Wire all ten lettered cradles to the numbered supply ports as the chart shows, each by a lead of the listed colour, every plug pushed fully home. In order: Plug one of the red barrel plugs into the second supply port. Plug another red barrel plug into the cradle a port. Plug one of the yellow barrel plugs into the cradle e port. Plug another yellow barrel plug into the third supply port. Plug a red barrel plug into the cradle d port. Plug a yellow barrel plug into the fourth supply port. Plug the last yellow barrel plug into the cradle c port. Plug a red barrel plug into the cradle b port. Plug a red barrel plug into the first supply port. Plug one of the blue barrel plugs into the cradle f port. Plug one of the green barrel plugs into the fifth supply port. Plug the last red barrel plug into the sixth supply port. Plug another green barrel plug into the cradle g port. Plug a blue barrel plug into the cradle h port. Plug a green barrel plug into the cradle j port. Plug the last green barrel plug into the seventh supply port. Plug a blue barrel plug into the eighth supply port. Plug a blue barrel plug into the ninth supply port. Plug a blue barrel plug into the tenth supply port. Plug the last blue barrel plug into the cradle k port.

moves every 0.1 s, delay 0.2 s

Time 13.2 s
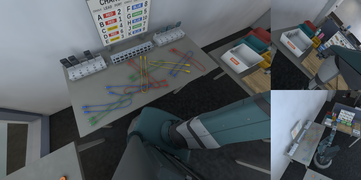C567 R680604322500600500586500550096t515488623i521606624m504606625e582538261 E525567

hold
R500497500
R500491500e500491500
R500482500e500482500
R500475500e500476500
R500472500e499477500
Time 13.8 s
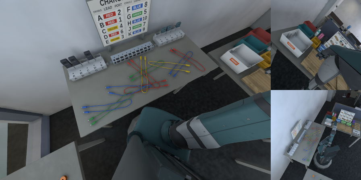C567 R680603322500600500586500550096t515488623i521606624m504606625e581538261 E525567

R500475500e500478500
R500478500e500479500
R500480500e500479500
R500481500e500479500
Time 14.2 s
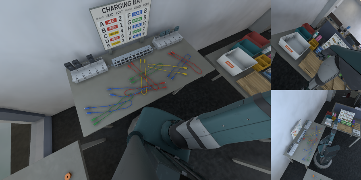C567 R681602322500600500586500550096t515488623i521606624m504606625e581539261 E525567

R500486500e501479501
R500493500
hold
hold
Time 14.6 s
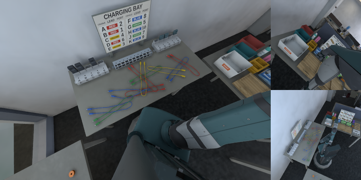C567 R681604322500600500586500550096t515488623i521606624m504606625e582538261 E525567

hold
hold
hold
B500500504
B500500511
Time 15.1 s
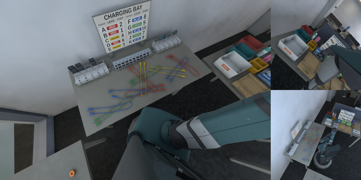C567 R680604322500600500586500550096t515488623i521606624m504606625e582538261 E525567

B500500521
R499500501 B500500529
B500500536
B500500543
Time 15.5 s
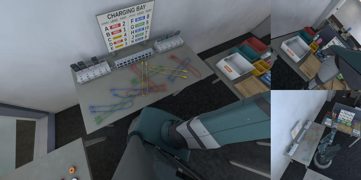C567 R680604322500600500586500550096t515488623i521606624m504606625e581538261 E525567

B500500550
B500500557
B500500563
R499500501 B500500569
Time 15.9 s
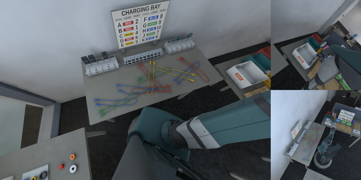C567 R680604322500600500586500550096t515488623i521606624m504606625e581538261 E525567

B500500573
B500500578
B500500581
B500500585
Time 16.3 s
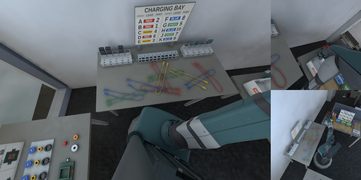C567 R680604323500600500586500550096t515488623i521606624m504606625e581538261 E525567

B500500586
B500500588
B500500589
B500500589
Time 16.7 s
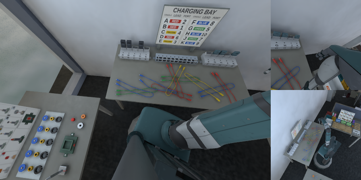C567 R680604323500600500586500550096t515488623i521606624m504606625e581538261 E525567

B500500589
B500500587
B500500585
B500500581
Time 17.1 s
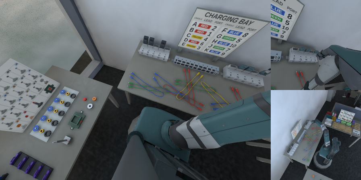C567 R680604323500600500586500550096t515488623i521606624m504606625e581538261 E525567

B500500577
B500500573
B500500568
B500500563
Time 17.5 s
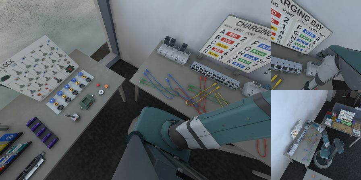C567 R680604323500600500586500550096t515488623i521606624m504606625e581538261 E525567

B500500556
B500500550
R500500500 B500500542
B500500535
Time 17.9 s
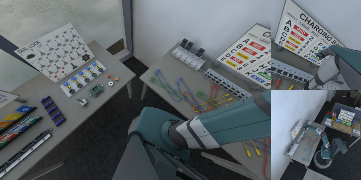C567 R680604323500600500586500550096t515488623i521606624m504606625e581538261 E525567

R501500499 B500500527
B500500520
B500500511
R500499500 B498500504
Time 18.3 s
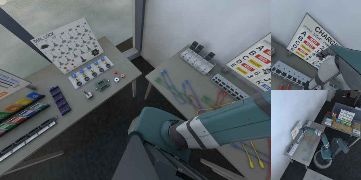C567 R680604322500600500586500550096t515488623i521606624m504606625e582538261 E525567

B490500500
B476500500
R499499498 B461500500
B450500500
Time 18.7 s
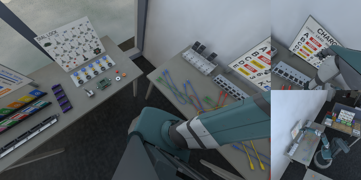C568 R680604322500600499586501550096t515488623i521606624m504606625e581538260 E525567

B442500500
B437500500
B435500501
B437500501
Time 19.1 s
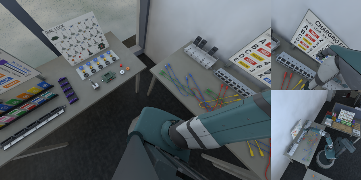C567 R680604322500600499586500550096t515488623i521606624m504606625e581538261 E525567

B443500501
B453500500
B465500500
B479500500
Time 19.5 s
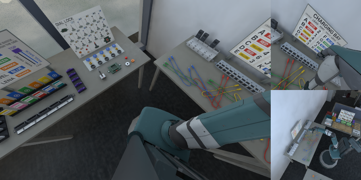C567 R681603322500600500586500550096t515488623i521606624m504606625e582538262 E525567

B492500498
B500500488
B501500473
R501500499 B500500456
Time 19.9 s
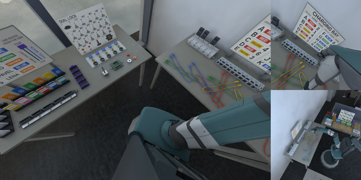C567 R680604322500600500586500550096t515488623i521606624m504606625e582538261 E525567

R501499497 B500500443
B500500432
B500500427
R500500499 B500500424
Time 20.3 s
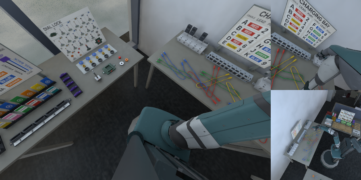C567 R681604322500600499587500550096t515488623i521606624m504606625e582538261 E525567

B500500427
B500500432
B500500442
R500500500 B500500455
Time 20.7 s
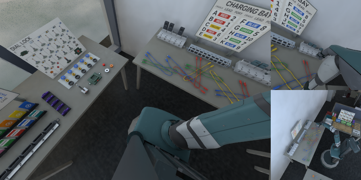C567 R681604322500600499587500550096t515488623i521606624m504606625e581538261 E525567

R500500501 B500500470
B500500486
R499500501
hold
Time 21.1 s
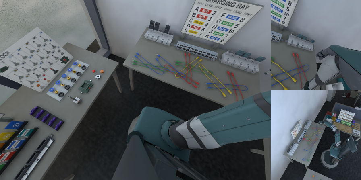C567 R681604322500600500587500550096t515488623i521606624m504606625e582538261 E525567

hold
hold
R500500500 E499499
E483492
E455477
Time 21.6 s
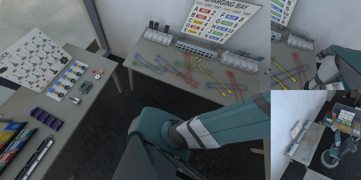C567 R680604322500600500586500550096t515488623i521606624m504606625e582538261 E525567

E422461
E399449
E396447
E416457
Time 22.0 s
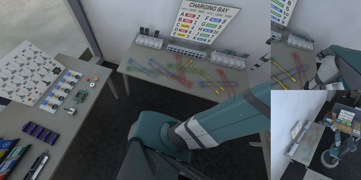C560 R653606363500600500572500570096t515488623i521606624m504606625e572540279 E511560

hold
hold
hold
hold
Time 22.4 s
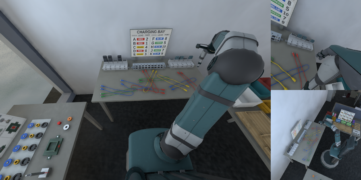C552 R611609399500600500550500587096t515488623i521606624m504606625e556543297 E495552

hold
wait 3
Ri498500500m500487500
Ri496500500m500461491
Ri495500500m501444468
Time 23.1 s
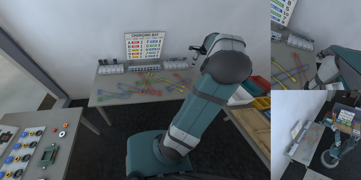C552 R608609401500600500548500587096t515488623i521606624m504606625e555543298 E494552

Rm502454454
Ri498500500m502477460
Rm501494479
hold
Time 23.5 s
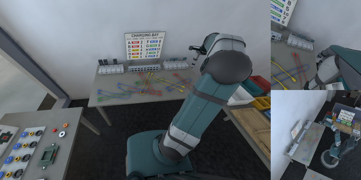C552 R608609401500600500548500587072t515488623i516604624m505546587e555543298 E494552

Rm500500498
R493504501t500509501i500491501
R475516505501498501500t500511501i500489501
R459527507502497502500t500513501i500487500
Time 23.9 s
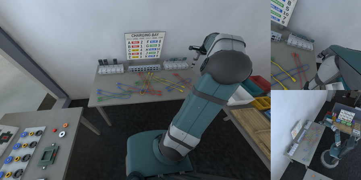C552 R608609401500600500548500587071t515488623i516605624m506544575e555543298 E494552

R451531506502496503500t500511496i499487490
R450531503501496503500t500512490i500486484
R449530501501496503500t501513483i501489484
R449530498502496503500t500510486i501490492
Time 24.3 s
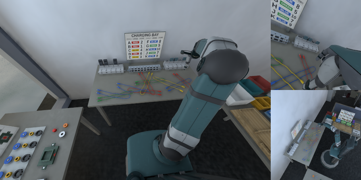C552 R592620403497600502544500590045t515505623i515585620m506544574e550542297 E494552

R449529495502496504500t501511491i501491497
R449529491501496504500t501509497i501495500
R449528488501496504500t501505499i501497500
R449528485501496504500i500499500
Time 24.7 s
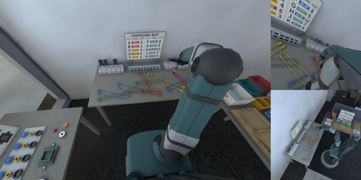C552 R572632402493600504539499592024t517519607i517572608m506544574e545540296 E494552

R450527482501496504500
R451526480501496504500t500501500
R452526476501495504500t499500499i500497499m500500499
R459522478501496503500t499500500i500499500m500499500
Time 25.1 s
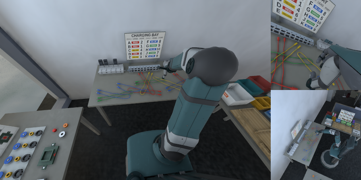C552 R550645394487599505533500594019t517523607i517570608m506544574e540539294 E494552

R476512487500498502500m500500501
Rt500501500i500501500m500500501
hold
hold
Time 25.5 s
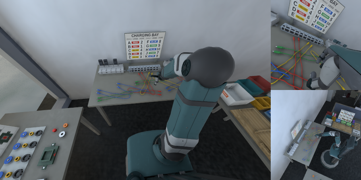C552 R539650388484599505530500595018t516523606i517569608m506543575e538539293 E494552

hold
hold
B505500500
B517500499
B532500499
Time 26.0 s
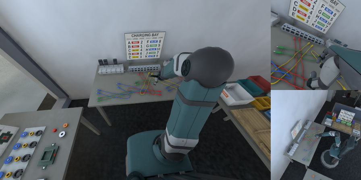C552 R539650388483598505530500595018t517524606i517570607m506543575e538539294 E494552

B545500500
B555500500
R500500500 B562500500
B565500500
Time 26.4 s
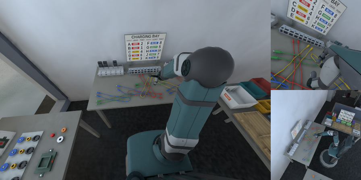C552 R539650388483598505530500595018t517524606i517570607m506543575e537539296 E494552

B565500500
B560500500
B553500499
B541500500
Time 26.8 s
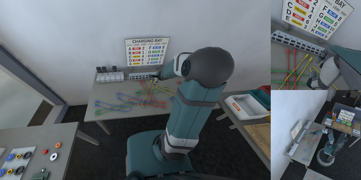C552 R539650388483598505530500595018t517524606i517570607m506543575e538539296 E494552

B528500500
B514500500
hold
hold
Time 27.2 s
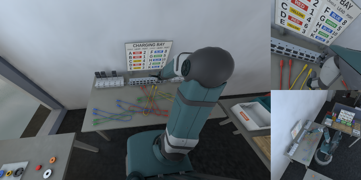C552 R539651388483598505530500595018t517524606i517570607m506543575e538539293 E494552

hold
hold
R525503502500505499500t501503500i500497500
R550507502500510499500t501505499i501495499m500500499
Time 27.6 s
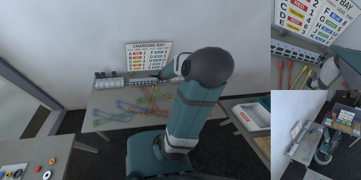C552 R539650388483598505530500595018t517524606i517570607m506543575e538539293 E494552

R563512503499512499500t500502500i500498500
R563515503499512499500t500506498i501494497m500500498
R564516503500512498500t500498501i500500501m500500501
R565515502500511498500t501503499i501495499m500500499
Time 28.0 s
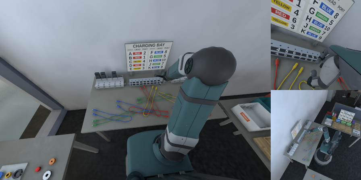C552 R557654389485599506542501591012t517528606i517566607m506543574e544541298 E494552

R566513502499511498500t500497501i499503501m500500501
R566511502499511499500i499503501
R567510502500511499500
R566509501500510498500
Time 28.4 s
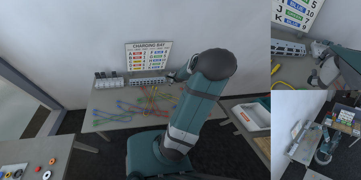C552 R582659391488599508555501583011t518528606i518565607m506543574e554546304 E494552

R562512501499508498500
R555517501499507499500
R544523501500506499500
R533528500500504499500
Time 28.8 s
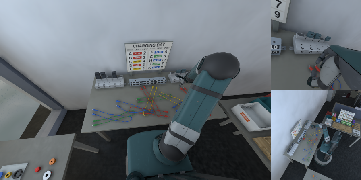C552 R607664392490599508566500576014t517527606i517567608m506543574e564553309 E494552

R524533499500503499500
R517534499
R509523499
hold
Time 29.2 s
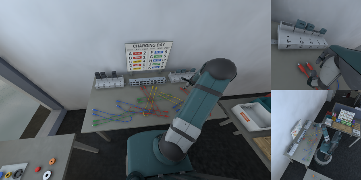C552 R620676393491599508570500572014t517527606i517567608m506543574e572562315 E494552

R501500500
hold
R499501501
R491508508502501502500
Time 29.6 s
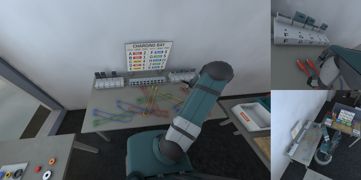C552 R621680393492599508570500571014t517527606i517567608m506543574e573563316 E494552

R483516515503502503500
R484521514503502503500
R490520508502501502500
R493515500
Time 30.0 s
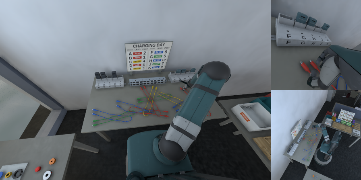C552 R617684396489599511571500570014t517527606i517567608m506543574e573567320 E494552

R492511496
R490507494
R489504493500499500500
R493501496
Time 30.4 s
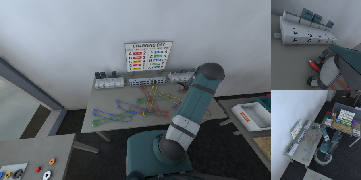C552 R614690396488598512572500570014t517527606i517567608m506543574e573569322 E494552

R496500498
hold
R500500500t501505500i501495500
hold
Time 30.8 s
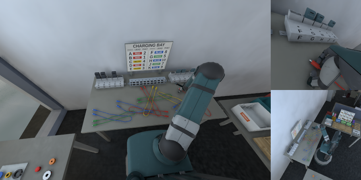C552 R611690395488598512571500571014t517527606i517567608m506543574e572568321 E494552

Rt500504500i500495500
Ri501495500
Rt500501500i501495500
Rt500502500i501495500
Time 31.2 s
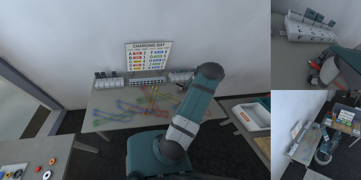C552 R611690395488598512571500571007t518531606i518563608m506543574e572568321 E494552

Rt500503500i500495500
Rt500503500i500497500
Rt500500499i500498498
Rt500502498i500497497m500500497
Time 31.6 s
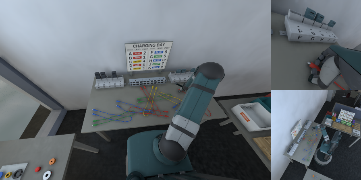C552 R611690395488598512571500571002t518533607i518558609m506543574e572568321 E494552

R500501500502503502500
R500500500506509505500t501504499i501496499m500500497
R500500499509514507500m500500497
R500500499511516508500t500502499m500500497
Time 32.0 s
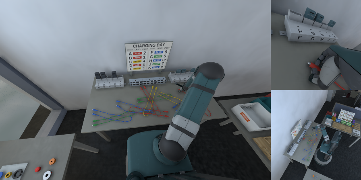C552 R611690395487598515573500568002t518534606i518557607m506543572e572568321 E494552

R500501499512515508500m500500497
R499502499512515508500
R499501499510511506500m500500497
R500501499505506503500
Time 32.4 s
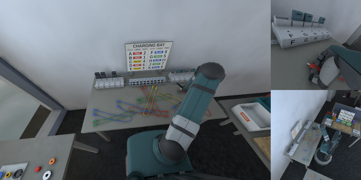C552 R611690396481592533586499551001t518534606i519557608m506543568e573569321 E494552

hold
Ri500496498m500501498
hold
R500500500500500500500t500501499i500498499m500501500
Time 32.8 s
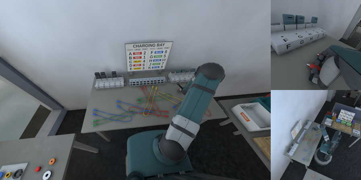C552 R611690396480589541590500544001t518534606i519557608m506544565e573569321 E494552

Rt499500500i501500500m500499501
Rt500498500i500502500m500499501
Rt500495500i500504500
hold
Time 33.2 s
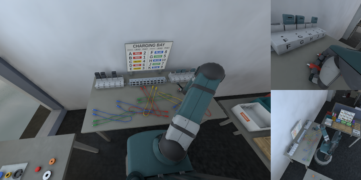C552 R611690396480589541590500544002t517534606i519558608m506544565e573569321 E494552

Ri500503500m500500501
Rt500501500i499502499m500500504
Rm500500506
R500501500m500500506
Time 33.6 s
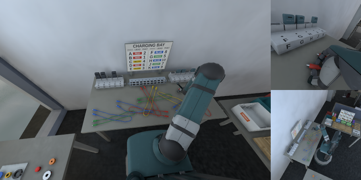C552 R611690396480589541590500544009t517529606i519562608m506543566e573569321 E494552

R500502500m500500505
R500503500t500505500i500495500
hold
hold
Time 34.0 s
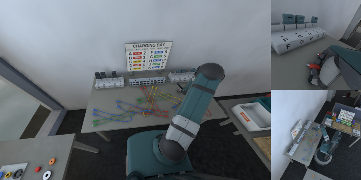C552 R611691396480589541590500544007t518531606i518563607m506543573e573569322 E494552

Rt500499500i500501500
Rt500500499i501498499m500500499
Rt500501499i501497499m500500497
Rm500500497
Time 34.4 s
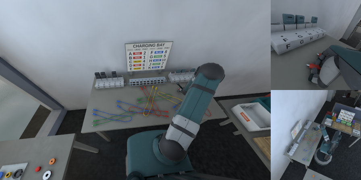C552 R611691396480589541590500544003t518534606i518560607m506543574e573569322 E494552

Rt499502500m500500497
Ri500497499m500500497
hold
Rt500503499m500500497
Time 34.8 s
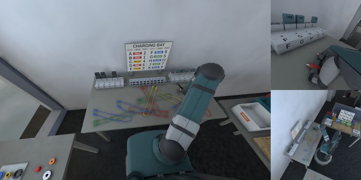C552 R611691396480589541590500544002t518534605i519559607m506543570e573569322 E494552

Rt500506498i501494498m500500497
Rt501511495i502490495
R500494499501500500500t501513494i502488494m500501498
R501481498503501499500t501514493i502488494m500501498
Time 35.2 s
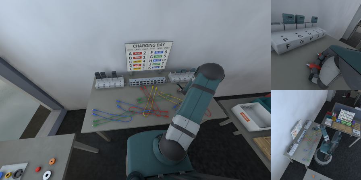C552 R611691396480589541590500544001t518534606i519558607m506543566e573569322 E494552

R506466493510504496500t501512494i502489495m500501498
R511455486520507492500t500508496i501493497m500501498
R515451481527509489500t500507497i501494498m500501498
R516450479530509487500t500508495i500493496
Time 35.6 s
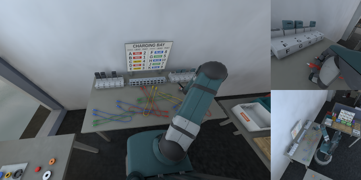C552 R613681394485585550591492541001t519535606i520557607m506544564e572562316 E494552

R516450478531508487500t500510494i501491495
R517450477531508487500t501511493i502490494
R519448476531507487500t501512493i502489494
R520446475531507487500t501514492i502488493
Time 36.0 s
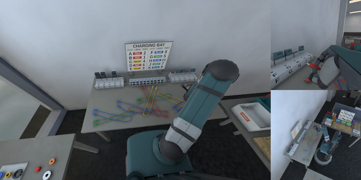C552 R620660387506559581591463520001t518535606i518557607m506545562e574559311 E494552

R521443474530506487500
R521442474527505489500i501488493
R521439475524504491500
R520437476522503493500
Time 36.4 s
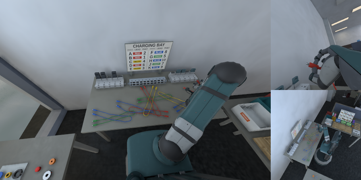C552 R629633376522515596582444490000t516535606i526555607m506545562e577559308 E494552

R519435478519502494500
R516434481517501495500
R514432483514500496500t505514492
R512431486511500496500
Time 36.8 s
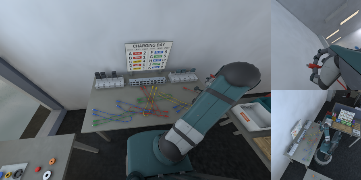C552 R636609368525490596577442474000t516536606i524556607m506545562e574552299 E494552

R509430489508501496500
R507430491505501497500
R506429492503502498500
R504428494
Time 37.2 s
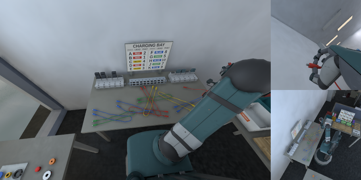C552 R640580363524475594574443465000t517535606i524556607m506545562e564542287 E494552

R503428496
R502427498t505514492i497488493
R501428498
R501428499
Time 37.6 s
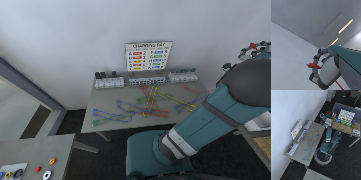C552 R641550361525473593573442463000t517535606i524556607m506545562e550535275 E494552

R501428499i500489493
R501428499
R500428499
R500427499
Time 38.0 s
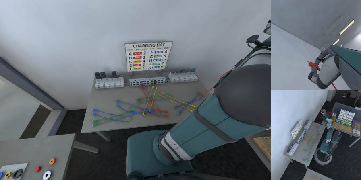C552 R642520361525473593573442463001t521535606i521557608m506545562e542534269 E494552

R501443500i499487492
R501471499
R502494500
Rt501510495i500492496
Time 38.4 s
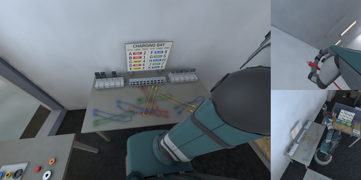C552 R641495361525473593573442463000t521536606i521557608m506545562e541534268 E494552

Rt500505498i500495498
hold
Rt499505497
Rt499506497
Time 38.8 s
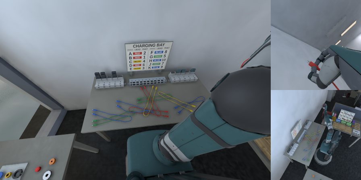C552 R642494361525473593573442463001t521535606i519557608m506545562e541534268 E494552

R501500500
hold
hold
hold
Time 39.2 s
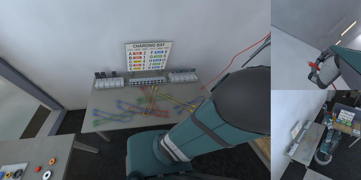C552 R642494361525473593573442463001t521535606i519557608m506545562e541534268 E494552

hold
hold
hold
hold
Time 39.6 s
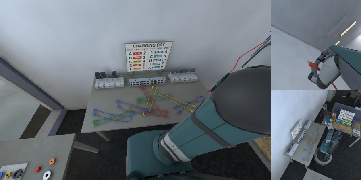C552 R642494361525473593573442463001t520535606i519557608m506545562e541534268 E494552

R497492505502499496500
R494486511505498494500t499505498i501495497
R492489516505496494500
R490497517504496496500
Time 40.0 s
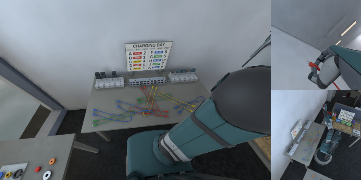C552 R641492362524470592571441462001t520535606i519557608m506545562e543534270 E494552

R489502517502496498500
R489505518501496499500t500504498
R490508519500496500500i501496498
R490511519500496500500
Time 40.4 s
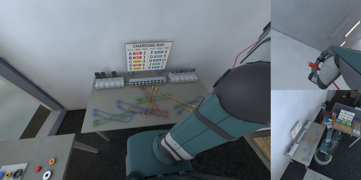C552 R637491369517465592571439464002t520535606i519557608m506545562e545534272 E494552

R489513518500496500500
R489516518500496500500
R489520518500496500500
R490525519500496500500
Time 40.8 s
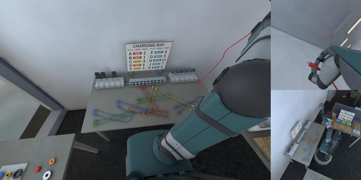C552 R633496376512465593573439468002t520535606i519557608m506545562e546535275 E494552

R489530519500496500500
R489534518500496500500
R490541517499497500500
R487544514499496500500
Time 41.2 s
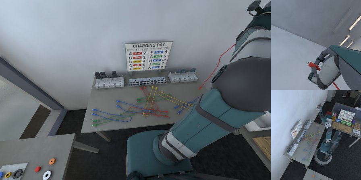C552 R629506383507465593574439472002t520535606i519557608m506545562e548536278 E494552

R467536508500494500500
R444524503500491500500i500495497
R430512499500489499500t499506497i500494496
R427507498500488499500t500507497i501493496
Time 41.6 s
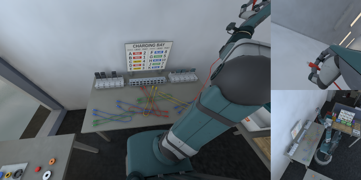C552 R619522388501465594576439477002t520535606i519557608m506545562e546535277 E494552

R427507499500487500500t500508496
R427510499500486500500t501509495i502492495
R429519499500486500500t501510495i502491495
R434531500499487499500
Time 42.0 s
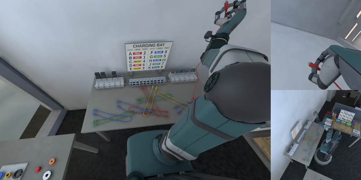C552 R590526387485465593579439490001t519535606i519557608m506545562e538533268 E494552

R441542500498491495500t500511495i501490495
R446550501497496491500
R451555503495501485500
R454557506494506480500
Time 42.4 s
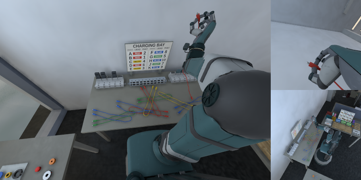C552 R566540386472467590577437501001t519535606i520557608m506545562e537533268 E494552

R456559510493510476500
R458559515491512473500
R459559518489513471500
R459558519489512470500
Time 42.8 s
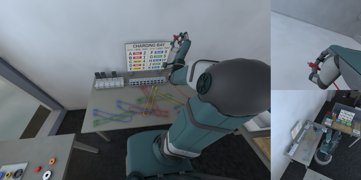C552 R549564388474484595557418501001t519535606i519557608m506545562e538535280 E494552

R459556518489511470500
R460555517488509469500
R461553512489508469500
R462551507490507468500
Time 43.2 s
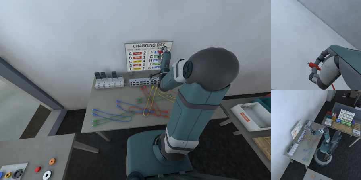C552 R532591396491509599514402510001t519535606i519557608m506545562e536539295 E494552

R465549504491506468500
R467548501491505468500
R469546500491504467500
R470544500492503467500
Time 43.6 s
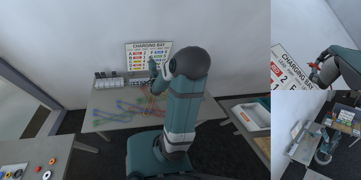C552 R521610398506521598477405522001t519535606i519557608m506545562e531545306 E494552

R472542503492502467500
R475540507493501467500
R477538512493500467500
R478538516493499467500
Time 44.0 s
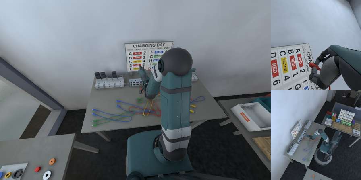C552 R510628399522525594438428533001t519535606i519557608m506545562e525550312 E494552

R480538522493499468500
R482539527492498470500
R485539530490498478500
R487539530487498487500
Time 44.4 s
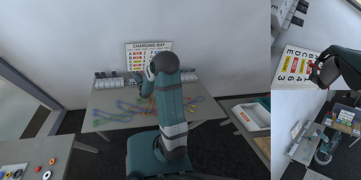C552 R502644407532521592413467537001t519535606i519557608m506545562e520557320 E494552

R490537526486499493500
R492534521485500496500
R495533515485500497500
R497530511486500497500
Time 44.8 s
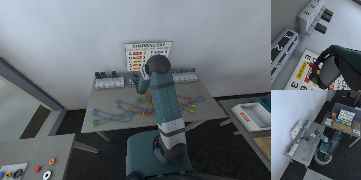C552 R498660418535530589409490539001t519535606i519557608m506545562e517564326 E494552

R498519506491500498500
R499507502496500499500
Rt501509496i501492496
Rt501505497i500495497
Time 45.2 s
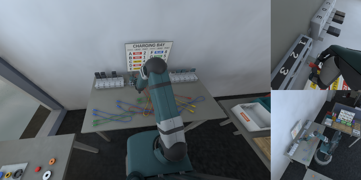C552 R497671422536542583408500540001t519535606i519557608m506545562e517567328 E494552

Rt501504498i500496498
hold
R500499500
R499499500
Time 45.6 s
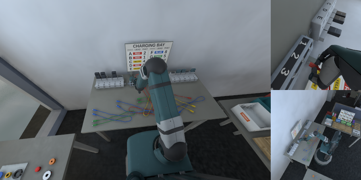C552 R497671422536543583408500540002t519535606i518557608m506545562e517567328 E494552

hold
hold
hold
R500501501504499498500t500507497i501493497
R500503501509498496500t500508496i501493496
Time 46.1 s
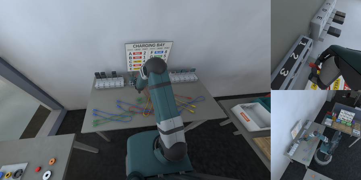C552 R497670422536543583408500540002t519535606i518557608m506545562e517567328 E494552

R499504501511497495500i501492496
R499504501510498495500
R500505501507499497500
R500506500504499498500
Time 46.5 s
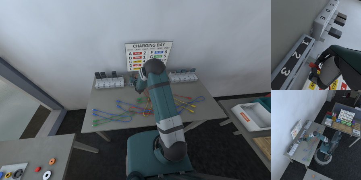C552 R496671423536531588407501537001t519535606i518557608m506545562e516571331 E494552

R500504499
R501502497
R501501496
R501500497t501509496i502492496
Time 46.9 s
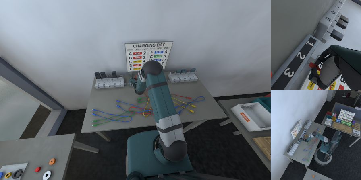C552 R496673423535526590407501536001t519535606i518557608m506545562e515574333 E494552

R500501500499500501500t500508497
R500503502498500501500
R500505502t500508496i501491495
R501505501499500500500t501510495i501490494
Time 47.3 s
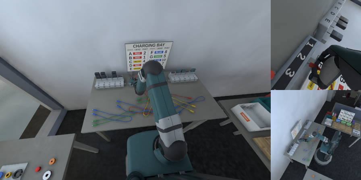C552 R497673422535527590407501537001t519535606i519557608m506545562e515573333 E494552

R501505500t502512494i502488493
Rt503514493i503487493
Rt503515492i503486492
Rt503517490i503484490
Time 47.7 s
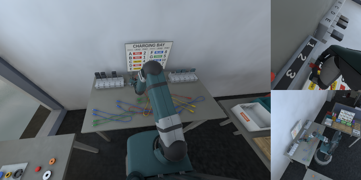C552 R497674423536527589407501537001t518536606i518557608m506545562e515574333 E494552

Rt503519488i504482488
R501503499t504523485i505479485
R502504498i505478484
R502506498t504523484
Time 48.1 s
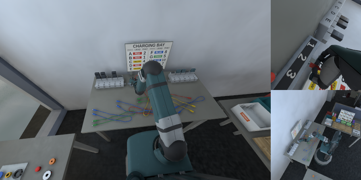C552 R497674423536528589407501537000t518536606i519557608m506545562e515574333 E494552

R501509499t504523484
R501512499
R501515499
R501514498
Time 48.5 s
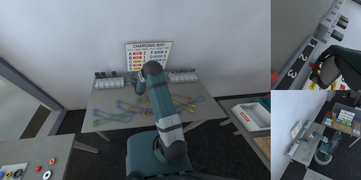C552 R497674423536527589407500537000t517537606i518557608m506545562e515575334 E494552

R502513498
R502509498499500499500
hold
hold
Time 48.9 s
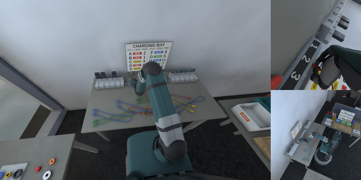C552 R497676423536527589407500537000t515537606i518558608m506545562e515576335 E494552

hold
R501504497t504516490i504483489
R501501497t501505497i501494497
R501500498t500499500i500501500
Rt500496500i500503500
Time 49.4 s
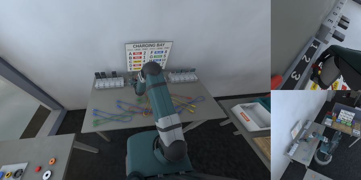C552 R497676422536527589407500537000t516537606i518558608m506545562e515575334 E494552

R501501499t500494500i500505499m500500501
Rt500491500i499507498m500499505
Rt501495501m500499506
Ri500502500m500500506
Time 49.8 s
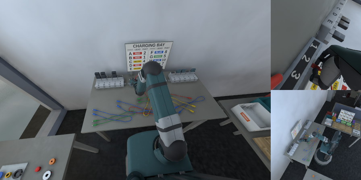C552 R497676422536528589407501537009t516531606i518564608m506545564e515575334 E494552

R499499498t502500500m500500506
R496498490500499500500t501500500m500499505
R492495480500498500500i500499500m500499504
R490487473500497500500
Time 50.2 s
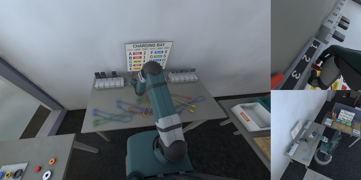C552 R497676421536528589407501537012t517529606i518566608m506544571e515574333 E494552

R493478472500497501500t500498500i499501500
R513471476496502503500
R536468483491508506500i500501500
R552472486489512508500
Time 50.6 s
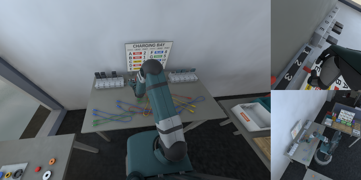C552 R494669411532528590406501533012t517528606i517566608m506543574e515565326 E494552

R558479486490514508500
R561488486491515507500
R563494486492516507500
R564497486492517508500
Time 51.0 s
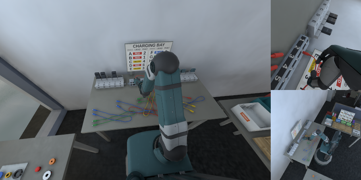C552 R514660404543544579413497549014t517527606i517567608m506543574e526552315 E494552

R564498485492517508500
R564498485493518508500
R564499485493518508500
R564500485493519508500
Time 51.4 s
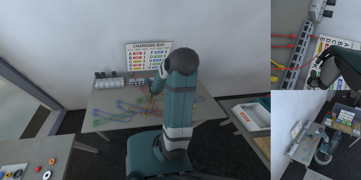C552 R539659397553557562427494568014t517527606i517567608m506543574e536546309 E494552

R564500484494519508500
R565500484495520508500
R565501484495520509500
R565502484495520509500
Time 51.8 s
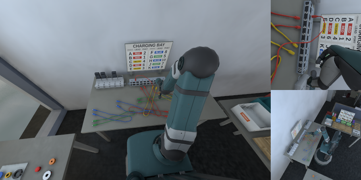C552 R564659390559569542447493585014t517527606i517567608m506543574e544544304 E494552

R566502484496520509500
R566502483496520509500
R566503483496520509500
R566506483497520509500
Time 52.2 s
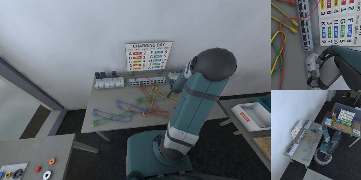C552 R589660383558578521474494596014t517527606i517567608m506543574e552544301 E494552

R565509483498520509500
R559513484498518509500
R551517486498516508500
R542522488499513507500
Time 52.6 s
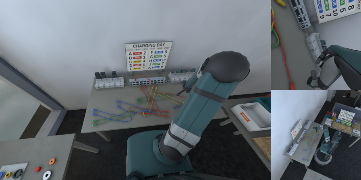C552 R613663375551586503502496600014t517527606i517567608m506543574e562547301 E494552

R535525490499511505500
R529528492499509505500
R523529493500508504500
R514520495500505502500
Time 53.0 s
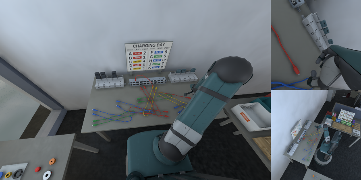C552 R629673371542591493519499598014t517527606i517567608m506543574e572554306 E494552

R505508498
hold
hold
R490508501500499501500
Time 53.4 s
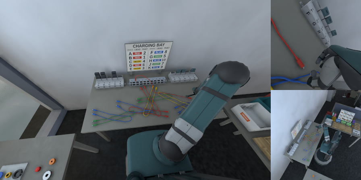C552 R634679369538592490525500597014t517527606i517567608m506543574e576558308 E494552

R480516503500498502500
R480520503
R488520502
R495517501
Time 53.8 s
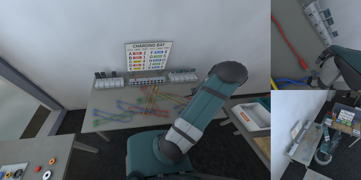C552 R629683370537592491523500597014t517527606i517567608m506543574e575560310 E494552

R498515501500500500500
R499509501
hold
hold
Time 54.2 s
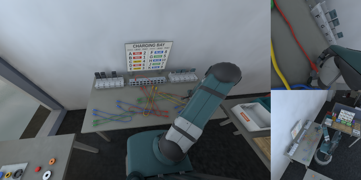C552 R627690370537593491523500597013t517527606i518566607m506543574e577563313 E494552

Rt500505500i500496501
hold
Ri501496501
Rt501503500i501495500
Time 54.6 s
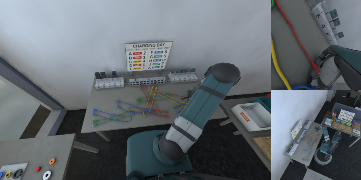C552 R627690371537593492523500597008t517530606i518564608m506543574e577563313 E494552

Ri501495500
Rt500502500i500495500
Rt500502500i500496501
Rt500503500i500498501
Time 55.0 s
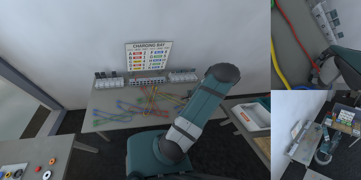C552 R627690371537593492523500597004t518533606i518559607m506543574e577563313 E494552

Rt500500499i500499500
Rt501501498i501498498m500500497
R500502499500501501500
R500502498502506505500t500503499i500497499m500500497
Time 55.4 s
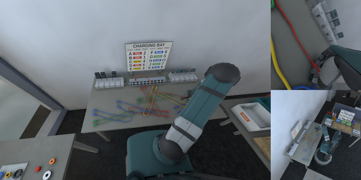C552 R627690371537593491523500597003t517533606i518558607m507543573e577563313 E494552

R500501498503512510500i500497500m500500497
R501501499504516513500m500500497
R501501499505516513500m500500497
R501502499505517512500t501502499m500500497
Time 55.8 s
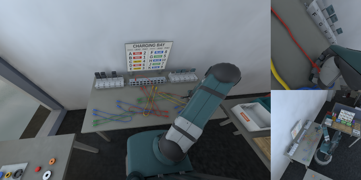C552 R626690370522597491539499592002t517534606i519557607m507544569e577563313 E494552

R501502498506517511500
R501502498507517511500m500501497
R501501498507517510500
R501501498507517510500
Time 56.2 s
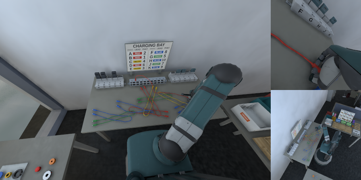C552 R626691370507600496557499582002t517534606i519557607m507544566e578563312 E494552

R501501498508518510500
R501502499509518509500
R500502499510517508500
R500501498510517508500
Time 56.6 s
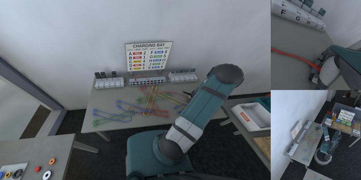C552 R625691370494600507575500566002t518534606i518558607m507545564e579563312 E494552

R500501498511517508500
R500501498512517507500
R500502498511515506500
R500502499507510504500
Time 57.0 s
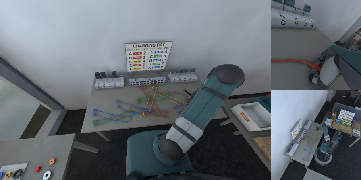C552 R625691371488596524589500546002t518534606i518558607m507545564e580563311 E494552

R500501499503504502500
hold
hold
hold
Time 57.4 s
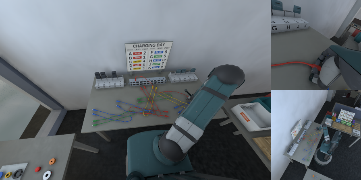C552 R625691371487594532592500539002t518534606i518558607m507545564e580564311 E494552

R500499500t500504498i501494497
R500487500t501508496i502491495
R500472500t501507497m500500499
R500459500t501504499i501495498
R500457500t500503499i500497498
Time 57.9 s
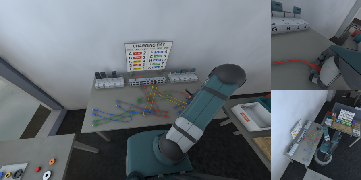C552 R625686371487594531592500539001t518534605i519557607m507545564e578560309 E494552

R500471500m500500499
hold
Ri501496498
hold
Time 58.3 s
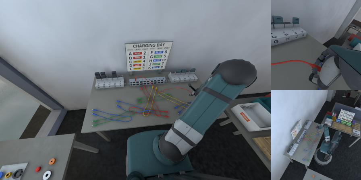C552 R625674371487594532592500539002t518534606i519557607m507545563e573553303 E494552

hold
hold
R500500500
B494500500
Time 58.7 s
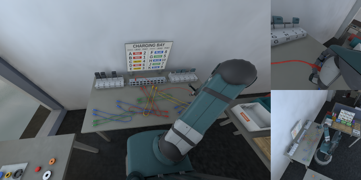C552 R625674371487594531592500539002t518534606i519557607m507545563e573553303 E494552

B481500500
B467500500
B462500500
B468500500
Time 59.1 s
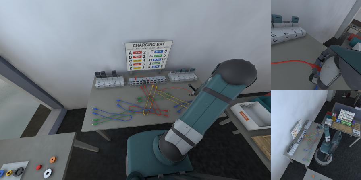C552 R625674370487594531592500539002t518534606i519557607m507545563e573553303 E494552

hold
hold
hold
hold
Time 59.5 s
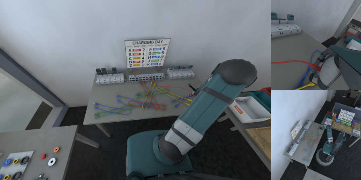C552 R625674371487594532592500539002t517534606i519557607m507545563e573553303 E494552

hold
hold
hold
hold
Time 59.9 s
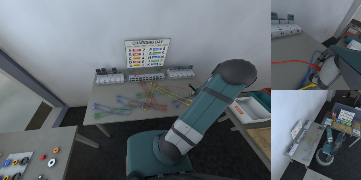C552 R625674371487594531592500539002t517534606i519557607m507545563e573553303 E494552

R486480501500498500500
R471463503500495500500
R457460504500492500500t501504498
R449472505500491500500t501505498i501494497
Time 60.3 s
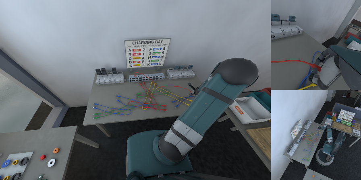C552 R619667371486594531591500541002t517534606i519557607m507545563e567548299 E494552

R444485507500489500500t501506498i501493497
R440493508500488501500t501507497i501493496
R437498508500487501500t501508496i501492496
R437501508500487501500t501510495i502491495
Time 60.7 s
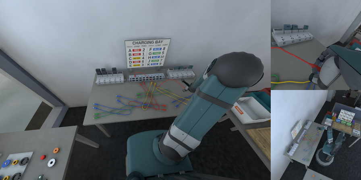C552 R598659373482594529584499554002t518534606i519557607m507545563e555541294 E494552

R437503508500486501500
R438507508500486501500t501511495i502490495
R444512508500487501500
R451518507500489501500
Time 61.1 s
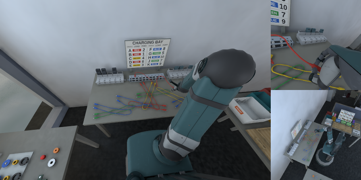C552 R574660375477594525573500569001t518535606i520556607m507545563e548540293 E494552

R462525505500491501500
R472530503500493500500
R480534503500495500500t501508496i501491495
R486533502t501505498i500494497
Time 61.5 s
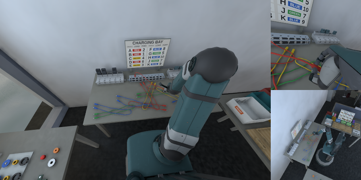C552 R559669377474594521563500578001t518535606i519556607m507545563e546543301 E494552

R492522501500499501500t501504499i500495498
hold
Rt501505498
hold
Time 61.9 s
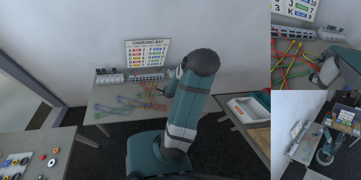C552 R555678378473594521561500579002t518534607i519556608m507545563e547548310 E494552

R501502499
R509511491500503500500
R518520482500505500500
R522523479500507500500
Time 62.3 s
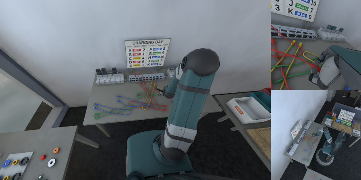C552 R556680376473594521562500578002t518534607i519556608m507545563e548549311 E494552

R520522480500506500500
R516518484500505500500i501495497
R512515488500504500500t500504498i501496498
R508508494t500501499i500499499
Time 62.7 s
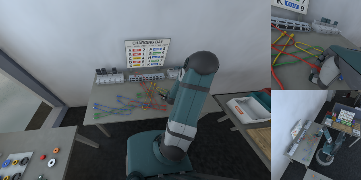C552 R563688369475594523569500573002t518534607i519556608m507545563e554554316 E494552

Rt500499500i500501500
Rt500496500i500503500
Rt500494502i499505500
Rt499490500i498511500m500499505
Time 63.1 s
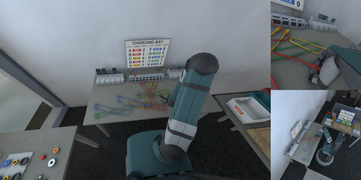C552 R565691367475594524570500571004t518532607i518558608m507545563e555556317 E494552

Ri499508500m500498507
Rt498493500m500498507
R500499500t499496500m500500506
R500490500t499498500m500501504
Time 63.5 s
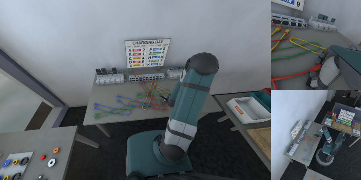C552 R565690367476594524570500571017t517523607i517568608m507543569e555556317 E494552

R499480500t500501500m499501503
R497473502500499500500t500504500
R495472505500498500500t501505500m500500501
R492471508500497500500
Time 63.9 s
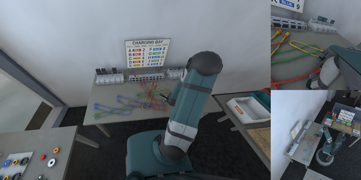C552 R565684368475594524570500572018t517523607i517568608m506543574e553550311 E494552

R491472509500497500500
R493481506
R497493503500499500500
hold
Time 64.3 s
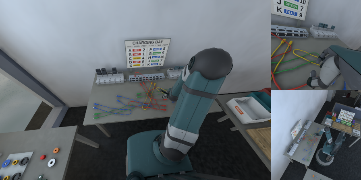C552 R562673371475594523567500574014t518526607i517568608m506543574e548544303 E494552

hold
R499500500
hold
hold
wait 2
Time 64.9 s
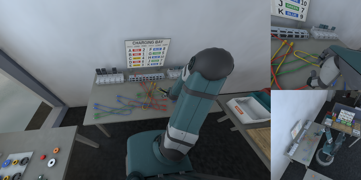C552 R562673371475594523567500574014t518526607i517568608m506543574e548544302 E494552

R499490501493491494500t499499499i500498499
R499481501487481489500t500503498i501495498m500500498
R499477501484476487500t500500499i500498499m500501500
R499481500484475487500t500505499i500496499m500500498
R499484501485474488500t500499501i499503501m500500501
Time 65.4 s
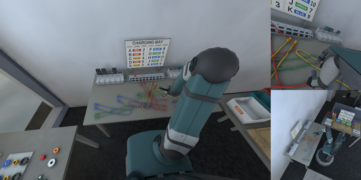C552 R562667370484599505550504586011t517528605i518564606m506543573e546541296 E494552

R498488501485473489500
R498492501485473490500
R498495502486473491500
R498497501486472492500
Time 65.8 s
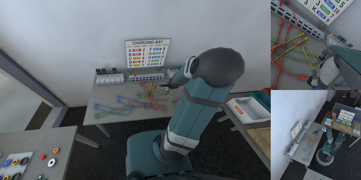C552 R562662369502598481516519597013t517527606i517567607m506543574e544540294 E494552

R498498501487472493500
R498499501487471494500
R498499501487471495500
R498499500487471496500
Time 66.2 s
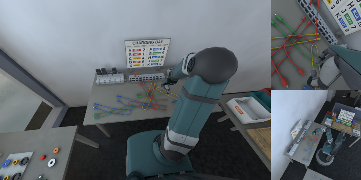C552 R562661369523592468481537591014t517527606i517567607m506543574e544541298 E494552

R497499500488471497500
R497500500488470498500
R498500499489470498500
R499500499489470499500
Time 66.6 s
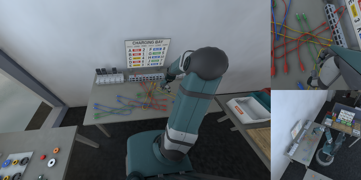C552 R562660369542584466449553568014t517527606i517567607m506543574e544544304 E494552

R498500499489470501500
R498501500489470502500
R498502500489470503500
R499502499489470504500
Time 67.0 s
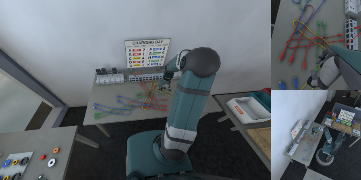C552 R562660369555580474427560532014t517527606i517567607m506543574e544547308 E494552

R498501499489470505500
R498502499489470506500
R498502498489471507500
R499503498490471508500
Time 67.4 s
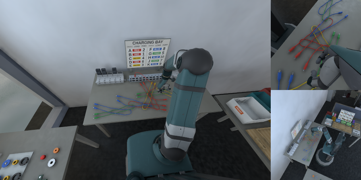C552 R561661369558580486419557489014t517527606i517567607m506543574e543550313 E494552

R499502499490471509500
R498503499490472511500
R498504499490472512500
R499508498490472513500
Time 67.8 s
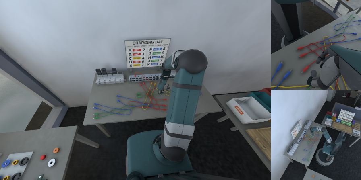C552 R561662369550586497425542449014t517527606i517567607m506543574e544553318 E494552

R499512499490473514500
R499520499490474516500
R499527499490475517500
R499533499491477517500
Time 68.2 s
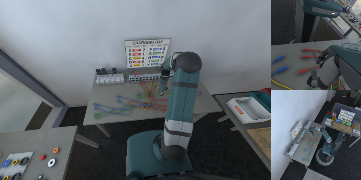C552 R559667369532595500445519419014t517527606i517567607m506543574e545560324 E494552

R499534499493480516500
R499523499496487510500
hold
hold
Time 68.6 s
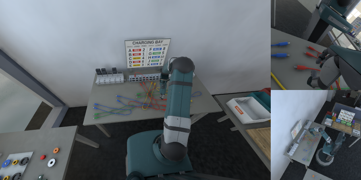C552 R558680368512599496468500405014t517527606i517567607m506543574e547570332 E494552

hold
R509508496500503500500
R518515492500505500500
R519518491500505500500
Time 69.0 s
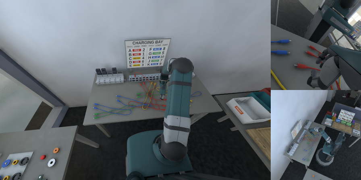C552 R560681368512599496467500406014t517527606i517567607m506543574e548570332 E494552

R512517494500504500500
R505516496
R501514496
R501509494500501500500
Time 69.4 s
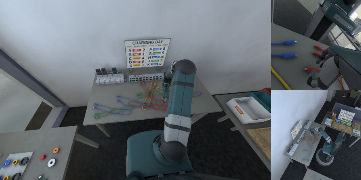C552 R565688365511599495462500408014t517527606i517567607m506543574e552574334 E494552

R501505491
hold
R500502497
Ri500500501
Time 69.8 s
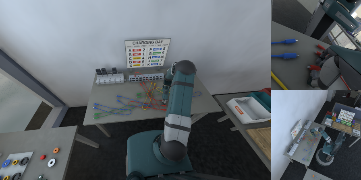C552 R565691362511599495461500408014t517527606i517567607m506543574e553574334 E494552

Rt500505501i500496501
hold
Ri500495500
Ri500495500
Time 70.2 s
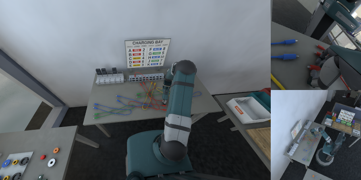C552 R565691362511599495461500408009t517530606i518564608m506543574e553574334 E494552

Ri500495500
Rt500498500i500495500
Rt500497500i500495500
Rt500499500i500499500
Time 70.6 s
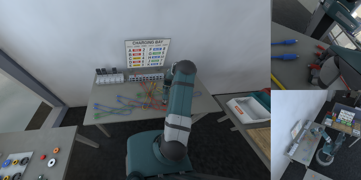C552 R565691362511599495461500408006t517530606i518559608m506543574e553574334 E494552

Rt500502499i500499499m500500499
Rt500504499i500499499m500500497
R500502500499503498500
R500501500497508494500i500498500m500500497
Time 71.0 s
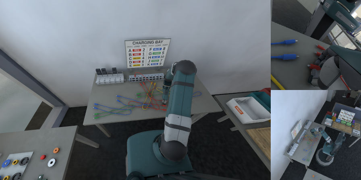C552 R565691362511599495461500408004t517532605i518558607m507544572e553574334 E494552

R499502501495512491500i500497500m500500497
R499502501494513490500
R500502501493513490500t501502500m500500497
R500502501493513490500
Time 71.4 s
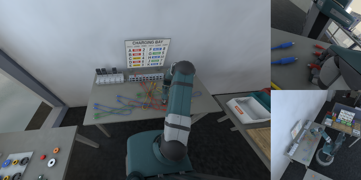C552 R566691362521597487449500414003t517533605i519557607m507544569e553576336 E494552

R500503501493513489500m500500497
R500503501492513489500
R500503501493510492500
Rm500501499
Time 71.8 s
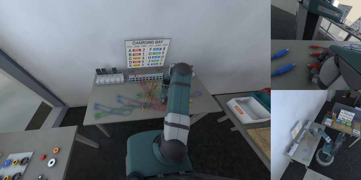C552 R566691361531591473434500425002t518534606i518558607m507544566e553581338 E494552

hold
hold
Rt500504498i501494497
R499500501t500507496i502491495
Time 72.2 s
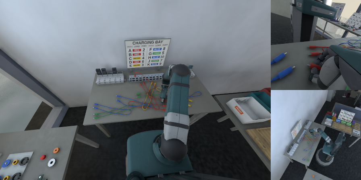C552 R566690361533589469431500428003t518534606i518558607m507544565e553583339 E494552

R498489501501500499500t500508496i502490495m500500499
R494475502503500498500t500509496i502489495
R485458503508499495500
R475448505512498493500t500506497i501493497m500501499
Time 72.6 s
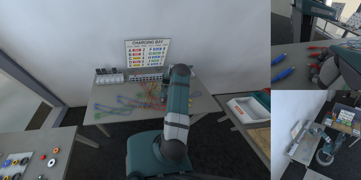C552 R565686361534589470431502428002t518534606i519557607m507545564e551579337 E494552

R465447507516497492500t500503498i501495498
R458455508519496493500
R450469510521495494500t500504498
R444480511522495495500t499505498i501493497
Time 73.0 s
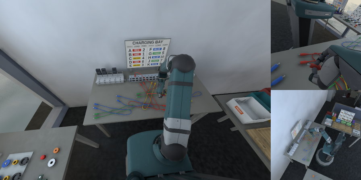C552 R552666365544589492435525428002t518534606i519557608m507545563e540558323 E494552

R442490513521494497500t500506497i502492496
R441494513521494500500t500507496i502491495
R442496513522495502500t501509495i502490494
R442497513522496504500t501510495
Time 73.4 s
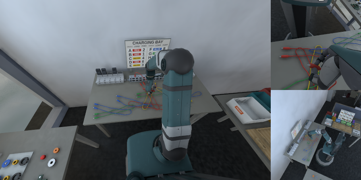C552 R527660371548585522443549435002t518534606i520557608m507546563e528549311 E494552

R441497514521497506500
R440497514520497507500
R439497514520498509500
R438497513519498511500
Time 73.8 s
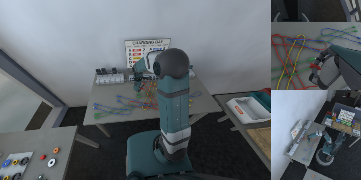C552 R503658378540577549441563449002t518534606i520556608m507546563e520545304 E494552

R437497512519499512500
R437498512518499514500
R437498512517500515500
R436498513516500516500
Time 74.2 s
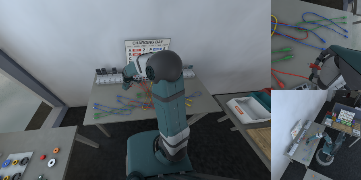C552 R475656385526566570430563467002t518534606i520556608m507546563e514545301 E494552

R435498513515500517500
R436499512514500518500
R436499512513500520500
R436499512513500520500
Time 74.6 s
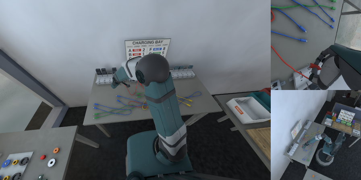C552 R452655390514557581418552478002t518534606i520556608m507546563e506549303 E494552

R436499512512500521500
R437499512511500522500
R437500513511500525500
R440501515511500527500
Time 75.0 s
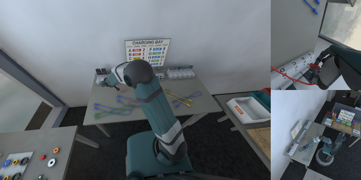C552 R426653396500545589406529485002t518534606i520556608m507546563e496557307 E494552

R451506524509501522500
R464511535506502514500
R475515544503503507500
R481518546502503503500
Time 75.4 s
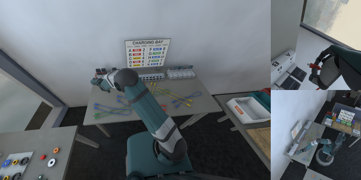C552 R406654406490532594401502489002t518534606i520556608m507546563e485573315 E494552

R486521544501503501500
R490526538
R495531527500502499500
R498532517
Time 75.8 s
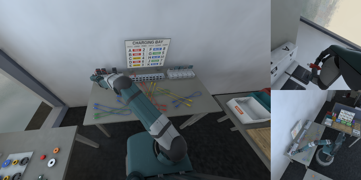C552 R399661423493531595400499493002t518534606i520556608m507546563e481592323 E494552

R501523509
hold
hold
hold
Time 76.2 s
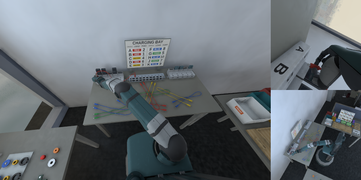C552 R399670427494531595400500494002t518534606i520556608m507546563e480602325 E494552

hold
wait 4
R500502501499501504500
R500505502497502509500
R500507502496503510500
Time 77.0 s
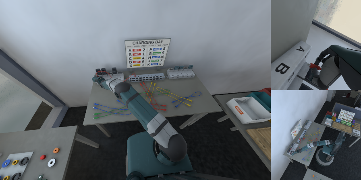C552 R399670428494531595400499494002t518534606i520556608m507546563e480602326 E494552

R499506502496502509500
R499505501498501506500
R500506500
R501504499500500501500
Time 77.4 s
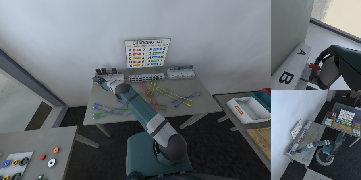C552 R398673428493535593401486498002t518534606i520556608m507546563e480606326 E494552

R502503497
R502503497
R502503497
R501504499497500499500
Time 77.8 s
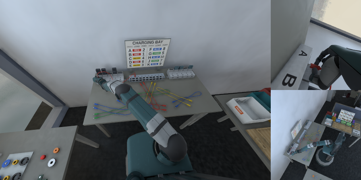C552 R399673428493535593401485498002t517534606i520556607m507546563e480606327 E494552

R500506501494501499500
R499508501
R500510500
R500510499t504509495
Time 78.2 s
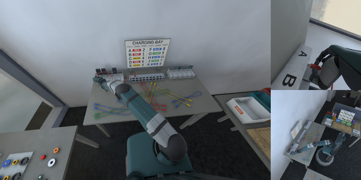C552 R399674428494539592401485500001t516535606i520556607m507546563e480606327 E494552

hold
R500508499499500499500
hold
hold
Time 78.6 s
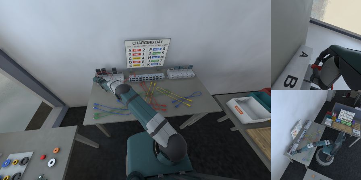C552 R398675428494540592401485500001t515535605i520556607m507546563e479606327 E494552

R501503499
R501498499
R500494500
R500491500
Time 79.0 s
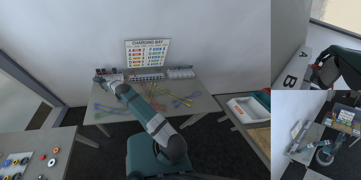C552 R399674428494540591401485500001t516535606i520556607m507546563e480605326 E494552

R500492500t503508496i501492496
Ri500492496
hold
Rt501508496
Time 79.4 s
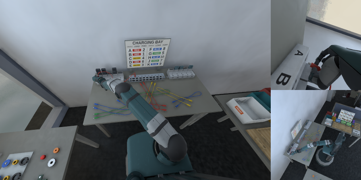C552 R399672428494540591401486500002t520534606i520556607m507546563e480603326 E494552

hold
hold
R500501501503499496500
R499503502507497492500
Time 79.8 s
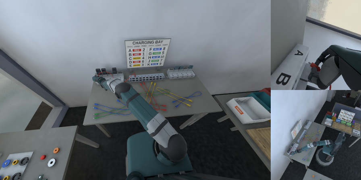C552 R399672428494540591401486500002t520534606i519556607m507546563e480603326 E494552

R498504502509497490500
R498503502508497491500
R499505501506498494500
R500505501503499497500
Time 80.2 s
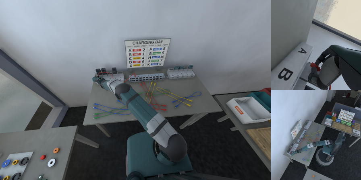C552 R398673429494530595400499494002t520534606i519556607m507546563e479606326 E494552

R501504499
R502503497
R503502496t500509495i502491495
R503502497
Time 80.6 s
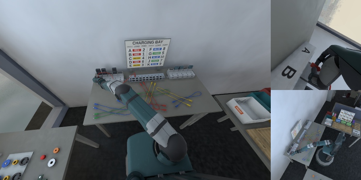C552 R398674429494529596400501494002t520534606i519556607m507546563e479607326 E494552

R503502497
R503502497
R501502499
R500502501499500499500
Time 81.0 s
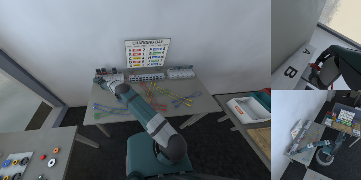C552 R399674427494529596400501494002t519535606i519557608m507546563e479605326 E494552

R499503502498500499500
R499504502
R500506502
R500508501499500500500
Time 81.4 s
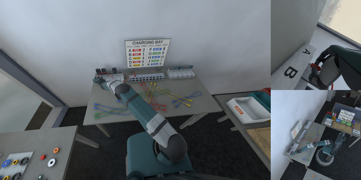C552 R399674428494530595400501494001t518535605i519557608m507546563e479606326 E494552

R500508500
hold
hold
R502506499t502511495i502488493
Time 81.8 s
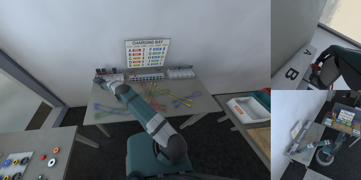C552 R398675428494531595400501494001t517535605i519557608m507546563e479607327 E494552

R503507498t504518490i504481487m500499501
R503509499t504522487i505479484m500499500
R502513499t504523486i505478484
R502516499m500500499
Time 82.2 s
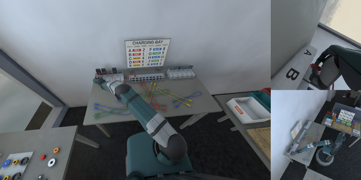C552 R399675428494530595400501494000t517535605i519557607m507545564e479606327 E494552

R502519499t504523485
R503519499
hold
R503516500
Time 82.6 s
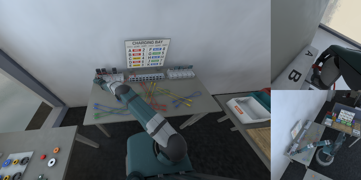C552 R398677428494530595400500494000t513537605i518557608m507545563e479608327 E494552

R503516500
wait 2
R503512500t505511494i503487493
R503508500t501500500i500499500
R503504500t500498500i500502500
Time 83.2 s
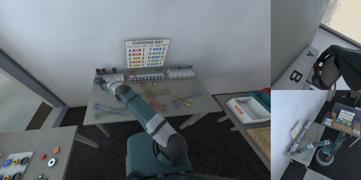C552 R399677428494530595400500494000t512537605i518557608m507545563e479608327 E494552

R503500500500500499500t500496501i500503500
R502495501t500495500i500503499
R501495501
R499492501t500499500i500502500
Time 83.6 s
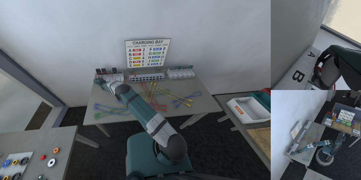C552 R400677427495531595400501494004t512534605i518561609m507545563e480606326 E494552

R498487500
R498483500t502500501m500499504
R498484500t504500501m500499506
R499489500m500500506
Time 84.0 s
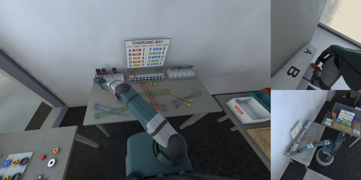C552 R399672427495531595400501494007t512532605i518563608m507544563e480603326 E494552

Rt503499500m500500506
R500499500t502499500i500500499m500500505
Rt502504500i500494499m499500505
Ri500495500
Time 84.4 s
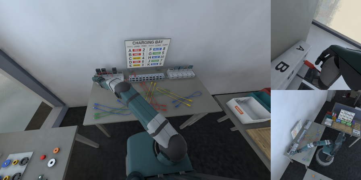C552 R399670427495531595400501494007t516531606i518563608m507544571e480601326 E494552

Ri501495500
Rt500502500i500495500
Rt500502500i501495500
Rt500502500i500495500
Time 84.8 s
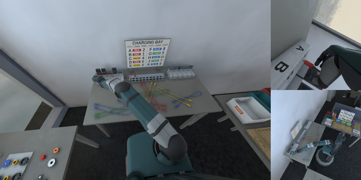C552 R399669427494531595400501494001t518535606i519558608m506544574e480601326 E494552

Rt500498500i500499499
Rt500500499i500498498m500500499
Rt501503498i501496497m500500497
Rt501506497i501494497
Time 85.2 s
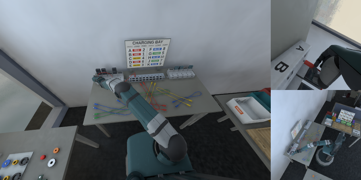C552 R399669427494531595400501494000t517535606i519554608m506544574e480601326 E494552

Rm500500497
Rm500500497
Rm500500497
Rm500500497
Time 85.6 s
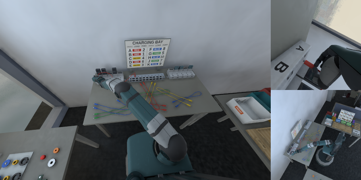C552 R399669427494531595400501494000t518536606i519553607m506544570e480601326 E494552

Rm500500497
Rt501504498i501496498
Rt500501499i500499499m500500501
Rt500499500i500501500m500500502
Rt500497500i500503500
Rt500494502i499505500
Rt500496500i499506500m500500501
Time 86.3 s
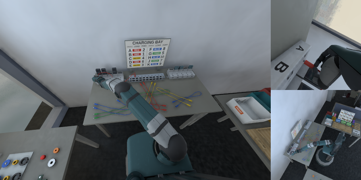C552 R399670427494531595400501494000t518536606i519554607m506544568e480601326 E494552

Rt500499500i499505500m500500502
Rm500500502
Rm500500502
R500500501m500500502
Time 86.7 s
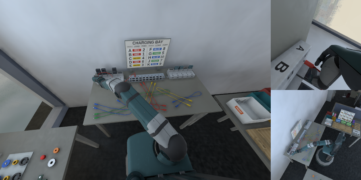C552 R399670427494531595400501494005t518532606i518560607m506544570e480601326 E494552

R500500502t500505500i500496500m500500504
R500500502
Ri500495500
Rt500502500i500495500
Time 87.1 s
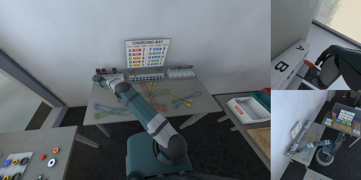C552 R399669428495531595400501494001t517535606i518558608m506544574e480602326 E494552

Ri500495500
Rt500497500i500499500
Rt500499499i500499499m500500499
Rt501503497i501497497m500500497
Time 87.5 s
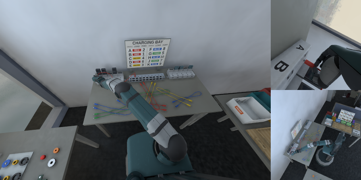C552 R399669428495531595400501494000t517536607i519555608m506544574e480602326 E494552

Rt501506497i501494497
Rm500500497
Rm500500497
Rm500500497
Rt501505498i501495497m500500497
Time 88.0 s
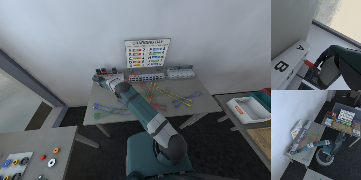C552 R399670428495531595400501494000t518537605i519553607m506544571e480602326 E494552

Rt501507497i502493496m500500497
Rt501513494i502488493m500500497
Rt502517490i503485489m500500497
R500502498i502483488m500500497
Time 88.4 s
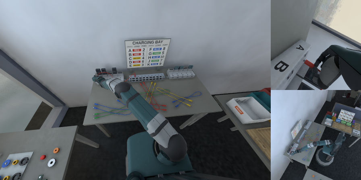C552 R399669428495531595400501494000t518537606i520554608m506544567e480602326 E494552

R500503497t502515491i503484489m500501498
R500507497t502513493i503486491m500501498
R500511499t502515492i503485490
R500515499t503516490i504483488
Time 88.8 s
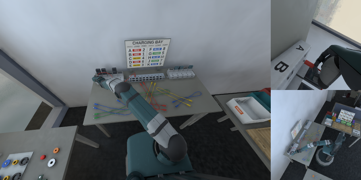C552 R399670428494531595400501494000t517538606i519554608m506544564e480602326 E494552

R501518499t503517489
Ri504482487
R501514499
hold
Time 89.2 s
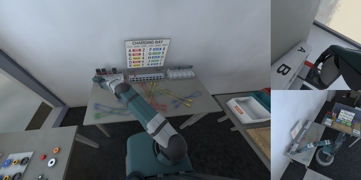C552 R398671428494530595400500494000t516538606i519554609m506545563e479604326 E494552

hold
R501507499t503515491i503485489m500500501
R501502499t502505497i501495494m500501503
R500501500499500499500t501495500i499507498m500499508
Rt501490502i499512499m500499509
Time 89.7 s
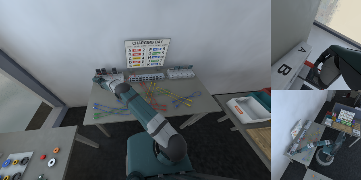C552 R398671428494530595400500494000t517538606i519554609m506545563e479603326 E494552

Rt501488503i499512501m500499507
Rt501490502i499507501m500499504
R501499500t500497499i500502500m500500502
Rt500501498
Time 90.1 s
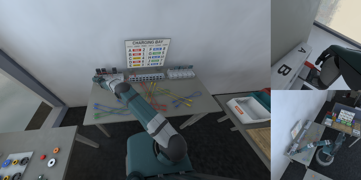C552 R399671427494531595400501494011t518528608i518565608m506544572e480602326 E494552

Ri500499500
R500500498
R501498489500499500500
R501495478500498500500
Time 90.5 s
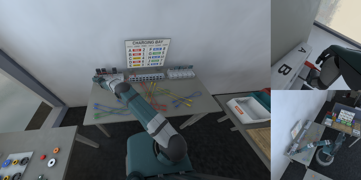C552 R399671427494531595400501494012t518528606i518566608m506544574e480602326 E494552

R502486471500497500500
R506479469500497498500t500499500i500502500
R525477475498498489500
R546480481496498479500
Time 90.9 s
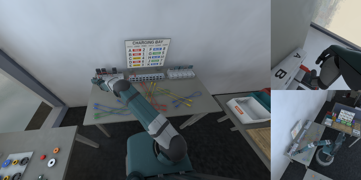C552 R400667416491531595400502490012t518528606i518566608m507544574e480590321 E494552

R560483485495499475500
R563487485494498476500
R564492486493499478500
R564496486493499480500
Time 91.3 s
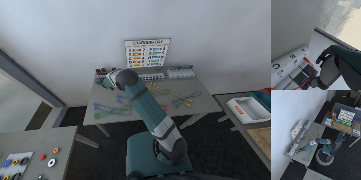C552 R421660408499537593406531487014t518527606i518567608m506544574e490569316 E494552

R565498487493499481500
R565499487492499482500
R565500486491500483500
R566500486491500484500
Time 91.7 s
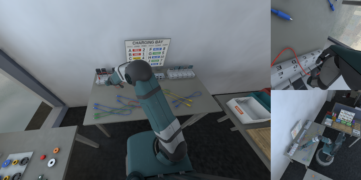C552 R446659402508545589417553481014t518527606i518567608m506544574e501556311 E494552

R566499486491500485500
R565499487490500485500
R565499487489500486500
R566500486488500487500
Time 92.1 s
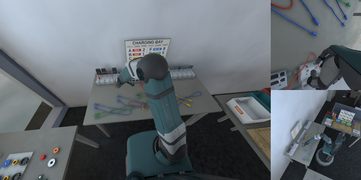C552 R472659395517553583430566473014t518527606i518567608m506544574e511549306 E494552

R566500486488500488500
R566500486487501489500
R566500486486501490500
R566501486486502491500
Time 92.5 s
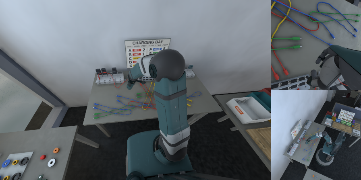C552 R497659388527562574442571461014t518527606i518567608m506544574e520544303 E494552

R566501486485502493500
R567501486485503494500
R567501486485504495500
R566502485484504497500
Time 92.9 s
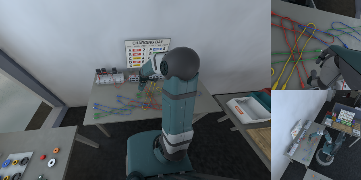C552 R523660381535572560448568448014t518527606i518567608m506544574e528543302 E494552

R565502485484504498500
R565502485484505500500
R565502485484505502500
R564502485484506503500
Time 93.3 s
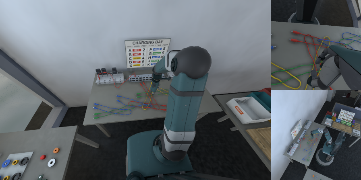C552 R549661374540582541447557438014t518527606i518567608m506544574e538545306 E494552

R563502485485506505500
R562503485485506506500
R562506485486506508500
R560510486486506509500
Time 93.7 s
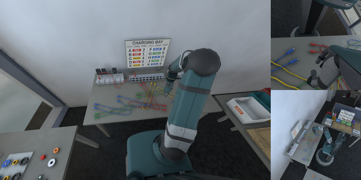C552 R579663366535592517438537431014t518527606i518567608m506544574e551550311 E494552

R552514488488504510500
R544517490490503510500
R537520492492502509500
R532524493493502509500
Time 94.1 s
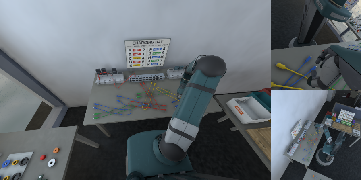C552 R598668360523597502431518430014t518527606i518567608m506544574e567561318 E494552

R528527494493501509500
R524527495494500509500
R515519497
hold
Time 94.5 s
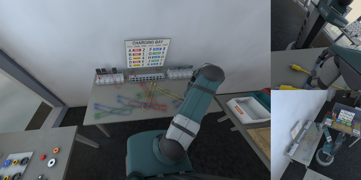C552 R610678357510599492429502430014t518527606i518567608m506544574e579577323 E494552

hold
R499499501500500500500
R500500501
hold
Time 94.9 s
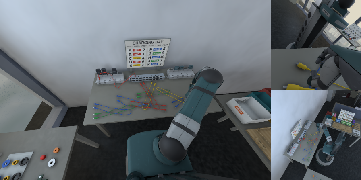C552 R611680356508599491429500430014t518527606i518567608m506544574e581579324 E494552

hold
hold
R507509490500503500500
R512518481500505500500
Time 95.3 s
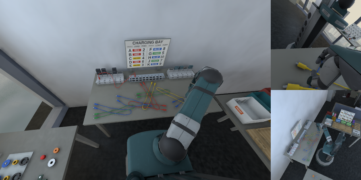C552 R611680356508599491429500430014t518527606i518567608m506544574e581579324 E494552

R512522482500505500500
R506519490
R499515494
R494511493
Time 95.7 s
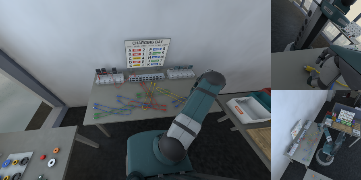C552 R615688350508599491425500434014t518527606i518567608m506544574e585582322 E494552

R492506490
R492503490
R495501493t499500500
hold
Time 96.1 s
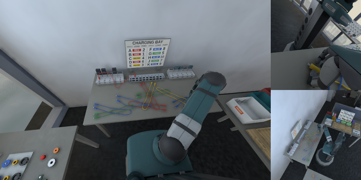C552 R613691347508599491425500434013t518527606i518567607m506544574e585581322 E494552

Rt499500501i499500501
Rt500504501i500496501
hold
Rt501505500i501495500
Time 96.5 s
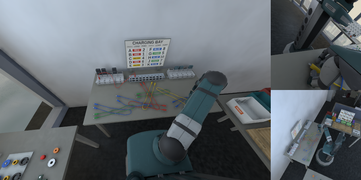C552 R612691346508599491425500434013t517527606i517566608m507544574e584580322 E494552

R500502500i500495500
Rt500502500i500495500
Rt500502500i501495500
Rt500502500i501495500
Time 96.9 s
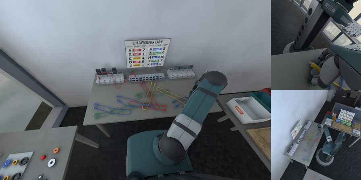C552 R612691346508599491425500434005t518532606i518560608m507544574e585580322 E494552

Rt500501500i500498500
Rt500500499i500499499
Rt500502498i500498498m500500497
R500502500499501499500t500502499
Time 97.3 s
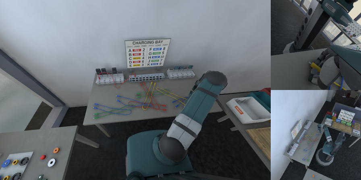C552 R612691346508599491425500434003t518532606i519558608m507544574e585580322 E494552

R500501501496506497500t500503499i500497499m500500497
R500501501493510495500m500500497
R500501501491513494500
R500501501490513493500m500500497
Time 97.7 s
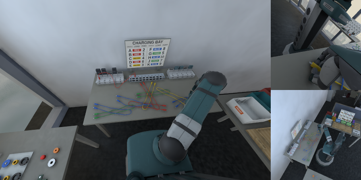C552 R612691346511598486420500440002t518534605i518558607m507544570e585581322 E494552

R500502501489513494500
R500502501489513494500m500500497
R501502501488513494500
R501502501489512494500
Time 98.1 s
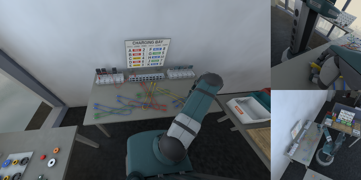C552 R612691346515594469411499455001t517534605i518558607m507544567e585586325 E494552

R501502500493508497500m500501498
R500502500497503499500
hold
hold
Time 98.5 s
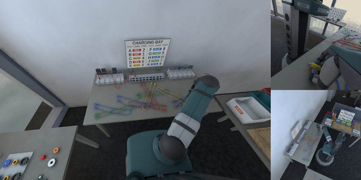C552 R612690345515589458406500465002t517535605i518558607m507545564e586591326 E494552

Rt501504498i501493497m500500501
R501501499t501509496i502489495
R503497494500502500500t502512494i503487493m499500500
R505491489500503500500i503487493m500500499
R505483489500503500500t502513494i503487493m500500498
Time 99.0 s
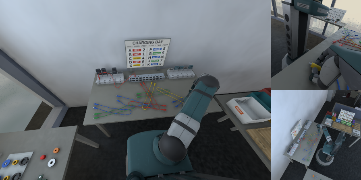C552 R613690344515589457406500466001t517535605i519556607m506545565e587590325 E494552

R504480492500502500500
R502486496
R501494499
hold
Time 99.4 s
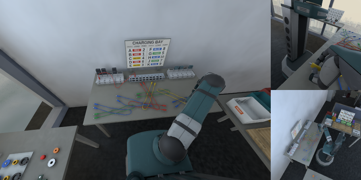C552 R614684341514589457405500469001t518535606i519556607m506545563e587584322 E494552

hold
hold
hold
hold
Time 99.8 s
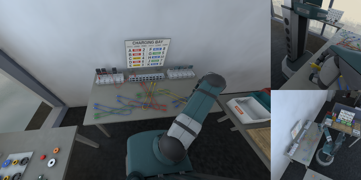C552 R614683341514589457405500469001t518535606i519556607m506545563e587584322 E494552

R500498500500501499500
R498487502501501497500
R496475505502503493500
R492468511506506484500
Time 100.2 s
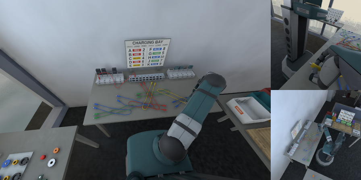C552 R614682341515589457405501470001t518535606i519556607m506545563e586583322 E494552

R488469517510510477500
R486469520513513475500
R486470519515515476500
R488470518517516478500
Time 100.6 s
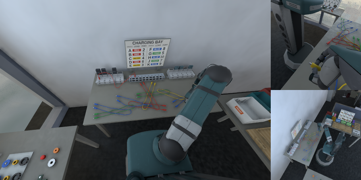C552 R610669348535587465406531484001t518535606i519556607m506545563e575565316 E494552

R488470517519517480500
R489470517520517482500
R489470516522517484500
R489470516523518486500
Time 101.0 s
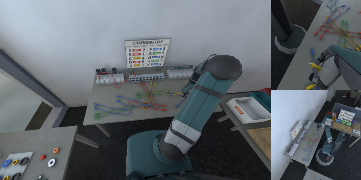C552 R606657356553581476420557517001t518535606i519556607m506545563e562549305 E494552

R488470516524518488500
R488471517525517490500
R487471517526517492500
R487470517527517495500
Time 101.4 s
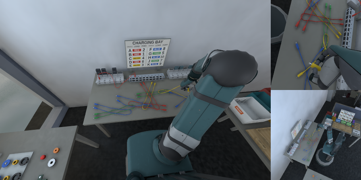C552 R602644363562577488439558555001t517535606i519556607m506545563e551540291 E494552

R487469517528516497500
R487470517529515499500
R487469516529514501500
R487468515529513503500
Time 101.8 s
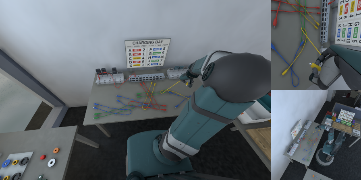C552 R597632370565576503458532585001t517535606i519556607m506545563e543535279 E494552

R488467515529513505500
R489466514529512507500
R490465513529511509500
R491464512529510510500
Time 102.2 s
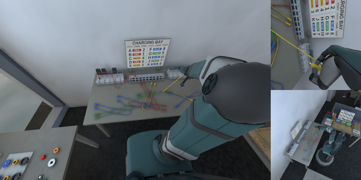C552 R592619377562575523475492596001t517535606i519556607m506545563e538534269 E494552

R491463511529508512500
R492462510529507513500
R493461509529505515500
R494460509528504516500
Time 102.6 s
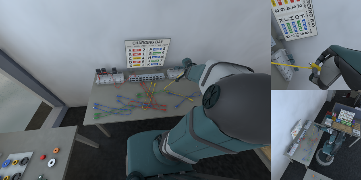C552 R588603382554571546492451587001t518535606i519556607m506545563e535533263 E494552

R494460508527502516500
R495459507527501517500
R496458505527500518500
R497457505527498518500
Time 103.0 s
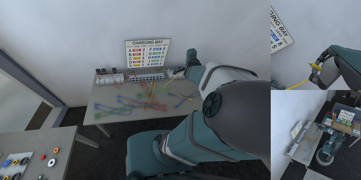C552 R585586387541559569510422561001t518535606i519556607m506545563e534533260 E494552

R497456504527497518500
R498456504526495519500
R499455503525493519500
R499455503525492519500
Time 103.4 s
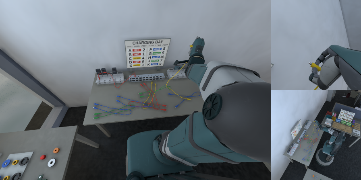C552 R584567389524538589531410530001t518535606i519556607m506545563e534533260 E494552

R500454502524490519500
R500450501523489520500
R501445500522488519500
R501439500519489515500
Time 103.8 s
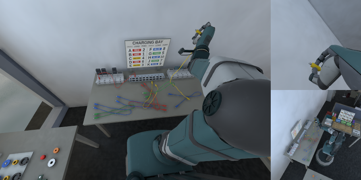C552 R582547390505510599554416506001t518535606i519556607m506545563e535533261 E494552

R501435501515492510500
R500432500510495504500
R500431499506498501500
R501430499
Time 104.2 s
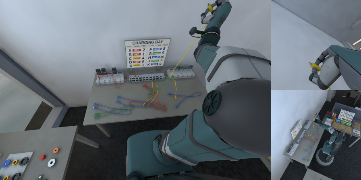C552 R582520391493488599566425496001t518535606i519556607m506545563e534533261 E494552

R501435499
R501458499
R501484499
hold
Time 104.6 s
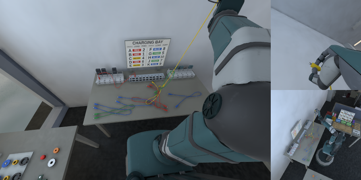C552 R582494390492486599566425495001t518535606i519556607m506545563e534533260 E494552

hold
hold
hold
hold
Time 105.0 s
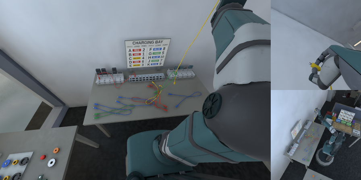C552 R582494390492486599566425495001t518535606i519556607m506545563e534533260 E494552

hold
hold
R500496497504500498500t502512495
R500493493508501497500t502511495i502489493
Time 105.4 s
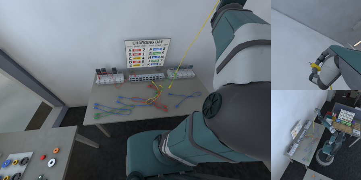C552 R582495390492486599566425495001t518535606i519556607m506545563e534533260 E494552

R501495490507501497500
R502499489505501498500
R503502491502502499500t502510495
R504505495t503510495
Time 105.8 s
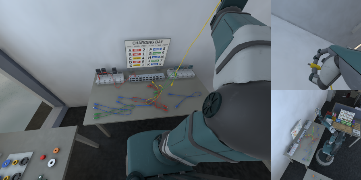C552 R583492387493478597563424487000t518535606i526555607m506545563e534533260 E494552

R506507499500501500500
R507510502501501500500i495490493
R507514502500501500500
R506517498500502500500t504510495
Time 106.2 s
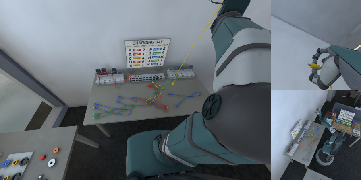C552 R585495386495477597563423485000t518535606i525555607m506545563e534533260 E494552

R504520492i499490494
R502524489500502500500
R501529489
R501534489500502500500
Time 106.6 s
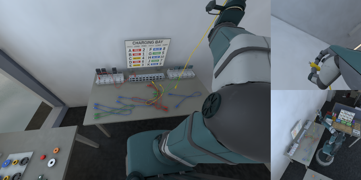C552 R587504383497477597562423484001t520534606i521556607m506545563e533533259 E494552

R501541490
R497544492
R476535502500495500500
R451523513500488500500
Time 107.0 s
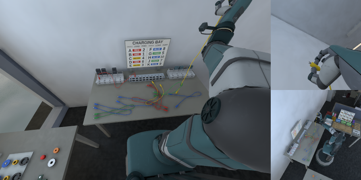C552 R587520379498477597562423483001t520534606i521556607m506545563e533533258 E494552

R436513520500484500500
R432508520500484500500
R430505519499483500500
R429506516500483500500
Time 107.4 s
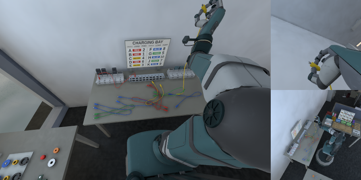C552 R565527385481477595564423494001t520534606i521556607m506545563e534533258 E494552

R430513511500484499500
R432524507500485499500
R437535504499487498500
R442543504498489496500
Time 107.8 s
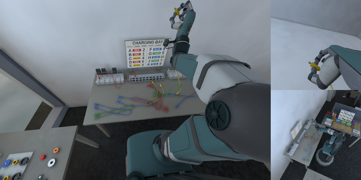C552 R538532389461477589563423508001t520534606i521556607m506545563e535533261 E494552

R447549506496495491500
R451553508495500485500
R454555509494505479500
R456557510493508474500
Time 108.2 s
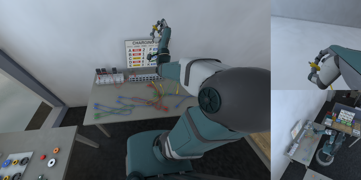C552 R517552391452486587553417516001t520534606i521556607m506545563e535534271 E494552

R458557510493509471500
R459557510494508469500
R460555510495507468500
R461554510495506468500
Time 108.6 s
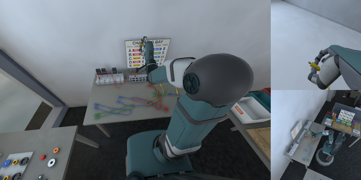C552 R501576396462511592520404520001t520534606i521556607m506545563e531536282 E494552

R462553509496505467500
R463552509498504467500
R464550510499503467500
R465549510500502467500
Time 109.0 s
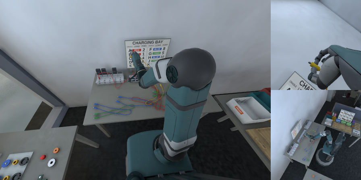C552 R487599400480529593477406525001t520534606i521556607m506545563e525540294 E494552

R467547511501501467500
R468546512501500467500
R469544514502500468500
R470543514503499468500
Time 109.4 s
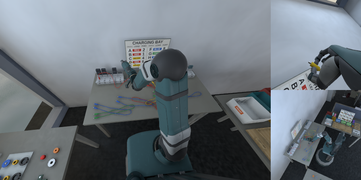C552 R475619405497534594437426525001t521534606i521556607m506545563e517546305 E494552

R472542517504498467500
R475542520504498467500
R477543525503498468500
R480545530502498470500
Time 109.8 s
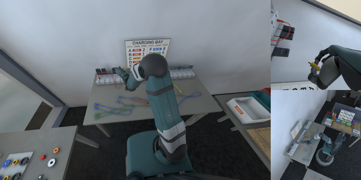C552 R464636413510527596410461520001t521534606i521556607m506545563e509556315 E494552

R483544532499498477500
R486541531496499486500
R490538526494500493500
R493536522494500496500
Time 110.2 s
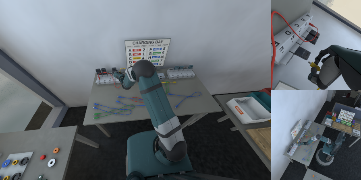C552 R457654425515523596402493518001t521534606i521556607m506545563e503569325 E494552

R496534517494501497500
R498531512494501497500
R499520505
R499507501
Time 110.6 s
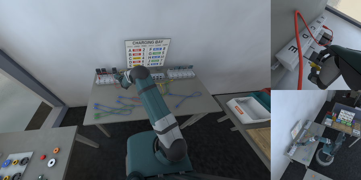C552 R456669433518530594402500519001t521534606i521556607m506545563e500580331 E494552

hold
hold
hold
hold
R500499500500500500500
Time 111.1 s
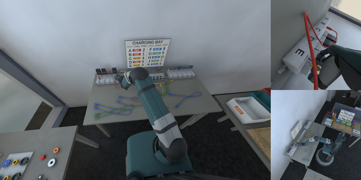C552 R455671433518531593402500519001t521534606i521556607m506545563e500582331 E494552

hold
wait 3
R499503504503499498500
R498506507506498495500
R498509506
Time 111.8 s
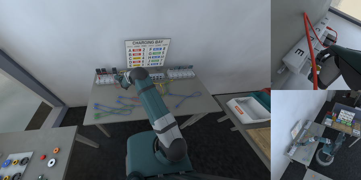C552 R455671434518529594402501518001t521534606i521556607m506545563e500582332 E494552

R499507503503499498500
R500505499
R501502498
R502502497
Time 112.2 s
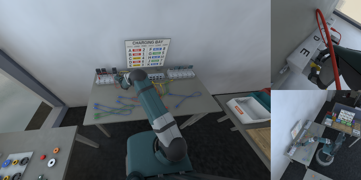C552 R454673435517523596402504517001t520534606i521556607m506545563e499586333 E494552

R502502496499500500500
R502503497497500499500
R500503498496500499500
R500505499497500499500
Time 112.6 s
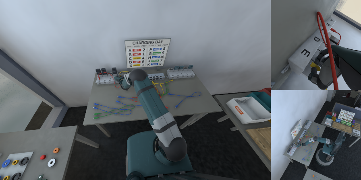C552 R455674434518525595402505517001t520534606i521556607m506545563e499585333 E494552

R500506499
R501506499
hold
hold
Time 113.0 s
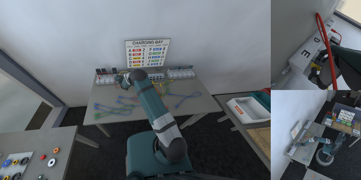C552 R455674434518527595402506517001t520534606i521556607m506545563e499585333 E494552

R502504498t503513494i500488493
R503505496t504520488i502481487m500500501
R503507497t504524485i503479485
R501510498i505479486m500501500
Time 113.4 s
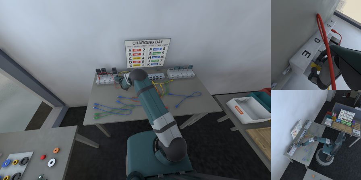C552 R455675434518527595402506517001t520535606i519556607m506545563e499585333 E494552

R501514498m500500499
R501516499i505479485
R502516499t502523485i505478484
R503516499498500499500
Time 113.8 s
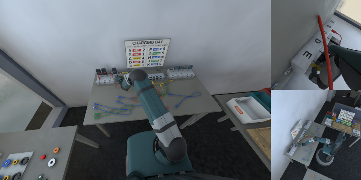C552 R455675434518526595402505517000t518536605i519556608m506545563e499586334 E494552

hold
hold
hold
hold
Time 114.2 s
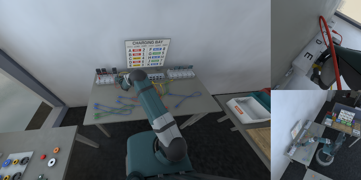C552 R455676434518527595402505517000t514537605i518557608m506545563e499587334 E494552

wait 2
R503509498t503512494i502487493
R503506498t500499500i500499500
R503503499t500498500i499501499
R503500499t500495502i496502499
R502497500t501496500i499502499
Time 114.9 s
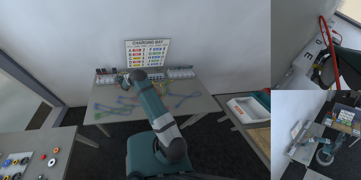C552 R456677433518528594402505517001t514536605i521559609m506545563e499586333 E494552

R501497500i499501499
R500493500t500500499
R499487500
R498483500
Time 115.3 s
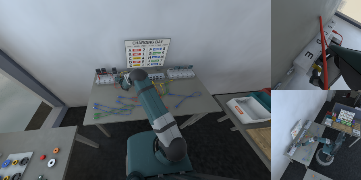C552 R456675433518528594402506517007t514532605i518561608m506545563e499585333 E494552

R498484500t502500500i500502500m500499505
R499490500t503499501m500499506
Rm500500506
Rm500500506
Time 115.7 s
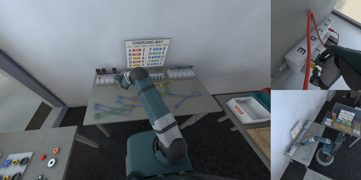C552 R455670433518528594402506517006t515532605i518562608m506544565e500581331 E494552

Rt501504501i500495500m500500506
hold
Ri501495500
Rt500502500i501495500
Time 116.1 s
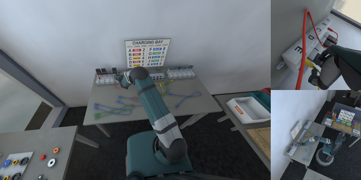C552 R455669433518528594402506517004t517533606i518561608m507544573e500580331 E494552

Rt500502500i501495500
Ri500495500
Rt500498500i500499500
Rt500501498i500497498m500500499
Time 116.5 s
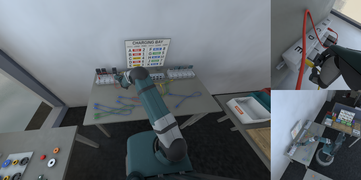C552 R455669433518528594402506517000t517536607i519555608m507544574e500580331 E494552

Rt501503498i501496498m500500497
hold
Rt501504498m500500497
Ri501496498m500500497
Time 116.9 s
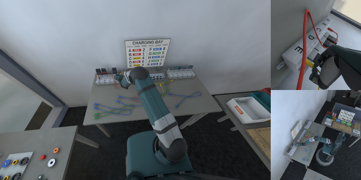C552 R455669433518528594402506517000t518536606i519553608m507544572e500580331 E494552

Rt501505498i501495497m500500497
Rt500505498m500500497
Rt500503499i500497498m500500497
Rt500502499i500498498m500500499
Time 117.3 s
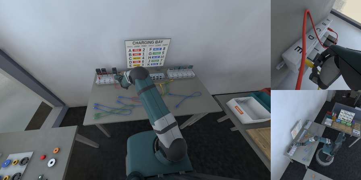C552 R455669433518528594402506517000t518536606i520553608m507544568e500580331 E494552

Rt500500499i500502499m500500502
Rt500497500i499506500m500498504
Rt500496501i499508500m500498505
Rm500500502
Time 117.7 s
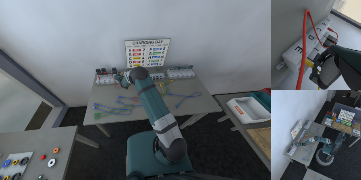C552 R455669433518528594402506517000t518536605i519554607m507544568e500580331 E494552

Rm500500502
R500500501m500501503
R500500502
R500500502t500505500i500495501
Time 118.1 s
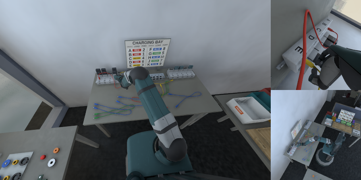C552 R455669433518528594402506517005t518533607i518562608m507542572e500581331 E494552

Ri500495500
Ri501495500
Ri501494500
Rt500499500
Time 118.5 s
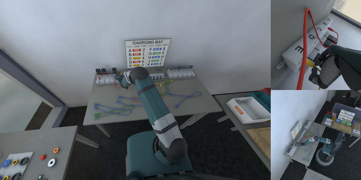C552 R455669434518528594402506517000t518536607i518558608m507543574e500581331 E494552

Rt500498499i500499499
Rt500502498i500496498m500500499
Rt501506497i501494497m500500497
Rt500507497i501493497
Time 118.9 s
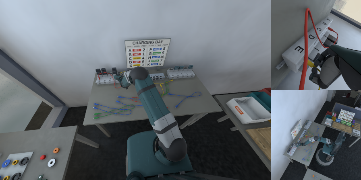C552 R455669434518528594402506517000t518535607i519555608m507543574e500581331 E494552

Rm500500497
Rm500500497
Rt501507497m500500497
Rm500500497
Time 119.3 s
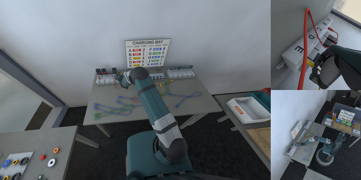C552 R455669434518528594402506517000t518536606i519553608m507543571e500581331 E494552

Rt501511494i502490494m500500497
Rt502517490i503485490m500500497
Rt502518489i503484489m500500497
R500501499i503484489
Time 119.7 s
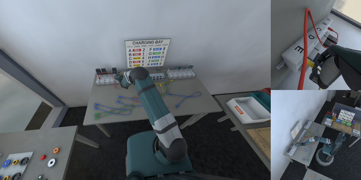C552 R455669434518528594402506517000t518537606i519553608m507543567e500581331 E494552

R500503499m500501498
R500507499
R501510500
R501513500
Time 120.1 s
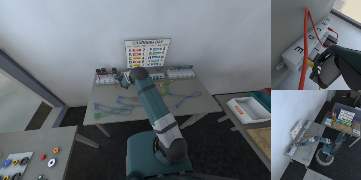C552 R455669434518527594402506517000t517538606i519553608m507544564e500581331 E494552

R501514500
hold
R501510499
hold
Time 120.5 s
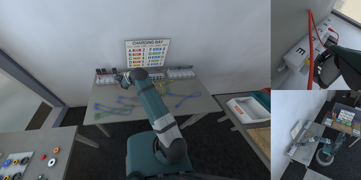C552 R455671434518527595402505517000t517538606i519553608m507544564e499583332 E494552

hold
R501505499t503515491i503486490
R501501499t502505496i501496495m500500504
R501500499t501495500i499508499m499500506
Rt501490502i499512500m499499505
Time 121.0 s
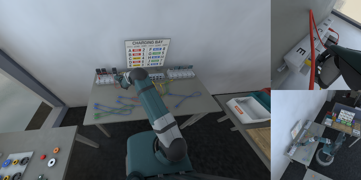C552 R455671434518528594402505517000t517538606i519553608m507544564e500582332 E494552

Rt500489503i498513501m500500503
Rt500493501i499507501m500500502
Rt500498499m500500505
Ri500499500
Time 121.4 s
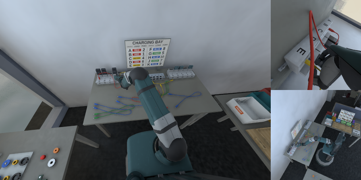C552 R455671433518528594402506517011t517528608i518566608m506544569e500582331 E494552

R500500498
R498498489500499500500t500501500
R496495479500498500500
R495487471500497500500
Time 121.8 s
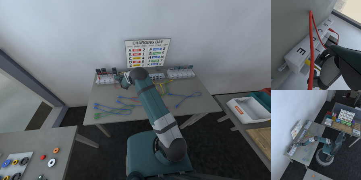C552 R455671433518528594402506517012t518528606i517566608m506543574e500581331 E494552

R499479471t499495500i499504500
R520475483497502501500
R543476497494508502500
R558482506492511503500t500499500
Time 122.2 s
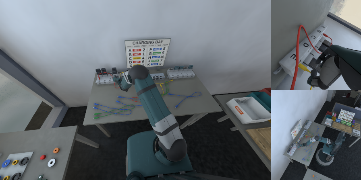C552 R454665422515528595401506514015t517526606i517568608m506544574e501571325 E494552

R562488507493512503500
R564494507494512503500
R565497507494513503500
R565499507494513503500
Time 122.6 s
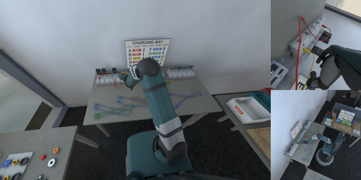C552 R477659423527538589404504527018t517524606i517570608m506544574e512562322 E494552

R564499507495513503500
R565499507495513503500
R565499507495514504500
R565500506495514504500
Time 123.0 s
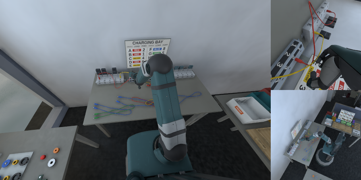C552 R503658425540546579410502544018t517524606i517570608m506544574e522558322 E494552

R564501506495514504500
R565500507496514504500
R565500507496514504500
R565501506496514504500
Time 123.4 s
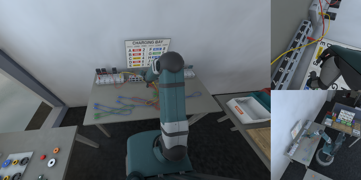C552 R529659427551554567420501560018t517524606i517570608m506544574e532557322 E494552

R565502506496514504500
R565503505496514504500
R565503505496514505500
R564505505497513505500
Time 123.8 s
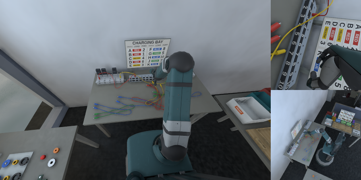C552 R555659429559561553433500575018t517524606i517570608m506544574e542559324 E494552

R563507506497513505500
R557512505497512504500
R550515504498510504500
R541520503498508503500
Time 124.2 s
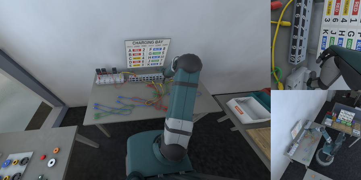C552 R581662431563567538449500586018t517524606i517570608m506544574e551563326 E494552

R535523502498507503500
R529528502498506503500
R524529502499505503500
R514519501
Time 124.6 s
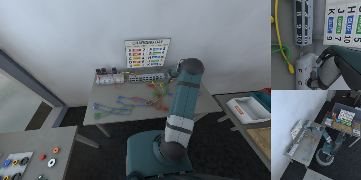C552 R597671432564572529459500591018t517524606i517570608m506544574e559572331 E494552

R505507500500501500500
hold
hold
R493478498t501505500i501495500
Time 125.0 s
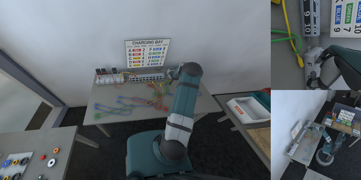C552 R602678432563573526462500593018t517524606i517570608m506544574e561576333 E494552

R484459494500499501500
R469460487500497502500
R457479482499495502500t500499499i500499499
R450497481498494502500t500501499i500497499m500500498
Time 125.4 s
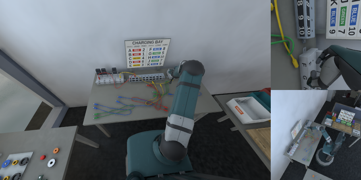C552 R597667430562574527461500592012t518528606i518566608m506544574e557566327 E494552

R451510481498494502500t500498500i500499500m500500501
R463529486499496502500t500501500i501497500m500500499
R476543492499497502500i500499500m500500501
R488541496t500503499i500498499m500500499
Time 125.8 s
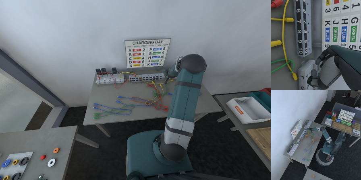C552 R578667423558576530453500589011t518528606i518564607m506543574e550561325 E494552

R494529498t500501500i499502500m500500501
R498520499t500500501
R499519500
R499519500
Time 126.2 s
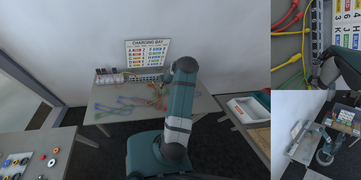C552 R574682421557577531452500588009t518530606i518563607m506543574e550569331 E494552

R499518500t500505500i500496500
R500512500
Ri500495500
Rt502498500i501495500
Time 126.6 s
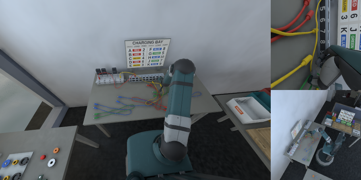C552 R573689421556577531452500588007t516531606i518563607m506543574e550573334 E494552

Ri501495500
Rt502498501i501495500
Ri500495500
Rt501499501i500495500
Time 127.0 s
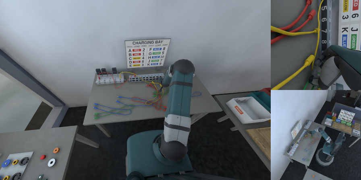C552 R573689421556577531452500588005t516530605i519557608m506543574e550573334 E494552

Ri500495500
Ri501496499
Ri501496499
Rt502500501i500499500
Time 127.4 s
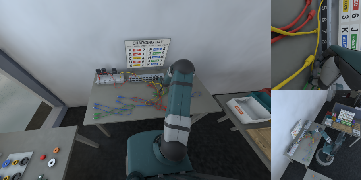C552 R573689422556577531452500588003t516530605i519552608m506543574e550573334 E494552

Rt502503500i500498499m500500498
Rt502505499i500497498m500500497
Rm500500497
Rt502504500i501497499m500500497
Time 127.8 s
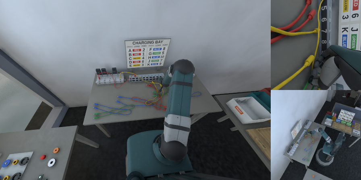C552 R573689421556577531452500588000t516532605i520549607m506543573e550573334 E494552

R498502500t502503500i501497499m500500497
R489502499500498500500t502503500m500500497
R478503498500496500500t502503500i500497499m500500497
R472503496500495500500t502503499m500500497
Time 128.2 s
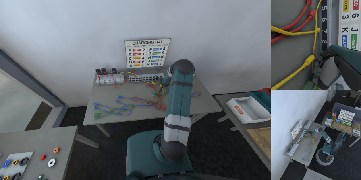C552 R573689421556577531452500588000t516536605i521546605m506544569e550573334 E494552

R471504495499495500500t501504499m500500497
R471504496499495500500m500500497
R471504496499494500500
R471504496499494499500m500501498
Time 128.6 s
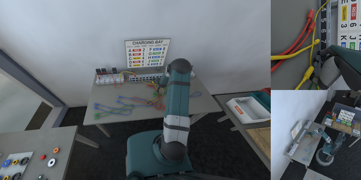C552 R560689421554577535446499584000t516536606i521545606m506544565e544571334 E494552

R472504496499494499500
R471504496499494499500i499502500m500501499
R471504496499494500500
R472504496500495500500t502503499i499499499m500500501
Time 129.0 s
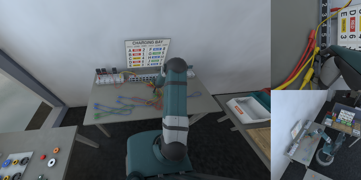C552 R550689420551577539440499580000t516536606i521545606m506545563e539570334 E494552

R474502497500495500500t502503499i500497498
R482502498t502497502i499504500m500499503
Rt500489502i497519502m500497504
Rt500483502i496529502m500501507
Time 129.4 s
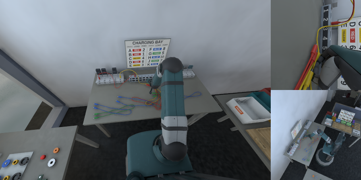C552 R539689418549577542435500576000t516536606i520547606m506545564e535570333 E494552

Rt500484501i497525501m500500508
Rt501487499i498519500
Rt501490499i499511499
Rt501492499i499507499
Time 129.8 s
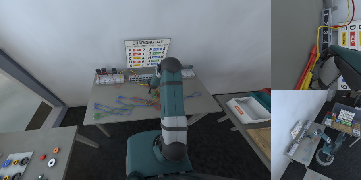C552 R538689418548577542434500575024t514520607i516575608m506544572e535570333 E494552

R501499499i500501500
R501491499t502496498i500496500
R500482499t502498498
R500476500t501500498
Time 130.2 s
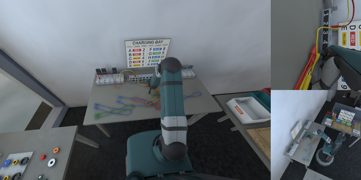C552 R538689418548577542434500575035t515513608i516582607m506543574e535569333 E494552

R500477500t500503499i500498500
R500485500
hold
hold
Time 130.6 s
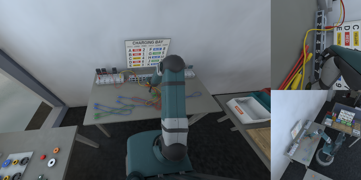C552 R538680418548577542434500575031t516515607i516578607m506543574e535563328 E494552

hold
hold
hold
hold
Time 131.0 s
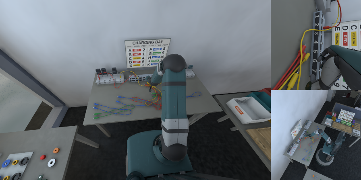C552 R538680418548577542434500575030t516516607i516578607m506543574e535563328 E494552

hold
hold
hold
hold
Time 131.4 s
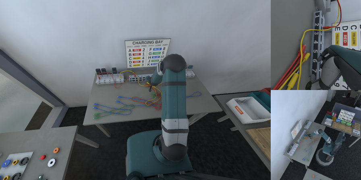C552 R538680418548577542434500575030t516516607i516578607m506543574e535563328 E494552

hold
hold
hold
hold
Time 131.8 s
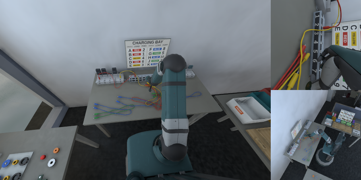C552 R538680418548577542434500575030t516516607i516578607m506543574e535563328 E494552

hold
hold
hold
hold
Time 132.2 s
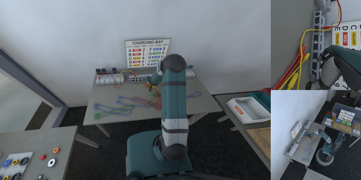C552 R538680418548577542434500575030t516516607i516578607m506543574e535563328 E494552

hold
hold
hold
hold
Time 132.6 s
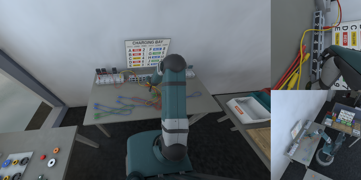C552 R538680418548577542434500575030t516516607i516578607m506543574e535563328 E494552

hold
R505474501502502502500t501505500i501494501
R512450502505506504500t501512500i501488501
R528446503511512509500
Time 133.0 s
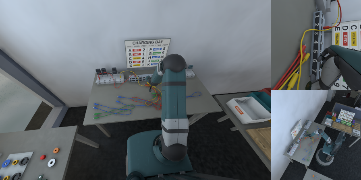C552 R539677418548577542435499576028t516517607i516576607m506543574e535561326 E494552

R542462506515517513500t500501499i500499499
R554482509519519515500t500498499i500498499
R558497508521519515500t500498500
R552513506519516514500t500498499i501495499m500500499
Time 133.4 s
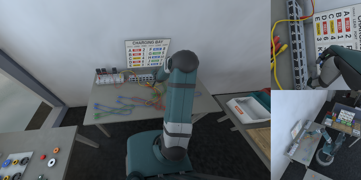C552 R553660421545576548455474585017t517524606i517569607m506543574e541555320 E494552

R541525505516512511500t500504500i500499500m500500501
R526535503511508507500t501505500m500500501
R515537502507504504500t501504501
R507525500t500499500i500499500
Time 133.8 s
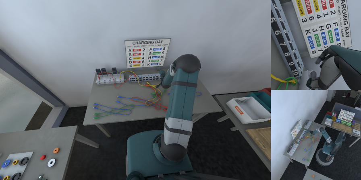C552 R570670423542571556477448582013t517527606i517566607m506543574e549566329 E494552

Rt500501499i501496499m500500498
R500500499500500500500t500500499i500499500m500501500
Rt500503499i500498499m500500498
R500501501t500501501i499502501m500500501
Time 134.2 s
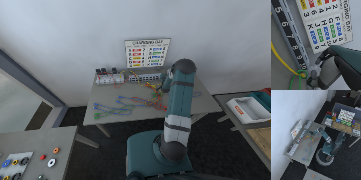C552 R572674423542570557479446582011t517527606i518564607m506543573e551571333 E494552

R503506502
R505511504500501500500
R506514505
R506515505
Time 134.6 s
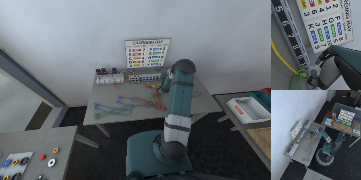C552 R573677424542570557479446582011t517529607i517565608m506543574e551573334 E494552

R506515504500501500500
R506514504
R504509502
hold
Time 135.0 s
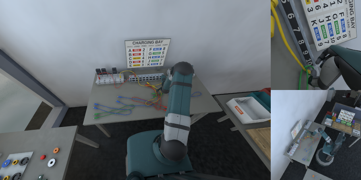C552 R575683426543571556480446582011t517528607i517565608m506543574e553579337 E494552

hold
R500500500t501505500i501495500
hold
Rt500505500i500495500
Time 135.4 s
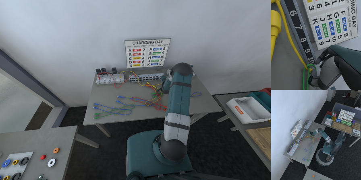C552 R575684426543570556480446582010t517529607i518565608m506543574e553580337 E494552

Ri501495500
Ri501495500
Rt500501500i501495500
Rt500502500i500495500
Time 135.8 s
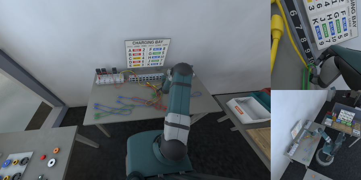C552 R575684426543570556480446582001t517534607i519558608m506543574e553580337 E494552

Rt500503500i500495500
Rt500503499i500495499
Rt500504500i501495499
Rt500505499i501495498
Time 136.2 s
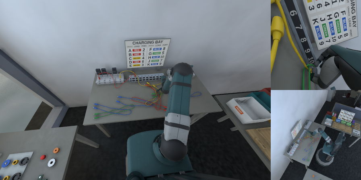C552 R575684426543570556480446582000t517536607i519553608m507543574e553580337 E494552

Rt500505499
Rt500502498i500497498
Rt501505497i501495497m500500498
Rt501507496i502493496m500500497
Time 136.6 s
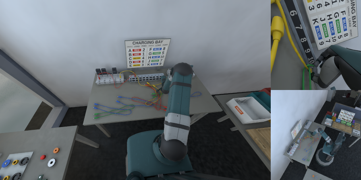C552 R575683426543570556480446582000t517537608i519552609m507543574e553580337 E494552

Rt501507496m500500497
R501499500m500500497
R507494498499501500500i498494496m500500497
R513488496499502499500m500500497
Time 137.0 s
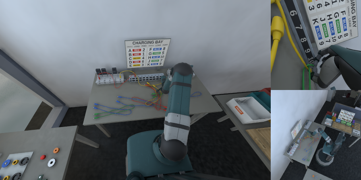C552 R575683426543570556480446582000t519538607i523550608m507543571e553580337 E494552

R516484494498502499500m500500497
R517485494497503499500m500500497
R520487493496503499500m500500497
R524490491496504499500m500500497
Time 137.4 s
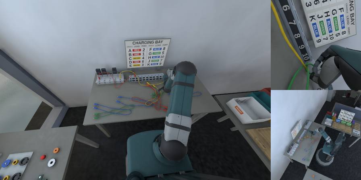C552 R582678424546572552483450585000t517538607i519551608m507544566e555574334 E494552

R526491490495504499500
R527493490495504499500m500501498
R528494491494504499500
R529495490494504499500m500501499
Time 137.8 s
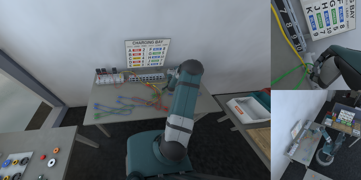C552 R593674420550574545487456589000t517538607i519551608m507544564e559570329 E494552

R528495490494504499500
R529497490494504499500
R529498490494504499500
R529499490494504499500
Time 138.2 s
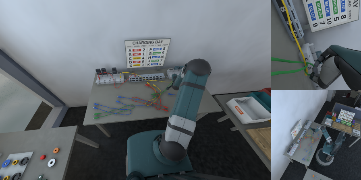C552 R603673416552577536491463592000t518538607i519551608m507545563e562567326 E494552

R529500490494504499500
R529501490494504499500
R529502490494504499500
R528501490494504500500
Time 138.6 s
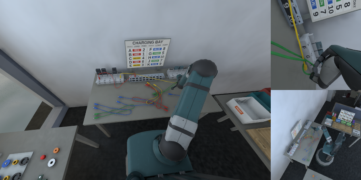C552 R614673411555579527495471595000t518538607i519551608m507545563e567567323 E494552

R529501490494504500500
R527501491495503500500
R518501494497502500500
hold
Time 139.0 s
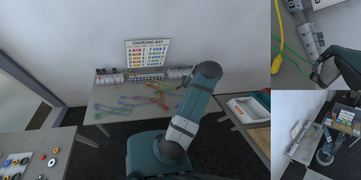C552 R626674407556581518500478598000t518538607i519551608m507545563e571567321 E494552

hold
hold
hold
hold
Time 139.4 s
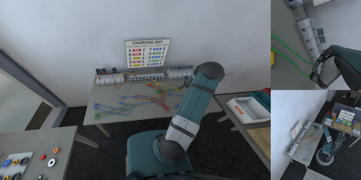C552 R627674406556581517500479598000t518538607i519551608m507545563e572567321 E494552

hold
hold
hold
hold
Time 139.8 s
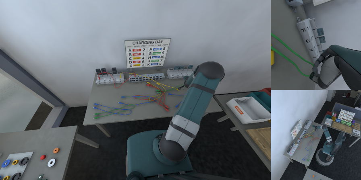C552 R627674406556581517500479598000t518538607i519551608m507545563e572567321 E494552

hold
R502509504498498498500
R503518509496496497500
R503524511495495496500
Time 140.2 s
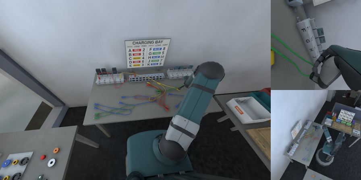C552 R628675407557581517499480598000t518538607i519551608m507545563e572568322 E494552

R503523511495495496500
R502522510495495496500
R502521510495496497500
R501514507497497498500t500501498i500502498m500500502
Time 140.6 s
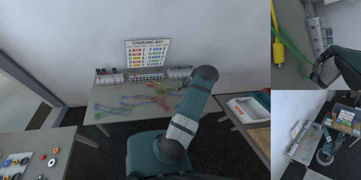C552 R629684411560579515492488599000t518538607i519551608m507545563e574577327 E494552

Rt499489500i498515500m500500504
Rt498483500i497522500m500498508
Rt498482501i497522500m499499509
Rt499488502i499513500
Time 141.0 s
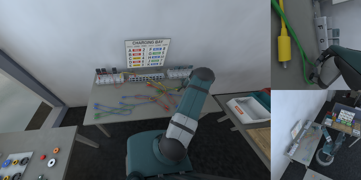C552 R630688413561578514489491599010t517529607i518564608m507544567e575580328 E494552

Rt499495500
Ri500501500
R500498500t500499499
R499487499
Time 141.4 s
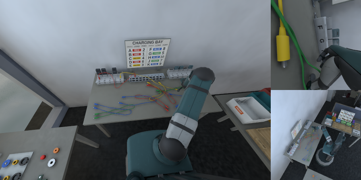C552 R630688413561578514489491599027t515518607i517576608m506544574e575580328 E494552

R497476498
R492471492499499499500
R486474486498498499500
R480477481497497498500
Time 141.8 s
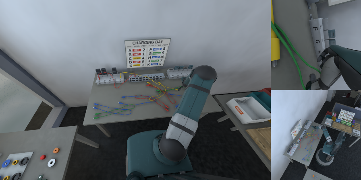C552 R628680412561578514489491599028t516517607i516576608m506544574e572574326 E494552

R478481480497496498500
R485489486
hold
hold
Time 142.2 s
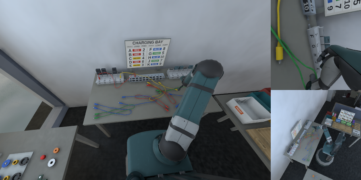C552 R620672405563577515484494599028t516517607i516576608m506544574e568563320 E494552

hold
hold
hold
R507506507t500494506i499508509
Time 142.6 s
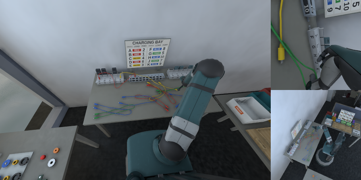C552 R620673404562577514484495599028t516517607i516576608m506544574e568563320 E494552

R513512514500501500500t500489514i499518518
R517516517t500480516i500520515
R516515516500501500500t499481511i500512507
R510509510t501488504i500506501
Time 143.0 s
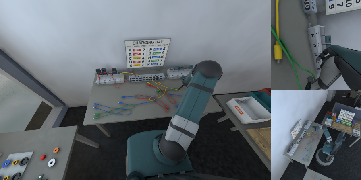C552 R625677409562577514485495599049t516506620i515595624m506544574e570569323 E494552

Rt500495500i500503500
hold
Rt499499500
Rt499499500
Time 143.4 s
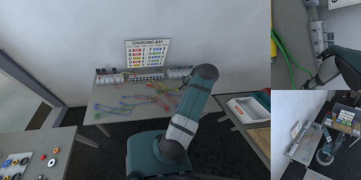C552 R627679411563577513485495599064t516493624i515601625m506544574e572572325 E494552

hold
hold
hold
R494493499500499500500
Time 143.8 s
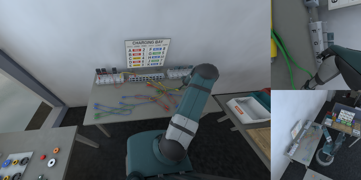C552 R627679411563577513485495599065t515492624i515601625m506544574e572572325 E494552

R488485497t500505500i500495500
R484481495500498500500t500511499i500489500
R485483492t500511498i500489497
R487488487t500509494i500490491
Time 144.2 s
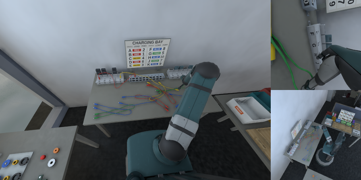C552 R623674410562577515484494599056t515498625i515595626m506544574e569568323 E494552

R489493482t500506493i500495492
R490496479t500504494i500496492
R492497480t500504494
R495498487t500504498i500497499
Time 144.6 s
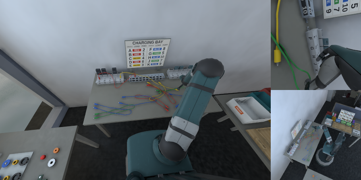C552 R618670404562577515483494598041t516508618i515584617m506544574e566561319 E494552

R498500494t498501498i500500499
Rt500500498
hold
R501500500500501501500t501503495i501495493
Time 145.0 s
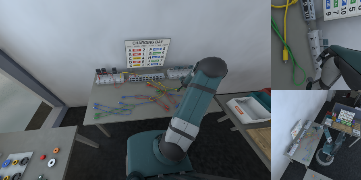C552 R617670400562577515483495598037t515511614i515582614m506544574e565560317 E494552

R504504499500505506500t501512493i501488494
R508509498500510512500i501489495
R510512498500513515500t501509497i501491499
R509513498500514516500t502509499i501495500
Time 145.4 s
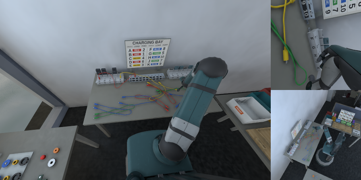C552 R618672400557582511490493599023t516520608i517573608m506544574e567560317 E494552

R509512498500514516500i501495500
R509512497499514515500t501506500i501495500
R509511497499514514500t499495499i500497499
R509511497500515514500t499497499i500495499m501500498
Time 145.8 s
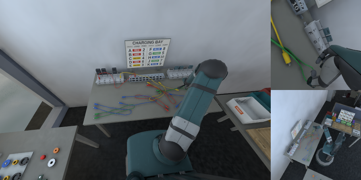C552 R621678398538592501512494599011t518529607i518566608m506544574e570564319 E494552

R509512497500515514500t500501500i500499500m500500501
R508511497500514513500t501503500m500500501
R505507498500509508500t501504500
R503504500500504503500t500500499i500497499
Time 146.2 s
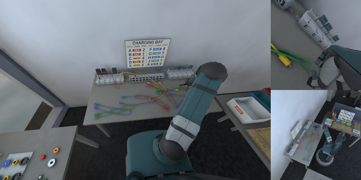C552 R624683397519598494533499594010t517528606i518563608m506543574e574568320 E494552

R500508500t500501500i500499500
R500514500t500501500i500498500
R500518500i500501501
R500517500
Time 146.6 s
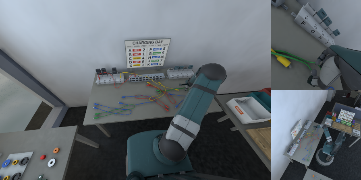C552 R624687397516599494536500593008t518530606i518562608m506543574e575570321 E494552

R500511500
hold
Ri499502501
Rt500505501i500496501
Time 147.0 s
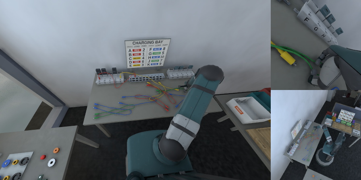C552 R625690397516598494536499593008t518531606i518562607m506543574e576573323 E494552

hold
Rt500504500
Rt501498500i501494499
hold
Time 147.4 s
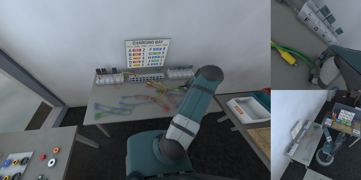C552 R624690397516599494536500593004t517533606i518560609m506543574e576573323 E494552

Ri501494499
Ri500495500
Rt500499501i500495500
Ri501495500
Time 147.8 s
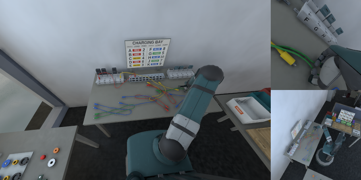C552 R625690397516598494536499593003t517532606i519555608m506543574e576573323 E494552

Ri501495499
Ri501495499
Ri500495498
Rt500502500i500498499
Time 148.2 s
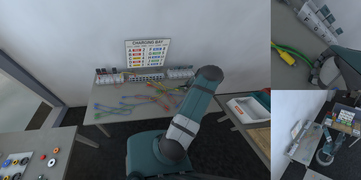C552 R625690397516598494536499593001t517532606i519551608m506543574e576573323 E494552

Rt501505499i501497498m500500497
R499501498i501497498
R497494498t501504499i501496498m500500497
R495485496t500504499i500496498m500500497
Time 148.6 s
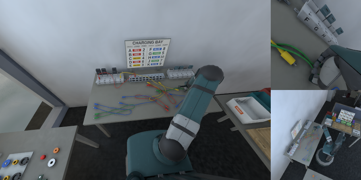C552 R624690397516599494536500593000t518535605i520548606m506543571e576573323 E494552

R493480493500499500500m500500497
R492481490m500500497
R492485486500500500500t501505499i501496498m500500497
R493489482500501500500m500500497
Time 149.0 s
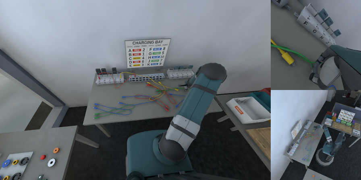C552 R622684394516598494536500593000t518536606i520548607m506544568e573567320 E494552

R493495479m500500497
R494501479500501500500t500505498m500500497
R494507480i500495496m500501498
R495511481499502501500m500501498
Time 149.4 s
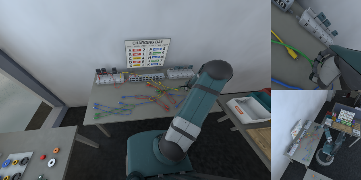C552 R619681386517598494537499593000t518536607i521548608m506544564e571561315 E494552

R496514482m500501499
R497515484
R499510490500501500500
hold
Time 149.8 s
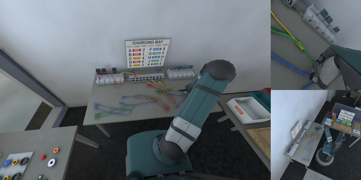C552 R617687378516598493539501592000t518536607i520548607m506545563e572561314 E494552

R500500499
hold
hold
hold
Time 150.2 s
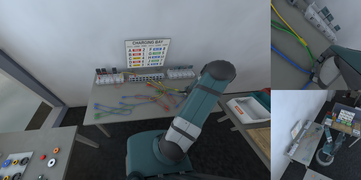C552 R617687378516599493539500592000t518536607i520548607m506545563e573561314 E494552

hold
R501499499500500499500
R506497494500500498500
R511496487500501497500
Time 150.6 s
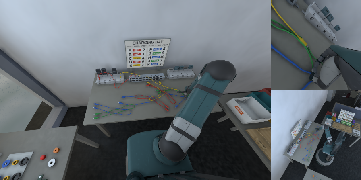C552 R617687378516598493539500592000t518536607i520548607m506545563e573561314 E494552

R513496483500501497500
R514497482500501497500
R514500483500501497500
R515503482500501497500
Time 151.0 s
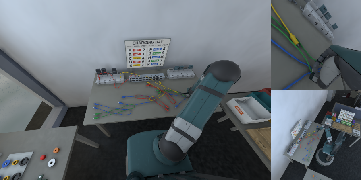C552 R622686372520598493540498592000t518537606i520547607m506545563e574559311 E494552

R513505486500501497500
R507503492
hold
hold
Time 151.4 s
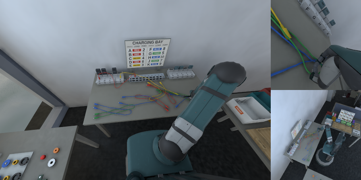C552 R626687367523597493541497591000t518537606i520548607m506545563e576560310 E494552

R500500500
hold
hold
hold
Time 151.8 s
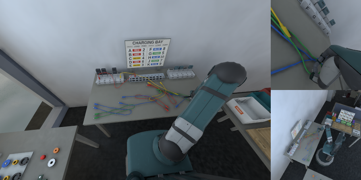C552 R626687367523597493541497591000t518537606i520548607m506545563e576560309 E494552

hold
hold
hold
hold
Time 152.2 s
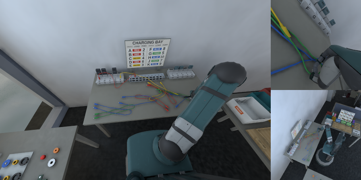C552 R626687367523597493541497591000t518537606i520548607m506545563e576560309 E494552

hold
hold
R498475501501501501500i501497497
R494452503502503503500t500499500i500503499m500500502
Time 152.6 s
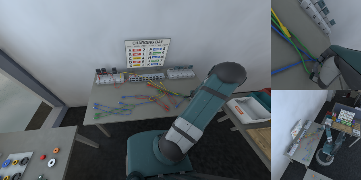C552 R626687367523597493541497591000t518537606i520548607m506545563e576560309 E494552

R485442506504506507500t500493500i498514501m500499506
R475452510506509511500t500490500i498518501m500497509
R463472517508513515500t500491501i497517501m500499508
R455492521509515517500i498511500m500500506
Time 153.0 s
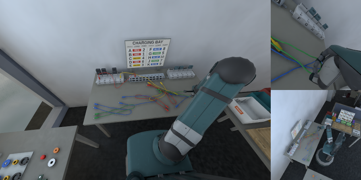C552 R621668369515599496549496587005t517532606i519559607m506543568e566548301 E494552

R461513518507512515500t500498500i499503500m500501503
R473527512505509510500i500499500
R485535507503506506500
R491536504502503504500
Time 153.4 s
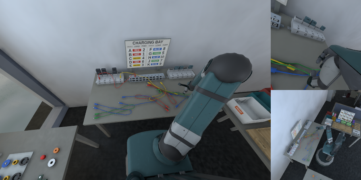C552 R605670376495600506563499577014t518527606i517568607m506543574e563549304 E494552

R496524502
hold
R500500500500500500500
hold
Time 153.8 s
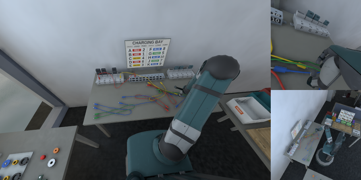C552 R603680377492599507566500575014t518527606i517567607m506543574e565554310 E494552

R498500502t500505500i500495500
R487501507499495499500
R474501514499490498500
R467502518498488497500i500498500
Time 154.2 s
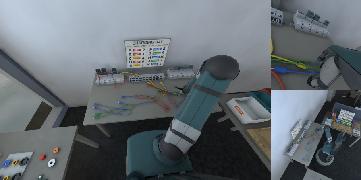C552 R601680378492599507564500577009t518530606i518564608m506543574e565554310 E494552

R466502519498488497500t500497500
R466502519499488498500t500500499i500497499m500500498
R465502519499488498500t500499500i500499500m500501500
R465502519499487497500t500502499i500498499m500500499
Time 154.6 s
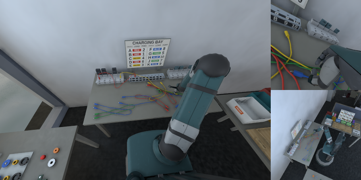C552 R586681386495600503548500588007t518531606i518561607m506543573e559554314 E494552

R466502519499487497500t500500501i500499500m500500501
R466502519499488497500t500502499i500497499m500500499
R467502518499489498500t500501501i500501501m500500501
R478501512499493499500
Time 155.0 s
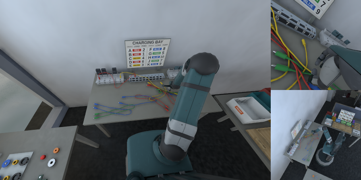C552 R575682393499600501533500594005t518532606i518560607m506543573e554556318 E494552

hold
hold
R499500500
hold
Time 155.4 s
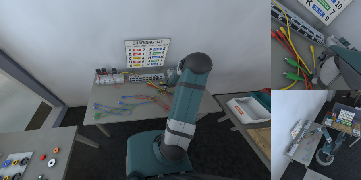C552 R569682396500600500528500596005t517532607i518562608m506543574e552557320 E494552

hold
R498505500500497498500
R497510501499495497500
R496513502499495497500
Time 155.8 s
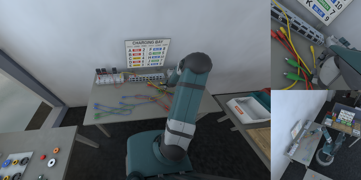C552 R569683396501600500526500597005t517532607i518562608m506543574e551557320 E494552

R497512502499495497500
R496513501500494497500
R496512501500495497500
R497508501500497498500
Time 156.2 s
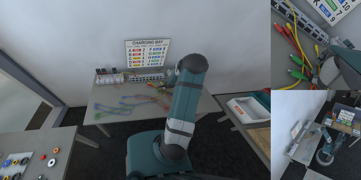C552 R568688397505600499519500598005t517532607i518562608m506543574e551560323 E494552

hold
hold
Rt501505500i500495500
Rt501500500
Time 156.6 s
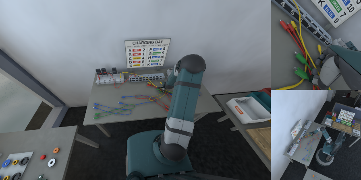C552 R567690397507600499516500599005t516532606i518562608m506543574e551561325 E494552

Ri500495500
Ri501495500
Ri501495500
Ri501495499
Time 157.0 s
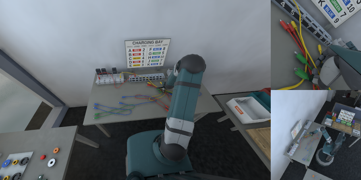C552 R567690397507600499516500599002t516533605i519556608m506543574e551561325 E494552

Ri500495499
Ri500495499
Ri500499500
Rt502503500i501498499m500500499
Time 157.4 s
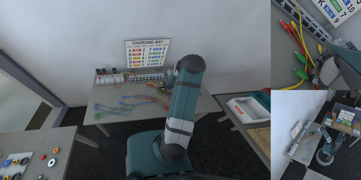C552 R567690397507600499516500599000t516533605i519550608m506543574e551561325 E494552

R500500500t502505499i501497497m500500497
R498493501499499500500
R496486503t501504499i500496497m500500497
R495480504500499500500m500500497
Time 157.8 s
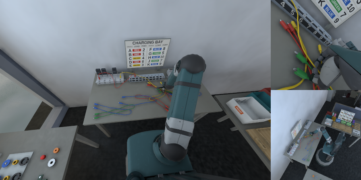C552 R567689397507600498515500599000t517536605i520550607m506543572e551561324 E494552

R495479504500499500500i501496498m500500497
R495479506500499500500t501503499m500500497
R494479507500498500500m500500497
R494478508t501504499m500500497
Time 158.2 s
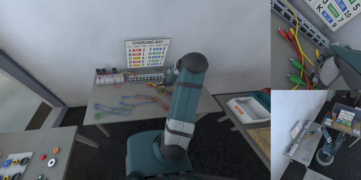C552 R565681399507600499514500599000t517536605i520549607m507544568e549557320 E494552

R494477509500498500500i500496497m500500497
R496477511m500500497
R499479513m500501498
R504482515
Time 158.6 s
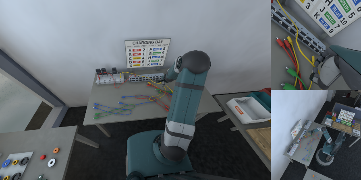C552 R563671403507600499511500599000t517536605i519549607m507544564e547553317 E494552

R509486517500501500500m500501499
R513489518500502500500
R514491517500502500500
R509494511
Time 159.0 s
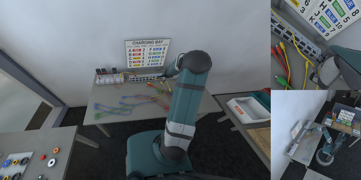C552 R566665409507600498513501599000t517536605i520549607m507545563e548553317 E494552

hold
hold
hold
hold
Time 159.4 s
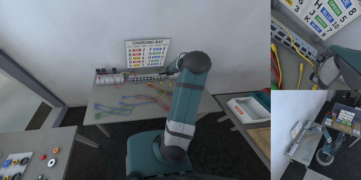C552 R568664412507600498514501599000t517536605i520549607m507545563e549554318 E494552

hold
R500500500
hold
hold
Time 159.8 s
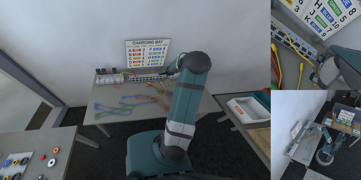C552 R568664412507600499514500599000t517536605i520549607m507545563e549554318 E494552

hold
hold
hold
hold
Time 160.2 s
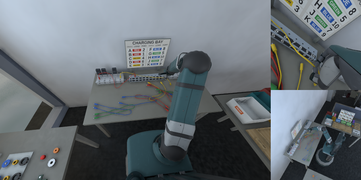C552 R568664412507600499514500599000t517536605i520549607m507545563e548554318 E494552

hold
hold
R500502500
R497510499
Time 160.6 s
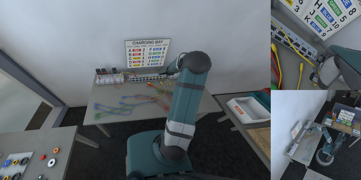C552 R568664412507600499514500599000t517536605i520549607m507545563e548554318 E494552

R493519497500499500500
R491525496
R491525496500498500500
R491526495
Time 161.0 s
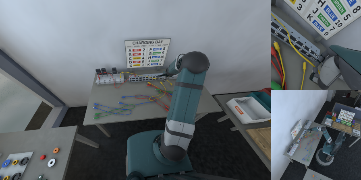C552 R566670411507600499513500599000t517536605i520549607m507545563e548557320 E494552

R491525495
R491525496501499500500
R492523496501498500500i501496498
R494515497t500497503i499504502m500500502
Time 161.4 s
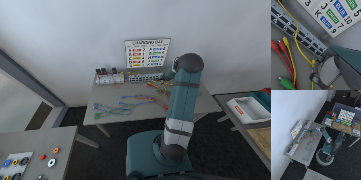C552 R562680409507600499511500599000t517536605i520549607m507545563e548561325 E494552

Rt499486507i497520507m500499504
R499500500500500500500t498479507i496532506m500499509
Rt498479505i497527504m500500507
Rt498487502m500500506
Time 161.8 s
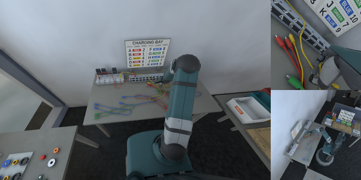C552 R561684409507600499510500600016t516524612i517567613m507544567e548563326 E494552

Rm500500504
hold
R500498500t500499500
R500488500t501500500
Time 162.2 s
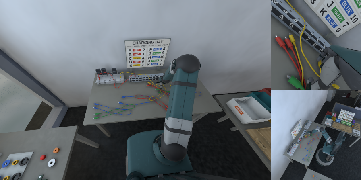C552 R561684409507600499510500600037t514511614i515582614m507544574e548563326 E494552

R500477500
R500470500
R500471500
R500481500
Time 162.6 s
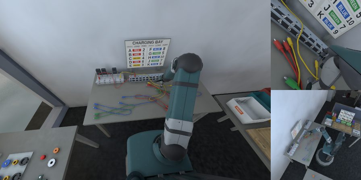C552 R561677409507600499510500600037t515511614i515582614m507544574e547558323 E494552

hold
hold
hold
hold
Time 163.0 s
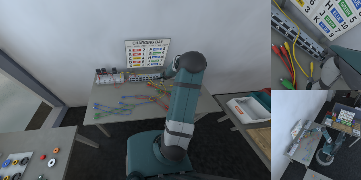C552 R561672409507600499510500600037t515511614i515582614m507544574e546556320 E494552

R515480501500497496500t501504495i501495493
R531463502501495492500t501511493i501489494
R548466502501493488500t501511494i501489495
R557485502500493486500t501509497i501491499
R562503504500493485500t501502499
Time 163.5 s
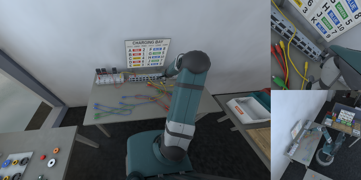C552 R569662409515599501505498600026t516518608i516574609m507544574e549552315 E494552

R559512503500494486500
R544523501500495489500t500499500i500499500
R527532500500496493500t500503500
R514539500499497495500
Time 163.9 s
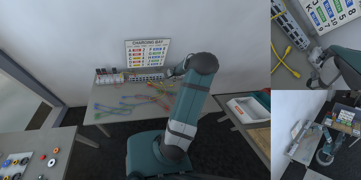C552 R593664411533594503495499600018t517523607i517568608m507544574e557557319 E494552

R509538500500498497500t500500499i500498499
R505524499t500502499i500496499m500500498
R502509499t500500499i500499500m499500500
Rt500503499i500498499m500500499
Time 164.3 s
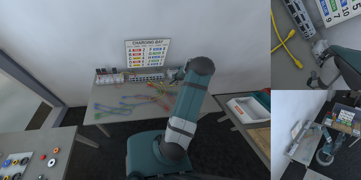C552 R599679411539592503491500600016t517525606i517567607m507544574e561565325 E494552

Rt501501501i500502501m500500501
R498502500500499499500i500502500
R490509500500495497500
R482517499501491494500
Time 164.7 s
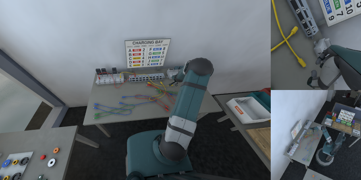C552 R599680411540592504491500600013t517527606i518566608m506544574e561565325 E494552

R484520500501493495500
R491520499500496497500
R497516500
R498514500
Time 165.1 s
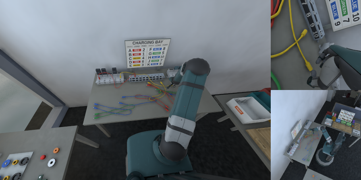C552 R594686411545589508482500598014t518527607i517567607m506544574e560569328 E494552

R499507501
hold
R500502500500500500500t500505500i500496501
hold
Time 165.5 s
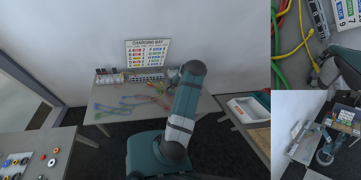C552 R594690411545589508481500598013t517527606i518567607m506544574e560571330 E494552

Ri500496501
Ri500495500
Rt500501500
Rt500501500i500495500
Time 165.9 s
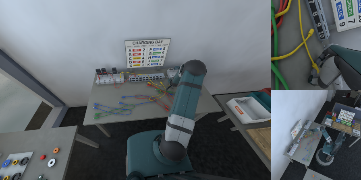C552 R594690411545589509481500598007t517532606i518564608m506544574e560571329 E494552

Rt500502500i500495500
Rt500503500
Rt500502500
Rt501500499i500499499m500500499
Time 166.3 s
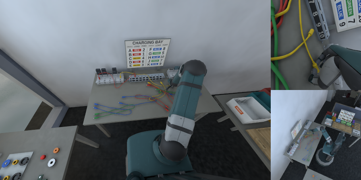C552 R594690411545589509481500598003t517533606i518559607m506544574e560571330 E494552

Rt501501498i501497498m500500497
hold
Rt501503499m500500497
Ri500497500m500500497
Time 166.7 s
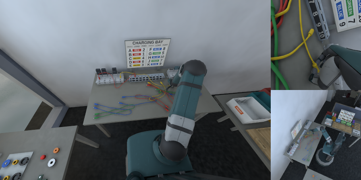C552 R594690411545589509481500598002t517534605i519558607m506544572e560571329 E494552

hold
R500502499t500503499i500496499m500500497
Rt500507497i501493497m500500497
R500500499t501509496i502491496m500500497
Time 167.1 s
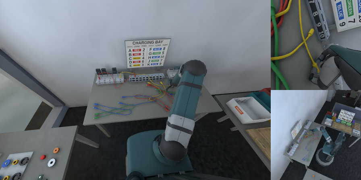C552 R594690411545589509481500598002t518534606i518558607m507544569e560571330 E494552

R499489499500501501500m500500497
R497474499501502502500t501510495i502490495m500500497
R492455499504505505500t501507497i501493497m500501498
R484444498507508509500t500504499i500496498m500501498
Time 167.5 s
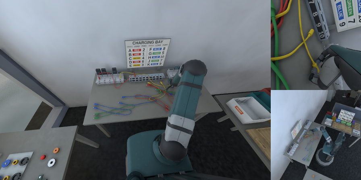C552 R593687410544589508482499598001t518535606i519557607m507544565e559567327 E494552

R473444499510512514500i500495498
R462452498512514518500t501506498i501494497
R451468497514514522500t501507497i501493496
R443482497515514524500t501508496i501492495
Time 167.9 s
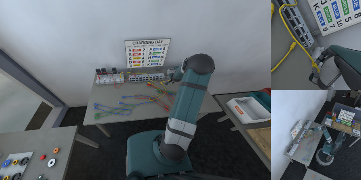C552 R584666410532594514496487599002t517534606i518557608m507545563e552554316 E494552

R439491497515513527500t501509496i501491495
R438494498514512528500t501510495i502490494
R437496497513510529500
R436496498513509530500
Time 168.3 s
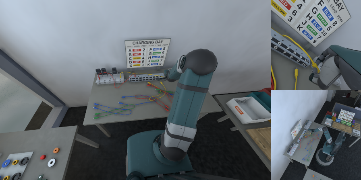C552 R557658410499594533526469591002t517535606i518557608m507545563e544549312 E494552

R436496498512508531500
R437497497510506532500
R438497497508505533500
R439498498507504533500
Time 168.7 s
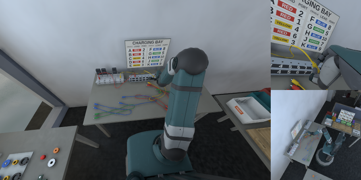C552 R534656409469582548547469583002t517535606i518557608m507545563e537549313 E494552

R442499498506503534500t501508496i502491495
R448500500505503533500t501509496
R463505514503503526500t501510495i502490494
R479510531502503517500t501508496i501491495
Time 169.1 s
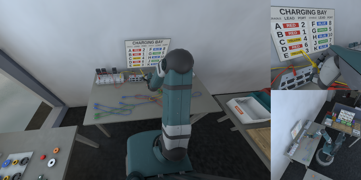C552 R510655409440556557562488577002t518535606i519557608m507545563e528553318 E494552

R493514543501503509500t501507497i501492496
R501515547t501508496i502491495
R505518545500502500500t501509496
R506523539t501510495i502490494
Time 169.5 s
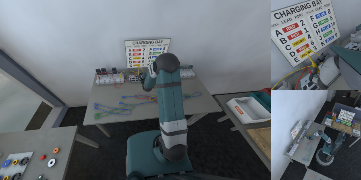C552 R502658422432540561567500575002t518535606i518557608m507545563e526564328 E494552

R505529528500501500500
R503530517500501500500
R503520508
Rt501508497i502491495
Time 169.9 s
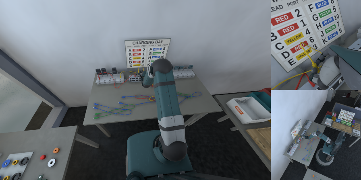C552 R502668436433540562568500573001t518535606i518557608m507545563e525576337 E494552

Rt501505498i501494496
Rt501503499i501495497
hold
hold
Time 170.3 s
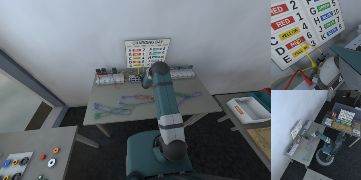C552 R503672437433540562568500573002t518534606i518557608m507545563e526578338 E494552

R500503502500499498500t500507497i501494496
R500507504501499497500i501493496
R500509503501499497500t500508497i501492496
R500507501
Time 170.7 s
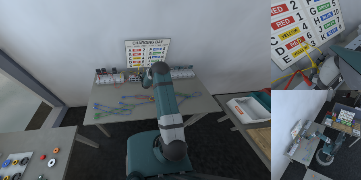C552 R503673438433541562568499574002t518534606i519557607m507545563e525579338 E494552

R500504499
R500502497
R500501496
R500501497t501509496i502491495
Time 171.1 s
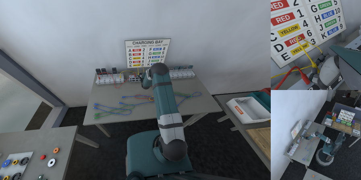C552 R503675438434542562567497574002t518534606i518557608m507545563e525581339 E494552

R500502500t501510495i502489493
R500503502t502512494i503488492
R500505501t502514493i503486491
R500506500t502515492i503485490
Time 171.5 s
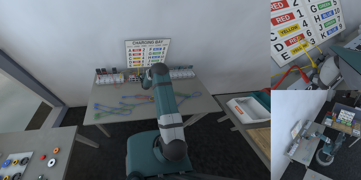C552 R503675438434542562567497574002t517534606i518557608m507545563e525581339 E494552

Rt502517491i504484489
R500504500
Rt501516491
hold
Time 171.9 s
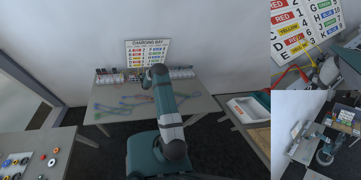C552 R503676438434542562567497574001t518535606i519557608m507545563e525582340 E494552

Rt501519489i504481487
R500503497t502522486i505478484
R499504495t502523486i505478483
R499507496t502523485
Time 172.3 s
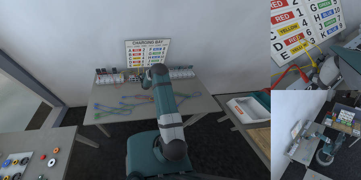C552 R503676438434542562567497574001t518535606i519557608m507545563e525582340 E494552

R500510497i505477482
R500513497
R500514497
R500514496498500500500
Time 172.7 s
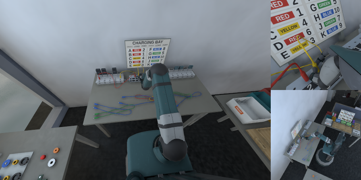C552 R503677438433541562567496574000t518536606i519558608m507545563e525583340 E494552

hold
hold
hold
R501506495t501512494i502487493
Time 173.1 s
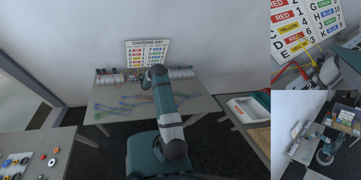C552 R502678438433541562567496574000t519537605i519558608m507545563e525584341 E494552

R501501495t499500500i500499500
R501500496t500497500i500501500
Rt500495500i500503499
R500501498t500491501i500506498m500499503
Rt499494501i499505498m500499507
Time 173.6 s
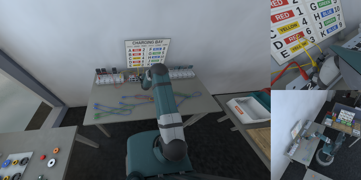C552 R502677437433542562567497574003t519536605i519561609m507545563e525582340 E494552

Ri499504499m500498507
Ri499501500m500499507
Ri499499500m500500505
hold
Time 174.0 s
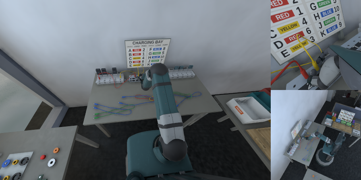C552 R502677436433542562567497574011t518529606i518567607m507543569e525582340 E494552

R505499496500501500500i500499500
R512497489500502500500m500500501
R519491482500503500500
R522482479500503500500
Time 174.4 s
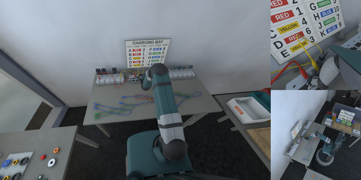C552 R504677435434542562568498574011t518529606i517566607m507543573e526581339 E494552

R521473481498501493500t499495500i499504500
R518463487495497482500
R515464491493492473500
R515474491491490470500i500501500
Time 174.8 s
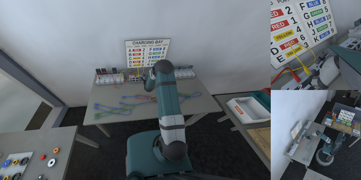C552 R513667427440551562568492573016t517525606i517569608m507543574e530568331 E494552

R516486491490489470500
R517492491490488471500
R518495490490486472500
R518498490490485472500
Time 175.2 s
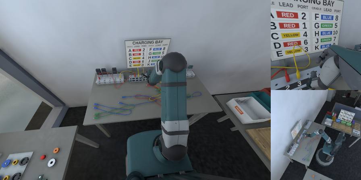C552 R520661423456576547552479583018t517524606i517570608m507543574e533556322 E494552

R518500491489484473500
R518502491489483474500
R518504490489482475500
R517508490489481476500
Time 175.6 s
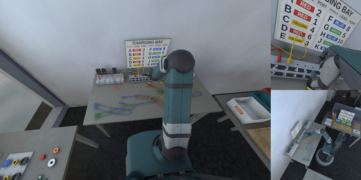C552 R528661418481594528524477594018t517524606i517570608m507543574e535553317 E494552

R516516491489480478500
R514527492489481480500
R511535494491484484500
R508538496494488489500
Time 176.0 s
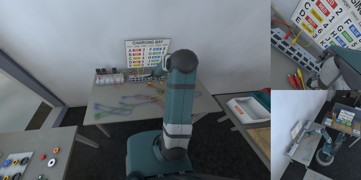C552 R536666414508599512491489599018t517524606i517570608m507543574e537554319 E494552

R505531498496492493500
R502516499
hold
hold
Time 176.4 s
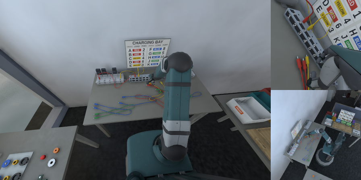C552 R539679412521598505475500597018t517524606i517570608m507543574e537560325 E494552

R500500500
R494504499500503503500
R482512497499507508500
R477518496498509510500
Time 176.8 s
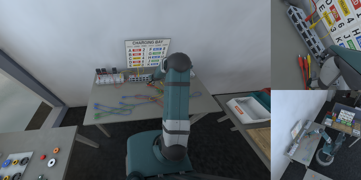C552 R538680412520598505476500597018t517524606i517570608m507543574e537560325 E494552

R482521497498507508500
R489518496
R494514493
R496509490
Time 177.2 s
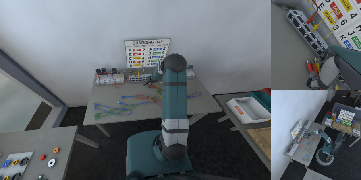C552 R531687410510599501485500599018t517524606i517570608m507543574e535564329 E494552

R497505488
R497503486
R497502486500499500500
R497501489
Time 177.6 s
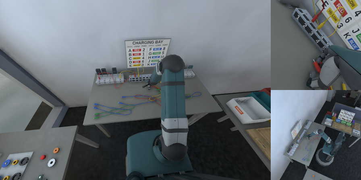C552 R530690406510600502485500599018t517524606i517570608m507543574e534564329 E494552

hold
hold
hold
R500500499t500505500i500495500
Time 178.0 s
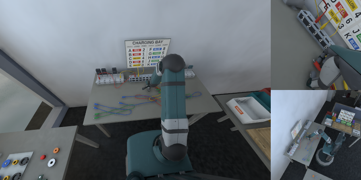C552 R529690403510600502484500599018t517524606i517570607m507543574e533563328 E494552

hold
hold
Ri501495500
Rt501501500
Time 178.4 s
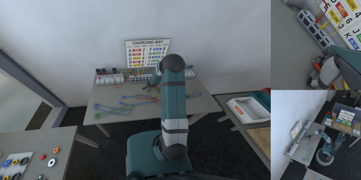C552 R529690403510600502484500599011t517528606i517565607m507543574e533563328 E494552

Rt501502500i501495500
Rt500503500i500495500
Rt500504500
Rt500504500i500496500
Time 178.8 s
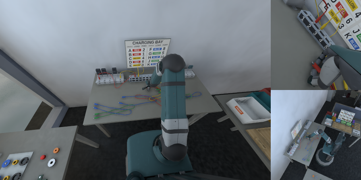C552 R529690403510600502484500599007t518530606i518561607m507543574e533563328 E494552

Ri500495500
Rt500499499i500499499
Rt500501498i500498498m500500498
R500501500500503502500t500502498m500500497
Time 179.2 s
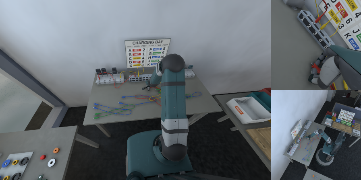C552 R529690403510600502484500599003t518532607i518557608m507543574e533563328 E494552

R501501500499509506500t501504499i501497499m500500497
R501500500499513510500m500500497
R501500500500515511500m500500497
R501501500500515511500t500502499m500500497
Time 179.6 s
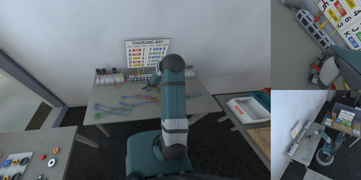C552 R529691403504600500492500600002t518533606i519557607m507543571e534563328 E494552

R501501499500515511500m500500497
R501501499501514511500
R501500499502514511500m500500497
R501500500503514511500
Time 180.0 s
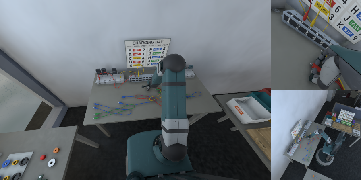C552 R528691402489599501513500599001t518534606i519557608m507543567e535563328 E494552

R501501500503514511500
R500501499504514511500m500501499
R500501499504513511500
R500501499505513511500
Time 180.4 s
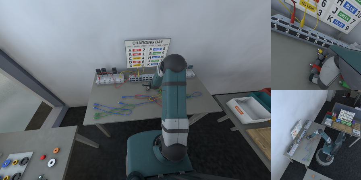C552 R528691403473596511535500594001t518534606i519557608m507544565e535563328 E494552

R500501499505513512500
R500501500505510509500
hold
R500500500501501501500
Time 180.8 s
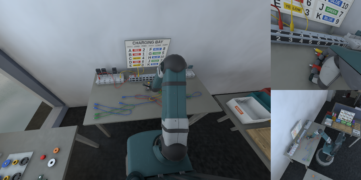C552 R527691403463590521550500587002t518534606i519557608m507544564e536564329 E494552

hold
hold
hold
hold
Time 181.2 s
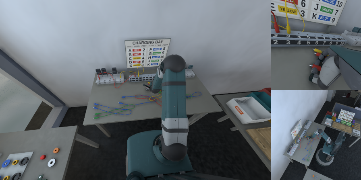C552 R527690403461589524552500586002t518534606i519557608m507544564e536564329 E494552

R501498500t501505498i501493496m500500501
R503487500502501501500t502510495i502489493
R506473500507503502500t502512494i502487492m500501500
R514459500516506503500t501514493i501487492m500501499
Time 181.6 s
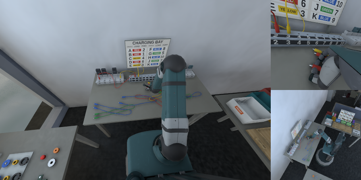C552 R528689403461589525552499585001t518534606i520556607m507544565e536563328 E494552

R523453501526509504500i500487493m500500498
R528451502531510505500t502514493
R529452502532510506500m500500499
R530450502533509505500
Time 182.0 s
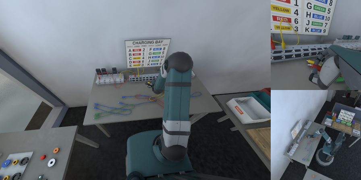C552 R534673404461578549560481578001t517534606i520556607m507545563e539557323 E494552

R532449502534508505500
R534448502534508505500
R536446502533507505500
R538443503530506505500
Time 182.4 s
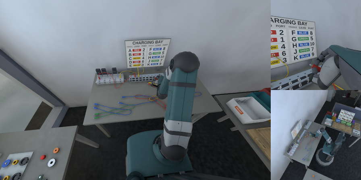C552 R546651406464544582570455555001t518534606i520556608m507545563e545559323 E494552

R538440503527505505500
R536438503524504505500
R534437502521503505500
R530435502517502505500
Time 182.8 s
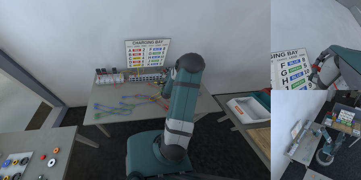C552 R561626408470506595577443528001t518534606i520556608m507545563e550558321 E494552

R526434501515501504500
R521431501513501502500
R519431501511501501500
R515429501508501500500
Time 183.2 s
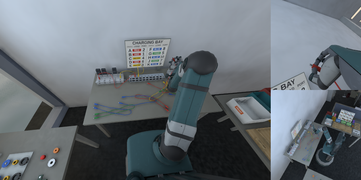C552 R572599409472482594581443513001t518534606i520556608m507545563e551550311 E494552

R512429500505501500500
R509428500
R507428499500501500500
R504427499
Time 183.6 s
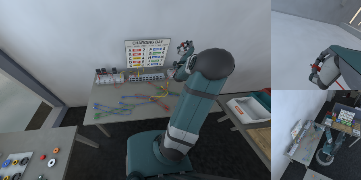C552 R577569409473473592581442507001t518534606i520556608m507545563e548541297 E494552

R502427499
R501427500
R501427500
R501427499
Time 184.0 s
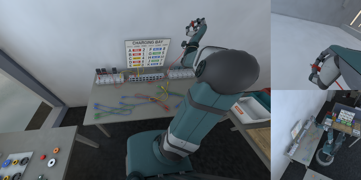C552 R579539409474473593581442506001t518534606i520556608m507545563e543536283 E494552

R501427499
R502427500
R502433500
R501457500
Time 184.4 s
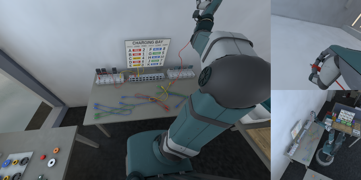C552 R578509409474473593582442506001t518534606i520556608m507545563e541535277 E494552

R501483499
hold
hold
hold
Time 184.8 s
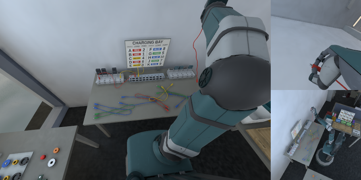C552 R579494409474473593582442506001t518534606i520556608m507545563e541535277 E494552

hold
R500501501
hold
hold
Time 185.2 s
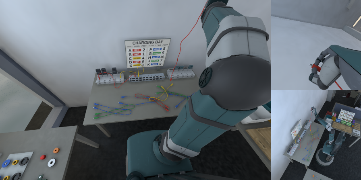C552 R579494409474473593582442506001t518534606i520556608m507545563e541535277 E494552

hold
hold
hold
hold
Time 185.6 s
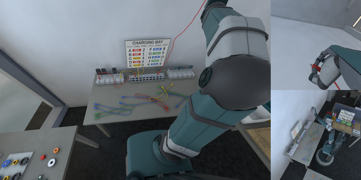C552 R579494409474473593582442506001t518534606i520556608m507545563e541535277 E494552

R501500500
hold
hold
hold
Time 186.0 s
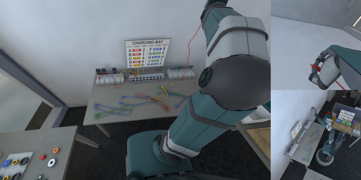C552 R579494409474473593582442506001t518534606i520556608m507545563e541535277 E494552

hold
hold
hold
hold
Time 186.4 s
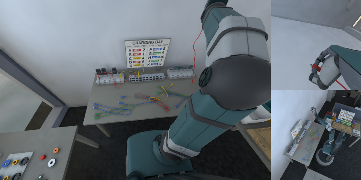C552 R579494409474473593582442506001t518534606i520556608m507545563e541535277 E494552

hold
R495491499t503513493
R490484497500499500500
R487487494500498500500t502512494i501489493
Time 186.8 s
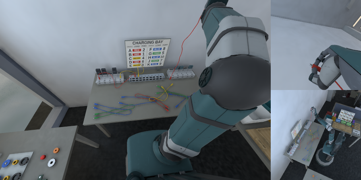C552 R579494409474473593582442506001t518534606i520556608m507545563e541535277 E494552

R486496494500498500500
R485502495500498500500t501511495
R484505495500497500500
R484507494
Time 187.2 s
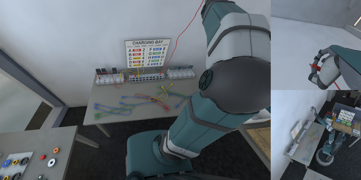C552 R574490407472473592581442508001t518534606i525555608m507545563e539534274 E494552

R484510495500497500500t504511495i496489493
R485513495500497500500
R484516495500497500500i498489493
R484521495500497500500i501491494
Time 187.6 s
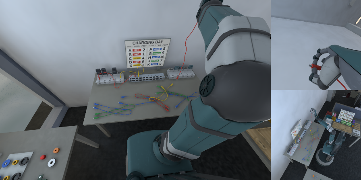C552 R567493405468473591581442511001t519534607i521556608m507545563e538534270 E494552

R484524495500497499500
R484530495500497499500
R484535495500497500500
R485540495500497500500
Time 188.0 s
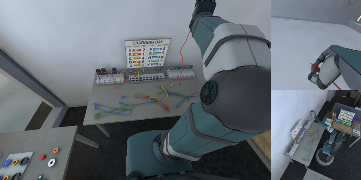C552 R561502402465473590580442514001t521534606i519556608m507545563e536533267 E494552

R483543495500497500500
R465536491500493500500
R445524485500489500500
R432513481500486500500t500510495
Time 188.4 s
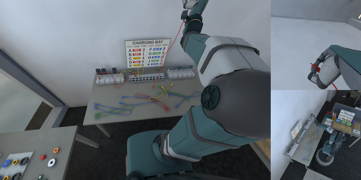C552 R555519400461473588580442517001t521534606i519556608m507545563e536533265 E494552

R430507480500485500500
R429507481500484500500
R429510480500484499500
R432521481500484499500
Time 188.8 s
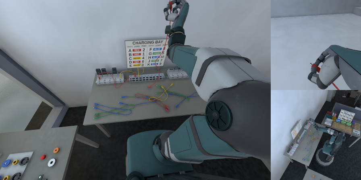C552 R529525392445472579575442532001t521534606i519556608m507545563e536533258 E494552

R438534483500486498500
R445546488501491494500
R451554492502496488500
R456559497504503482500
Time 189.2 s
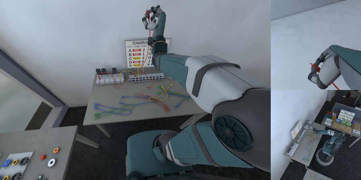C552 R503535384431473567567441546001t521534606i519556608m507545563e536533260 E494552

R460561502505507477500
R462561507506511473500
R464560509506512470500
R466557511505513469500t499510495i502490494
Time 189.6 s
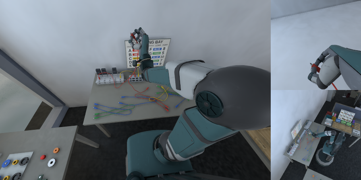C552 R486563385431491572548420536001t521534606i519556608m507545563e531534276 E494552

R468555512505512469500
R470553513504511468500
R470552514503511468500
R471549514504509467500
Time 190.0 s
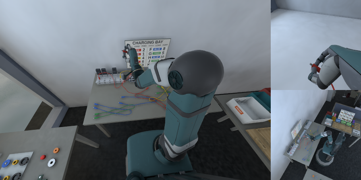C552 R475584390443511582519405525001t520535606i519556608m507545563e523539291 E494552

R472549515504509467500
R473548516505508467500
R474546516505506467500
R475544517505505467500
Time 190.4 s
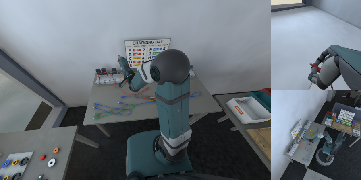C552 R463608397467528590471406519001t520535606i519556608m507545563e515545302 E494552

R476543517505504467500
R477541519505503467500
R478540520504502467500
R479539521504501466500
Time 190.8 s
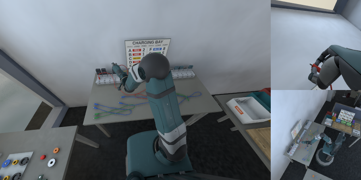C552 R455624404485532594437424516001t520535606i519556608m507545563e508553311 E494552

R481540523504500466500
R482542527504499467500
R483543531502499470500
R485543532498499477500
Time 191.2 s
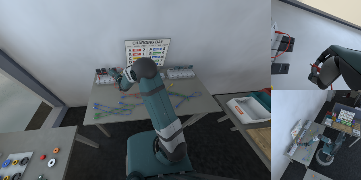C552 R448640414502529596409460514001t520535606i519556608m507545563e501563318 E494552

R488541530494500486500
R491538525491500491500
R494535521490501493500
R496533516489501494500
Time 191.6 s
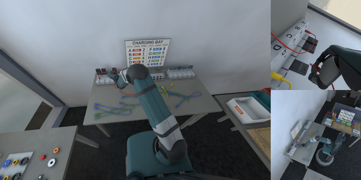C552 R442660427510532594401490514001t520535606i519556608m507545563e497576326 E494552

R498531511489501494500
R499520506t499510495
R499507502497500499500
hold
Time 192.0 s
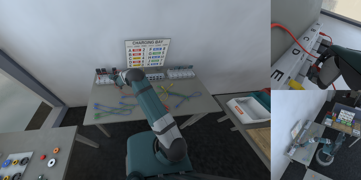C552 R442672432514543589401500515001t519535606i519556608m507545563e495584330 E494552

hold
hold
hold
hold
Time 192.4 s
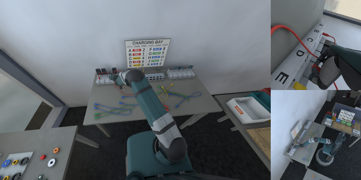C552 R441673432514544589401500515001t518535606i519556608m507545563e495584330 E494552

R500499500
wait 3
R500502500505499499500
R500504500510498498500
R499505501512497498500
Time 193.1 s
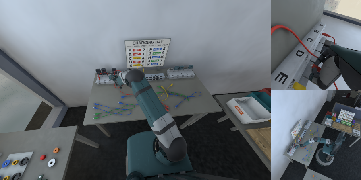C552 R441672432513542590401500515001t518535606i519556608m507545563e495584330 E494552

R499505501511498498500
R499505501508499499500
R500507500
R501504499501500500500
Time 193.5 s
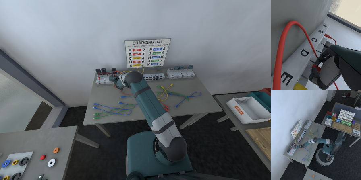C552 R441674433511528595401500512001t518535606i519556608m507545563e494589331 E494552

R502502497
R502501496
hold
R501502500496501500500
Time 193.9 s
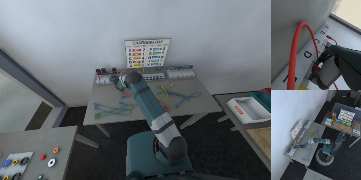C552 R441675432511527596401500511001t518535606i519556608m507545563e494589332 E494552

R500503502493501500500
R500505502494501500500
R500507501
hold
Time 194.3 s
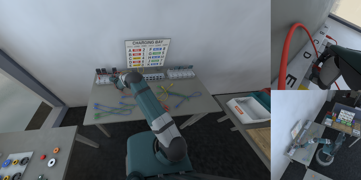C552 R441676433512533594401501512001t517535606i519556608m507545563e494588332 E494552

R500505500499500500500
R501505500
hold
Rt503513493i503486492
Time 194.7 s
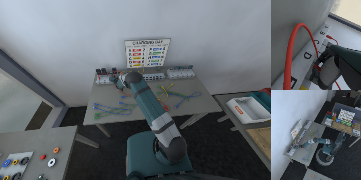C552 R441676433512534593401500513001t516535606i519556608m507545563e494589332 E494552

R502505498t504520488i505480487m500500501
R503505496t504524485i505477484
R503508497i505477483
R502512498t505523484m500500499
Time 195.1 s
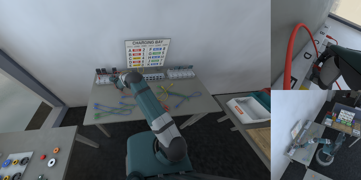C552 R441676432512534593401500513000t516536606i518557608m507545564e494588331 E494552

R502514498t505523484i506476482
R502516498
R503517498
hold
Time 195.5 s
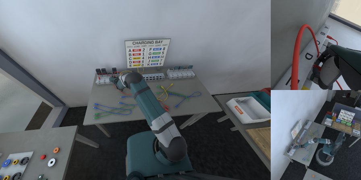C552 R441678432512533594401500513000t515537606i518557609m507545563e493590332 E494552

R503512498499500499500
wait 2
R503506498t506521486i505478484m500500501
R503501498t505511494i503489492m500499505
R503500498t503497499i500503498m500498508
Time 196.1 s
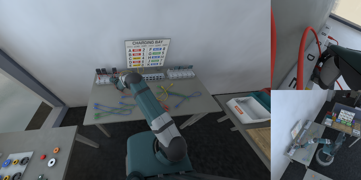C552 R441678432512533594401499513000t515537606i518557609m507545563e493590332 E494552

Rt501492502i498508499m500500506
Rt499490502i495508498m499500506
Rt499493501i497506499m499500505
Ri498504499
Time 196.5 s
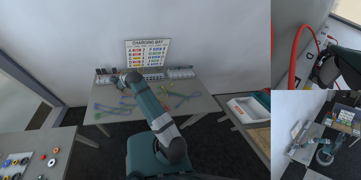C552 R442678432512534593401500513006t518532607i519563608m507544570e494589332 E494552

Rt500498499i498502500
Rt501499499
R499499496
R498498486500499500500t501501500i499499500
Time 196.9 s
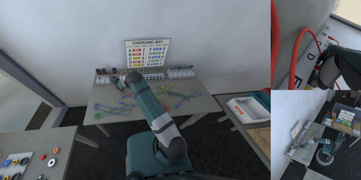C552 R442678431512534593401501513014t517527606i517568607m506543574e494589332 E494552

R497493476500498500500t500501500i499498500
R496484470500497500500i500498500
R497480473500497500500i500498500
R499485484
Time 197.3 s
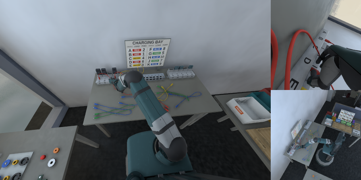C552 R441675423509534593400501510013t518528606i517567608m506543574e493583328 E494552

R500493495
hold
hold
hold
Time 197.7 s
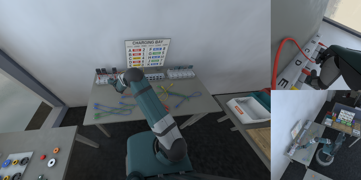C552 R440671419508534594400500508012t517528606i517566608m506543574e494578325 E494552

B497500500
B486500500
B471500500
R500498498 B459500501
B458500501
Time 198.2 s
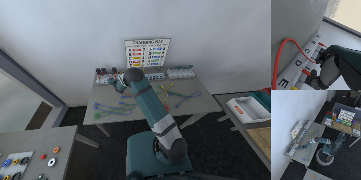C552 R440672418508535593400501509012t517528606i517566608m506543574e494578323 E494552

B469500501
B486500500
hold
hold
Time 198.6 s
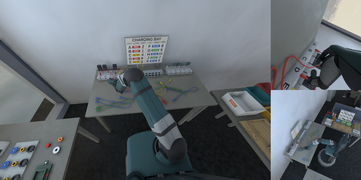C552 R440671419508534594400500508012t517528606i517566608m506543574e494578326 E494552

hold
hold
hold
R503498500499501501500t500499500i500501500
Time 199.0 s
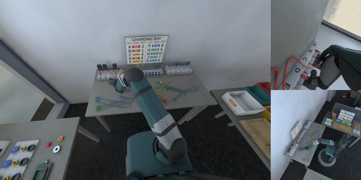C552 R440671419508534594400500508012t517528606i517566608m506543574e494578326 E494552

R520484500492506508500
R539470501484513515500
R553468502480517519500
R558476502480519520500
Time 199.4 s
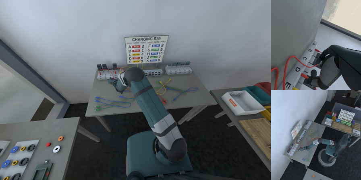C552 R446667419511541590401494514013t517527606i517567608m506543574e499571323 E494552

R562487502481521520500
R565493502483522520500
R567497502484522519500
R566498502485523519500
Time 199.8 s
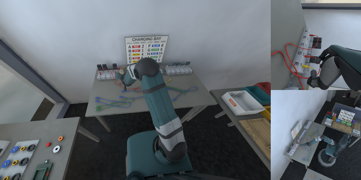C552 R469660418517568571414475544013t517527606i517567608m506543574e511559320 E494552

R565499502487524520500
R565499501488525520500
R565500501489525519500
R564501501490525519500
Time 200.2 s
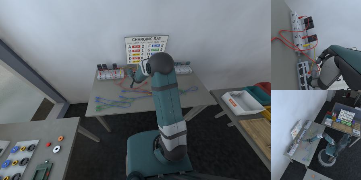C552 R494660418515585550442466574013t517527606i517567608m506543574e522554318 E494552

R563501501491525519500
R563502501491526519500
R563503500492526520500
R563503500494527520500
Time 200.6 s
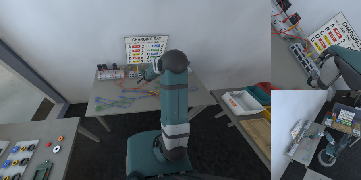C552 R519661417505594534482468593013t517527606i517567608m506543574e532552317 E494552

R562504500495527519500
R561507500495527519500
R558513500496526518500
R554518499497525517500
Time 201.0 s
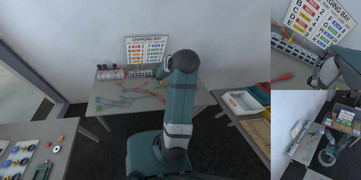C552 R543662417488596527526477594013t517527606i517567608m506543574e541553318 E494552

R546522499498522515500
R538526499498519513500
R531531499498516511500
R525532499499514509500
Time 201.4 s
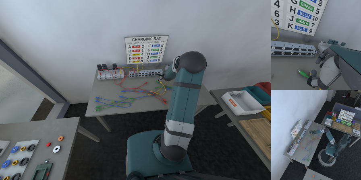C552 R562670417475592529560491580013t517527606i517567608m506543574e549559322 E494552

R515521499500508506500
R506508499500503502500
hold
hold
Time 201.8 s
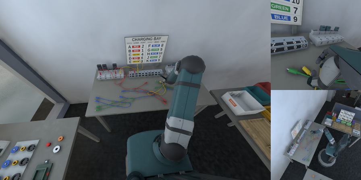C552 R569680417469590532572500569013t517527606i517567608m506543574e553564326 E494552

hold
hold
R505476503499492492500
R511454507498484483500
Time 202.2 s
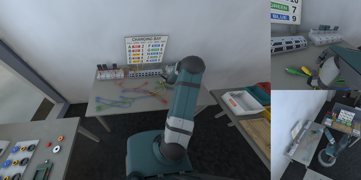C552 R570680417469590532572500569013t517527606i517567608m506543574e553564326 E494552

R515450510497480478500
R517465511497479477500
R518481513496478476500
R519489513496478475500
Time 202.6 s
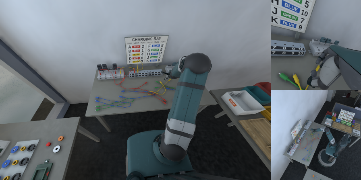C552 R576664420488597523550486585013t517527606i517567608m506543574e553557320 E494552

R519495513496479475500
R520498513496479475500
R520501512496479475500
R519503512496480474500
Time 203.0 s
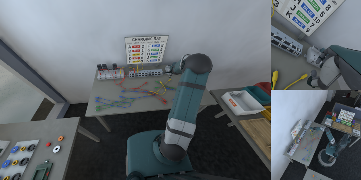C552 R585661425517597517516480597013t517527606i517567608m506543574e554560322 E494552

R518507512496480474500
R518512512495480474500
R517522510495482476500
R514531508496484479500
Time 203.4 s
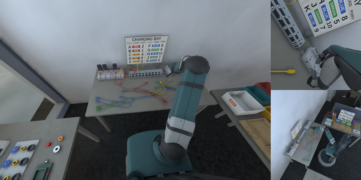C552 R594663430546587520481487597013t517527606i517567608m506543574e557565326 E494552

R510538506497488483500
R506537504498491488500
R503524501499495493500
R501509500
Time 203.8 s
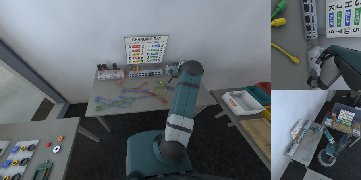C552 R599678433562574526461500592013t517527606i517567608m506543574e559575332 E494552

hold
hold
R492509497500499500500
R485517493500498500500
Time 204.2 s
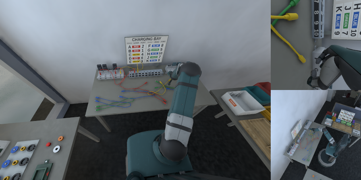C552 R599679433563573527460500592013t517527606i517567608m506543574e560577333 E494552

R486521493
R492520496
R498517497
R501513497
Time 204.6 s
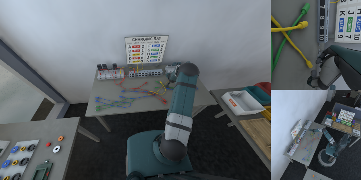C552 R595686431562573528459500591013t517527606i517567608m506543574e559579335 E494552

R502508498
hold
hold
Rt500504501i500495501
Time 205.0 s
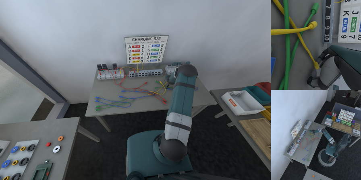C552 R595689430562573528459500591013t517527606i517567607m506543574e559581336 E494552

hold
hold
Rt501502500i501494500
Rt501502500
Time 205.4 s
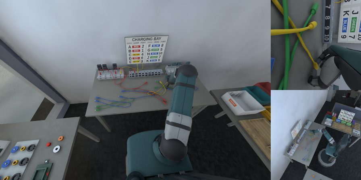C552 R595689431562573528459500591008t517531607i517564608m506543574e559581336 E494552

Ri501494500
Rt500497500i501494500
Ri501494500
Ri501494499
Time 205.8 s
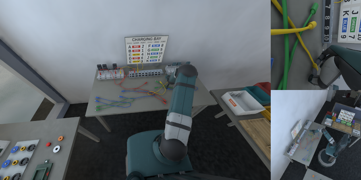C552 R595689431562573528459500591005t518532607i518560609m506543574e559581336 E494552

Ri501494499
Ri500494500
Rt500501500i500499500
Rt500503499i500499499m500500499
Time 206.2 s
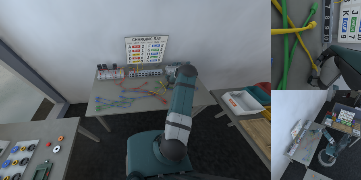C552 R595689431562573528459500591005t517529607i519555608m506543574e559581336 E494552

Rt500505498i500498498m501500497
R500503499499501501500
R500502499498503505500i501496498m500500497
R501503500496506509500m500500497
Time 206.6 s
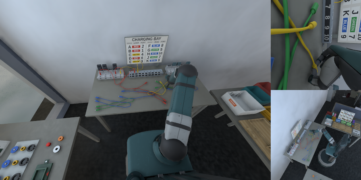C552 R595689430562573528459500591003t518532606i519556608m507543572e559581336 E494552

R501503500495508511500t500501499m500500497
R501503500495508511500
R500503500497505507500m500500497
hold
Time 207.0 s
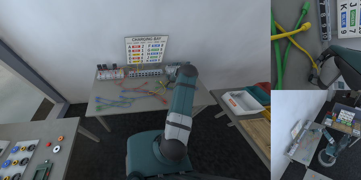C552 R595689430554582518468500595003t518532606i519556608m507543569e560581336 E494552

hold
R500503499m500501498
hold
hold
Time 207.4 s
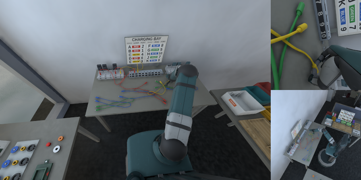C552 R595689430552584517470500595003t518532606i519556608m507544566e560581336 E494552

Rt500503499i501494498
R500501499t500507497i501490495
R499491498501500500500t501512494i503486492
R498477496504499498500t501512493i503485491m500500499
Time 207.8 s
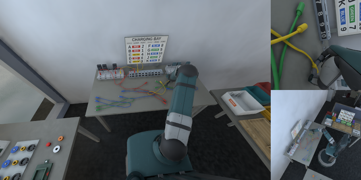C552 R595689430552584517470500595003t518533606i518556608m507544565e560581336 E494552

R495457489513498493500t500511494i503485491m500501498
R490445480522496488500t499507496i502489494
R488442476527496485500t500506496i502490494
R487444475528496484500t500507495i502489493
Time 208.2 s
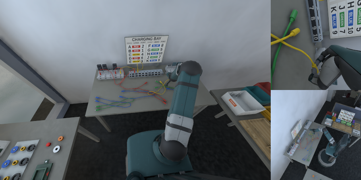C552 R593674426558575532466487593003t518533607i519556609m507545563e557569329 E494552

R488446475528497484500t500509495i502487492
R488446475529498484500t501509495i501486491
R488444474528498484500t501511494i501485490
R487442474527499484500t501512493i502483489
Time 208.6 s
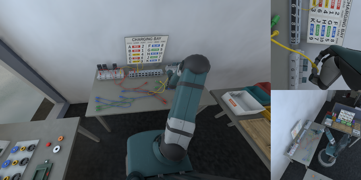C552 R588650417569542558456460581002t517534606i520556609m507545563e553559322 E494552

R487440473524500485500
R487439474521500486500
R488437477518501487500i504484489
R489436480515502488500
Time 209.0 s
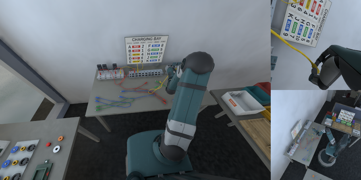C552 R582625406574506567446446564002t518533607i519555609m507545563e550553316 E494552

R491435482513502489500
R493434484511502491500
R494433488510502493500
R494432490508501495500
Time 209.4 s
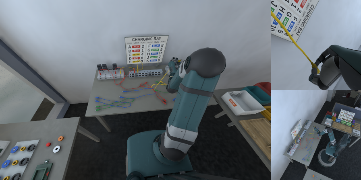C552 R578598399574483565439444556002t518534607i518555609m507545563e546543302 E494552

R495431492506500497500
R496430494504500498500
R498429496
R498430497
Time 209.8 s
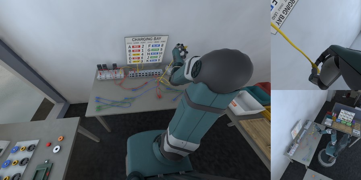C552 R576569395574473562436442551002t518534607i518555609m507545563e541536283 E494552

R499430498
R499430499
R499430500
R499429500
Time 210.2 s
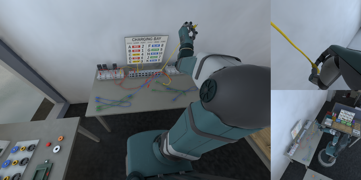C552 R576540394574473562436442551002t518534607i518555609m507545563e536533266 E494552

R499429500
R499430500
R499430500
R499434500
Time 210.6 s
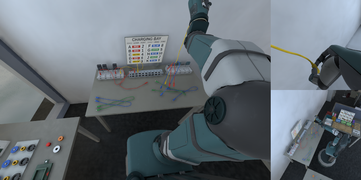C552 R576511394574473562436442551002t518534607i518555609m507545563e535533260 E494552

R499458500
R499484500
hold
hold
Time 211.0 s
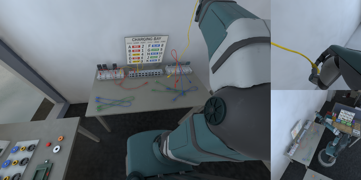C552 R576493394574473562436442551002t518534607i518555609m507545563e535533260 E494552

hold
hold
R500501501
hold
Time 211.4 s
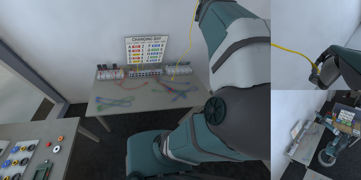C552 R576493394574473562436442551002t518534607i518555609m507545563e535533260 E494552

hold
hold
Rt501512494i504484488
hold
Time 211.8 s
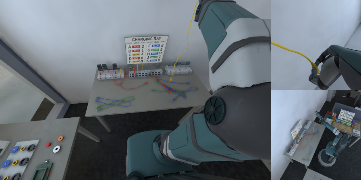C552 R576493394574473562436442551002t518534607i518555609m507545563e535533260 E494552

hold
hold
hold
hold
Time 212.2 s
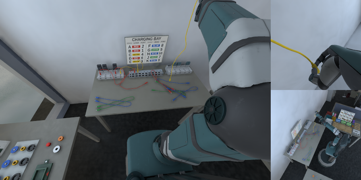C552 R576493394574473562436442551002t518534607i518555609m507545563e535533260 E494552

hold
hold
hold
hold
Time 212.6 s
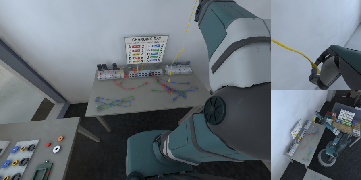C552 R576493394574473562436442551002t518534607i518555609m507545563e535533260 E494552

R498499499501499500500
R485492497504497499500t500510494
R471486496507494498500
R463488497507492498500t500509495i503485489
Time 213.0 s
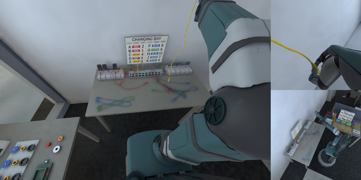C552 R572491394572470563434441547002t518534607i518555609m507545563e535533260 E494552

R462496501505492499500t500505497i503489491
R462500506503491500500t499504498i502490492
R461501510501491500500t499502499i502491494m500500499
R456501508500491500500i502492495
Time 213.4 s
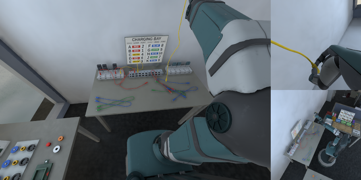C552 R558489394565465568430439536002t517533607i518555609m507545563e535533259 E494552

R450502503500489500500i502491494
R436502496500486500500
R424503490500483500500t500504498i501490493m500500501
R417504487500482499500t501505497i500489492
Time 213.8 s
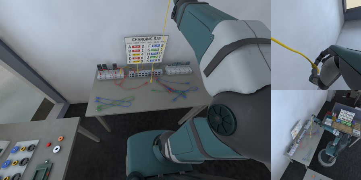C552 R538490396554466577425439525002t517533607i522555609m507545562e536533259 E494552

R416505486500481499500t502506497
R415506486500481500500t502507496i500487491
R414506485500481500500t501508496
R416507482500481500500
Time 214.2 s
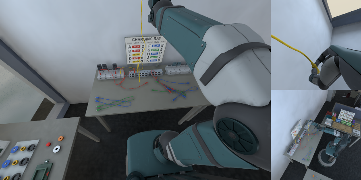C552 R505492392533465588421439505002t518533607i519555609m507545563e537533258 E494552

R418508478500482500500
R422510473500483499500
R424511470500483499500
R425513472500484500500
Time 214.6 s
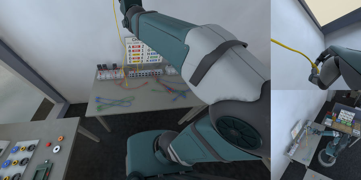C552 R472495384510465593422439486002t518533607i519555609m507545563e536533262 E494552

R427514476500485500500
R437516483500488500500
R449518488500491500500
R457519491500493500500
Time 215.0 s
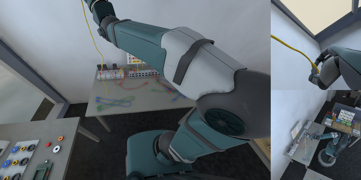C552 R445501375492466594426439471002t518533607i519555609m507545563e532533268 E494552

R459521492500494500500t499505497i501490493
R459523492500494500500t499502499i501492495m500500499
R460524492500494500500
R464526492500495500500
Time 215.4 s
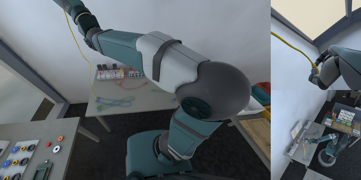C552 R427509372483465592429439464002t518533607i519555609m507545563e524535274 E494552

R473527497500497500500
R502525515500502500500
R531520534500508500500
R549513546500512500500
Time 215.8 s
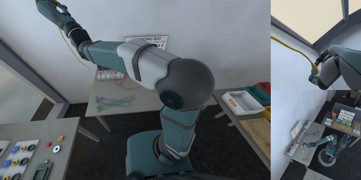C552 R418520373480465592431439462003t517533607i519555609m507545562e518537279 E494552

R552508550500513500500t500503498i502491494m500500501
R552507551500513500500t500504497i502490493
R552510551500513500500t500505497i501489492
R550522548500512500500t500506497i499489492
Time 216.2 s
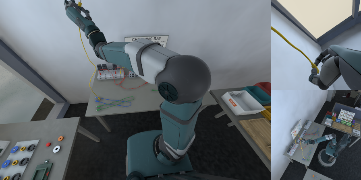C552 R438524392496465594425439474002t517533607i522555609m507545563e519537283 E494552

R546535544499510501500t501507497i498488492
R541547539496505504500t502508496i500487491
R538553533493500508500
R535557526489495513500t501507497i502488492
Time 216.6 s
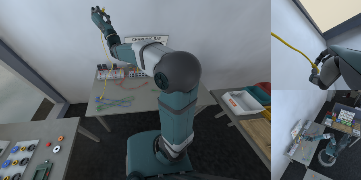C552 R456537409509467594424437485002t517533607i519555609m507545563e519540292 E494552

R534559521485491517500t500506497i502489493
R534559518482488520500t500505498i502490494
R534558515480488523500t500503498i500491494m500500499
R534557513480488524500
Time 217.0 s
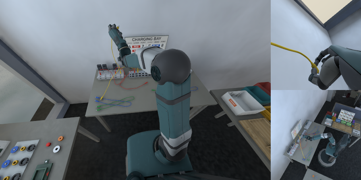C552 R469562419502488599441419491002t518533607i522555609m507545563e519543300 E494552

R533556511480489524500
R532554510480490525500t500502498i502492494
R532553509480491526500
R532551509481492527500
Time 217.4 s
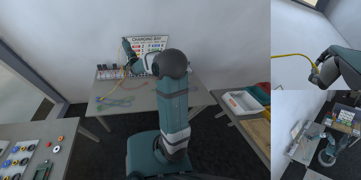C552 R481586423486514598472404510002t518533607i519555609m507545562e521547307 E494552

R532550509482494527500t499503498m500500501
R531549510482495528500t499502499i500492495
R529548510482495528500
R528546511482496529500
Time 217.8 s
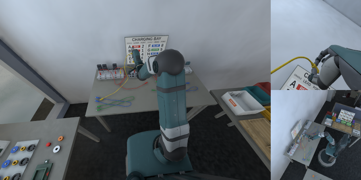C552 R493608426468530590508406534002t518533607i520555608m507545563e524552315 E494552

R526545512483498529500t500503498
R524543514483499528500
R522541515482500528500
R520539517482500529500
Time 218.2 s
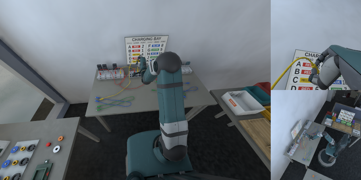C552 R502627431451534580541427555003t518533607i519555608m507545563e527559324 E494552

R518539520483501529500t500504498i502490494
R515540525484502529500t500506497i502489493
R512540529484503526500t500507496i503488492
R509539532485503518500t500508496
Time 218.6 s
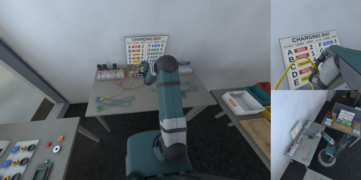C552 R508643439439529573565465568002t518533607i520555609m507545563e529568331 E494552

R507539532487503509500t501509496i500487491
R506537528488502502500
R504535522488501499500
R502532516488500498500
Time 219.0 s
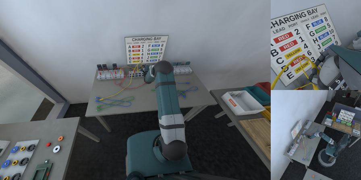C552 R511659451436532570571490569002t518533607i519555609m507545563e529580339 E494552

R501530512488500498500
R502519507492500499500
R502507502
R501500500499500500500t500507496i502489492
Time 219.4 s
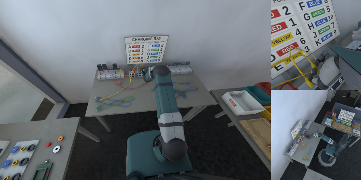C552 R511671456437543564571500570002t518533607i519555609m507545563e529587342 E494552

Rt500504498i502491494m500500499
Rt500502499i501492495
hold
hold
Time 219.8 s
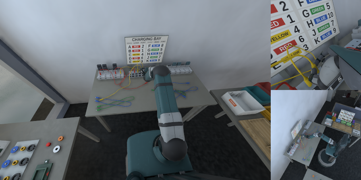C552 R511672456437544564571500570002t518533607i521555609m507545562e529587342 E494552

R501499499t500503498
hold
hold
hold
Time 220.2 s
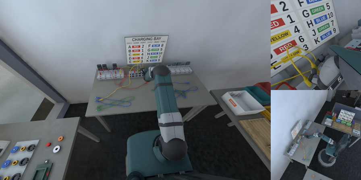C552 R511671456437544564571500570003t518533607i519555609m507545562e529586342 E494552

hold
hold
R501503501504501503500t500504497i502491494m500500501
R502507503507502506500t499506497i502490493
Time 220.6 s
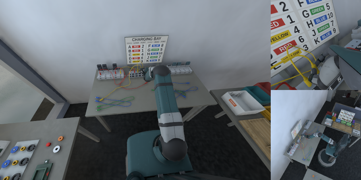C552 R511671456437544564571500570003t518533607i519555609m507545562e529586342 E494552

R502510503506502505500t500507496i503489492
R501508501503501503500t500506497
R500504499i502489493
R500502497
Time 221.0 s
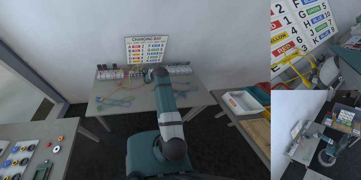C552 R512674457436535568573499568002t518533607i519555609m507545563e529592344 E494552

R500501496
Rt499507496i498490493
R500501501t500509495i497489492
R500503502t501506497i497491494m500500499
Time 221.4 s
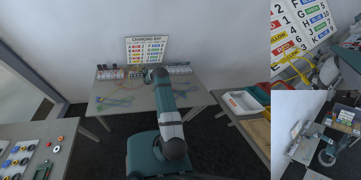C552 R512675456436535568573500568002t517533607i524554608m507545563e529591344 E494552

R500506501t502506497i499489493
R501507501t501508496i501487491
R500507500t501510495i502486490
R500505500t500512494i501485489
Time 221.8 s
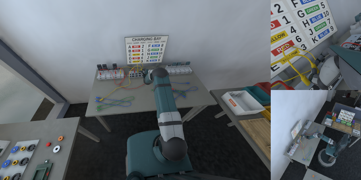C552 R512675457436535569573500568002t519533607i521555609m507545562e529593345 E494552

Rt500514492i502483487m500500501
Rt500515491i503482486
hold
Rt500515492
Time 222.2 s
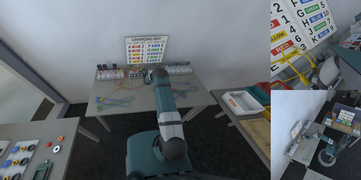C552 R512676457436535569573499568002t519533607i519555609m507545563e529593345 E494552

R500504498t501519489i505479483
R499504496t501522486i505476480
R499505495i505476479
R499509495i506476479
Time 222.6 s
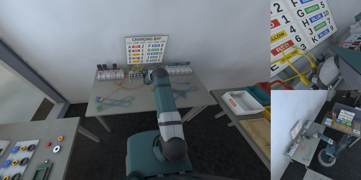C552 R512675457436534569573499568002t519533607i519555609m507545563e529593344 E494552

R499512496t502522486
R500516497
R500517497t502523484i505476480
R499516496
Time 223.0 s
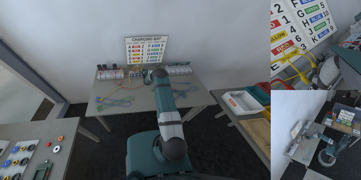C552 R512676457436534569573499568001t518534607i519555609m507545563e529594345 E494552

R499513494
hold
hold
R499507495498500500500t501515492i503483488
R500501495t500504498i500495498
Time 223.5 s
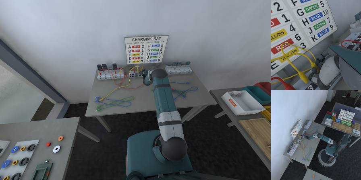C552 R511677457436534569573498569001t519535606i519556609m507545563e529595345 E494552

R500500495t500498500i500501500
Rt500496500i500503499
Rt500493501i500507499m500500501
Rt499493501i499509497m500499505
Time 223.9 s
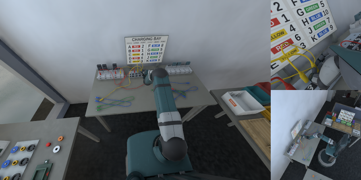C552 R511677456436535568573500569004t519533606i519559610m507545563e529593344 E494552

Rt499497500i499508497m500500506
Ri499503499m500500506
R501500499t499501499i499499500m500500503
R507498492500501500500i500498501m499500503
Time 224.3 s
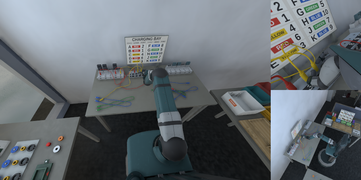C552 R511677455436535568573500569014t518528607i518568607m507545569e529593344 E494552

R515495484500502500500m499500504
R520487478500503500500i500499500m500499505
R517478476500502499500t500499500i500501499m500499503
R496469474497497494500
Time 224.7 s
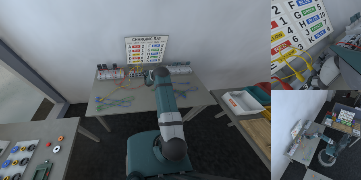C552 R517675450438535570574500567012t517528606i518566608m506544573e531587342 E494552

R473465471494492489500i500501500
R456470467492488487500
R449480464492486487500
R446489463492485487500
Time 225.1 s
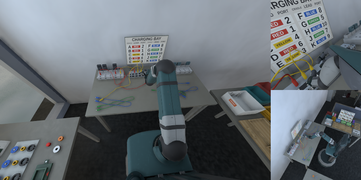C552 R510663438437547562569495573013t517528606i517567608m506544575e529570333 E494552

R445494462493484487500
R444497462494484487500
R444498461495483487500
R444498461495482488500
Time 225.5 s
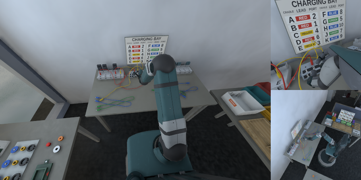C552 R489660422436564544551492586013t517527606i517567608m506544575e521560324 E494552

R444498461495482488500
R444500462495482488500
R444501461496481487500
R444501461497480487500
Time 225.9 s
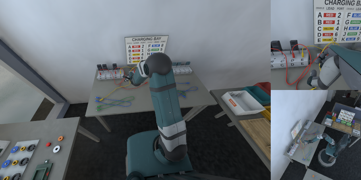C552 R465661404442578521523491597013t517527606i517567608m506544575e514555316 E494552

R444502461497480488500
R444504461497480488500
R445507461498480488500
R449512463499480489500
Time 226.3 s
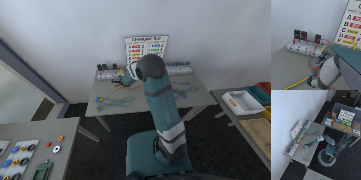C552 R446662390451587505498493600013t517527606i517567608m506544575e506553310 E494552

R453516466499482490500
R461521472499485491500
R469525478499487492500
R476530482499489494500
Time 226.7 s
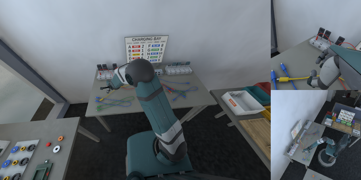C552 R428668376465594493471497596013t517527606i517567608m506544575e497557308 E494552

R481531486500492495500
R488521491500495497500
hold
hold
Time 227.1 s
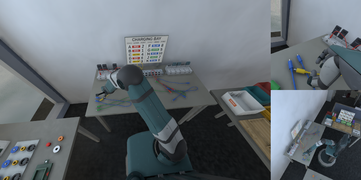C552 R421680370474596488460500592013t517527606i517567608m506544575e490564310 E494552

hold
R494505495502495497500
R489510491503489494500
R487513489504487493500
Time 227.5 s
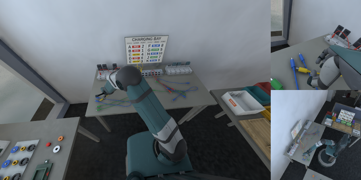C552 R420680369476596489457500590013t517527606i517567608m506544575e489564310 E494552

R489514491503489494500
R493515493502493497500
R497515496501497499500
R502512496
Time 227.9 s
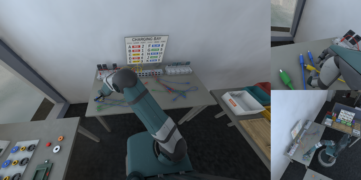C552 R416686366485598490444500583013t517527606i517567608m506544575e485568310 E494552

R505508495
hold
hold
hold
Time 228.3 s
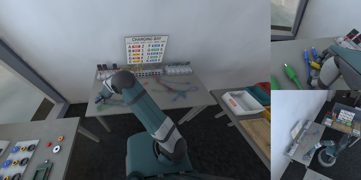C552 R417690364485598490444500583013t517527606i518567608m506544575e484570311 E494552

Rt500505500i500495500
hold
Ri500495500
Ri501495500
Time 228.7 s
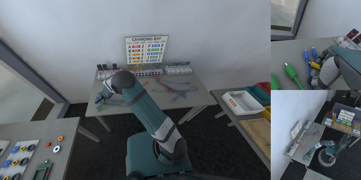C552 R417690364485598490444500583008t517531606i518564608m506543575e484570311 E494552

Ri501495500
Rt500497500i501495500
Rt500496500i500495500
Ri500495500
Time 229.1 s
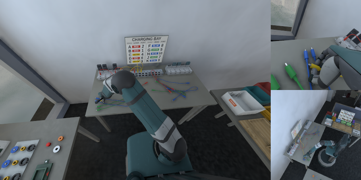C552 R417690364485598490444500583005t517532606i519559608m506543575e484570311 E494552

Ri500495500
Ri501494499
Ri501494499
Ri500497499
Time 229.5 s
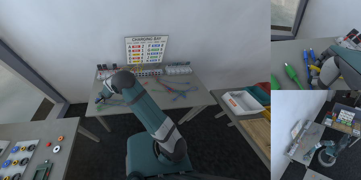C552 R417690364485598490444500583005t517529606i519554608m506543574e484570311 E494552

Rt500503499m500500499
Rt501505499i501497498m500500497
R501501500499503502500t500505499
R501501500496509506500i501495498m500500497
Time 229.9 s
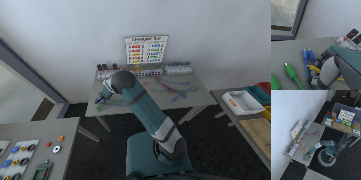C552 R417690364485598490444500583004t518530606i519553608m506543573e484570311 E494552

R500502500494514510500t499504498m500500497
R500502500494516512500m500500497
R501502500494516513500i501494497m500500497
R501502499494515514500
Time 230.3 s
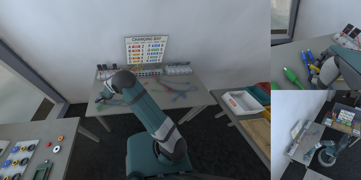C552 R417690364472595487458500591002t519532607i519554609m506544569e484569311 E494552

R501502499496512511500i501493496m500500497
R500502500498506506500
hold
Rm500501498
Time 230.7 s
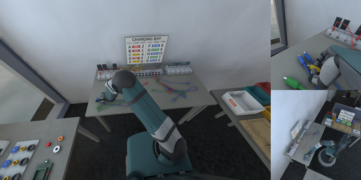C552 R416689364456589488473500596002t518532607i519554609m506544566e485570311 E494552

hold
hold
R500500500
hold
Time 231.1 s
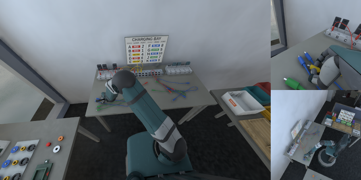C552 R416689364456589488473500596002t518532607i519554609m506545564e484570311 E494552

hold
hold
R500500500
hold
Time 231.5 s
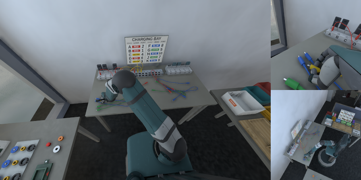C552 R416689364456589488473500596002t518532607i519554609m506545564e485570311 E494552

hold
hold
hold
Ri501494497m500500501
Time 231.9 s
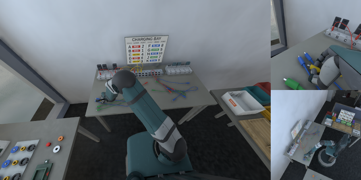C552 R416689364456589488473500596002t518532607i519554609m506545564e485570311 E494552

Rt499499499i500502498m500500502
Rt499495500i499511499m500499507
Rt499493500i499514499m500499505
Ri498513500m500500503
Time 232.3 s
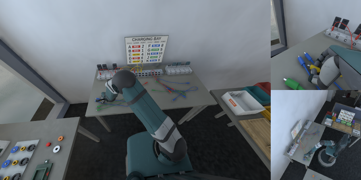C552 R416689364456589488473500596005t517531607i518557608m506544567e485570311 E494552

Ri499509499m500500505
Ri499505499
hold
R501496500t500501499
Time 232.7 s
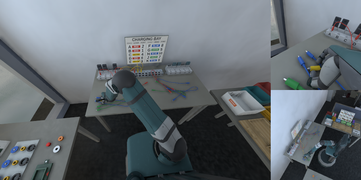C552 R416689364456589488473500596017t517525607i517571607m506543574e485570311 E494552

R503488500t500503499i500498500m500500499
R508480501500501500500t500504499i500497500m500500497
R516476504500503500500
R518479505500503500500t500498500i500500501m500500501
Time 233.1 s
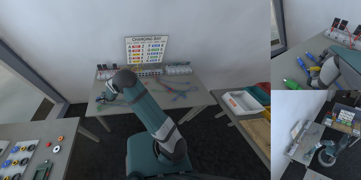C552 R418685364456589488473500596014t517528606i517570607m506544573e487567310 E494552

R511489503500502500500t500499500i500498500m500500501
R503497501t500497501i500499501m500500502
Ri500499500
hold
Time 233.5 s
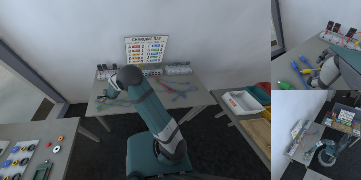C552 R422680365456589489476500597014t517527606i517568608m506543574e491562309 E494552

R500500500501498498500t500501500i500499500
R498502499504492494500t500504499i500497499m500500498
R496503499506487490500t500501500i500499500m500501500
R495502499507485489500m500500501
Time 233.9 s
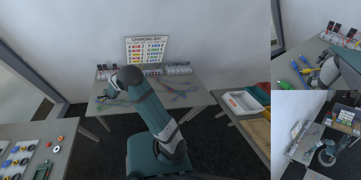C552 R422680365460591489472499596013t517527606i517567608m506543574e490562309 E494552

R495502499507485489500
R495503499508485489500
R496503499507484489500
R496502499507484489500
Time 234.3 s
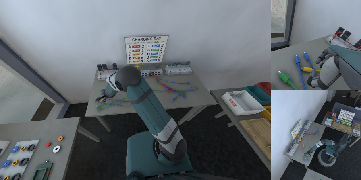C552 R421682365477597492452495587013t517527607i517567608m506543574e489563308 E494552

R496502498507484490500
R495503498507485490500
R495504498507484490500
R495503499507484490500
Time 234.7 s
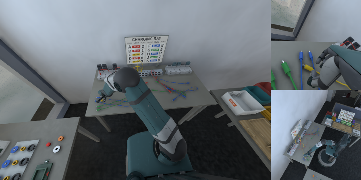C552 R420683365493600499433496574013t517527607i517567608m506543574e487564308 E494552

R496505499506486491500
R497511499504490494500
R500515498503494496500
R504514496
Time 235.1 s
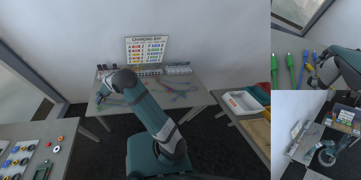C552 R419685365504600507419500559013t517527607i517567608m506543574e485567309 E494552

R505509495
R503504497500500500500
R501501499
Rt501505500i501495500
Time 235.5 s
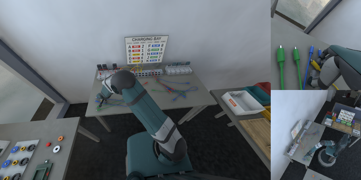C552 R420690364506600508418500557013t517527607i517567608m506543574e484568309 E494552

hold
Ri500495500
Rt500502500i500495500
R500500500i501495500
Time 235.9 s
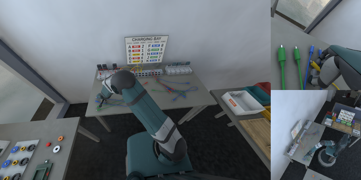C552 R420690363506600508418500557007t518531607i518563608m506543574e484568309 E494552

Rt500501500i501495500
Rt500503500i501495500
Rt500503500i500495500
Rt500500499i500499499
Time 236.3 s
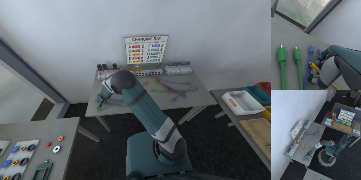C552 R420690363506600508418500557002t518533607i519557608m506543574e484568309 E494552

Rt500502498i500497498m500500498
R500500500500501500500i501497497m500500497
R500500500497505503500t501504498i501496498m500500497
R501500500494511505500m500500497
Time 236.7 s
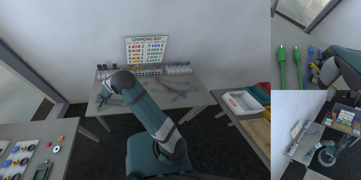C552 R420690363505600508418500557002t518534606i518557608m506543573e484568309 E494552

R501500500492514507500t500503499m500500497
R501500501492515507500m500500497
R501500501493515507500m500500497
R501501500493514508500
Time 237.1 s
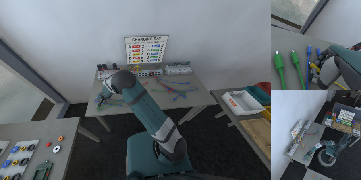C552 R420690363498600498429500571001t518534606i519557608m506544569e485568310 E494552

R501500500493514509500m500500497
R501500500494514509500
R501500500494514509500
R501501500494514510500m500501499
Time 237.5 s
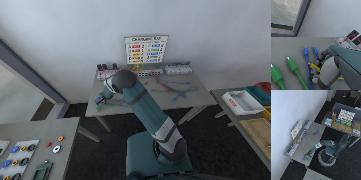C552 R420690363483598490447500585001t518534606i519557608m506544566e485568310 E494552

R501501499494514511500
R501501499495513511500
R501500500496513511500
R501500500496512511500
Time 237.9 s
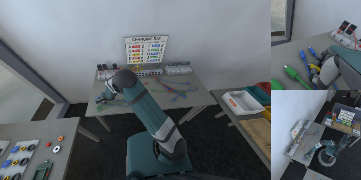C552 R419690363468594487463500593002t518534606i519557608m506544565e485568311 E494552

R501500500497508508500
hold
R500500500
hold
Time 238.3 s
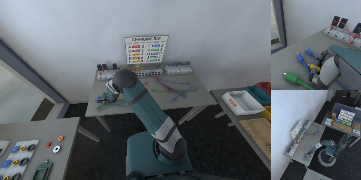C552 R419690363456589488474500596002t518534606i519557608m506544565e485569311 E494552

Rt500505498i500495498
Rt501508496i501492496
R500499500t501511495i502489494
R500490501t501511494m500500499
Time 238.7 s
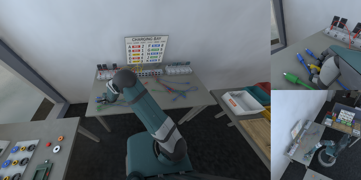C552 R419690363456589488474500596002t518534606i518557608m506544565e485569311 E494552

R501477502502499500500
R501459505505495498500i502489493m500501498
R502447509509491495500t501511494
R504444516514487492500
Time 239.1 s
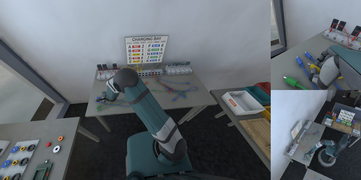C552 R419681363458590490471497596001t518534606i518556608m506545564e489563308 E494552

R506450522518485490500
R506465528521484489500
R507480532522483487500
R508490534523484486500
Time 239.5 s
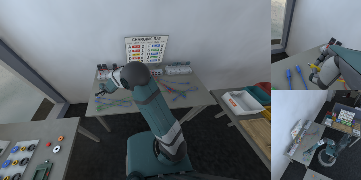C552 R422661372470595505451481585002t518534606i519556608m506545563e497554304 E494552

R508493534523484486500
R508494534524485485500
R508495534524485484500
R509496534524486484500
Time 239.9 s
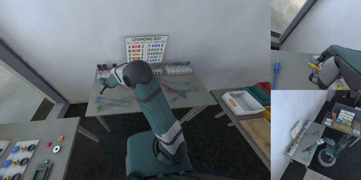C552 R425658387486594531429469563002t518534606i519556608m506545563e498556307 E494552

R509496534523487483500
R508495533523487482500
R508496533524488482500
R509496533524489482500
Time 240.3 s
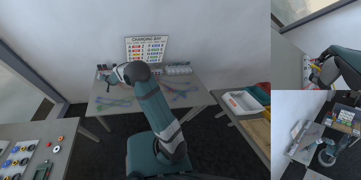C552 R429655402499581559411472537002t518534606i519556608m506545563e497560312 E494552

R509497532524489481500
R507498530523490481500
R505500529522491481500
R499506534516494486500
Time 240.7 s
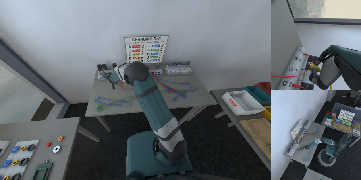C552 R432653416506557582402488515002t518534606i519556608m506545563e497565317 E494552

R492511541509498492500
R488515546504501497500
R487516546
R488519540500502501500
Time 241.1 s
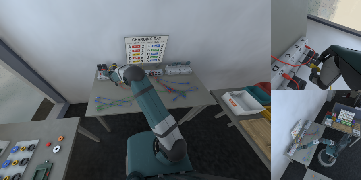C552 R430656432509542590400501510002t518534606i519556608m506545563e494578325 E494552

R489523533
R493528523500501501500
R496529514
R498520506
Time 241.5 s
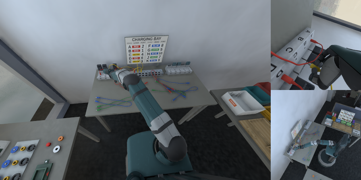C552 R426666447511542590401500512002t518534606i519556608m506545563e491597333 E494552

R499508502
R499501500500500500500
hold
hold
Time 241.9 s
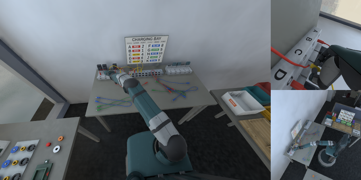C552 R426671449511542590401500512002t518534606i519556608m506545563e490603334 E494552

hold
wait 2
R500503500506499500500
R499506500512497499500
R499510500511498498500
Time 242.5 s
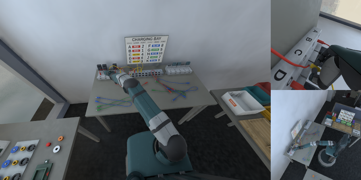C552 R426671449511539591401500512002t518534606i519556608m506545563e490604334 E494552

R499509500508499499500
R501505499
R501502498
R502501497500500500500
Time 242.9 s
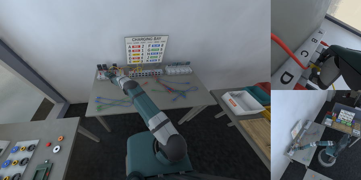C552 R425674449509528596400500509002t518534606i519556608m506545563e490608334 E494552

R501501497499500500500
R500502500496501500500
R499503502493501500500
R500505502
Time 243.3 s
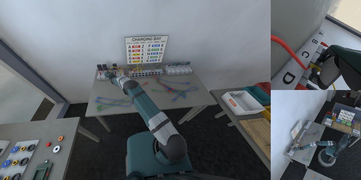C552 R426674448509530595400500510002t518534606i519556608m506545563e490607334 E494552

R500507501
R500507500499500500500
R500506500
hold
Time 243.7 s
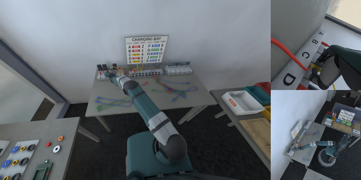C552 R425675449510534594401500510001t517535606i518556608m506545563e490608335 E494552

hold
R500504500500500500500
hold
R501504499t503516492i503484490m500499501
R502504498t504523486i505478484
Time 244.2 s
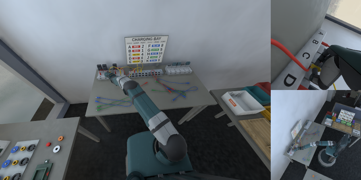C552 R425675449510534594401500510001t517535606i518556608m506545563e490608335 E494552

R502505497t504524484i505477482
R502509497t504524484i505476481
R501513498m500501499
R501515498
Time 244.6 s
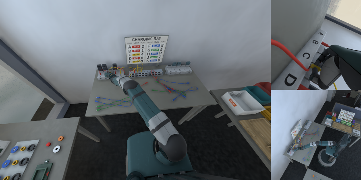C552 R426676448510534594401500510000t517536606i518557609m506544563e490607335 E494552

R501515498t505524483i506475480
R502515498
R503515498
hold
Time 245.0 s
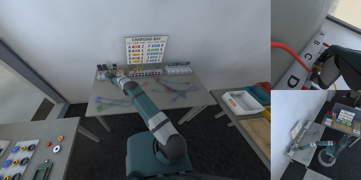C552 R425677449510533594401499511000t515536606i518557610m506545563e489609335 E494552

hold
R502511498t506523484i506476481m500499501
R502507497t504514493i503485489m500499504
R502504497t503500499i501500496m500498507
R502501498t502492500i499508498m500500506
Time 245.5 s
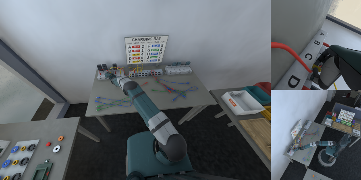C552 R426677448510534594401499511000t515537607i518557610m506545564e490608335 E494552

Rt502490500i499508498m500500506
R501498500t501490501i498507500m500500506
Rt500494500i499502500
Rm500500502
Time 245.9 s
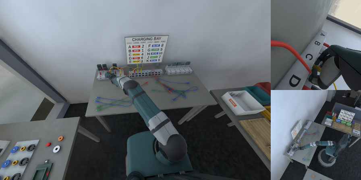C552 R427677447510534593401500511010t517529606i518565607m506544571e490607334 E494552

Rt500498500i500499500
hold
R500500498t500500501
R499498489500499500500
R498495478500498500500t500501500
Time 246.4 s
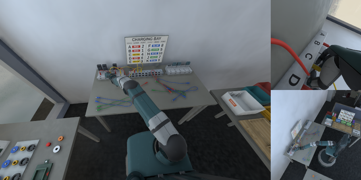C552 R427677447510534593401500511014t517525606i517566608m506544574e490607334 E494552

R497486470500497500500t500502500
R500478469499497499500t500498499i500504500
R516471471494498491500
R536469474489499482500
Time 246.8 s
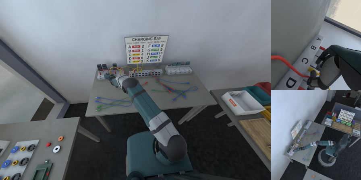C552 R425673438507534594400500508013t517527607i517566608m506544574e489594331 E494552

R549471475487499478500
R553478474486498478500
R555486473486498480500
R557491473486499481500
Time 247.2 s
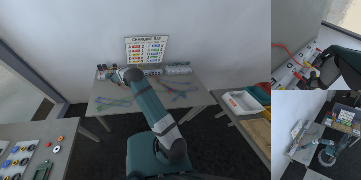C552 R439662426514544589403524503018t517524606i517569608m506544574e498571323 E494552

R558496473486499483500
R558498473485499484500
R558499472485499485500
R557498472485499485500
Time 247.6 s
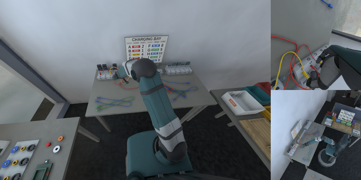C552 R462660414524555580412547494018t517524606i517570608m506544574e507558316 E494552

R558499473484499486500
R558499473483499487500
R558499473483499488500
R558499472483499490500
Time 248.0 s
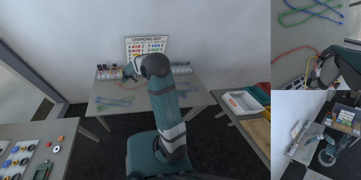C552 R485659402534564568423561481018t517524606i517570608m506544574e516551311 E494552

R558500472482500491500
R557500473482501492500
R557500473481501493500
R558499472481502495500
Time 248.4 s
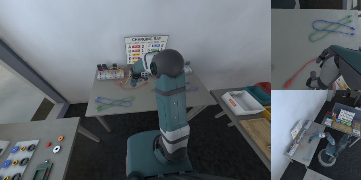C552 R507660390543573553432565465018t517524606i517570608m506544574e523547308 E494552

R558500472480502496500
R557501472480503498500
R556501472480504499500
R555501471480505501500
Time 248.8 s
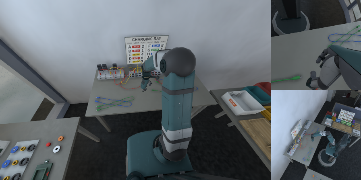C552 R530660377549581532436558450018t517524606i517570608m506544574e531547309 E494552

R555501471480506502500
R554501472480507504500
R554502472480508506500
R552504473480508508500
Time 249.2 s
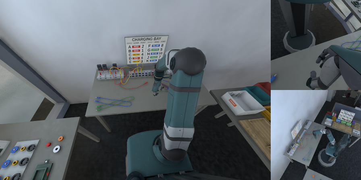C552 R554660364548587506431542441018t517524606i517570608m506544574e542549313 E494552

R545506476482507509500
R538507480485506509500
R534508482486505510500
R531509484487505510500
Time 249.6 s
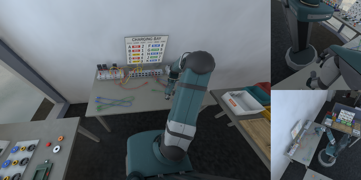C552 R576663351535590476421515441018t517524606i517570608m506544574e555557318 E494552

R519506490491503507500
hold
hold
R498500501
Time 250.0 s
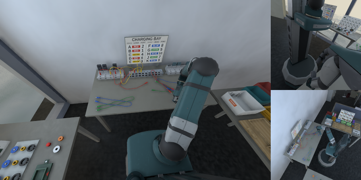C552 R584665346524590463417499444018t517524606i517570608m506544574e563564322 E494552

hold
hold
B504500500
B514500500
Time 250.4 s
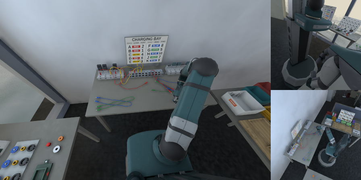C552 R584665346525590463418500443018t517524606i517570608m506544574e563563322 E494552

B529500500
B543500501
B554500501
B561500501
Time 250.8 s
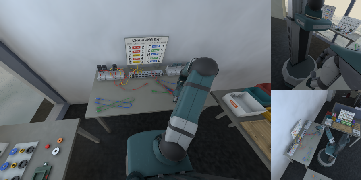C552 R584665347525590464418500443018t517524606i517570608m506544574e563563325 E494552

B563500501
B560500501
B553500501
B542500500
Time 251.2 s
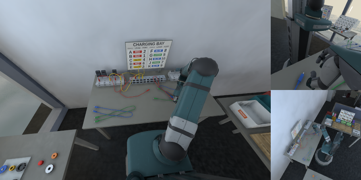C552 R584665346525590463418500443018t517524606i517570608m506544574e563563325 E494552

B528500500
B512500500
hold
hold
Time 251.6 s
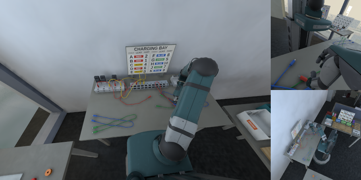C552 R584665346525590463418500443018t517524606i517570608m506544574e563563321 E494552

hold
hold
hold
hold
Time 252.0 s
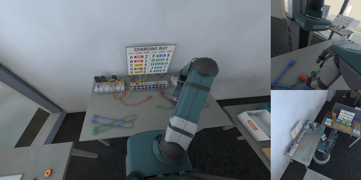C552 R584665346525590463418500443018t517524606i517570608m506544574e563563322 E494552

R500514500
R501529500
R502537499500501500500
R502534499
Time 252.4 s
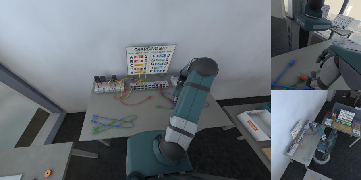C552 R584669346525590463418500443018t517524606i517570608m506544574e564566324 E494552

R501522499
hold
hold
hold
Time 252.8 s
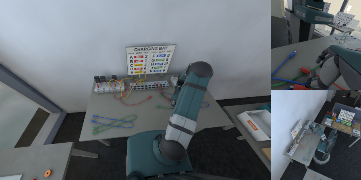C552 R584680346525590463417500444018t517524606i517570608m506544574e566572327 E494552

R503507492503499502500t500501500i500499499
R506514485506498504500t500503500i500497499m500500497
R507517485506498504500t500501500i500499500m499500500
R504515491t500502500i500498500m500500499
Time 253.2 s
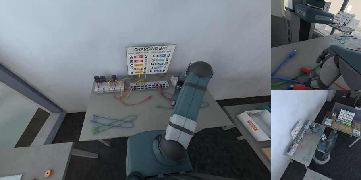C552 R585682344523591466418500443017t518524606i517569607m506544574e568571326 E494552

R500514496501499501500t499500500i500500501m500500501
R497512497t500502500i500497500m500500499
R494509496500499500500t499500500i500499500m500500501
R493505495500499500500t500503499i500497499m500500499
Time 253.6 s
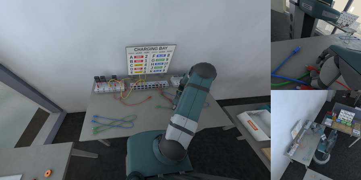C552 R586688341521593470419500442014t517526606i517567607m506544573e570573326 E494552

R495502497t500500501i500501500m500500501
Rt500500501m500500501
hold
Rt500505500i500496500
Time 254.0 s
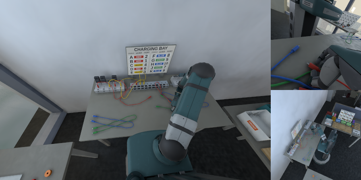C552 R584690339522593470419500441012t517527606i517566607m506544573e569572327 E494552

hold
Ri500495500
Ri500495501
hold
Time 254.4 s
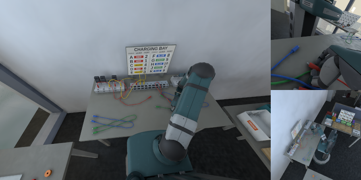C552 R584690340522593470419500441008t518531607i518563607m506543574e569572327 E494552

Rt500502500i501495500
Rt500503500i501494500
Rt500503500i501494500
Rt500501499i500498498
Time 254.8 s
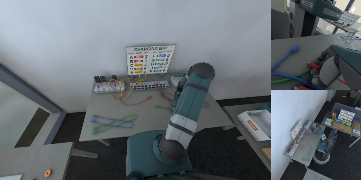C552 R584690340522593470419500441004t518532607i518559608m506543574e569572327 E494552

Rt501505498i501495497m500500497
hold
Rt500505498m500500497
Rm500500497
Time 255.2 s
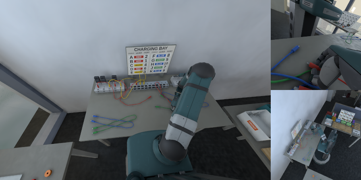C552 R584690340522593470419500441002t518533606i519557608m506544572e569572327 E494552

hold
Rm500500497
hold
Rt500507497i501493496m500500497
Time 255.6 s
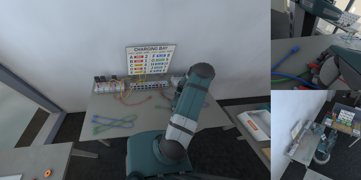C552 R584690340522593470419500441002t518534606i519557609m506544569e569572327 E494552

Rt501511494i502488493m500501498
R502500497t502515493i503485491m500501498
R507500490500503500500t502515493m500501498
R513499484500506500500m500500498
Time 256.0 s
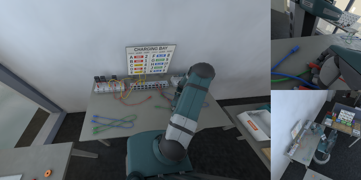C552 R584690339522593470419500441001t518534606i519556608m506544566e569572327 E494552

R515498482500507500500m500500498
R515496482500507500500
R514492482500507500500
R514488482500507500500
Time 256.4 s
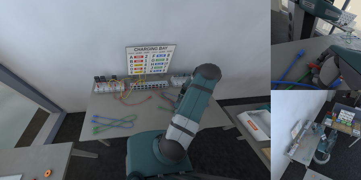C552 R590689332519593469414500448001t517534606i519556608m506545563e574571322 E494552

R513483483500507500500
R511484487500506499500
R506490493
R501497498499501500500
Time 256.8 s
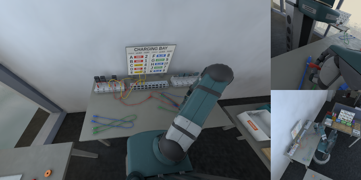C552 R595683325516593467410500457001t517534606i519556608m506545563e577566315 E494552

hold
hold
hold
hold
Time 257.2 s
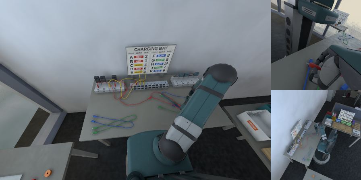C552 R596683325515593467409500458001t517534606i519556608m506545563e578565315 E494552

hold
hold
R500498501
R500487503502501497500
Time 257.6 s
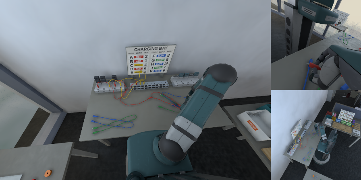C552 R596683325515593467409500458001t517534606i519556608m506545563e578565315 E494552

R500475506504503492500
R500469512508507484500
R499471519511512478500
R499473524515515476500
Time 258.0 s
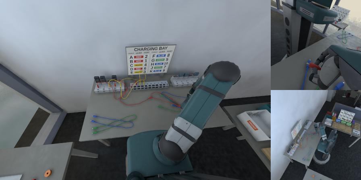C552 R596675328525592471408513463001t517534606i519556608m506545563e572558310 E494552

R500473523517516477500
R501472522519517479500
R501472521520518481500
R501472521521519483500
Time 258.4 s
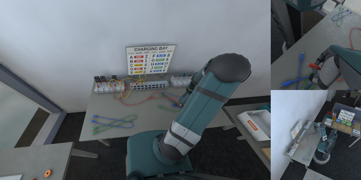C552 R596662339552584484414551495001t517534606i519556608m506545563e560545299 E494552

R501471520522519486500
R500470520523519488500
R499470520524520490500
R499470521525520492500
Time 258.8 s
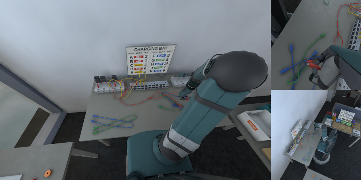C552 R597651347563577492428562530001t517534606i519556608m506545563e550538286 E494552

R499470521526519494500
R499469521527519496500
R498469521527519498500
R498468521527518501500
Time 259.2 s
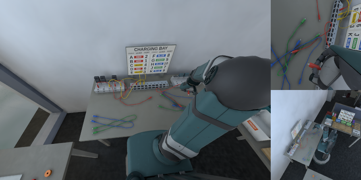C552 R598638355569572500448550569001t517534606i519556608m506545563e542534275 E494552

R499468521528517502500
R499467519528516504500
R499466518529515505500
R499465517529514507500
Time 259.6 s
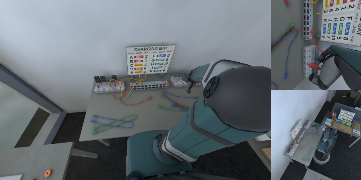C552 R597625364569572511468516593001t517534606i519556608m506545563e537533267 E494552

R500465515529513508500
R500464514530511509500
R500464513530510510500
R499462512530508511500
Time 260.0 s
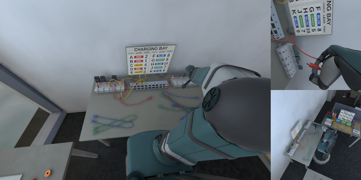C552 R597610371564571529486474596001t517534606i519556608m506545563e534533261 E494552

R500462511529507513500
R500461510529505514500
R500460509530504515500
R500459507529502515500
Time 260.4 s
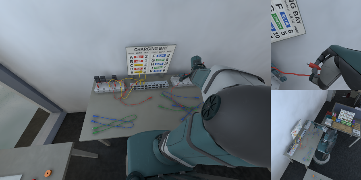C552 R597594376556565551504436577001t517534606i519556608m506545563e533533258 E494552

R501459506529501515500
R501458506529499516500
R500457506529497517500
R500456504528495517500
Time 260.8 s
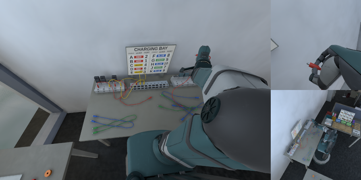C552 R596574380542548577525412541001t517534606i519556608m506545563e533533258 E494552

R501456503528494516500
R501456503527492517500
R501455502526490518500
R501451501525489518500
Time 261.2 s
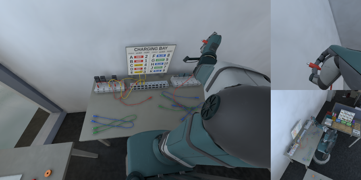C552 R596558382527526593542410513001t517534606i519556608m506545563e533533259 E494552

R501447500525488517500
R501441500521489513500
R501435500517491509500
R501430499512494504500
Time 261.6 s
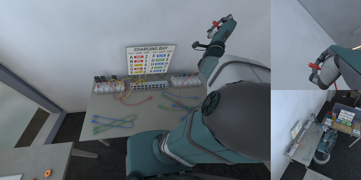C552 R595535383508497600562422493001t517534606i519556608m506545563e534533260 E494552

R501429499507497501500
R501429499
R500433499
R500458499
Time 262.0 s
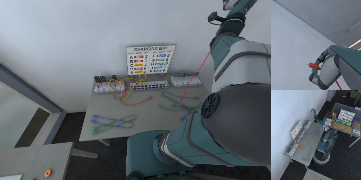C552 R595505383503486599565425488001t517534606i519556608m506545563e533533259 E494552

R501484500
R502499500
hold
hold
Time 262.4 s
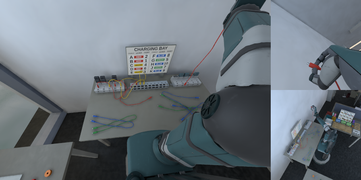C552 R595494383503486599565425488001t517534606i519556608m506545563e533533259 E494552

hold
hold
R500501500
hold
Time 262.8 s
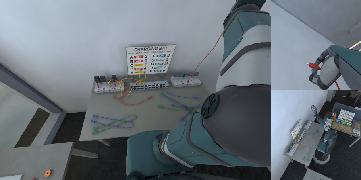C552 R595495383503486599565425487001t517534606i519556608m506545563e533533259 E494552

hold
hold
hold
hold
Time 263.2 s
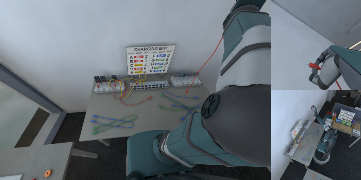C552 R595495383503486599565425487001t517534606i519556608m506545563e533533259 E494552

hold
hold
hold
hold
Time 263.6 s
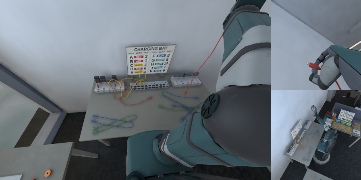C552 R595495383503486599565425487001t517534606i519556608m506545563e533533259 E494552

hold
hold
hold
hold
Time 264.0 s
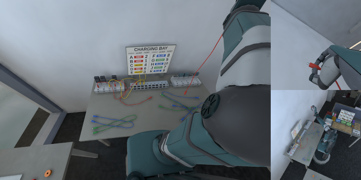C552 R595495383503486599565425487001t517534606i519556608m506545563e533533259 E494552

R497497500490499506500
R494495500479499512500t502513493i503487492
R491493497473499515500
R490495496471499516500i502488493
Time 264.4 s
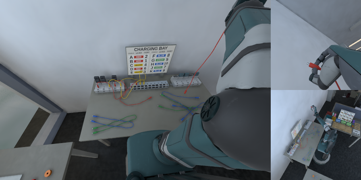C552 R594494383503504600573431501001t517534606i519556608m506545563e532534256 E494552

R482499490467498518500t502512494
R472503481464496519500
R464506471465496518500
R462510468468495516500
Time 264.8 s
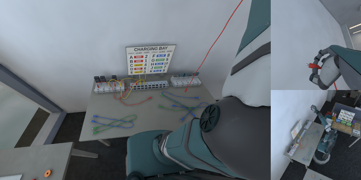C552 R586495379494542590585454527000t516535606i524555608m506545563e531534255 E494552

R461514467471495513500t504511495i497489493
R460516467474494511500
R459518466477493510500
R459521467478493509500
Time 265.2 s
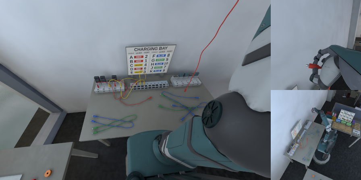C552 R570501364478571566588486545000t516535606i522556608m506545563e533534257 E494552

R459526468477492508500
R459530468476490508500
R459536472475489507500
R459541477475488506500
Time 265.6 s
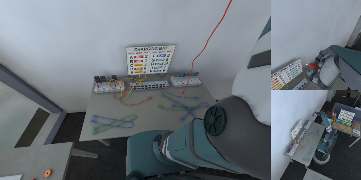C552 R554511349463584539583511554000t517535606i521556608m506545563e533534255 E494552

R462546485478488505500
R463549494482488503500
R454540507488484502500
R441527518494479501500t505511494
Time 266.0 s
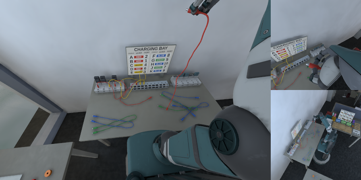C552 R538529341454588507572534560001t517535606i521556608m506545563e534534251 E494552

R431516520498477500500
R426510515501476500500
R425509509505477501500
R425512508509479503500
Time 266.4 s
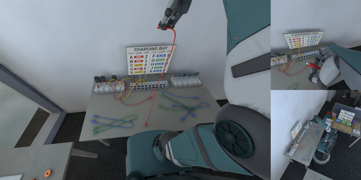C552 R514537347455588488551537578001t519534606i521556608m506545563e536534257 E494552

R431524511512482504500
R438536516513484505500
R446547518514483503500
R452551519516480500500
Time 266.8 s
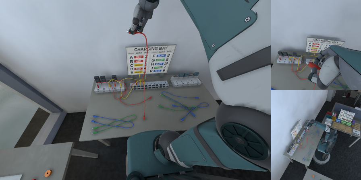C552 R488546352455589488527526593001t520534606i521556608m506545563e538534257 E494552

R459551517518477497500
R464549514519475494500
R468546512520475492500
R469544510521475491500
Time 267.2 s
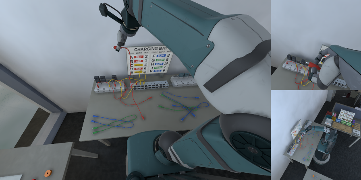C552 R470568360464593497492501600001t520534606i521556608m506545563e539534257 E494552

R470543509522476491500
R471543508523477491500
R472544507523478491500
R471544506524479490500
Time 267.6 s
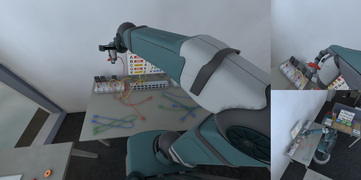C552 R460584364474596512462478590001t520534606i521556608m506545563e538533260 E494552

R471545506524479489500
R470544506524480489500
R470545506525481488500
R470545506525482487500
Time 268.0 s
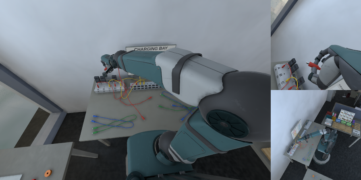C552 R449601367481591537434461564001t520534606i521556608m506545563e532533268 E494552

R471544507525483486500
R471544508525484486500
R471544510525485485500
R472544512524486483500
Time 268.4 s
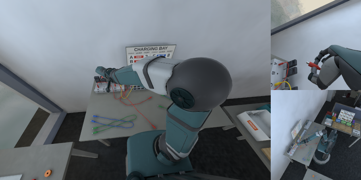C552 R437618372486577562414459531001t520534606i521556608m506545563e520537280 E494552

R473544515524487482500
R475544517524488481500
R477544523523489480500
R479544528522490479500
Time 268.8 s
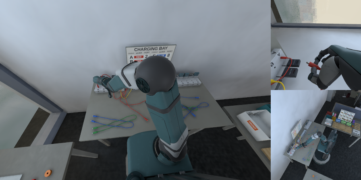C552 R426636379489555583403477502001t520534606i521556608m506545563e504546295 E494552

R483543532516494485500
R487542532509498492500
R490539528504501497500
R493537523
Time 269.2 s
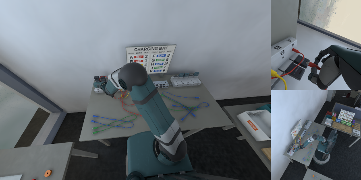C552 R419653392491537593400500491001t520534606i521556608m506545563e491561308 E494552

R496535518
R498533513500501501500
R499521506
R500508501
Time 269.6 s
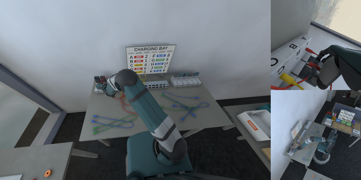C552 R417668400493536593400501492001t520534606i521556608m506545563e486574316 E494552

R500500499500500500500
hold
hold
Rt501511495i500488492
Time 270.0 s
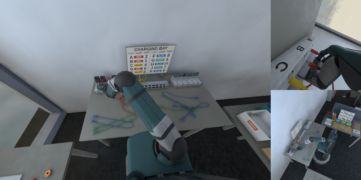C552 R417670400493536593400500492001t520534606i521556608m506545563e485576317 E494552

hold
R500498500
Ri502489493
hold
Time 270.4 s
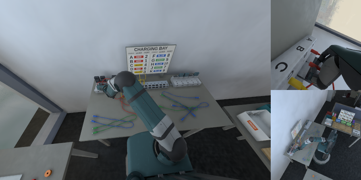C552 R417670400493536593400500492001t520534606i519556608m506545563e485576317 E494552

hold
Ri497487491
hold
hold
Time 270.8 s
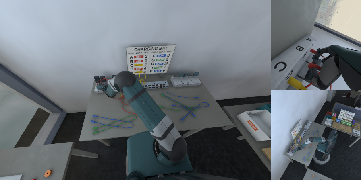C552 R417669400493536593400500492001t518534606i524555608m506545563e485576317 E494552

R500502501495502502500i501488493
R499503503490503503500i502489494
R499503504487504503500
R499503503488504503500
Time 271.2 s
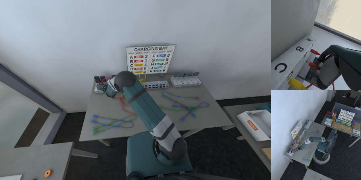C552 R417670401494542591400498495001t520534606i519556608m506545563e485576317 E494552

R499505502491503502500
R500506501495502501500
R501505499
R502502498
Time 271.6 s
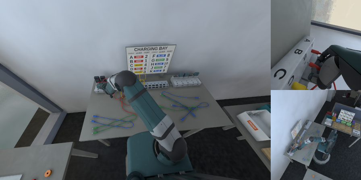C552 R416673402497553585400495500001t520534606i519556608m506545563e486576317 E494552

R502500497
R502501497
R500502499502499500500
R499503501504499500500
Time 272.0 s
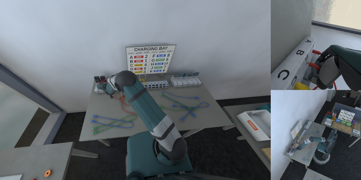C552 R417673401497553585400494500001t520534606i519556609m506545563e486575317 E494552

R499505502
R499507501
hold
hold
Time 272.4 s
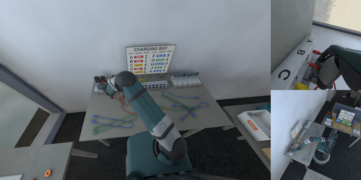C552 R416674401496550587400494499001t519534606i519556608m506545563e485577318 E494552

hold
R501501500
R501497500
R501493501500500500500
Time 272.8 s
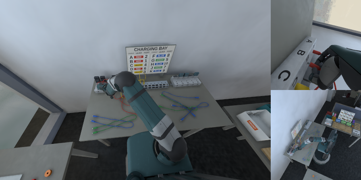C552 R416673401496550586400494499001t519534606i519556609m506545563e485577318 E494552

R500490501
hold
R500497500t500511495i502488492
hold
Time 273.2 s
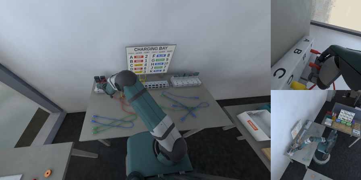C552 R417670401496550586400494499001t520534606i519556609m506545563e486575317 E494552

hold
hold
hold
R499503502500499495500
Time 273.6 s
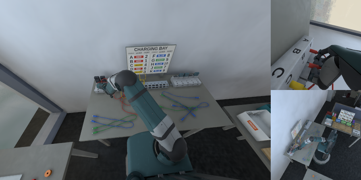C552 R417670401496550587400494499001t518534606i524555608m506545563e486574317 E494552

R498506503499497492500t503511495i498488491
R498507502499498493500
R499507501
R500504499i502489493
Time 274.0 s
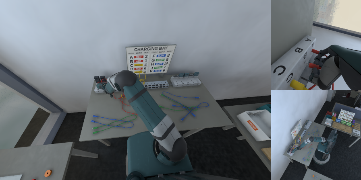C552 R416672402498551586400502497001t518534606i519555608m506545563e486575317 E494552

R502501498
R502501496
R502500496
R503501496
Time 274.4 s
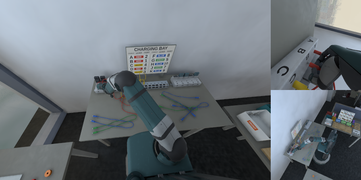C552 R417673401498551586400502496001t519534606i519556608m506545563e485576317 E494552

R503501497
hold
R500502501
R499503502
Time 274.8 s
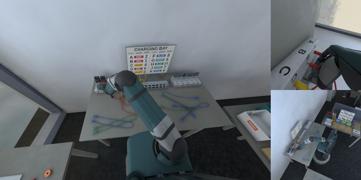C552 R417673400498551586400502496001t519534606i519556608m506545563e486575317 E494552

R498504502
R499505501
R500506500
R500506500
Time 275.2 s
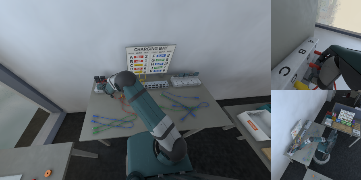C552 R417674401498551586400502496001t518534606i519556608m506545563e485576318 E494552

R500505500
hold
hold
R502504499t503514493i503487492
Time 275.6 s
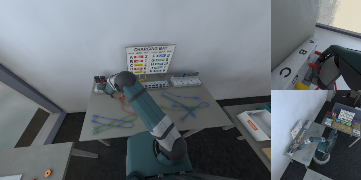C552 R416674401498551586400502496001t518534606i519556608m506545563e485576318 E494552

R503504497t504521488i505480487
R503507498t504524485i505478484
R502511499500500499500i506477483
R502514499i506477482
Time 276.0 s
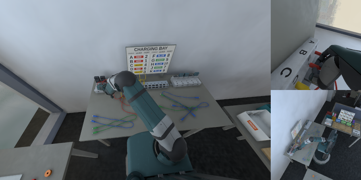C552 R417674401498551586400502496000t518535606i519556608m506545563e485576318 E494552

R502516499
R503516499t504523485
hold
R504515499
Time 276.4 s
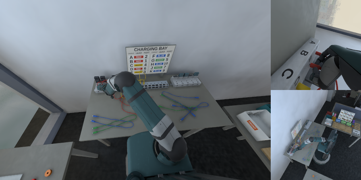C552 R416676401497550587400501496000t516536605i518557608m506545563e484577318 E494552

hold
hold
hold
R504506499t503512494i503486493
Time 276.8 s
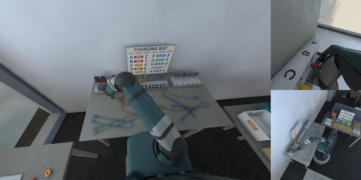C552 R417676401498550586400501496000t515536605i518557608m506545563e484578319 E494552

R504501499t500500499i500499500
R503501499t500498500i500501500
Rt500496500i500503499
R502501500t500492501i499507498m500499503
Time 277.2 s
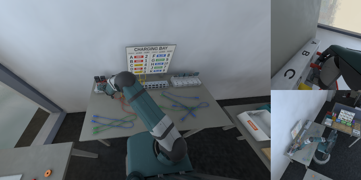C552 R417676400498551586400502496002t515535605i518559609m506545563e485577318 E494552

Rt501492502i499507498m500500506
Rt502497501m500500506
Ri500501500m500500506
R500500498m500499505
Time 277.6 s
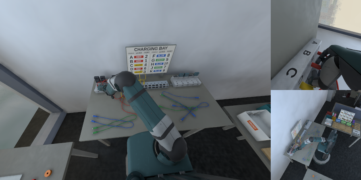C552 R418677400498551586400503496012t516528607i517567607m506544568e485577318 E494552

R500498489500499500500m500500502
R500495478500498500500i500499500m500500503
R501487470500497500500
R503479469499496498500t500498500i500501500
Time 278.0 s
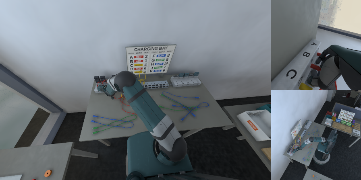C552 R418676396497551586400503495012t517529607i517566607m506544573e485574316 E494552

R513471472496495489500
R524469476492494478500
R534472476489493473500
R539479475487492472500
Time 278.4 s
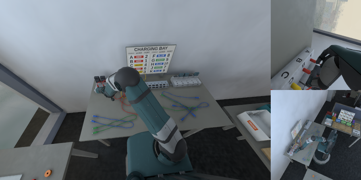C552 R423666384499556583402517487014t517527606i517567608m506544574e491560307 E494552

R543488472486492472500
R546493471485491473500
R549497470484490473500
R549498470483490474500
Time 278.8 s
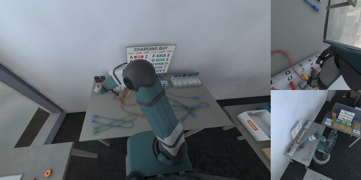C552 R440660372513567573417548470014t517527607i517567608m506544574e501549299 E494552

R549500469481489475500
R550500469480489477500
R550501469479489478500
R550502469478489479500
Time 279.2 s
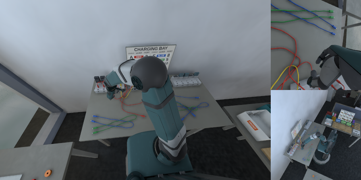C552 R460660359527577558443562445014t517527607i517567608m506544574e506546296 E494552

R550503468477490480500
R549504468475491482500
R548507468474491483500
R547510469473492485500
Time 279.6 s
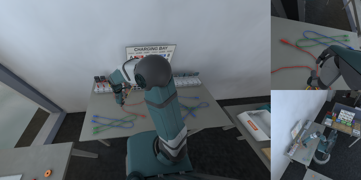C552 R483661343543583535472549418014t517527607i517567608m506544574e507546297 E494552

R543514471474494488500
R537518474476495490500
R530523479479497492500
R524526484482498494500
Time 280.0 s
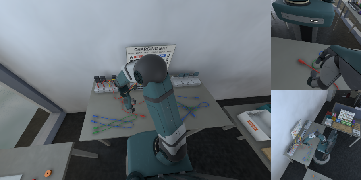C552 R498666332552584513485525404014t517527607i517567608m506544574e506550305 E494552

R519529487484498495500
R515529490486499497500
R509520494492499498500
hold
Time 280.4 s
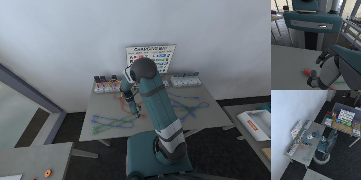C552 R507678326558581495489502401014t517527607i517567608m506544574e502561317 E494552

hold
hold
hold
R500500500
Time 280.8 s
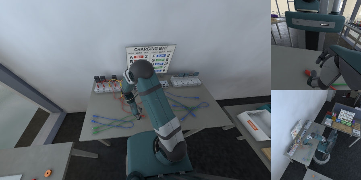C552 R508680325558581494489500401014t517527607i517567608m506544574e502563318 E494552

R504505500500500502500
R511514499500500506500
R514520499501500507500
R510520499501500505500
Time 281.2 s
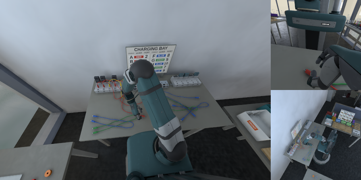C552 R510682325556583494489500401014t517527607i517567608m506544574e503564320 E494552

R504517500
R500514500500499501500
R500510500
R500505500
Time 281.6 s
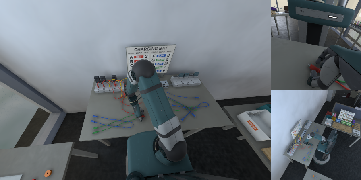C552 R512690325552585494489500401014t517527607i517567608m506544574e503567323 E494552

Rt500505500i500495500
hold
hold
Ri500496501
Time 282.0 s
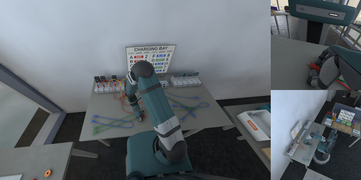C552 R512690325551586494490500401009t518530606i518564607m506544574e503567323 E494552

Ri500496501
Rt499502501i500496501
Rt499503501i500496501
Rt499503500i500496500
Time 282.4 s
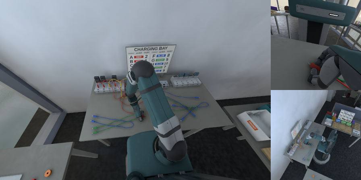C552 R512690325551586494490500401005t518532606i518561607m506544574e503567323 E494552

Rt499504500i500495500
Rt499500499i500499499
Rt500501499i501498499m500500498
Rt500502498i501498498m500500497
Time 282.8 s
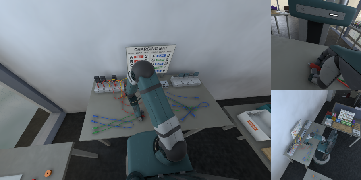C552 R512690325551586494490500401002t518533606i518558608m506544574e503567323 E494552

Ri500497499m500500497
R500501500501497504500m500500497
R500501500501494507500t499502500m500500497
R500501500501495506500
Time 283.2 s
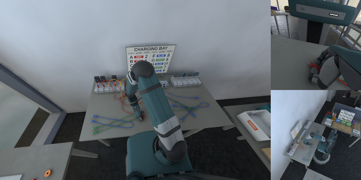C552 R512691325550587495491500400002t519534605i519558607m506544571e503567323 E494552

Rm500500497
hold
Rm500500497
Rt500503499i501496499
Rt500506497i501493497m500501498
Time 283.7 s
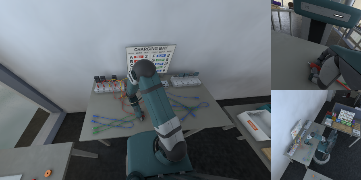C552 R512691325545589498495500400002t519534606i519558607m507544567e504565322 E494552

R500499500t500509496i502491496m500501498
R499488501501500500500
R499474502503501500500i501492497m500500498
R499456505509504501500t501505498i500495498
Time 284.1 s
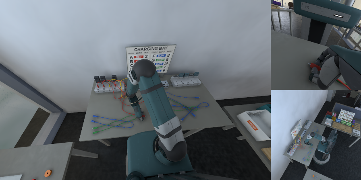C552 R512689325545589498495501400001t518535605i519557607m507545564e505564321 E494552

R498444510515507502500t501504499i500496498
R496443516520511503500t501505498i501495497
R495452521524514504500t501506498i501494497
R493469527526516505500t501507497i501493496
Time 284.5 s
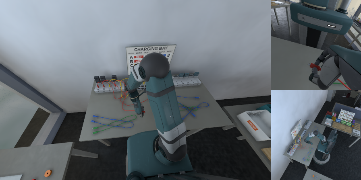C552 R511669329543590512486519403001t518535606i518557608m507545563e514547305 E494552

R492483530527517507500t501508496i502492495
R491492531527518508500t501507497i501493496
R491494531527518509500t501506498i501494497
R492494531526518511500t501507497i501493496
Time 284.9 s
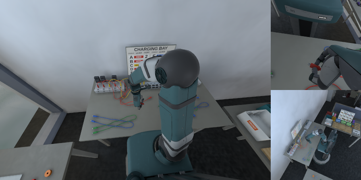C552 R508659342541584535461550423001t518535606i519557607m507545563e522539291 E494552

R492494531526518512500t501508497i501492496
R492495531525518513500t502509496i502491495
R491495531525517515500i502490495
R491496531524517516500t502510495
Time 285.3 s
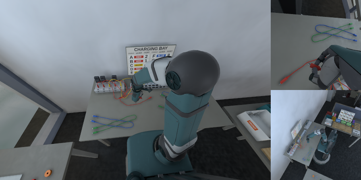C552 R504657356539575553435564458001t518535606i519557607m507545563e526537285 E494552

R492496531524516517500
R492496531523516518500
R492496531523515520500
R492498529523514521500
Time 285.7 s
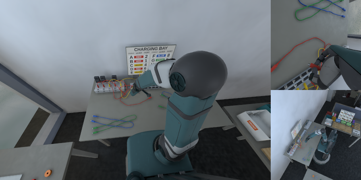C552 R501654369537564567415553496001t518535606i519557608m507545563e527536285 E494552

R492499528523512521500
R490503531522509520500
R489508536521506518500
R487514541519503513500
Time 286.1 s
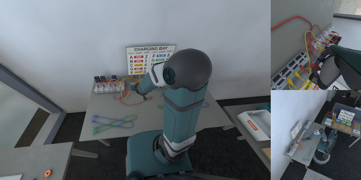C552 R498653382533551579406523524001t518535606i519557608m507545563e523540294 E494552

R485518544516501508500
R486523541513500505500
R488527535510500503500
R492532525506500502500
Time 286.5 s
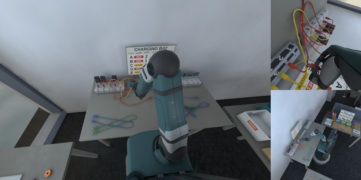C552 R492659399530537588405503531001t518535606i519557608m507545563e516553314 E494552

R495532516
R498522508501500500500
R499509502t500507497i501492496
Rt500505499i501495498
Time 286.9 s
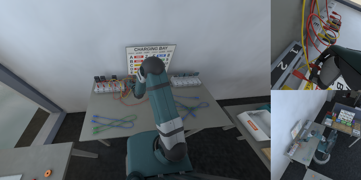C552 R490670407530533590405500531001t518535606i519557608m507545563e513565325 E494552

hold
Rt501505498
Ri501494497
R500501501
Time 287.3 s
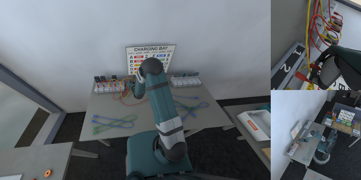C552 R490670407530532590405500531001t517535606i519557608m507545563e512566326 E494552

hold
hold
hold
R499503501495501503500t501506497
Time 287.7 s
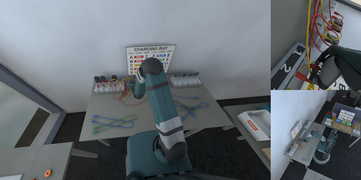C552 R490670407530532590405500531001t517535606i519557608m507545563e512566326 E494552

R498507503490503506500t501508496i501492495
R499508503490503505500
R499508501494502503500
R500505499
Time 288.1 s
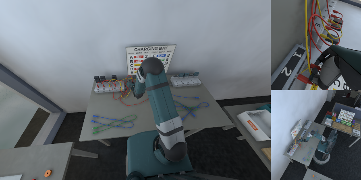C552 R490673408530543585406498534001t517535606i518557608m507545563e513565326 E494552

R500503498
R501501497t502509496i502491495
R501501497t502508497i502492496
R500501499
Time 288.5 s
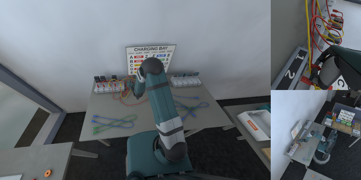C552 R490674407530545584406498535001t517535606i518557608m507545563e513565326 E494552

R499503502t502509496i501491495
R499505502t502511495i501489494
R500505501t502512494i502488493
Rt503514493i503486492
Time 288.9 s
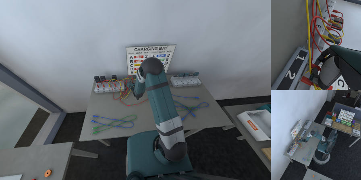C552 R490675408530544584406497535000t516535606i518557608m507545563e512566326 E494552

Rt503515492i503485491
Rt504517491i504484490
hold
Rt504519488i504481487
R501503499t505523485i505478484
R502504497t505524484i505478483
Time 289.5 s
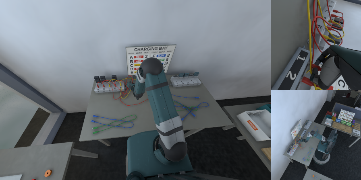C552 R490675408530545584406497535000t516535606i518557608m507545563e512566326 E494552

R502507497
R501510497i505477483
R501512498
R501513498
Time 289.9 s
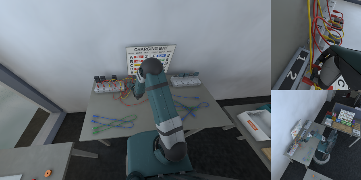C552 R490675407530544585406497535000t515536606i518557608m507545563e512567327 E494552

R502513498
hold
R502510498t507523484i506476482
hold
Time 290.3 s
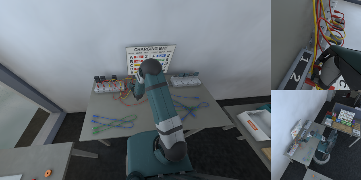C552 R490677407530544585406496535000t514537606i518558609m507545563e512568328 E494552

hold
R502505498t506521486i505478484m500500501
R502501498t505510495i503489492m500499505
R502501498t504497501i500503498m500501507
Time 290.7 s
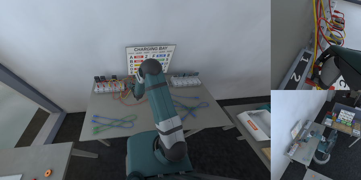C552 R490677407530544585406496535000t514537606i518558609m507545563e512568328 E494552

Rt502492501i498508499m500499509
R502502498t501490501i495508498m500499507
Rt501491501i497506500
Rt502494500i499502500
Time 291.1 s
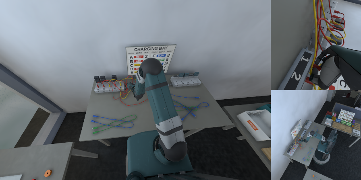C552 R491677406530545584406498535008t516531606i518564608m507543573e512567327 E494552

Ri500499500
hold
R499500497i500499500
R495499487500498500500t501500501
R492494478500497500500
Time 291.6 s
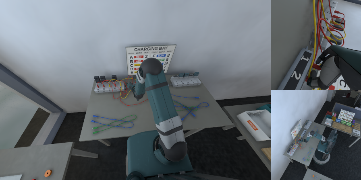C552 R491677406530545584406498535014t517526606i517566607m507543574e512567327 E494552

R490486472500496500500t501501501
R497477472t501500500i500501500
R519470481498503501500
R543468489496509502500t499501499
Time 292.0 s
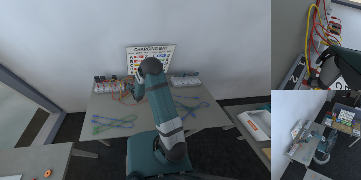C552 R487673397527545585405498531014t518526607i517566607m507543574e512560321 E494552

R557472494496513502500
R562480494496514502500
R564489494496515502500
R566494493496515502500
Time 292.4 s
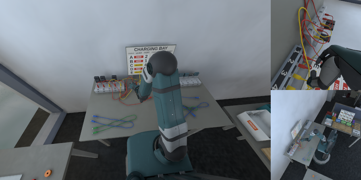C552 R504661392535549580409497542013t517527606i517567608m507543574e523549311 E494552

R567497494497516501500
R568498494497516501500
R568499493497517502500
R568499493497517503500
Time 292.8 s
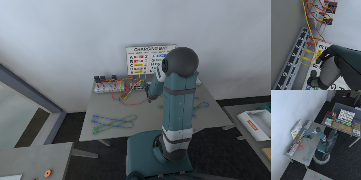C552 R530659389550554568420497560013t517527606i517567608m507543574e533545306 E494552

R568499493497517502500
R569500493497517502500
R569500493498518503500
R569500492498518503500
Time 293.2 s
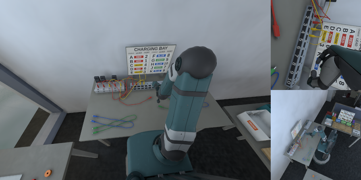C552 R557659385562559553436498577013t517527606i517567608m507543574e542544303 E494552

R569501492498517502500
R569502492498517502500
R569503492498516503500
R569502491498516503500
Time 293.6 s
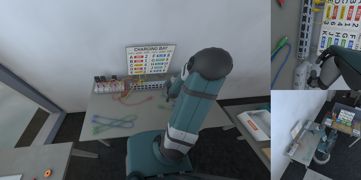C552 R584659381570563535456498590013t517527606i517567608m507543574e551544302 E494552

R569502491498516503500
R569504491499515503500
R569506491499515503500
R567509491499514503500
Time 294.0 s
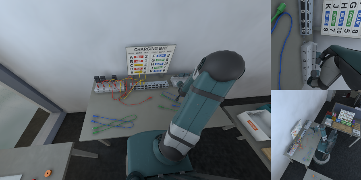C552 R610660377572567518477499597013t517527606i517567608m507543574e560547302 E494552

R561514492499512503500
R553518493499510503500
R544523494499508502500
R536526495500507502500
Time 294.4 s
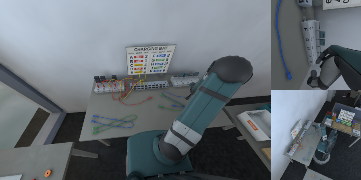C552 R635665374571571504495499600013t517527606i517567608m507543574e571553305 E494552

R530530496500506502500
R524528497500504501500
R513518498500502500500
R504506499500501500500
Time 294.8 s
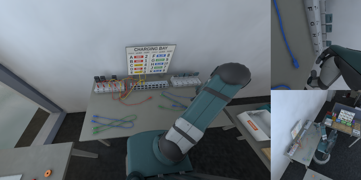C552 R649676372568573497504500600013t517527606i517567608m507543574e581563309 E494552

hold
hold
R492509500500499500500
R485517500500498500500
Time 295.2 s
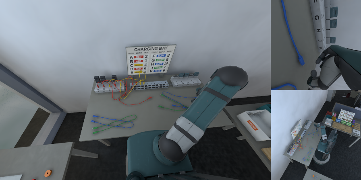C552 R651679371568573496505500600013t517527606i517567608m507543574e582564310 E494552

R485521500500498500500
R492519500
R497517500
R499514501
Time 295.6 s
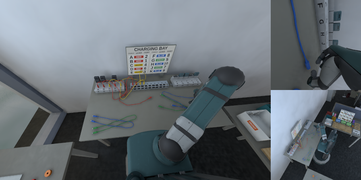C552 R647685371568573498503500600013t517527606i517567608m507543574e583568313 E494552

hold
R500503500
Rt501504501i501496501
hold
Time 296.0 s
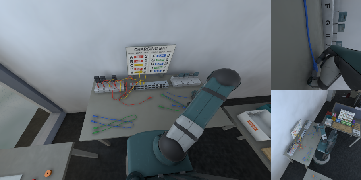C552 R646689371568573498503499600013t517527606i517566607m507543574e584570314 E494552

Rt501504500i501495500
Ri500495500
Rt500502500i500495500
Rt500502500i500495500
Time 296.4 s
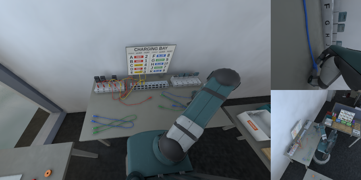C552 R646689372568573498503499600008t517531606i518563608m507543574e584570314 E494552

Rt500497500i501495500
Ri500495500
Ri500495500
Ri500495500
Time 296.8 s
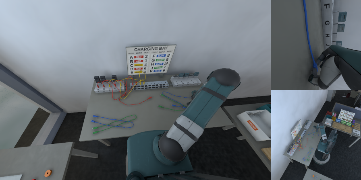C552 R646689372568573498503499600006t517530606i518559608m507543574e584570314 E494552

Ri500495500
Ri500495500
Rt500502500i500498499
Rt501504499i501497498m500500497
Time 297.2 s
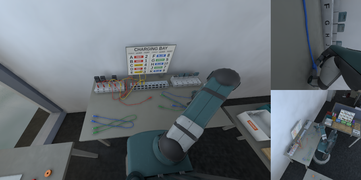C552 R646689372568573498503499600006t517529606i519555608m507543574e584570314 E494552

R500503499499500501500
R500502499500503505500t501503499m500500497
R500502499500506510500t500502499m500500497
R500503499500508512500m500500497
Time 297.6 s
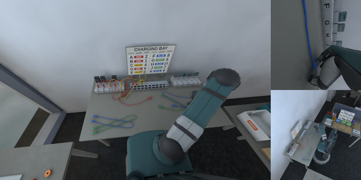C552 R646689372566575497505499600003t518531606i519555608m507543571e584570314 E494552

R500503499501508511500m500500497
R500503499501505507500
R500503499500502503500m500500497
hold
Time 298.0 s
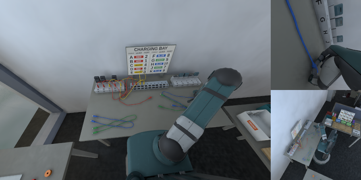C552 R646689371555583493514499599003t518532606i519556608m507543568e584569313 E494552

hold
Rm500501498
R500501499t500505498i501492497m500501500
R498490499500500499500t501510495i502488494m500501500
R495476500503499496500t501513493i503486491m500501499
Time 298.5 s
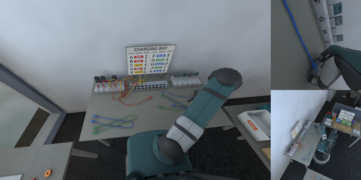C552 R646689371554584492515500599003t518532606i519556608m507544565e584569313 E494552

R487458501509496488500t501511494i503487492
R478446503514493480500t500506495i502491494m500501498
R473443503518492476500t500505496i502492495
R473445503520493475500t499506495i502490494
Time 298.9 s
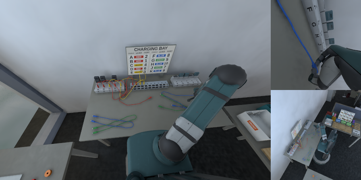C552 R640671373569572508506484598003t518533607i519556609m507545563e577560309 E494552

R473447503520493474500t499508494i502489493
R472447504520494474500t500509494i502488492
R470445504520494475500t500510493i503486491
R469443505520494476500t500512492i502485490
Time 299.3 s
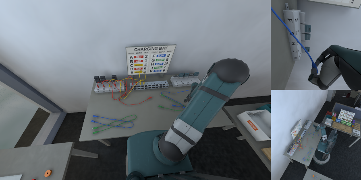C552 R631651374586543528489461591003t518533607i519556609m507545563e570554307 E494552

R469441505518495477500
R470440505516496479500
R472438505513496482500
R474436505511497484500
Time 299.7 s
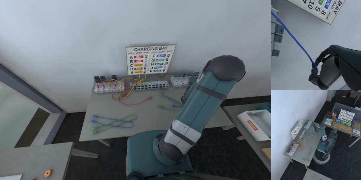C552 R617622377591503542466445577003t518533607i520556609m507545563e564551306 E494552

R477434504509498486500
R480433504508499488500
R484433503507499491500
R487432503507499493500
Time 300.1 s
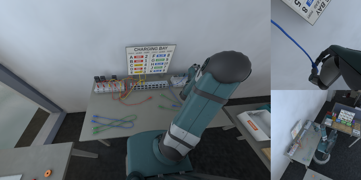C552 R609598378589483543456444570003t518533607i520556609m507545563e554542296 E494552

R489431502505499495500
R491430502503499497500
R493429501502499499500t500507495i501489493
R495429501501499500500t500503497i500492496m500500499
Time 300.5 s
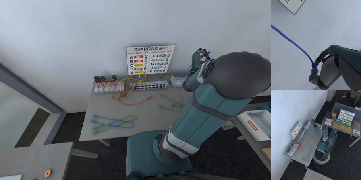C552 R605570379587473543450443565003t518533607i520556609m507545563e544535279 E494552

R497430501
R498429501t500505496i502490494
R499429500t500506495i502489493
R499429500t501508494i503488492
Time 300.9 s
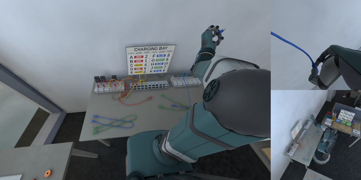C552 R604540379586473543450442564003t518533607i518556609m507545562e536533264 E494552

R499429500t501509494i503487492m500500501
R499430501t500511493i503485491
R499430501t500511493i503485491
R499434500
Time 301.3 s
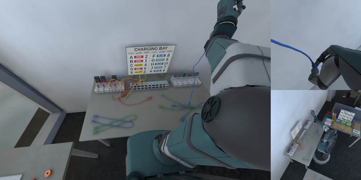C552 R604511379586473543450442564002t518533607i519556609m507545563e533533258 E494552

R498457500i503485490
hold
R499499501
Rt500507495i503489493m500500499
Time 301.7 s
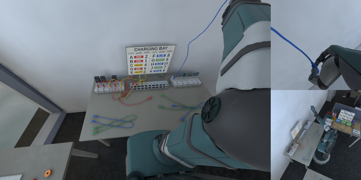C552 R604493379586473543450442564002t518533607i519555609m507545563e533533258 E494552

Rt499503497i501493496
Ri502492495
hold
hold
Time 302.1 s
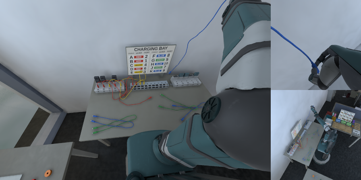C552 R603493379586473543450442564002t518533607i518556609m507545562e533533258 E494552

hold
hold
hold
hold
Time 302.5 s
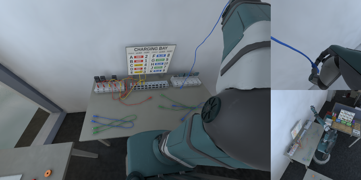C552 R603493379586473543450442564002t518533606i519556609m507545562e533533258 E494552

hold
hold
hold
R494494501489499506500
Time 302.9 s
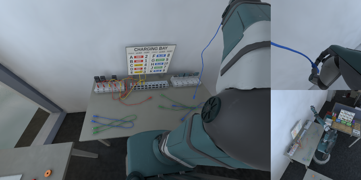C552 R603493379586473543450442564002t518533606i519556609m507545562e533533258 E494552

R487489501478497511500
R482485498472497514500m500500501
R479488497470496514500t500504497
R467496492466494516500t500505496i501490494
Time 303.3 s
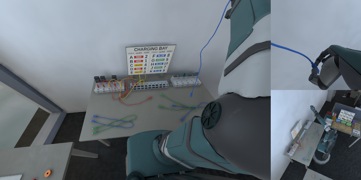C552 R600490380587495549454454576002t518533606i519556609m507545562e532534256 E494552

R452503482463491516500t500506496i501489493
R439508471465489514500t500507495i502488492
R435512468469488511500t500508495
R434514467473486508500
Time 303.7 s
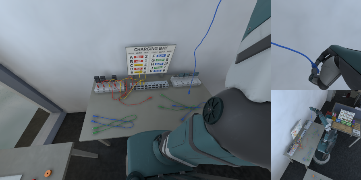C552 R582492373578536551452484586002t518534606i520556609m507545563e534533260 E494552

R433516467476484506500i500489493
R431520467477483505500
R430524467476481504500
R429528467474479502500
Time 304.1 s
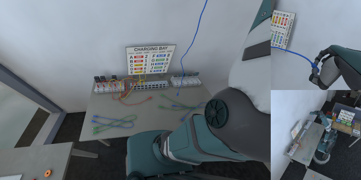C552 R555499359564560549435508575001t517534606i522555609m507545563e535533259 E494552

R428533466474476500500
R426538465475474498500
R426542463477473496500t502506496i499488492
R430548465479474495500
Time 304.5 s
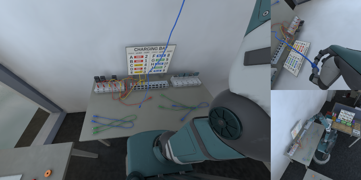C552 R527512345550575544416530545001t517534606i522555609m507545563e536533259 E494552

R440551470482478494500
R479543491486494496500i502489493
R523530515491512497500
R552518530495523499500
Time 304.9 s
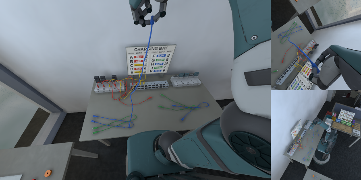C552 R511532336547582534412544515002t519534606i519556608m507545563e539534256 E494552

R562511533498525500500
R564509534500525500500
R565511536502523500500
R562522539505520500500
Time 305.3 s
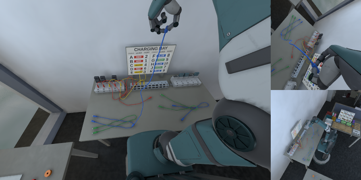C552 R531536346554582516420545539002t519534606i519556608m507545563e536533260 E494552

R556534538509517500500
R549545534511520502500
R543550530513524505500
R537549525514527508500
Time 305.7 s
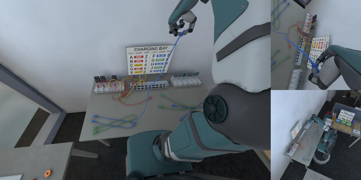C552 R552549361556582508434539564002t519534606i519556608m507545563e535533262 E494552

R531545520514528510500
R527541515513528511500
R525540513513528513500
R524540512514528513500
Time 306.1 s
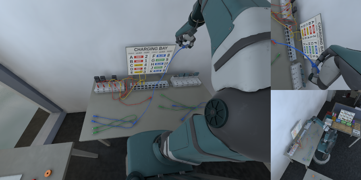C552 R564567369547588503460518590002t519534606i519556608m507545563e535533259 E494552

R524540511515527514500
R524540511516527514500
R524540510518526514500
R524540510519525514500
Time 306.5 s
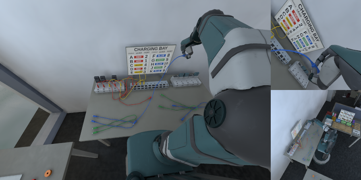C552 R573583374530595506497495600002t519534606i519556608m507545563e534533259 E494552

R524540509519524514500
R524541509520523515500t498506496
R524542510521522516500
R524542510521521517500
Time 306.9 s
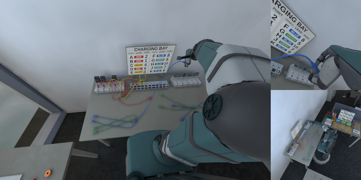C552 R582599379515596523533473590002t519534606i519556608m507545563e535533261 E494552

R524543510521521518500
R524543511520520519500
R523543512520518520500
R522543515519517521500
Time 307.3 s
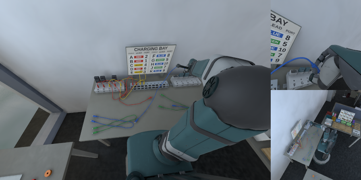C552 R591616385501588548565463566002t517534606i519556609m507545563e540534273 E494552

R522543516519517522500
R521543519518516524500
R518543521517515525500
R515543526517513525500
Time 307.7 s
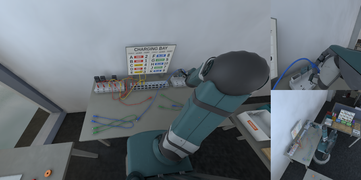C552 R599633393490571570588474539002t517534606i519556609m507545563e552540292 E494552

R513543530516512525500
R510543533512508519500
R507542533507504511500
R504540530504500504500
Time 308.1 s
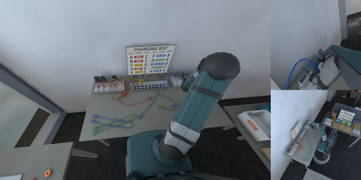C552 R604652407482548586598500521002t517534606i519556609m507545563e562553311 E494552

R503538525
R502536519502499499500
R500533513502499499500
R500522507502499499500
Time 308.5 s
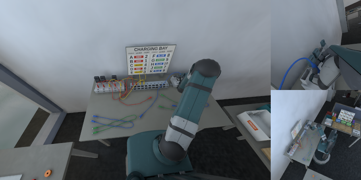C552 R605666416480545587598501522002t517534606i519556609m507545563e567568324 E494552

Rt500503497i502491494
R500501499t499500499i501494496m500500499
hold
Ri501493496
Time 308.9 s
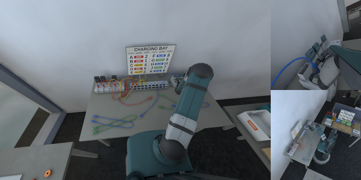C552 R605672418480544588598500522002t517534606i519556609m507545563e569574328 E494552

Rt500501499
hold
R500500500501500500500t500503498i501492495m500500501
R501503501504502503500t500504497i502491494
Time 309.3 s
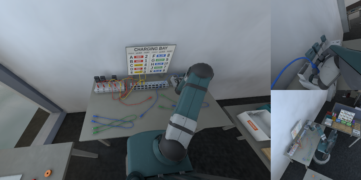C552 R605672418480544588598500522003t517532606i519555608m507545562e569574328 E494552

R502506501507503506500t500505497
R502508501506503505500
R501507500t500504497
R500504499
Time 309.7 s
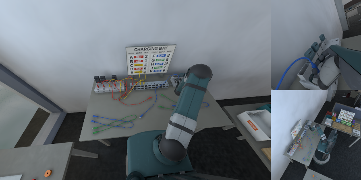C552 R605673419480537591598504519002t517533607i519556608m507545563e569577329 E494552

R499502498
R498500497500500500500
R498500497
R499502499
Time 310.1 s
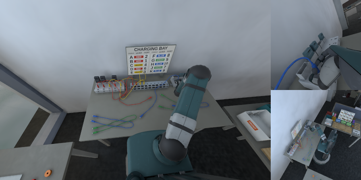C552 R605674418481536591598504519002t517533606i519556608m507545563e570578330 E494552

R501503501t501505497i502488493
R501504502t501507496i503487492
R501504501t500506497i501488493m500500499
Rt499505497i500490494
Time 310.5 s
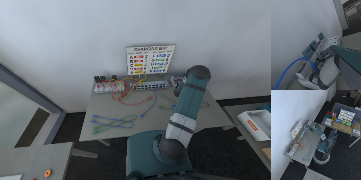C552 R605675418480536591598504519002t518533606i520555608m507545563e570579330 E494552

R499503499t500506496i502488492
Rt500508495i502487491
Rt501510494i503485490
Rt500512493i502484489
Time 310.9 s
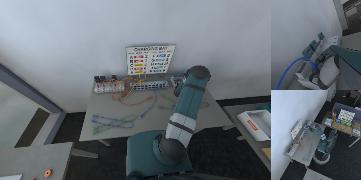C552 R605676418480536591598504519002t518534606i520555608m507545562e570579331 E494552

Rt501517490i503480485m500500501
R499502498t502520487i505477481
R498503496i505477480
R498506497
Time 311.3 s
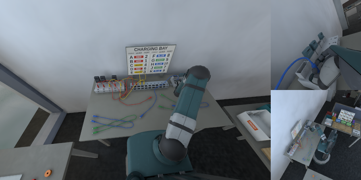C552 R605676418481536591598504519002t517534606i519555609m507545563e570579331 E494552

R498510498
R499512498
R499512497
R498511497
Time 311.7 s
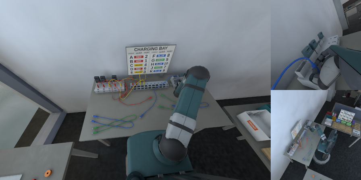C552 R605677418481535592598504519001t518534606i519556609m507545563e570580331 E494552

R497511497t503521486i505477482
hold
hold
R498505497t501514493i503483489
R498501497t500503499i501495498
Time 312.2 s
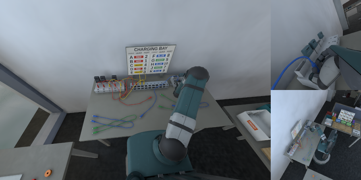C552 R605677419481535592598503520001t519535606i519556609m507545563e570581332 E494552

R498501497t500498500i500501500
R498501497t500496500i500503499
Rt500494501i499508499m500500501
Rt500494501i499509498m500500502
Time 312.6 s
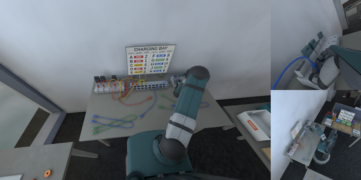C552 R604677418480536591598504520004t518533606i519559610m507545563e570580331 E494552

Rt499497500i498508498m500499506
Ri499502499m499498511
R501500498i500499500m499499509
R503499490500501500500i500498500m499501508
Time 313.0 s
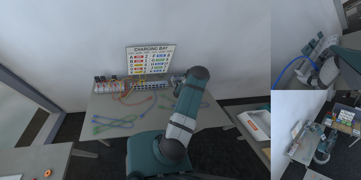C552 R604677417480536591598504520013t518528606i517568607m506544569e570580331 E494552

R504496480500502500500m500501507
R506487472501503500500i500499500m500500504
R505477470500504502500t500499500i500501500m501500499
R496472473495505512500m500499498
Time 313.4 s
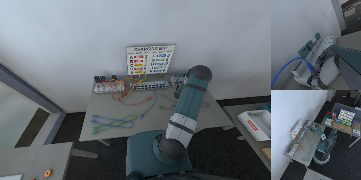C552 R606675410483536592599504517012t517528606i517567608m506544578e571576328 E494552

R485470478490505522500m500499498
R477473479488507527500m500500498
R474479477486508527500i500499500
R471487476485509527500
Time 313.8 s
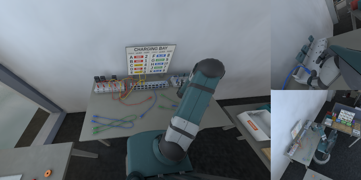C552 R601664400481541589595530507013t517527606i517568608m506543576e565558316 E494552

R469491474483510526500
R467495473482511525500
R466496472481512523500
R466498471480513522500
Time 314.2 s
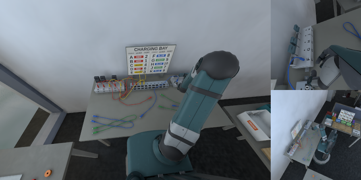C552 R589660389476551582578561485013t517527606i517567608m506544575e555546303 E494552

R466498472479514520500
R465499472477514518500
R464500472476514516500
R464501471475515514500
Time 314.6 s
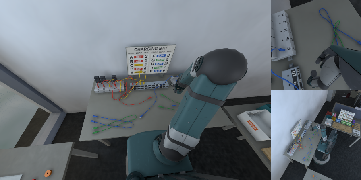C552 R576660376475566571552571453013t517527606i517567608m506544575e549541296 E494552

R465502471474515511500
R465504471472514508500
R465506471471514505500
R467511472471513502500
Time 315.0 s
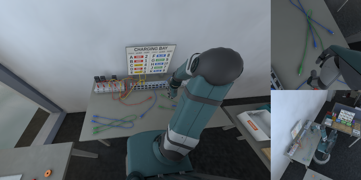C552 R561661363476584549528555421013t517527606i517567608m506544575e545541297 E494552

R470517474472511499500
R476522479475509498500
R481527483479507496500
R486531486482506496500
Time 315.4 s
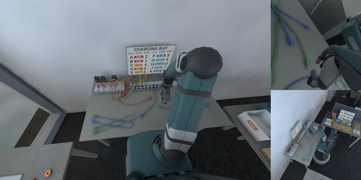C552 R549668351482597518513521403013t517527606i517567608m506544575e542547309 E494552

R489532489486504496500
R494521494491502497500
R498508498497501499500
hold
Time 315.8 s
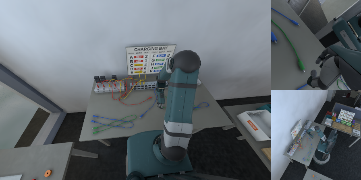C552 R544680346488599499508500400013t517527606i517567608m506544575e540556321 E494552

hold
hold
R511508499500504500500
R521517498500507500500
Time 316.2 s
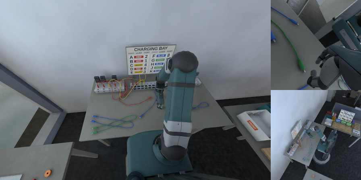C552 R544680346488599499507500400013t517527606i517567608m506544575e540557322 E494552

R520521499500506500500
R511519499500504500500
R502515496
R499511494
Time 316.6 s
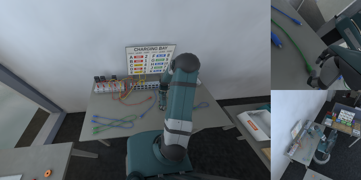C552 R552688345488599500499500400013t517527606i517567608m506544575e546561325 E494552

R497506491
R497504489500499500500
R496502487
R497502488i500501500
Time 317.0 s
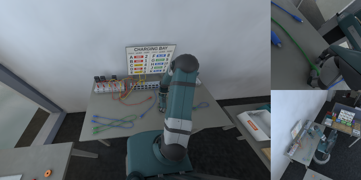C552 R551690342488599500500500400013t517527606i518566607m506544575e546562326 E494552

R498501492
Ri499502501
hold
Rt500505500i500497501
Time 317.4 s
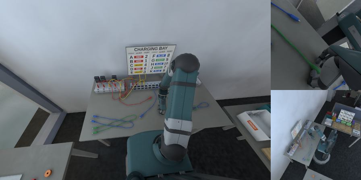C552 R550691339488599500500500400013t517527606i518566607m506544575e545561325 E494552

hold
Ri500496501
Rt500502500i500496501
Rt500502500i500496501
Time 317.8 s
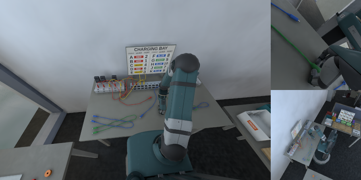C552 R550690339488599500500499400007t517532606i518563607m506543575e545561325 E494552

Ri500496500
Rt500502500i500495500
Rt500503500
Rt500499500i500500501
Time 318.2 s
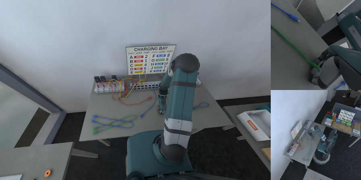C552 R550690339488599499500499400003t517533606i518559607m506543575e545561325 E494552

Rt500501499i500499499m500500498
R501502501501499501500t501502498i501498499m500500497
R501502501500495505500t501503498i501497499m500500497
R501501501499491509500m500500497
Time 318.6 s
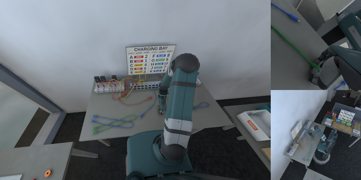C552 R550691339488599500500500400003t517534606i518559607m506544573e546561325 E494552

R501501501499488511500m500500497
R501501501499488512500m500500497
R502501501499488513500m500500497
R502501501498488513500m500500497
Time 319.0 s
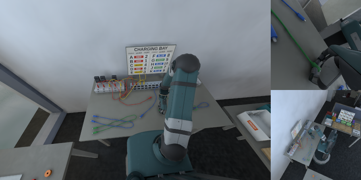C552 R549690339475597496515499401002t518534605i519558607m506544569e547562326 E494552

R501501501497488513500
R501502500496489513500t500502500m500501497
R501502501496489513500
R501502501496491513500
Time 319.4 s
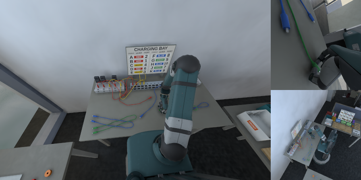C552 R549690338457589485532499405002t518534605i519558607m506544565e549565328 E494552

R501502501497494509500
R501502500
hold
hold
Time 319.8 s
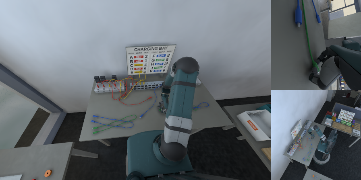C552 R549690338450584478539499408002t518535605i519558607m506545564e551568330 E494552

Rt500506498i500494498m500500501
R501500500501500501500t501510495i502490495
R503488501504499502500t501513494i502487494m500500499
R507474503508498503500i502487493
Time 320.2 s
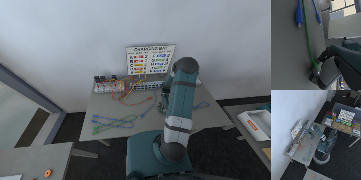C552 R549689338450584479539500408001t518535605i519558607m506545565e551567330 E494552

R515465506517496505500
R523463508525493507500i499487492m500500499
R527463509530489506500t504512494
R528463510530487502500
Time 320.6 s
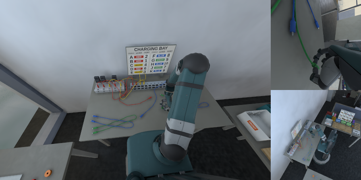C552 R555677341445583495543523413000t516536605i524556607m506545563e552554316 E494552

R527465510530486499500t504511495i501489493
R527466511529485495500t502507497i501493495m500501499
R526467511528484492500t501505498i501494496
R526468511527484489500
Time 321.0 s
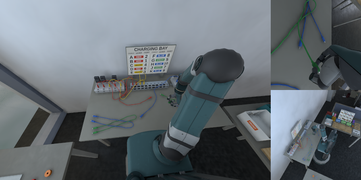C552 R566663346444580519558555440001t518536606i518557608m506545563e550540294 E494552

R526468510525483486500
R527468510523483484500
R528468510521482482500
R528468510519483479500t501508497i502492496
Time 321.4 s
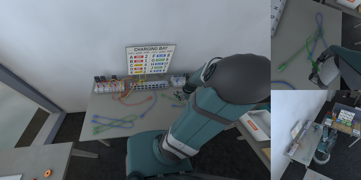C552 R578649351452580535579557478002t518535606i518558608m506546562e544535277 E494552

R529467510518483477500t501509496i502490495
R529467510516484475500t501511495i502489494
R529467510513484474500t501512494i502488492
R528467510511485473500t502513493i503487491
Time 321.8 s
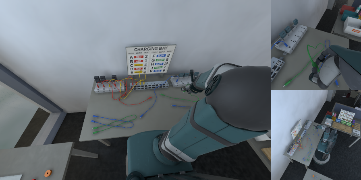C552 R591634356470583547595526515001t518535606i518557608m506546562e538533267 E494552

R526465510510486471500
R524464509509488470500t501513494i502487492
R522464508508489470500
R521464508507490469500
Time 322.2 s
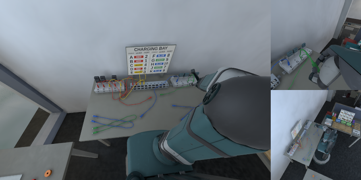C552 R601622360491584553594489533001t519536606i518557607m506546562e535533262 E494552

R519463507506492468500
R518462507506493467500
R516461506505495467500
R514460506503496467500
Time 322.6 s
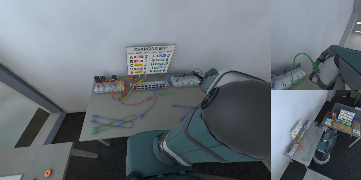C552 R610606363521577561574447541001t518536606i518557608m506546562e533533261 E494552

R512459505502498467500
R511457505502499467500
R510455504501501467500
R508453504499503467500
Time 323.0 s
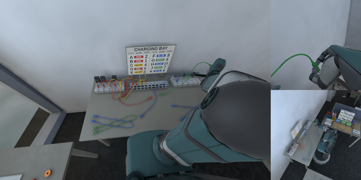C552 R617588366550558564541419541001t518536606i518557608m506546562e534533261 E494552

R507450503497504467500
R505448503495506468500
R504446503493508468500
R503444502492509469500
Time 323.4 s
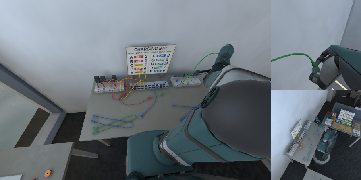C552 R621567367575531559502410544001t518536606i518557608m506546562e533533261 E494552

R501440502492510470500
R500437501493511472500
R499434500497509478500
R499432500501506485500
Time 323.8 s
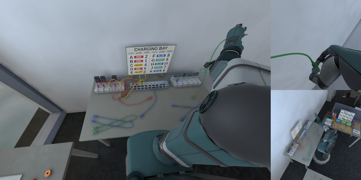C552 R622541367589502545473421556001t518536606i518557608m506546562e532533259 E494552

R499430500503503491500
R499429501502501495500
R499428501502500498500
R499433500
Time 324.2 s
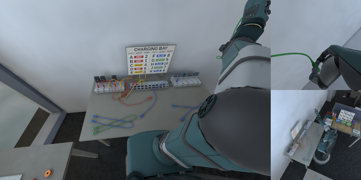C552 R622512367591487539465425557001t518536606i518557608m506546562e531534257 E494552

R499457500
R499483500
hold
Rt501512495i503486491
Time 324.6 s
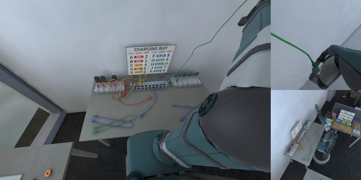C552 R622493367591486540464425556001t518536606i518557608m506546562e532533258 E494552

hold
hold
hold
hold
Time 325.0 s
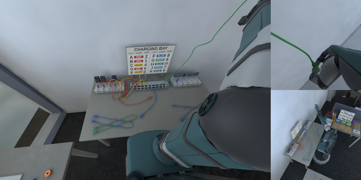C552 R622493367591486540464425556001t518536606i518557608m506546562e532533258 E494552

hold
hold
hold
hold
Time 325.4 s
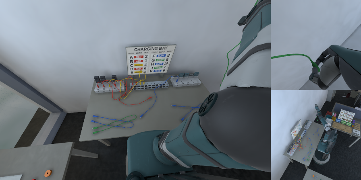C552 R622494367591486540464425556001t517536606i518557608m506546562e532533258 E494552

hold
hold
hold
hold
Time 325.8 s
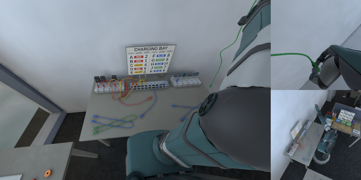C552 R622494367591486540464425556001t517536606i518557608m506546562e532533258 E494552

hold
hold
hold
hold
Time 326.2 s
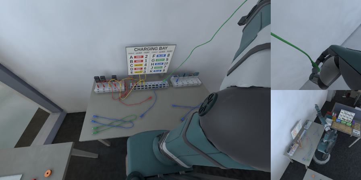C552 R622494367591486540464425556001t517536606i518557608m506546562e532533258 E494552

hold
hold
hold
hold
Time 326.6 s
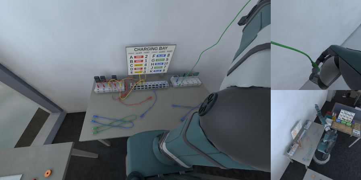C552 R622494367591486540464425556001t517535606i518557608m506546562e532533258 E494552

hold
hold
hold
hold
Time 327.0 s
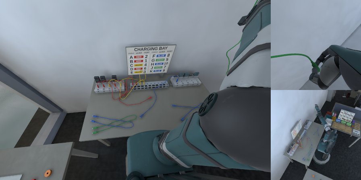C552 R622494367591486540464425556001t517535606i518557608m506546562e532533258 E494552

hold
hold
hold
hold
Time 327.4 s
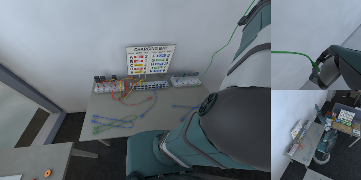C552 R622494367591486540464425556001t517535606i518557608m506546562e532533258 E494552

hold
hold
hold
hold
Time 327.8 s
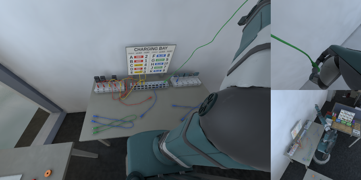C552 R622494367591486540464425556001t517535606i518557608m506546562e532533258 E494552

hold
hold
hold
hold
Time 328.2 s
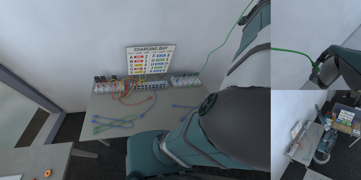C552 R622494367591486540464425556001t517535606i518557608m506546562e532533258 E494552

hold
hold
hold
hold
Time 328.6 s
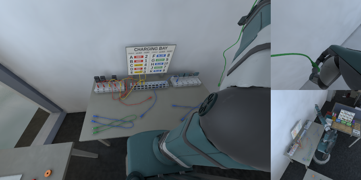C552 R622494367591486540464425556001t517535606i518557608m506546562e532533258 E494552

hold
hold
hold
hold
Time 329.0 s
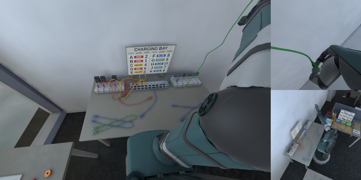C552 R622494367591486540464425556001t517535606i518557608m506546562e532533258 E494552

R508496497503502497500
R516493494506504495500t502511495i503487491
R522496492506505495500
R524500490504505497500t502510496i503488492
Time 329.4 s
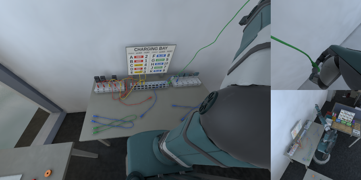C552 R625492365591481537463424554001t517535606i518557608m506546562e533533260 E494552

R525503488502506498500t502509496
R526505488501506499500i503489492
R527508489500506500500t501509496
R527510489500505500500
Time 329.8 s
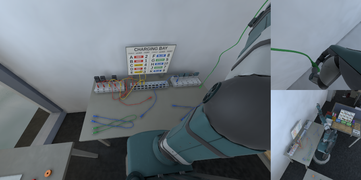C552 R635493361593477529464423554001t518535606i519557607m506546562e536533264 E494552

R526512489500505500500
R526516489500505500500
R526521489500505500500t503507497i496491494
R526525488500505500500t503504499i496494497
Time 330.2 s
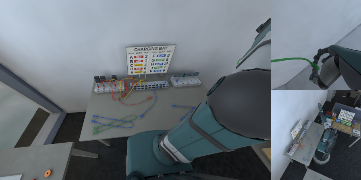C552 R645498357595477522468423556001t517535606i524556607m506546562e539533267 E494552

R526530488500505500500t503503499i497495498
R526535489500505500500i500496497
R524541490500504500500t500505498
R516543492500503500500
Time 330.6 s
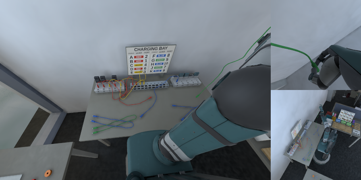C552 R655510352596477516472423558003t519534607i519557607m506546562e544534270 E494552

R486535501500498500500
R455524512500493500500
R435512517500489500500i501495498
R431507519500487500500t500507497i501494497
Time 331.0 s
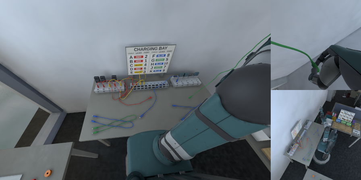C552 R651524353596477518471423557003t519534607i519557607m506546562e543534269 E494552

R432507521500486500500t500508496i501493497
R432509522500486500500t501509496i502492496
R434517522500485500500t501510495i502491495
R437527522500485501500t501511495i502490494
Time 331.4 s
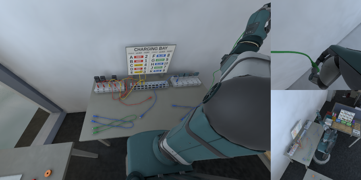C552 R624528361591477535461423551002t518534607i519557607m506546562e533533261 E494552

R443536524499485503500t501510495
R448542525498484506500
R453546526497482512500
R458548525496480517500
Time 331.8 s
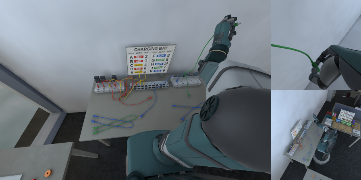C552 R601542370583481553454422543002t518535606i519557607m506546562e533533258 E494552

R462548523494479523500
R465546521493480526500
R466544517492482527500
R466545514490483528500
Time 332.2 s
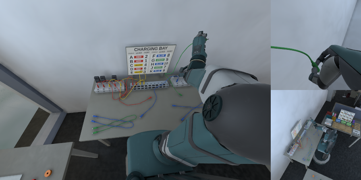C552 R585562380566507574468413537002t518535606i519557607m506546562e534533260 E494552

R466543511489485528500
R466543508488487529500
R467542506486489529500
R467542504485491529500
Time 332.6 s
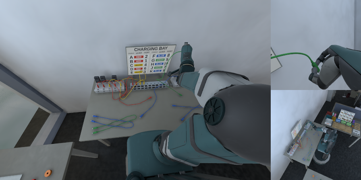C552 R571581385540540582494411546002t518535606i519557607m506546562e534533259 E494552

R467540502483493528500
R467539500482495527500
R468538498481497528500
R468539496481499528500
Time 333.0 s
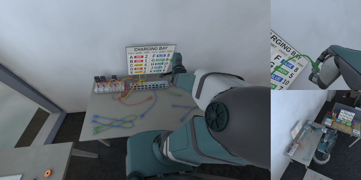C552 R557600386509568573522428565002t518535606i519557607m506546562e534533258 E494552

R467540496482501528500
R467542497483503528500
R467545500485505529500
R467548504488508529500
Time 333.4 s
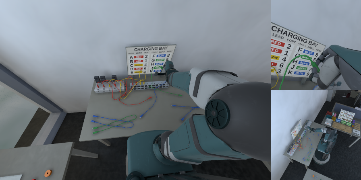C552 R543617384479582554545460579002t518535606i519557607m506546562e535533262 E494552

R469550511493510530500
R472551518498512530500
R479552527503514530500
R487552533506513528500
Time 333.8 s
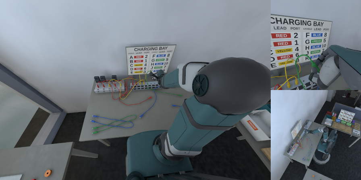C552 R529637388453573549566492575002t518535606i519557607m506546562e536535282 E494552

R495549534508510520500
R500545533509506511500
R503541528509503504500
R504538524509501501500
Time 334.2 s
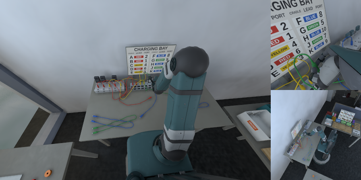C552 R525656401442552563576507565002t518535606i519557607m506546562e535549313 E494552

R503535518508501500500
R502532513506500500500
R501521507
hold
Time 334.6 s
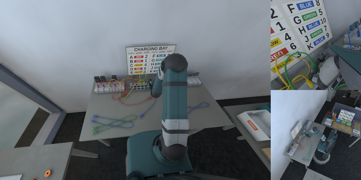C552 R526671409442545568576501564002t518535606i519557607m506546562e535565330 E494552

R501500500501500500500
hold
hold
hold
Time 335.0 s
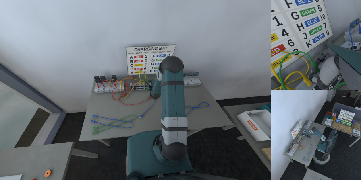C552 R526673410442544569577500564002t518535606i519557607m506546562e535568332 E494552

hold
R500499500
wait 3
R501502502505501502500
R501505503509501504500
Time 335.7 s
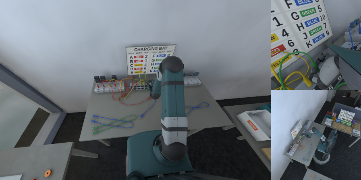C552 R526673410442544569577500564002t518535606i519557607m506546562e535568332 E494552

R500508502508501504500
R500507501
R500504499502500501500
R500502498
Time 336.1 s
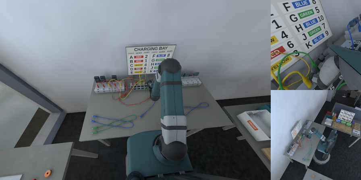C552 R526675411441535573577497563002t518535606i519557607m506546562e535574336 E494552

R500501496
R500501497499500500500
R500501499496499497500
R500503501494499495500
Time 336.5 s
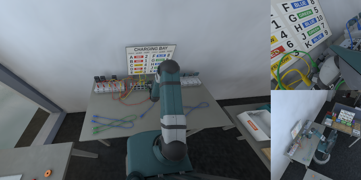C552 R526675410441534574578497563002t519535606i519557607m506546562e535575336 E494552

R500503501
R500504500498500499500
R500504500
Rt499509496
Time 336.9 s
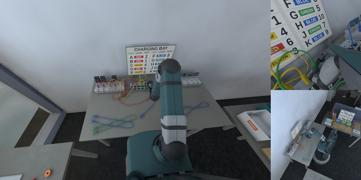C552 R526676411442540571577497564001t519535606i519557607m506546562e535573335 E494552

hold
hold
R500502497t500516492i503484490m500499501
R500503496t501522486i505479484
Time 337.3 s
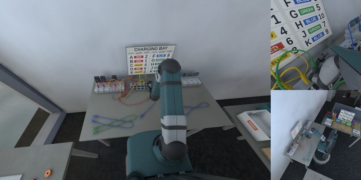C552 R526676411442540571577497564001t519535606i519557607m506546562e535573335 E494552

R500506496t502523485i505478483
R500509497i505477482
R500511497
R500511497t501522486
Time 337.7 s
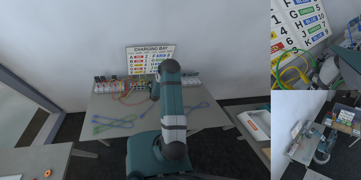C552 R526677410442540571577497564000t519536606i519558608m506545563e535574336 E494552

R499511496499500500500
Rt502523484i505477483
hold
hold
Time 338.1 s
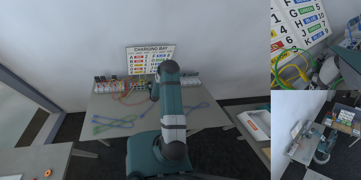C552 R526678411442540571576496565000t520537605i519558608m506545563e535575337 E494552

hold
R500505496t500512494i502487493
R500501496t499500500i500499500
R500500497t500497500i500502500
Rt500495501i499503499
Rt499492502i499506499m500500502
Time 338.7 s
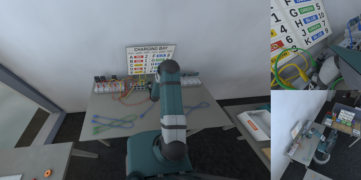C552 R526678410442541571576497565001t520536606i519559609m506545563e535574336 E494552

R500500499500500500500i499506499m500499506
Rt498497499
Rt498499499i499501500m500500510
Ri500499500m500500509
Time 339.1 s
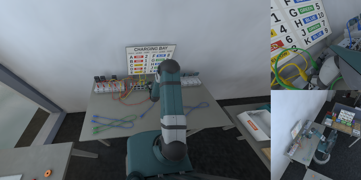C552 R526678409442541570576497565011t519529608i518566608m506544567e535574336 E494552

Rm500500508
R503500496m500501506
R510498488500502500500
R516492480500503501500
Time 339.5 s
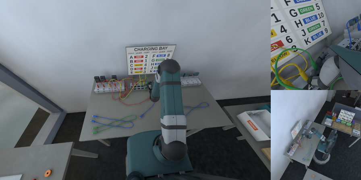C552 R526678409442541571576497564011t517528607i518566608m506543577e536574336 E494552

R519483476500504501500m500500501
R516482480500504500500m500500499
R508489489m500499498
hold
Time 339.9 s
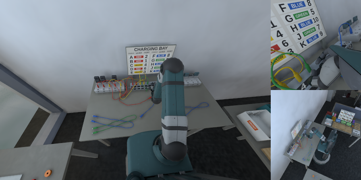C552 R532674401445541573579498561012t517528607i518566608m506544580e539568332 E494552

R500500501m500499498
Rm500499498
Rm500500498
Rm500500498
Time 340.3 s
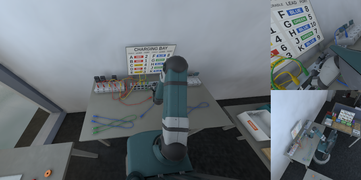C552 R534672400446541574580497560011t517528607i518566608m506543577e539567331 E494552

Rm500501498
B499500500
B490500500
B476500500
R500499498 B464500500
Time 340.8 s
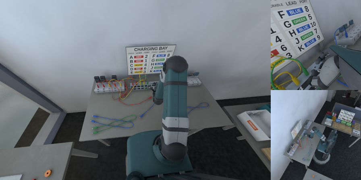C552 R534672399446541574580497560011t517528607i518566608m506544574e539567330 E494552

B463500500
B474500500
hold
hold
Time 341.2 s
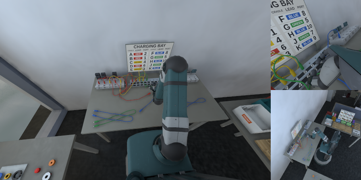C552 R534672400446541574580497560011t517528607i518566608m506544574e539567332 E494552

hold
hold
hold
hold
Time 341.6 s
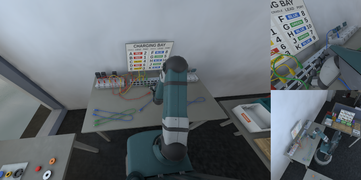C552 R534672400446541574580497560011t517528607i518566608m506544574e539567331 E494552

R500484499497496488500t500498500i500501500
R500469497494492477500
R500467496492489471500t500499500
R499477496492488471500
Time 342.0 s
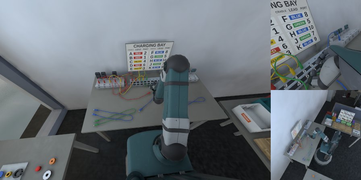C552 R534666399450552569576488564013t517527606i518566608m506544574e539559325 E494552

R499486497492487471500
R499492496492486471500
R499496496492486472500
R499497496493485472500
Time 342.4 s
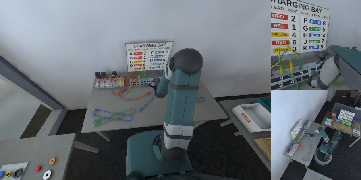C552 R534660397468579552550467580013t518527607i518567608m506544574e538549313 E494552

R498498496493484473500
R498499496493484473500
R498500496493483474500
R498500497493482474500
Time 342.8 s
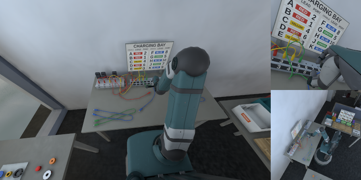C552 R535660395488591540521462590013t518527607i518567608m506544574e537546307 E494552

R498502496493481474500
R498503496493481474500
R498507496493481475500
R498512496494480476500
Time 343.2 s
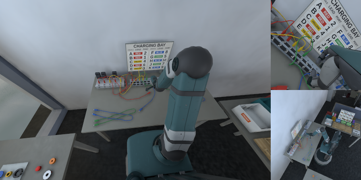C552 R535661393514594532484471594013t518527607i518567608m506544574e536544304 E494552

R498522496494480476500
R498530496495480478500
R498536497495482481500
R499536498496486485500
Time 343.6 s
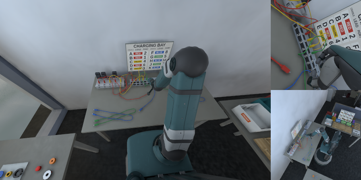C552 R535669391536588531451489586013t518527607i518567608m506544574e535547309 E494552

R499524499498492492500
hold
hold
R500499500
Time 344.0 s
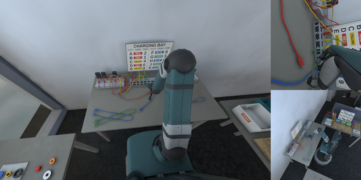C552 R535679390543584533439500579013t518527607i518567608m506544574e534552317 E494552

R499501499500500500500
R492509494500499500500
R486517489499497501500
R487521490
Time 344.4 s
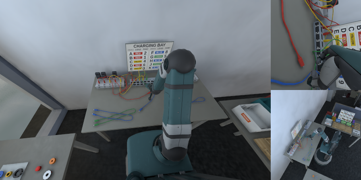C552 R534680390543584534438500579013t518527607i518567608m506544574e533553317 E494552

R493519494
R497516497
R498513499
R499508500
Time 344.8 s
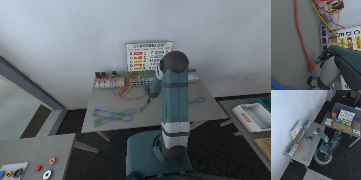C552 R531688387541585534437500577013t518527607i518567608m506544574e532557322 E494552

hold
hold
Rt500505500i500495500
hold
hold
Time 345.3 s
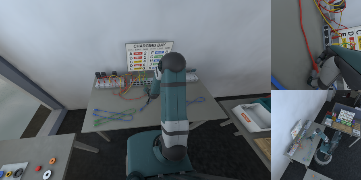C552 R530690387541585534437500577013t517527606i518566607m506544574e531559324 E494552

Ri500495500
hold
Rt500498500i500496500
Rt500497500i500495500
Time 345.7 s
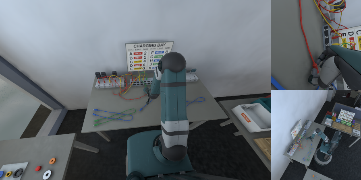C552 R530690387541585534437500577005t517532606i518561607m506544574e531559324 E494552

Rt500497500
Ri500496500
Ri500496500
Ri500496500
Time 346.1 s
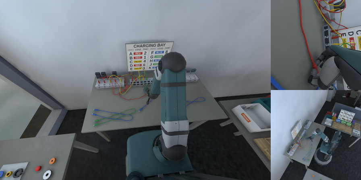C552 R530690387541585534437500577006t517529606i519557607m506544574e531559324 E494552

Ri500498501
Rt500503499i500500499m500500499
Rt501504499i501498499m500500497
hold
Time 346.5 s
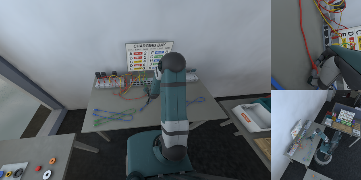C552 R530690387541585534437500577005t517529606i519554608m506544574e531559324 E494552

Rt500503499m500500497
Rt500502499i500497499m500500497
Rm500500497
Rm500500497
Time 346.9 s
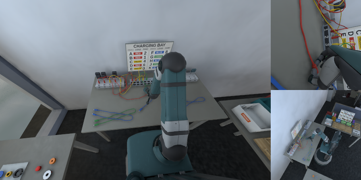C552 R530690387541585534437500577003t518531607i519555607m506544571e531559324 E494552

hold
Ri501496498m500500497
Rt501506497i502492496
Rt501511494i502488493m500501498
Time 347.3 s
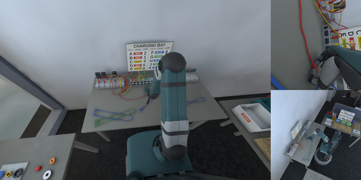C552 R530690387541585534437500577003t517532607i519555608m507544567e531559324 E494552

R501494499500499499500t501513493i502487492m500501498
R501482498t501513492i501485491m500501498
R501469497502498498500t501510494i501487492
R501462495504497497500t501506496i501490495m500500498
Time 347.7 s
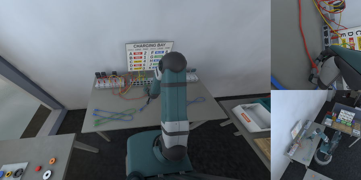C552 R531685386542584535436500577002t518533607i520556608m507545564e532556321 E494552

R501460493504496496500t500505497i500491496
R501460493504495495500i501491495
R501459493505495494500
R501460493505495495500t500505496
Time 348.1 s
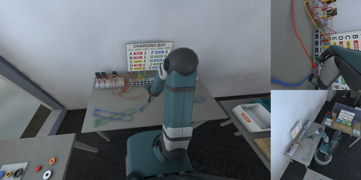C552 R531670384544580541432500573003t518533607i518556609m507545562e532546308 E494552

R501472495503497496500
R501487497
hold
R500500501500500500500
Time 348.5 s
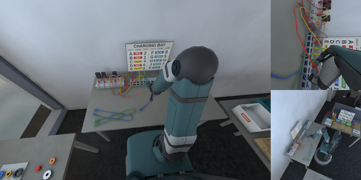C552 R531659382546575547428500570002t518533607i519556609m507545562e533540296 E494552

hold
hold
R500501500
R500501501
hold
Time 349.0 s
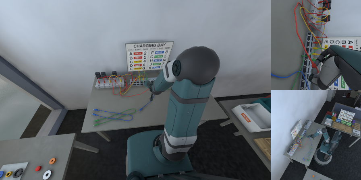C552 R531659382546575547428500570002t518533607i519556609m507545562e533540296 E494552

hold
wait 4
R500498500500501501500t500504497
R501489500501503504500i501492495
R501481501501507509500t500503497
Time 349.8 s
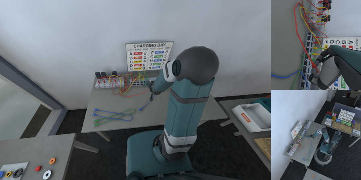C552 R531659383546575547428500570002t518533607i519556609m507545562e533540296 E494552

R502484503501513516500
R502494505502518522500
R503500507502520526500
R503501507503520526500t499504497
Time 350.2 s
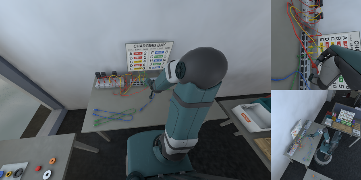C552 R531653384539582542440488579003t518533607i519556609m507545562e534538292 E494552

R503501507503520526500t499505497i501491495
R503501507504520527500t499504497i501492495
R503501507504519527500t500503497
R503501506504519527500t500504497
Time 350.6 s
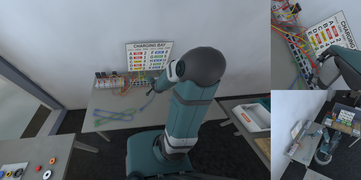C552 R531654386518591537473468591003t518533607i518556609m507545562e535540296 E494552

R504501506504518528500i502491494
R504502507504518528500i502492495
R503501507505517528500t499503497
R503501507505517529500
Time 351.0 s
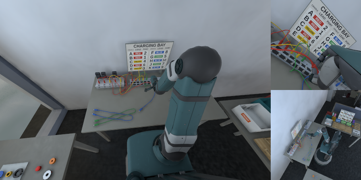C552 R532655389492591541512460591003t518533607i519555609m507545562e536542300 E494552

R503501507505516529500
R503502507505515529500
R502502507505515529500
R502501507505514530500
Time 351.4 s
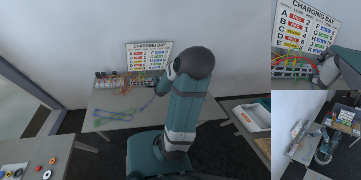C552 R532655392468579552548466581002t517533607i520556609m507545562e537545306 E494552

R502501507505514530500
R502502509505513529500
R503506520505510524500
R504510534503507516500
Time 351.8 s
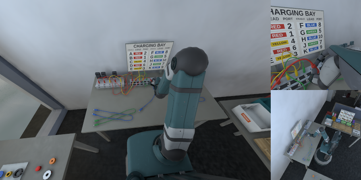C552 R532654396450557565573487568002t517533607i520556609m507545562e537549312 E494552

R505513545502504508500
R506514548
R506518544500501500500t501504497i501491494
R505523538t501505497i501490494
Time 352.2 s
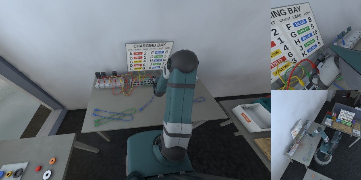C552 R533658410445543572579500561002t517533607i520556609m507545562e538558323 E494552

R503528527t501507496i502489493
R502530517t500508495i502488492
R501520508t500509495i503487492
R501508502t500506497i502490494
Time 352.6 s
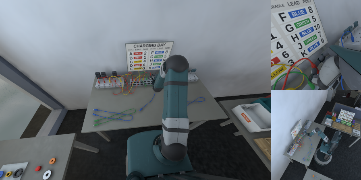C552 R534668424445544572580500561002t518533607i519555608m507545562e539569333 E494552

Rt499502498i500493496
Ri502492495
Rt500503498
hold
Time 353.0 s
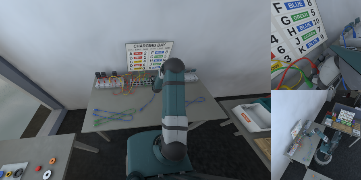C552 R534672426446544572580500561002t518533607i519555609m507545562e539571334 E494552

hold
R502503501503502503500
R503507503506503506500t500505497i500490494m500500501
R502509502505502506500i501490493
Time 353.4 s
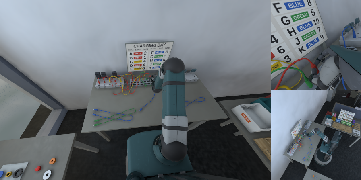C552 R534672426446543572580500561002t518533607i520555609m507545562e539572335 E494552

R501508501503501503500t500506496
R500504499
R500502498
R499500496t502505498
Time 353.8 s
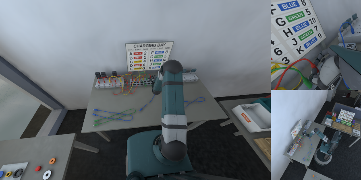C552 R535674427445535576581501558001t517534606i524554608m507545563e539577337 E494552

R499500496
R500501499
R501503502
R501504503
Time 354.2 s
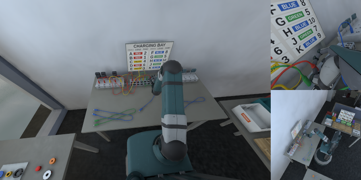C552 R534675425445535576581501559001t517534607i525554608m507545563e539576337 E494552

R500505502t502506497i496489493
R500505501t502508496i496488492
Rt502509495i498486490
Rt502511494i500484488
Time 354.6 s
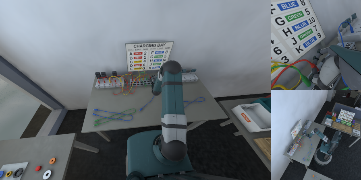C552 R535675426445535576581501558001t518534606i523555609m507545563e539577338 E494552

Rt502512494i502482487
Rt501514492i504482486
hold
R500502498t500513493i504483488
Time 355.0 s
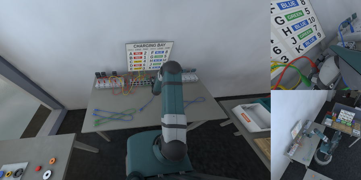C552 R535676426445535576581501558001t520534606i519555609m507545563e539578338 E494552

R500498498t500512494i504484489
R500494498t499510495i503485490
R500491499
R500490499t499509495i503486490
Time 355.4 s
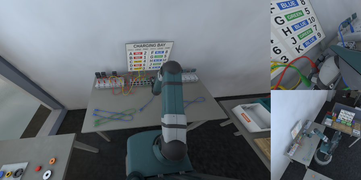C552 R535675426445535576581501558002t520534606i519555609m507545563e539577337 E494552

R500493500t499505497i502489492m500500499
Rt499501499i501492495
hold
hold
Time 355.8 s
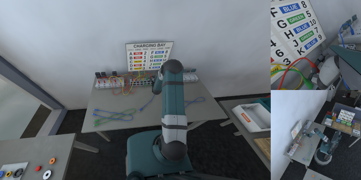C552 R535672426445535576581501558002t519533607i519555609m507545562e539574336 E494552

R500504502504501502500
R500507504508501505500t499503498i502492494
R500509503507501504500t499504498i502491493
R500507501504501502500t499503499i502491494
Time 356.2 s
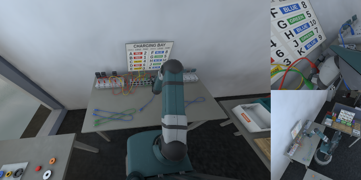C552 R535673427445532577581501558002t519533607i519555609m507545562e539578338 E494552

R500504498
R500502497t499503498
R500501496500500500500t499504498
R500501496t499503498
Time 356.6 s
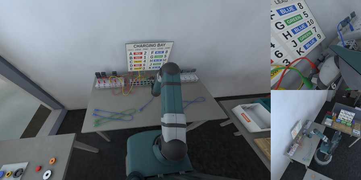C552 R535675427444526579582500558002t519533607i519555609m507545562e539581340 E494552

R499501496
R499501496t499504498i501490493
R499501498498500499500t500505497i502489492
R500502501496499497500t500506497i503487491
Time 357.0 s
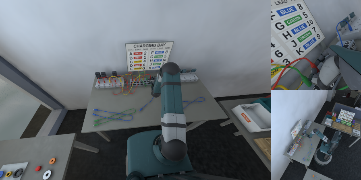C552 R534675425444526579582500558002t518533607i519555609m507545562e539581340 E494552

R500502502495499496500t500508496i503486490
R501503502495499497500t501509496i504485489
R501504501496500498500t501510495i504484488
R501505501t500510495
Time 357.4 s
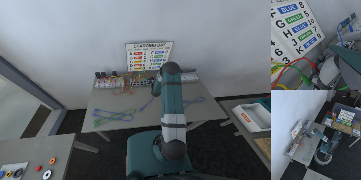C552 R534675426445532577581499558002t518533607i519555609m507545562e539579339 E494552

R500505499i504485489
R500505499
hold
hold
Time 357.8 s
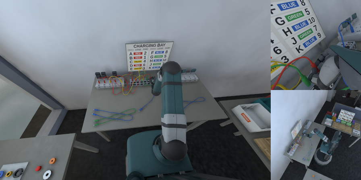C552 R535676426445534576581500559002t519533607i519555609m507545562e539579339 E494552

R499504497t499512494i504482486m500500501
R499504495t500520488i506477479
R499507495t501521487i507476478
R500510496
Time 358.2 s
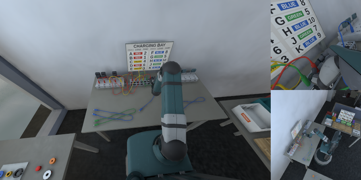C552 R534676426445534576581500559002t519534606i519555609m507545563e539579339 E494552

R500513496499500500500t501521488i506476478
R500515496t502522485i506476481
R499514496
hold
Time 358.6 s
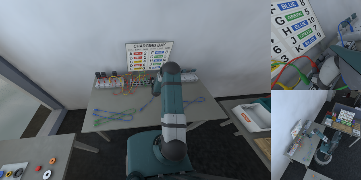C552 R534678426445533577581499559001t520534606i519556609m506545563e539580340 E494552

R498512495
hold
hold
R498506495t500512494i503486492
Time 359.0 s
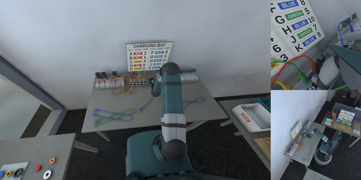C552 R535678426445534577581498559001t520535606i519556609m506545563e539581340 E494552

R498502495t500499500i500499500
R498501496t500497500i500502500
Rt500495501i500503499
Rt499491501i499510498m500500502
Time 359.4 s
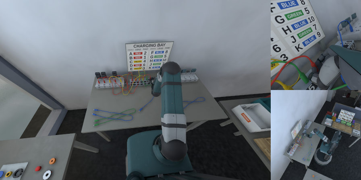C552 R534677425445534576581499559003t520534606i518558611m506545563e539579339 E494552

Rt498496500i499509497m500500503
Rm500497507
Ri500500499m500497509
R502501499t499501500m500498509
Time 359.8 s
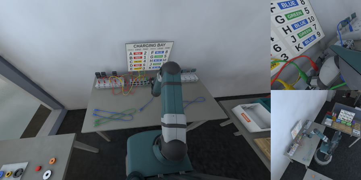C552 R534678425445534576581500559013t519527607i517568608m506544567e539579339 E494552

R507500491500501500500m500501507
R512497483500503500500m500503506
R517488476500504501500m500503506
R520477475499504499500t500499500i500501501m500502503
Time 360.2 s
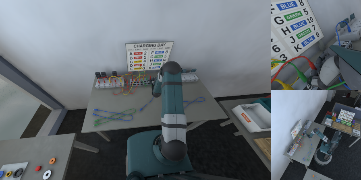C552 R537677421446535577582499557011t518528607i517566607m506542576e540578338 E494552

R526466479494502490500i500501500m500500499
R533461484488500481500
R541467485484499476500m500499498
R547478483481498475500m500499498
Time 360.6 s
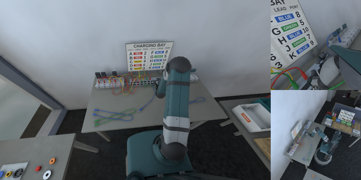C552 R548666412454547575583493555013t518527607i517567608m506544578e545563327 E494552

R551489481480497475500m500499498
R554494481480496477500m500500498
R555498481479495478500m500501498
R556500481478493480500
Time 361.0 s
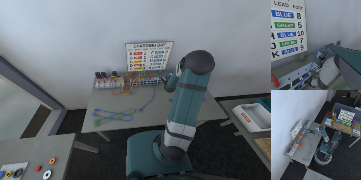C552 R568661404473578557576481562013t518527607i517567607m506543576e550551313 E494552

R556502480477492481500
R556504480477491483500
R553510481478490486500
R548516483480489488500
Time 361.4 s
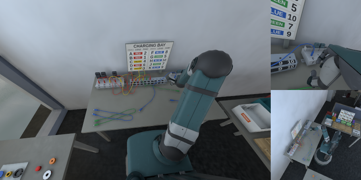C552 R591662395491596527564484576013t518527607i517567607m506544574e556548307 E494552

R538523487484490491500
R528528490488491493500
R519533493491493495500
R513533495493495497500
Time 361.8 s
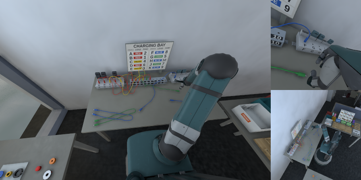C552 R607671389503600503551496586013t518527607i517567607m506544574e564553310 E494552

R507522497496497499500
hold
R500501499
hold
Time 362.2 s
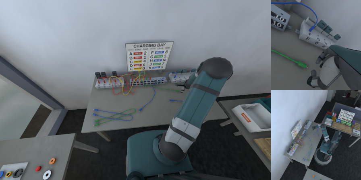C552 R610680388505600497546501589013t518527607i517567607m506544574e568559315 E494552

R499501501500499499500
R494504504499494497500
R489508507498489494500
R486511510497485492500
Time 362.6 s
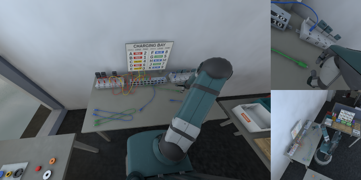C552 R609680388507600497543500590013t518527607i517567607m506544574e568559315 E494552

R486512510497485492500
R489514507498490494500
R493515504499494497500
R497516502
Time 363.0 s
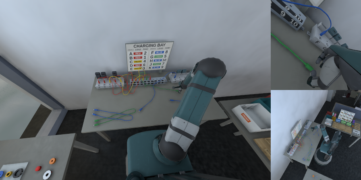C552 R605685391518598495526500597013t518527607i517567607m506544574e566562319 E494552

R499513501
R499508500
hold
hold
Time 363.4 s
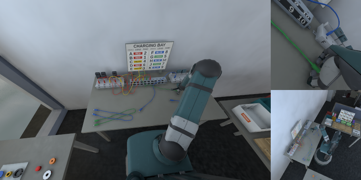C552 R604690392519598495524500597013t518527607i517567607m506544574e567565322 E494552

Rt500505500i500496501
hold
Ri500496501
Ri501495501
Rt500501500i501495500
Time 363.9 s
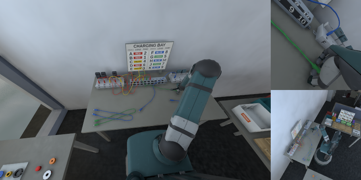C552 R604690392519598495524500597008t518531607i518564608m506544574e567565322 E494552

Rt500501500i501495500
Rt500502500i500495500
Rt500503500
Rt500500499i500499500
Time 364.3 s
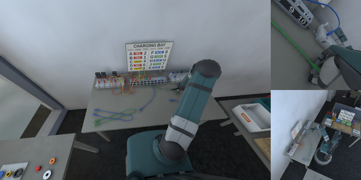C552 R604690392519598495524500597004t518533607i519559607m506544574e567565322 E494552

R501502499t500502498i500498499m500500498
R501502499500499499500m500500497
R500501499499494495500t501504499i501497499m500500497
R500501499498489491500m500500497
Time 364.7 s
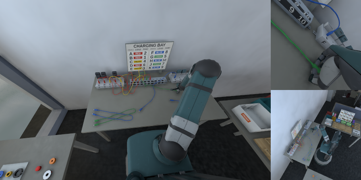C552 R604690392519598495524500597003t517533606i518558607m506544573e567565322 E494552

R500501499498486488500m500500497
R500501500499485487500i500496499m500500497
R499501500499486487500m500500497
R499502499500486486500
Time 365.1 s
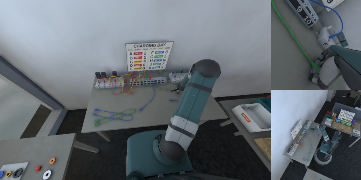C552 R604690392532595498508499600002t518534606i519558607m506544569e567565322 E494552

R500502499500486486500m500500497
R500502499501488486500
R500502499501492491500
hold
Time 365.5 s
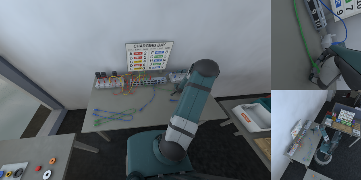C552 R605690393549587506489500599002t518534606i518558608m507544566e566566323 E494552

hold
Rt499504499i501495498
R500500500t500508496i502491495
R500490499t501513493i503487492
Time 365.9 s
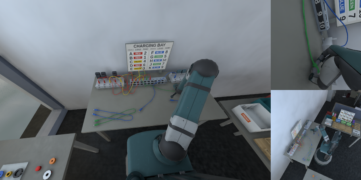C552 R605689393554584509484500599002t518534606i518558608m507544565e566566323 E494552

R501478499m500501499
R501466497500500499500t501511495i503488493m500501498
R501462495t500507498i502491496
R501460494500499499500t500505499i501493497
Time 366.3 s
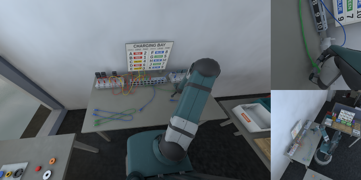C552 R605684392554584509484500599001t518535605i518557607m507545564e564560319 E494552

R501459493500499498500t500505498
R501459493i501493496
R501462494500500499500
R501476496
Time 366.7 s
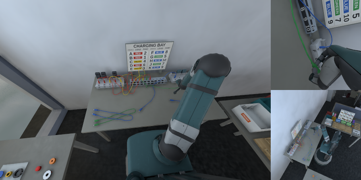C552 R605667390556582510483500599002t518534606i518557608m507545563e559550308 E494552

hold
hold
hold
hold
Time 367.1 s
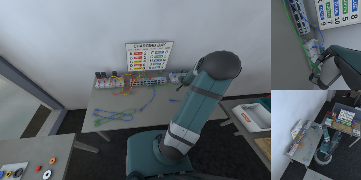C552 R605659388556582509483500599002t518534606i518557608m507545563e557547304 E494552

hold
R500498500
R501489501503503502500t500505498i501494496
R502481502506507506500
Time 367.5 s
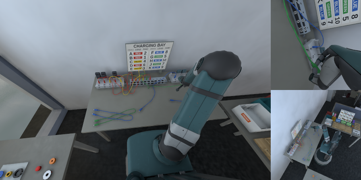C552 R605659388556582509484500599002t518534606i518557608m507545563e557547304 E494552

R503484503510514512500
R505493504514518516500
R506500506516520518500
R507502506517521519500
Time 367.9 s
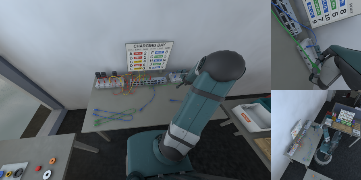C552 R606654390545588512502486599002t518534606i518557608m507545563e556545302 E494552

R507501507518520519500t500506498i501493496
R507501507518520519500t501507497i502492495
R507501507518519520500t501508496i502491494
R507501507519518520500t501510496i502490494
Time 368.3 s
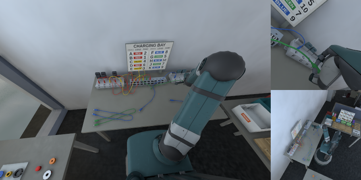C552 R608654393525594524536468588002t517534607i518557608m507545563e559547304 E494552

R507501507519518520500t501511495i502489493
R507502506519517520500
R507501507520516520500t500508496i502491494
R507502507520516521500t500509496i502490494
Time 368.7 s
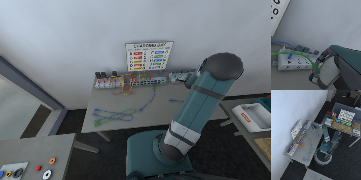C552 R610655397506588547569462562001t518535606i519557608m507545563e562550306 E494552

R507501507520515521500t500510495i502489493
R507501507521514521500t501509496i502490494
R507501507521514521500t501510495i502489493
R506502508521513522500t501509496i502490494
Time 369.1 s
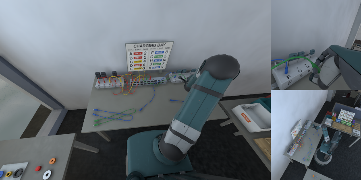C552 R612654401495573568587470538001t517535606i518557608m507545563e565554310 E494552

R506502507521512522500t501507497i502491495
R505502509521510521500t501508497i502490494
R506505522516507517500t501505498i502493496m500500499
R506510536511502511500t500504499i501494497
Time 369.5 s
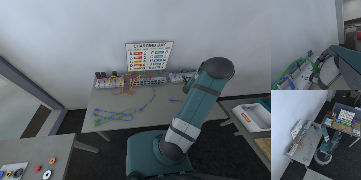C552 R615654406489544589599494515001t517534606i518557608m507545563e568559315 E494552

R506514546505499505500
R505516547502498502500t501505498i501493496
R504518543500497500500t501507497
R503522536t502508496i502491494
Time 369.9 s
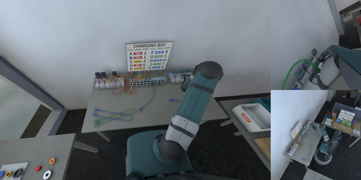C552 R616659422485537592599500516002t517534607i518557608m507545562e571570324 E494552

R502527526500498500500t502509496
R501529516t502510495i502490493
R500520507i502489493
Rt501507497i502492495
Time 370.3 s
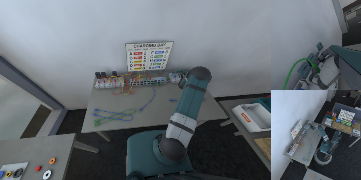C552 R617669434483537591598501518002t518534606i519556607m507545562e572583331 E494552

R501501499t500504499i501495497
R501500499
hold
hold
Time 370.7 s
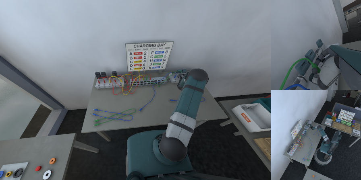C552 R617671434483537591598500519002t517534607i519557608m507545562e573585332 E494552

hold
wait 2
R500501500503501503500t501507497i501493496m500500501
R501503501506502506500i501492495
R501505502507503507500
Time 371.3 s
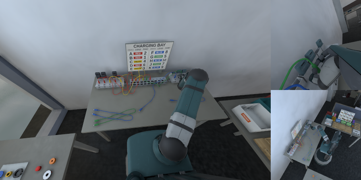C552 R617671434483536591598500518002t517534607i519557608m507545562e573585332 E494552

R501505502507502506500t501508497
R501506501505502504500
R501505500
R500504498
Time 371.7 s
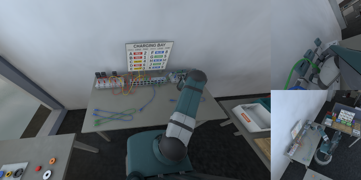C552 R617673435483526595598508516002t517534607i519557607m507545563e573589334 E494552

R498501497500500500500
R498500497
R498500498
R499502499497499497500t502509496i502490494
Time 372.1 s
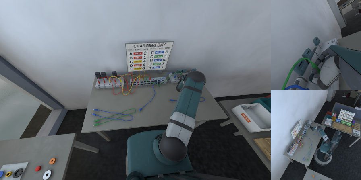C552 R617674434483525595598508515002t517534607i518557608m507545563e573590334 E494552

R501503501494498495500t503511495i503488493
R501505501495499496500t503513494i503487492
R501506500t502514493i503486490
Rt502515492i504484489
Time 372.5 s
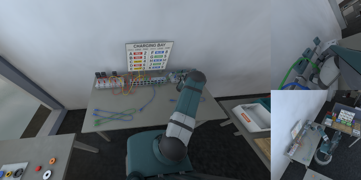C552 R617675434483530594599505517001t518535606i518557608m507545563e573590334 E494552

Rt502515492
Ri503484488
hold
hold
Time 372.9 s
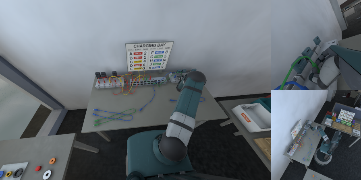C552 R618676434483531594599504517001t518535606i518557608m507545563e574590334 E494552

R499502500500500500500
R499502499t501519489i504480485
R498501498t502522487i505478482
R497503497
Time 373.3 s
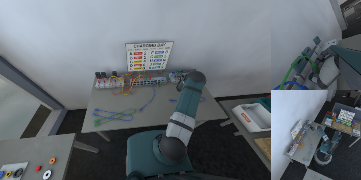C552 R617676434483531594599504517000t519535606i519557608m507545563e574590334 E494552

R497506497
R498510497i506477481
R498513497
R498513497
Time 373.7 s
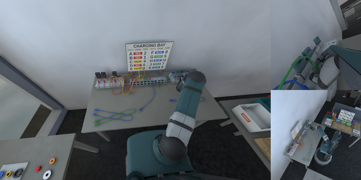C552 R617676434483530594598503517000t517536606i518557608m507545563e574591334 E494552

R498513496t503522485i505478483
R497513496
hold
hold
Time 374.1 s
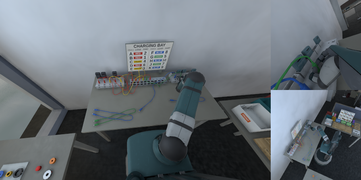C552 R617677435483530594598503517000t519536605i519557608m507545563e574592335 E494552

R497506497t501515491i503484490
R498501497t500504498i500495498
R498500497t500498500i500501500
Rt500496500i500503499
Rt500493500i500507499m500500501
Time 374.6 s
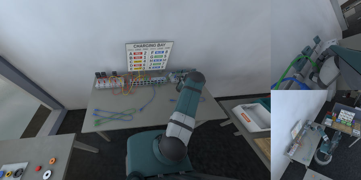C552 R616677434483531593598503517000t519536606i518559609m507545563e573590334 E494552

Rt499493501i499506498m500499505
Rt499496501i499505499m500499508
Ri499501500
R500500498i500499500m500500505
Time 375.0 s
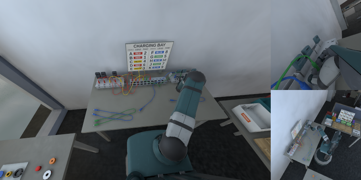C552 R616677433483531593598504517011t518530606i518566608m506544566e573590334 E494552

R502499489500501500500m500500506
R504496479500502500500t500499500i500499500m500501507
R505487471500503500500m499501506
R504478470499503502500t500498500i500501500m499501502
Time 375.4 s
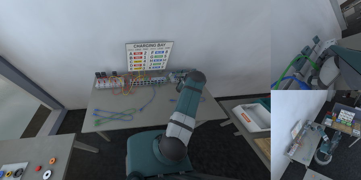C552 R617677430484531594599504516011t518529606i517566608m506543574e574588333 E494552

R498471474494504511500m500500499
R490469479489505521500
R483472479486506526500m500500498
R480478477484507527500m500500498
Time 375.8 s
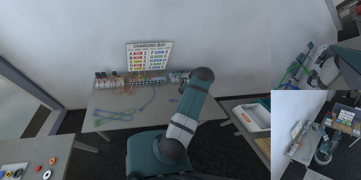C552 R617668419485534593598514510013t518527606i518567608m506544577e571571324 E494552

R479486475483509526500
R478492474482510525500m500499499
R477496474481511524500
R477497474480512523500
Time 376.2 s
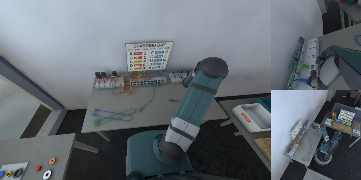C552 R609660409480547586587549493014t518527606i518567608m506544575e564556313 E494552

R477497473479512522500
R477498473479513520500
R477499473478514519500
R477499473477515517500
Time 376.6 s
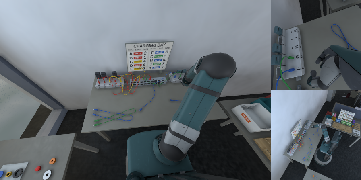C552 R600660397477562575564568463013t518527606i517567608m506543575e559550308 E494552

R476501473476515516500
R476502473475515514500
R477503473474515512500
R478505474473514510500
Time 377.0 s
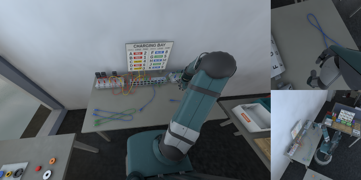C552 R591660385475578558537563431013t518527606i517567608m506543575e558550309 E494552

R478510475472514509500
R479516476472513507500
R482523479474512504500
R485528482477510503500
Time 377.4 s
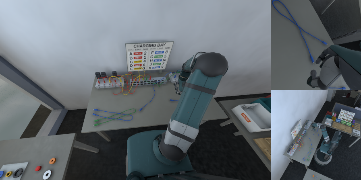C552 R581664373473591531513536407013t518527606i517567608m506543575e559556317 E494552

R489532486480507502500
R492532490484506501500
R495522494491503500500
R498509497497501500500
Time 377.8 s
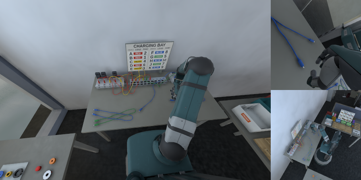C552 R576675365472596505500505400013t518527606i517567608m506543575e561569328 E494552

hold
hold
R500500501
hold
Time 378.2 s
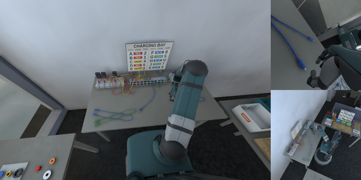C552 R575679364472596501498500400013t518527606i517567608m506543575e561571329 E494552

R505504500500503498500
R516513498499509495500
R519519498499511495500
R514519498500508496500
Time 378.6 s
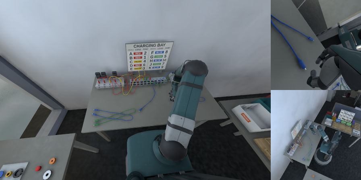C552 R576680364474597502495500400013t518527606i517567608m506543575e563572329 E494552

R506517500
R501515500500501499500
R500512500
hold
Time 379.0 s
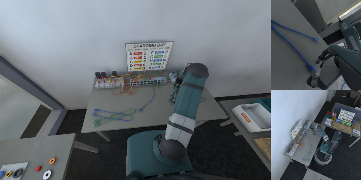C552 R582688363479598503485500401013t518527606i517567608m506543575e566577331 E494552

hold
hold
Rt500505500i500496501
hold
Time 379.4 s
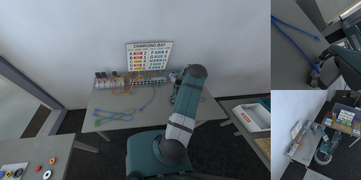C552 R581690363479598503485500401013t518527606i518566607m506543575e566578331 E494552

Ri501496500
Rt500502500i501495500
Ri501495500
Rt500498500i500496500
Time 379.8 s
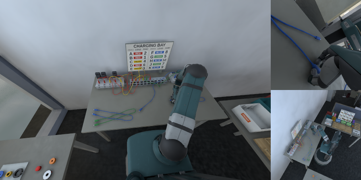C552 R581690363479598503485500401006t518532606i518562607m506543574e566578331 E494552

Rt500496500i500496501
Ri500496501
Ri501495500
Ri501495500
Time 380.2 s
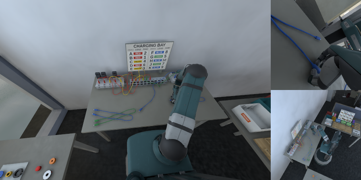C552 R581690363479598503485500401006t518529606i519557608m506543574e566577332 E494552

Ri501495500
Rt500503499i500499499m500500499
Rt500505498i500499498m500500497
hold
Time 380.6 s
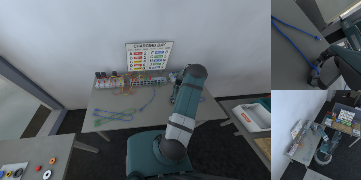C552 R581690363479598503485500401005t518528607i519553608m506543574e566577332 E494552

R501501500500498502500i500497499m500500497
R501501500501493507500t500502499m500500497
R501501500501489511500m500500497
R501501500501488512500m500500497
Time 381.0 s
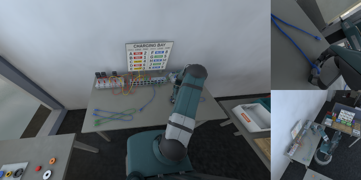C552 R581690363475597502489500401003t518531606i519555607m506543570e567578332 E494552

R501501500500488513500
R501501500500489513500m500500497
R501501500499489513500
R501501500499490514500
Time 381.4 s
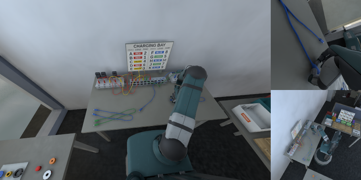C552 R581690363458591497506500400002t518532606i519555608m506543567e569582333 E494552

R500502500499492511500m500501498
R500502500
R500501500500499502500
hold
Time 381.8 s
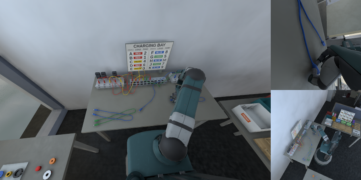C552 R581689363447584491516500401003t518532606i519555607m506544564e570586334 E494552

hold
hold
Rt500505498i502492496m500500501
R500499500t500509496i502488493
R502488499504499500500t501512495i503486491m500501500
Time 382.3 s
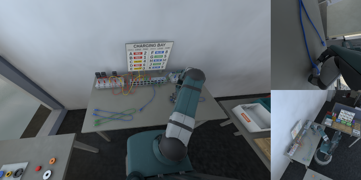C552 R581689363446584491517500401003t518532606i519555608m506544564e571586334 E494552

R505475499509497501500t501512494i502484490m500500499
R509466498518494500500m500500498
R513465497526491499500t500508496i502487492m500500498
R517465497530488497500t499506497i502489494
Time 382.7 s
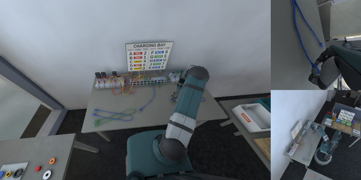C552 R583681363446584500520513403001t518533607i519555608m506545564e570575328 E494552

R518466496530486495500t500505497i502490494
R517467497529485493500t500504497i500491494
R516467497528484490500i498491494
R517467498526483488500
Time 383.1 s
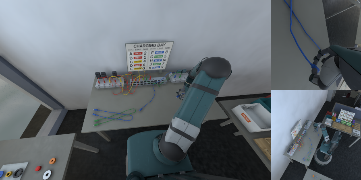C552 R590667362449582525540549422001t517533607i524554609m506545562e565554310 E494552

R518467498525483485500i498491494
R518467498523483483500t502504497
R518467497522483481500
R519467497520483479500i501490494
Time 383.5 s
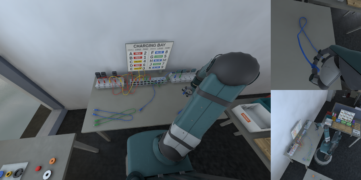C552 R599652362458579545570559460002t518533607i519555609m506545562e557541293 E494552

R520467497518484477500t500506496i502489493
R521467497516484475500t500508496i502487492
R521467497514485474500t500509495i501486491
R520466497512486472500t501511494i501485490
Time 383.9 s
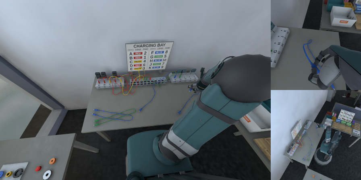C552 R606640361471578555590542488002t518533607i521555609m506545562e549536279 E494552

R519465497510487471500t501512493i502484489
R518464497508487470500
R518463498506488469500
R517462498504490469500
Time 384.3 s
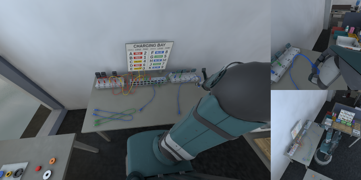C552 R615626360491578562599503511001t519533607i519555609m506545562e542534270 E494552

R515461498502491468500
R514459498500492467500
R513459498499493467500
R511457499497495467500
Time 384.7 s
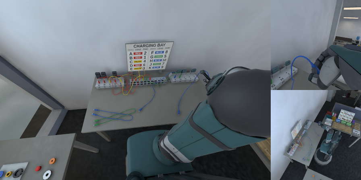C552 R622609360517574565588459524001t519533607i519555609m506545562e538533266 E494552

R510456499496496467500
R509454499495498467500
R508454499494499467500
R506453499493501467500
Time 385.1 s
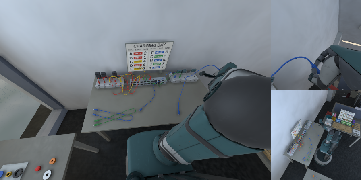C552 R628588359550561562554423533001t519533607i519555609m506545562e535533263 E494552

R505452500493502467500
R504451500492504468500
R503451500492505468500
R502450500492507468500
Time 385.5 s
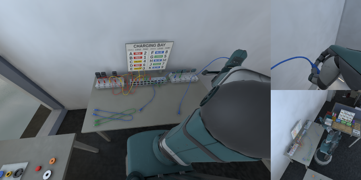C552 R631567358575538554516410541001t519533607i519555609m506545562e533533260 E494552

R501448500491508469500
R500445501490510470500
R499442501491511471500
R499437501493510476500
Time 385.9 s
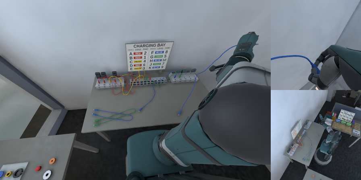C552 R632547358590512542487415552001t519533607i519555609m506545562e531533259 E494552

R500433501496508481500
R499429500499505488500
R499428500501502494500
R499428500502500497500
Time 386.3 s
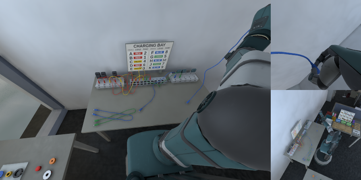C552 R632519358594489531471425560001t519533607i519555609m506545562e531534258 E494552

R499433500
R499457500t499511494
R499483500500500500500
hold
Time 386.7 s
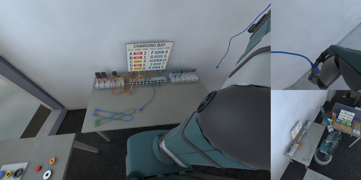C552 R632494358594486530470425559001t519533607i519555609m506545562e531533259 E494552

hold
hold
hold
R500501501
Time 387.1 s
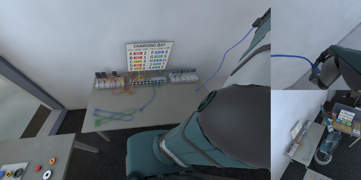C552 R632493358594486530470425559001t517534607i519555609m506545562e531533259 E494552

hold
hold
hold
hold
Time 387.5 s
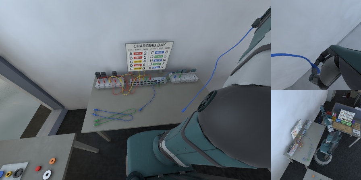C552 R632493358594486530470425559001t517534607i519555609m506545562e531533259 E494552

hold
hold
hold
hold
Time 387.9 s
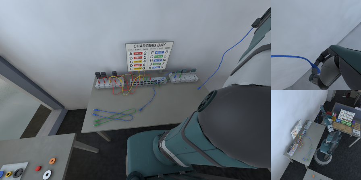C552 R632493358594486530470425559001t517534607i519555609m506545562e531533259 E494552

hold
hold
hold
Ri503484488
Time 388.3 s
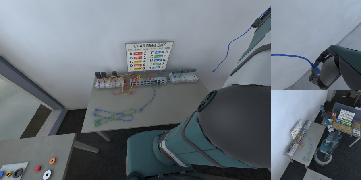C552 R632493358594486530470425559001t517534607i519555609m506545562e531533259 E494552

hold
hold
R491497499490499509500t501510495
R483495497480498519500t502509496i503485489
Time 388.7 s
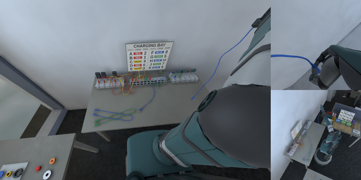C552 R632493358594486530470425559001t517534607i519555609m506545562e531533259 E494552

R475492494474497524500
R473494495473496524500t501508496i503486490
R463500495471494525500
R449505492469492526500
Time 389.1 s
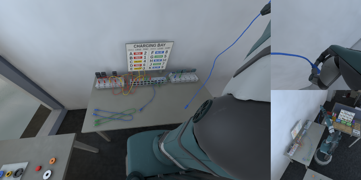C552 R624493357592523532487441580002t518533607i519555609m506545562e529534256 E494552

R438507487472490522500
R436510488476489518500
R437513489479487514500
R437515490480486512500t500507496
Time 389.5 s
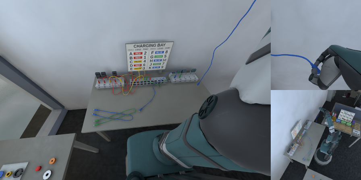C552 R600497352575560527488472595002t518533607i519555609m506545562e532534258 E494552

R438518493480485511500
R439522497480484510500
R439527500479483509500
R436531499479481508500
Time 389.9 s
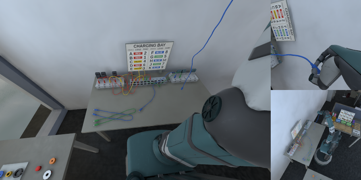C552 R575504348561577522471496596002t518533607i519555609m506545562e534533260 E494552

R433536493479480506500
R432541486479479505500
R436546482481480503500
R449549486484484502500
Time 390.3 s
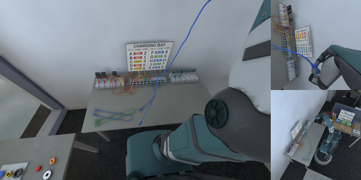C552 R550518344550586513446519582002t518533607i519555609m506545562e535533258 E494552

R487540504491497501500
R526527524497511501500
R550515536502518501500t500505498i503488491
R558508538506518500500t500506497i503487490
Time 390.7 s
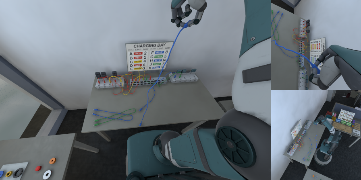C552 R547534346548588502444529578002t518533607i519555609m506545562e535534254 E494552

R560505536511516498500t500507497i503486490
R561507535514514496500
R559516535516512495500
R554527534518511494500
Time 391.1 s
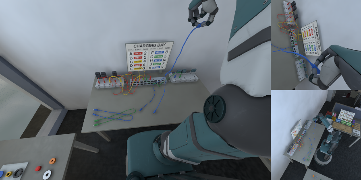C552 R570537361550586504463517591002t518533607i519554609m506545562e535533262 E494552

R547540530520512496500
R541548527522514499500
R536552524523517504500
R532552522524518508500
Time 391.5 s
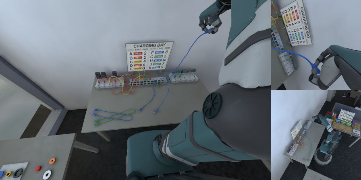C552 R586551373555582515478496597002t517533607i519554609m506545562e534533260 E494552

R527550519524518512500
R524548516524517514500
R524547516524516515500
R524548516524515516500
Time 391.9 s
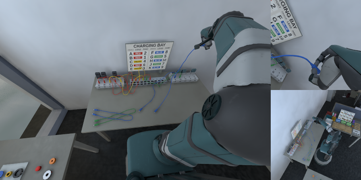C552 R599573382546583532509460591002t517533607i519554609m506545562e534533260 E494552

R525549516524514518500
R525550516523513519500
R525550516522512520500
R525550517521511520500
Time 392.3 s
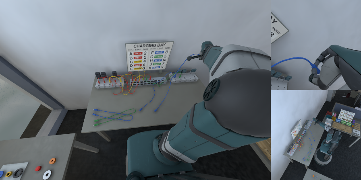C552 R607590389535581548536441573002t517533607i519554609m506545562e540534270 E494552

R525549517521511522500
R525549518520510523500
R524548519519509524500t500506497i502488491
R524548520518509525500t500505498
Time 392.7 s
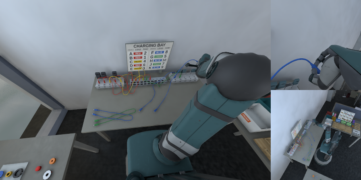C552 R616610397519572567564439547002t517533607i519554609m506545562e552538288 E494552

R523547522517508525500t500506497
R521547523517508526500t500507496i502487490
R519545525516507527500t501508496i502486490
R517544528515507527500
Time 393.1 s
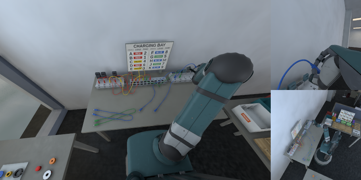C552 R625629407504558581587458525002t517533607i520554609m506545562e564550305 E494552

R514544532514506527500
R511544535512505526500
R508542534507503518500
R506540532502501510500
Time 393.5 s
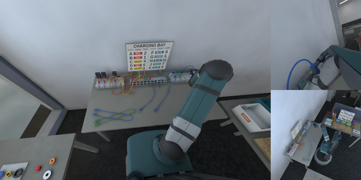C552 R630647421493540591599490512002t518533607i519554609m506545562e573566319 E494552

R504537527500499504500
R502535522499499501500
R500533516498499500500
R500530511499499500500
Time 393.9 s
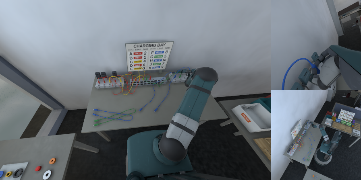C552 R631663432489537592599500512002t518533607i519554609m506545562e577582328 E494552

R500519505t500506497i503488491
Rt500503498i502491494
Rt500502498i502492495
hold
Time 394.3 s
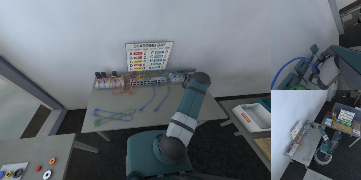C552 R631671435488538592599500513002t518533607i519554609m506545562e578589331 E494552

hold
hold
hold
R500499500
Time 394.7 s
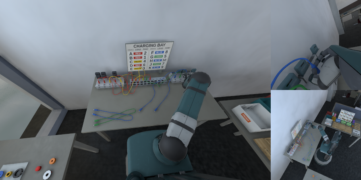C552 R631671435488538592599500513002t518533607i520554609m506545562e578589331 E494552

hold
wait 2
R502503501503502505500t500505498i501490493
R503506502507504509500t500505497i501489492
R503509501506503508500
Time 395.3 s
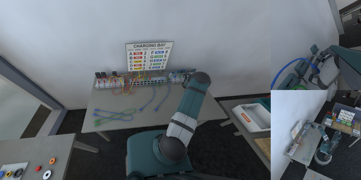C552 R631671435488537592599502512002t518533607i520554609m506545562e578590331 E494552

R502508500504502505500
R500504499
R499502498
R498500497
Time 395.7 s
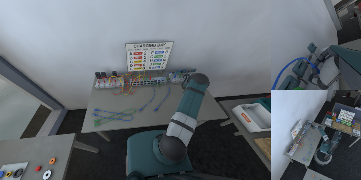C552 R632674436488530595599509509002t518533607i519555609m506545562e578593332 E494552

R498500497t501506497i502488492
R499502499500500498500t501508496i502486490
R500504501500499497500t502510495i503485489
R501506501t501511494i503483488
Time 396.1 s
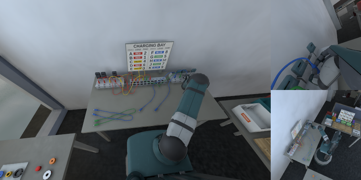C552 R632674435489529595599508509002t517533607i519555609m506545562e578593332 E494552

R500506500500500499500t501513493i503482486
R500506499t501514492i504481485
hold
R499505499499500500500
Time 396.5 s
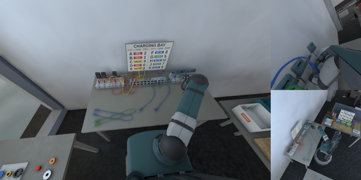C552 R632675436489529595599506510002t518533607i519555609m506545562e579595333 E494552

hold
Rt502517491i505479483
R498505498t502521488i506476479
R496505496t502521487i506476478
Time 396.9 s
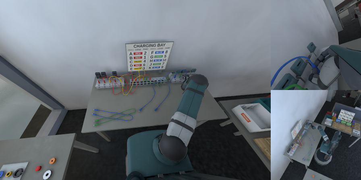C552 R632675436489529595599506510002t518533607i519555609m506545562e579595333 E494552

R496508496
R497512497
R498515498
R498517497
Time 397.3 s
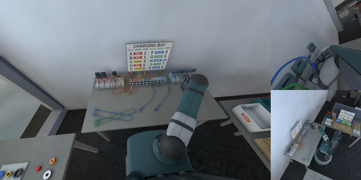C552 R632675435489529595599505510001t517534606i519555609m506545562e579595333 E494552

R497517497t503522485i506476481
hold
R497513496
hold
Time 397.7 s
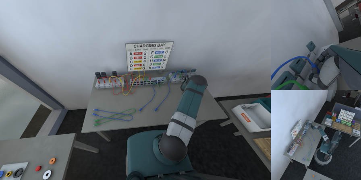C552 R632677436489529595599505510001t519534606i519555609m506545562e579596334 E494552

hold
R497506497t501512494i503486491
R497501497t499500500i500499500
R497500497499500501500t500497500i500502500
Rt500495500i500503499
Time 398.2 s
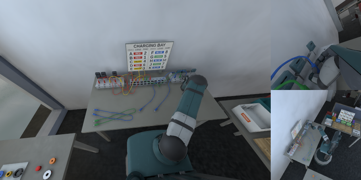C552 R631676435489530595599505510001t519535606i518556610m506545562e579595333 E494552

Rt499490500i499510498m500499503
Rt499495500i499509497m500499507
Rt499499500m500498506
Ri500501499m500500508
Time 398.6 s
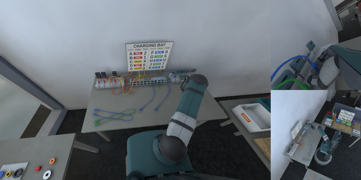C552 R631677434488530595599506510014t518526606i517566609m506544565e578595333 E494552

R501500498i500498500m500500507
R502498489500501500500m500502507
R503495478500502500500m500501505
R503487471500503500500
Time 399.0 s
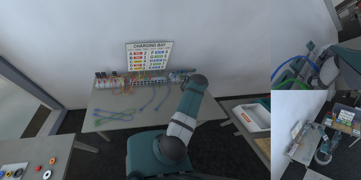C552 R631676433489530595599506510012t517528606i517566608m506543575e579593332 E494552

R499481469t500499500i500501500m500500499
R480484470496499499500
R458493471491495497500m500500498
R445498472489492496500
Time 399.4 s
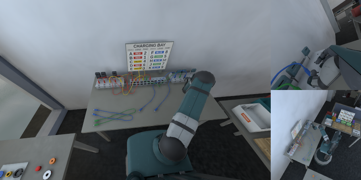C552 R629671420491532594600505507013t517528606i517567608m506544576e578582327 E494552

R442500472489491495500
R440500475490490495500
R438501478490489496500
R437501481490488497500
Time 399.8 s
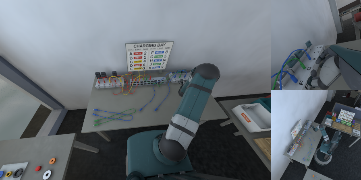C552 R607671408483546587598501519013t517527606i517567608m506544575e570569324 E494552

R436501484491487497500
R435502488491486497500
R434503492492485497500
R434504494493485497500
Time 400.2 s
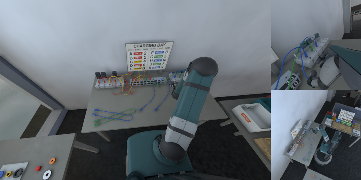C552 R582672400472558577594500535013t517527606i517567608m506544575e559561321 E494552

R434504495493485498500
R434503496493484498500
R433503496493484498500
R433503496494483497500
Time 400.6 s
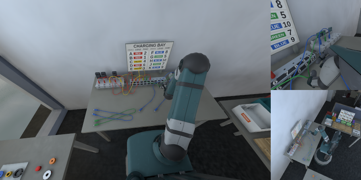C552 R556673397460566563585501553013t517527606i517567608m506544575e549557321 E494552

R433504496494483497500
R433504495494483497500
R434503494494483497500
R434502490495482496500
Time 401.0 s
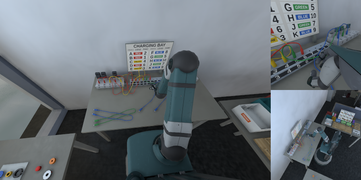C552 R530675395450573547570503571013t517527606i517567608m506544575e537555320 E494552

R435503485496482496500
R436503479496482496500
R439502474497483496500
R442501469498483496500
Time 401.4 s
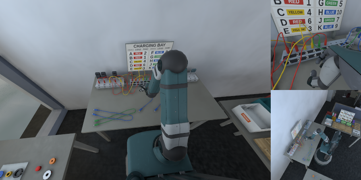C552 R505677388445578529551504586013t517527606i517567608m506544575e526554318 E494552

R444501465498483497500
R447501460499483497500
R449500456500482497500
R452500453500482497500
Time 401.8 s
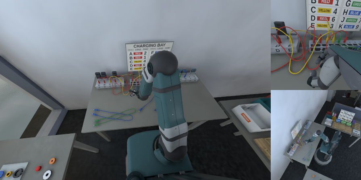C552 R483677374444582514530504595013t517527606i517567608m506544575e517552312 E494552

R453500453500482497500
R453499453501482497500
R453499452501481498500
R452500451501481498500
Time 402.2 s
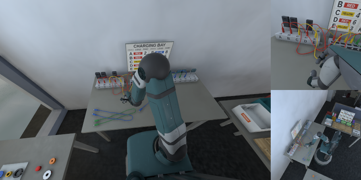C552 R465677355447585501505502600013t517527606i517567608m506544575e508550305 E494552

R453500451501481497500
R453500451501480497500
R453500450501480498500
R453500450501481498500
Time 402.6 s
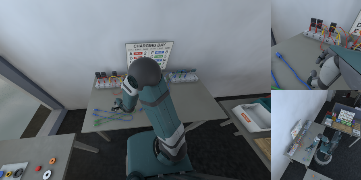C552 R447677336452587488478501598013t517527606i517567608m506544575e500549297 E494552

R453500451501481498500
R457503455502482498500
R463507460502484497500
R476506475501490498500
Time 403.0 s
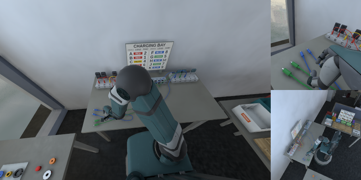C552 R430678317459589479454500589013t517527606i517567608m506544575e492550289 E494552

R489502488
hold
hold
hold
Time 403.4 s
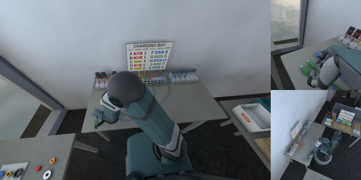C552 R424680311463590476446500584013t517527606i517567608m506544575e489551287 E494552

hold
R492508495500498500500
R485517490501495499500
R485521490
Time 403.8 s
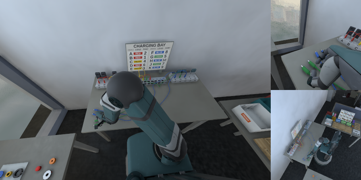C552 R423681310463590476445500584013t517527606i517567608m506544575e487552287 E494552

R492518493500497500500
R498514494
R501512494500499500500
R503509492500498500500
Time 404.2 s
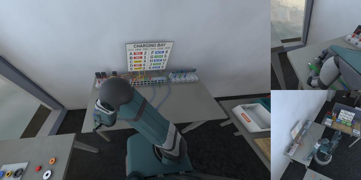C552 R419688306465590475441500581013t517527606i517567608m506544575e481558288 E494552

R504509489t500505500i500496501
R503508491i500496501
R500504495i500496501
Rt500502500i500495500
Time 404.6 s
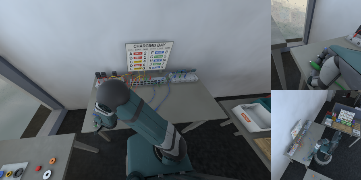C552 R420690304465590475440499580008t517530606i518564608m506543574e479559288 E494552

Ri500495500
Rt500502501i500495500
Rt500502500i500495500
Rt500499500i500499499m500500499
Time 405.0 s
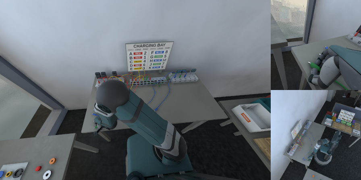C552 R420690303465590474440500580003t517533606i518559608m506544575e479559287 E494552

Rt501501498i501497497m500500497
Ri501498498
R500501500501499499500t501503499i501496499m500500497
R500500500504494496500t500501500i500498500m500500497
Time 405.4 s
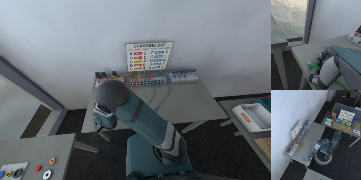C552 R420691303466590474440500580002t518533605i519558607m506544572e479560287 E494552

R500500500507489492500m500500497
R499500500509486490500m500500497
R499500500509485490500t499502499
R499500500510485491500m500500498
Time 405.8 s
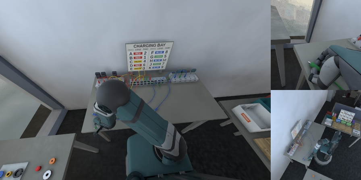C552 R420691303477595478430500571002t518534606i519558608m506544569e480558287 E494552

R499500500510484492500t499501500m500500499
R499500499510484493500
R499500499510484494500m500500501
R499500499510484495500
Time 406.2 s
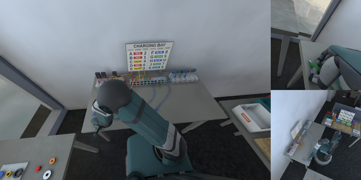C552 R421691304492599488416500554002t518534606i518558608m506544567e481557286 E494552

R500500499510484495500
R500500499511484496500
R499500500511484496500
R499500500511484497500
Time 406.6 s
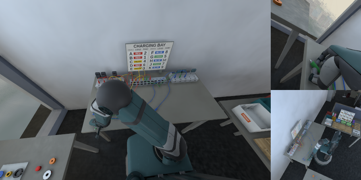C552 R421690304500600502406499533002t518534606i518558608m506544568e481557285 E494552

R500500499512484497500
R500501499512484498500
R500501499512484499500
R500501499512484499500
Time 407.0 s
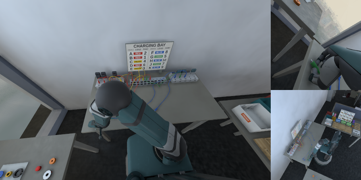C552 R421690305502598519401500511002t518533606i518558608m506544568e480557284 E494552

R500501499512486500500
R500501499508491500500t500502498
Rm500500499
Ri501497499
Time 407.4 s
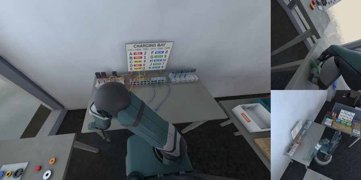C552 R420690305497594534400500492002t518534606i518558608m506544568e480557283 E494552

Rt500502499m500500498
Rt500503498i501496498
Rt500507497i501493497
R501499501t500510495i501490495m500501498
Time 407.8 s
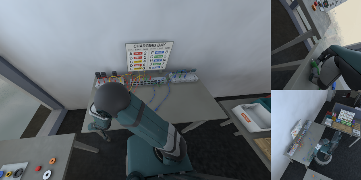C552 R420690305497594534400500491002t518534606i519558607m506544566e480557283 E494552

R501487503499503503500
R501472506498506507500t501509496i502492497m500501498
R502463513496512514500t501505498i501495499
R503461519494517521500t501504498i501496499m500500499
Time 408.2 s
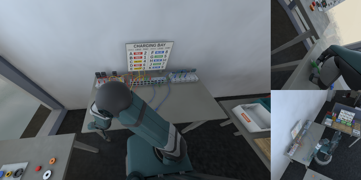C552 R421685306494594533400496495002t517534606i519557607m506545564e484554282 E494552

R503462524493520526500t501505497i500495498
R503463526492519527500t501506497i501494497
R502464527492518528500t501507496i501493496
R501464528493516529500t501509496i502492496
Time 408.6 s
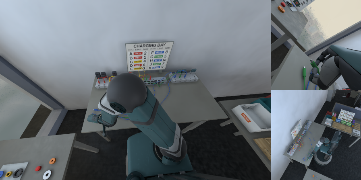C552 R421669314471591528409465522002t518534606i519557608m506545563e492548283 E494552

R502464528493514531500t501510495i501491495
R503464528493513531500t501511494
R505463528493511532500i501490495
R507463528493510532500
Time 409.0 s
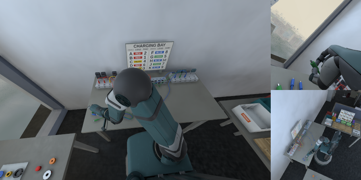C552 R420654325442576528437436543001t517534606i518557608m506545563e494548287 E494552

R511461528492508533500
R515459527492506533500
R518457525492504534500
R519455524491502534500
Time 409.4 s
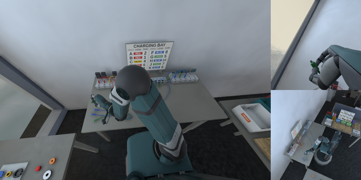C552 R423636336417547530476421557001t517534606i518556608m506545563e494550293 E494552

R519451523490499533500
R519447521490497533500
R517442520490495532500
R514439520491493529500
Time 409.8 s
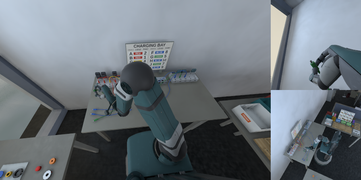C552 R431612345403504524515430569001t517535606i518556608m506545563e498549296 E494552

R511435518494493523500
R508432516496495517500
R506430514499498511500
R505428512501500506500
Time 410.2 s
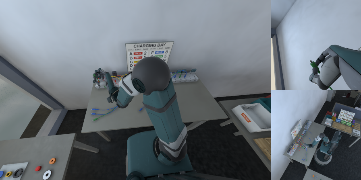C552 R434587351404478517527441576001t517535606i518556608m506545563e509542290 E494552

R504428509501502502500
R504427506
R503427504
R502427503
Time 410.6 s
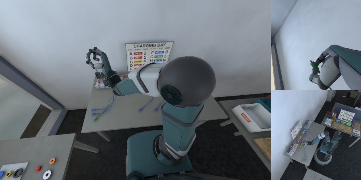C552 R435558354405473517531442576001t517535606i518556608m506545563e523535276 E494552

R501427502
R502427501
R502427500
R501427501
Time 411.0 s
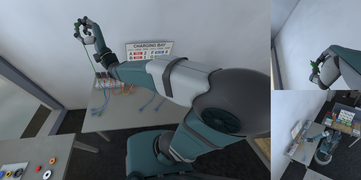C552 R436528355405473518531442576001t517535606i518556608m506545563e534533265 E494552

R500427501
R500432501
R501456501
hold
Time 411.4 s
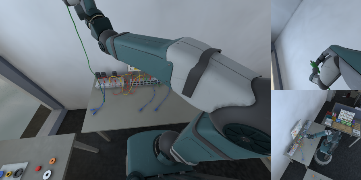C552 R436498354405473518531442576001t517535606i518556608m506545563e537533262 E494552

R501499502
hold
hold
hold
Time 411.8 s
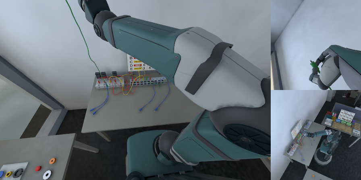C552 R436494355405473518531442576001t517535606i518556608m506545563e537533262 E494552

R499501501
R499501501
hold
hold
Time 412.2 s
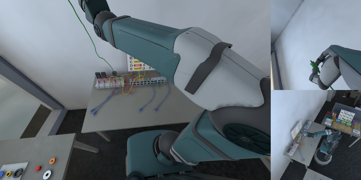C552 R436494355405473518531442576001t517535606i518556608m506545563e537533262 E494552

hold
hold
hold
hold
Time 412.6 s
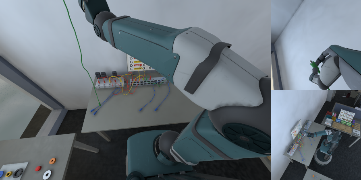C552 R436494355405473518531442576001t517535606i518556608m506545563e537533262 E494552

hold
hold
hold
hold
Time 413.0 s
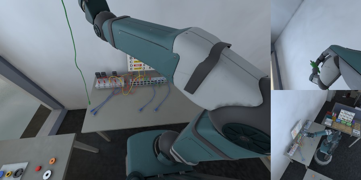C552 R436494355405473518531442576001t517535606i518556608m506545563e537533262 E494552

hold
hold
R508490509489503489500
R516481517477505479500
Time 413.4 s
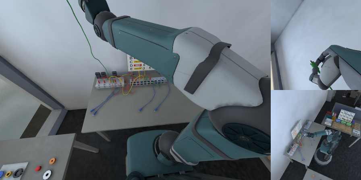C552 R436494355405474519530443576001t517535606i518556608m506545563e537533262 E494552

R528483516471507474500t503510495i502491495
R535495512470507475500
R539503509470508477500
R543505506473509479500
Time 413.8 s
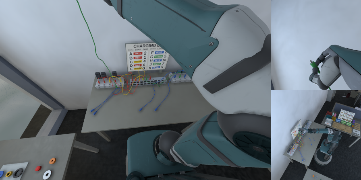C552 R444491361405512528523464591001t518535606i519556608m506545563e539533258 E494552

R548506506475509482500
R552507506477511485500
R566507504480514488500
R581507502483518490500
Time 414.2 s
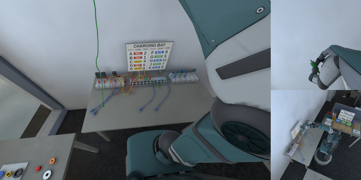C552 R463494363416545530529492595001t518534606i519556608m506545563e536533262 E494552

R591507497484521492500
R592508493485522494500
R589509494487523496500
R588508497489524497500
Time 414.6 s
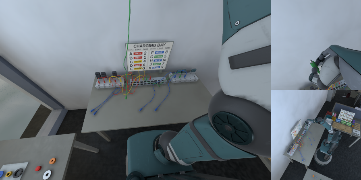C552 R497498362430561538553509584001t518534606i519556608m506545563e536533260 E494552

R587509501491524498500
R586509505494524499500
R585510506497524499500
R586510506499524499500
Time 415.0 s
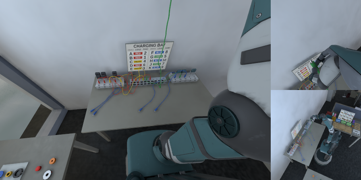C552 R530501362446567550577517561001t518534606i519556608m506545563e535533260 E494552

R586511506500523499500
R586512506500522499500
R586514506500521499500
R584515505500519499500
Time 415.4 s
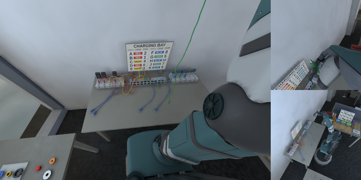C552 R563505365464568564592517534001t518534606i519556608m506545563e535533263 E494552

R572516503500515499500
R557517502500511499500
R547519501501509499500
R544521501500508499500
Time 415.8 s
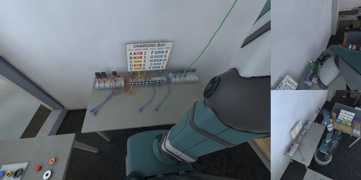C552 R591511367478568570597517514001t518534606i519556608m506545563e539534269 E494552

R543523502499508500500
R542524502498507502500t502509495i501492496
R538527502496507504500t502508496i501493496m500500499
R530528501494505505500t501505498i500496498
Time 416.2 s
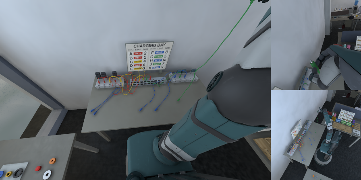C552 R608521368485569571598518503001t518534606i519556608m506545563e542534272 E494552

R498526498492499506500
R462522494490494507500
R437515491490490507500t501506497i501495498
R431511492490488507500t501507496i501494497
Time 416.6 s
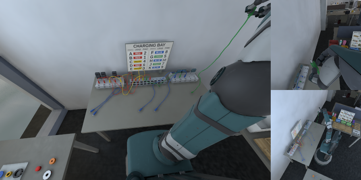C552 R608532368479575563596527501002t518534606i518557608m507545562e543534272 E494552

R432511495489486507500t501508496i501493497
R431513495488485507500t501509495i501492495
R432520495488485507500t502510495i502491495
R436530495488485506500t502511494
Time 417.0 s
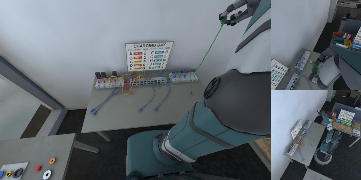C552 R577538363460580544591538515001t518534606i518557608m507545562e537533266 E494552

R441540496488484504500
R445546496488481502500
R448550496489477500500
R450551496490473498500
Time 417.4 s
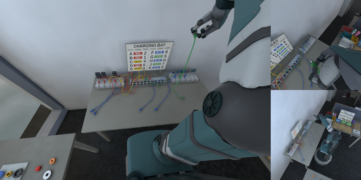C552 R557552361449583523585545526001t518535606i519557608m507545562e535533260 E494552

R453549497492470496500
R456548497493468496500
R459546497495467495500
R460546497496467495500
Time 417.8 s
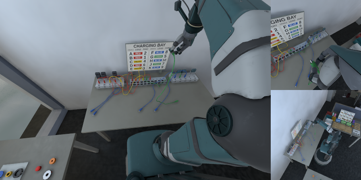C552 R539572358450586492571546553001t518535606i519557608m507545562e535533257 E494552

R460545497499467495500
R461545497501467495500
R462545497503467495500
R463545496504467495500
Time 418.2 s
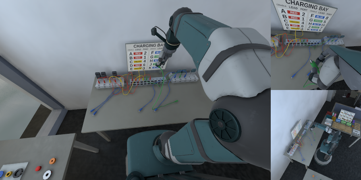C552 R525591356466589469544544579001t518535606i519557608m507545562e536533258 E494552

R463545496506468495500
R463544496507468495500
R464544496508468495500
R464544496509468495500
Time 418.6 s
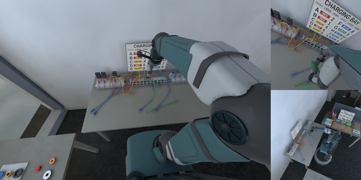C552 R512609354488593465506536593001t518535606i519557608m507545562e536533260 E494552

R465544496511469496500
R465544496512469496500
R466545496513469496500
R466546496513469495500
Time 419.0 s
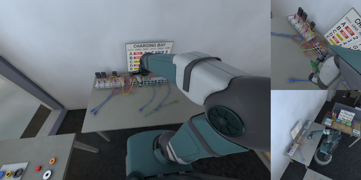C552 R499627353508597477467524591001t518535606i519557608m507545562e535533264 E494552

R466548495513470495500
R466552495513472496500
R467556495511478498500
R469559495508485500500
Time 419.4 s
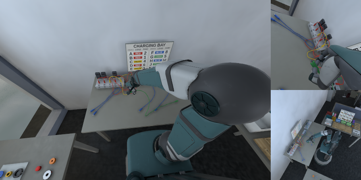C552 R487647353521598501434514573001t518535606i519557608m507545562e530534274 E494552

R473556496506490502500
R476552496505493503500
R478548496505495504500
R479545497504496504500
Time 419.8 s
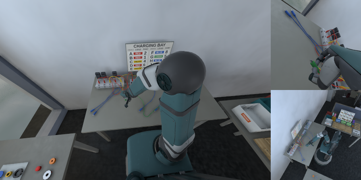C552 R477670352519597513422507563001t518535606i519557608m507545562e517540292 E494552

R481538498504496503500
R483531498503496502500
R485523497502496501500
R487516498501497501500t501507497i501494497
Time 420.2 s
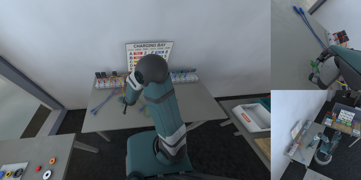C552 R469686351515597518419501558001t518535606i519557608m507545562e505550304 E494552

R491509498t500503499i500497499
Rt500499500i500501500
Rt500497501i500503500
Rt500495501i500505500
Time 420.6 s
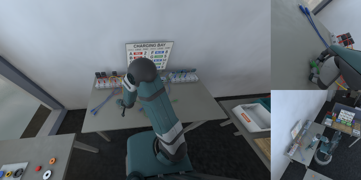C552 R466690351513597520417500556002t518534606i519557608m507545562e501554307 E494552

Rt499491499i498510499m500499505
Rt499493501m500498507
Rt499497500i498505500m500499509
R500499500t500501500i500501500m500500506
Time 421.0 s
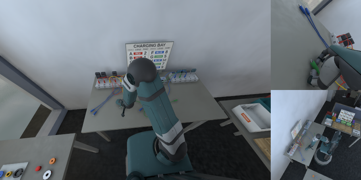C552 R465690351513597520417500556015t518526606i518567607m507543566e501554307 E494552

R500491500m500501505
R501481500
R504473500500501500500
R507471501
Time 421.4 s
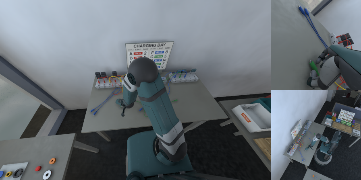C552 R466686350513597520417500556015t518526606i518568607m507544573e503551304 E494552

R511470502500502500500
R513471502500503500500
R510481501
hold
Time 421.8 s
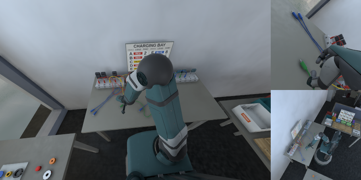C552 R469674351514597520419500558014t518526606i518568607m507544574e511544296 E494552

R501499501
hold
R501498501
R505487507502500499500t500502499i500498499m500500499
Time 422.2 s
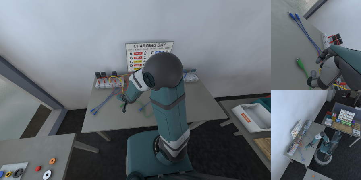C552 R470672351514597519419500559014t518526606i518568607m507544574e513542294 E494552

R511475515504500499500t500499500i499500500m500500501
R529476522505504498500t500503499i500497499m500500499
R547489527504509498500t500500501i500500501m500500501
R557498529503513498500
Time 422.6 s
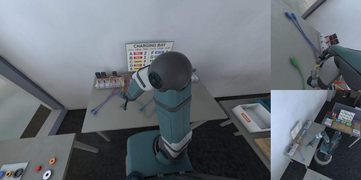C552 R476665356516596523420498560013t518527606i517567607m507544574e518540291 E494552

R560500530503514498500
R561499529504514498500t500499500
R562499529504513497500
R564500526503513497500
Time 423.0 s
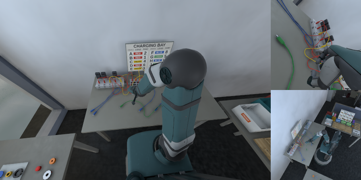C552 R498664368522595524433497574013t518527607i517567608m507544574e525539293 E494552

R566500522503513497500
R568500516503513497500
R569500510503513496500
R569501503502513496500
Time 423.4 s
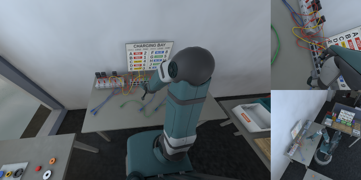C552 R527664377531592523449496586013t517527607i517567608m507544575e532540296 E494552

R569501498502513496500
R569502492502513496500
R568502487502513496500
R567503483501514496500
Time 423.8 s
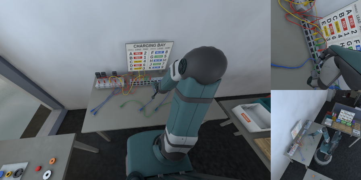C552 R550664376538590520463496593014t517527607i517567608m507544575e539540296 E494552

R567503482500514496500
R567504481500513495500
R565506481500512494500
R559513483501508491500
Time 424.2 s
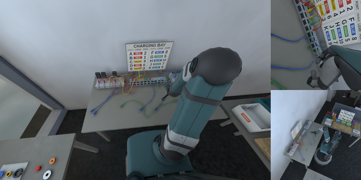C552 R576665369545588513480496598014t517527607i517567608m507544575e547541296 E494552

R551521486501503488500
R538530490500497484500
R525534493499493483500
R513525495499494487500
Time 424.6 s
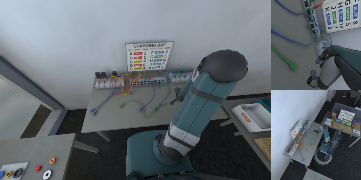C552 R596672364559580511485498599014t518527607i517567608m507544575e557546303 E494552

hold
hold
hold
R489509502500498500500
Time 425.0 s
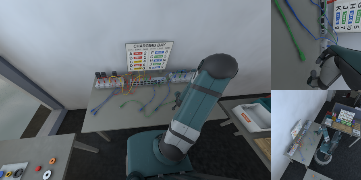C552 R600678363567573514479500598014t518527607i517567608m507544575e562552309 E494552

R479517503500495500500
R479520503500495500500
R487518502
R495517501
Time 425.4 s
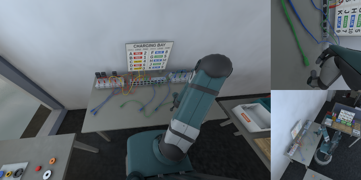C552 R594684364566573517475500597014t518527607i517567608m507544575e562555314 E494552

R498516500
R499510500
hold
hold
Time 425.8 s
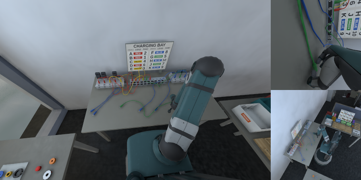C552 R593689364566573518474500597013t517527606i517567608m507544575e564560319 E494552

Rt501505500i501495500
hold
hold
Ri500495500
Ri500495500
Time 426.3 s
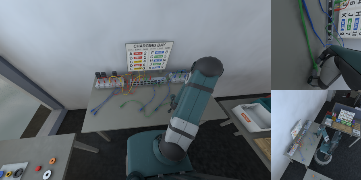C552 R592689364566573518474500597008t517531606i518564608m507544575e564560319 E494552

Rt500502500i500495500
Rt500503500i500495500
Rt500503500i500495500
Rt500501500i500499500
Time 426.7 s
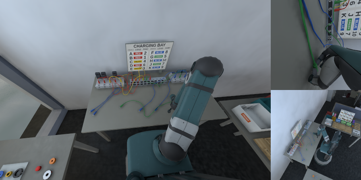C552 R592689364566573518474500597004t517533606i518560608m507544575e564560319 E494552

Rt500500499i500498499m500500499
Rt501502498i501497498m500500497
R500502499499503505500
R501501499498506509500i501496499m500500497
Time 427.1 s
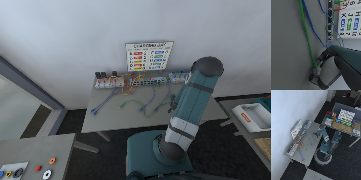C552 R592689364566573518474500597003t517534606i518559608m507544573e564560319 E494552

R501501499497508512500m500500497
R501501500497508511500m500500497
R500502499498506508500m500500497
R500502499t500502499m500500497
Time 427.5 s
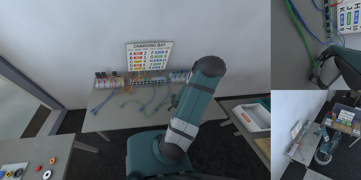C552 R592690364556582510483500599002t518534606i519558607m507544569e563558316 E494552

hold
Rm500500497
Rt500503499i501496498
Rt500507497i501492496
R500500499t501510496i502490495m500501499
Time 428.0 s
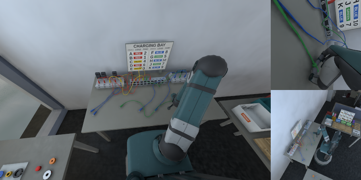C552 R592690364554584508486500599002t518534606i519558607m507544565e563557316 E494552

R501489500m500501499
R502475501501502501500t501510495m500501499
R506457503505507505500t500508496i500491495m500500499
R510446506508512509500t500505498i499494497m500500499
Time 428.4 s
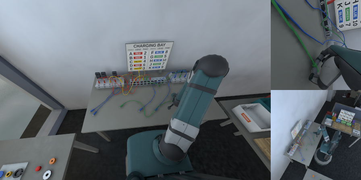C552 R592685364553584508487499599002t518535606i520558608m507545564e561554312 E494552

R515444511511517512500t500504498i499495498m500500499
R520451514513520515500i501495498
R524468517515521516500
R527482520516522516500
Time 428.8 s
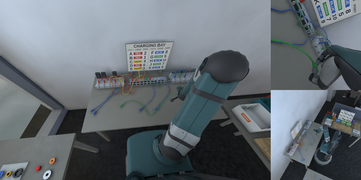C552 R599662369539591511514482597002t518534606i518558608m507545563e555543297 E494552

R529492521516522517500t501505498i501495497
R529495521517521517500
R529496521518521517500
R529496521519520517500
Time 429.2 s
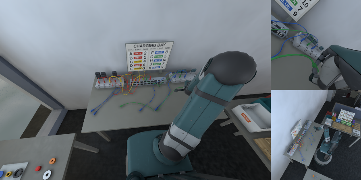C552 R608659377523595521544470585002t518534606i518557608m507545563e559544298 E494552

R529496521519519517500t500506497i501494497
R529496521520519517500t500507496i501493496
R529497521520518517500t501509496i502492496
R529498521520517517500t501510495i502491495
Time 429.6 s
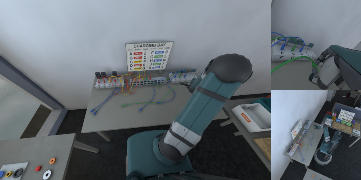C552 R619657387509590542573465559002t518534606i518557608m507545563e565549303 E494552

R530498521521517518500t501511495i502490494
R530497521522516518500
R529497522522515518500
R529498522522515518500
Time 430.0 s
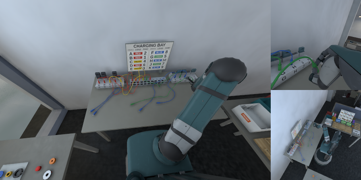C552 R630656397500575566592474530002t518534606i519557608m507545563e572556309 E494552

R527499521522514519500
R524501521522512518500
R518506530516507513500
R513511540509502507500
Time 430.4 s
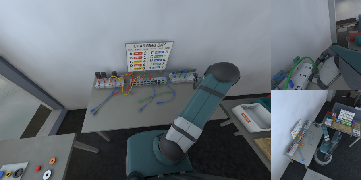C552 R641654407498552586600494506002t518534606i518557608m507545563e577565315 E494552

R508514547504498503500
R505515546502497501500
R504519541500497500500
R503523535500497499500
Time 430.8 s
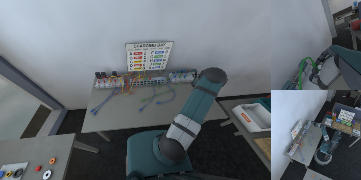C552 R644659425495544590600501506002t518534606i518557608m507545563e580579324 E494552

R501528525
R500529515
R500520506499499500500
Rt501507496i502493496
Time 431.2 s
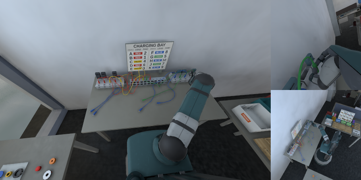C552 R645670436492543590600500509002t518534606i518557608m507545563e582593330 E494552

Rt500504498i501495498
hold
R500500500i500495497
hold
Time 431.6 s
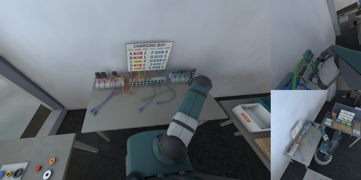C552 R645672437492544589600500509002t518534606i519557608m507545563e582595330 E494552

hold
R500499500
hold
hold
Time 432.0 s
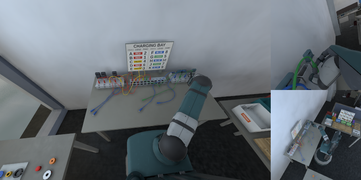C552 R645672437492544589600500509002t517534606i518557608m507545563e582595330 E494552

hold
R501503501497499500500t501507497i501493496
R502506502494498499500
R502507501495499499500t501508497i502492496
R501506500
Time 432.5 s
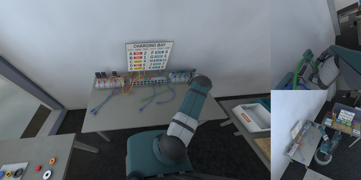C552 R645673437491548587600500510002t518534606i518557608m507545563e582595331 E494552

R499504499499500500500
R498501498t501508496
R497500497
R498501498
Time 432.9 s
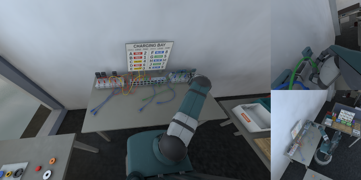C552 R645675437491550586599500511002t518534606i520557608m507545563e583596331 E494552

R500501500
R501503502
R501505501t501509496i501491495
R501507501
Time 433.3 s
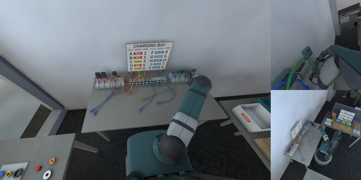C552 R645675437491550586599500511002t518535606i520557608m507545563e583596331 E494552

Rt501510495i501489494
R500505500t501512494i501488493
Rt501514493i502487492
Rt501516492i502485491
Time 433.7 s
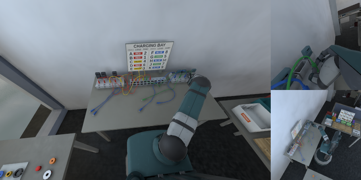C552 R646676437491550586599500511002t519534606i519557608m507545563e583597331 E494552

Rt501517490i504484489
hold
R499504499t502521486i505480485
R498504497t502523484i506478483
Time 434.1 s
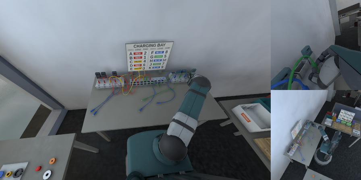C552 R646676437491550586599500511001t519535606i518557608m507545563e583597331 E494552

R497505496t502524484
R497509497
R497512498i506477482
R498515498
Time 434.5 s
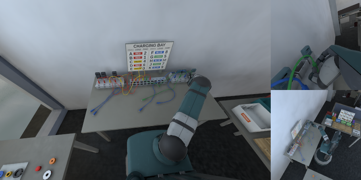C552 R645676436491549587599499511001t520536606i518558609m507545563e583597331 E494552

R497516498
R497515498
R496512497
hold
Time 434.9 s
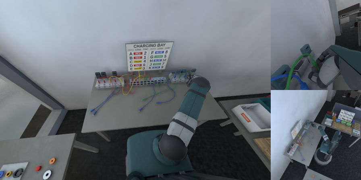C552 R645678437491549587599499511000t521536606i518558609m507545563e583599332 E494552

hold
hold
R497506497t500513492i503486491
R497502497t500501499i500498499
R497501497t500498500i500501500
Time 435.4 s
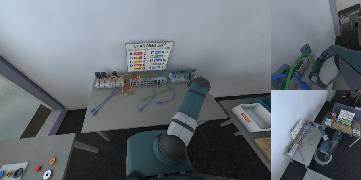C552 R645678437491549587599499511000t521537606i518558609m507545563e583598332 E494552

Rt500495500i500503499
Rt499492501i499507499m500499502
Rt498493501i499507498m500499506
Rt498497500
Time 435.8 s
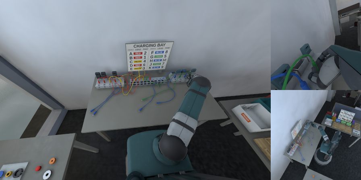C552 R644678436491550586599500511007t520532606i518563608m507545563e583597331 E494552

Rt498499500i500501500m500500506
R500499499i500499500m500500506
R501498489500501500500i500498500
R502495478500502500500
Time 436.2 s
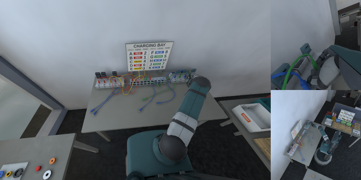C552 R644678436491550586599500511012t518529606i517567608m507544570e583597331 E494552

R503486471500503500500i500499500
R500478470500503502500t500499500i500501500
R483471473497504512500m499500501
R464468477494506524500
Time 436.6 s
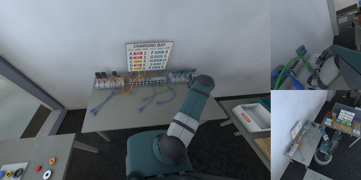C552 R645674427493550586600500508012t518528606i517566608m507544573e583587326 E494552

R450471479491507529500
R444478478490507528500
R442487477489507526500
R440493477488508524500
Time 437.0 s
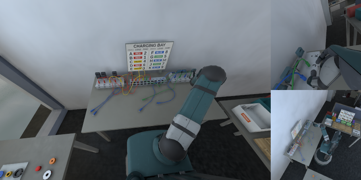C552 R631663416485553583595531498013t518527606i517567608m506544574e573565318 E494552

R439497477487508522500
R439498477487508521500
R439498477486508519500
R438498477484508517500
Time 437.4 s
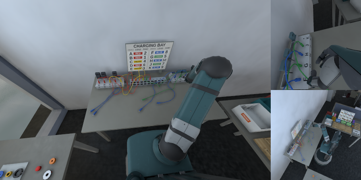C552 R607660406475559577579558481013t518527606i517567608m506544574e562554312 E494552

R438499478483507516500
R438499478482507514500
R438500477481507512500
R438500477480507510500
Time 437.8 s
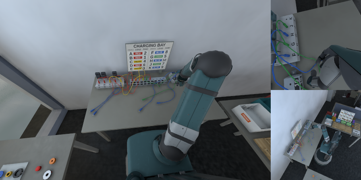C552 R582660396469567567561568459013t518527606i517567608m506544574e552548308 E494552

R439501477480507508500
R439501477479506505500
R439502477478505503500
R440503476478504501500
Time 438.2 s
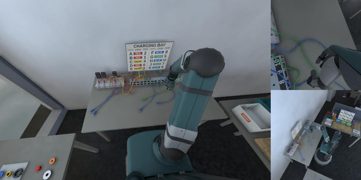C552 R558661386466579551546561436013t518527606i517567608m506544574e544546308 E494552

R441505476478503498500
R443507477478502495500
R448512479480502493500
R456517482482501492500
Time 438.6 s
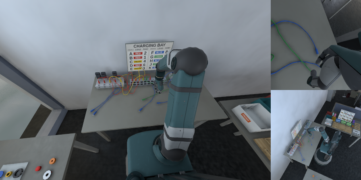C552 R533662375469591528542539418013t518527606i517567608m506544574e533549313 E494552

R464521485485501492500
R471525488487501492500
R476529490489501492500
R481530492491501492500
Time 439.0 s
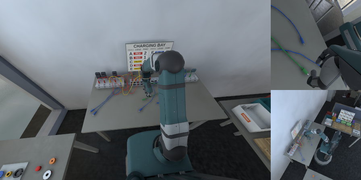C552 R516670367480598506543514411013t518527606i517567608m506544574e523558322 E494552

R489521495494501495500
hold
hold
hold
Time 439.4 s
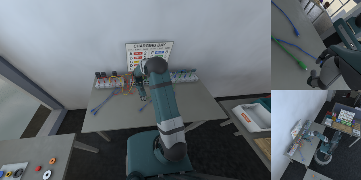C552 R509680363489599494542499409013t518527606i517567608m506544574e517567328 E494552

hold
hold
R510508504500503500500
R519517507500506500500
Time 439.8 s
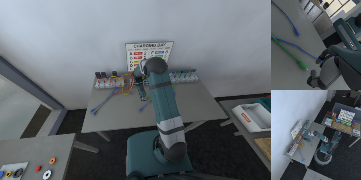C552 R509680363489599495542500409013t518527606i517567608m506544574e517566328 E494552

R519521507500505500500
R510519503500503500500
R503516501
R500514500
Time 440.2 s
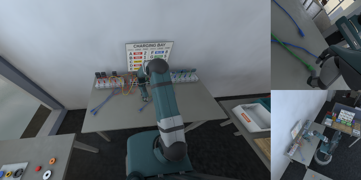C552 R515687366489599495536500407013t518527606i517567608m506544574e520571333 E494552

R500508500
hold
hold
Rt500505500i500496501
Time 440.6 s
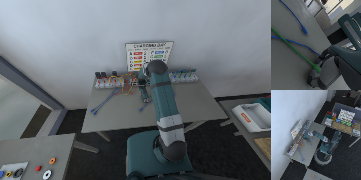C552 R516690366489599495536500407013t518527606i518567607m506544574e520574334 E494552

hold
Ri500496501
Rt500502500i501495500
hold
Rt500501500i501495500
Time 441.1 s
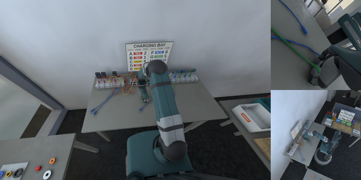C552 R516690366489599495536500407007t518532606i518563608m506544574e520573334 E494552

Rt500502500i500496501
Rt500503500i500496501
Rt500499500i499500500
Rt500501498i500498498m500500498
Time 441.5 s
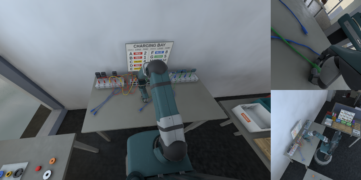C552 R516690366489599495536500407003t518533607i519559608m506544574e520573334 E494552

R500502500500499501500t500502498m501500497
R500501500498495504500t500503498i500497499
R501500501496490508500m500500497
R501500501495488510500m500500497
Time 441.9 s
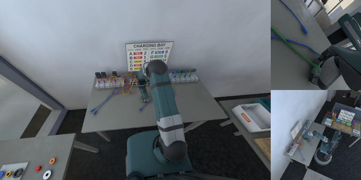C552 R516691366488599495537500407002t518534606i519558606m506544572e520574334 E494552

R501501501495487511500m500500497
R501501500494487511500i500497499m500500497
R501501500493488511500
R501501500492488511500m500500497
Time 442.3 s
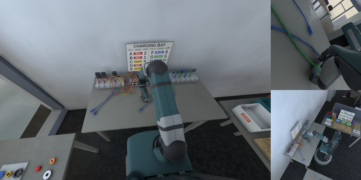C552 R515690365475595483554500416002t518534605i518558607m507544568e522575336 E494552

R501501501492489511500
R501501501491489511500
R501501501491490510500
R501501500494494507500
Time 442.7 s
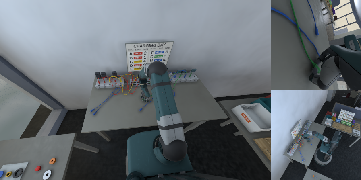C552 R515690365466589470565500424002t518534605i518558607m507544565e523580338 E494552

hold
hold
Rt500503500i501495499m500501500
R500499500t501506498i502492497
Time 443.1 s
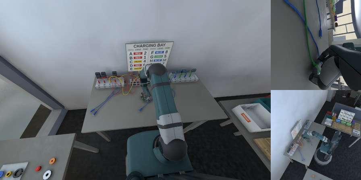C552 R515690365462584462571500429001t518535605i518558607m507544565e523582339 E494552

R500490500501500501500t501509496i502490495m500501499
R501476501503499502500
R502457502508498504500t501511495i501490494m500500498
R505445504514497507500
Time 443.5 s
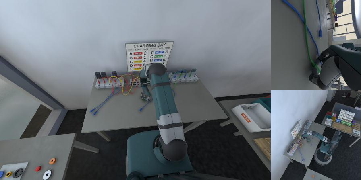C552 R515687365461584462571501430001t518535606i519557607m507545565e524578337 E494552

R507444507520495509500t501510496
R510452510524494510500
R512467512527493510500
R514482514529492509500
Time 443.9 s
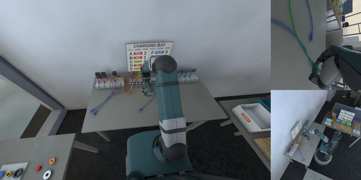C552 R517666368454586479573524436001t518535606i518557607m507545563e528556321 E494552

R514492515529491507500
R513495515530491505500
R513496515530491503500
R514495515531490501500
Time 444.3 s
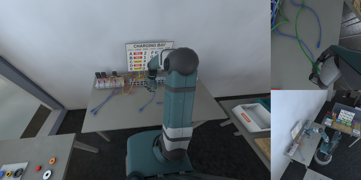C552 R523659375444582512575556465001t518535606i518557608m507545563e533545306 E494552

R515496516531490499500
R515497516531491497500
R515498516531491495500
R515498516530492493500
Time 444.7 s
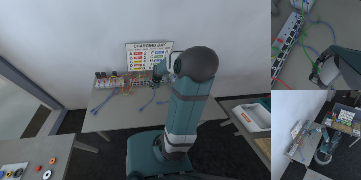C552 R528657382441574534578563498001t518535606i518557607m507545563e536540297 E494552

R516497516530492492500
R516498516530493490500
R516499516530494488500
R515499516529495487500
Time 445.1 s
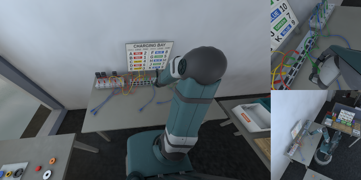C552 R534655389443560555582548532001t518535606i518557607m507545563e538541298 E494552

R513499516529496487500
R512501517528497487500
R510507527520498490500
R508512540512499494500
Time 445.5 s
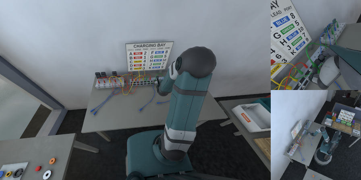C552 R540654397448542574584511553001t518535606i518557608m507545563e541549312 E494552

R506515548
R506516548502500499500
R505519543
R504524536
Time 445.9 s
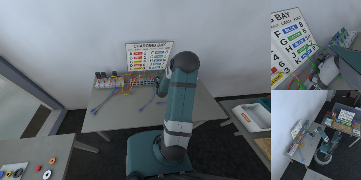C552 R542658413449537578584500554001t518535606i518557608m507545563e542561325 E494552

R502529525
R501530515
R501520507
R501508503
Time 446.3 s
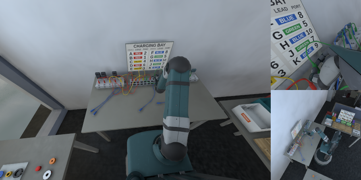C552 R543668425449537578584500555001t518535606i518557608m507545563e543572334 E494552

hold
R500500500
R500501500501500500500
R500503502504500501500
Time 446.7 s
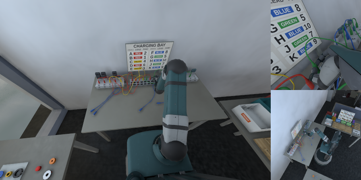C552 R544671427449537578584500554001t518535606i518557608m507545563e543574336 E494552

R500506504507501502500t500509496i502489493
R500508503506501502500
R500507501
R500503499501500500500
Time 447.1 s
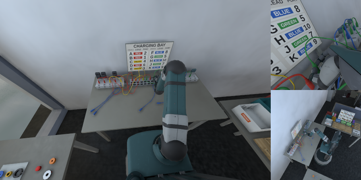C552 R544673428449530581584498554001t518535606i518557607m507545563e543579338 E494552

R500502498
R500502497
R500501497
R500502499
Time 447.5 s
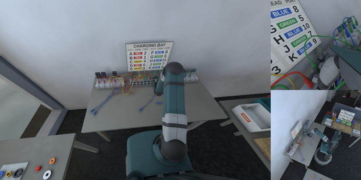C552 R544674428449530581584497554001t518535606i519557607m507545563e543580339 E494552

R500504501
R500505502
R500506501
hold
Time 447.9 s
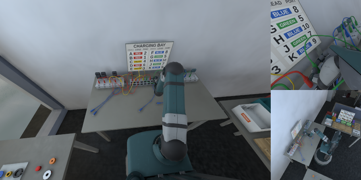C552 R544675428449529581584497554001t518535606i519557607m507545563e544580339 E494552

hold
hold
R499504497t500516492i503484489
R499505496t501522487i505479483
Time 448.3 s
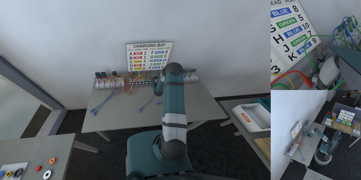C552 R544675428449529581584497554001t519535606i519557607m507545563e544581340 E494552

R499507496t502523487i505478483
R499511498
R500513498i505477482
R500515498t502522485i505478484
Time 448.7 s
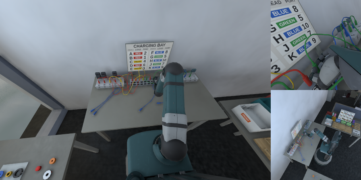C552 R543676427449529581584496554000t519536606i519557608m507545563e543581340 E494552

R499515497
R498511497
hold
hold
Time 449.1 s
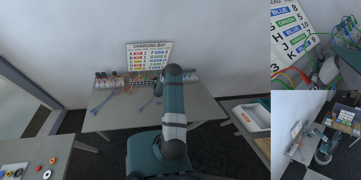C552 R543677427449529581584496554000t520537605i519558608m507545563e543583341 E494552

R499506497t500520487i504479485m500500501
R499501497t499509496i502490493m500499505
Rt498497500i500503498m500501507
R499501498t497492501i498507500m500499509
Rt497490501i498508500m500499507
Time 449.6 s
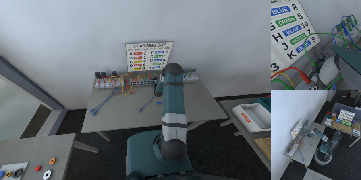C552 R543677427449530581584497554000t520537606i519559608m507544567e543582340 E494552

Rm500500503
Rt500498500i500502500m500500503
hold
R500500498i500499500
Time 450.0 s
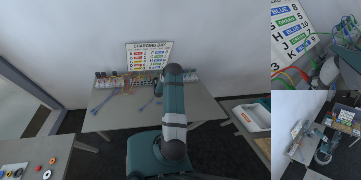C552 R543677426449530581584497554013t517527606i517567608m506544573e543582340 E494552

R505498491500501500500m499501501
R511495482500502500500
R516487475500503500500
R515479473499504502500t500499500i500501500m500500499
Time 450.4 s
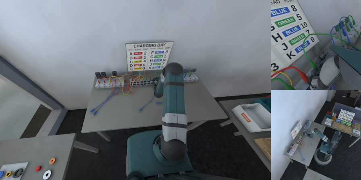C552 R546676421451530582585497552012t517528606i517566608m506544575e544580339 E494552

R504472473490503507500
R491469473481502513500
R483472471475503517500t500499500
R480479468473504517500
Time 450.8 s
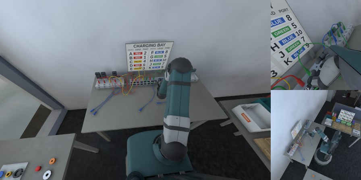C552 R547666411451536579587512548013t517528606i517567608m506544574e544563328 E494552

R477487465472504516500
R475492462472504514500
R474495460471505513500
R474496460470506511500
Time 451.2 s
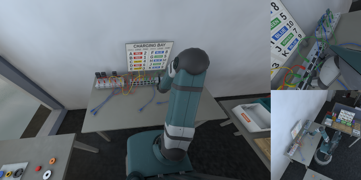C552 R539661397445551566583547532013t517527606i517567608m506544574e539546308 E494552

R473497460469506509500
R473498459469507507500
R472500459469507505500
R472500459469507503500
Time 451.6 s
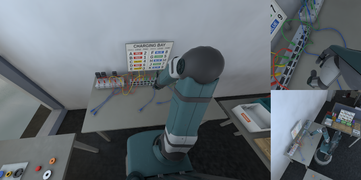C552 R529660379443567547576565501013t517527606i517567608m506544574e536539295 E494552

R472501459468507500500
R472501459468506497500
R472504459469505494500
R473507460470504492500
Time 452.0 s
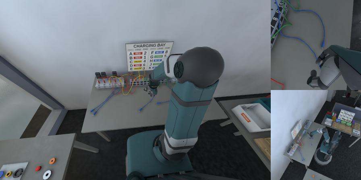C552 R518661361445581521573558465014t517527606i517567608m506544574e532539294 E494552

R476512462471503489500
R479517466473502487500
R483522472477501487500
R486527477481501488500
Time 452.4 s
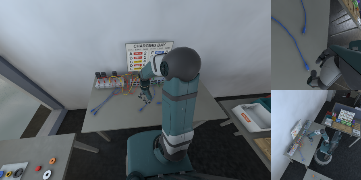C552 R508665344458590489577529443014t517527606i517567608m506544574e523545304 E494552

R490531482485501489500
R492531487488500491500
R496521493493500495500
hold
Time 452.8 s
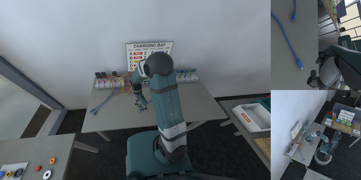C552 R503678334474591467579501439014t517527606i517567608m506544574e513556317 E494552

R501501499500500500500
R500500500
R501501501500501500500
R507508507502505499500
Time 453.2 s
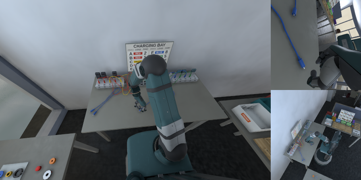C552 R503679334474591467579500439014t517527606i517567608m506544574e512558319 E494552

R513517512503509498500
R511521511502508498500
R506519506501504499500
R501516502501502499500
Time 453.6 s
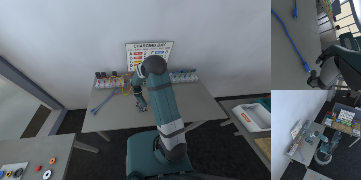C552 R507685338473592471573500432014t517527606i517567608m506544574e514562323 E494552

R500513500
R500508500
hold
R500502500
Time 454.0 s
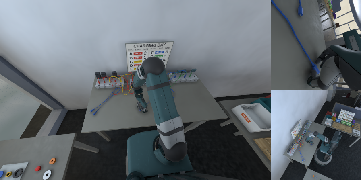C552 R507690339474592472572499431013t517527606i517567607m506544574e514565326 E494552

Rt500505501i500496501
hold
Rt500504500
Ri500495501
Rt501501500
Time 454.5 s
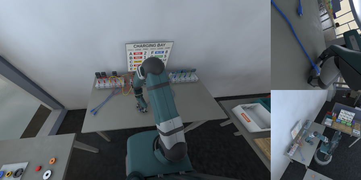C552 R507690339474593472572499430009t517531607i518565607m506543574e513565326 E494552

Rt500502500
Rt500502500i500495500
Rt500503500
Rt500503500i500496500
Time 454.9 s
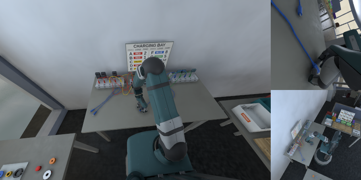C552 R507690338474593472572499430005t517533606i518562607m506543574e513565326 E494552

Rt500499500i500500501
Rt500500499i500499499m500500499
Rt501501499i501497499m500500497
R500502501500499501500
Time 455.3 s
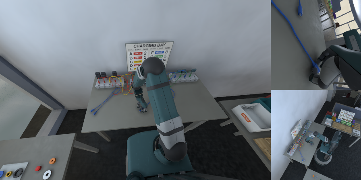C552 R507690339474593472572500430003t517534606i518560607m506543574e513565326 E494552

R500501501496496504500i500497500m500500497
R501501501493492507500t501502499m500500497
R501501502490490509500m500500497
R501501501490491508500m500500497
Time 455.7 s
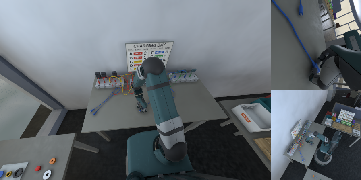C552 R507690338472591468574499433002t518534605i518559607m506544571e514566327 E494552

R500502501494494505500t500502500i500497500m500500497
Rm500500497
hold
Rm500501498
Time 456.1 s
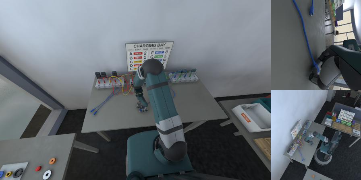C552 R507690338468584456581500441002t518535605i518559607m506544567e514569329 E494552

Rt500503499i501496499
Rt500507497i501493497m500501500
R500500500t501509496i502491496m501500500
R501488501500500501500m500500499
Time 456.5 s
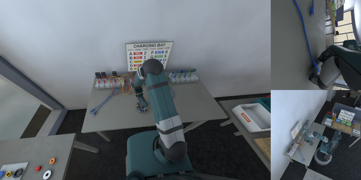C552 R507690338468584457581500441002t518535605i518558607m506545564e514569329 E494552

R502473502502499503500t501510496i502490496
R505455506508499506500t501508496i501492496
R508444510513499510500t500505498i500495497m500501499
R514444516520498513500t500506498i500494497
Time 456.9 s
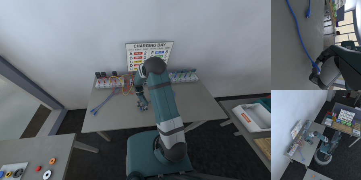C552 R508680339465585460581506442001t518535606i519558607m506545564e517561323 E494552

R519453522524497514500t501507497i501493496
R523469528528497513500t501508496i502492495
R525484531530496511500t501509496i502491495
R525493533532494509500i502490495
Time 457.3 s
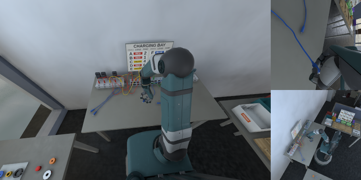C552 R515661349450585487579539452002t518535606i519558607m506546563e528543303 E494552

R525495533533493506500t501510495
R524496534533493502500
R525496534533493500500
R526497534533492497500
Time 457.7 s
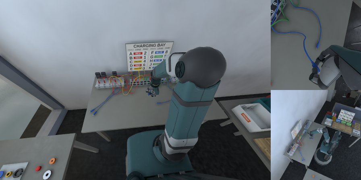C552 R526658366441578523577562487001t517535606i520557608m506546563e535538291 E494552

R528497533533492494500
R528498533532492491500
R528498534532493489500
R528499534531494487500
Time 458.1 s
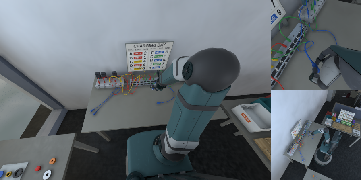C552 R537656381444566549582552524001t517535606i520557608m506546563e537538290 E494552

R527499532531495486500
R525500530530495484500
R522501529528496483500
R518506534522497486500
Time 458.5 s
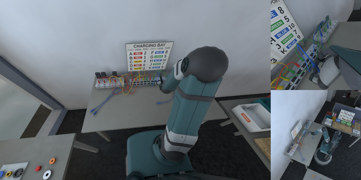C552 R546654393450554568586524545001t517535606i520557608m506546563e541543303 E494552

R513512542515498491500
R509517548
R507519550503499499500
R505522545
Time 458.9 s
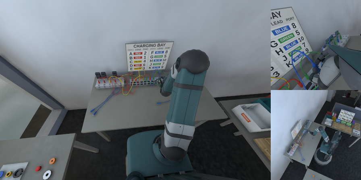C552 R552657409455544577587500550001t517535606i520557608m506546563e545555319 E494552

R504526538
R502531527
R500532517t502510496i501490494
R500522508
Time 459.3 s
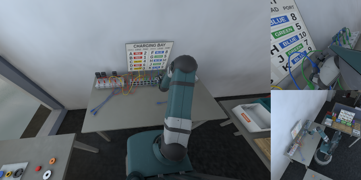C552 R553667425454544578586500551001t517535606i520557608m506546563e547568331 E494552

R500509502t502506498i501493496
Rt501504499i500495497
hold
hold
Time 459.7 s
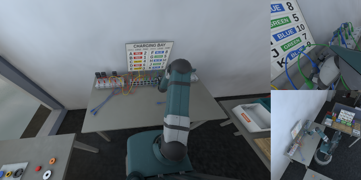C552 R553672427454543578586500551002t518535606i519557608m506546563e547572334 E494552

Ri501495497
hold
hold
R500501501
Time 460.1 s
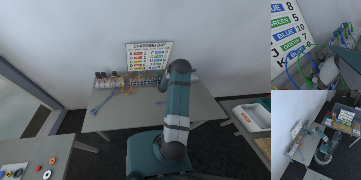C552 R553672427454544577586500551002t518534607i518557608m506546563e547572334 E494552

R500503503503500501500t501507497i501493496
R501505504506501502500
R501507503t501508496
R501506501
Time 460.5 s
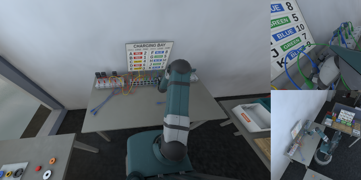C552 R553673428454539580586499550002t518535607i518557608m506546563e547575335 E494552

R500503498501500500500
R499501497
R499501496t500508496
R499501497
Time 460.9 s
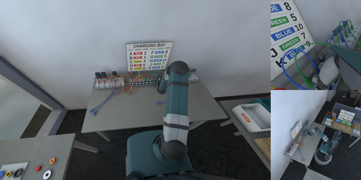C552 R553675428454538580587498550002t518535606i518558608m506546563e548577337 E494552

R500502499t501509496i502491496
R500503502t501510495i502489495
R500505502t502512494i503488493
R500505501t501514493i502487492
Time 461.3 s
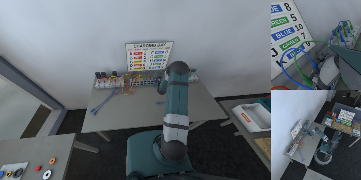C552 R553675428454538580586498550001t518535606i519558608m506546563e548577337 E494552

R501504500t501516491i501486491
Rt501517490i497486491
hold
R500503500i501485490
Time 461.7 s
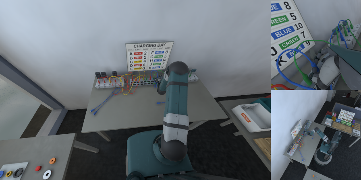C552 R553676428454538580587498550001t519535606i521557608m506546563e548578337 E494552

Rt501517490i502484490
Rt502522486i503480486
R499503497t502524484i504478484
R499504495
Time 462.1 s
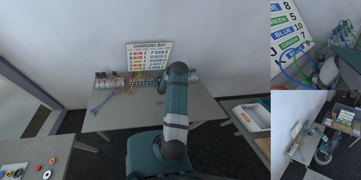C552 R553676428454538580587498550001t519535606i519557608m506546563e548578337 E494552

R499507495t503524483i505478483
R499511496t503524483i505477482
R499513497
R499514497
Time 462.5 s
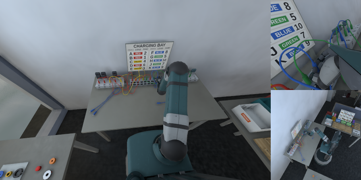C552 R553677428454537581586498550000t519536606i519558609m506546563e548579338 E494552

hold
R499511496
hold
hold
R499505496t502522485i505477483m500499500
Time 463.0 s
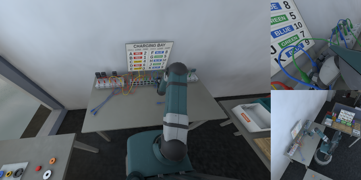C552 R553678428454537581586497550000t520537606i519558609m506546563e548580339 E494552

R499501496t500513492i503486490m500499504
R499500496t499499499i500500497m500500506
Rt498492502i499507499m500499509
Rt498490503i499507499m500499507
Rt499491502i499506499
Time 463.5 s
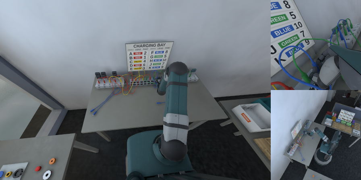C552 R553677427454538580586498550001t519536605i518560608m506545567e547579338 E494552

Rt500497499i500503500m500500502
Ri500500501
R501500499t500501499i500499500m500500501
R505498491500501500500m500500501
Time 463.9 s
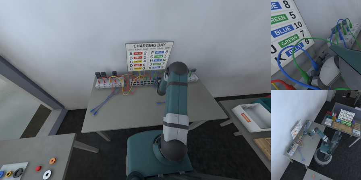C552 R553677427454538580586499550013t517528607i517567608m506543573e548579338 E494552

R511495482500502500500m500500501
R515487475500503500500
R512479472499503499500t500496500i500504500
R490471473496497493500
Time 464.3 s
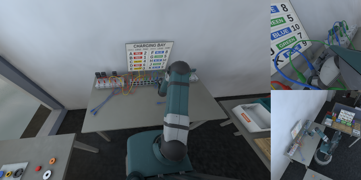C552 R556675420456538581588498548012t517528606i517566607m506543574e549575335 E494552

R466468474492489486500
R449471474490484482500
R444478473490482482500
R442487473491481483500
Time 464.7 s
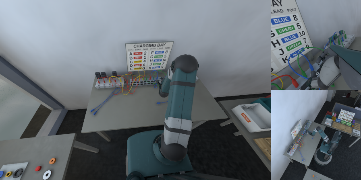C552 R547664409455553572581489558017t517524606i517570608m506543574e544559324 E494552

R440493473492480483500
R438496472494479484500
R438498471495478484500
R438498471495478484500
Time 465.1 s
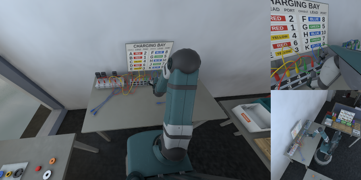C552 R524660397453571553559480578017t517524606i517570608m506543574e535549313 E494552

R437498472495477484500
R436498471496476484500
R436499471497475484500
R436500470498474485500
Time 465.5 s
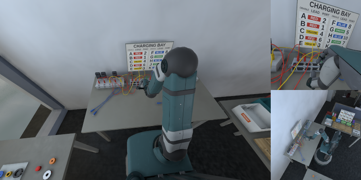C552 R500660385457584534526475593017t517524606i517570608m506543574e526544305 E494552

R436500470499474485500
R436500470500473485500
R435501470500472485500
R435501469501472485500
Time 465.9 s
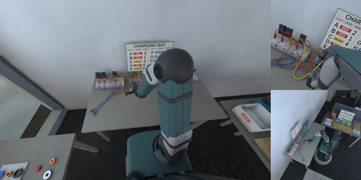C552 R477660372467593519486475596017t517524606i517570608m506543574e519542298 E494552

R435502468502472485500
R435502468503472486500
R435503468503472486500
R435505468504472486500
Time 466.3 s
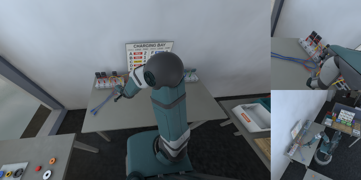C552 R453661360482598512446480582017t517524606i517570608m506543574e511543294 E494552

R437508468504473487500
R442513470504475488500
R449517473504478490500
R457521477504481491500
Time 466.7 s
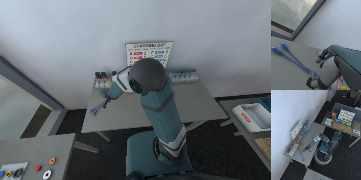C552 R430665349497599513418490556017t517524606i517570608m506543574e500547293 E494552

R464525480504483493500
R470529483504485493500
R476530486503488494500
R485520491502493497500
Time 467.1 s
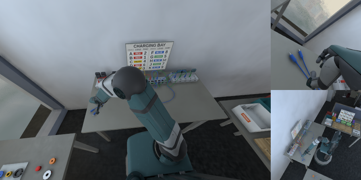C552 R415674342504598519406498533017t517524606i517570608m506543574e488555295 E494552

R494508496501497499500
hold
hold
R499508488502495500500t499496500i499503500
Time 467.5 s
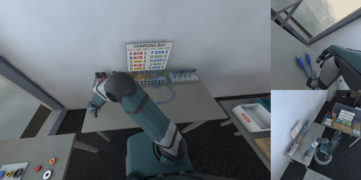C552 R412679340506597521404500527017t517524606i517570608m506543574e484559295 E494552

R498516479505491499500
R498520480504491499500i499503500
R499518488503495500500
R503515493501498500500
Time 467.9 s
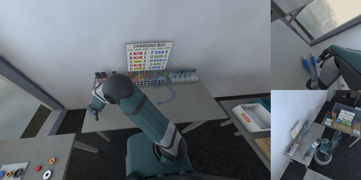C552 R411684334505596526402500518022t517521606i517573608m506543574e481560294 E494552

R506511495
R508508495
R510505495
R512503495
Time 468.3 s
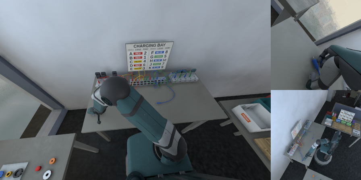C552 R413690332504596527401500516023t516521606i516574608m506543574e479563295 E494552

R512502495
R508501496
hold
R501501500
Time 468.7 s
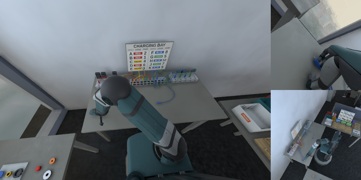C552 R417690330504596527401500516023t516521606i516574607m506543574e480561294 E494552

Rt501505500i501495500
hold
hold
Rt500502500i500496501
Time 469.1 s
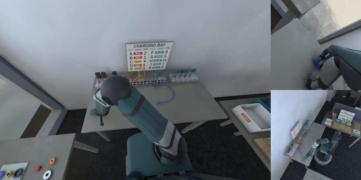C552 R417690330504596527401500516019t517524607i517571607m506543574e480561294 E494552

Ri500496501
Rt500501500i500496501
Rt500502500i500495500
Rt500503500i500495500
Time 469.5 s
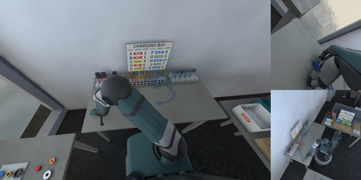C552 R417690330504596527401500516014t517526607i517567608m506543574e480561294 E494552

Rt500503500i500495500
Rt500503500i500495501
Rt500503500i500496501
Rt500503500i500495501
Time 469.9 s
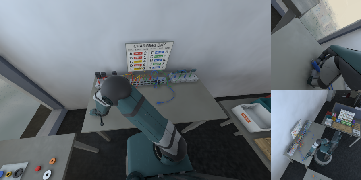C552 R417690330504596527401500516009t517529607i518562607m506543574e480561294 E494552

Rt500498500i500495500
Ri500495500
Ri500495500
Ri500495500
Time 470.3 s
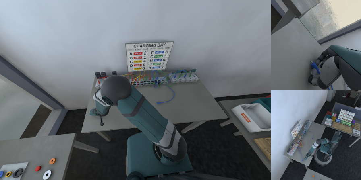C552 R417690330504596527401500516006t517529607i519556608m506543574e480561294 E494552

hold
Rt500502499i500500499
Rt501505498i501499498m500500497
hold
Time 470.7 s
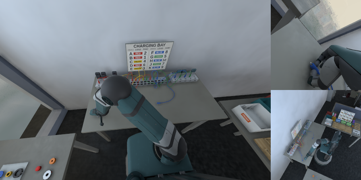C552 R417690330504596527401500516005t517529607i519554607m506543574e480561294 E494552

R500501500501499500500i500497500m500500497
R500501500504495499500m500500497
R500501500507492499500m500500497
R500501501505494499500m500500497
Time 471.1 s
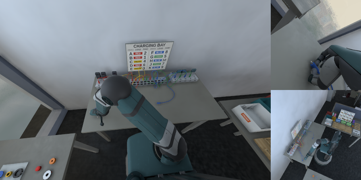C552 R417690330504596529401500513003t518532606i519555607m506544571e480561294 E494552

hold
Rt499501499m500500497
hold
Rt499502499i501495498m500501498
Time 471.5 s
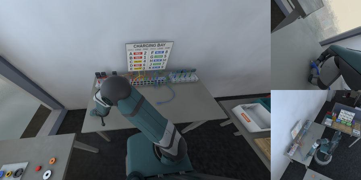C552 R417690330503594534400500508003t518532606i519555608m506544567e480561294 E494552

Rt500506497i502493496
R501499501t500509496i502490494m500501498
R501488502500502503500
R502474505500505507500m500500498
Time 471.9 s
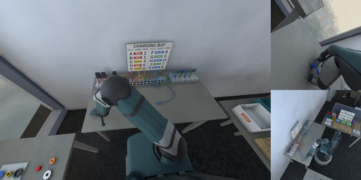C552 R417690330503594534400500508002t518533606i520555608m506545565e480561294 E494552

R505463511499511514500t500503497i499492495
R507460516497516522500t500500499i498495497
R508461519497518527500i499494496
R509462519497518528500t500502498i501492496
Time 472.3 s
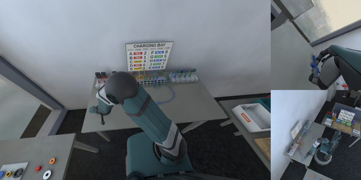C552 R418677334490594533404482522002t518533606i519555608m506545563e488554292 E494552

R509463520497516529500t501504497i502492495
R509463521497515530500t500505497i502491495
R509463521497513531500t500506497i502490494
R509463521497512532500t500507496i502489493
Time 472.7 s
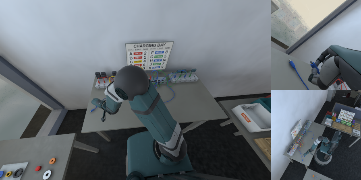C552 R420661341461585534426449544002t518533606i519555608m506545563e494550293 E494552

R509462522497510533500
R509462523497508533500
R509460523496506534500
R510459524495505534500
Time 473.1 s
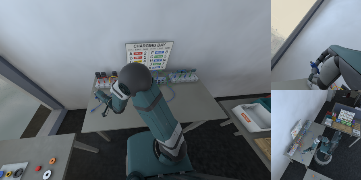C552 R423645350432563538463426556002t518533606i519555608m506545563e495551297 E494552

R510456525495503534500
R509453525495500534500
R509451524494498533500
R509448524493495533500
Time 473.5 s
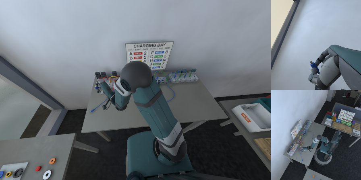C552 R425625359412528537502422563002t518533606i519555608m506545563e497553301 E494552

R508443522493493532500
R507439520493492529500
R506435517495492524500
R506432514498494518500
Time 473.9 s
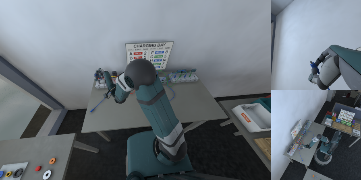C552 R428601367404490528527436572002t518533606i519555608m506545563e501550301 E494552

R506431512500497511500
R505429510501500505500t499503498i502491495m500501499
R504428507501501502500t499502498i502492495
R503428505t499503497i502491494
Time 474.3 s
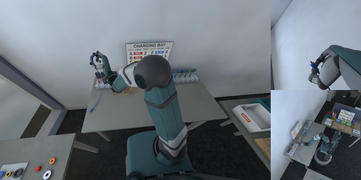C552 R430572372406474523534442574002t518533607i519555608m506545563e510543293 E494552

R502428503t499504497i501490494
R502428502t500505497i501489493
R502428501t500506496i501488492
R502428501
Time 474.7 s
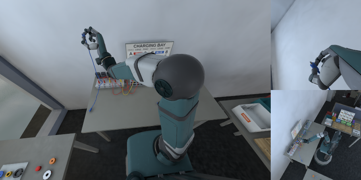C552 R430542373407473523535442574002t518533607i519555608m506546562e520537282 E494552

R501428501i503489492
R501427501
R501427501
R502433501
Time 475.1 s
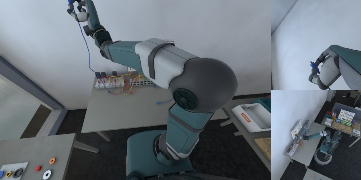C552 R430513373407473523535442574002t518533606i519555608m506546562e525535275 E494552

R502457501
R501483501
hold
hold
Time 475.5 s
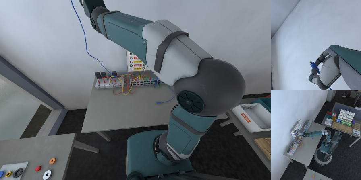C552 R430494373407473523535442574002t518533606i519555608m506546562e526535275 E494552

hold
hold
hold
R501501501
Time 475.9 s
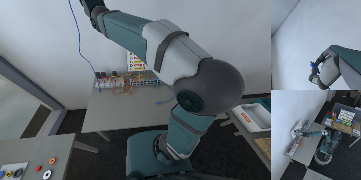C552 R430494373407473524535442574002t518533606i519555608m506546562e526535275 E494552

hold
hold
hold
hold
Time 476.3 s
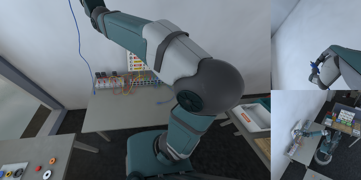C552 R431494373407473524535442574002t518533606i519555608m506546562e526535275 E494552

hold
hold
hold
hold
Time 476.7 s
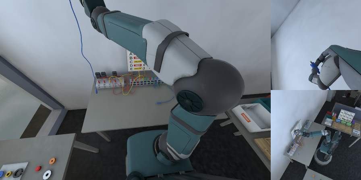C552 R431494373407473524535442574002t518533606i519555608m506546562e526535275 E494552

hold
hold
hold
hold
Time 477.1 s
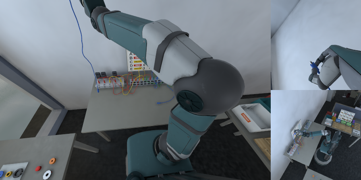C552 R431494373407473524535442574002t518533606i519555608m506546562e526535275 E494552

hold
R516490500495502496500
R532481501489505491500
R543482499484507487500
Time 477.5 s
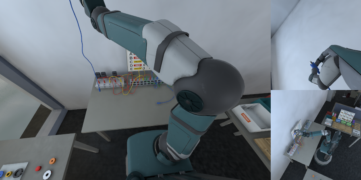C552 R432494374406475525535443575002t518533606i519555608m506546562e527534273 E494552

R543493500481507486500t499505497
R541500502479507485500
R542501502477508484500
R547503502476509484500
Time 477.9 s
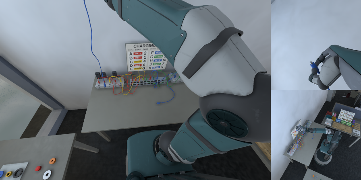C552 R449490374407500537533457584002t518533606i519555608m506546562e536533263 E494552

R552505502476510485500
R563507503476513487500
R575507503477516489500
R582507503479518491500
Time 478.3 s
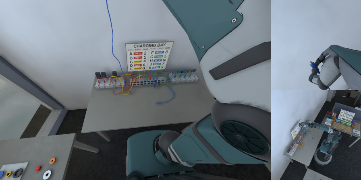C552 R470493375416532544539479590002t518533606i519555608m506546562e537533259 E494552

R584507503481519493500
R584508504484520496500
R584508504488521497500
R585508504492521498500
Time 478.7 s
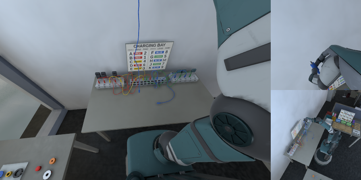C552 R507497376434553553563500578002t518533606i519555608m506546562e536533260 E494552

R585508504495521499500
R585508504497522499500
R586509504499522500500
R587510504500521499500
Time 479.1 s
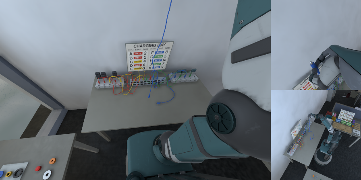C552 R536499377449557564580504560002t518533606i519555608m506546562e535533260 E494552

R587511503500520499500
R586511503500520499500
R587512503500519500500
R587514503500518500500
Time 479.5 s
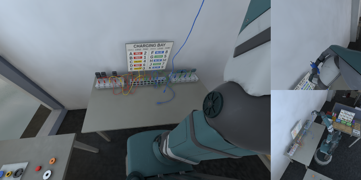C552 R569503378469557576593504536002t518533606i519555608m506546562e536533263 E494552

R584515502500516499500
R571516501500513499500
R556517500500510499500
R546519500501508499500
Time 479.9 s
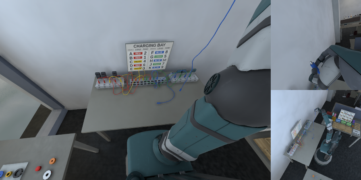C552 R601509380486558580599504515002t518533606i519555608m506546562e541534272 E494552

R544520501501507499500
R543522501500507500500
R543523500500507500500t498503498
R538524500499506501500t499500499i502492495
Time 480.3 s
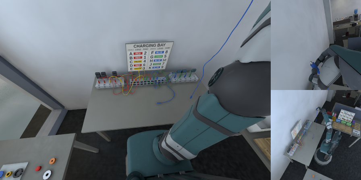C552 R619517381494557582600504505002t518533606i519555608m506546562e545535275 E494552

R527525499498504502500t499499499i501494496
R493524497495499503500i501493496
R457521494493494505500
R434514491492491506500t500502499
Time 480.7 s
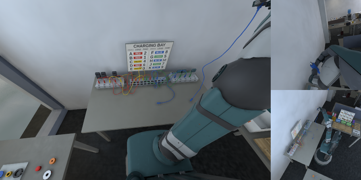C552 R627527380496560580600507500004t517531607i519555607m506546562e547535276 E494552

R430510492491490507500t500504498i502493495
R432511494489488508500t500505498i502492495
R431513495488487507500t500506497i502491494
R432522495488487507500t500506497i501490493
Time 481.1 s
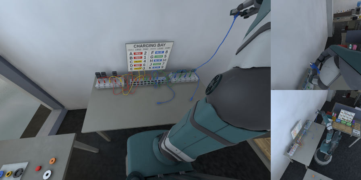C552 R600533377480568571598516512003t517532607i520555608m506546562e538533267 E494552

R436532495488487506500t501507496i499489492
R442542496487486504500i498490493
R446548496486483502500t501506496
R449551496486479498500
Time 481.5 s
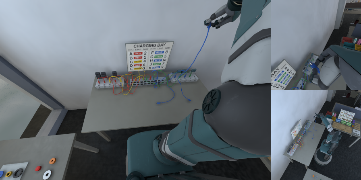C552 R575546374463576553593527526002t517533607i519555608m506546562e534533260 E494552

R452552496486475495500
R455551497487472493500
R457550497489470491500
R459548497492469490500
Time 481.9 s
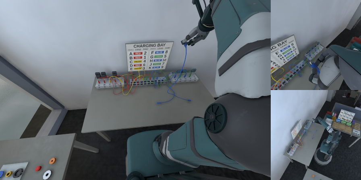C552 R554570370456587520580528553002t517533607i519555608m506546562e534534257 E494552

R460547497494468490500
R461546497496468489500
R462546497498468489500
R462545497499469489500
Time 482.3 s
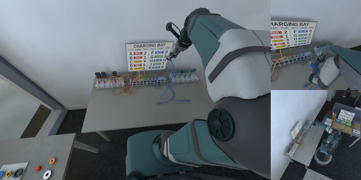C552 R540589368467594495553523582002t517533607i519555608m506546562e535534256 E494552

R463545497501469489500
R463545497502469489500
R464545497504469489500
R465544497506469489500
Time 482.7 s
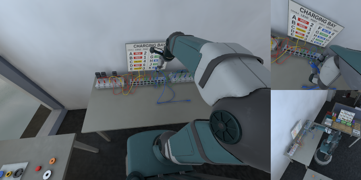C552 R528606366483598486521517596002t517533607i519555608m506546562e536533258 E494552

R465544496508469489500
R466543496509470489500
R466543496510470489500
R466543497510470489500
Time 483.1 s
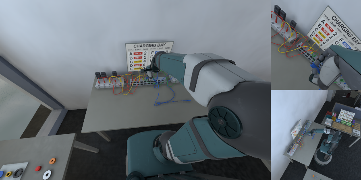C552 R516624365505600493480508598002t517533607i519555608m506546562e536533262 E494552

R466544496510470488500
R467547496509471488500
R467551496507472488500
R467556496505478491500
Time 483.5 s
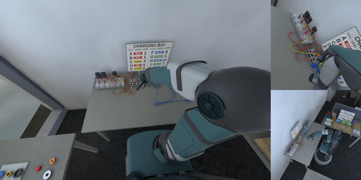C552 R504642364521597511442503582002t517533607i519555608m506546562e533534271 E494552

R468559496503484496500
R472557496502490499500
R476552497502493500500
R478548498502495501500
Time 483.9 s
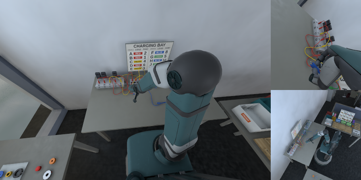C552 R493665363526594522424505565002t517533606i519555608m506546562e523539291 E494552

R479544498503496502500
R482538497503496502500
R484531497503496502500
R485522498502497501500t500504498i502490493
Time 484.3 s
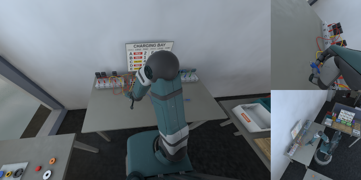C552 R485683363522594527420502560002t517533606i519555608m506546562e513549307 E494552

R486516498501497501500t500501500i502493496
R491508498i500497499
Rt500499499i499501500
R499501500t500497500i498503500
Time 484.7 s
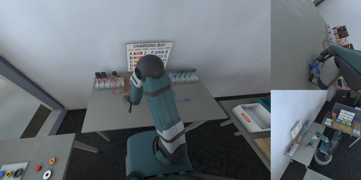C552 R480690362520593529418500557003t517533607i520555608m506546562e507555312 E494552

Rt500495500i499505499
Rt500490500i499513500m500499505
Rt500490500i499514500m500499506
Rt500492500i499508500m500500506
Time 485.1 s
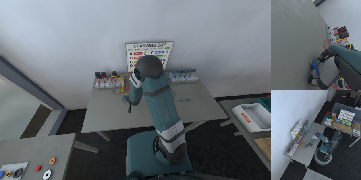C552 R479690362520594529418500557011t517527607i518562608m506545563e507555312 E494552

R500498500t500501500i499503500m500500506
R500490500t500505500m500499505
R501480500t500504499i500497499m500499504
R504473500500501500500t500507497i501492497m500499499
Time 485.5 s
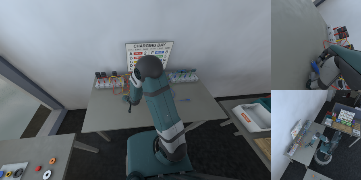C552 R479689362520594529418500557019t517523607i517570608m506544571e508554311 E494552

R508471501500502500500t500501499i500498500m500500502
R512470501500503500500t501505499i501497499m500500499
R513472502500503500500t500499501i499503502m500500502
R510482501
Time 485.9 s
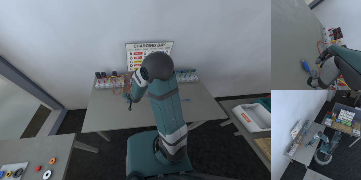C552 R482677362521594529419500559012t517528605i518565607m506543573e514546302 E494552

hold
Ri500501500
hold
R501496501
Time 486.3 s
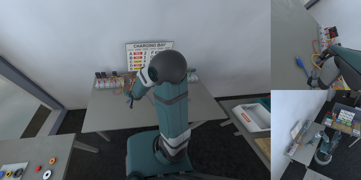C552 R484673363521594528420500560014t517527606i517568608m506543574e517543298 E494552

R504481503502500499500i500499500
R511467506503500499500
R531472508503505498500
R552487511503510498500
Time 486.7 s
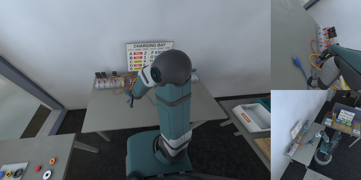C552 R486666364522593531420499560013t517527606i517567608m506543574e521540293 E494552

R563498512502514498500
R566499512502515498500
R567499512502515498500
R568499512503515498500
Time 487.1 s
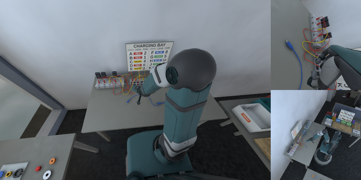C552 R508662368529591529431499572013t517527606i517567608m506543574e528538290 E494552

R568499511502515498500
R569499510502515497500
R570500508502515497500
R570501505502515497500
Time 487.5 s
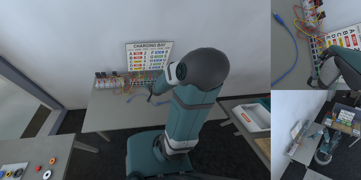C552 R535661372537590525448498585013t517527606i517567608m506543574e535538291 E494552

R570500502501515497500
R570500500501515497500
R570501497501514497500
R570502495501514496500
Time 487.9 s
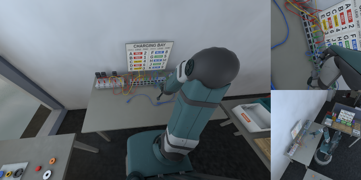C552 R562661373544588518466498594013t517527606i517567608m506543574e542539293 E494552

R569503492501514496500
R569503490501514497500
R568503489500513497500
R568503489500512496500
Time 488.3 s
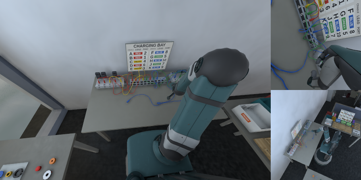C552 R588662371550586510485497599013t517527606i517567608m506543574e550541295 E494552

R568506488500511495500
R566511488500509494500
R557519490499506493500
R546526492499503491500
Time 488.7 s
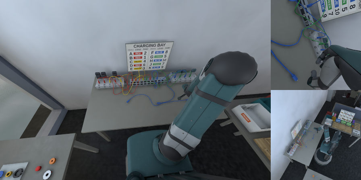C552 R615664366556583502500498600013t517527606i517567608m506543574e561545298 E494552

R530533494499499490500
R518535495499496489500
R508525497499496492500
R503511499
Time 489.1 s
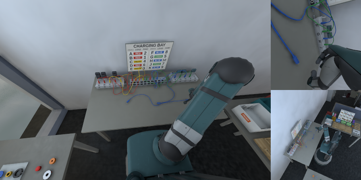C552 R628676364566575501499499600013t517527606i517567608m506543574e572554306 E494552

hold
hold
R489508502500498500500
R479516504500496500500
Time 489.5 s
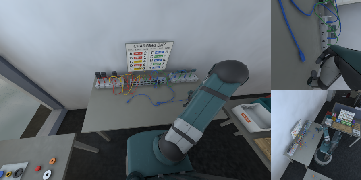C552 R629679364568573502498500600013t517527606i517567608m506543574e574557308 E494552

R480520504500496500500
R488520502
R495518501
R497515501
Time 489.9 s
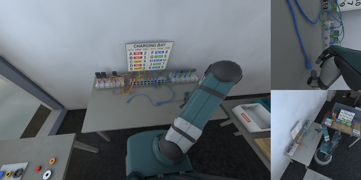C552 R623686365568573505494500600013t517527606i517567608m506543574e575561312 E494552

hold
R499503500
Rt501505500i501495500
hold
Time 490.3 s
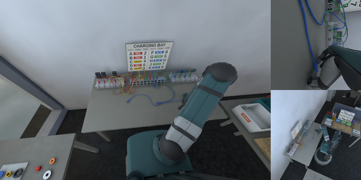C552 R622689365568573505493499600013t517527606i517567607m506543574e576564315 E494552

hold
Ri501495500
hold
Rt500502500i500495500
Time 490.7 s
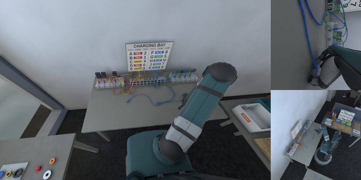C552 R622689366568573505493499600006t517532606i518562607m506543574e576564315 E494552

Rt500503500i500495500
hold
Rt501503500i501495500
Rt500499500i500499500
Rt501501499i501497499m500500498
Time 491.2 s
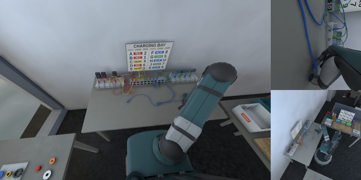C552 R622689366568573505493499600003t517534606i518559608m507543574e576564315 E494552

Rm500500497
R501502499499500501500t501503499i501496499m500500497
R501502499499503505500m500500497
R501502499499506510500m500500497
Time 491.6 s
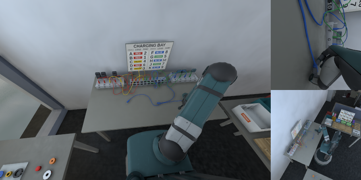C552 R622689366568573505493499600002t518534606i519559607m507543572e576564315 E494552

R501502499500508512500m500500497
R501502499500508511500t500503499m500500497
R500502499500505508500m500500497
hold
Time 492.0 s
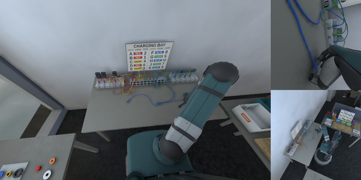C552 R622689365558581500502499600002t518534606i519558607m507543568e575562313 E494552

hold
Rt500504498i500495498m500501499
R500501499t501508496i501492496
R500491499500501501500t501510495i502490495m500501499
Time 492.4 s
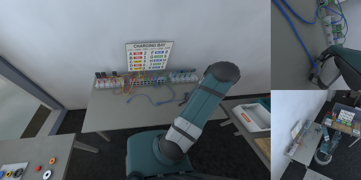C552 R622690365555584498505499600002t518534606i519558608m507543566e575561313 E494552

R499477500501502501500m500501499
R495457502505505504500t501509496i502491495m500501498
R490446505509508507500t501506498i501494497
R484444508513511511500t500505498i500495497
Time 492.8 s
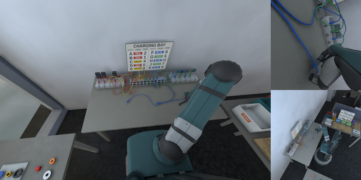C552 R621684365553585498507498600002t518534606i519558608m507545564e571555308 E494552

R478451512516513514500t501506497i501494496
R472466516519514517500t501508496i501492496
R467481518520514519500t501509496
R465490520521514520500i502491495
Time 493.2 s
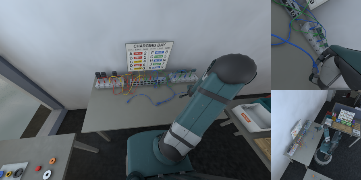C552 R613663370539592508525482595002t518534606i519558608m507545563e560544297 E494552

R464494520520513521500t501511495i502489494
R463495520520512522500
R463496520520511522500
R463497520519510523500
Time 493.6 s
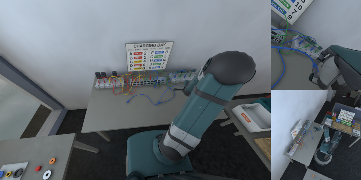C552 R599658378516594529550467580002t518534606i519558608m507545563e555543298 E494552

R463497520519509524500
R462497520518508525500
R463497520518508526500
R463498520517507527500
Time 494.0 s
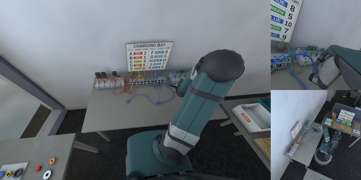C552 R583656387492584553571467563002t518534606i518558608m507545563e553545303 E494552

R464499520516506527500
R467499519515506528500t501510495i502490494
R472501520514505527500t501509496i502491495
R483505530510503519500t500505498i501494497m500500499
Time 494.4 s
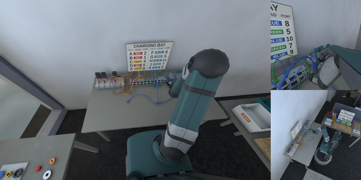C552 R568655396470562573586484549002t518534606i518558608m507545563e550549310 E494552

R493510541505501511500
R500512547502500505500
R504514547501499501500t501506497
R505517542t501508497i502492496m500500501
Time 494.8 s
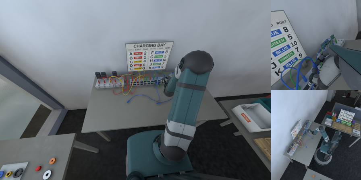C552 R561657410460544580589500545002t517534607i518558608m507545562e549557320 E494552

R504522535t501509496i502491495
R502527524500499500500t501510495i502490494
R502529515i501489493
R502519507t502511494
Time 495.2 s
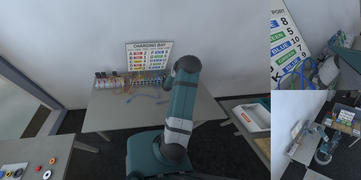C552 R562664426459543580589500546002t517534607i519558608m507545563e550568330 E494552

R502507502t501508496i502492496
R501500499t500505497i501494497m500500499
hold
hold
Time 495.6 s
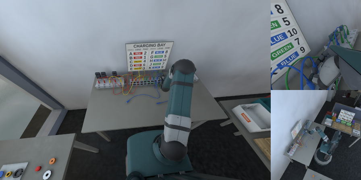C552 R563671429458543580589500546002t518534607i518558608m507545563e551573333 E494552

Rt501506498
hold
hold
hold
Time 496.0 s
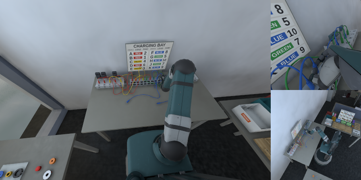C552 R563671429459543580589500546003t517534606i518557608m507545562e551572333 E494552

R501502501495498497500t501508496i502492496m500500501
R502505502492497494500
R502507502493497495500t501509496i502492495
R501507501496498497500
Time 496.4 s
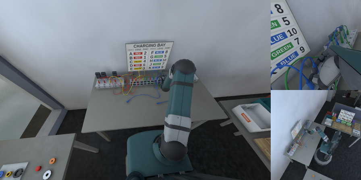C552 R563672429459548577588499547002t517534607i519557608m507545562e551572333 E494552

R499505499
R499502497
R499501496
R499501498t501510495i501490494
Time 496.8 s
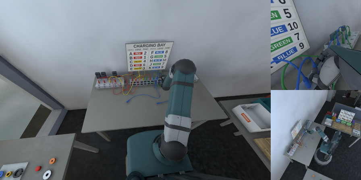C552 R563674429459553574587498549002t517534606i520557608m507545563e551572333 E494552

R500501500t501509496i500491496
R500503502
R501505502i501491495
R500506501t501511494i502489493
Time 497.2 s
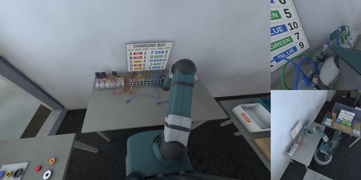C552 R563674428459553574587498549002t517534607i518558609m507545563e551572333 E494552

Rt501513493i503487492
Rt501515492i503486491
Rt501517490i503485490
Rt502518489i504483489
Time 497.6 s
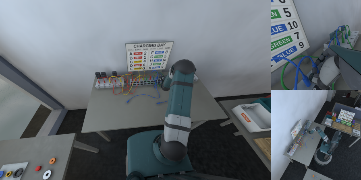C552 R563675429459553574587498549002t518534607i518557608m507545563e551573334 E494552

hold
hold
R499503497t501521487i504481487
R499503495t502524484i505478484
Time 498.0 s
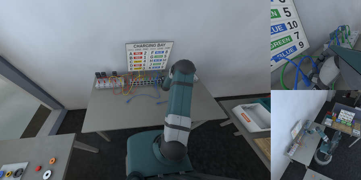C552 R563675429459553574587498549002t519534607i518557608m507545563e551573334 E494552

R499506495t502525483i505477483
R499510497t503525483
R499513498
R499515498
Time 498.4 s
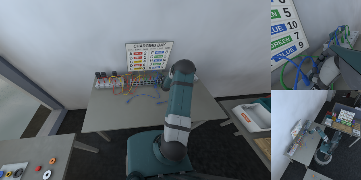C552 R563676428459553575587498549002t519535607i519557608m507545563e551573334 E494552

R498512498
R498509496
Ri505475481
hold
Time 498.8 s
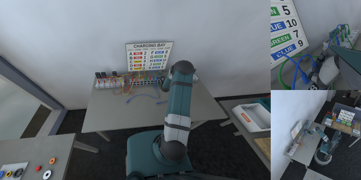C552 R563677428459553575587497549001t521536606i519558609m507545563e552575335 E494552

hold
R498505497t500522485i504478483m500499501
R498501497t499511494i502488491m500499505
Rt497498499i499502497m500500507
R498501497t497492500i499507499m500499509
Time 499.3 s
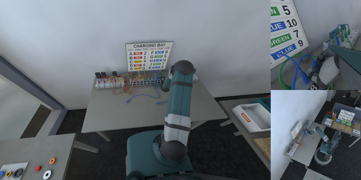C552 R563677428459553574587498549000t520536606i519558609m507544565e551574334 E494552

Rt497491501i498507499m500499507
Ri499506500
Rt499498500i499503500
Ri500500501
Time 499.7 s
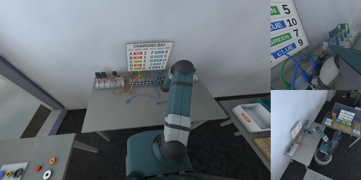C552 R562678427459553574587498549012t517528607i517566608m507543574e551574334 E494552

R501499499t500501500i500499500
R505498490500501500500
R511495481500503500500
R514487474500504500500
R514479473499504502500t500498500i500501500
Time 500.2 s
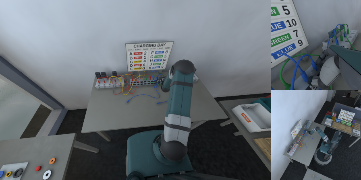C552 R564677424460554574588498548011t517529607i517566608m507543574e552572333 E494552

R506472475492506509500
R497470477485508517500
R491473477481510521500
R489480475480511522500
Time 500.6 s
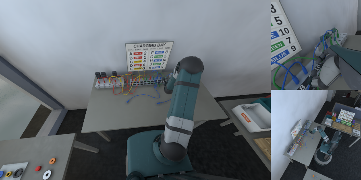C552 R568668414461555574590509542013t517527607i517567608m507543574e551558321 E494552

R488487473479512521500
R487492471479513519500
R486496470478514518500
R486498470478515517500
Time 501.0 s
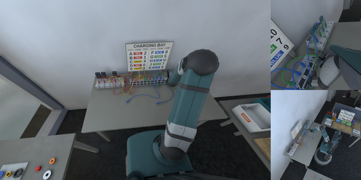C552 R563661403455561565588544519013t517527607i517567608m507543574e547547308 E494552

R486498471477516515500
R486499470476517513500
R486499470475517512500
R486500470475517510500
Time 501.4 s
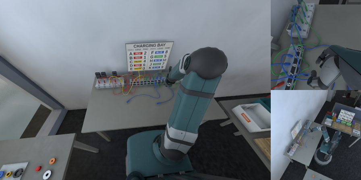C552 R558660390453569555575564484013t517527607i517567608m507543574e544543302 E494552

R486501470475517507500
R486502470474518505500
R485503470474518503500
R485506470473517501500
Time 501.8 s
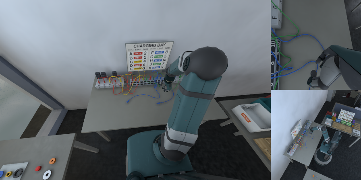C552 R552660377456580541558560446013t517527607i517567608m507543574e543544303 E494552

R486511471473516499500
R488517473473515497500
R489523476475514495500
R491528479478511494500
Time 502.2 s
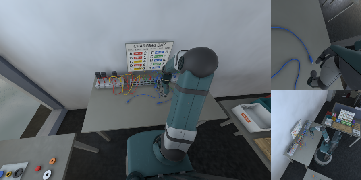C552 R547664364463591519541535416013t517527607i517567608m507543574e542548311 E494552

R493532484482509495500
R495533489486506495500
R497522494492504497500
hold
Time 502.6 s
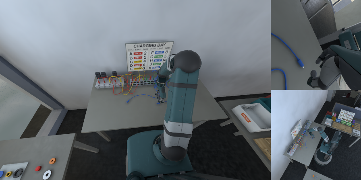C552 R543676355472596497528505404013t517527607i517567608m507543574e541559324 E494552

R501500499500500500500
R501500500
R502502501
R510509502500502501500
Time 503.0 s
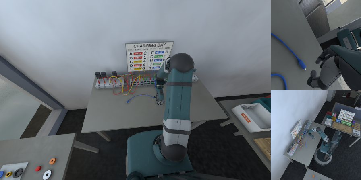C552 R543679354473596493526500404013t517527607i517567608m507543574e541561326 E494552

R519516502499504502500
R518520502
R510519501500502501500
R502516500
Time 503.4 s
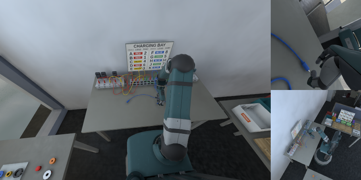C552 R548684355471596493523500403013t517527607i517567608m507543574e545566329 E494552

R500514500
R499509500
hold
Rt501505500i501496501
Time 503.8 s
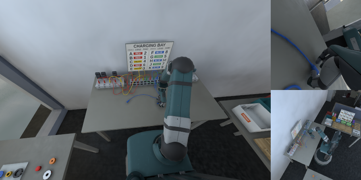C552 R549690355471595493522500402013t517527606i517567607m507543574e546569332 E494552

Ri500496501
Ri500496501
Ri500496501
Rt500502500i500496501
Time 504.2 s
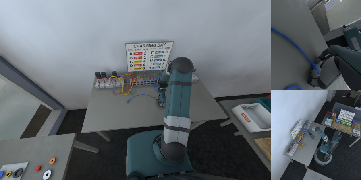C552 R549690355471595493522500402008t518531606i518564607m507543574e546569332 E494552

Ri500496501
Rt500503500i501496501
Rt500503500i500496501
Rt500501500i500498501
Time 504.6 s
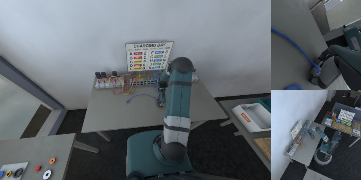C552 R549690355471596493522500402004t518533606i518560607m507543574e546569332 E494552

R501502501t500500499i500499499m500500499
R501502501500499501500t501501498i501498498m500500497
R501502501499496505500
R501501501497492509500t500503499i500497500m500500497
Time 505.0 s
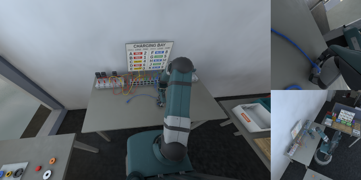C552 R549690355471595493522500402003t517534606i518559607m507543574e546569332 E494552

R501501501496489512500m500500497
R501501500496489513500m500500497
R501501500496490513500m500500497
R501502500496491512500m500500497
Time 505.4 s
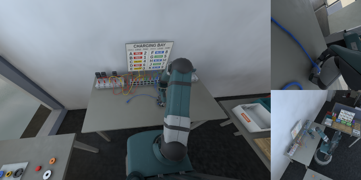C552 R549690355460591486533499406002t518534606i518558607m507544570e548572334 E494552

R500502500497494508500
Rm500501498
hold
hold
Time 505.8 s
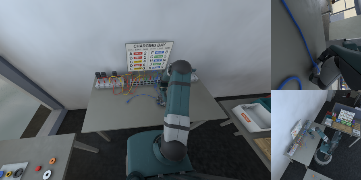C552 R549690354451584477543500409002t518534606i518558607m507544566e549575335 E494552

Rt501505498i501495498
R500500500t501509496i501491496m500500499
R500490500501500500500i502491496m500500498
R501476501503499501500t501510496i502490495
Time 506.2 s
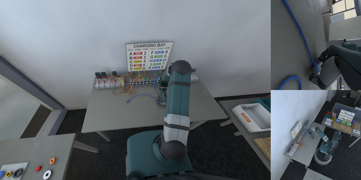C552 R549689354451584477543500410002t518535605i518558607m507545565e549575335 E494552

R502457504509498502500t500506498i501493497
R504445507515496502500t500503499i500496498m500501499
R505444511521494503500t501504499i501495498
R507451514526491502500t501505498i501494497
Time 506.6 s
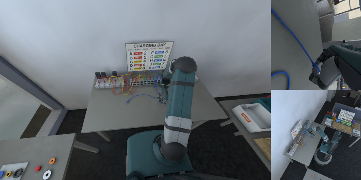C552 R550674356450585486545512412001t518535606i518558608m507545563e548562325 E494552

R509467518529490501500t501507497i502493496
R511482520529489500500t500506498i501494497
R511492522529488498500t500504498i501496497
R511495523529488496500t500505498i500494497
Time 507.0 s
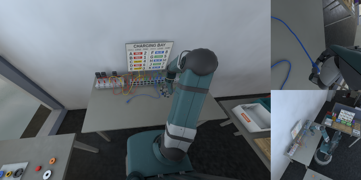C552 R553660364448585512556544430002t518535606i519558608m507546563e546546308 E494552

R511495523529488494500t501506497i501493496
R511496523529488493500t501507497
R511497523529488491500t501508496i502491495
R511497523528488489500t501509496
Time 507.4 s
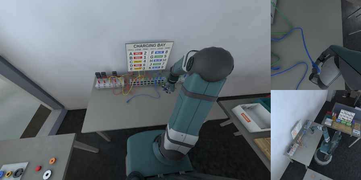C552 R558658375450578537569562463002t518535606i518558608m507546563e545541298 E494552

R512497523528488488500i502490494
R512498522527488486500t501510495i502489494
R512498522527489485500
R512498523526490484500
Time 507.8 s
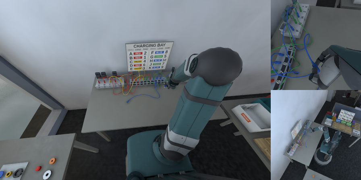C552 R562656385454568557583556500001t518535606i519557608m507546563e545540295 E494552

R512499523526491482500
R512499522525492481500
R511500521525493481500
R509502522523494481500
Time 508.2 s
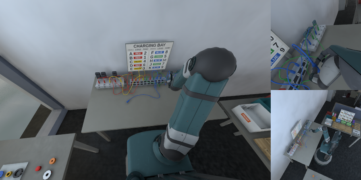C552 R567654395460555573592529528001t518535606i520557608m507546563e548544303 E494552

R508508531517496486500
R507513542510497492500
R506516548505498497500
R505517548502498499500
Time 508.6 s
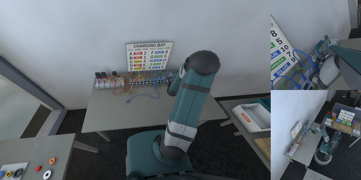C552 R571656408465544583592502538001t518535606i520557608m507546563e552555317 E494552

R505520542
R504524535500499500500
R502529525
R500530515
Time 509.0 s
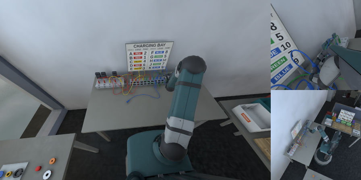C552 R572664425464543583591500540001t518535606i520557608m507546563e554567328 E494552

R500521507
R501508502500500500500t501506498i500492495
R501501500t501503500i500495497
Rt501504499
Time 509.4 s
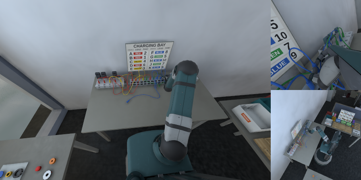C552 R572672429463543582591500541001t518535606i519557608m507546563e555574333 E494552

hold
hold
R501503501504501502500
R501505503508502504500
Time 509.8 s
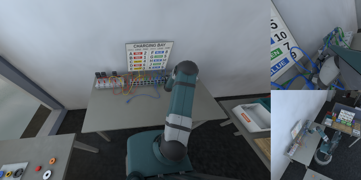C552 R573672429463543582591500541002t518534607i519557608m507546563e555574334 E494552

R501508503507502504500
R500507501
R500504498
R499502497t500506497
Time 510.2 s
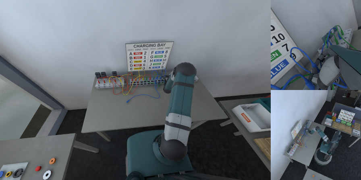C552 R573674430463535586592501539002t518534607i519557608m507546563e556579336 E494552

R499501497i500495498
R499501497
R499500499497499499500
R500501500495499497500
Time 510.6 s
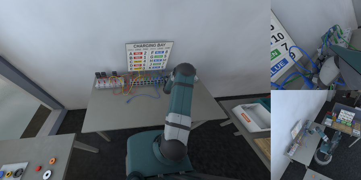C552 R573675429463535586592501539002t518535606i518558608m507546563e556579336 E494552

R500501501494498497500t500507497i501493496
R501502501494499497500t500505498i501494497
R501503501496499498500
R501504501t500506498
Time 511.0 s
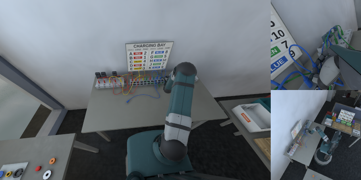C552 R573675430463542583591500541002t518535606i518558608m507546563e556577335 E494552

R500504500t501507497i502493496
Rt501508496i502492496
R500503500t501510495i502491495
Rt500511495i501490495
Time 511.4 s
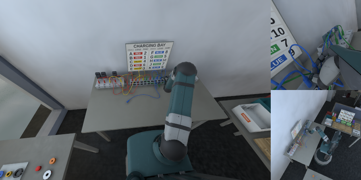C552 R573676430463544582591500541002t519534606i519557608m507546563e556577335 E494552

Rt500512494i501489494
hold
R499502499t501516491i503485491
R499502497t502524484i505479484m500499501
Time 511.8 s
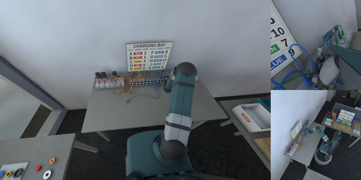C552 R573676430463544582591499541002t519535606i519557608m507546563e556577335 E494552

R498504496t503525483i506478483m500499500
R498507496
R499510497
R500512497i506476482
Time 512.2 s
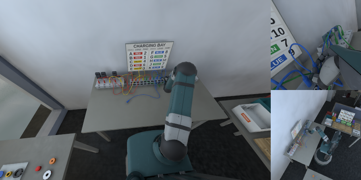C552 R572676429463543582591499541000t519536606i518558609m507545563e556578335 E494552

R499512497
R498511496
hold
hold
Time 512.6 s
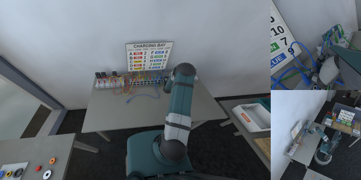C552 R572677430463543582591498541000t520536606i518558609m507545563e556579337 E494552

R498505496t501522485i505477483
R498501496t500513492i503486490m500500504
Rt498499499i500500497m499500507
R499501496t498492502i499507499m499501508
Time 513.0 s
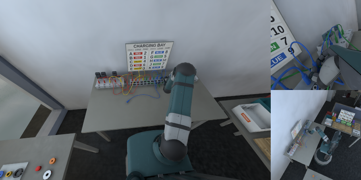C552 R572677429463544582591499542000t520537606i518558609m507544564e556578336 E494552

Rt498490502i499507499m500499505
R500500499t498490502i499507499m500500504
Rt499494500i500503500m500500505
Rt499497499i500500501m500500505
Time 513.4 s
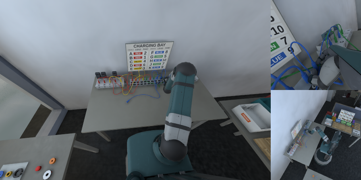C552 R572677428463544582591500541012t518528607i517566607m506544571e556578336 E494552

Ri500499500m500500505
hold
Rt499500500
Rt500501500i500499500
R501500498
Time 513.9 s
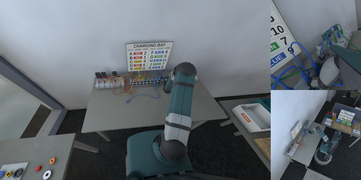C552 R572677428463544582591500541014t517526606i517566607m506543577e556578336 E494552

R504499490500501500500t500502500
R509495480500502500500m500500499
R512486473500503500500m500500499
R508477472498504503500t500499500i500501500m500500498
R491470474491503512500t500499500m500500498
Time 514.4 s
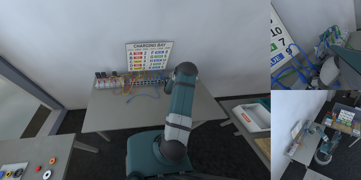C552 R575676423465544583592500539012t517528606i517566608m506543577e557574332 E494552

R471468477484503520500
R457472476479503523500i500501500
R451480473476503523500
R447488471475504521500
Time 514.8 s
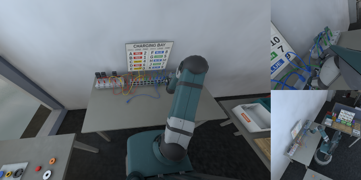C552 R569664412460549578592522533013t517527606i517566608m506543575e551555318 E494552

R444493470475504519500
R442496470475504516500
R442497471474504513500
R442498471473504511500
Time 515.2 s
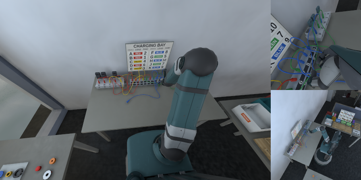C552 R548660399449559562582556514013t517527606i517567608m506543575e541545306 E494552

R442498471473505508500
R441499470472505505500
R441500470472504501500
R441502470472503498500
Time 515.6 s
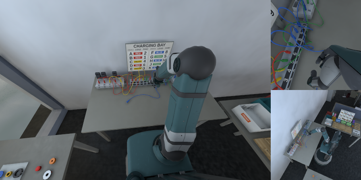C552 R525660386444571543573567486013t517527606i517567608m506543575e533543302 E494552

R441503470473503495500
R442504469473503491500
R444507470475502488500
R449513473477502486500
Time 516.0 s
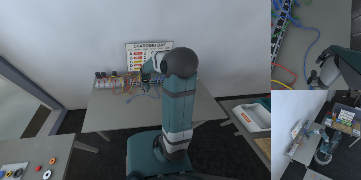C552 R502661373449584516574553458013t517527606i517567608m506543575e522547307 E494552

R456518477480501484500
R464523481484501485500
R472526485487501486500
R479530488490501488500
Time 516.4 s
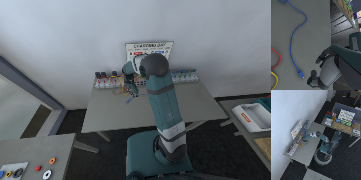C552 R482667361468594490580522444013t517527606i517567608m506543575e506559317 E494552

R484531492492501490500
R492521496496501494500
hold
hold
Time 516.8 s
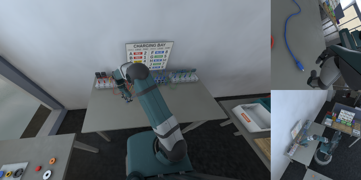C552 R474679355483596478581500441013t517527606i517567608m506543575e496573323 E494552

hold
hold
R501501501
R507508508499501501500
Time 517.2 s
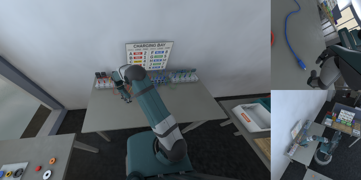C552 R474680355484596478580500441013t517527606i517567608m506543575e496573323 E494552

R512517515498503501500
R512521514
R507519508
R502516502
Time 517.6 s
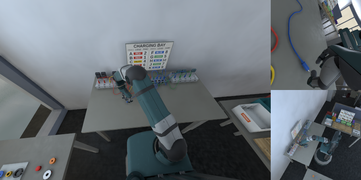C552 R477684359482596476579499439013t517527606i517567608m506543575e497578328 E494552

R500513500501500500500
R500509500
hold
R500502500500500500500
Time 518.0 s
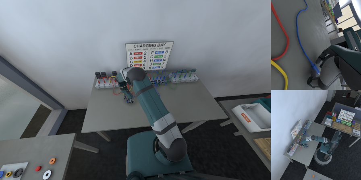C552 R478690360482595477578500438013t517527606i517567607m506543575e497581329 E494552

Rt500505500i500496501
hold
hold
Ri501496501
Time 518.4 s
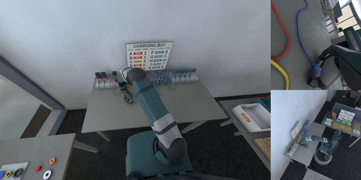C552 R478690360482596477578500438009t517530606i518565607m506543574e497581330 E494552

Ri500496501
Rt500501500i500496501
Rt500502500i500496501
Rt501503500i501496501
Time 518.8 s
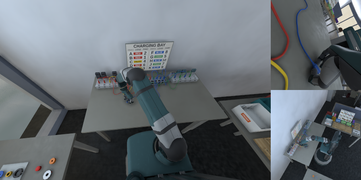C552 R478690360482596477578500438006t517532606i518562607m506543574e497581330 E494552

Rt501503500i501496501
Rt501499500i500500501
Rt500500499i500499499m500500499
Rt500502499i500498499m500500497
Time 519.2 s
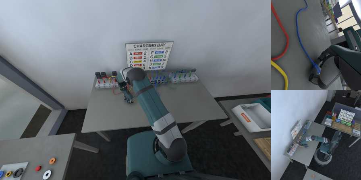C552 R478690360482596477578500438002t517534607i519559607m506543574e497581330 E494552

R500502501499499501500t500502499
R500501501496495503500t500502499i500497500m500500497
R500501501492491505500m500500497
R501502501490489507500t500502499m500500497
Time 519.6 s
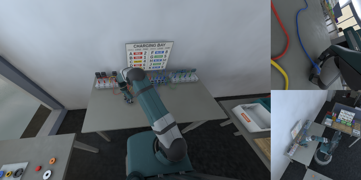C552 R478690360481595474580500440002t517534606i518559607m506543571e497582330 E494552

R501502501489489507500t500503499m500500497
R501502501489490507500m500500497
R501502501489491506500m500500497
R501502501493494505500i500497500
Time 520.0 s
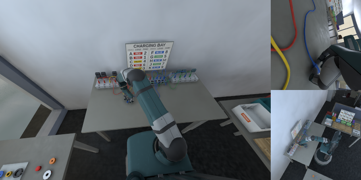C552 R478690360478589460587499451002t517534605i518558607m506543568e497586332 E494552

Rm500501498
R500502500499499501500
hold
hold
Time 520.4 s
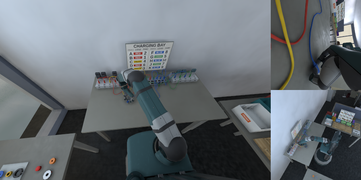C552 R478690360477584451590500457002t517534606i518558607m506544565e497589334 E494552

Rt501504499i501496499
R500500501t501507497i501493497
R502490501501500501500t502510496i502491496
R506476502502501502500m500500499
R516459503505501506500t501507497i501493497m500501498
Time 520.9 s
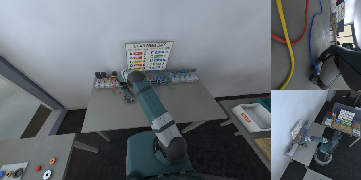C552 R478689360477584451590500457002t517535606i518558607m506544565e497588333 E494552

R526450506509502510500t500504498i500496498
R536449508512503512500i500495498
R542455509514505511500
R549467511515506511500i501496498
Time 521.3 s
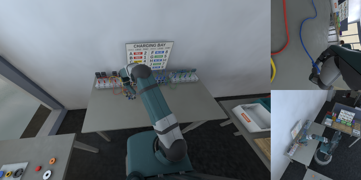C552 R486673362467585460589514456002t518535606i518558607m506545563e509567326 E494552

R554478513516507510500
R558488514517508508500t501506497i501495497
R558494514518508507500t501507497i501494497
R558497514518508505500t501508496i501493496
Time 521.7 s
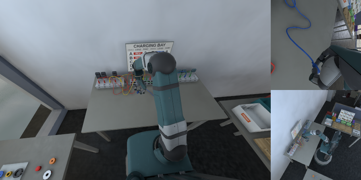C552 R507660368451585483581537454002t517534606i519558607m506545563e526551315 E494552

R557498514518508503500t501509496i502492496
R556498515519507502500t501510495i502491495
R556498515519506500500
R556497515519506498500t501510495i501490494
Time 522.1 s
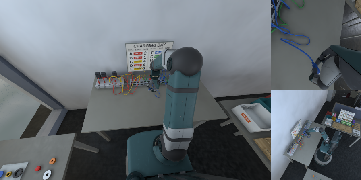C552 R535659376445582514572555458002t517535606i519557607m506545563e538545307 E494552

R558498515518506497500
R559498515518505496500
R560499516517504494500
R560499516517504493500
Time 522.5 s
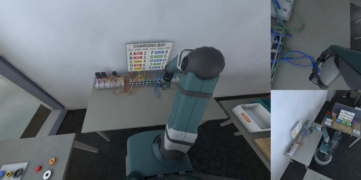C552 R555658382449578535571562466001t517535606i518557607m506545563e545543302 E494552

R561499515517504492500
R561499515516503490500
R562499515516502489500
R562499515515502488500
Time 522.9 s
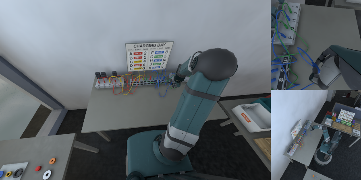C552 R580657389459572555576561477001t517535606i518557607m506545563e553545302 E494552

R562499514514502487500
R562499515514502486500
R562500515513501485500
R561500515512501485500
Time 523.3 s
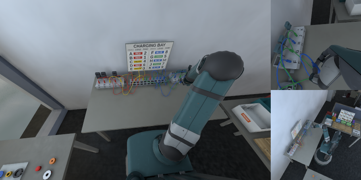C552 R608655396474564572586549488001t517535606i518557607m506545563e561549305 E494552

R561500515512501484500
R561500515512501483500
R561500515511501482500
R561501516511500480500
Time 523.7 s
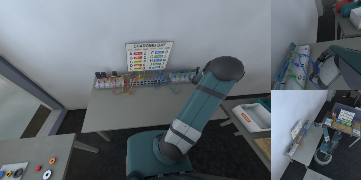C552 R629654402486558581594533493001t517535606i518557607m506545563e572557310 E494552

R557502519511500478500
R543507529509499483500
R527512539506497489500
R514515547503496495500
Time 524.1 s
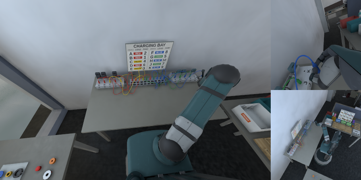C552 R653654409501547588600506496001t517535606i518557607m506545563e583571316 E494552

R507517548501496498500
R504520544501497500500
R501525538501497500500
R499530528
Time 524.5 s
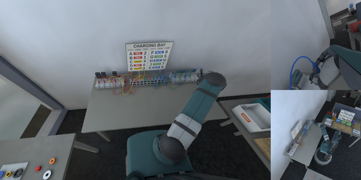C552 R659659427499544590600500501001t517535606i518557607m506545563e586589325 E494552

R498532518500498500500
R498522509
Rt501507498i502493496
R499501500t501504499i501495497
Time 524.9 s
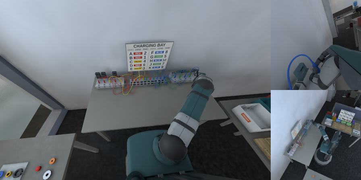C552 R659671437497544590600499504001t517535606i518557607m506545563e587603329 E494552

hold
hold
hold
R501503502500501503500
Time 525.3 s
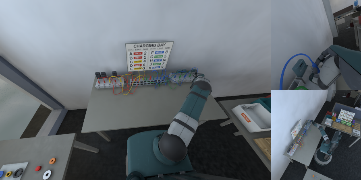C552 R659671437497544590600499504002t518534607i519557607m506545563e587603329 E494552

R503506503500501504500t500507497i501493496
R502507502500501503500
R501507500t501508497
R499504499i502492496
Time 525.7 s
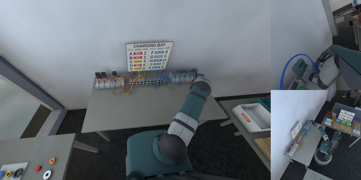C552 R660673438496544590600503503002t517535606i518557607m506545563e587606330 E494552

R498502498
R497500497
R498500498
R500502500
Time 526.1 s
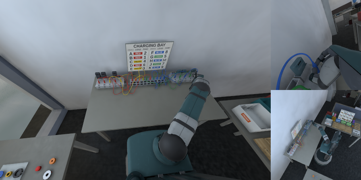C552 R659674438496543590600503503002t518535607i520558608m506545563e587606330 E494552

R501504501
R501506501t501508496i501491495
R501507500t501510495i501490494
R500507500t501512494i501488493
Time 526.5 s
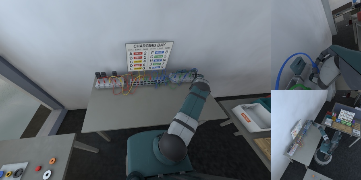C552 R660675438496543590600503503002t518535607i520558608m506545563e587607330 E494552

Rt500513493i501487492
Rt500515492i502486491
Rt501516491i503484490
hold
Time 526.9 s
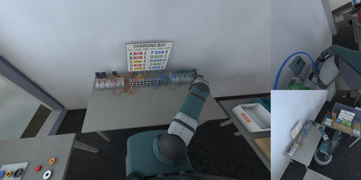C552 R660676438496543590600503503001t519535606i520557607m506545563e587608330 E494552

Rt501516491
Rt501520488i504481486
R497504498t502523485i505478483
R496505497
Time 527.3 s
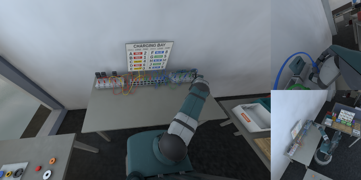C552 R660675438496543590600503503001t519535606i518557608m506545563e587608330 E494552

R496509497
R497512498
R498515498
R498517498
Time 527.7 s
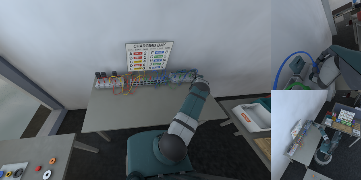C552 R659676438496543590600503503000t519536606i519558608m506545563e587607330 E494552

R497517498t502522485
R497516498
hold
hold
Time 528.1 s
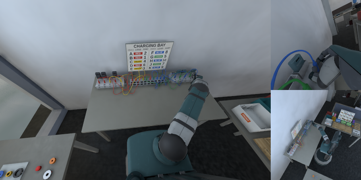C552 R659678438496543590600502503000t520537605i519558608m506545563e588609331 E494552

R497507497t500515491i502484490
R497502497t500504498i500496498
R498501498t500498500i500501500
Rt500496500i499503500
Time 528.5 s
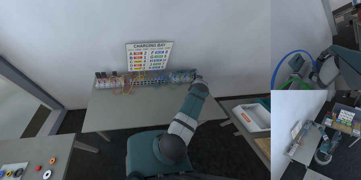C552 R659678438496543590600503503000t520537605i520558609m506545563e587608330 E494552

Rt500493500i499506499m500500501
Rt499492502i499506499m500499505
Rt498495501m500499506
Ri499501500m500499509
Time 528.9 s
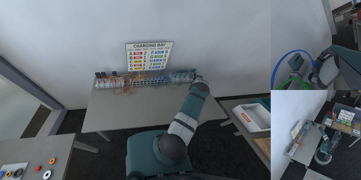C552 R658678437496544590600504503008t520532605i519564608m506545563e587607330 E494552

R500500500m500500507
R500499497t499500500m500500506
R500498487500501500500m500500507
R501494476500502500500
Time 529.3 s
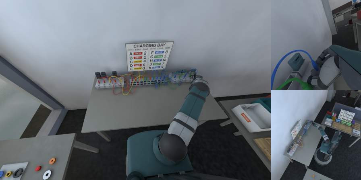C552 R658678437496544590600503503011t518529606i517566608m506544573e587607330 E494552

R501485470500503500500m500500503
R495477471t499491502i499508500m500500498
R477471476498499502500t498487502i498514502m500500496
R458470482496497503500t498488502
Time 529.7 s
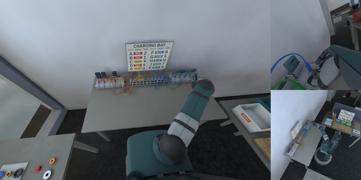C552 R659674427499544590600503500012t517528606i517566608m506543578e587594326 E494552

R446473485495495503500t499492502
R443481486494494503500
R440488486494493502500
R439493485495493502500
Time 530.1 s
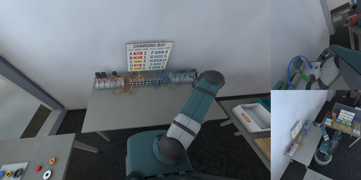C552 R642663419493548588600507504032t516515609i515580610m506543575e579573321 E494552

R438496485495492502500
R438498486495492502500
R438499486495492502500
R438498485495491502500
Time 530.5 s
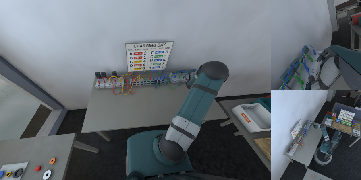C552 R618660412484554583599510513033t516514610i515580610m506543574e568561317 E494552

R438497485495491502500
R437496485495490502500
R437496486495490502500
R438494486495489501500
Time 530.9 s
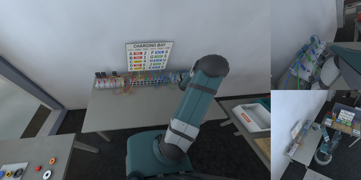C552 R594660405473558577596513523033t516514610i515580610m506543574e558553313 E494552

R438493485495489501500
R438491485495488501500
R438490485495488501500
R438489486495488501500
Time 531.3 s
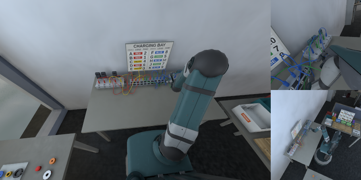C552 R570657398462562568592517536033t516514610i515580610m506543574e548546306 E494552

R438488485495487501500
R438486485495486500500
R439485485496486500500
R439486485495486500500
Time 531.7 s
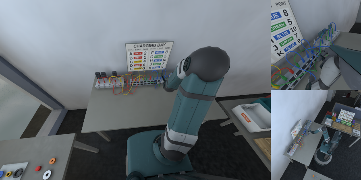C552 R546653391451566557584520550033t516514610i515580610m506543574e540540296 E494552

R438486485495485500500
R437485485495485500500
R437486485495484499500
R439488485495485499500
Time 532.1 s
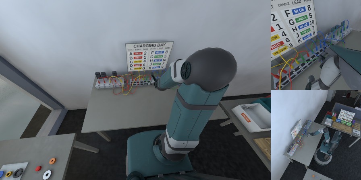C552 R522647384442570542573523564033t516514610i515580610m506543574e534536286 E494552

R446491487495486499500
R454493488496488499500
R458495489496489499500
R463497491497491499500
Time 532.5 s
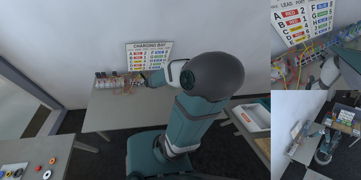C552 R501643378437573525560527575033t516514610i515580610m506543574e531535281 E494552

R476499494498494500500
R490500498499498500500
R497499499
hold
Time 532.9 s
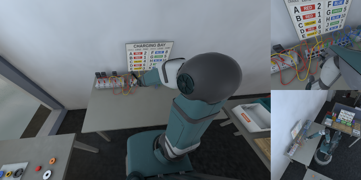C552 R489642374435575516553529580033t516514610i515580610m506543574e530535281 E494552

hold
hold
hold
hold
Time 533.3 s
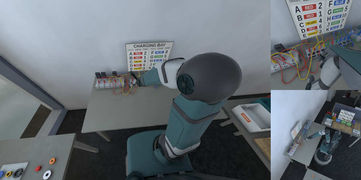C552 R489642374435575516553529580033t516514610i515580610m506543574e530535281 E494552

hold
hold
hold
hold
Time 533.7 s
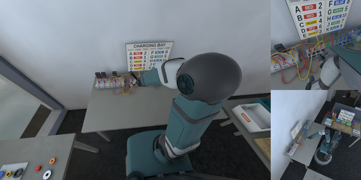C552 R489642374435575516553529580033t516514610i515580610m506543574e530535281 E494552

hold
hold
hold
hold
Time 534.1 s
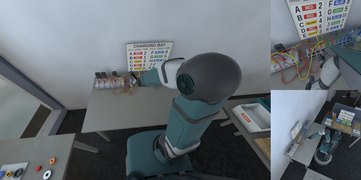C552 R489642374435575516553529580033t516514610i515580610m506543574e530535281 E494552

done
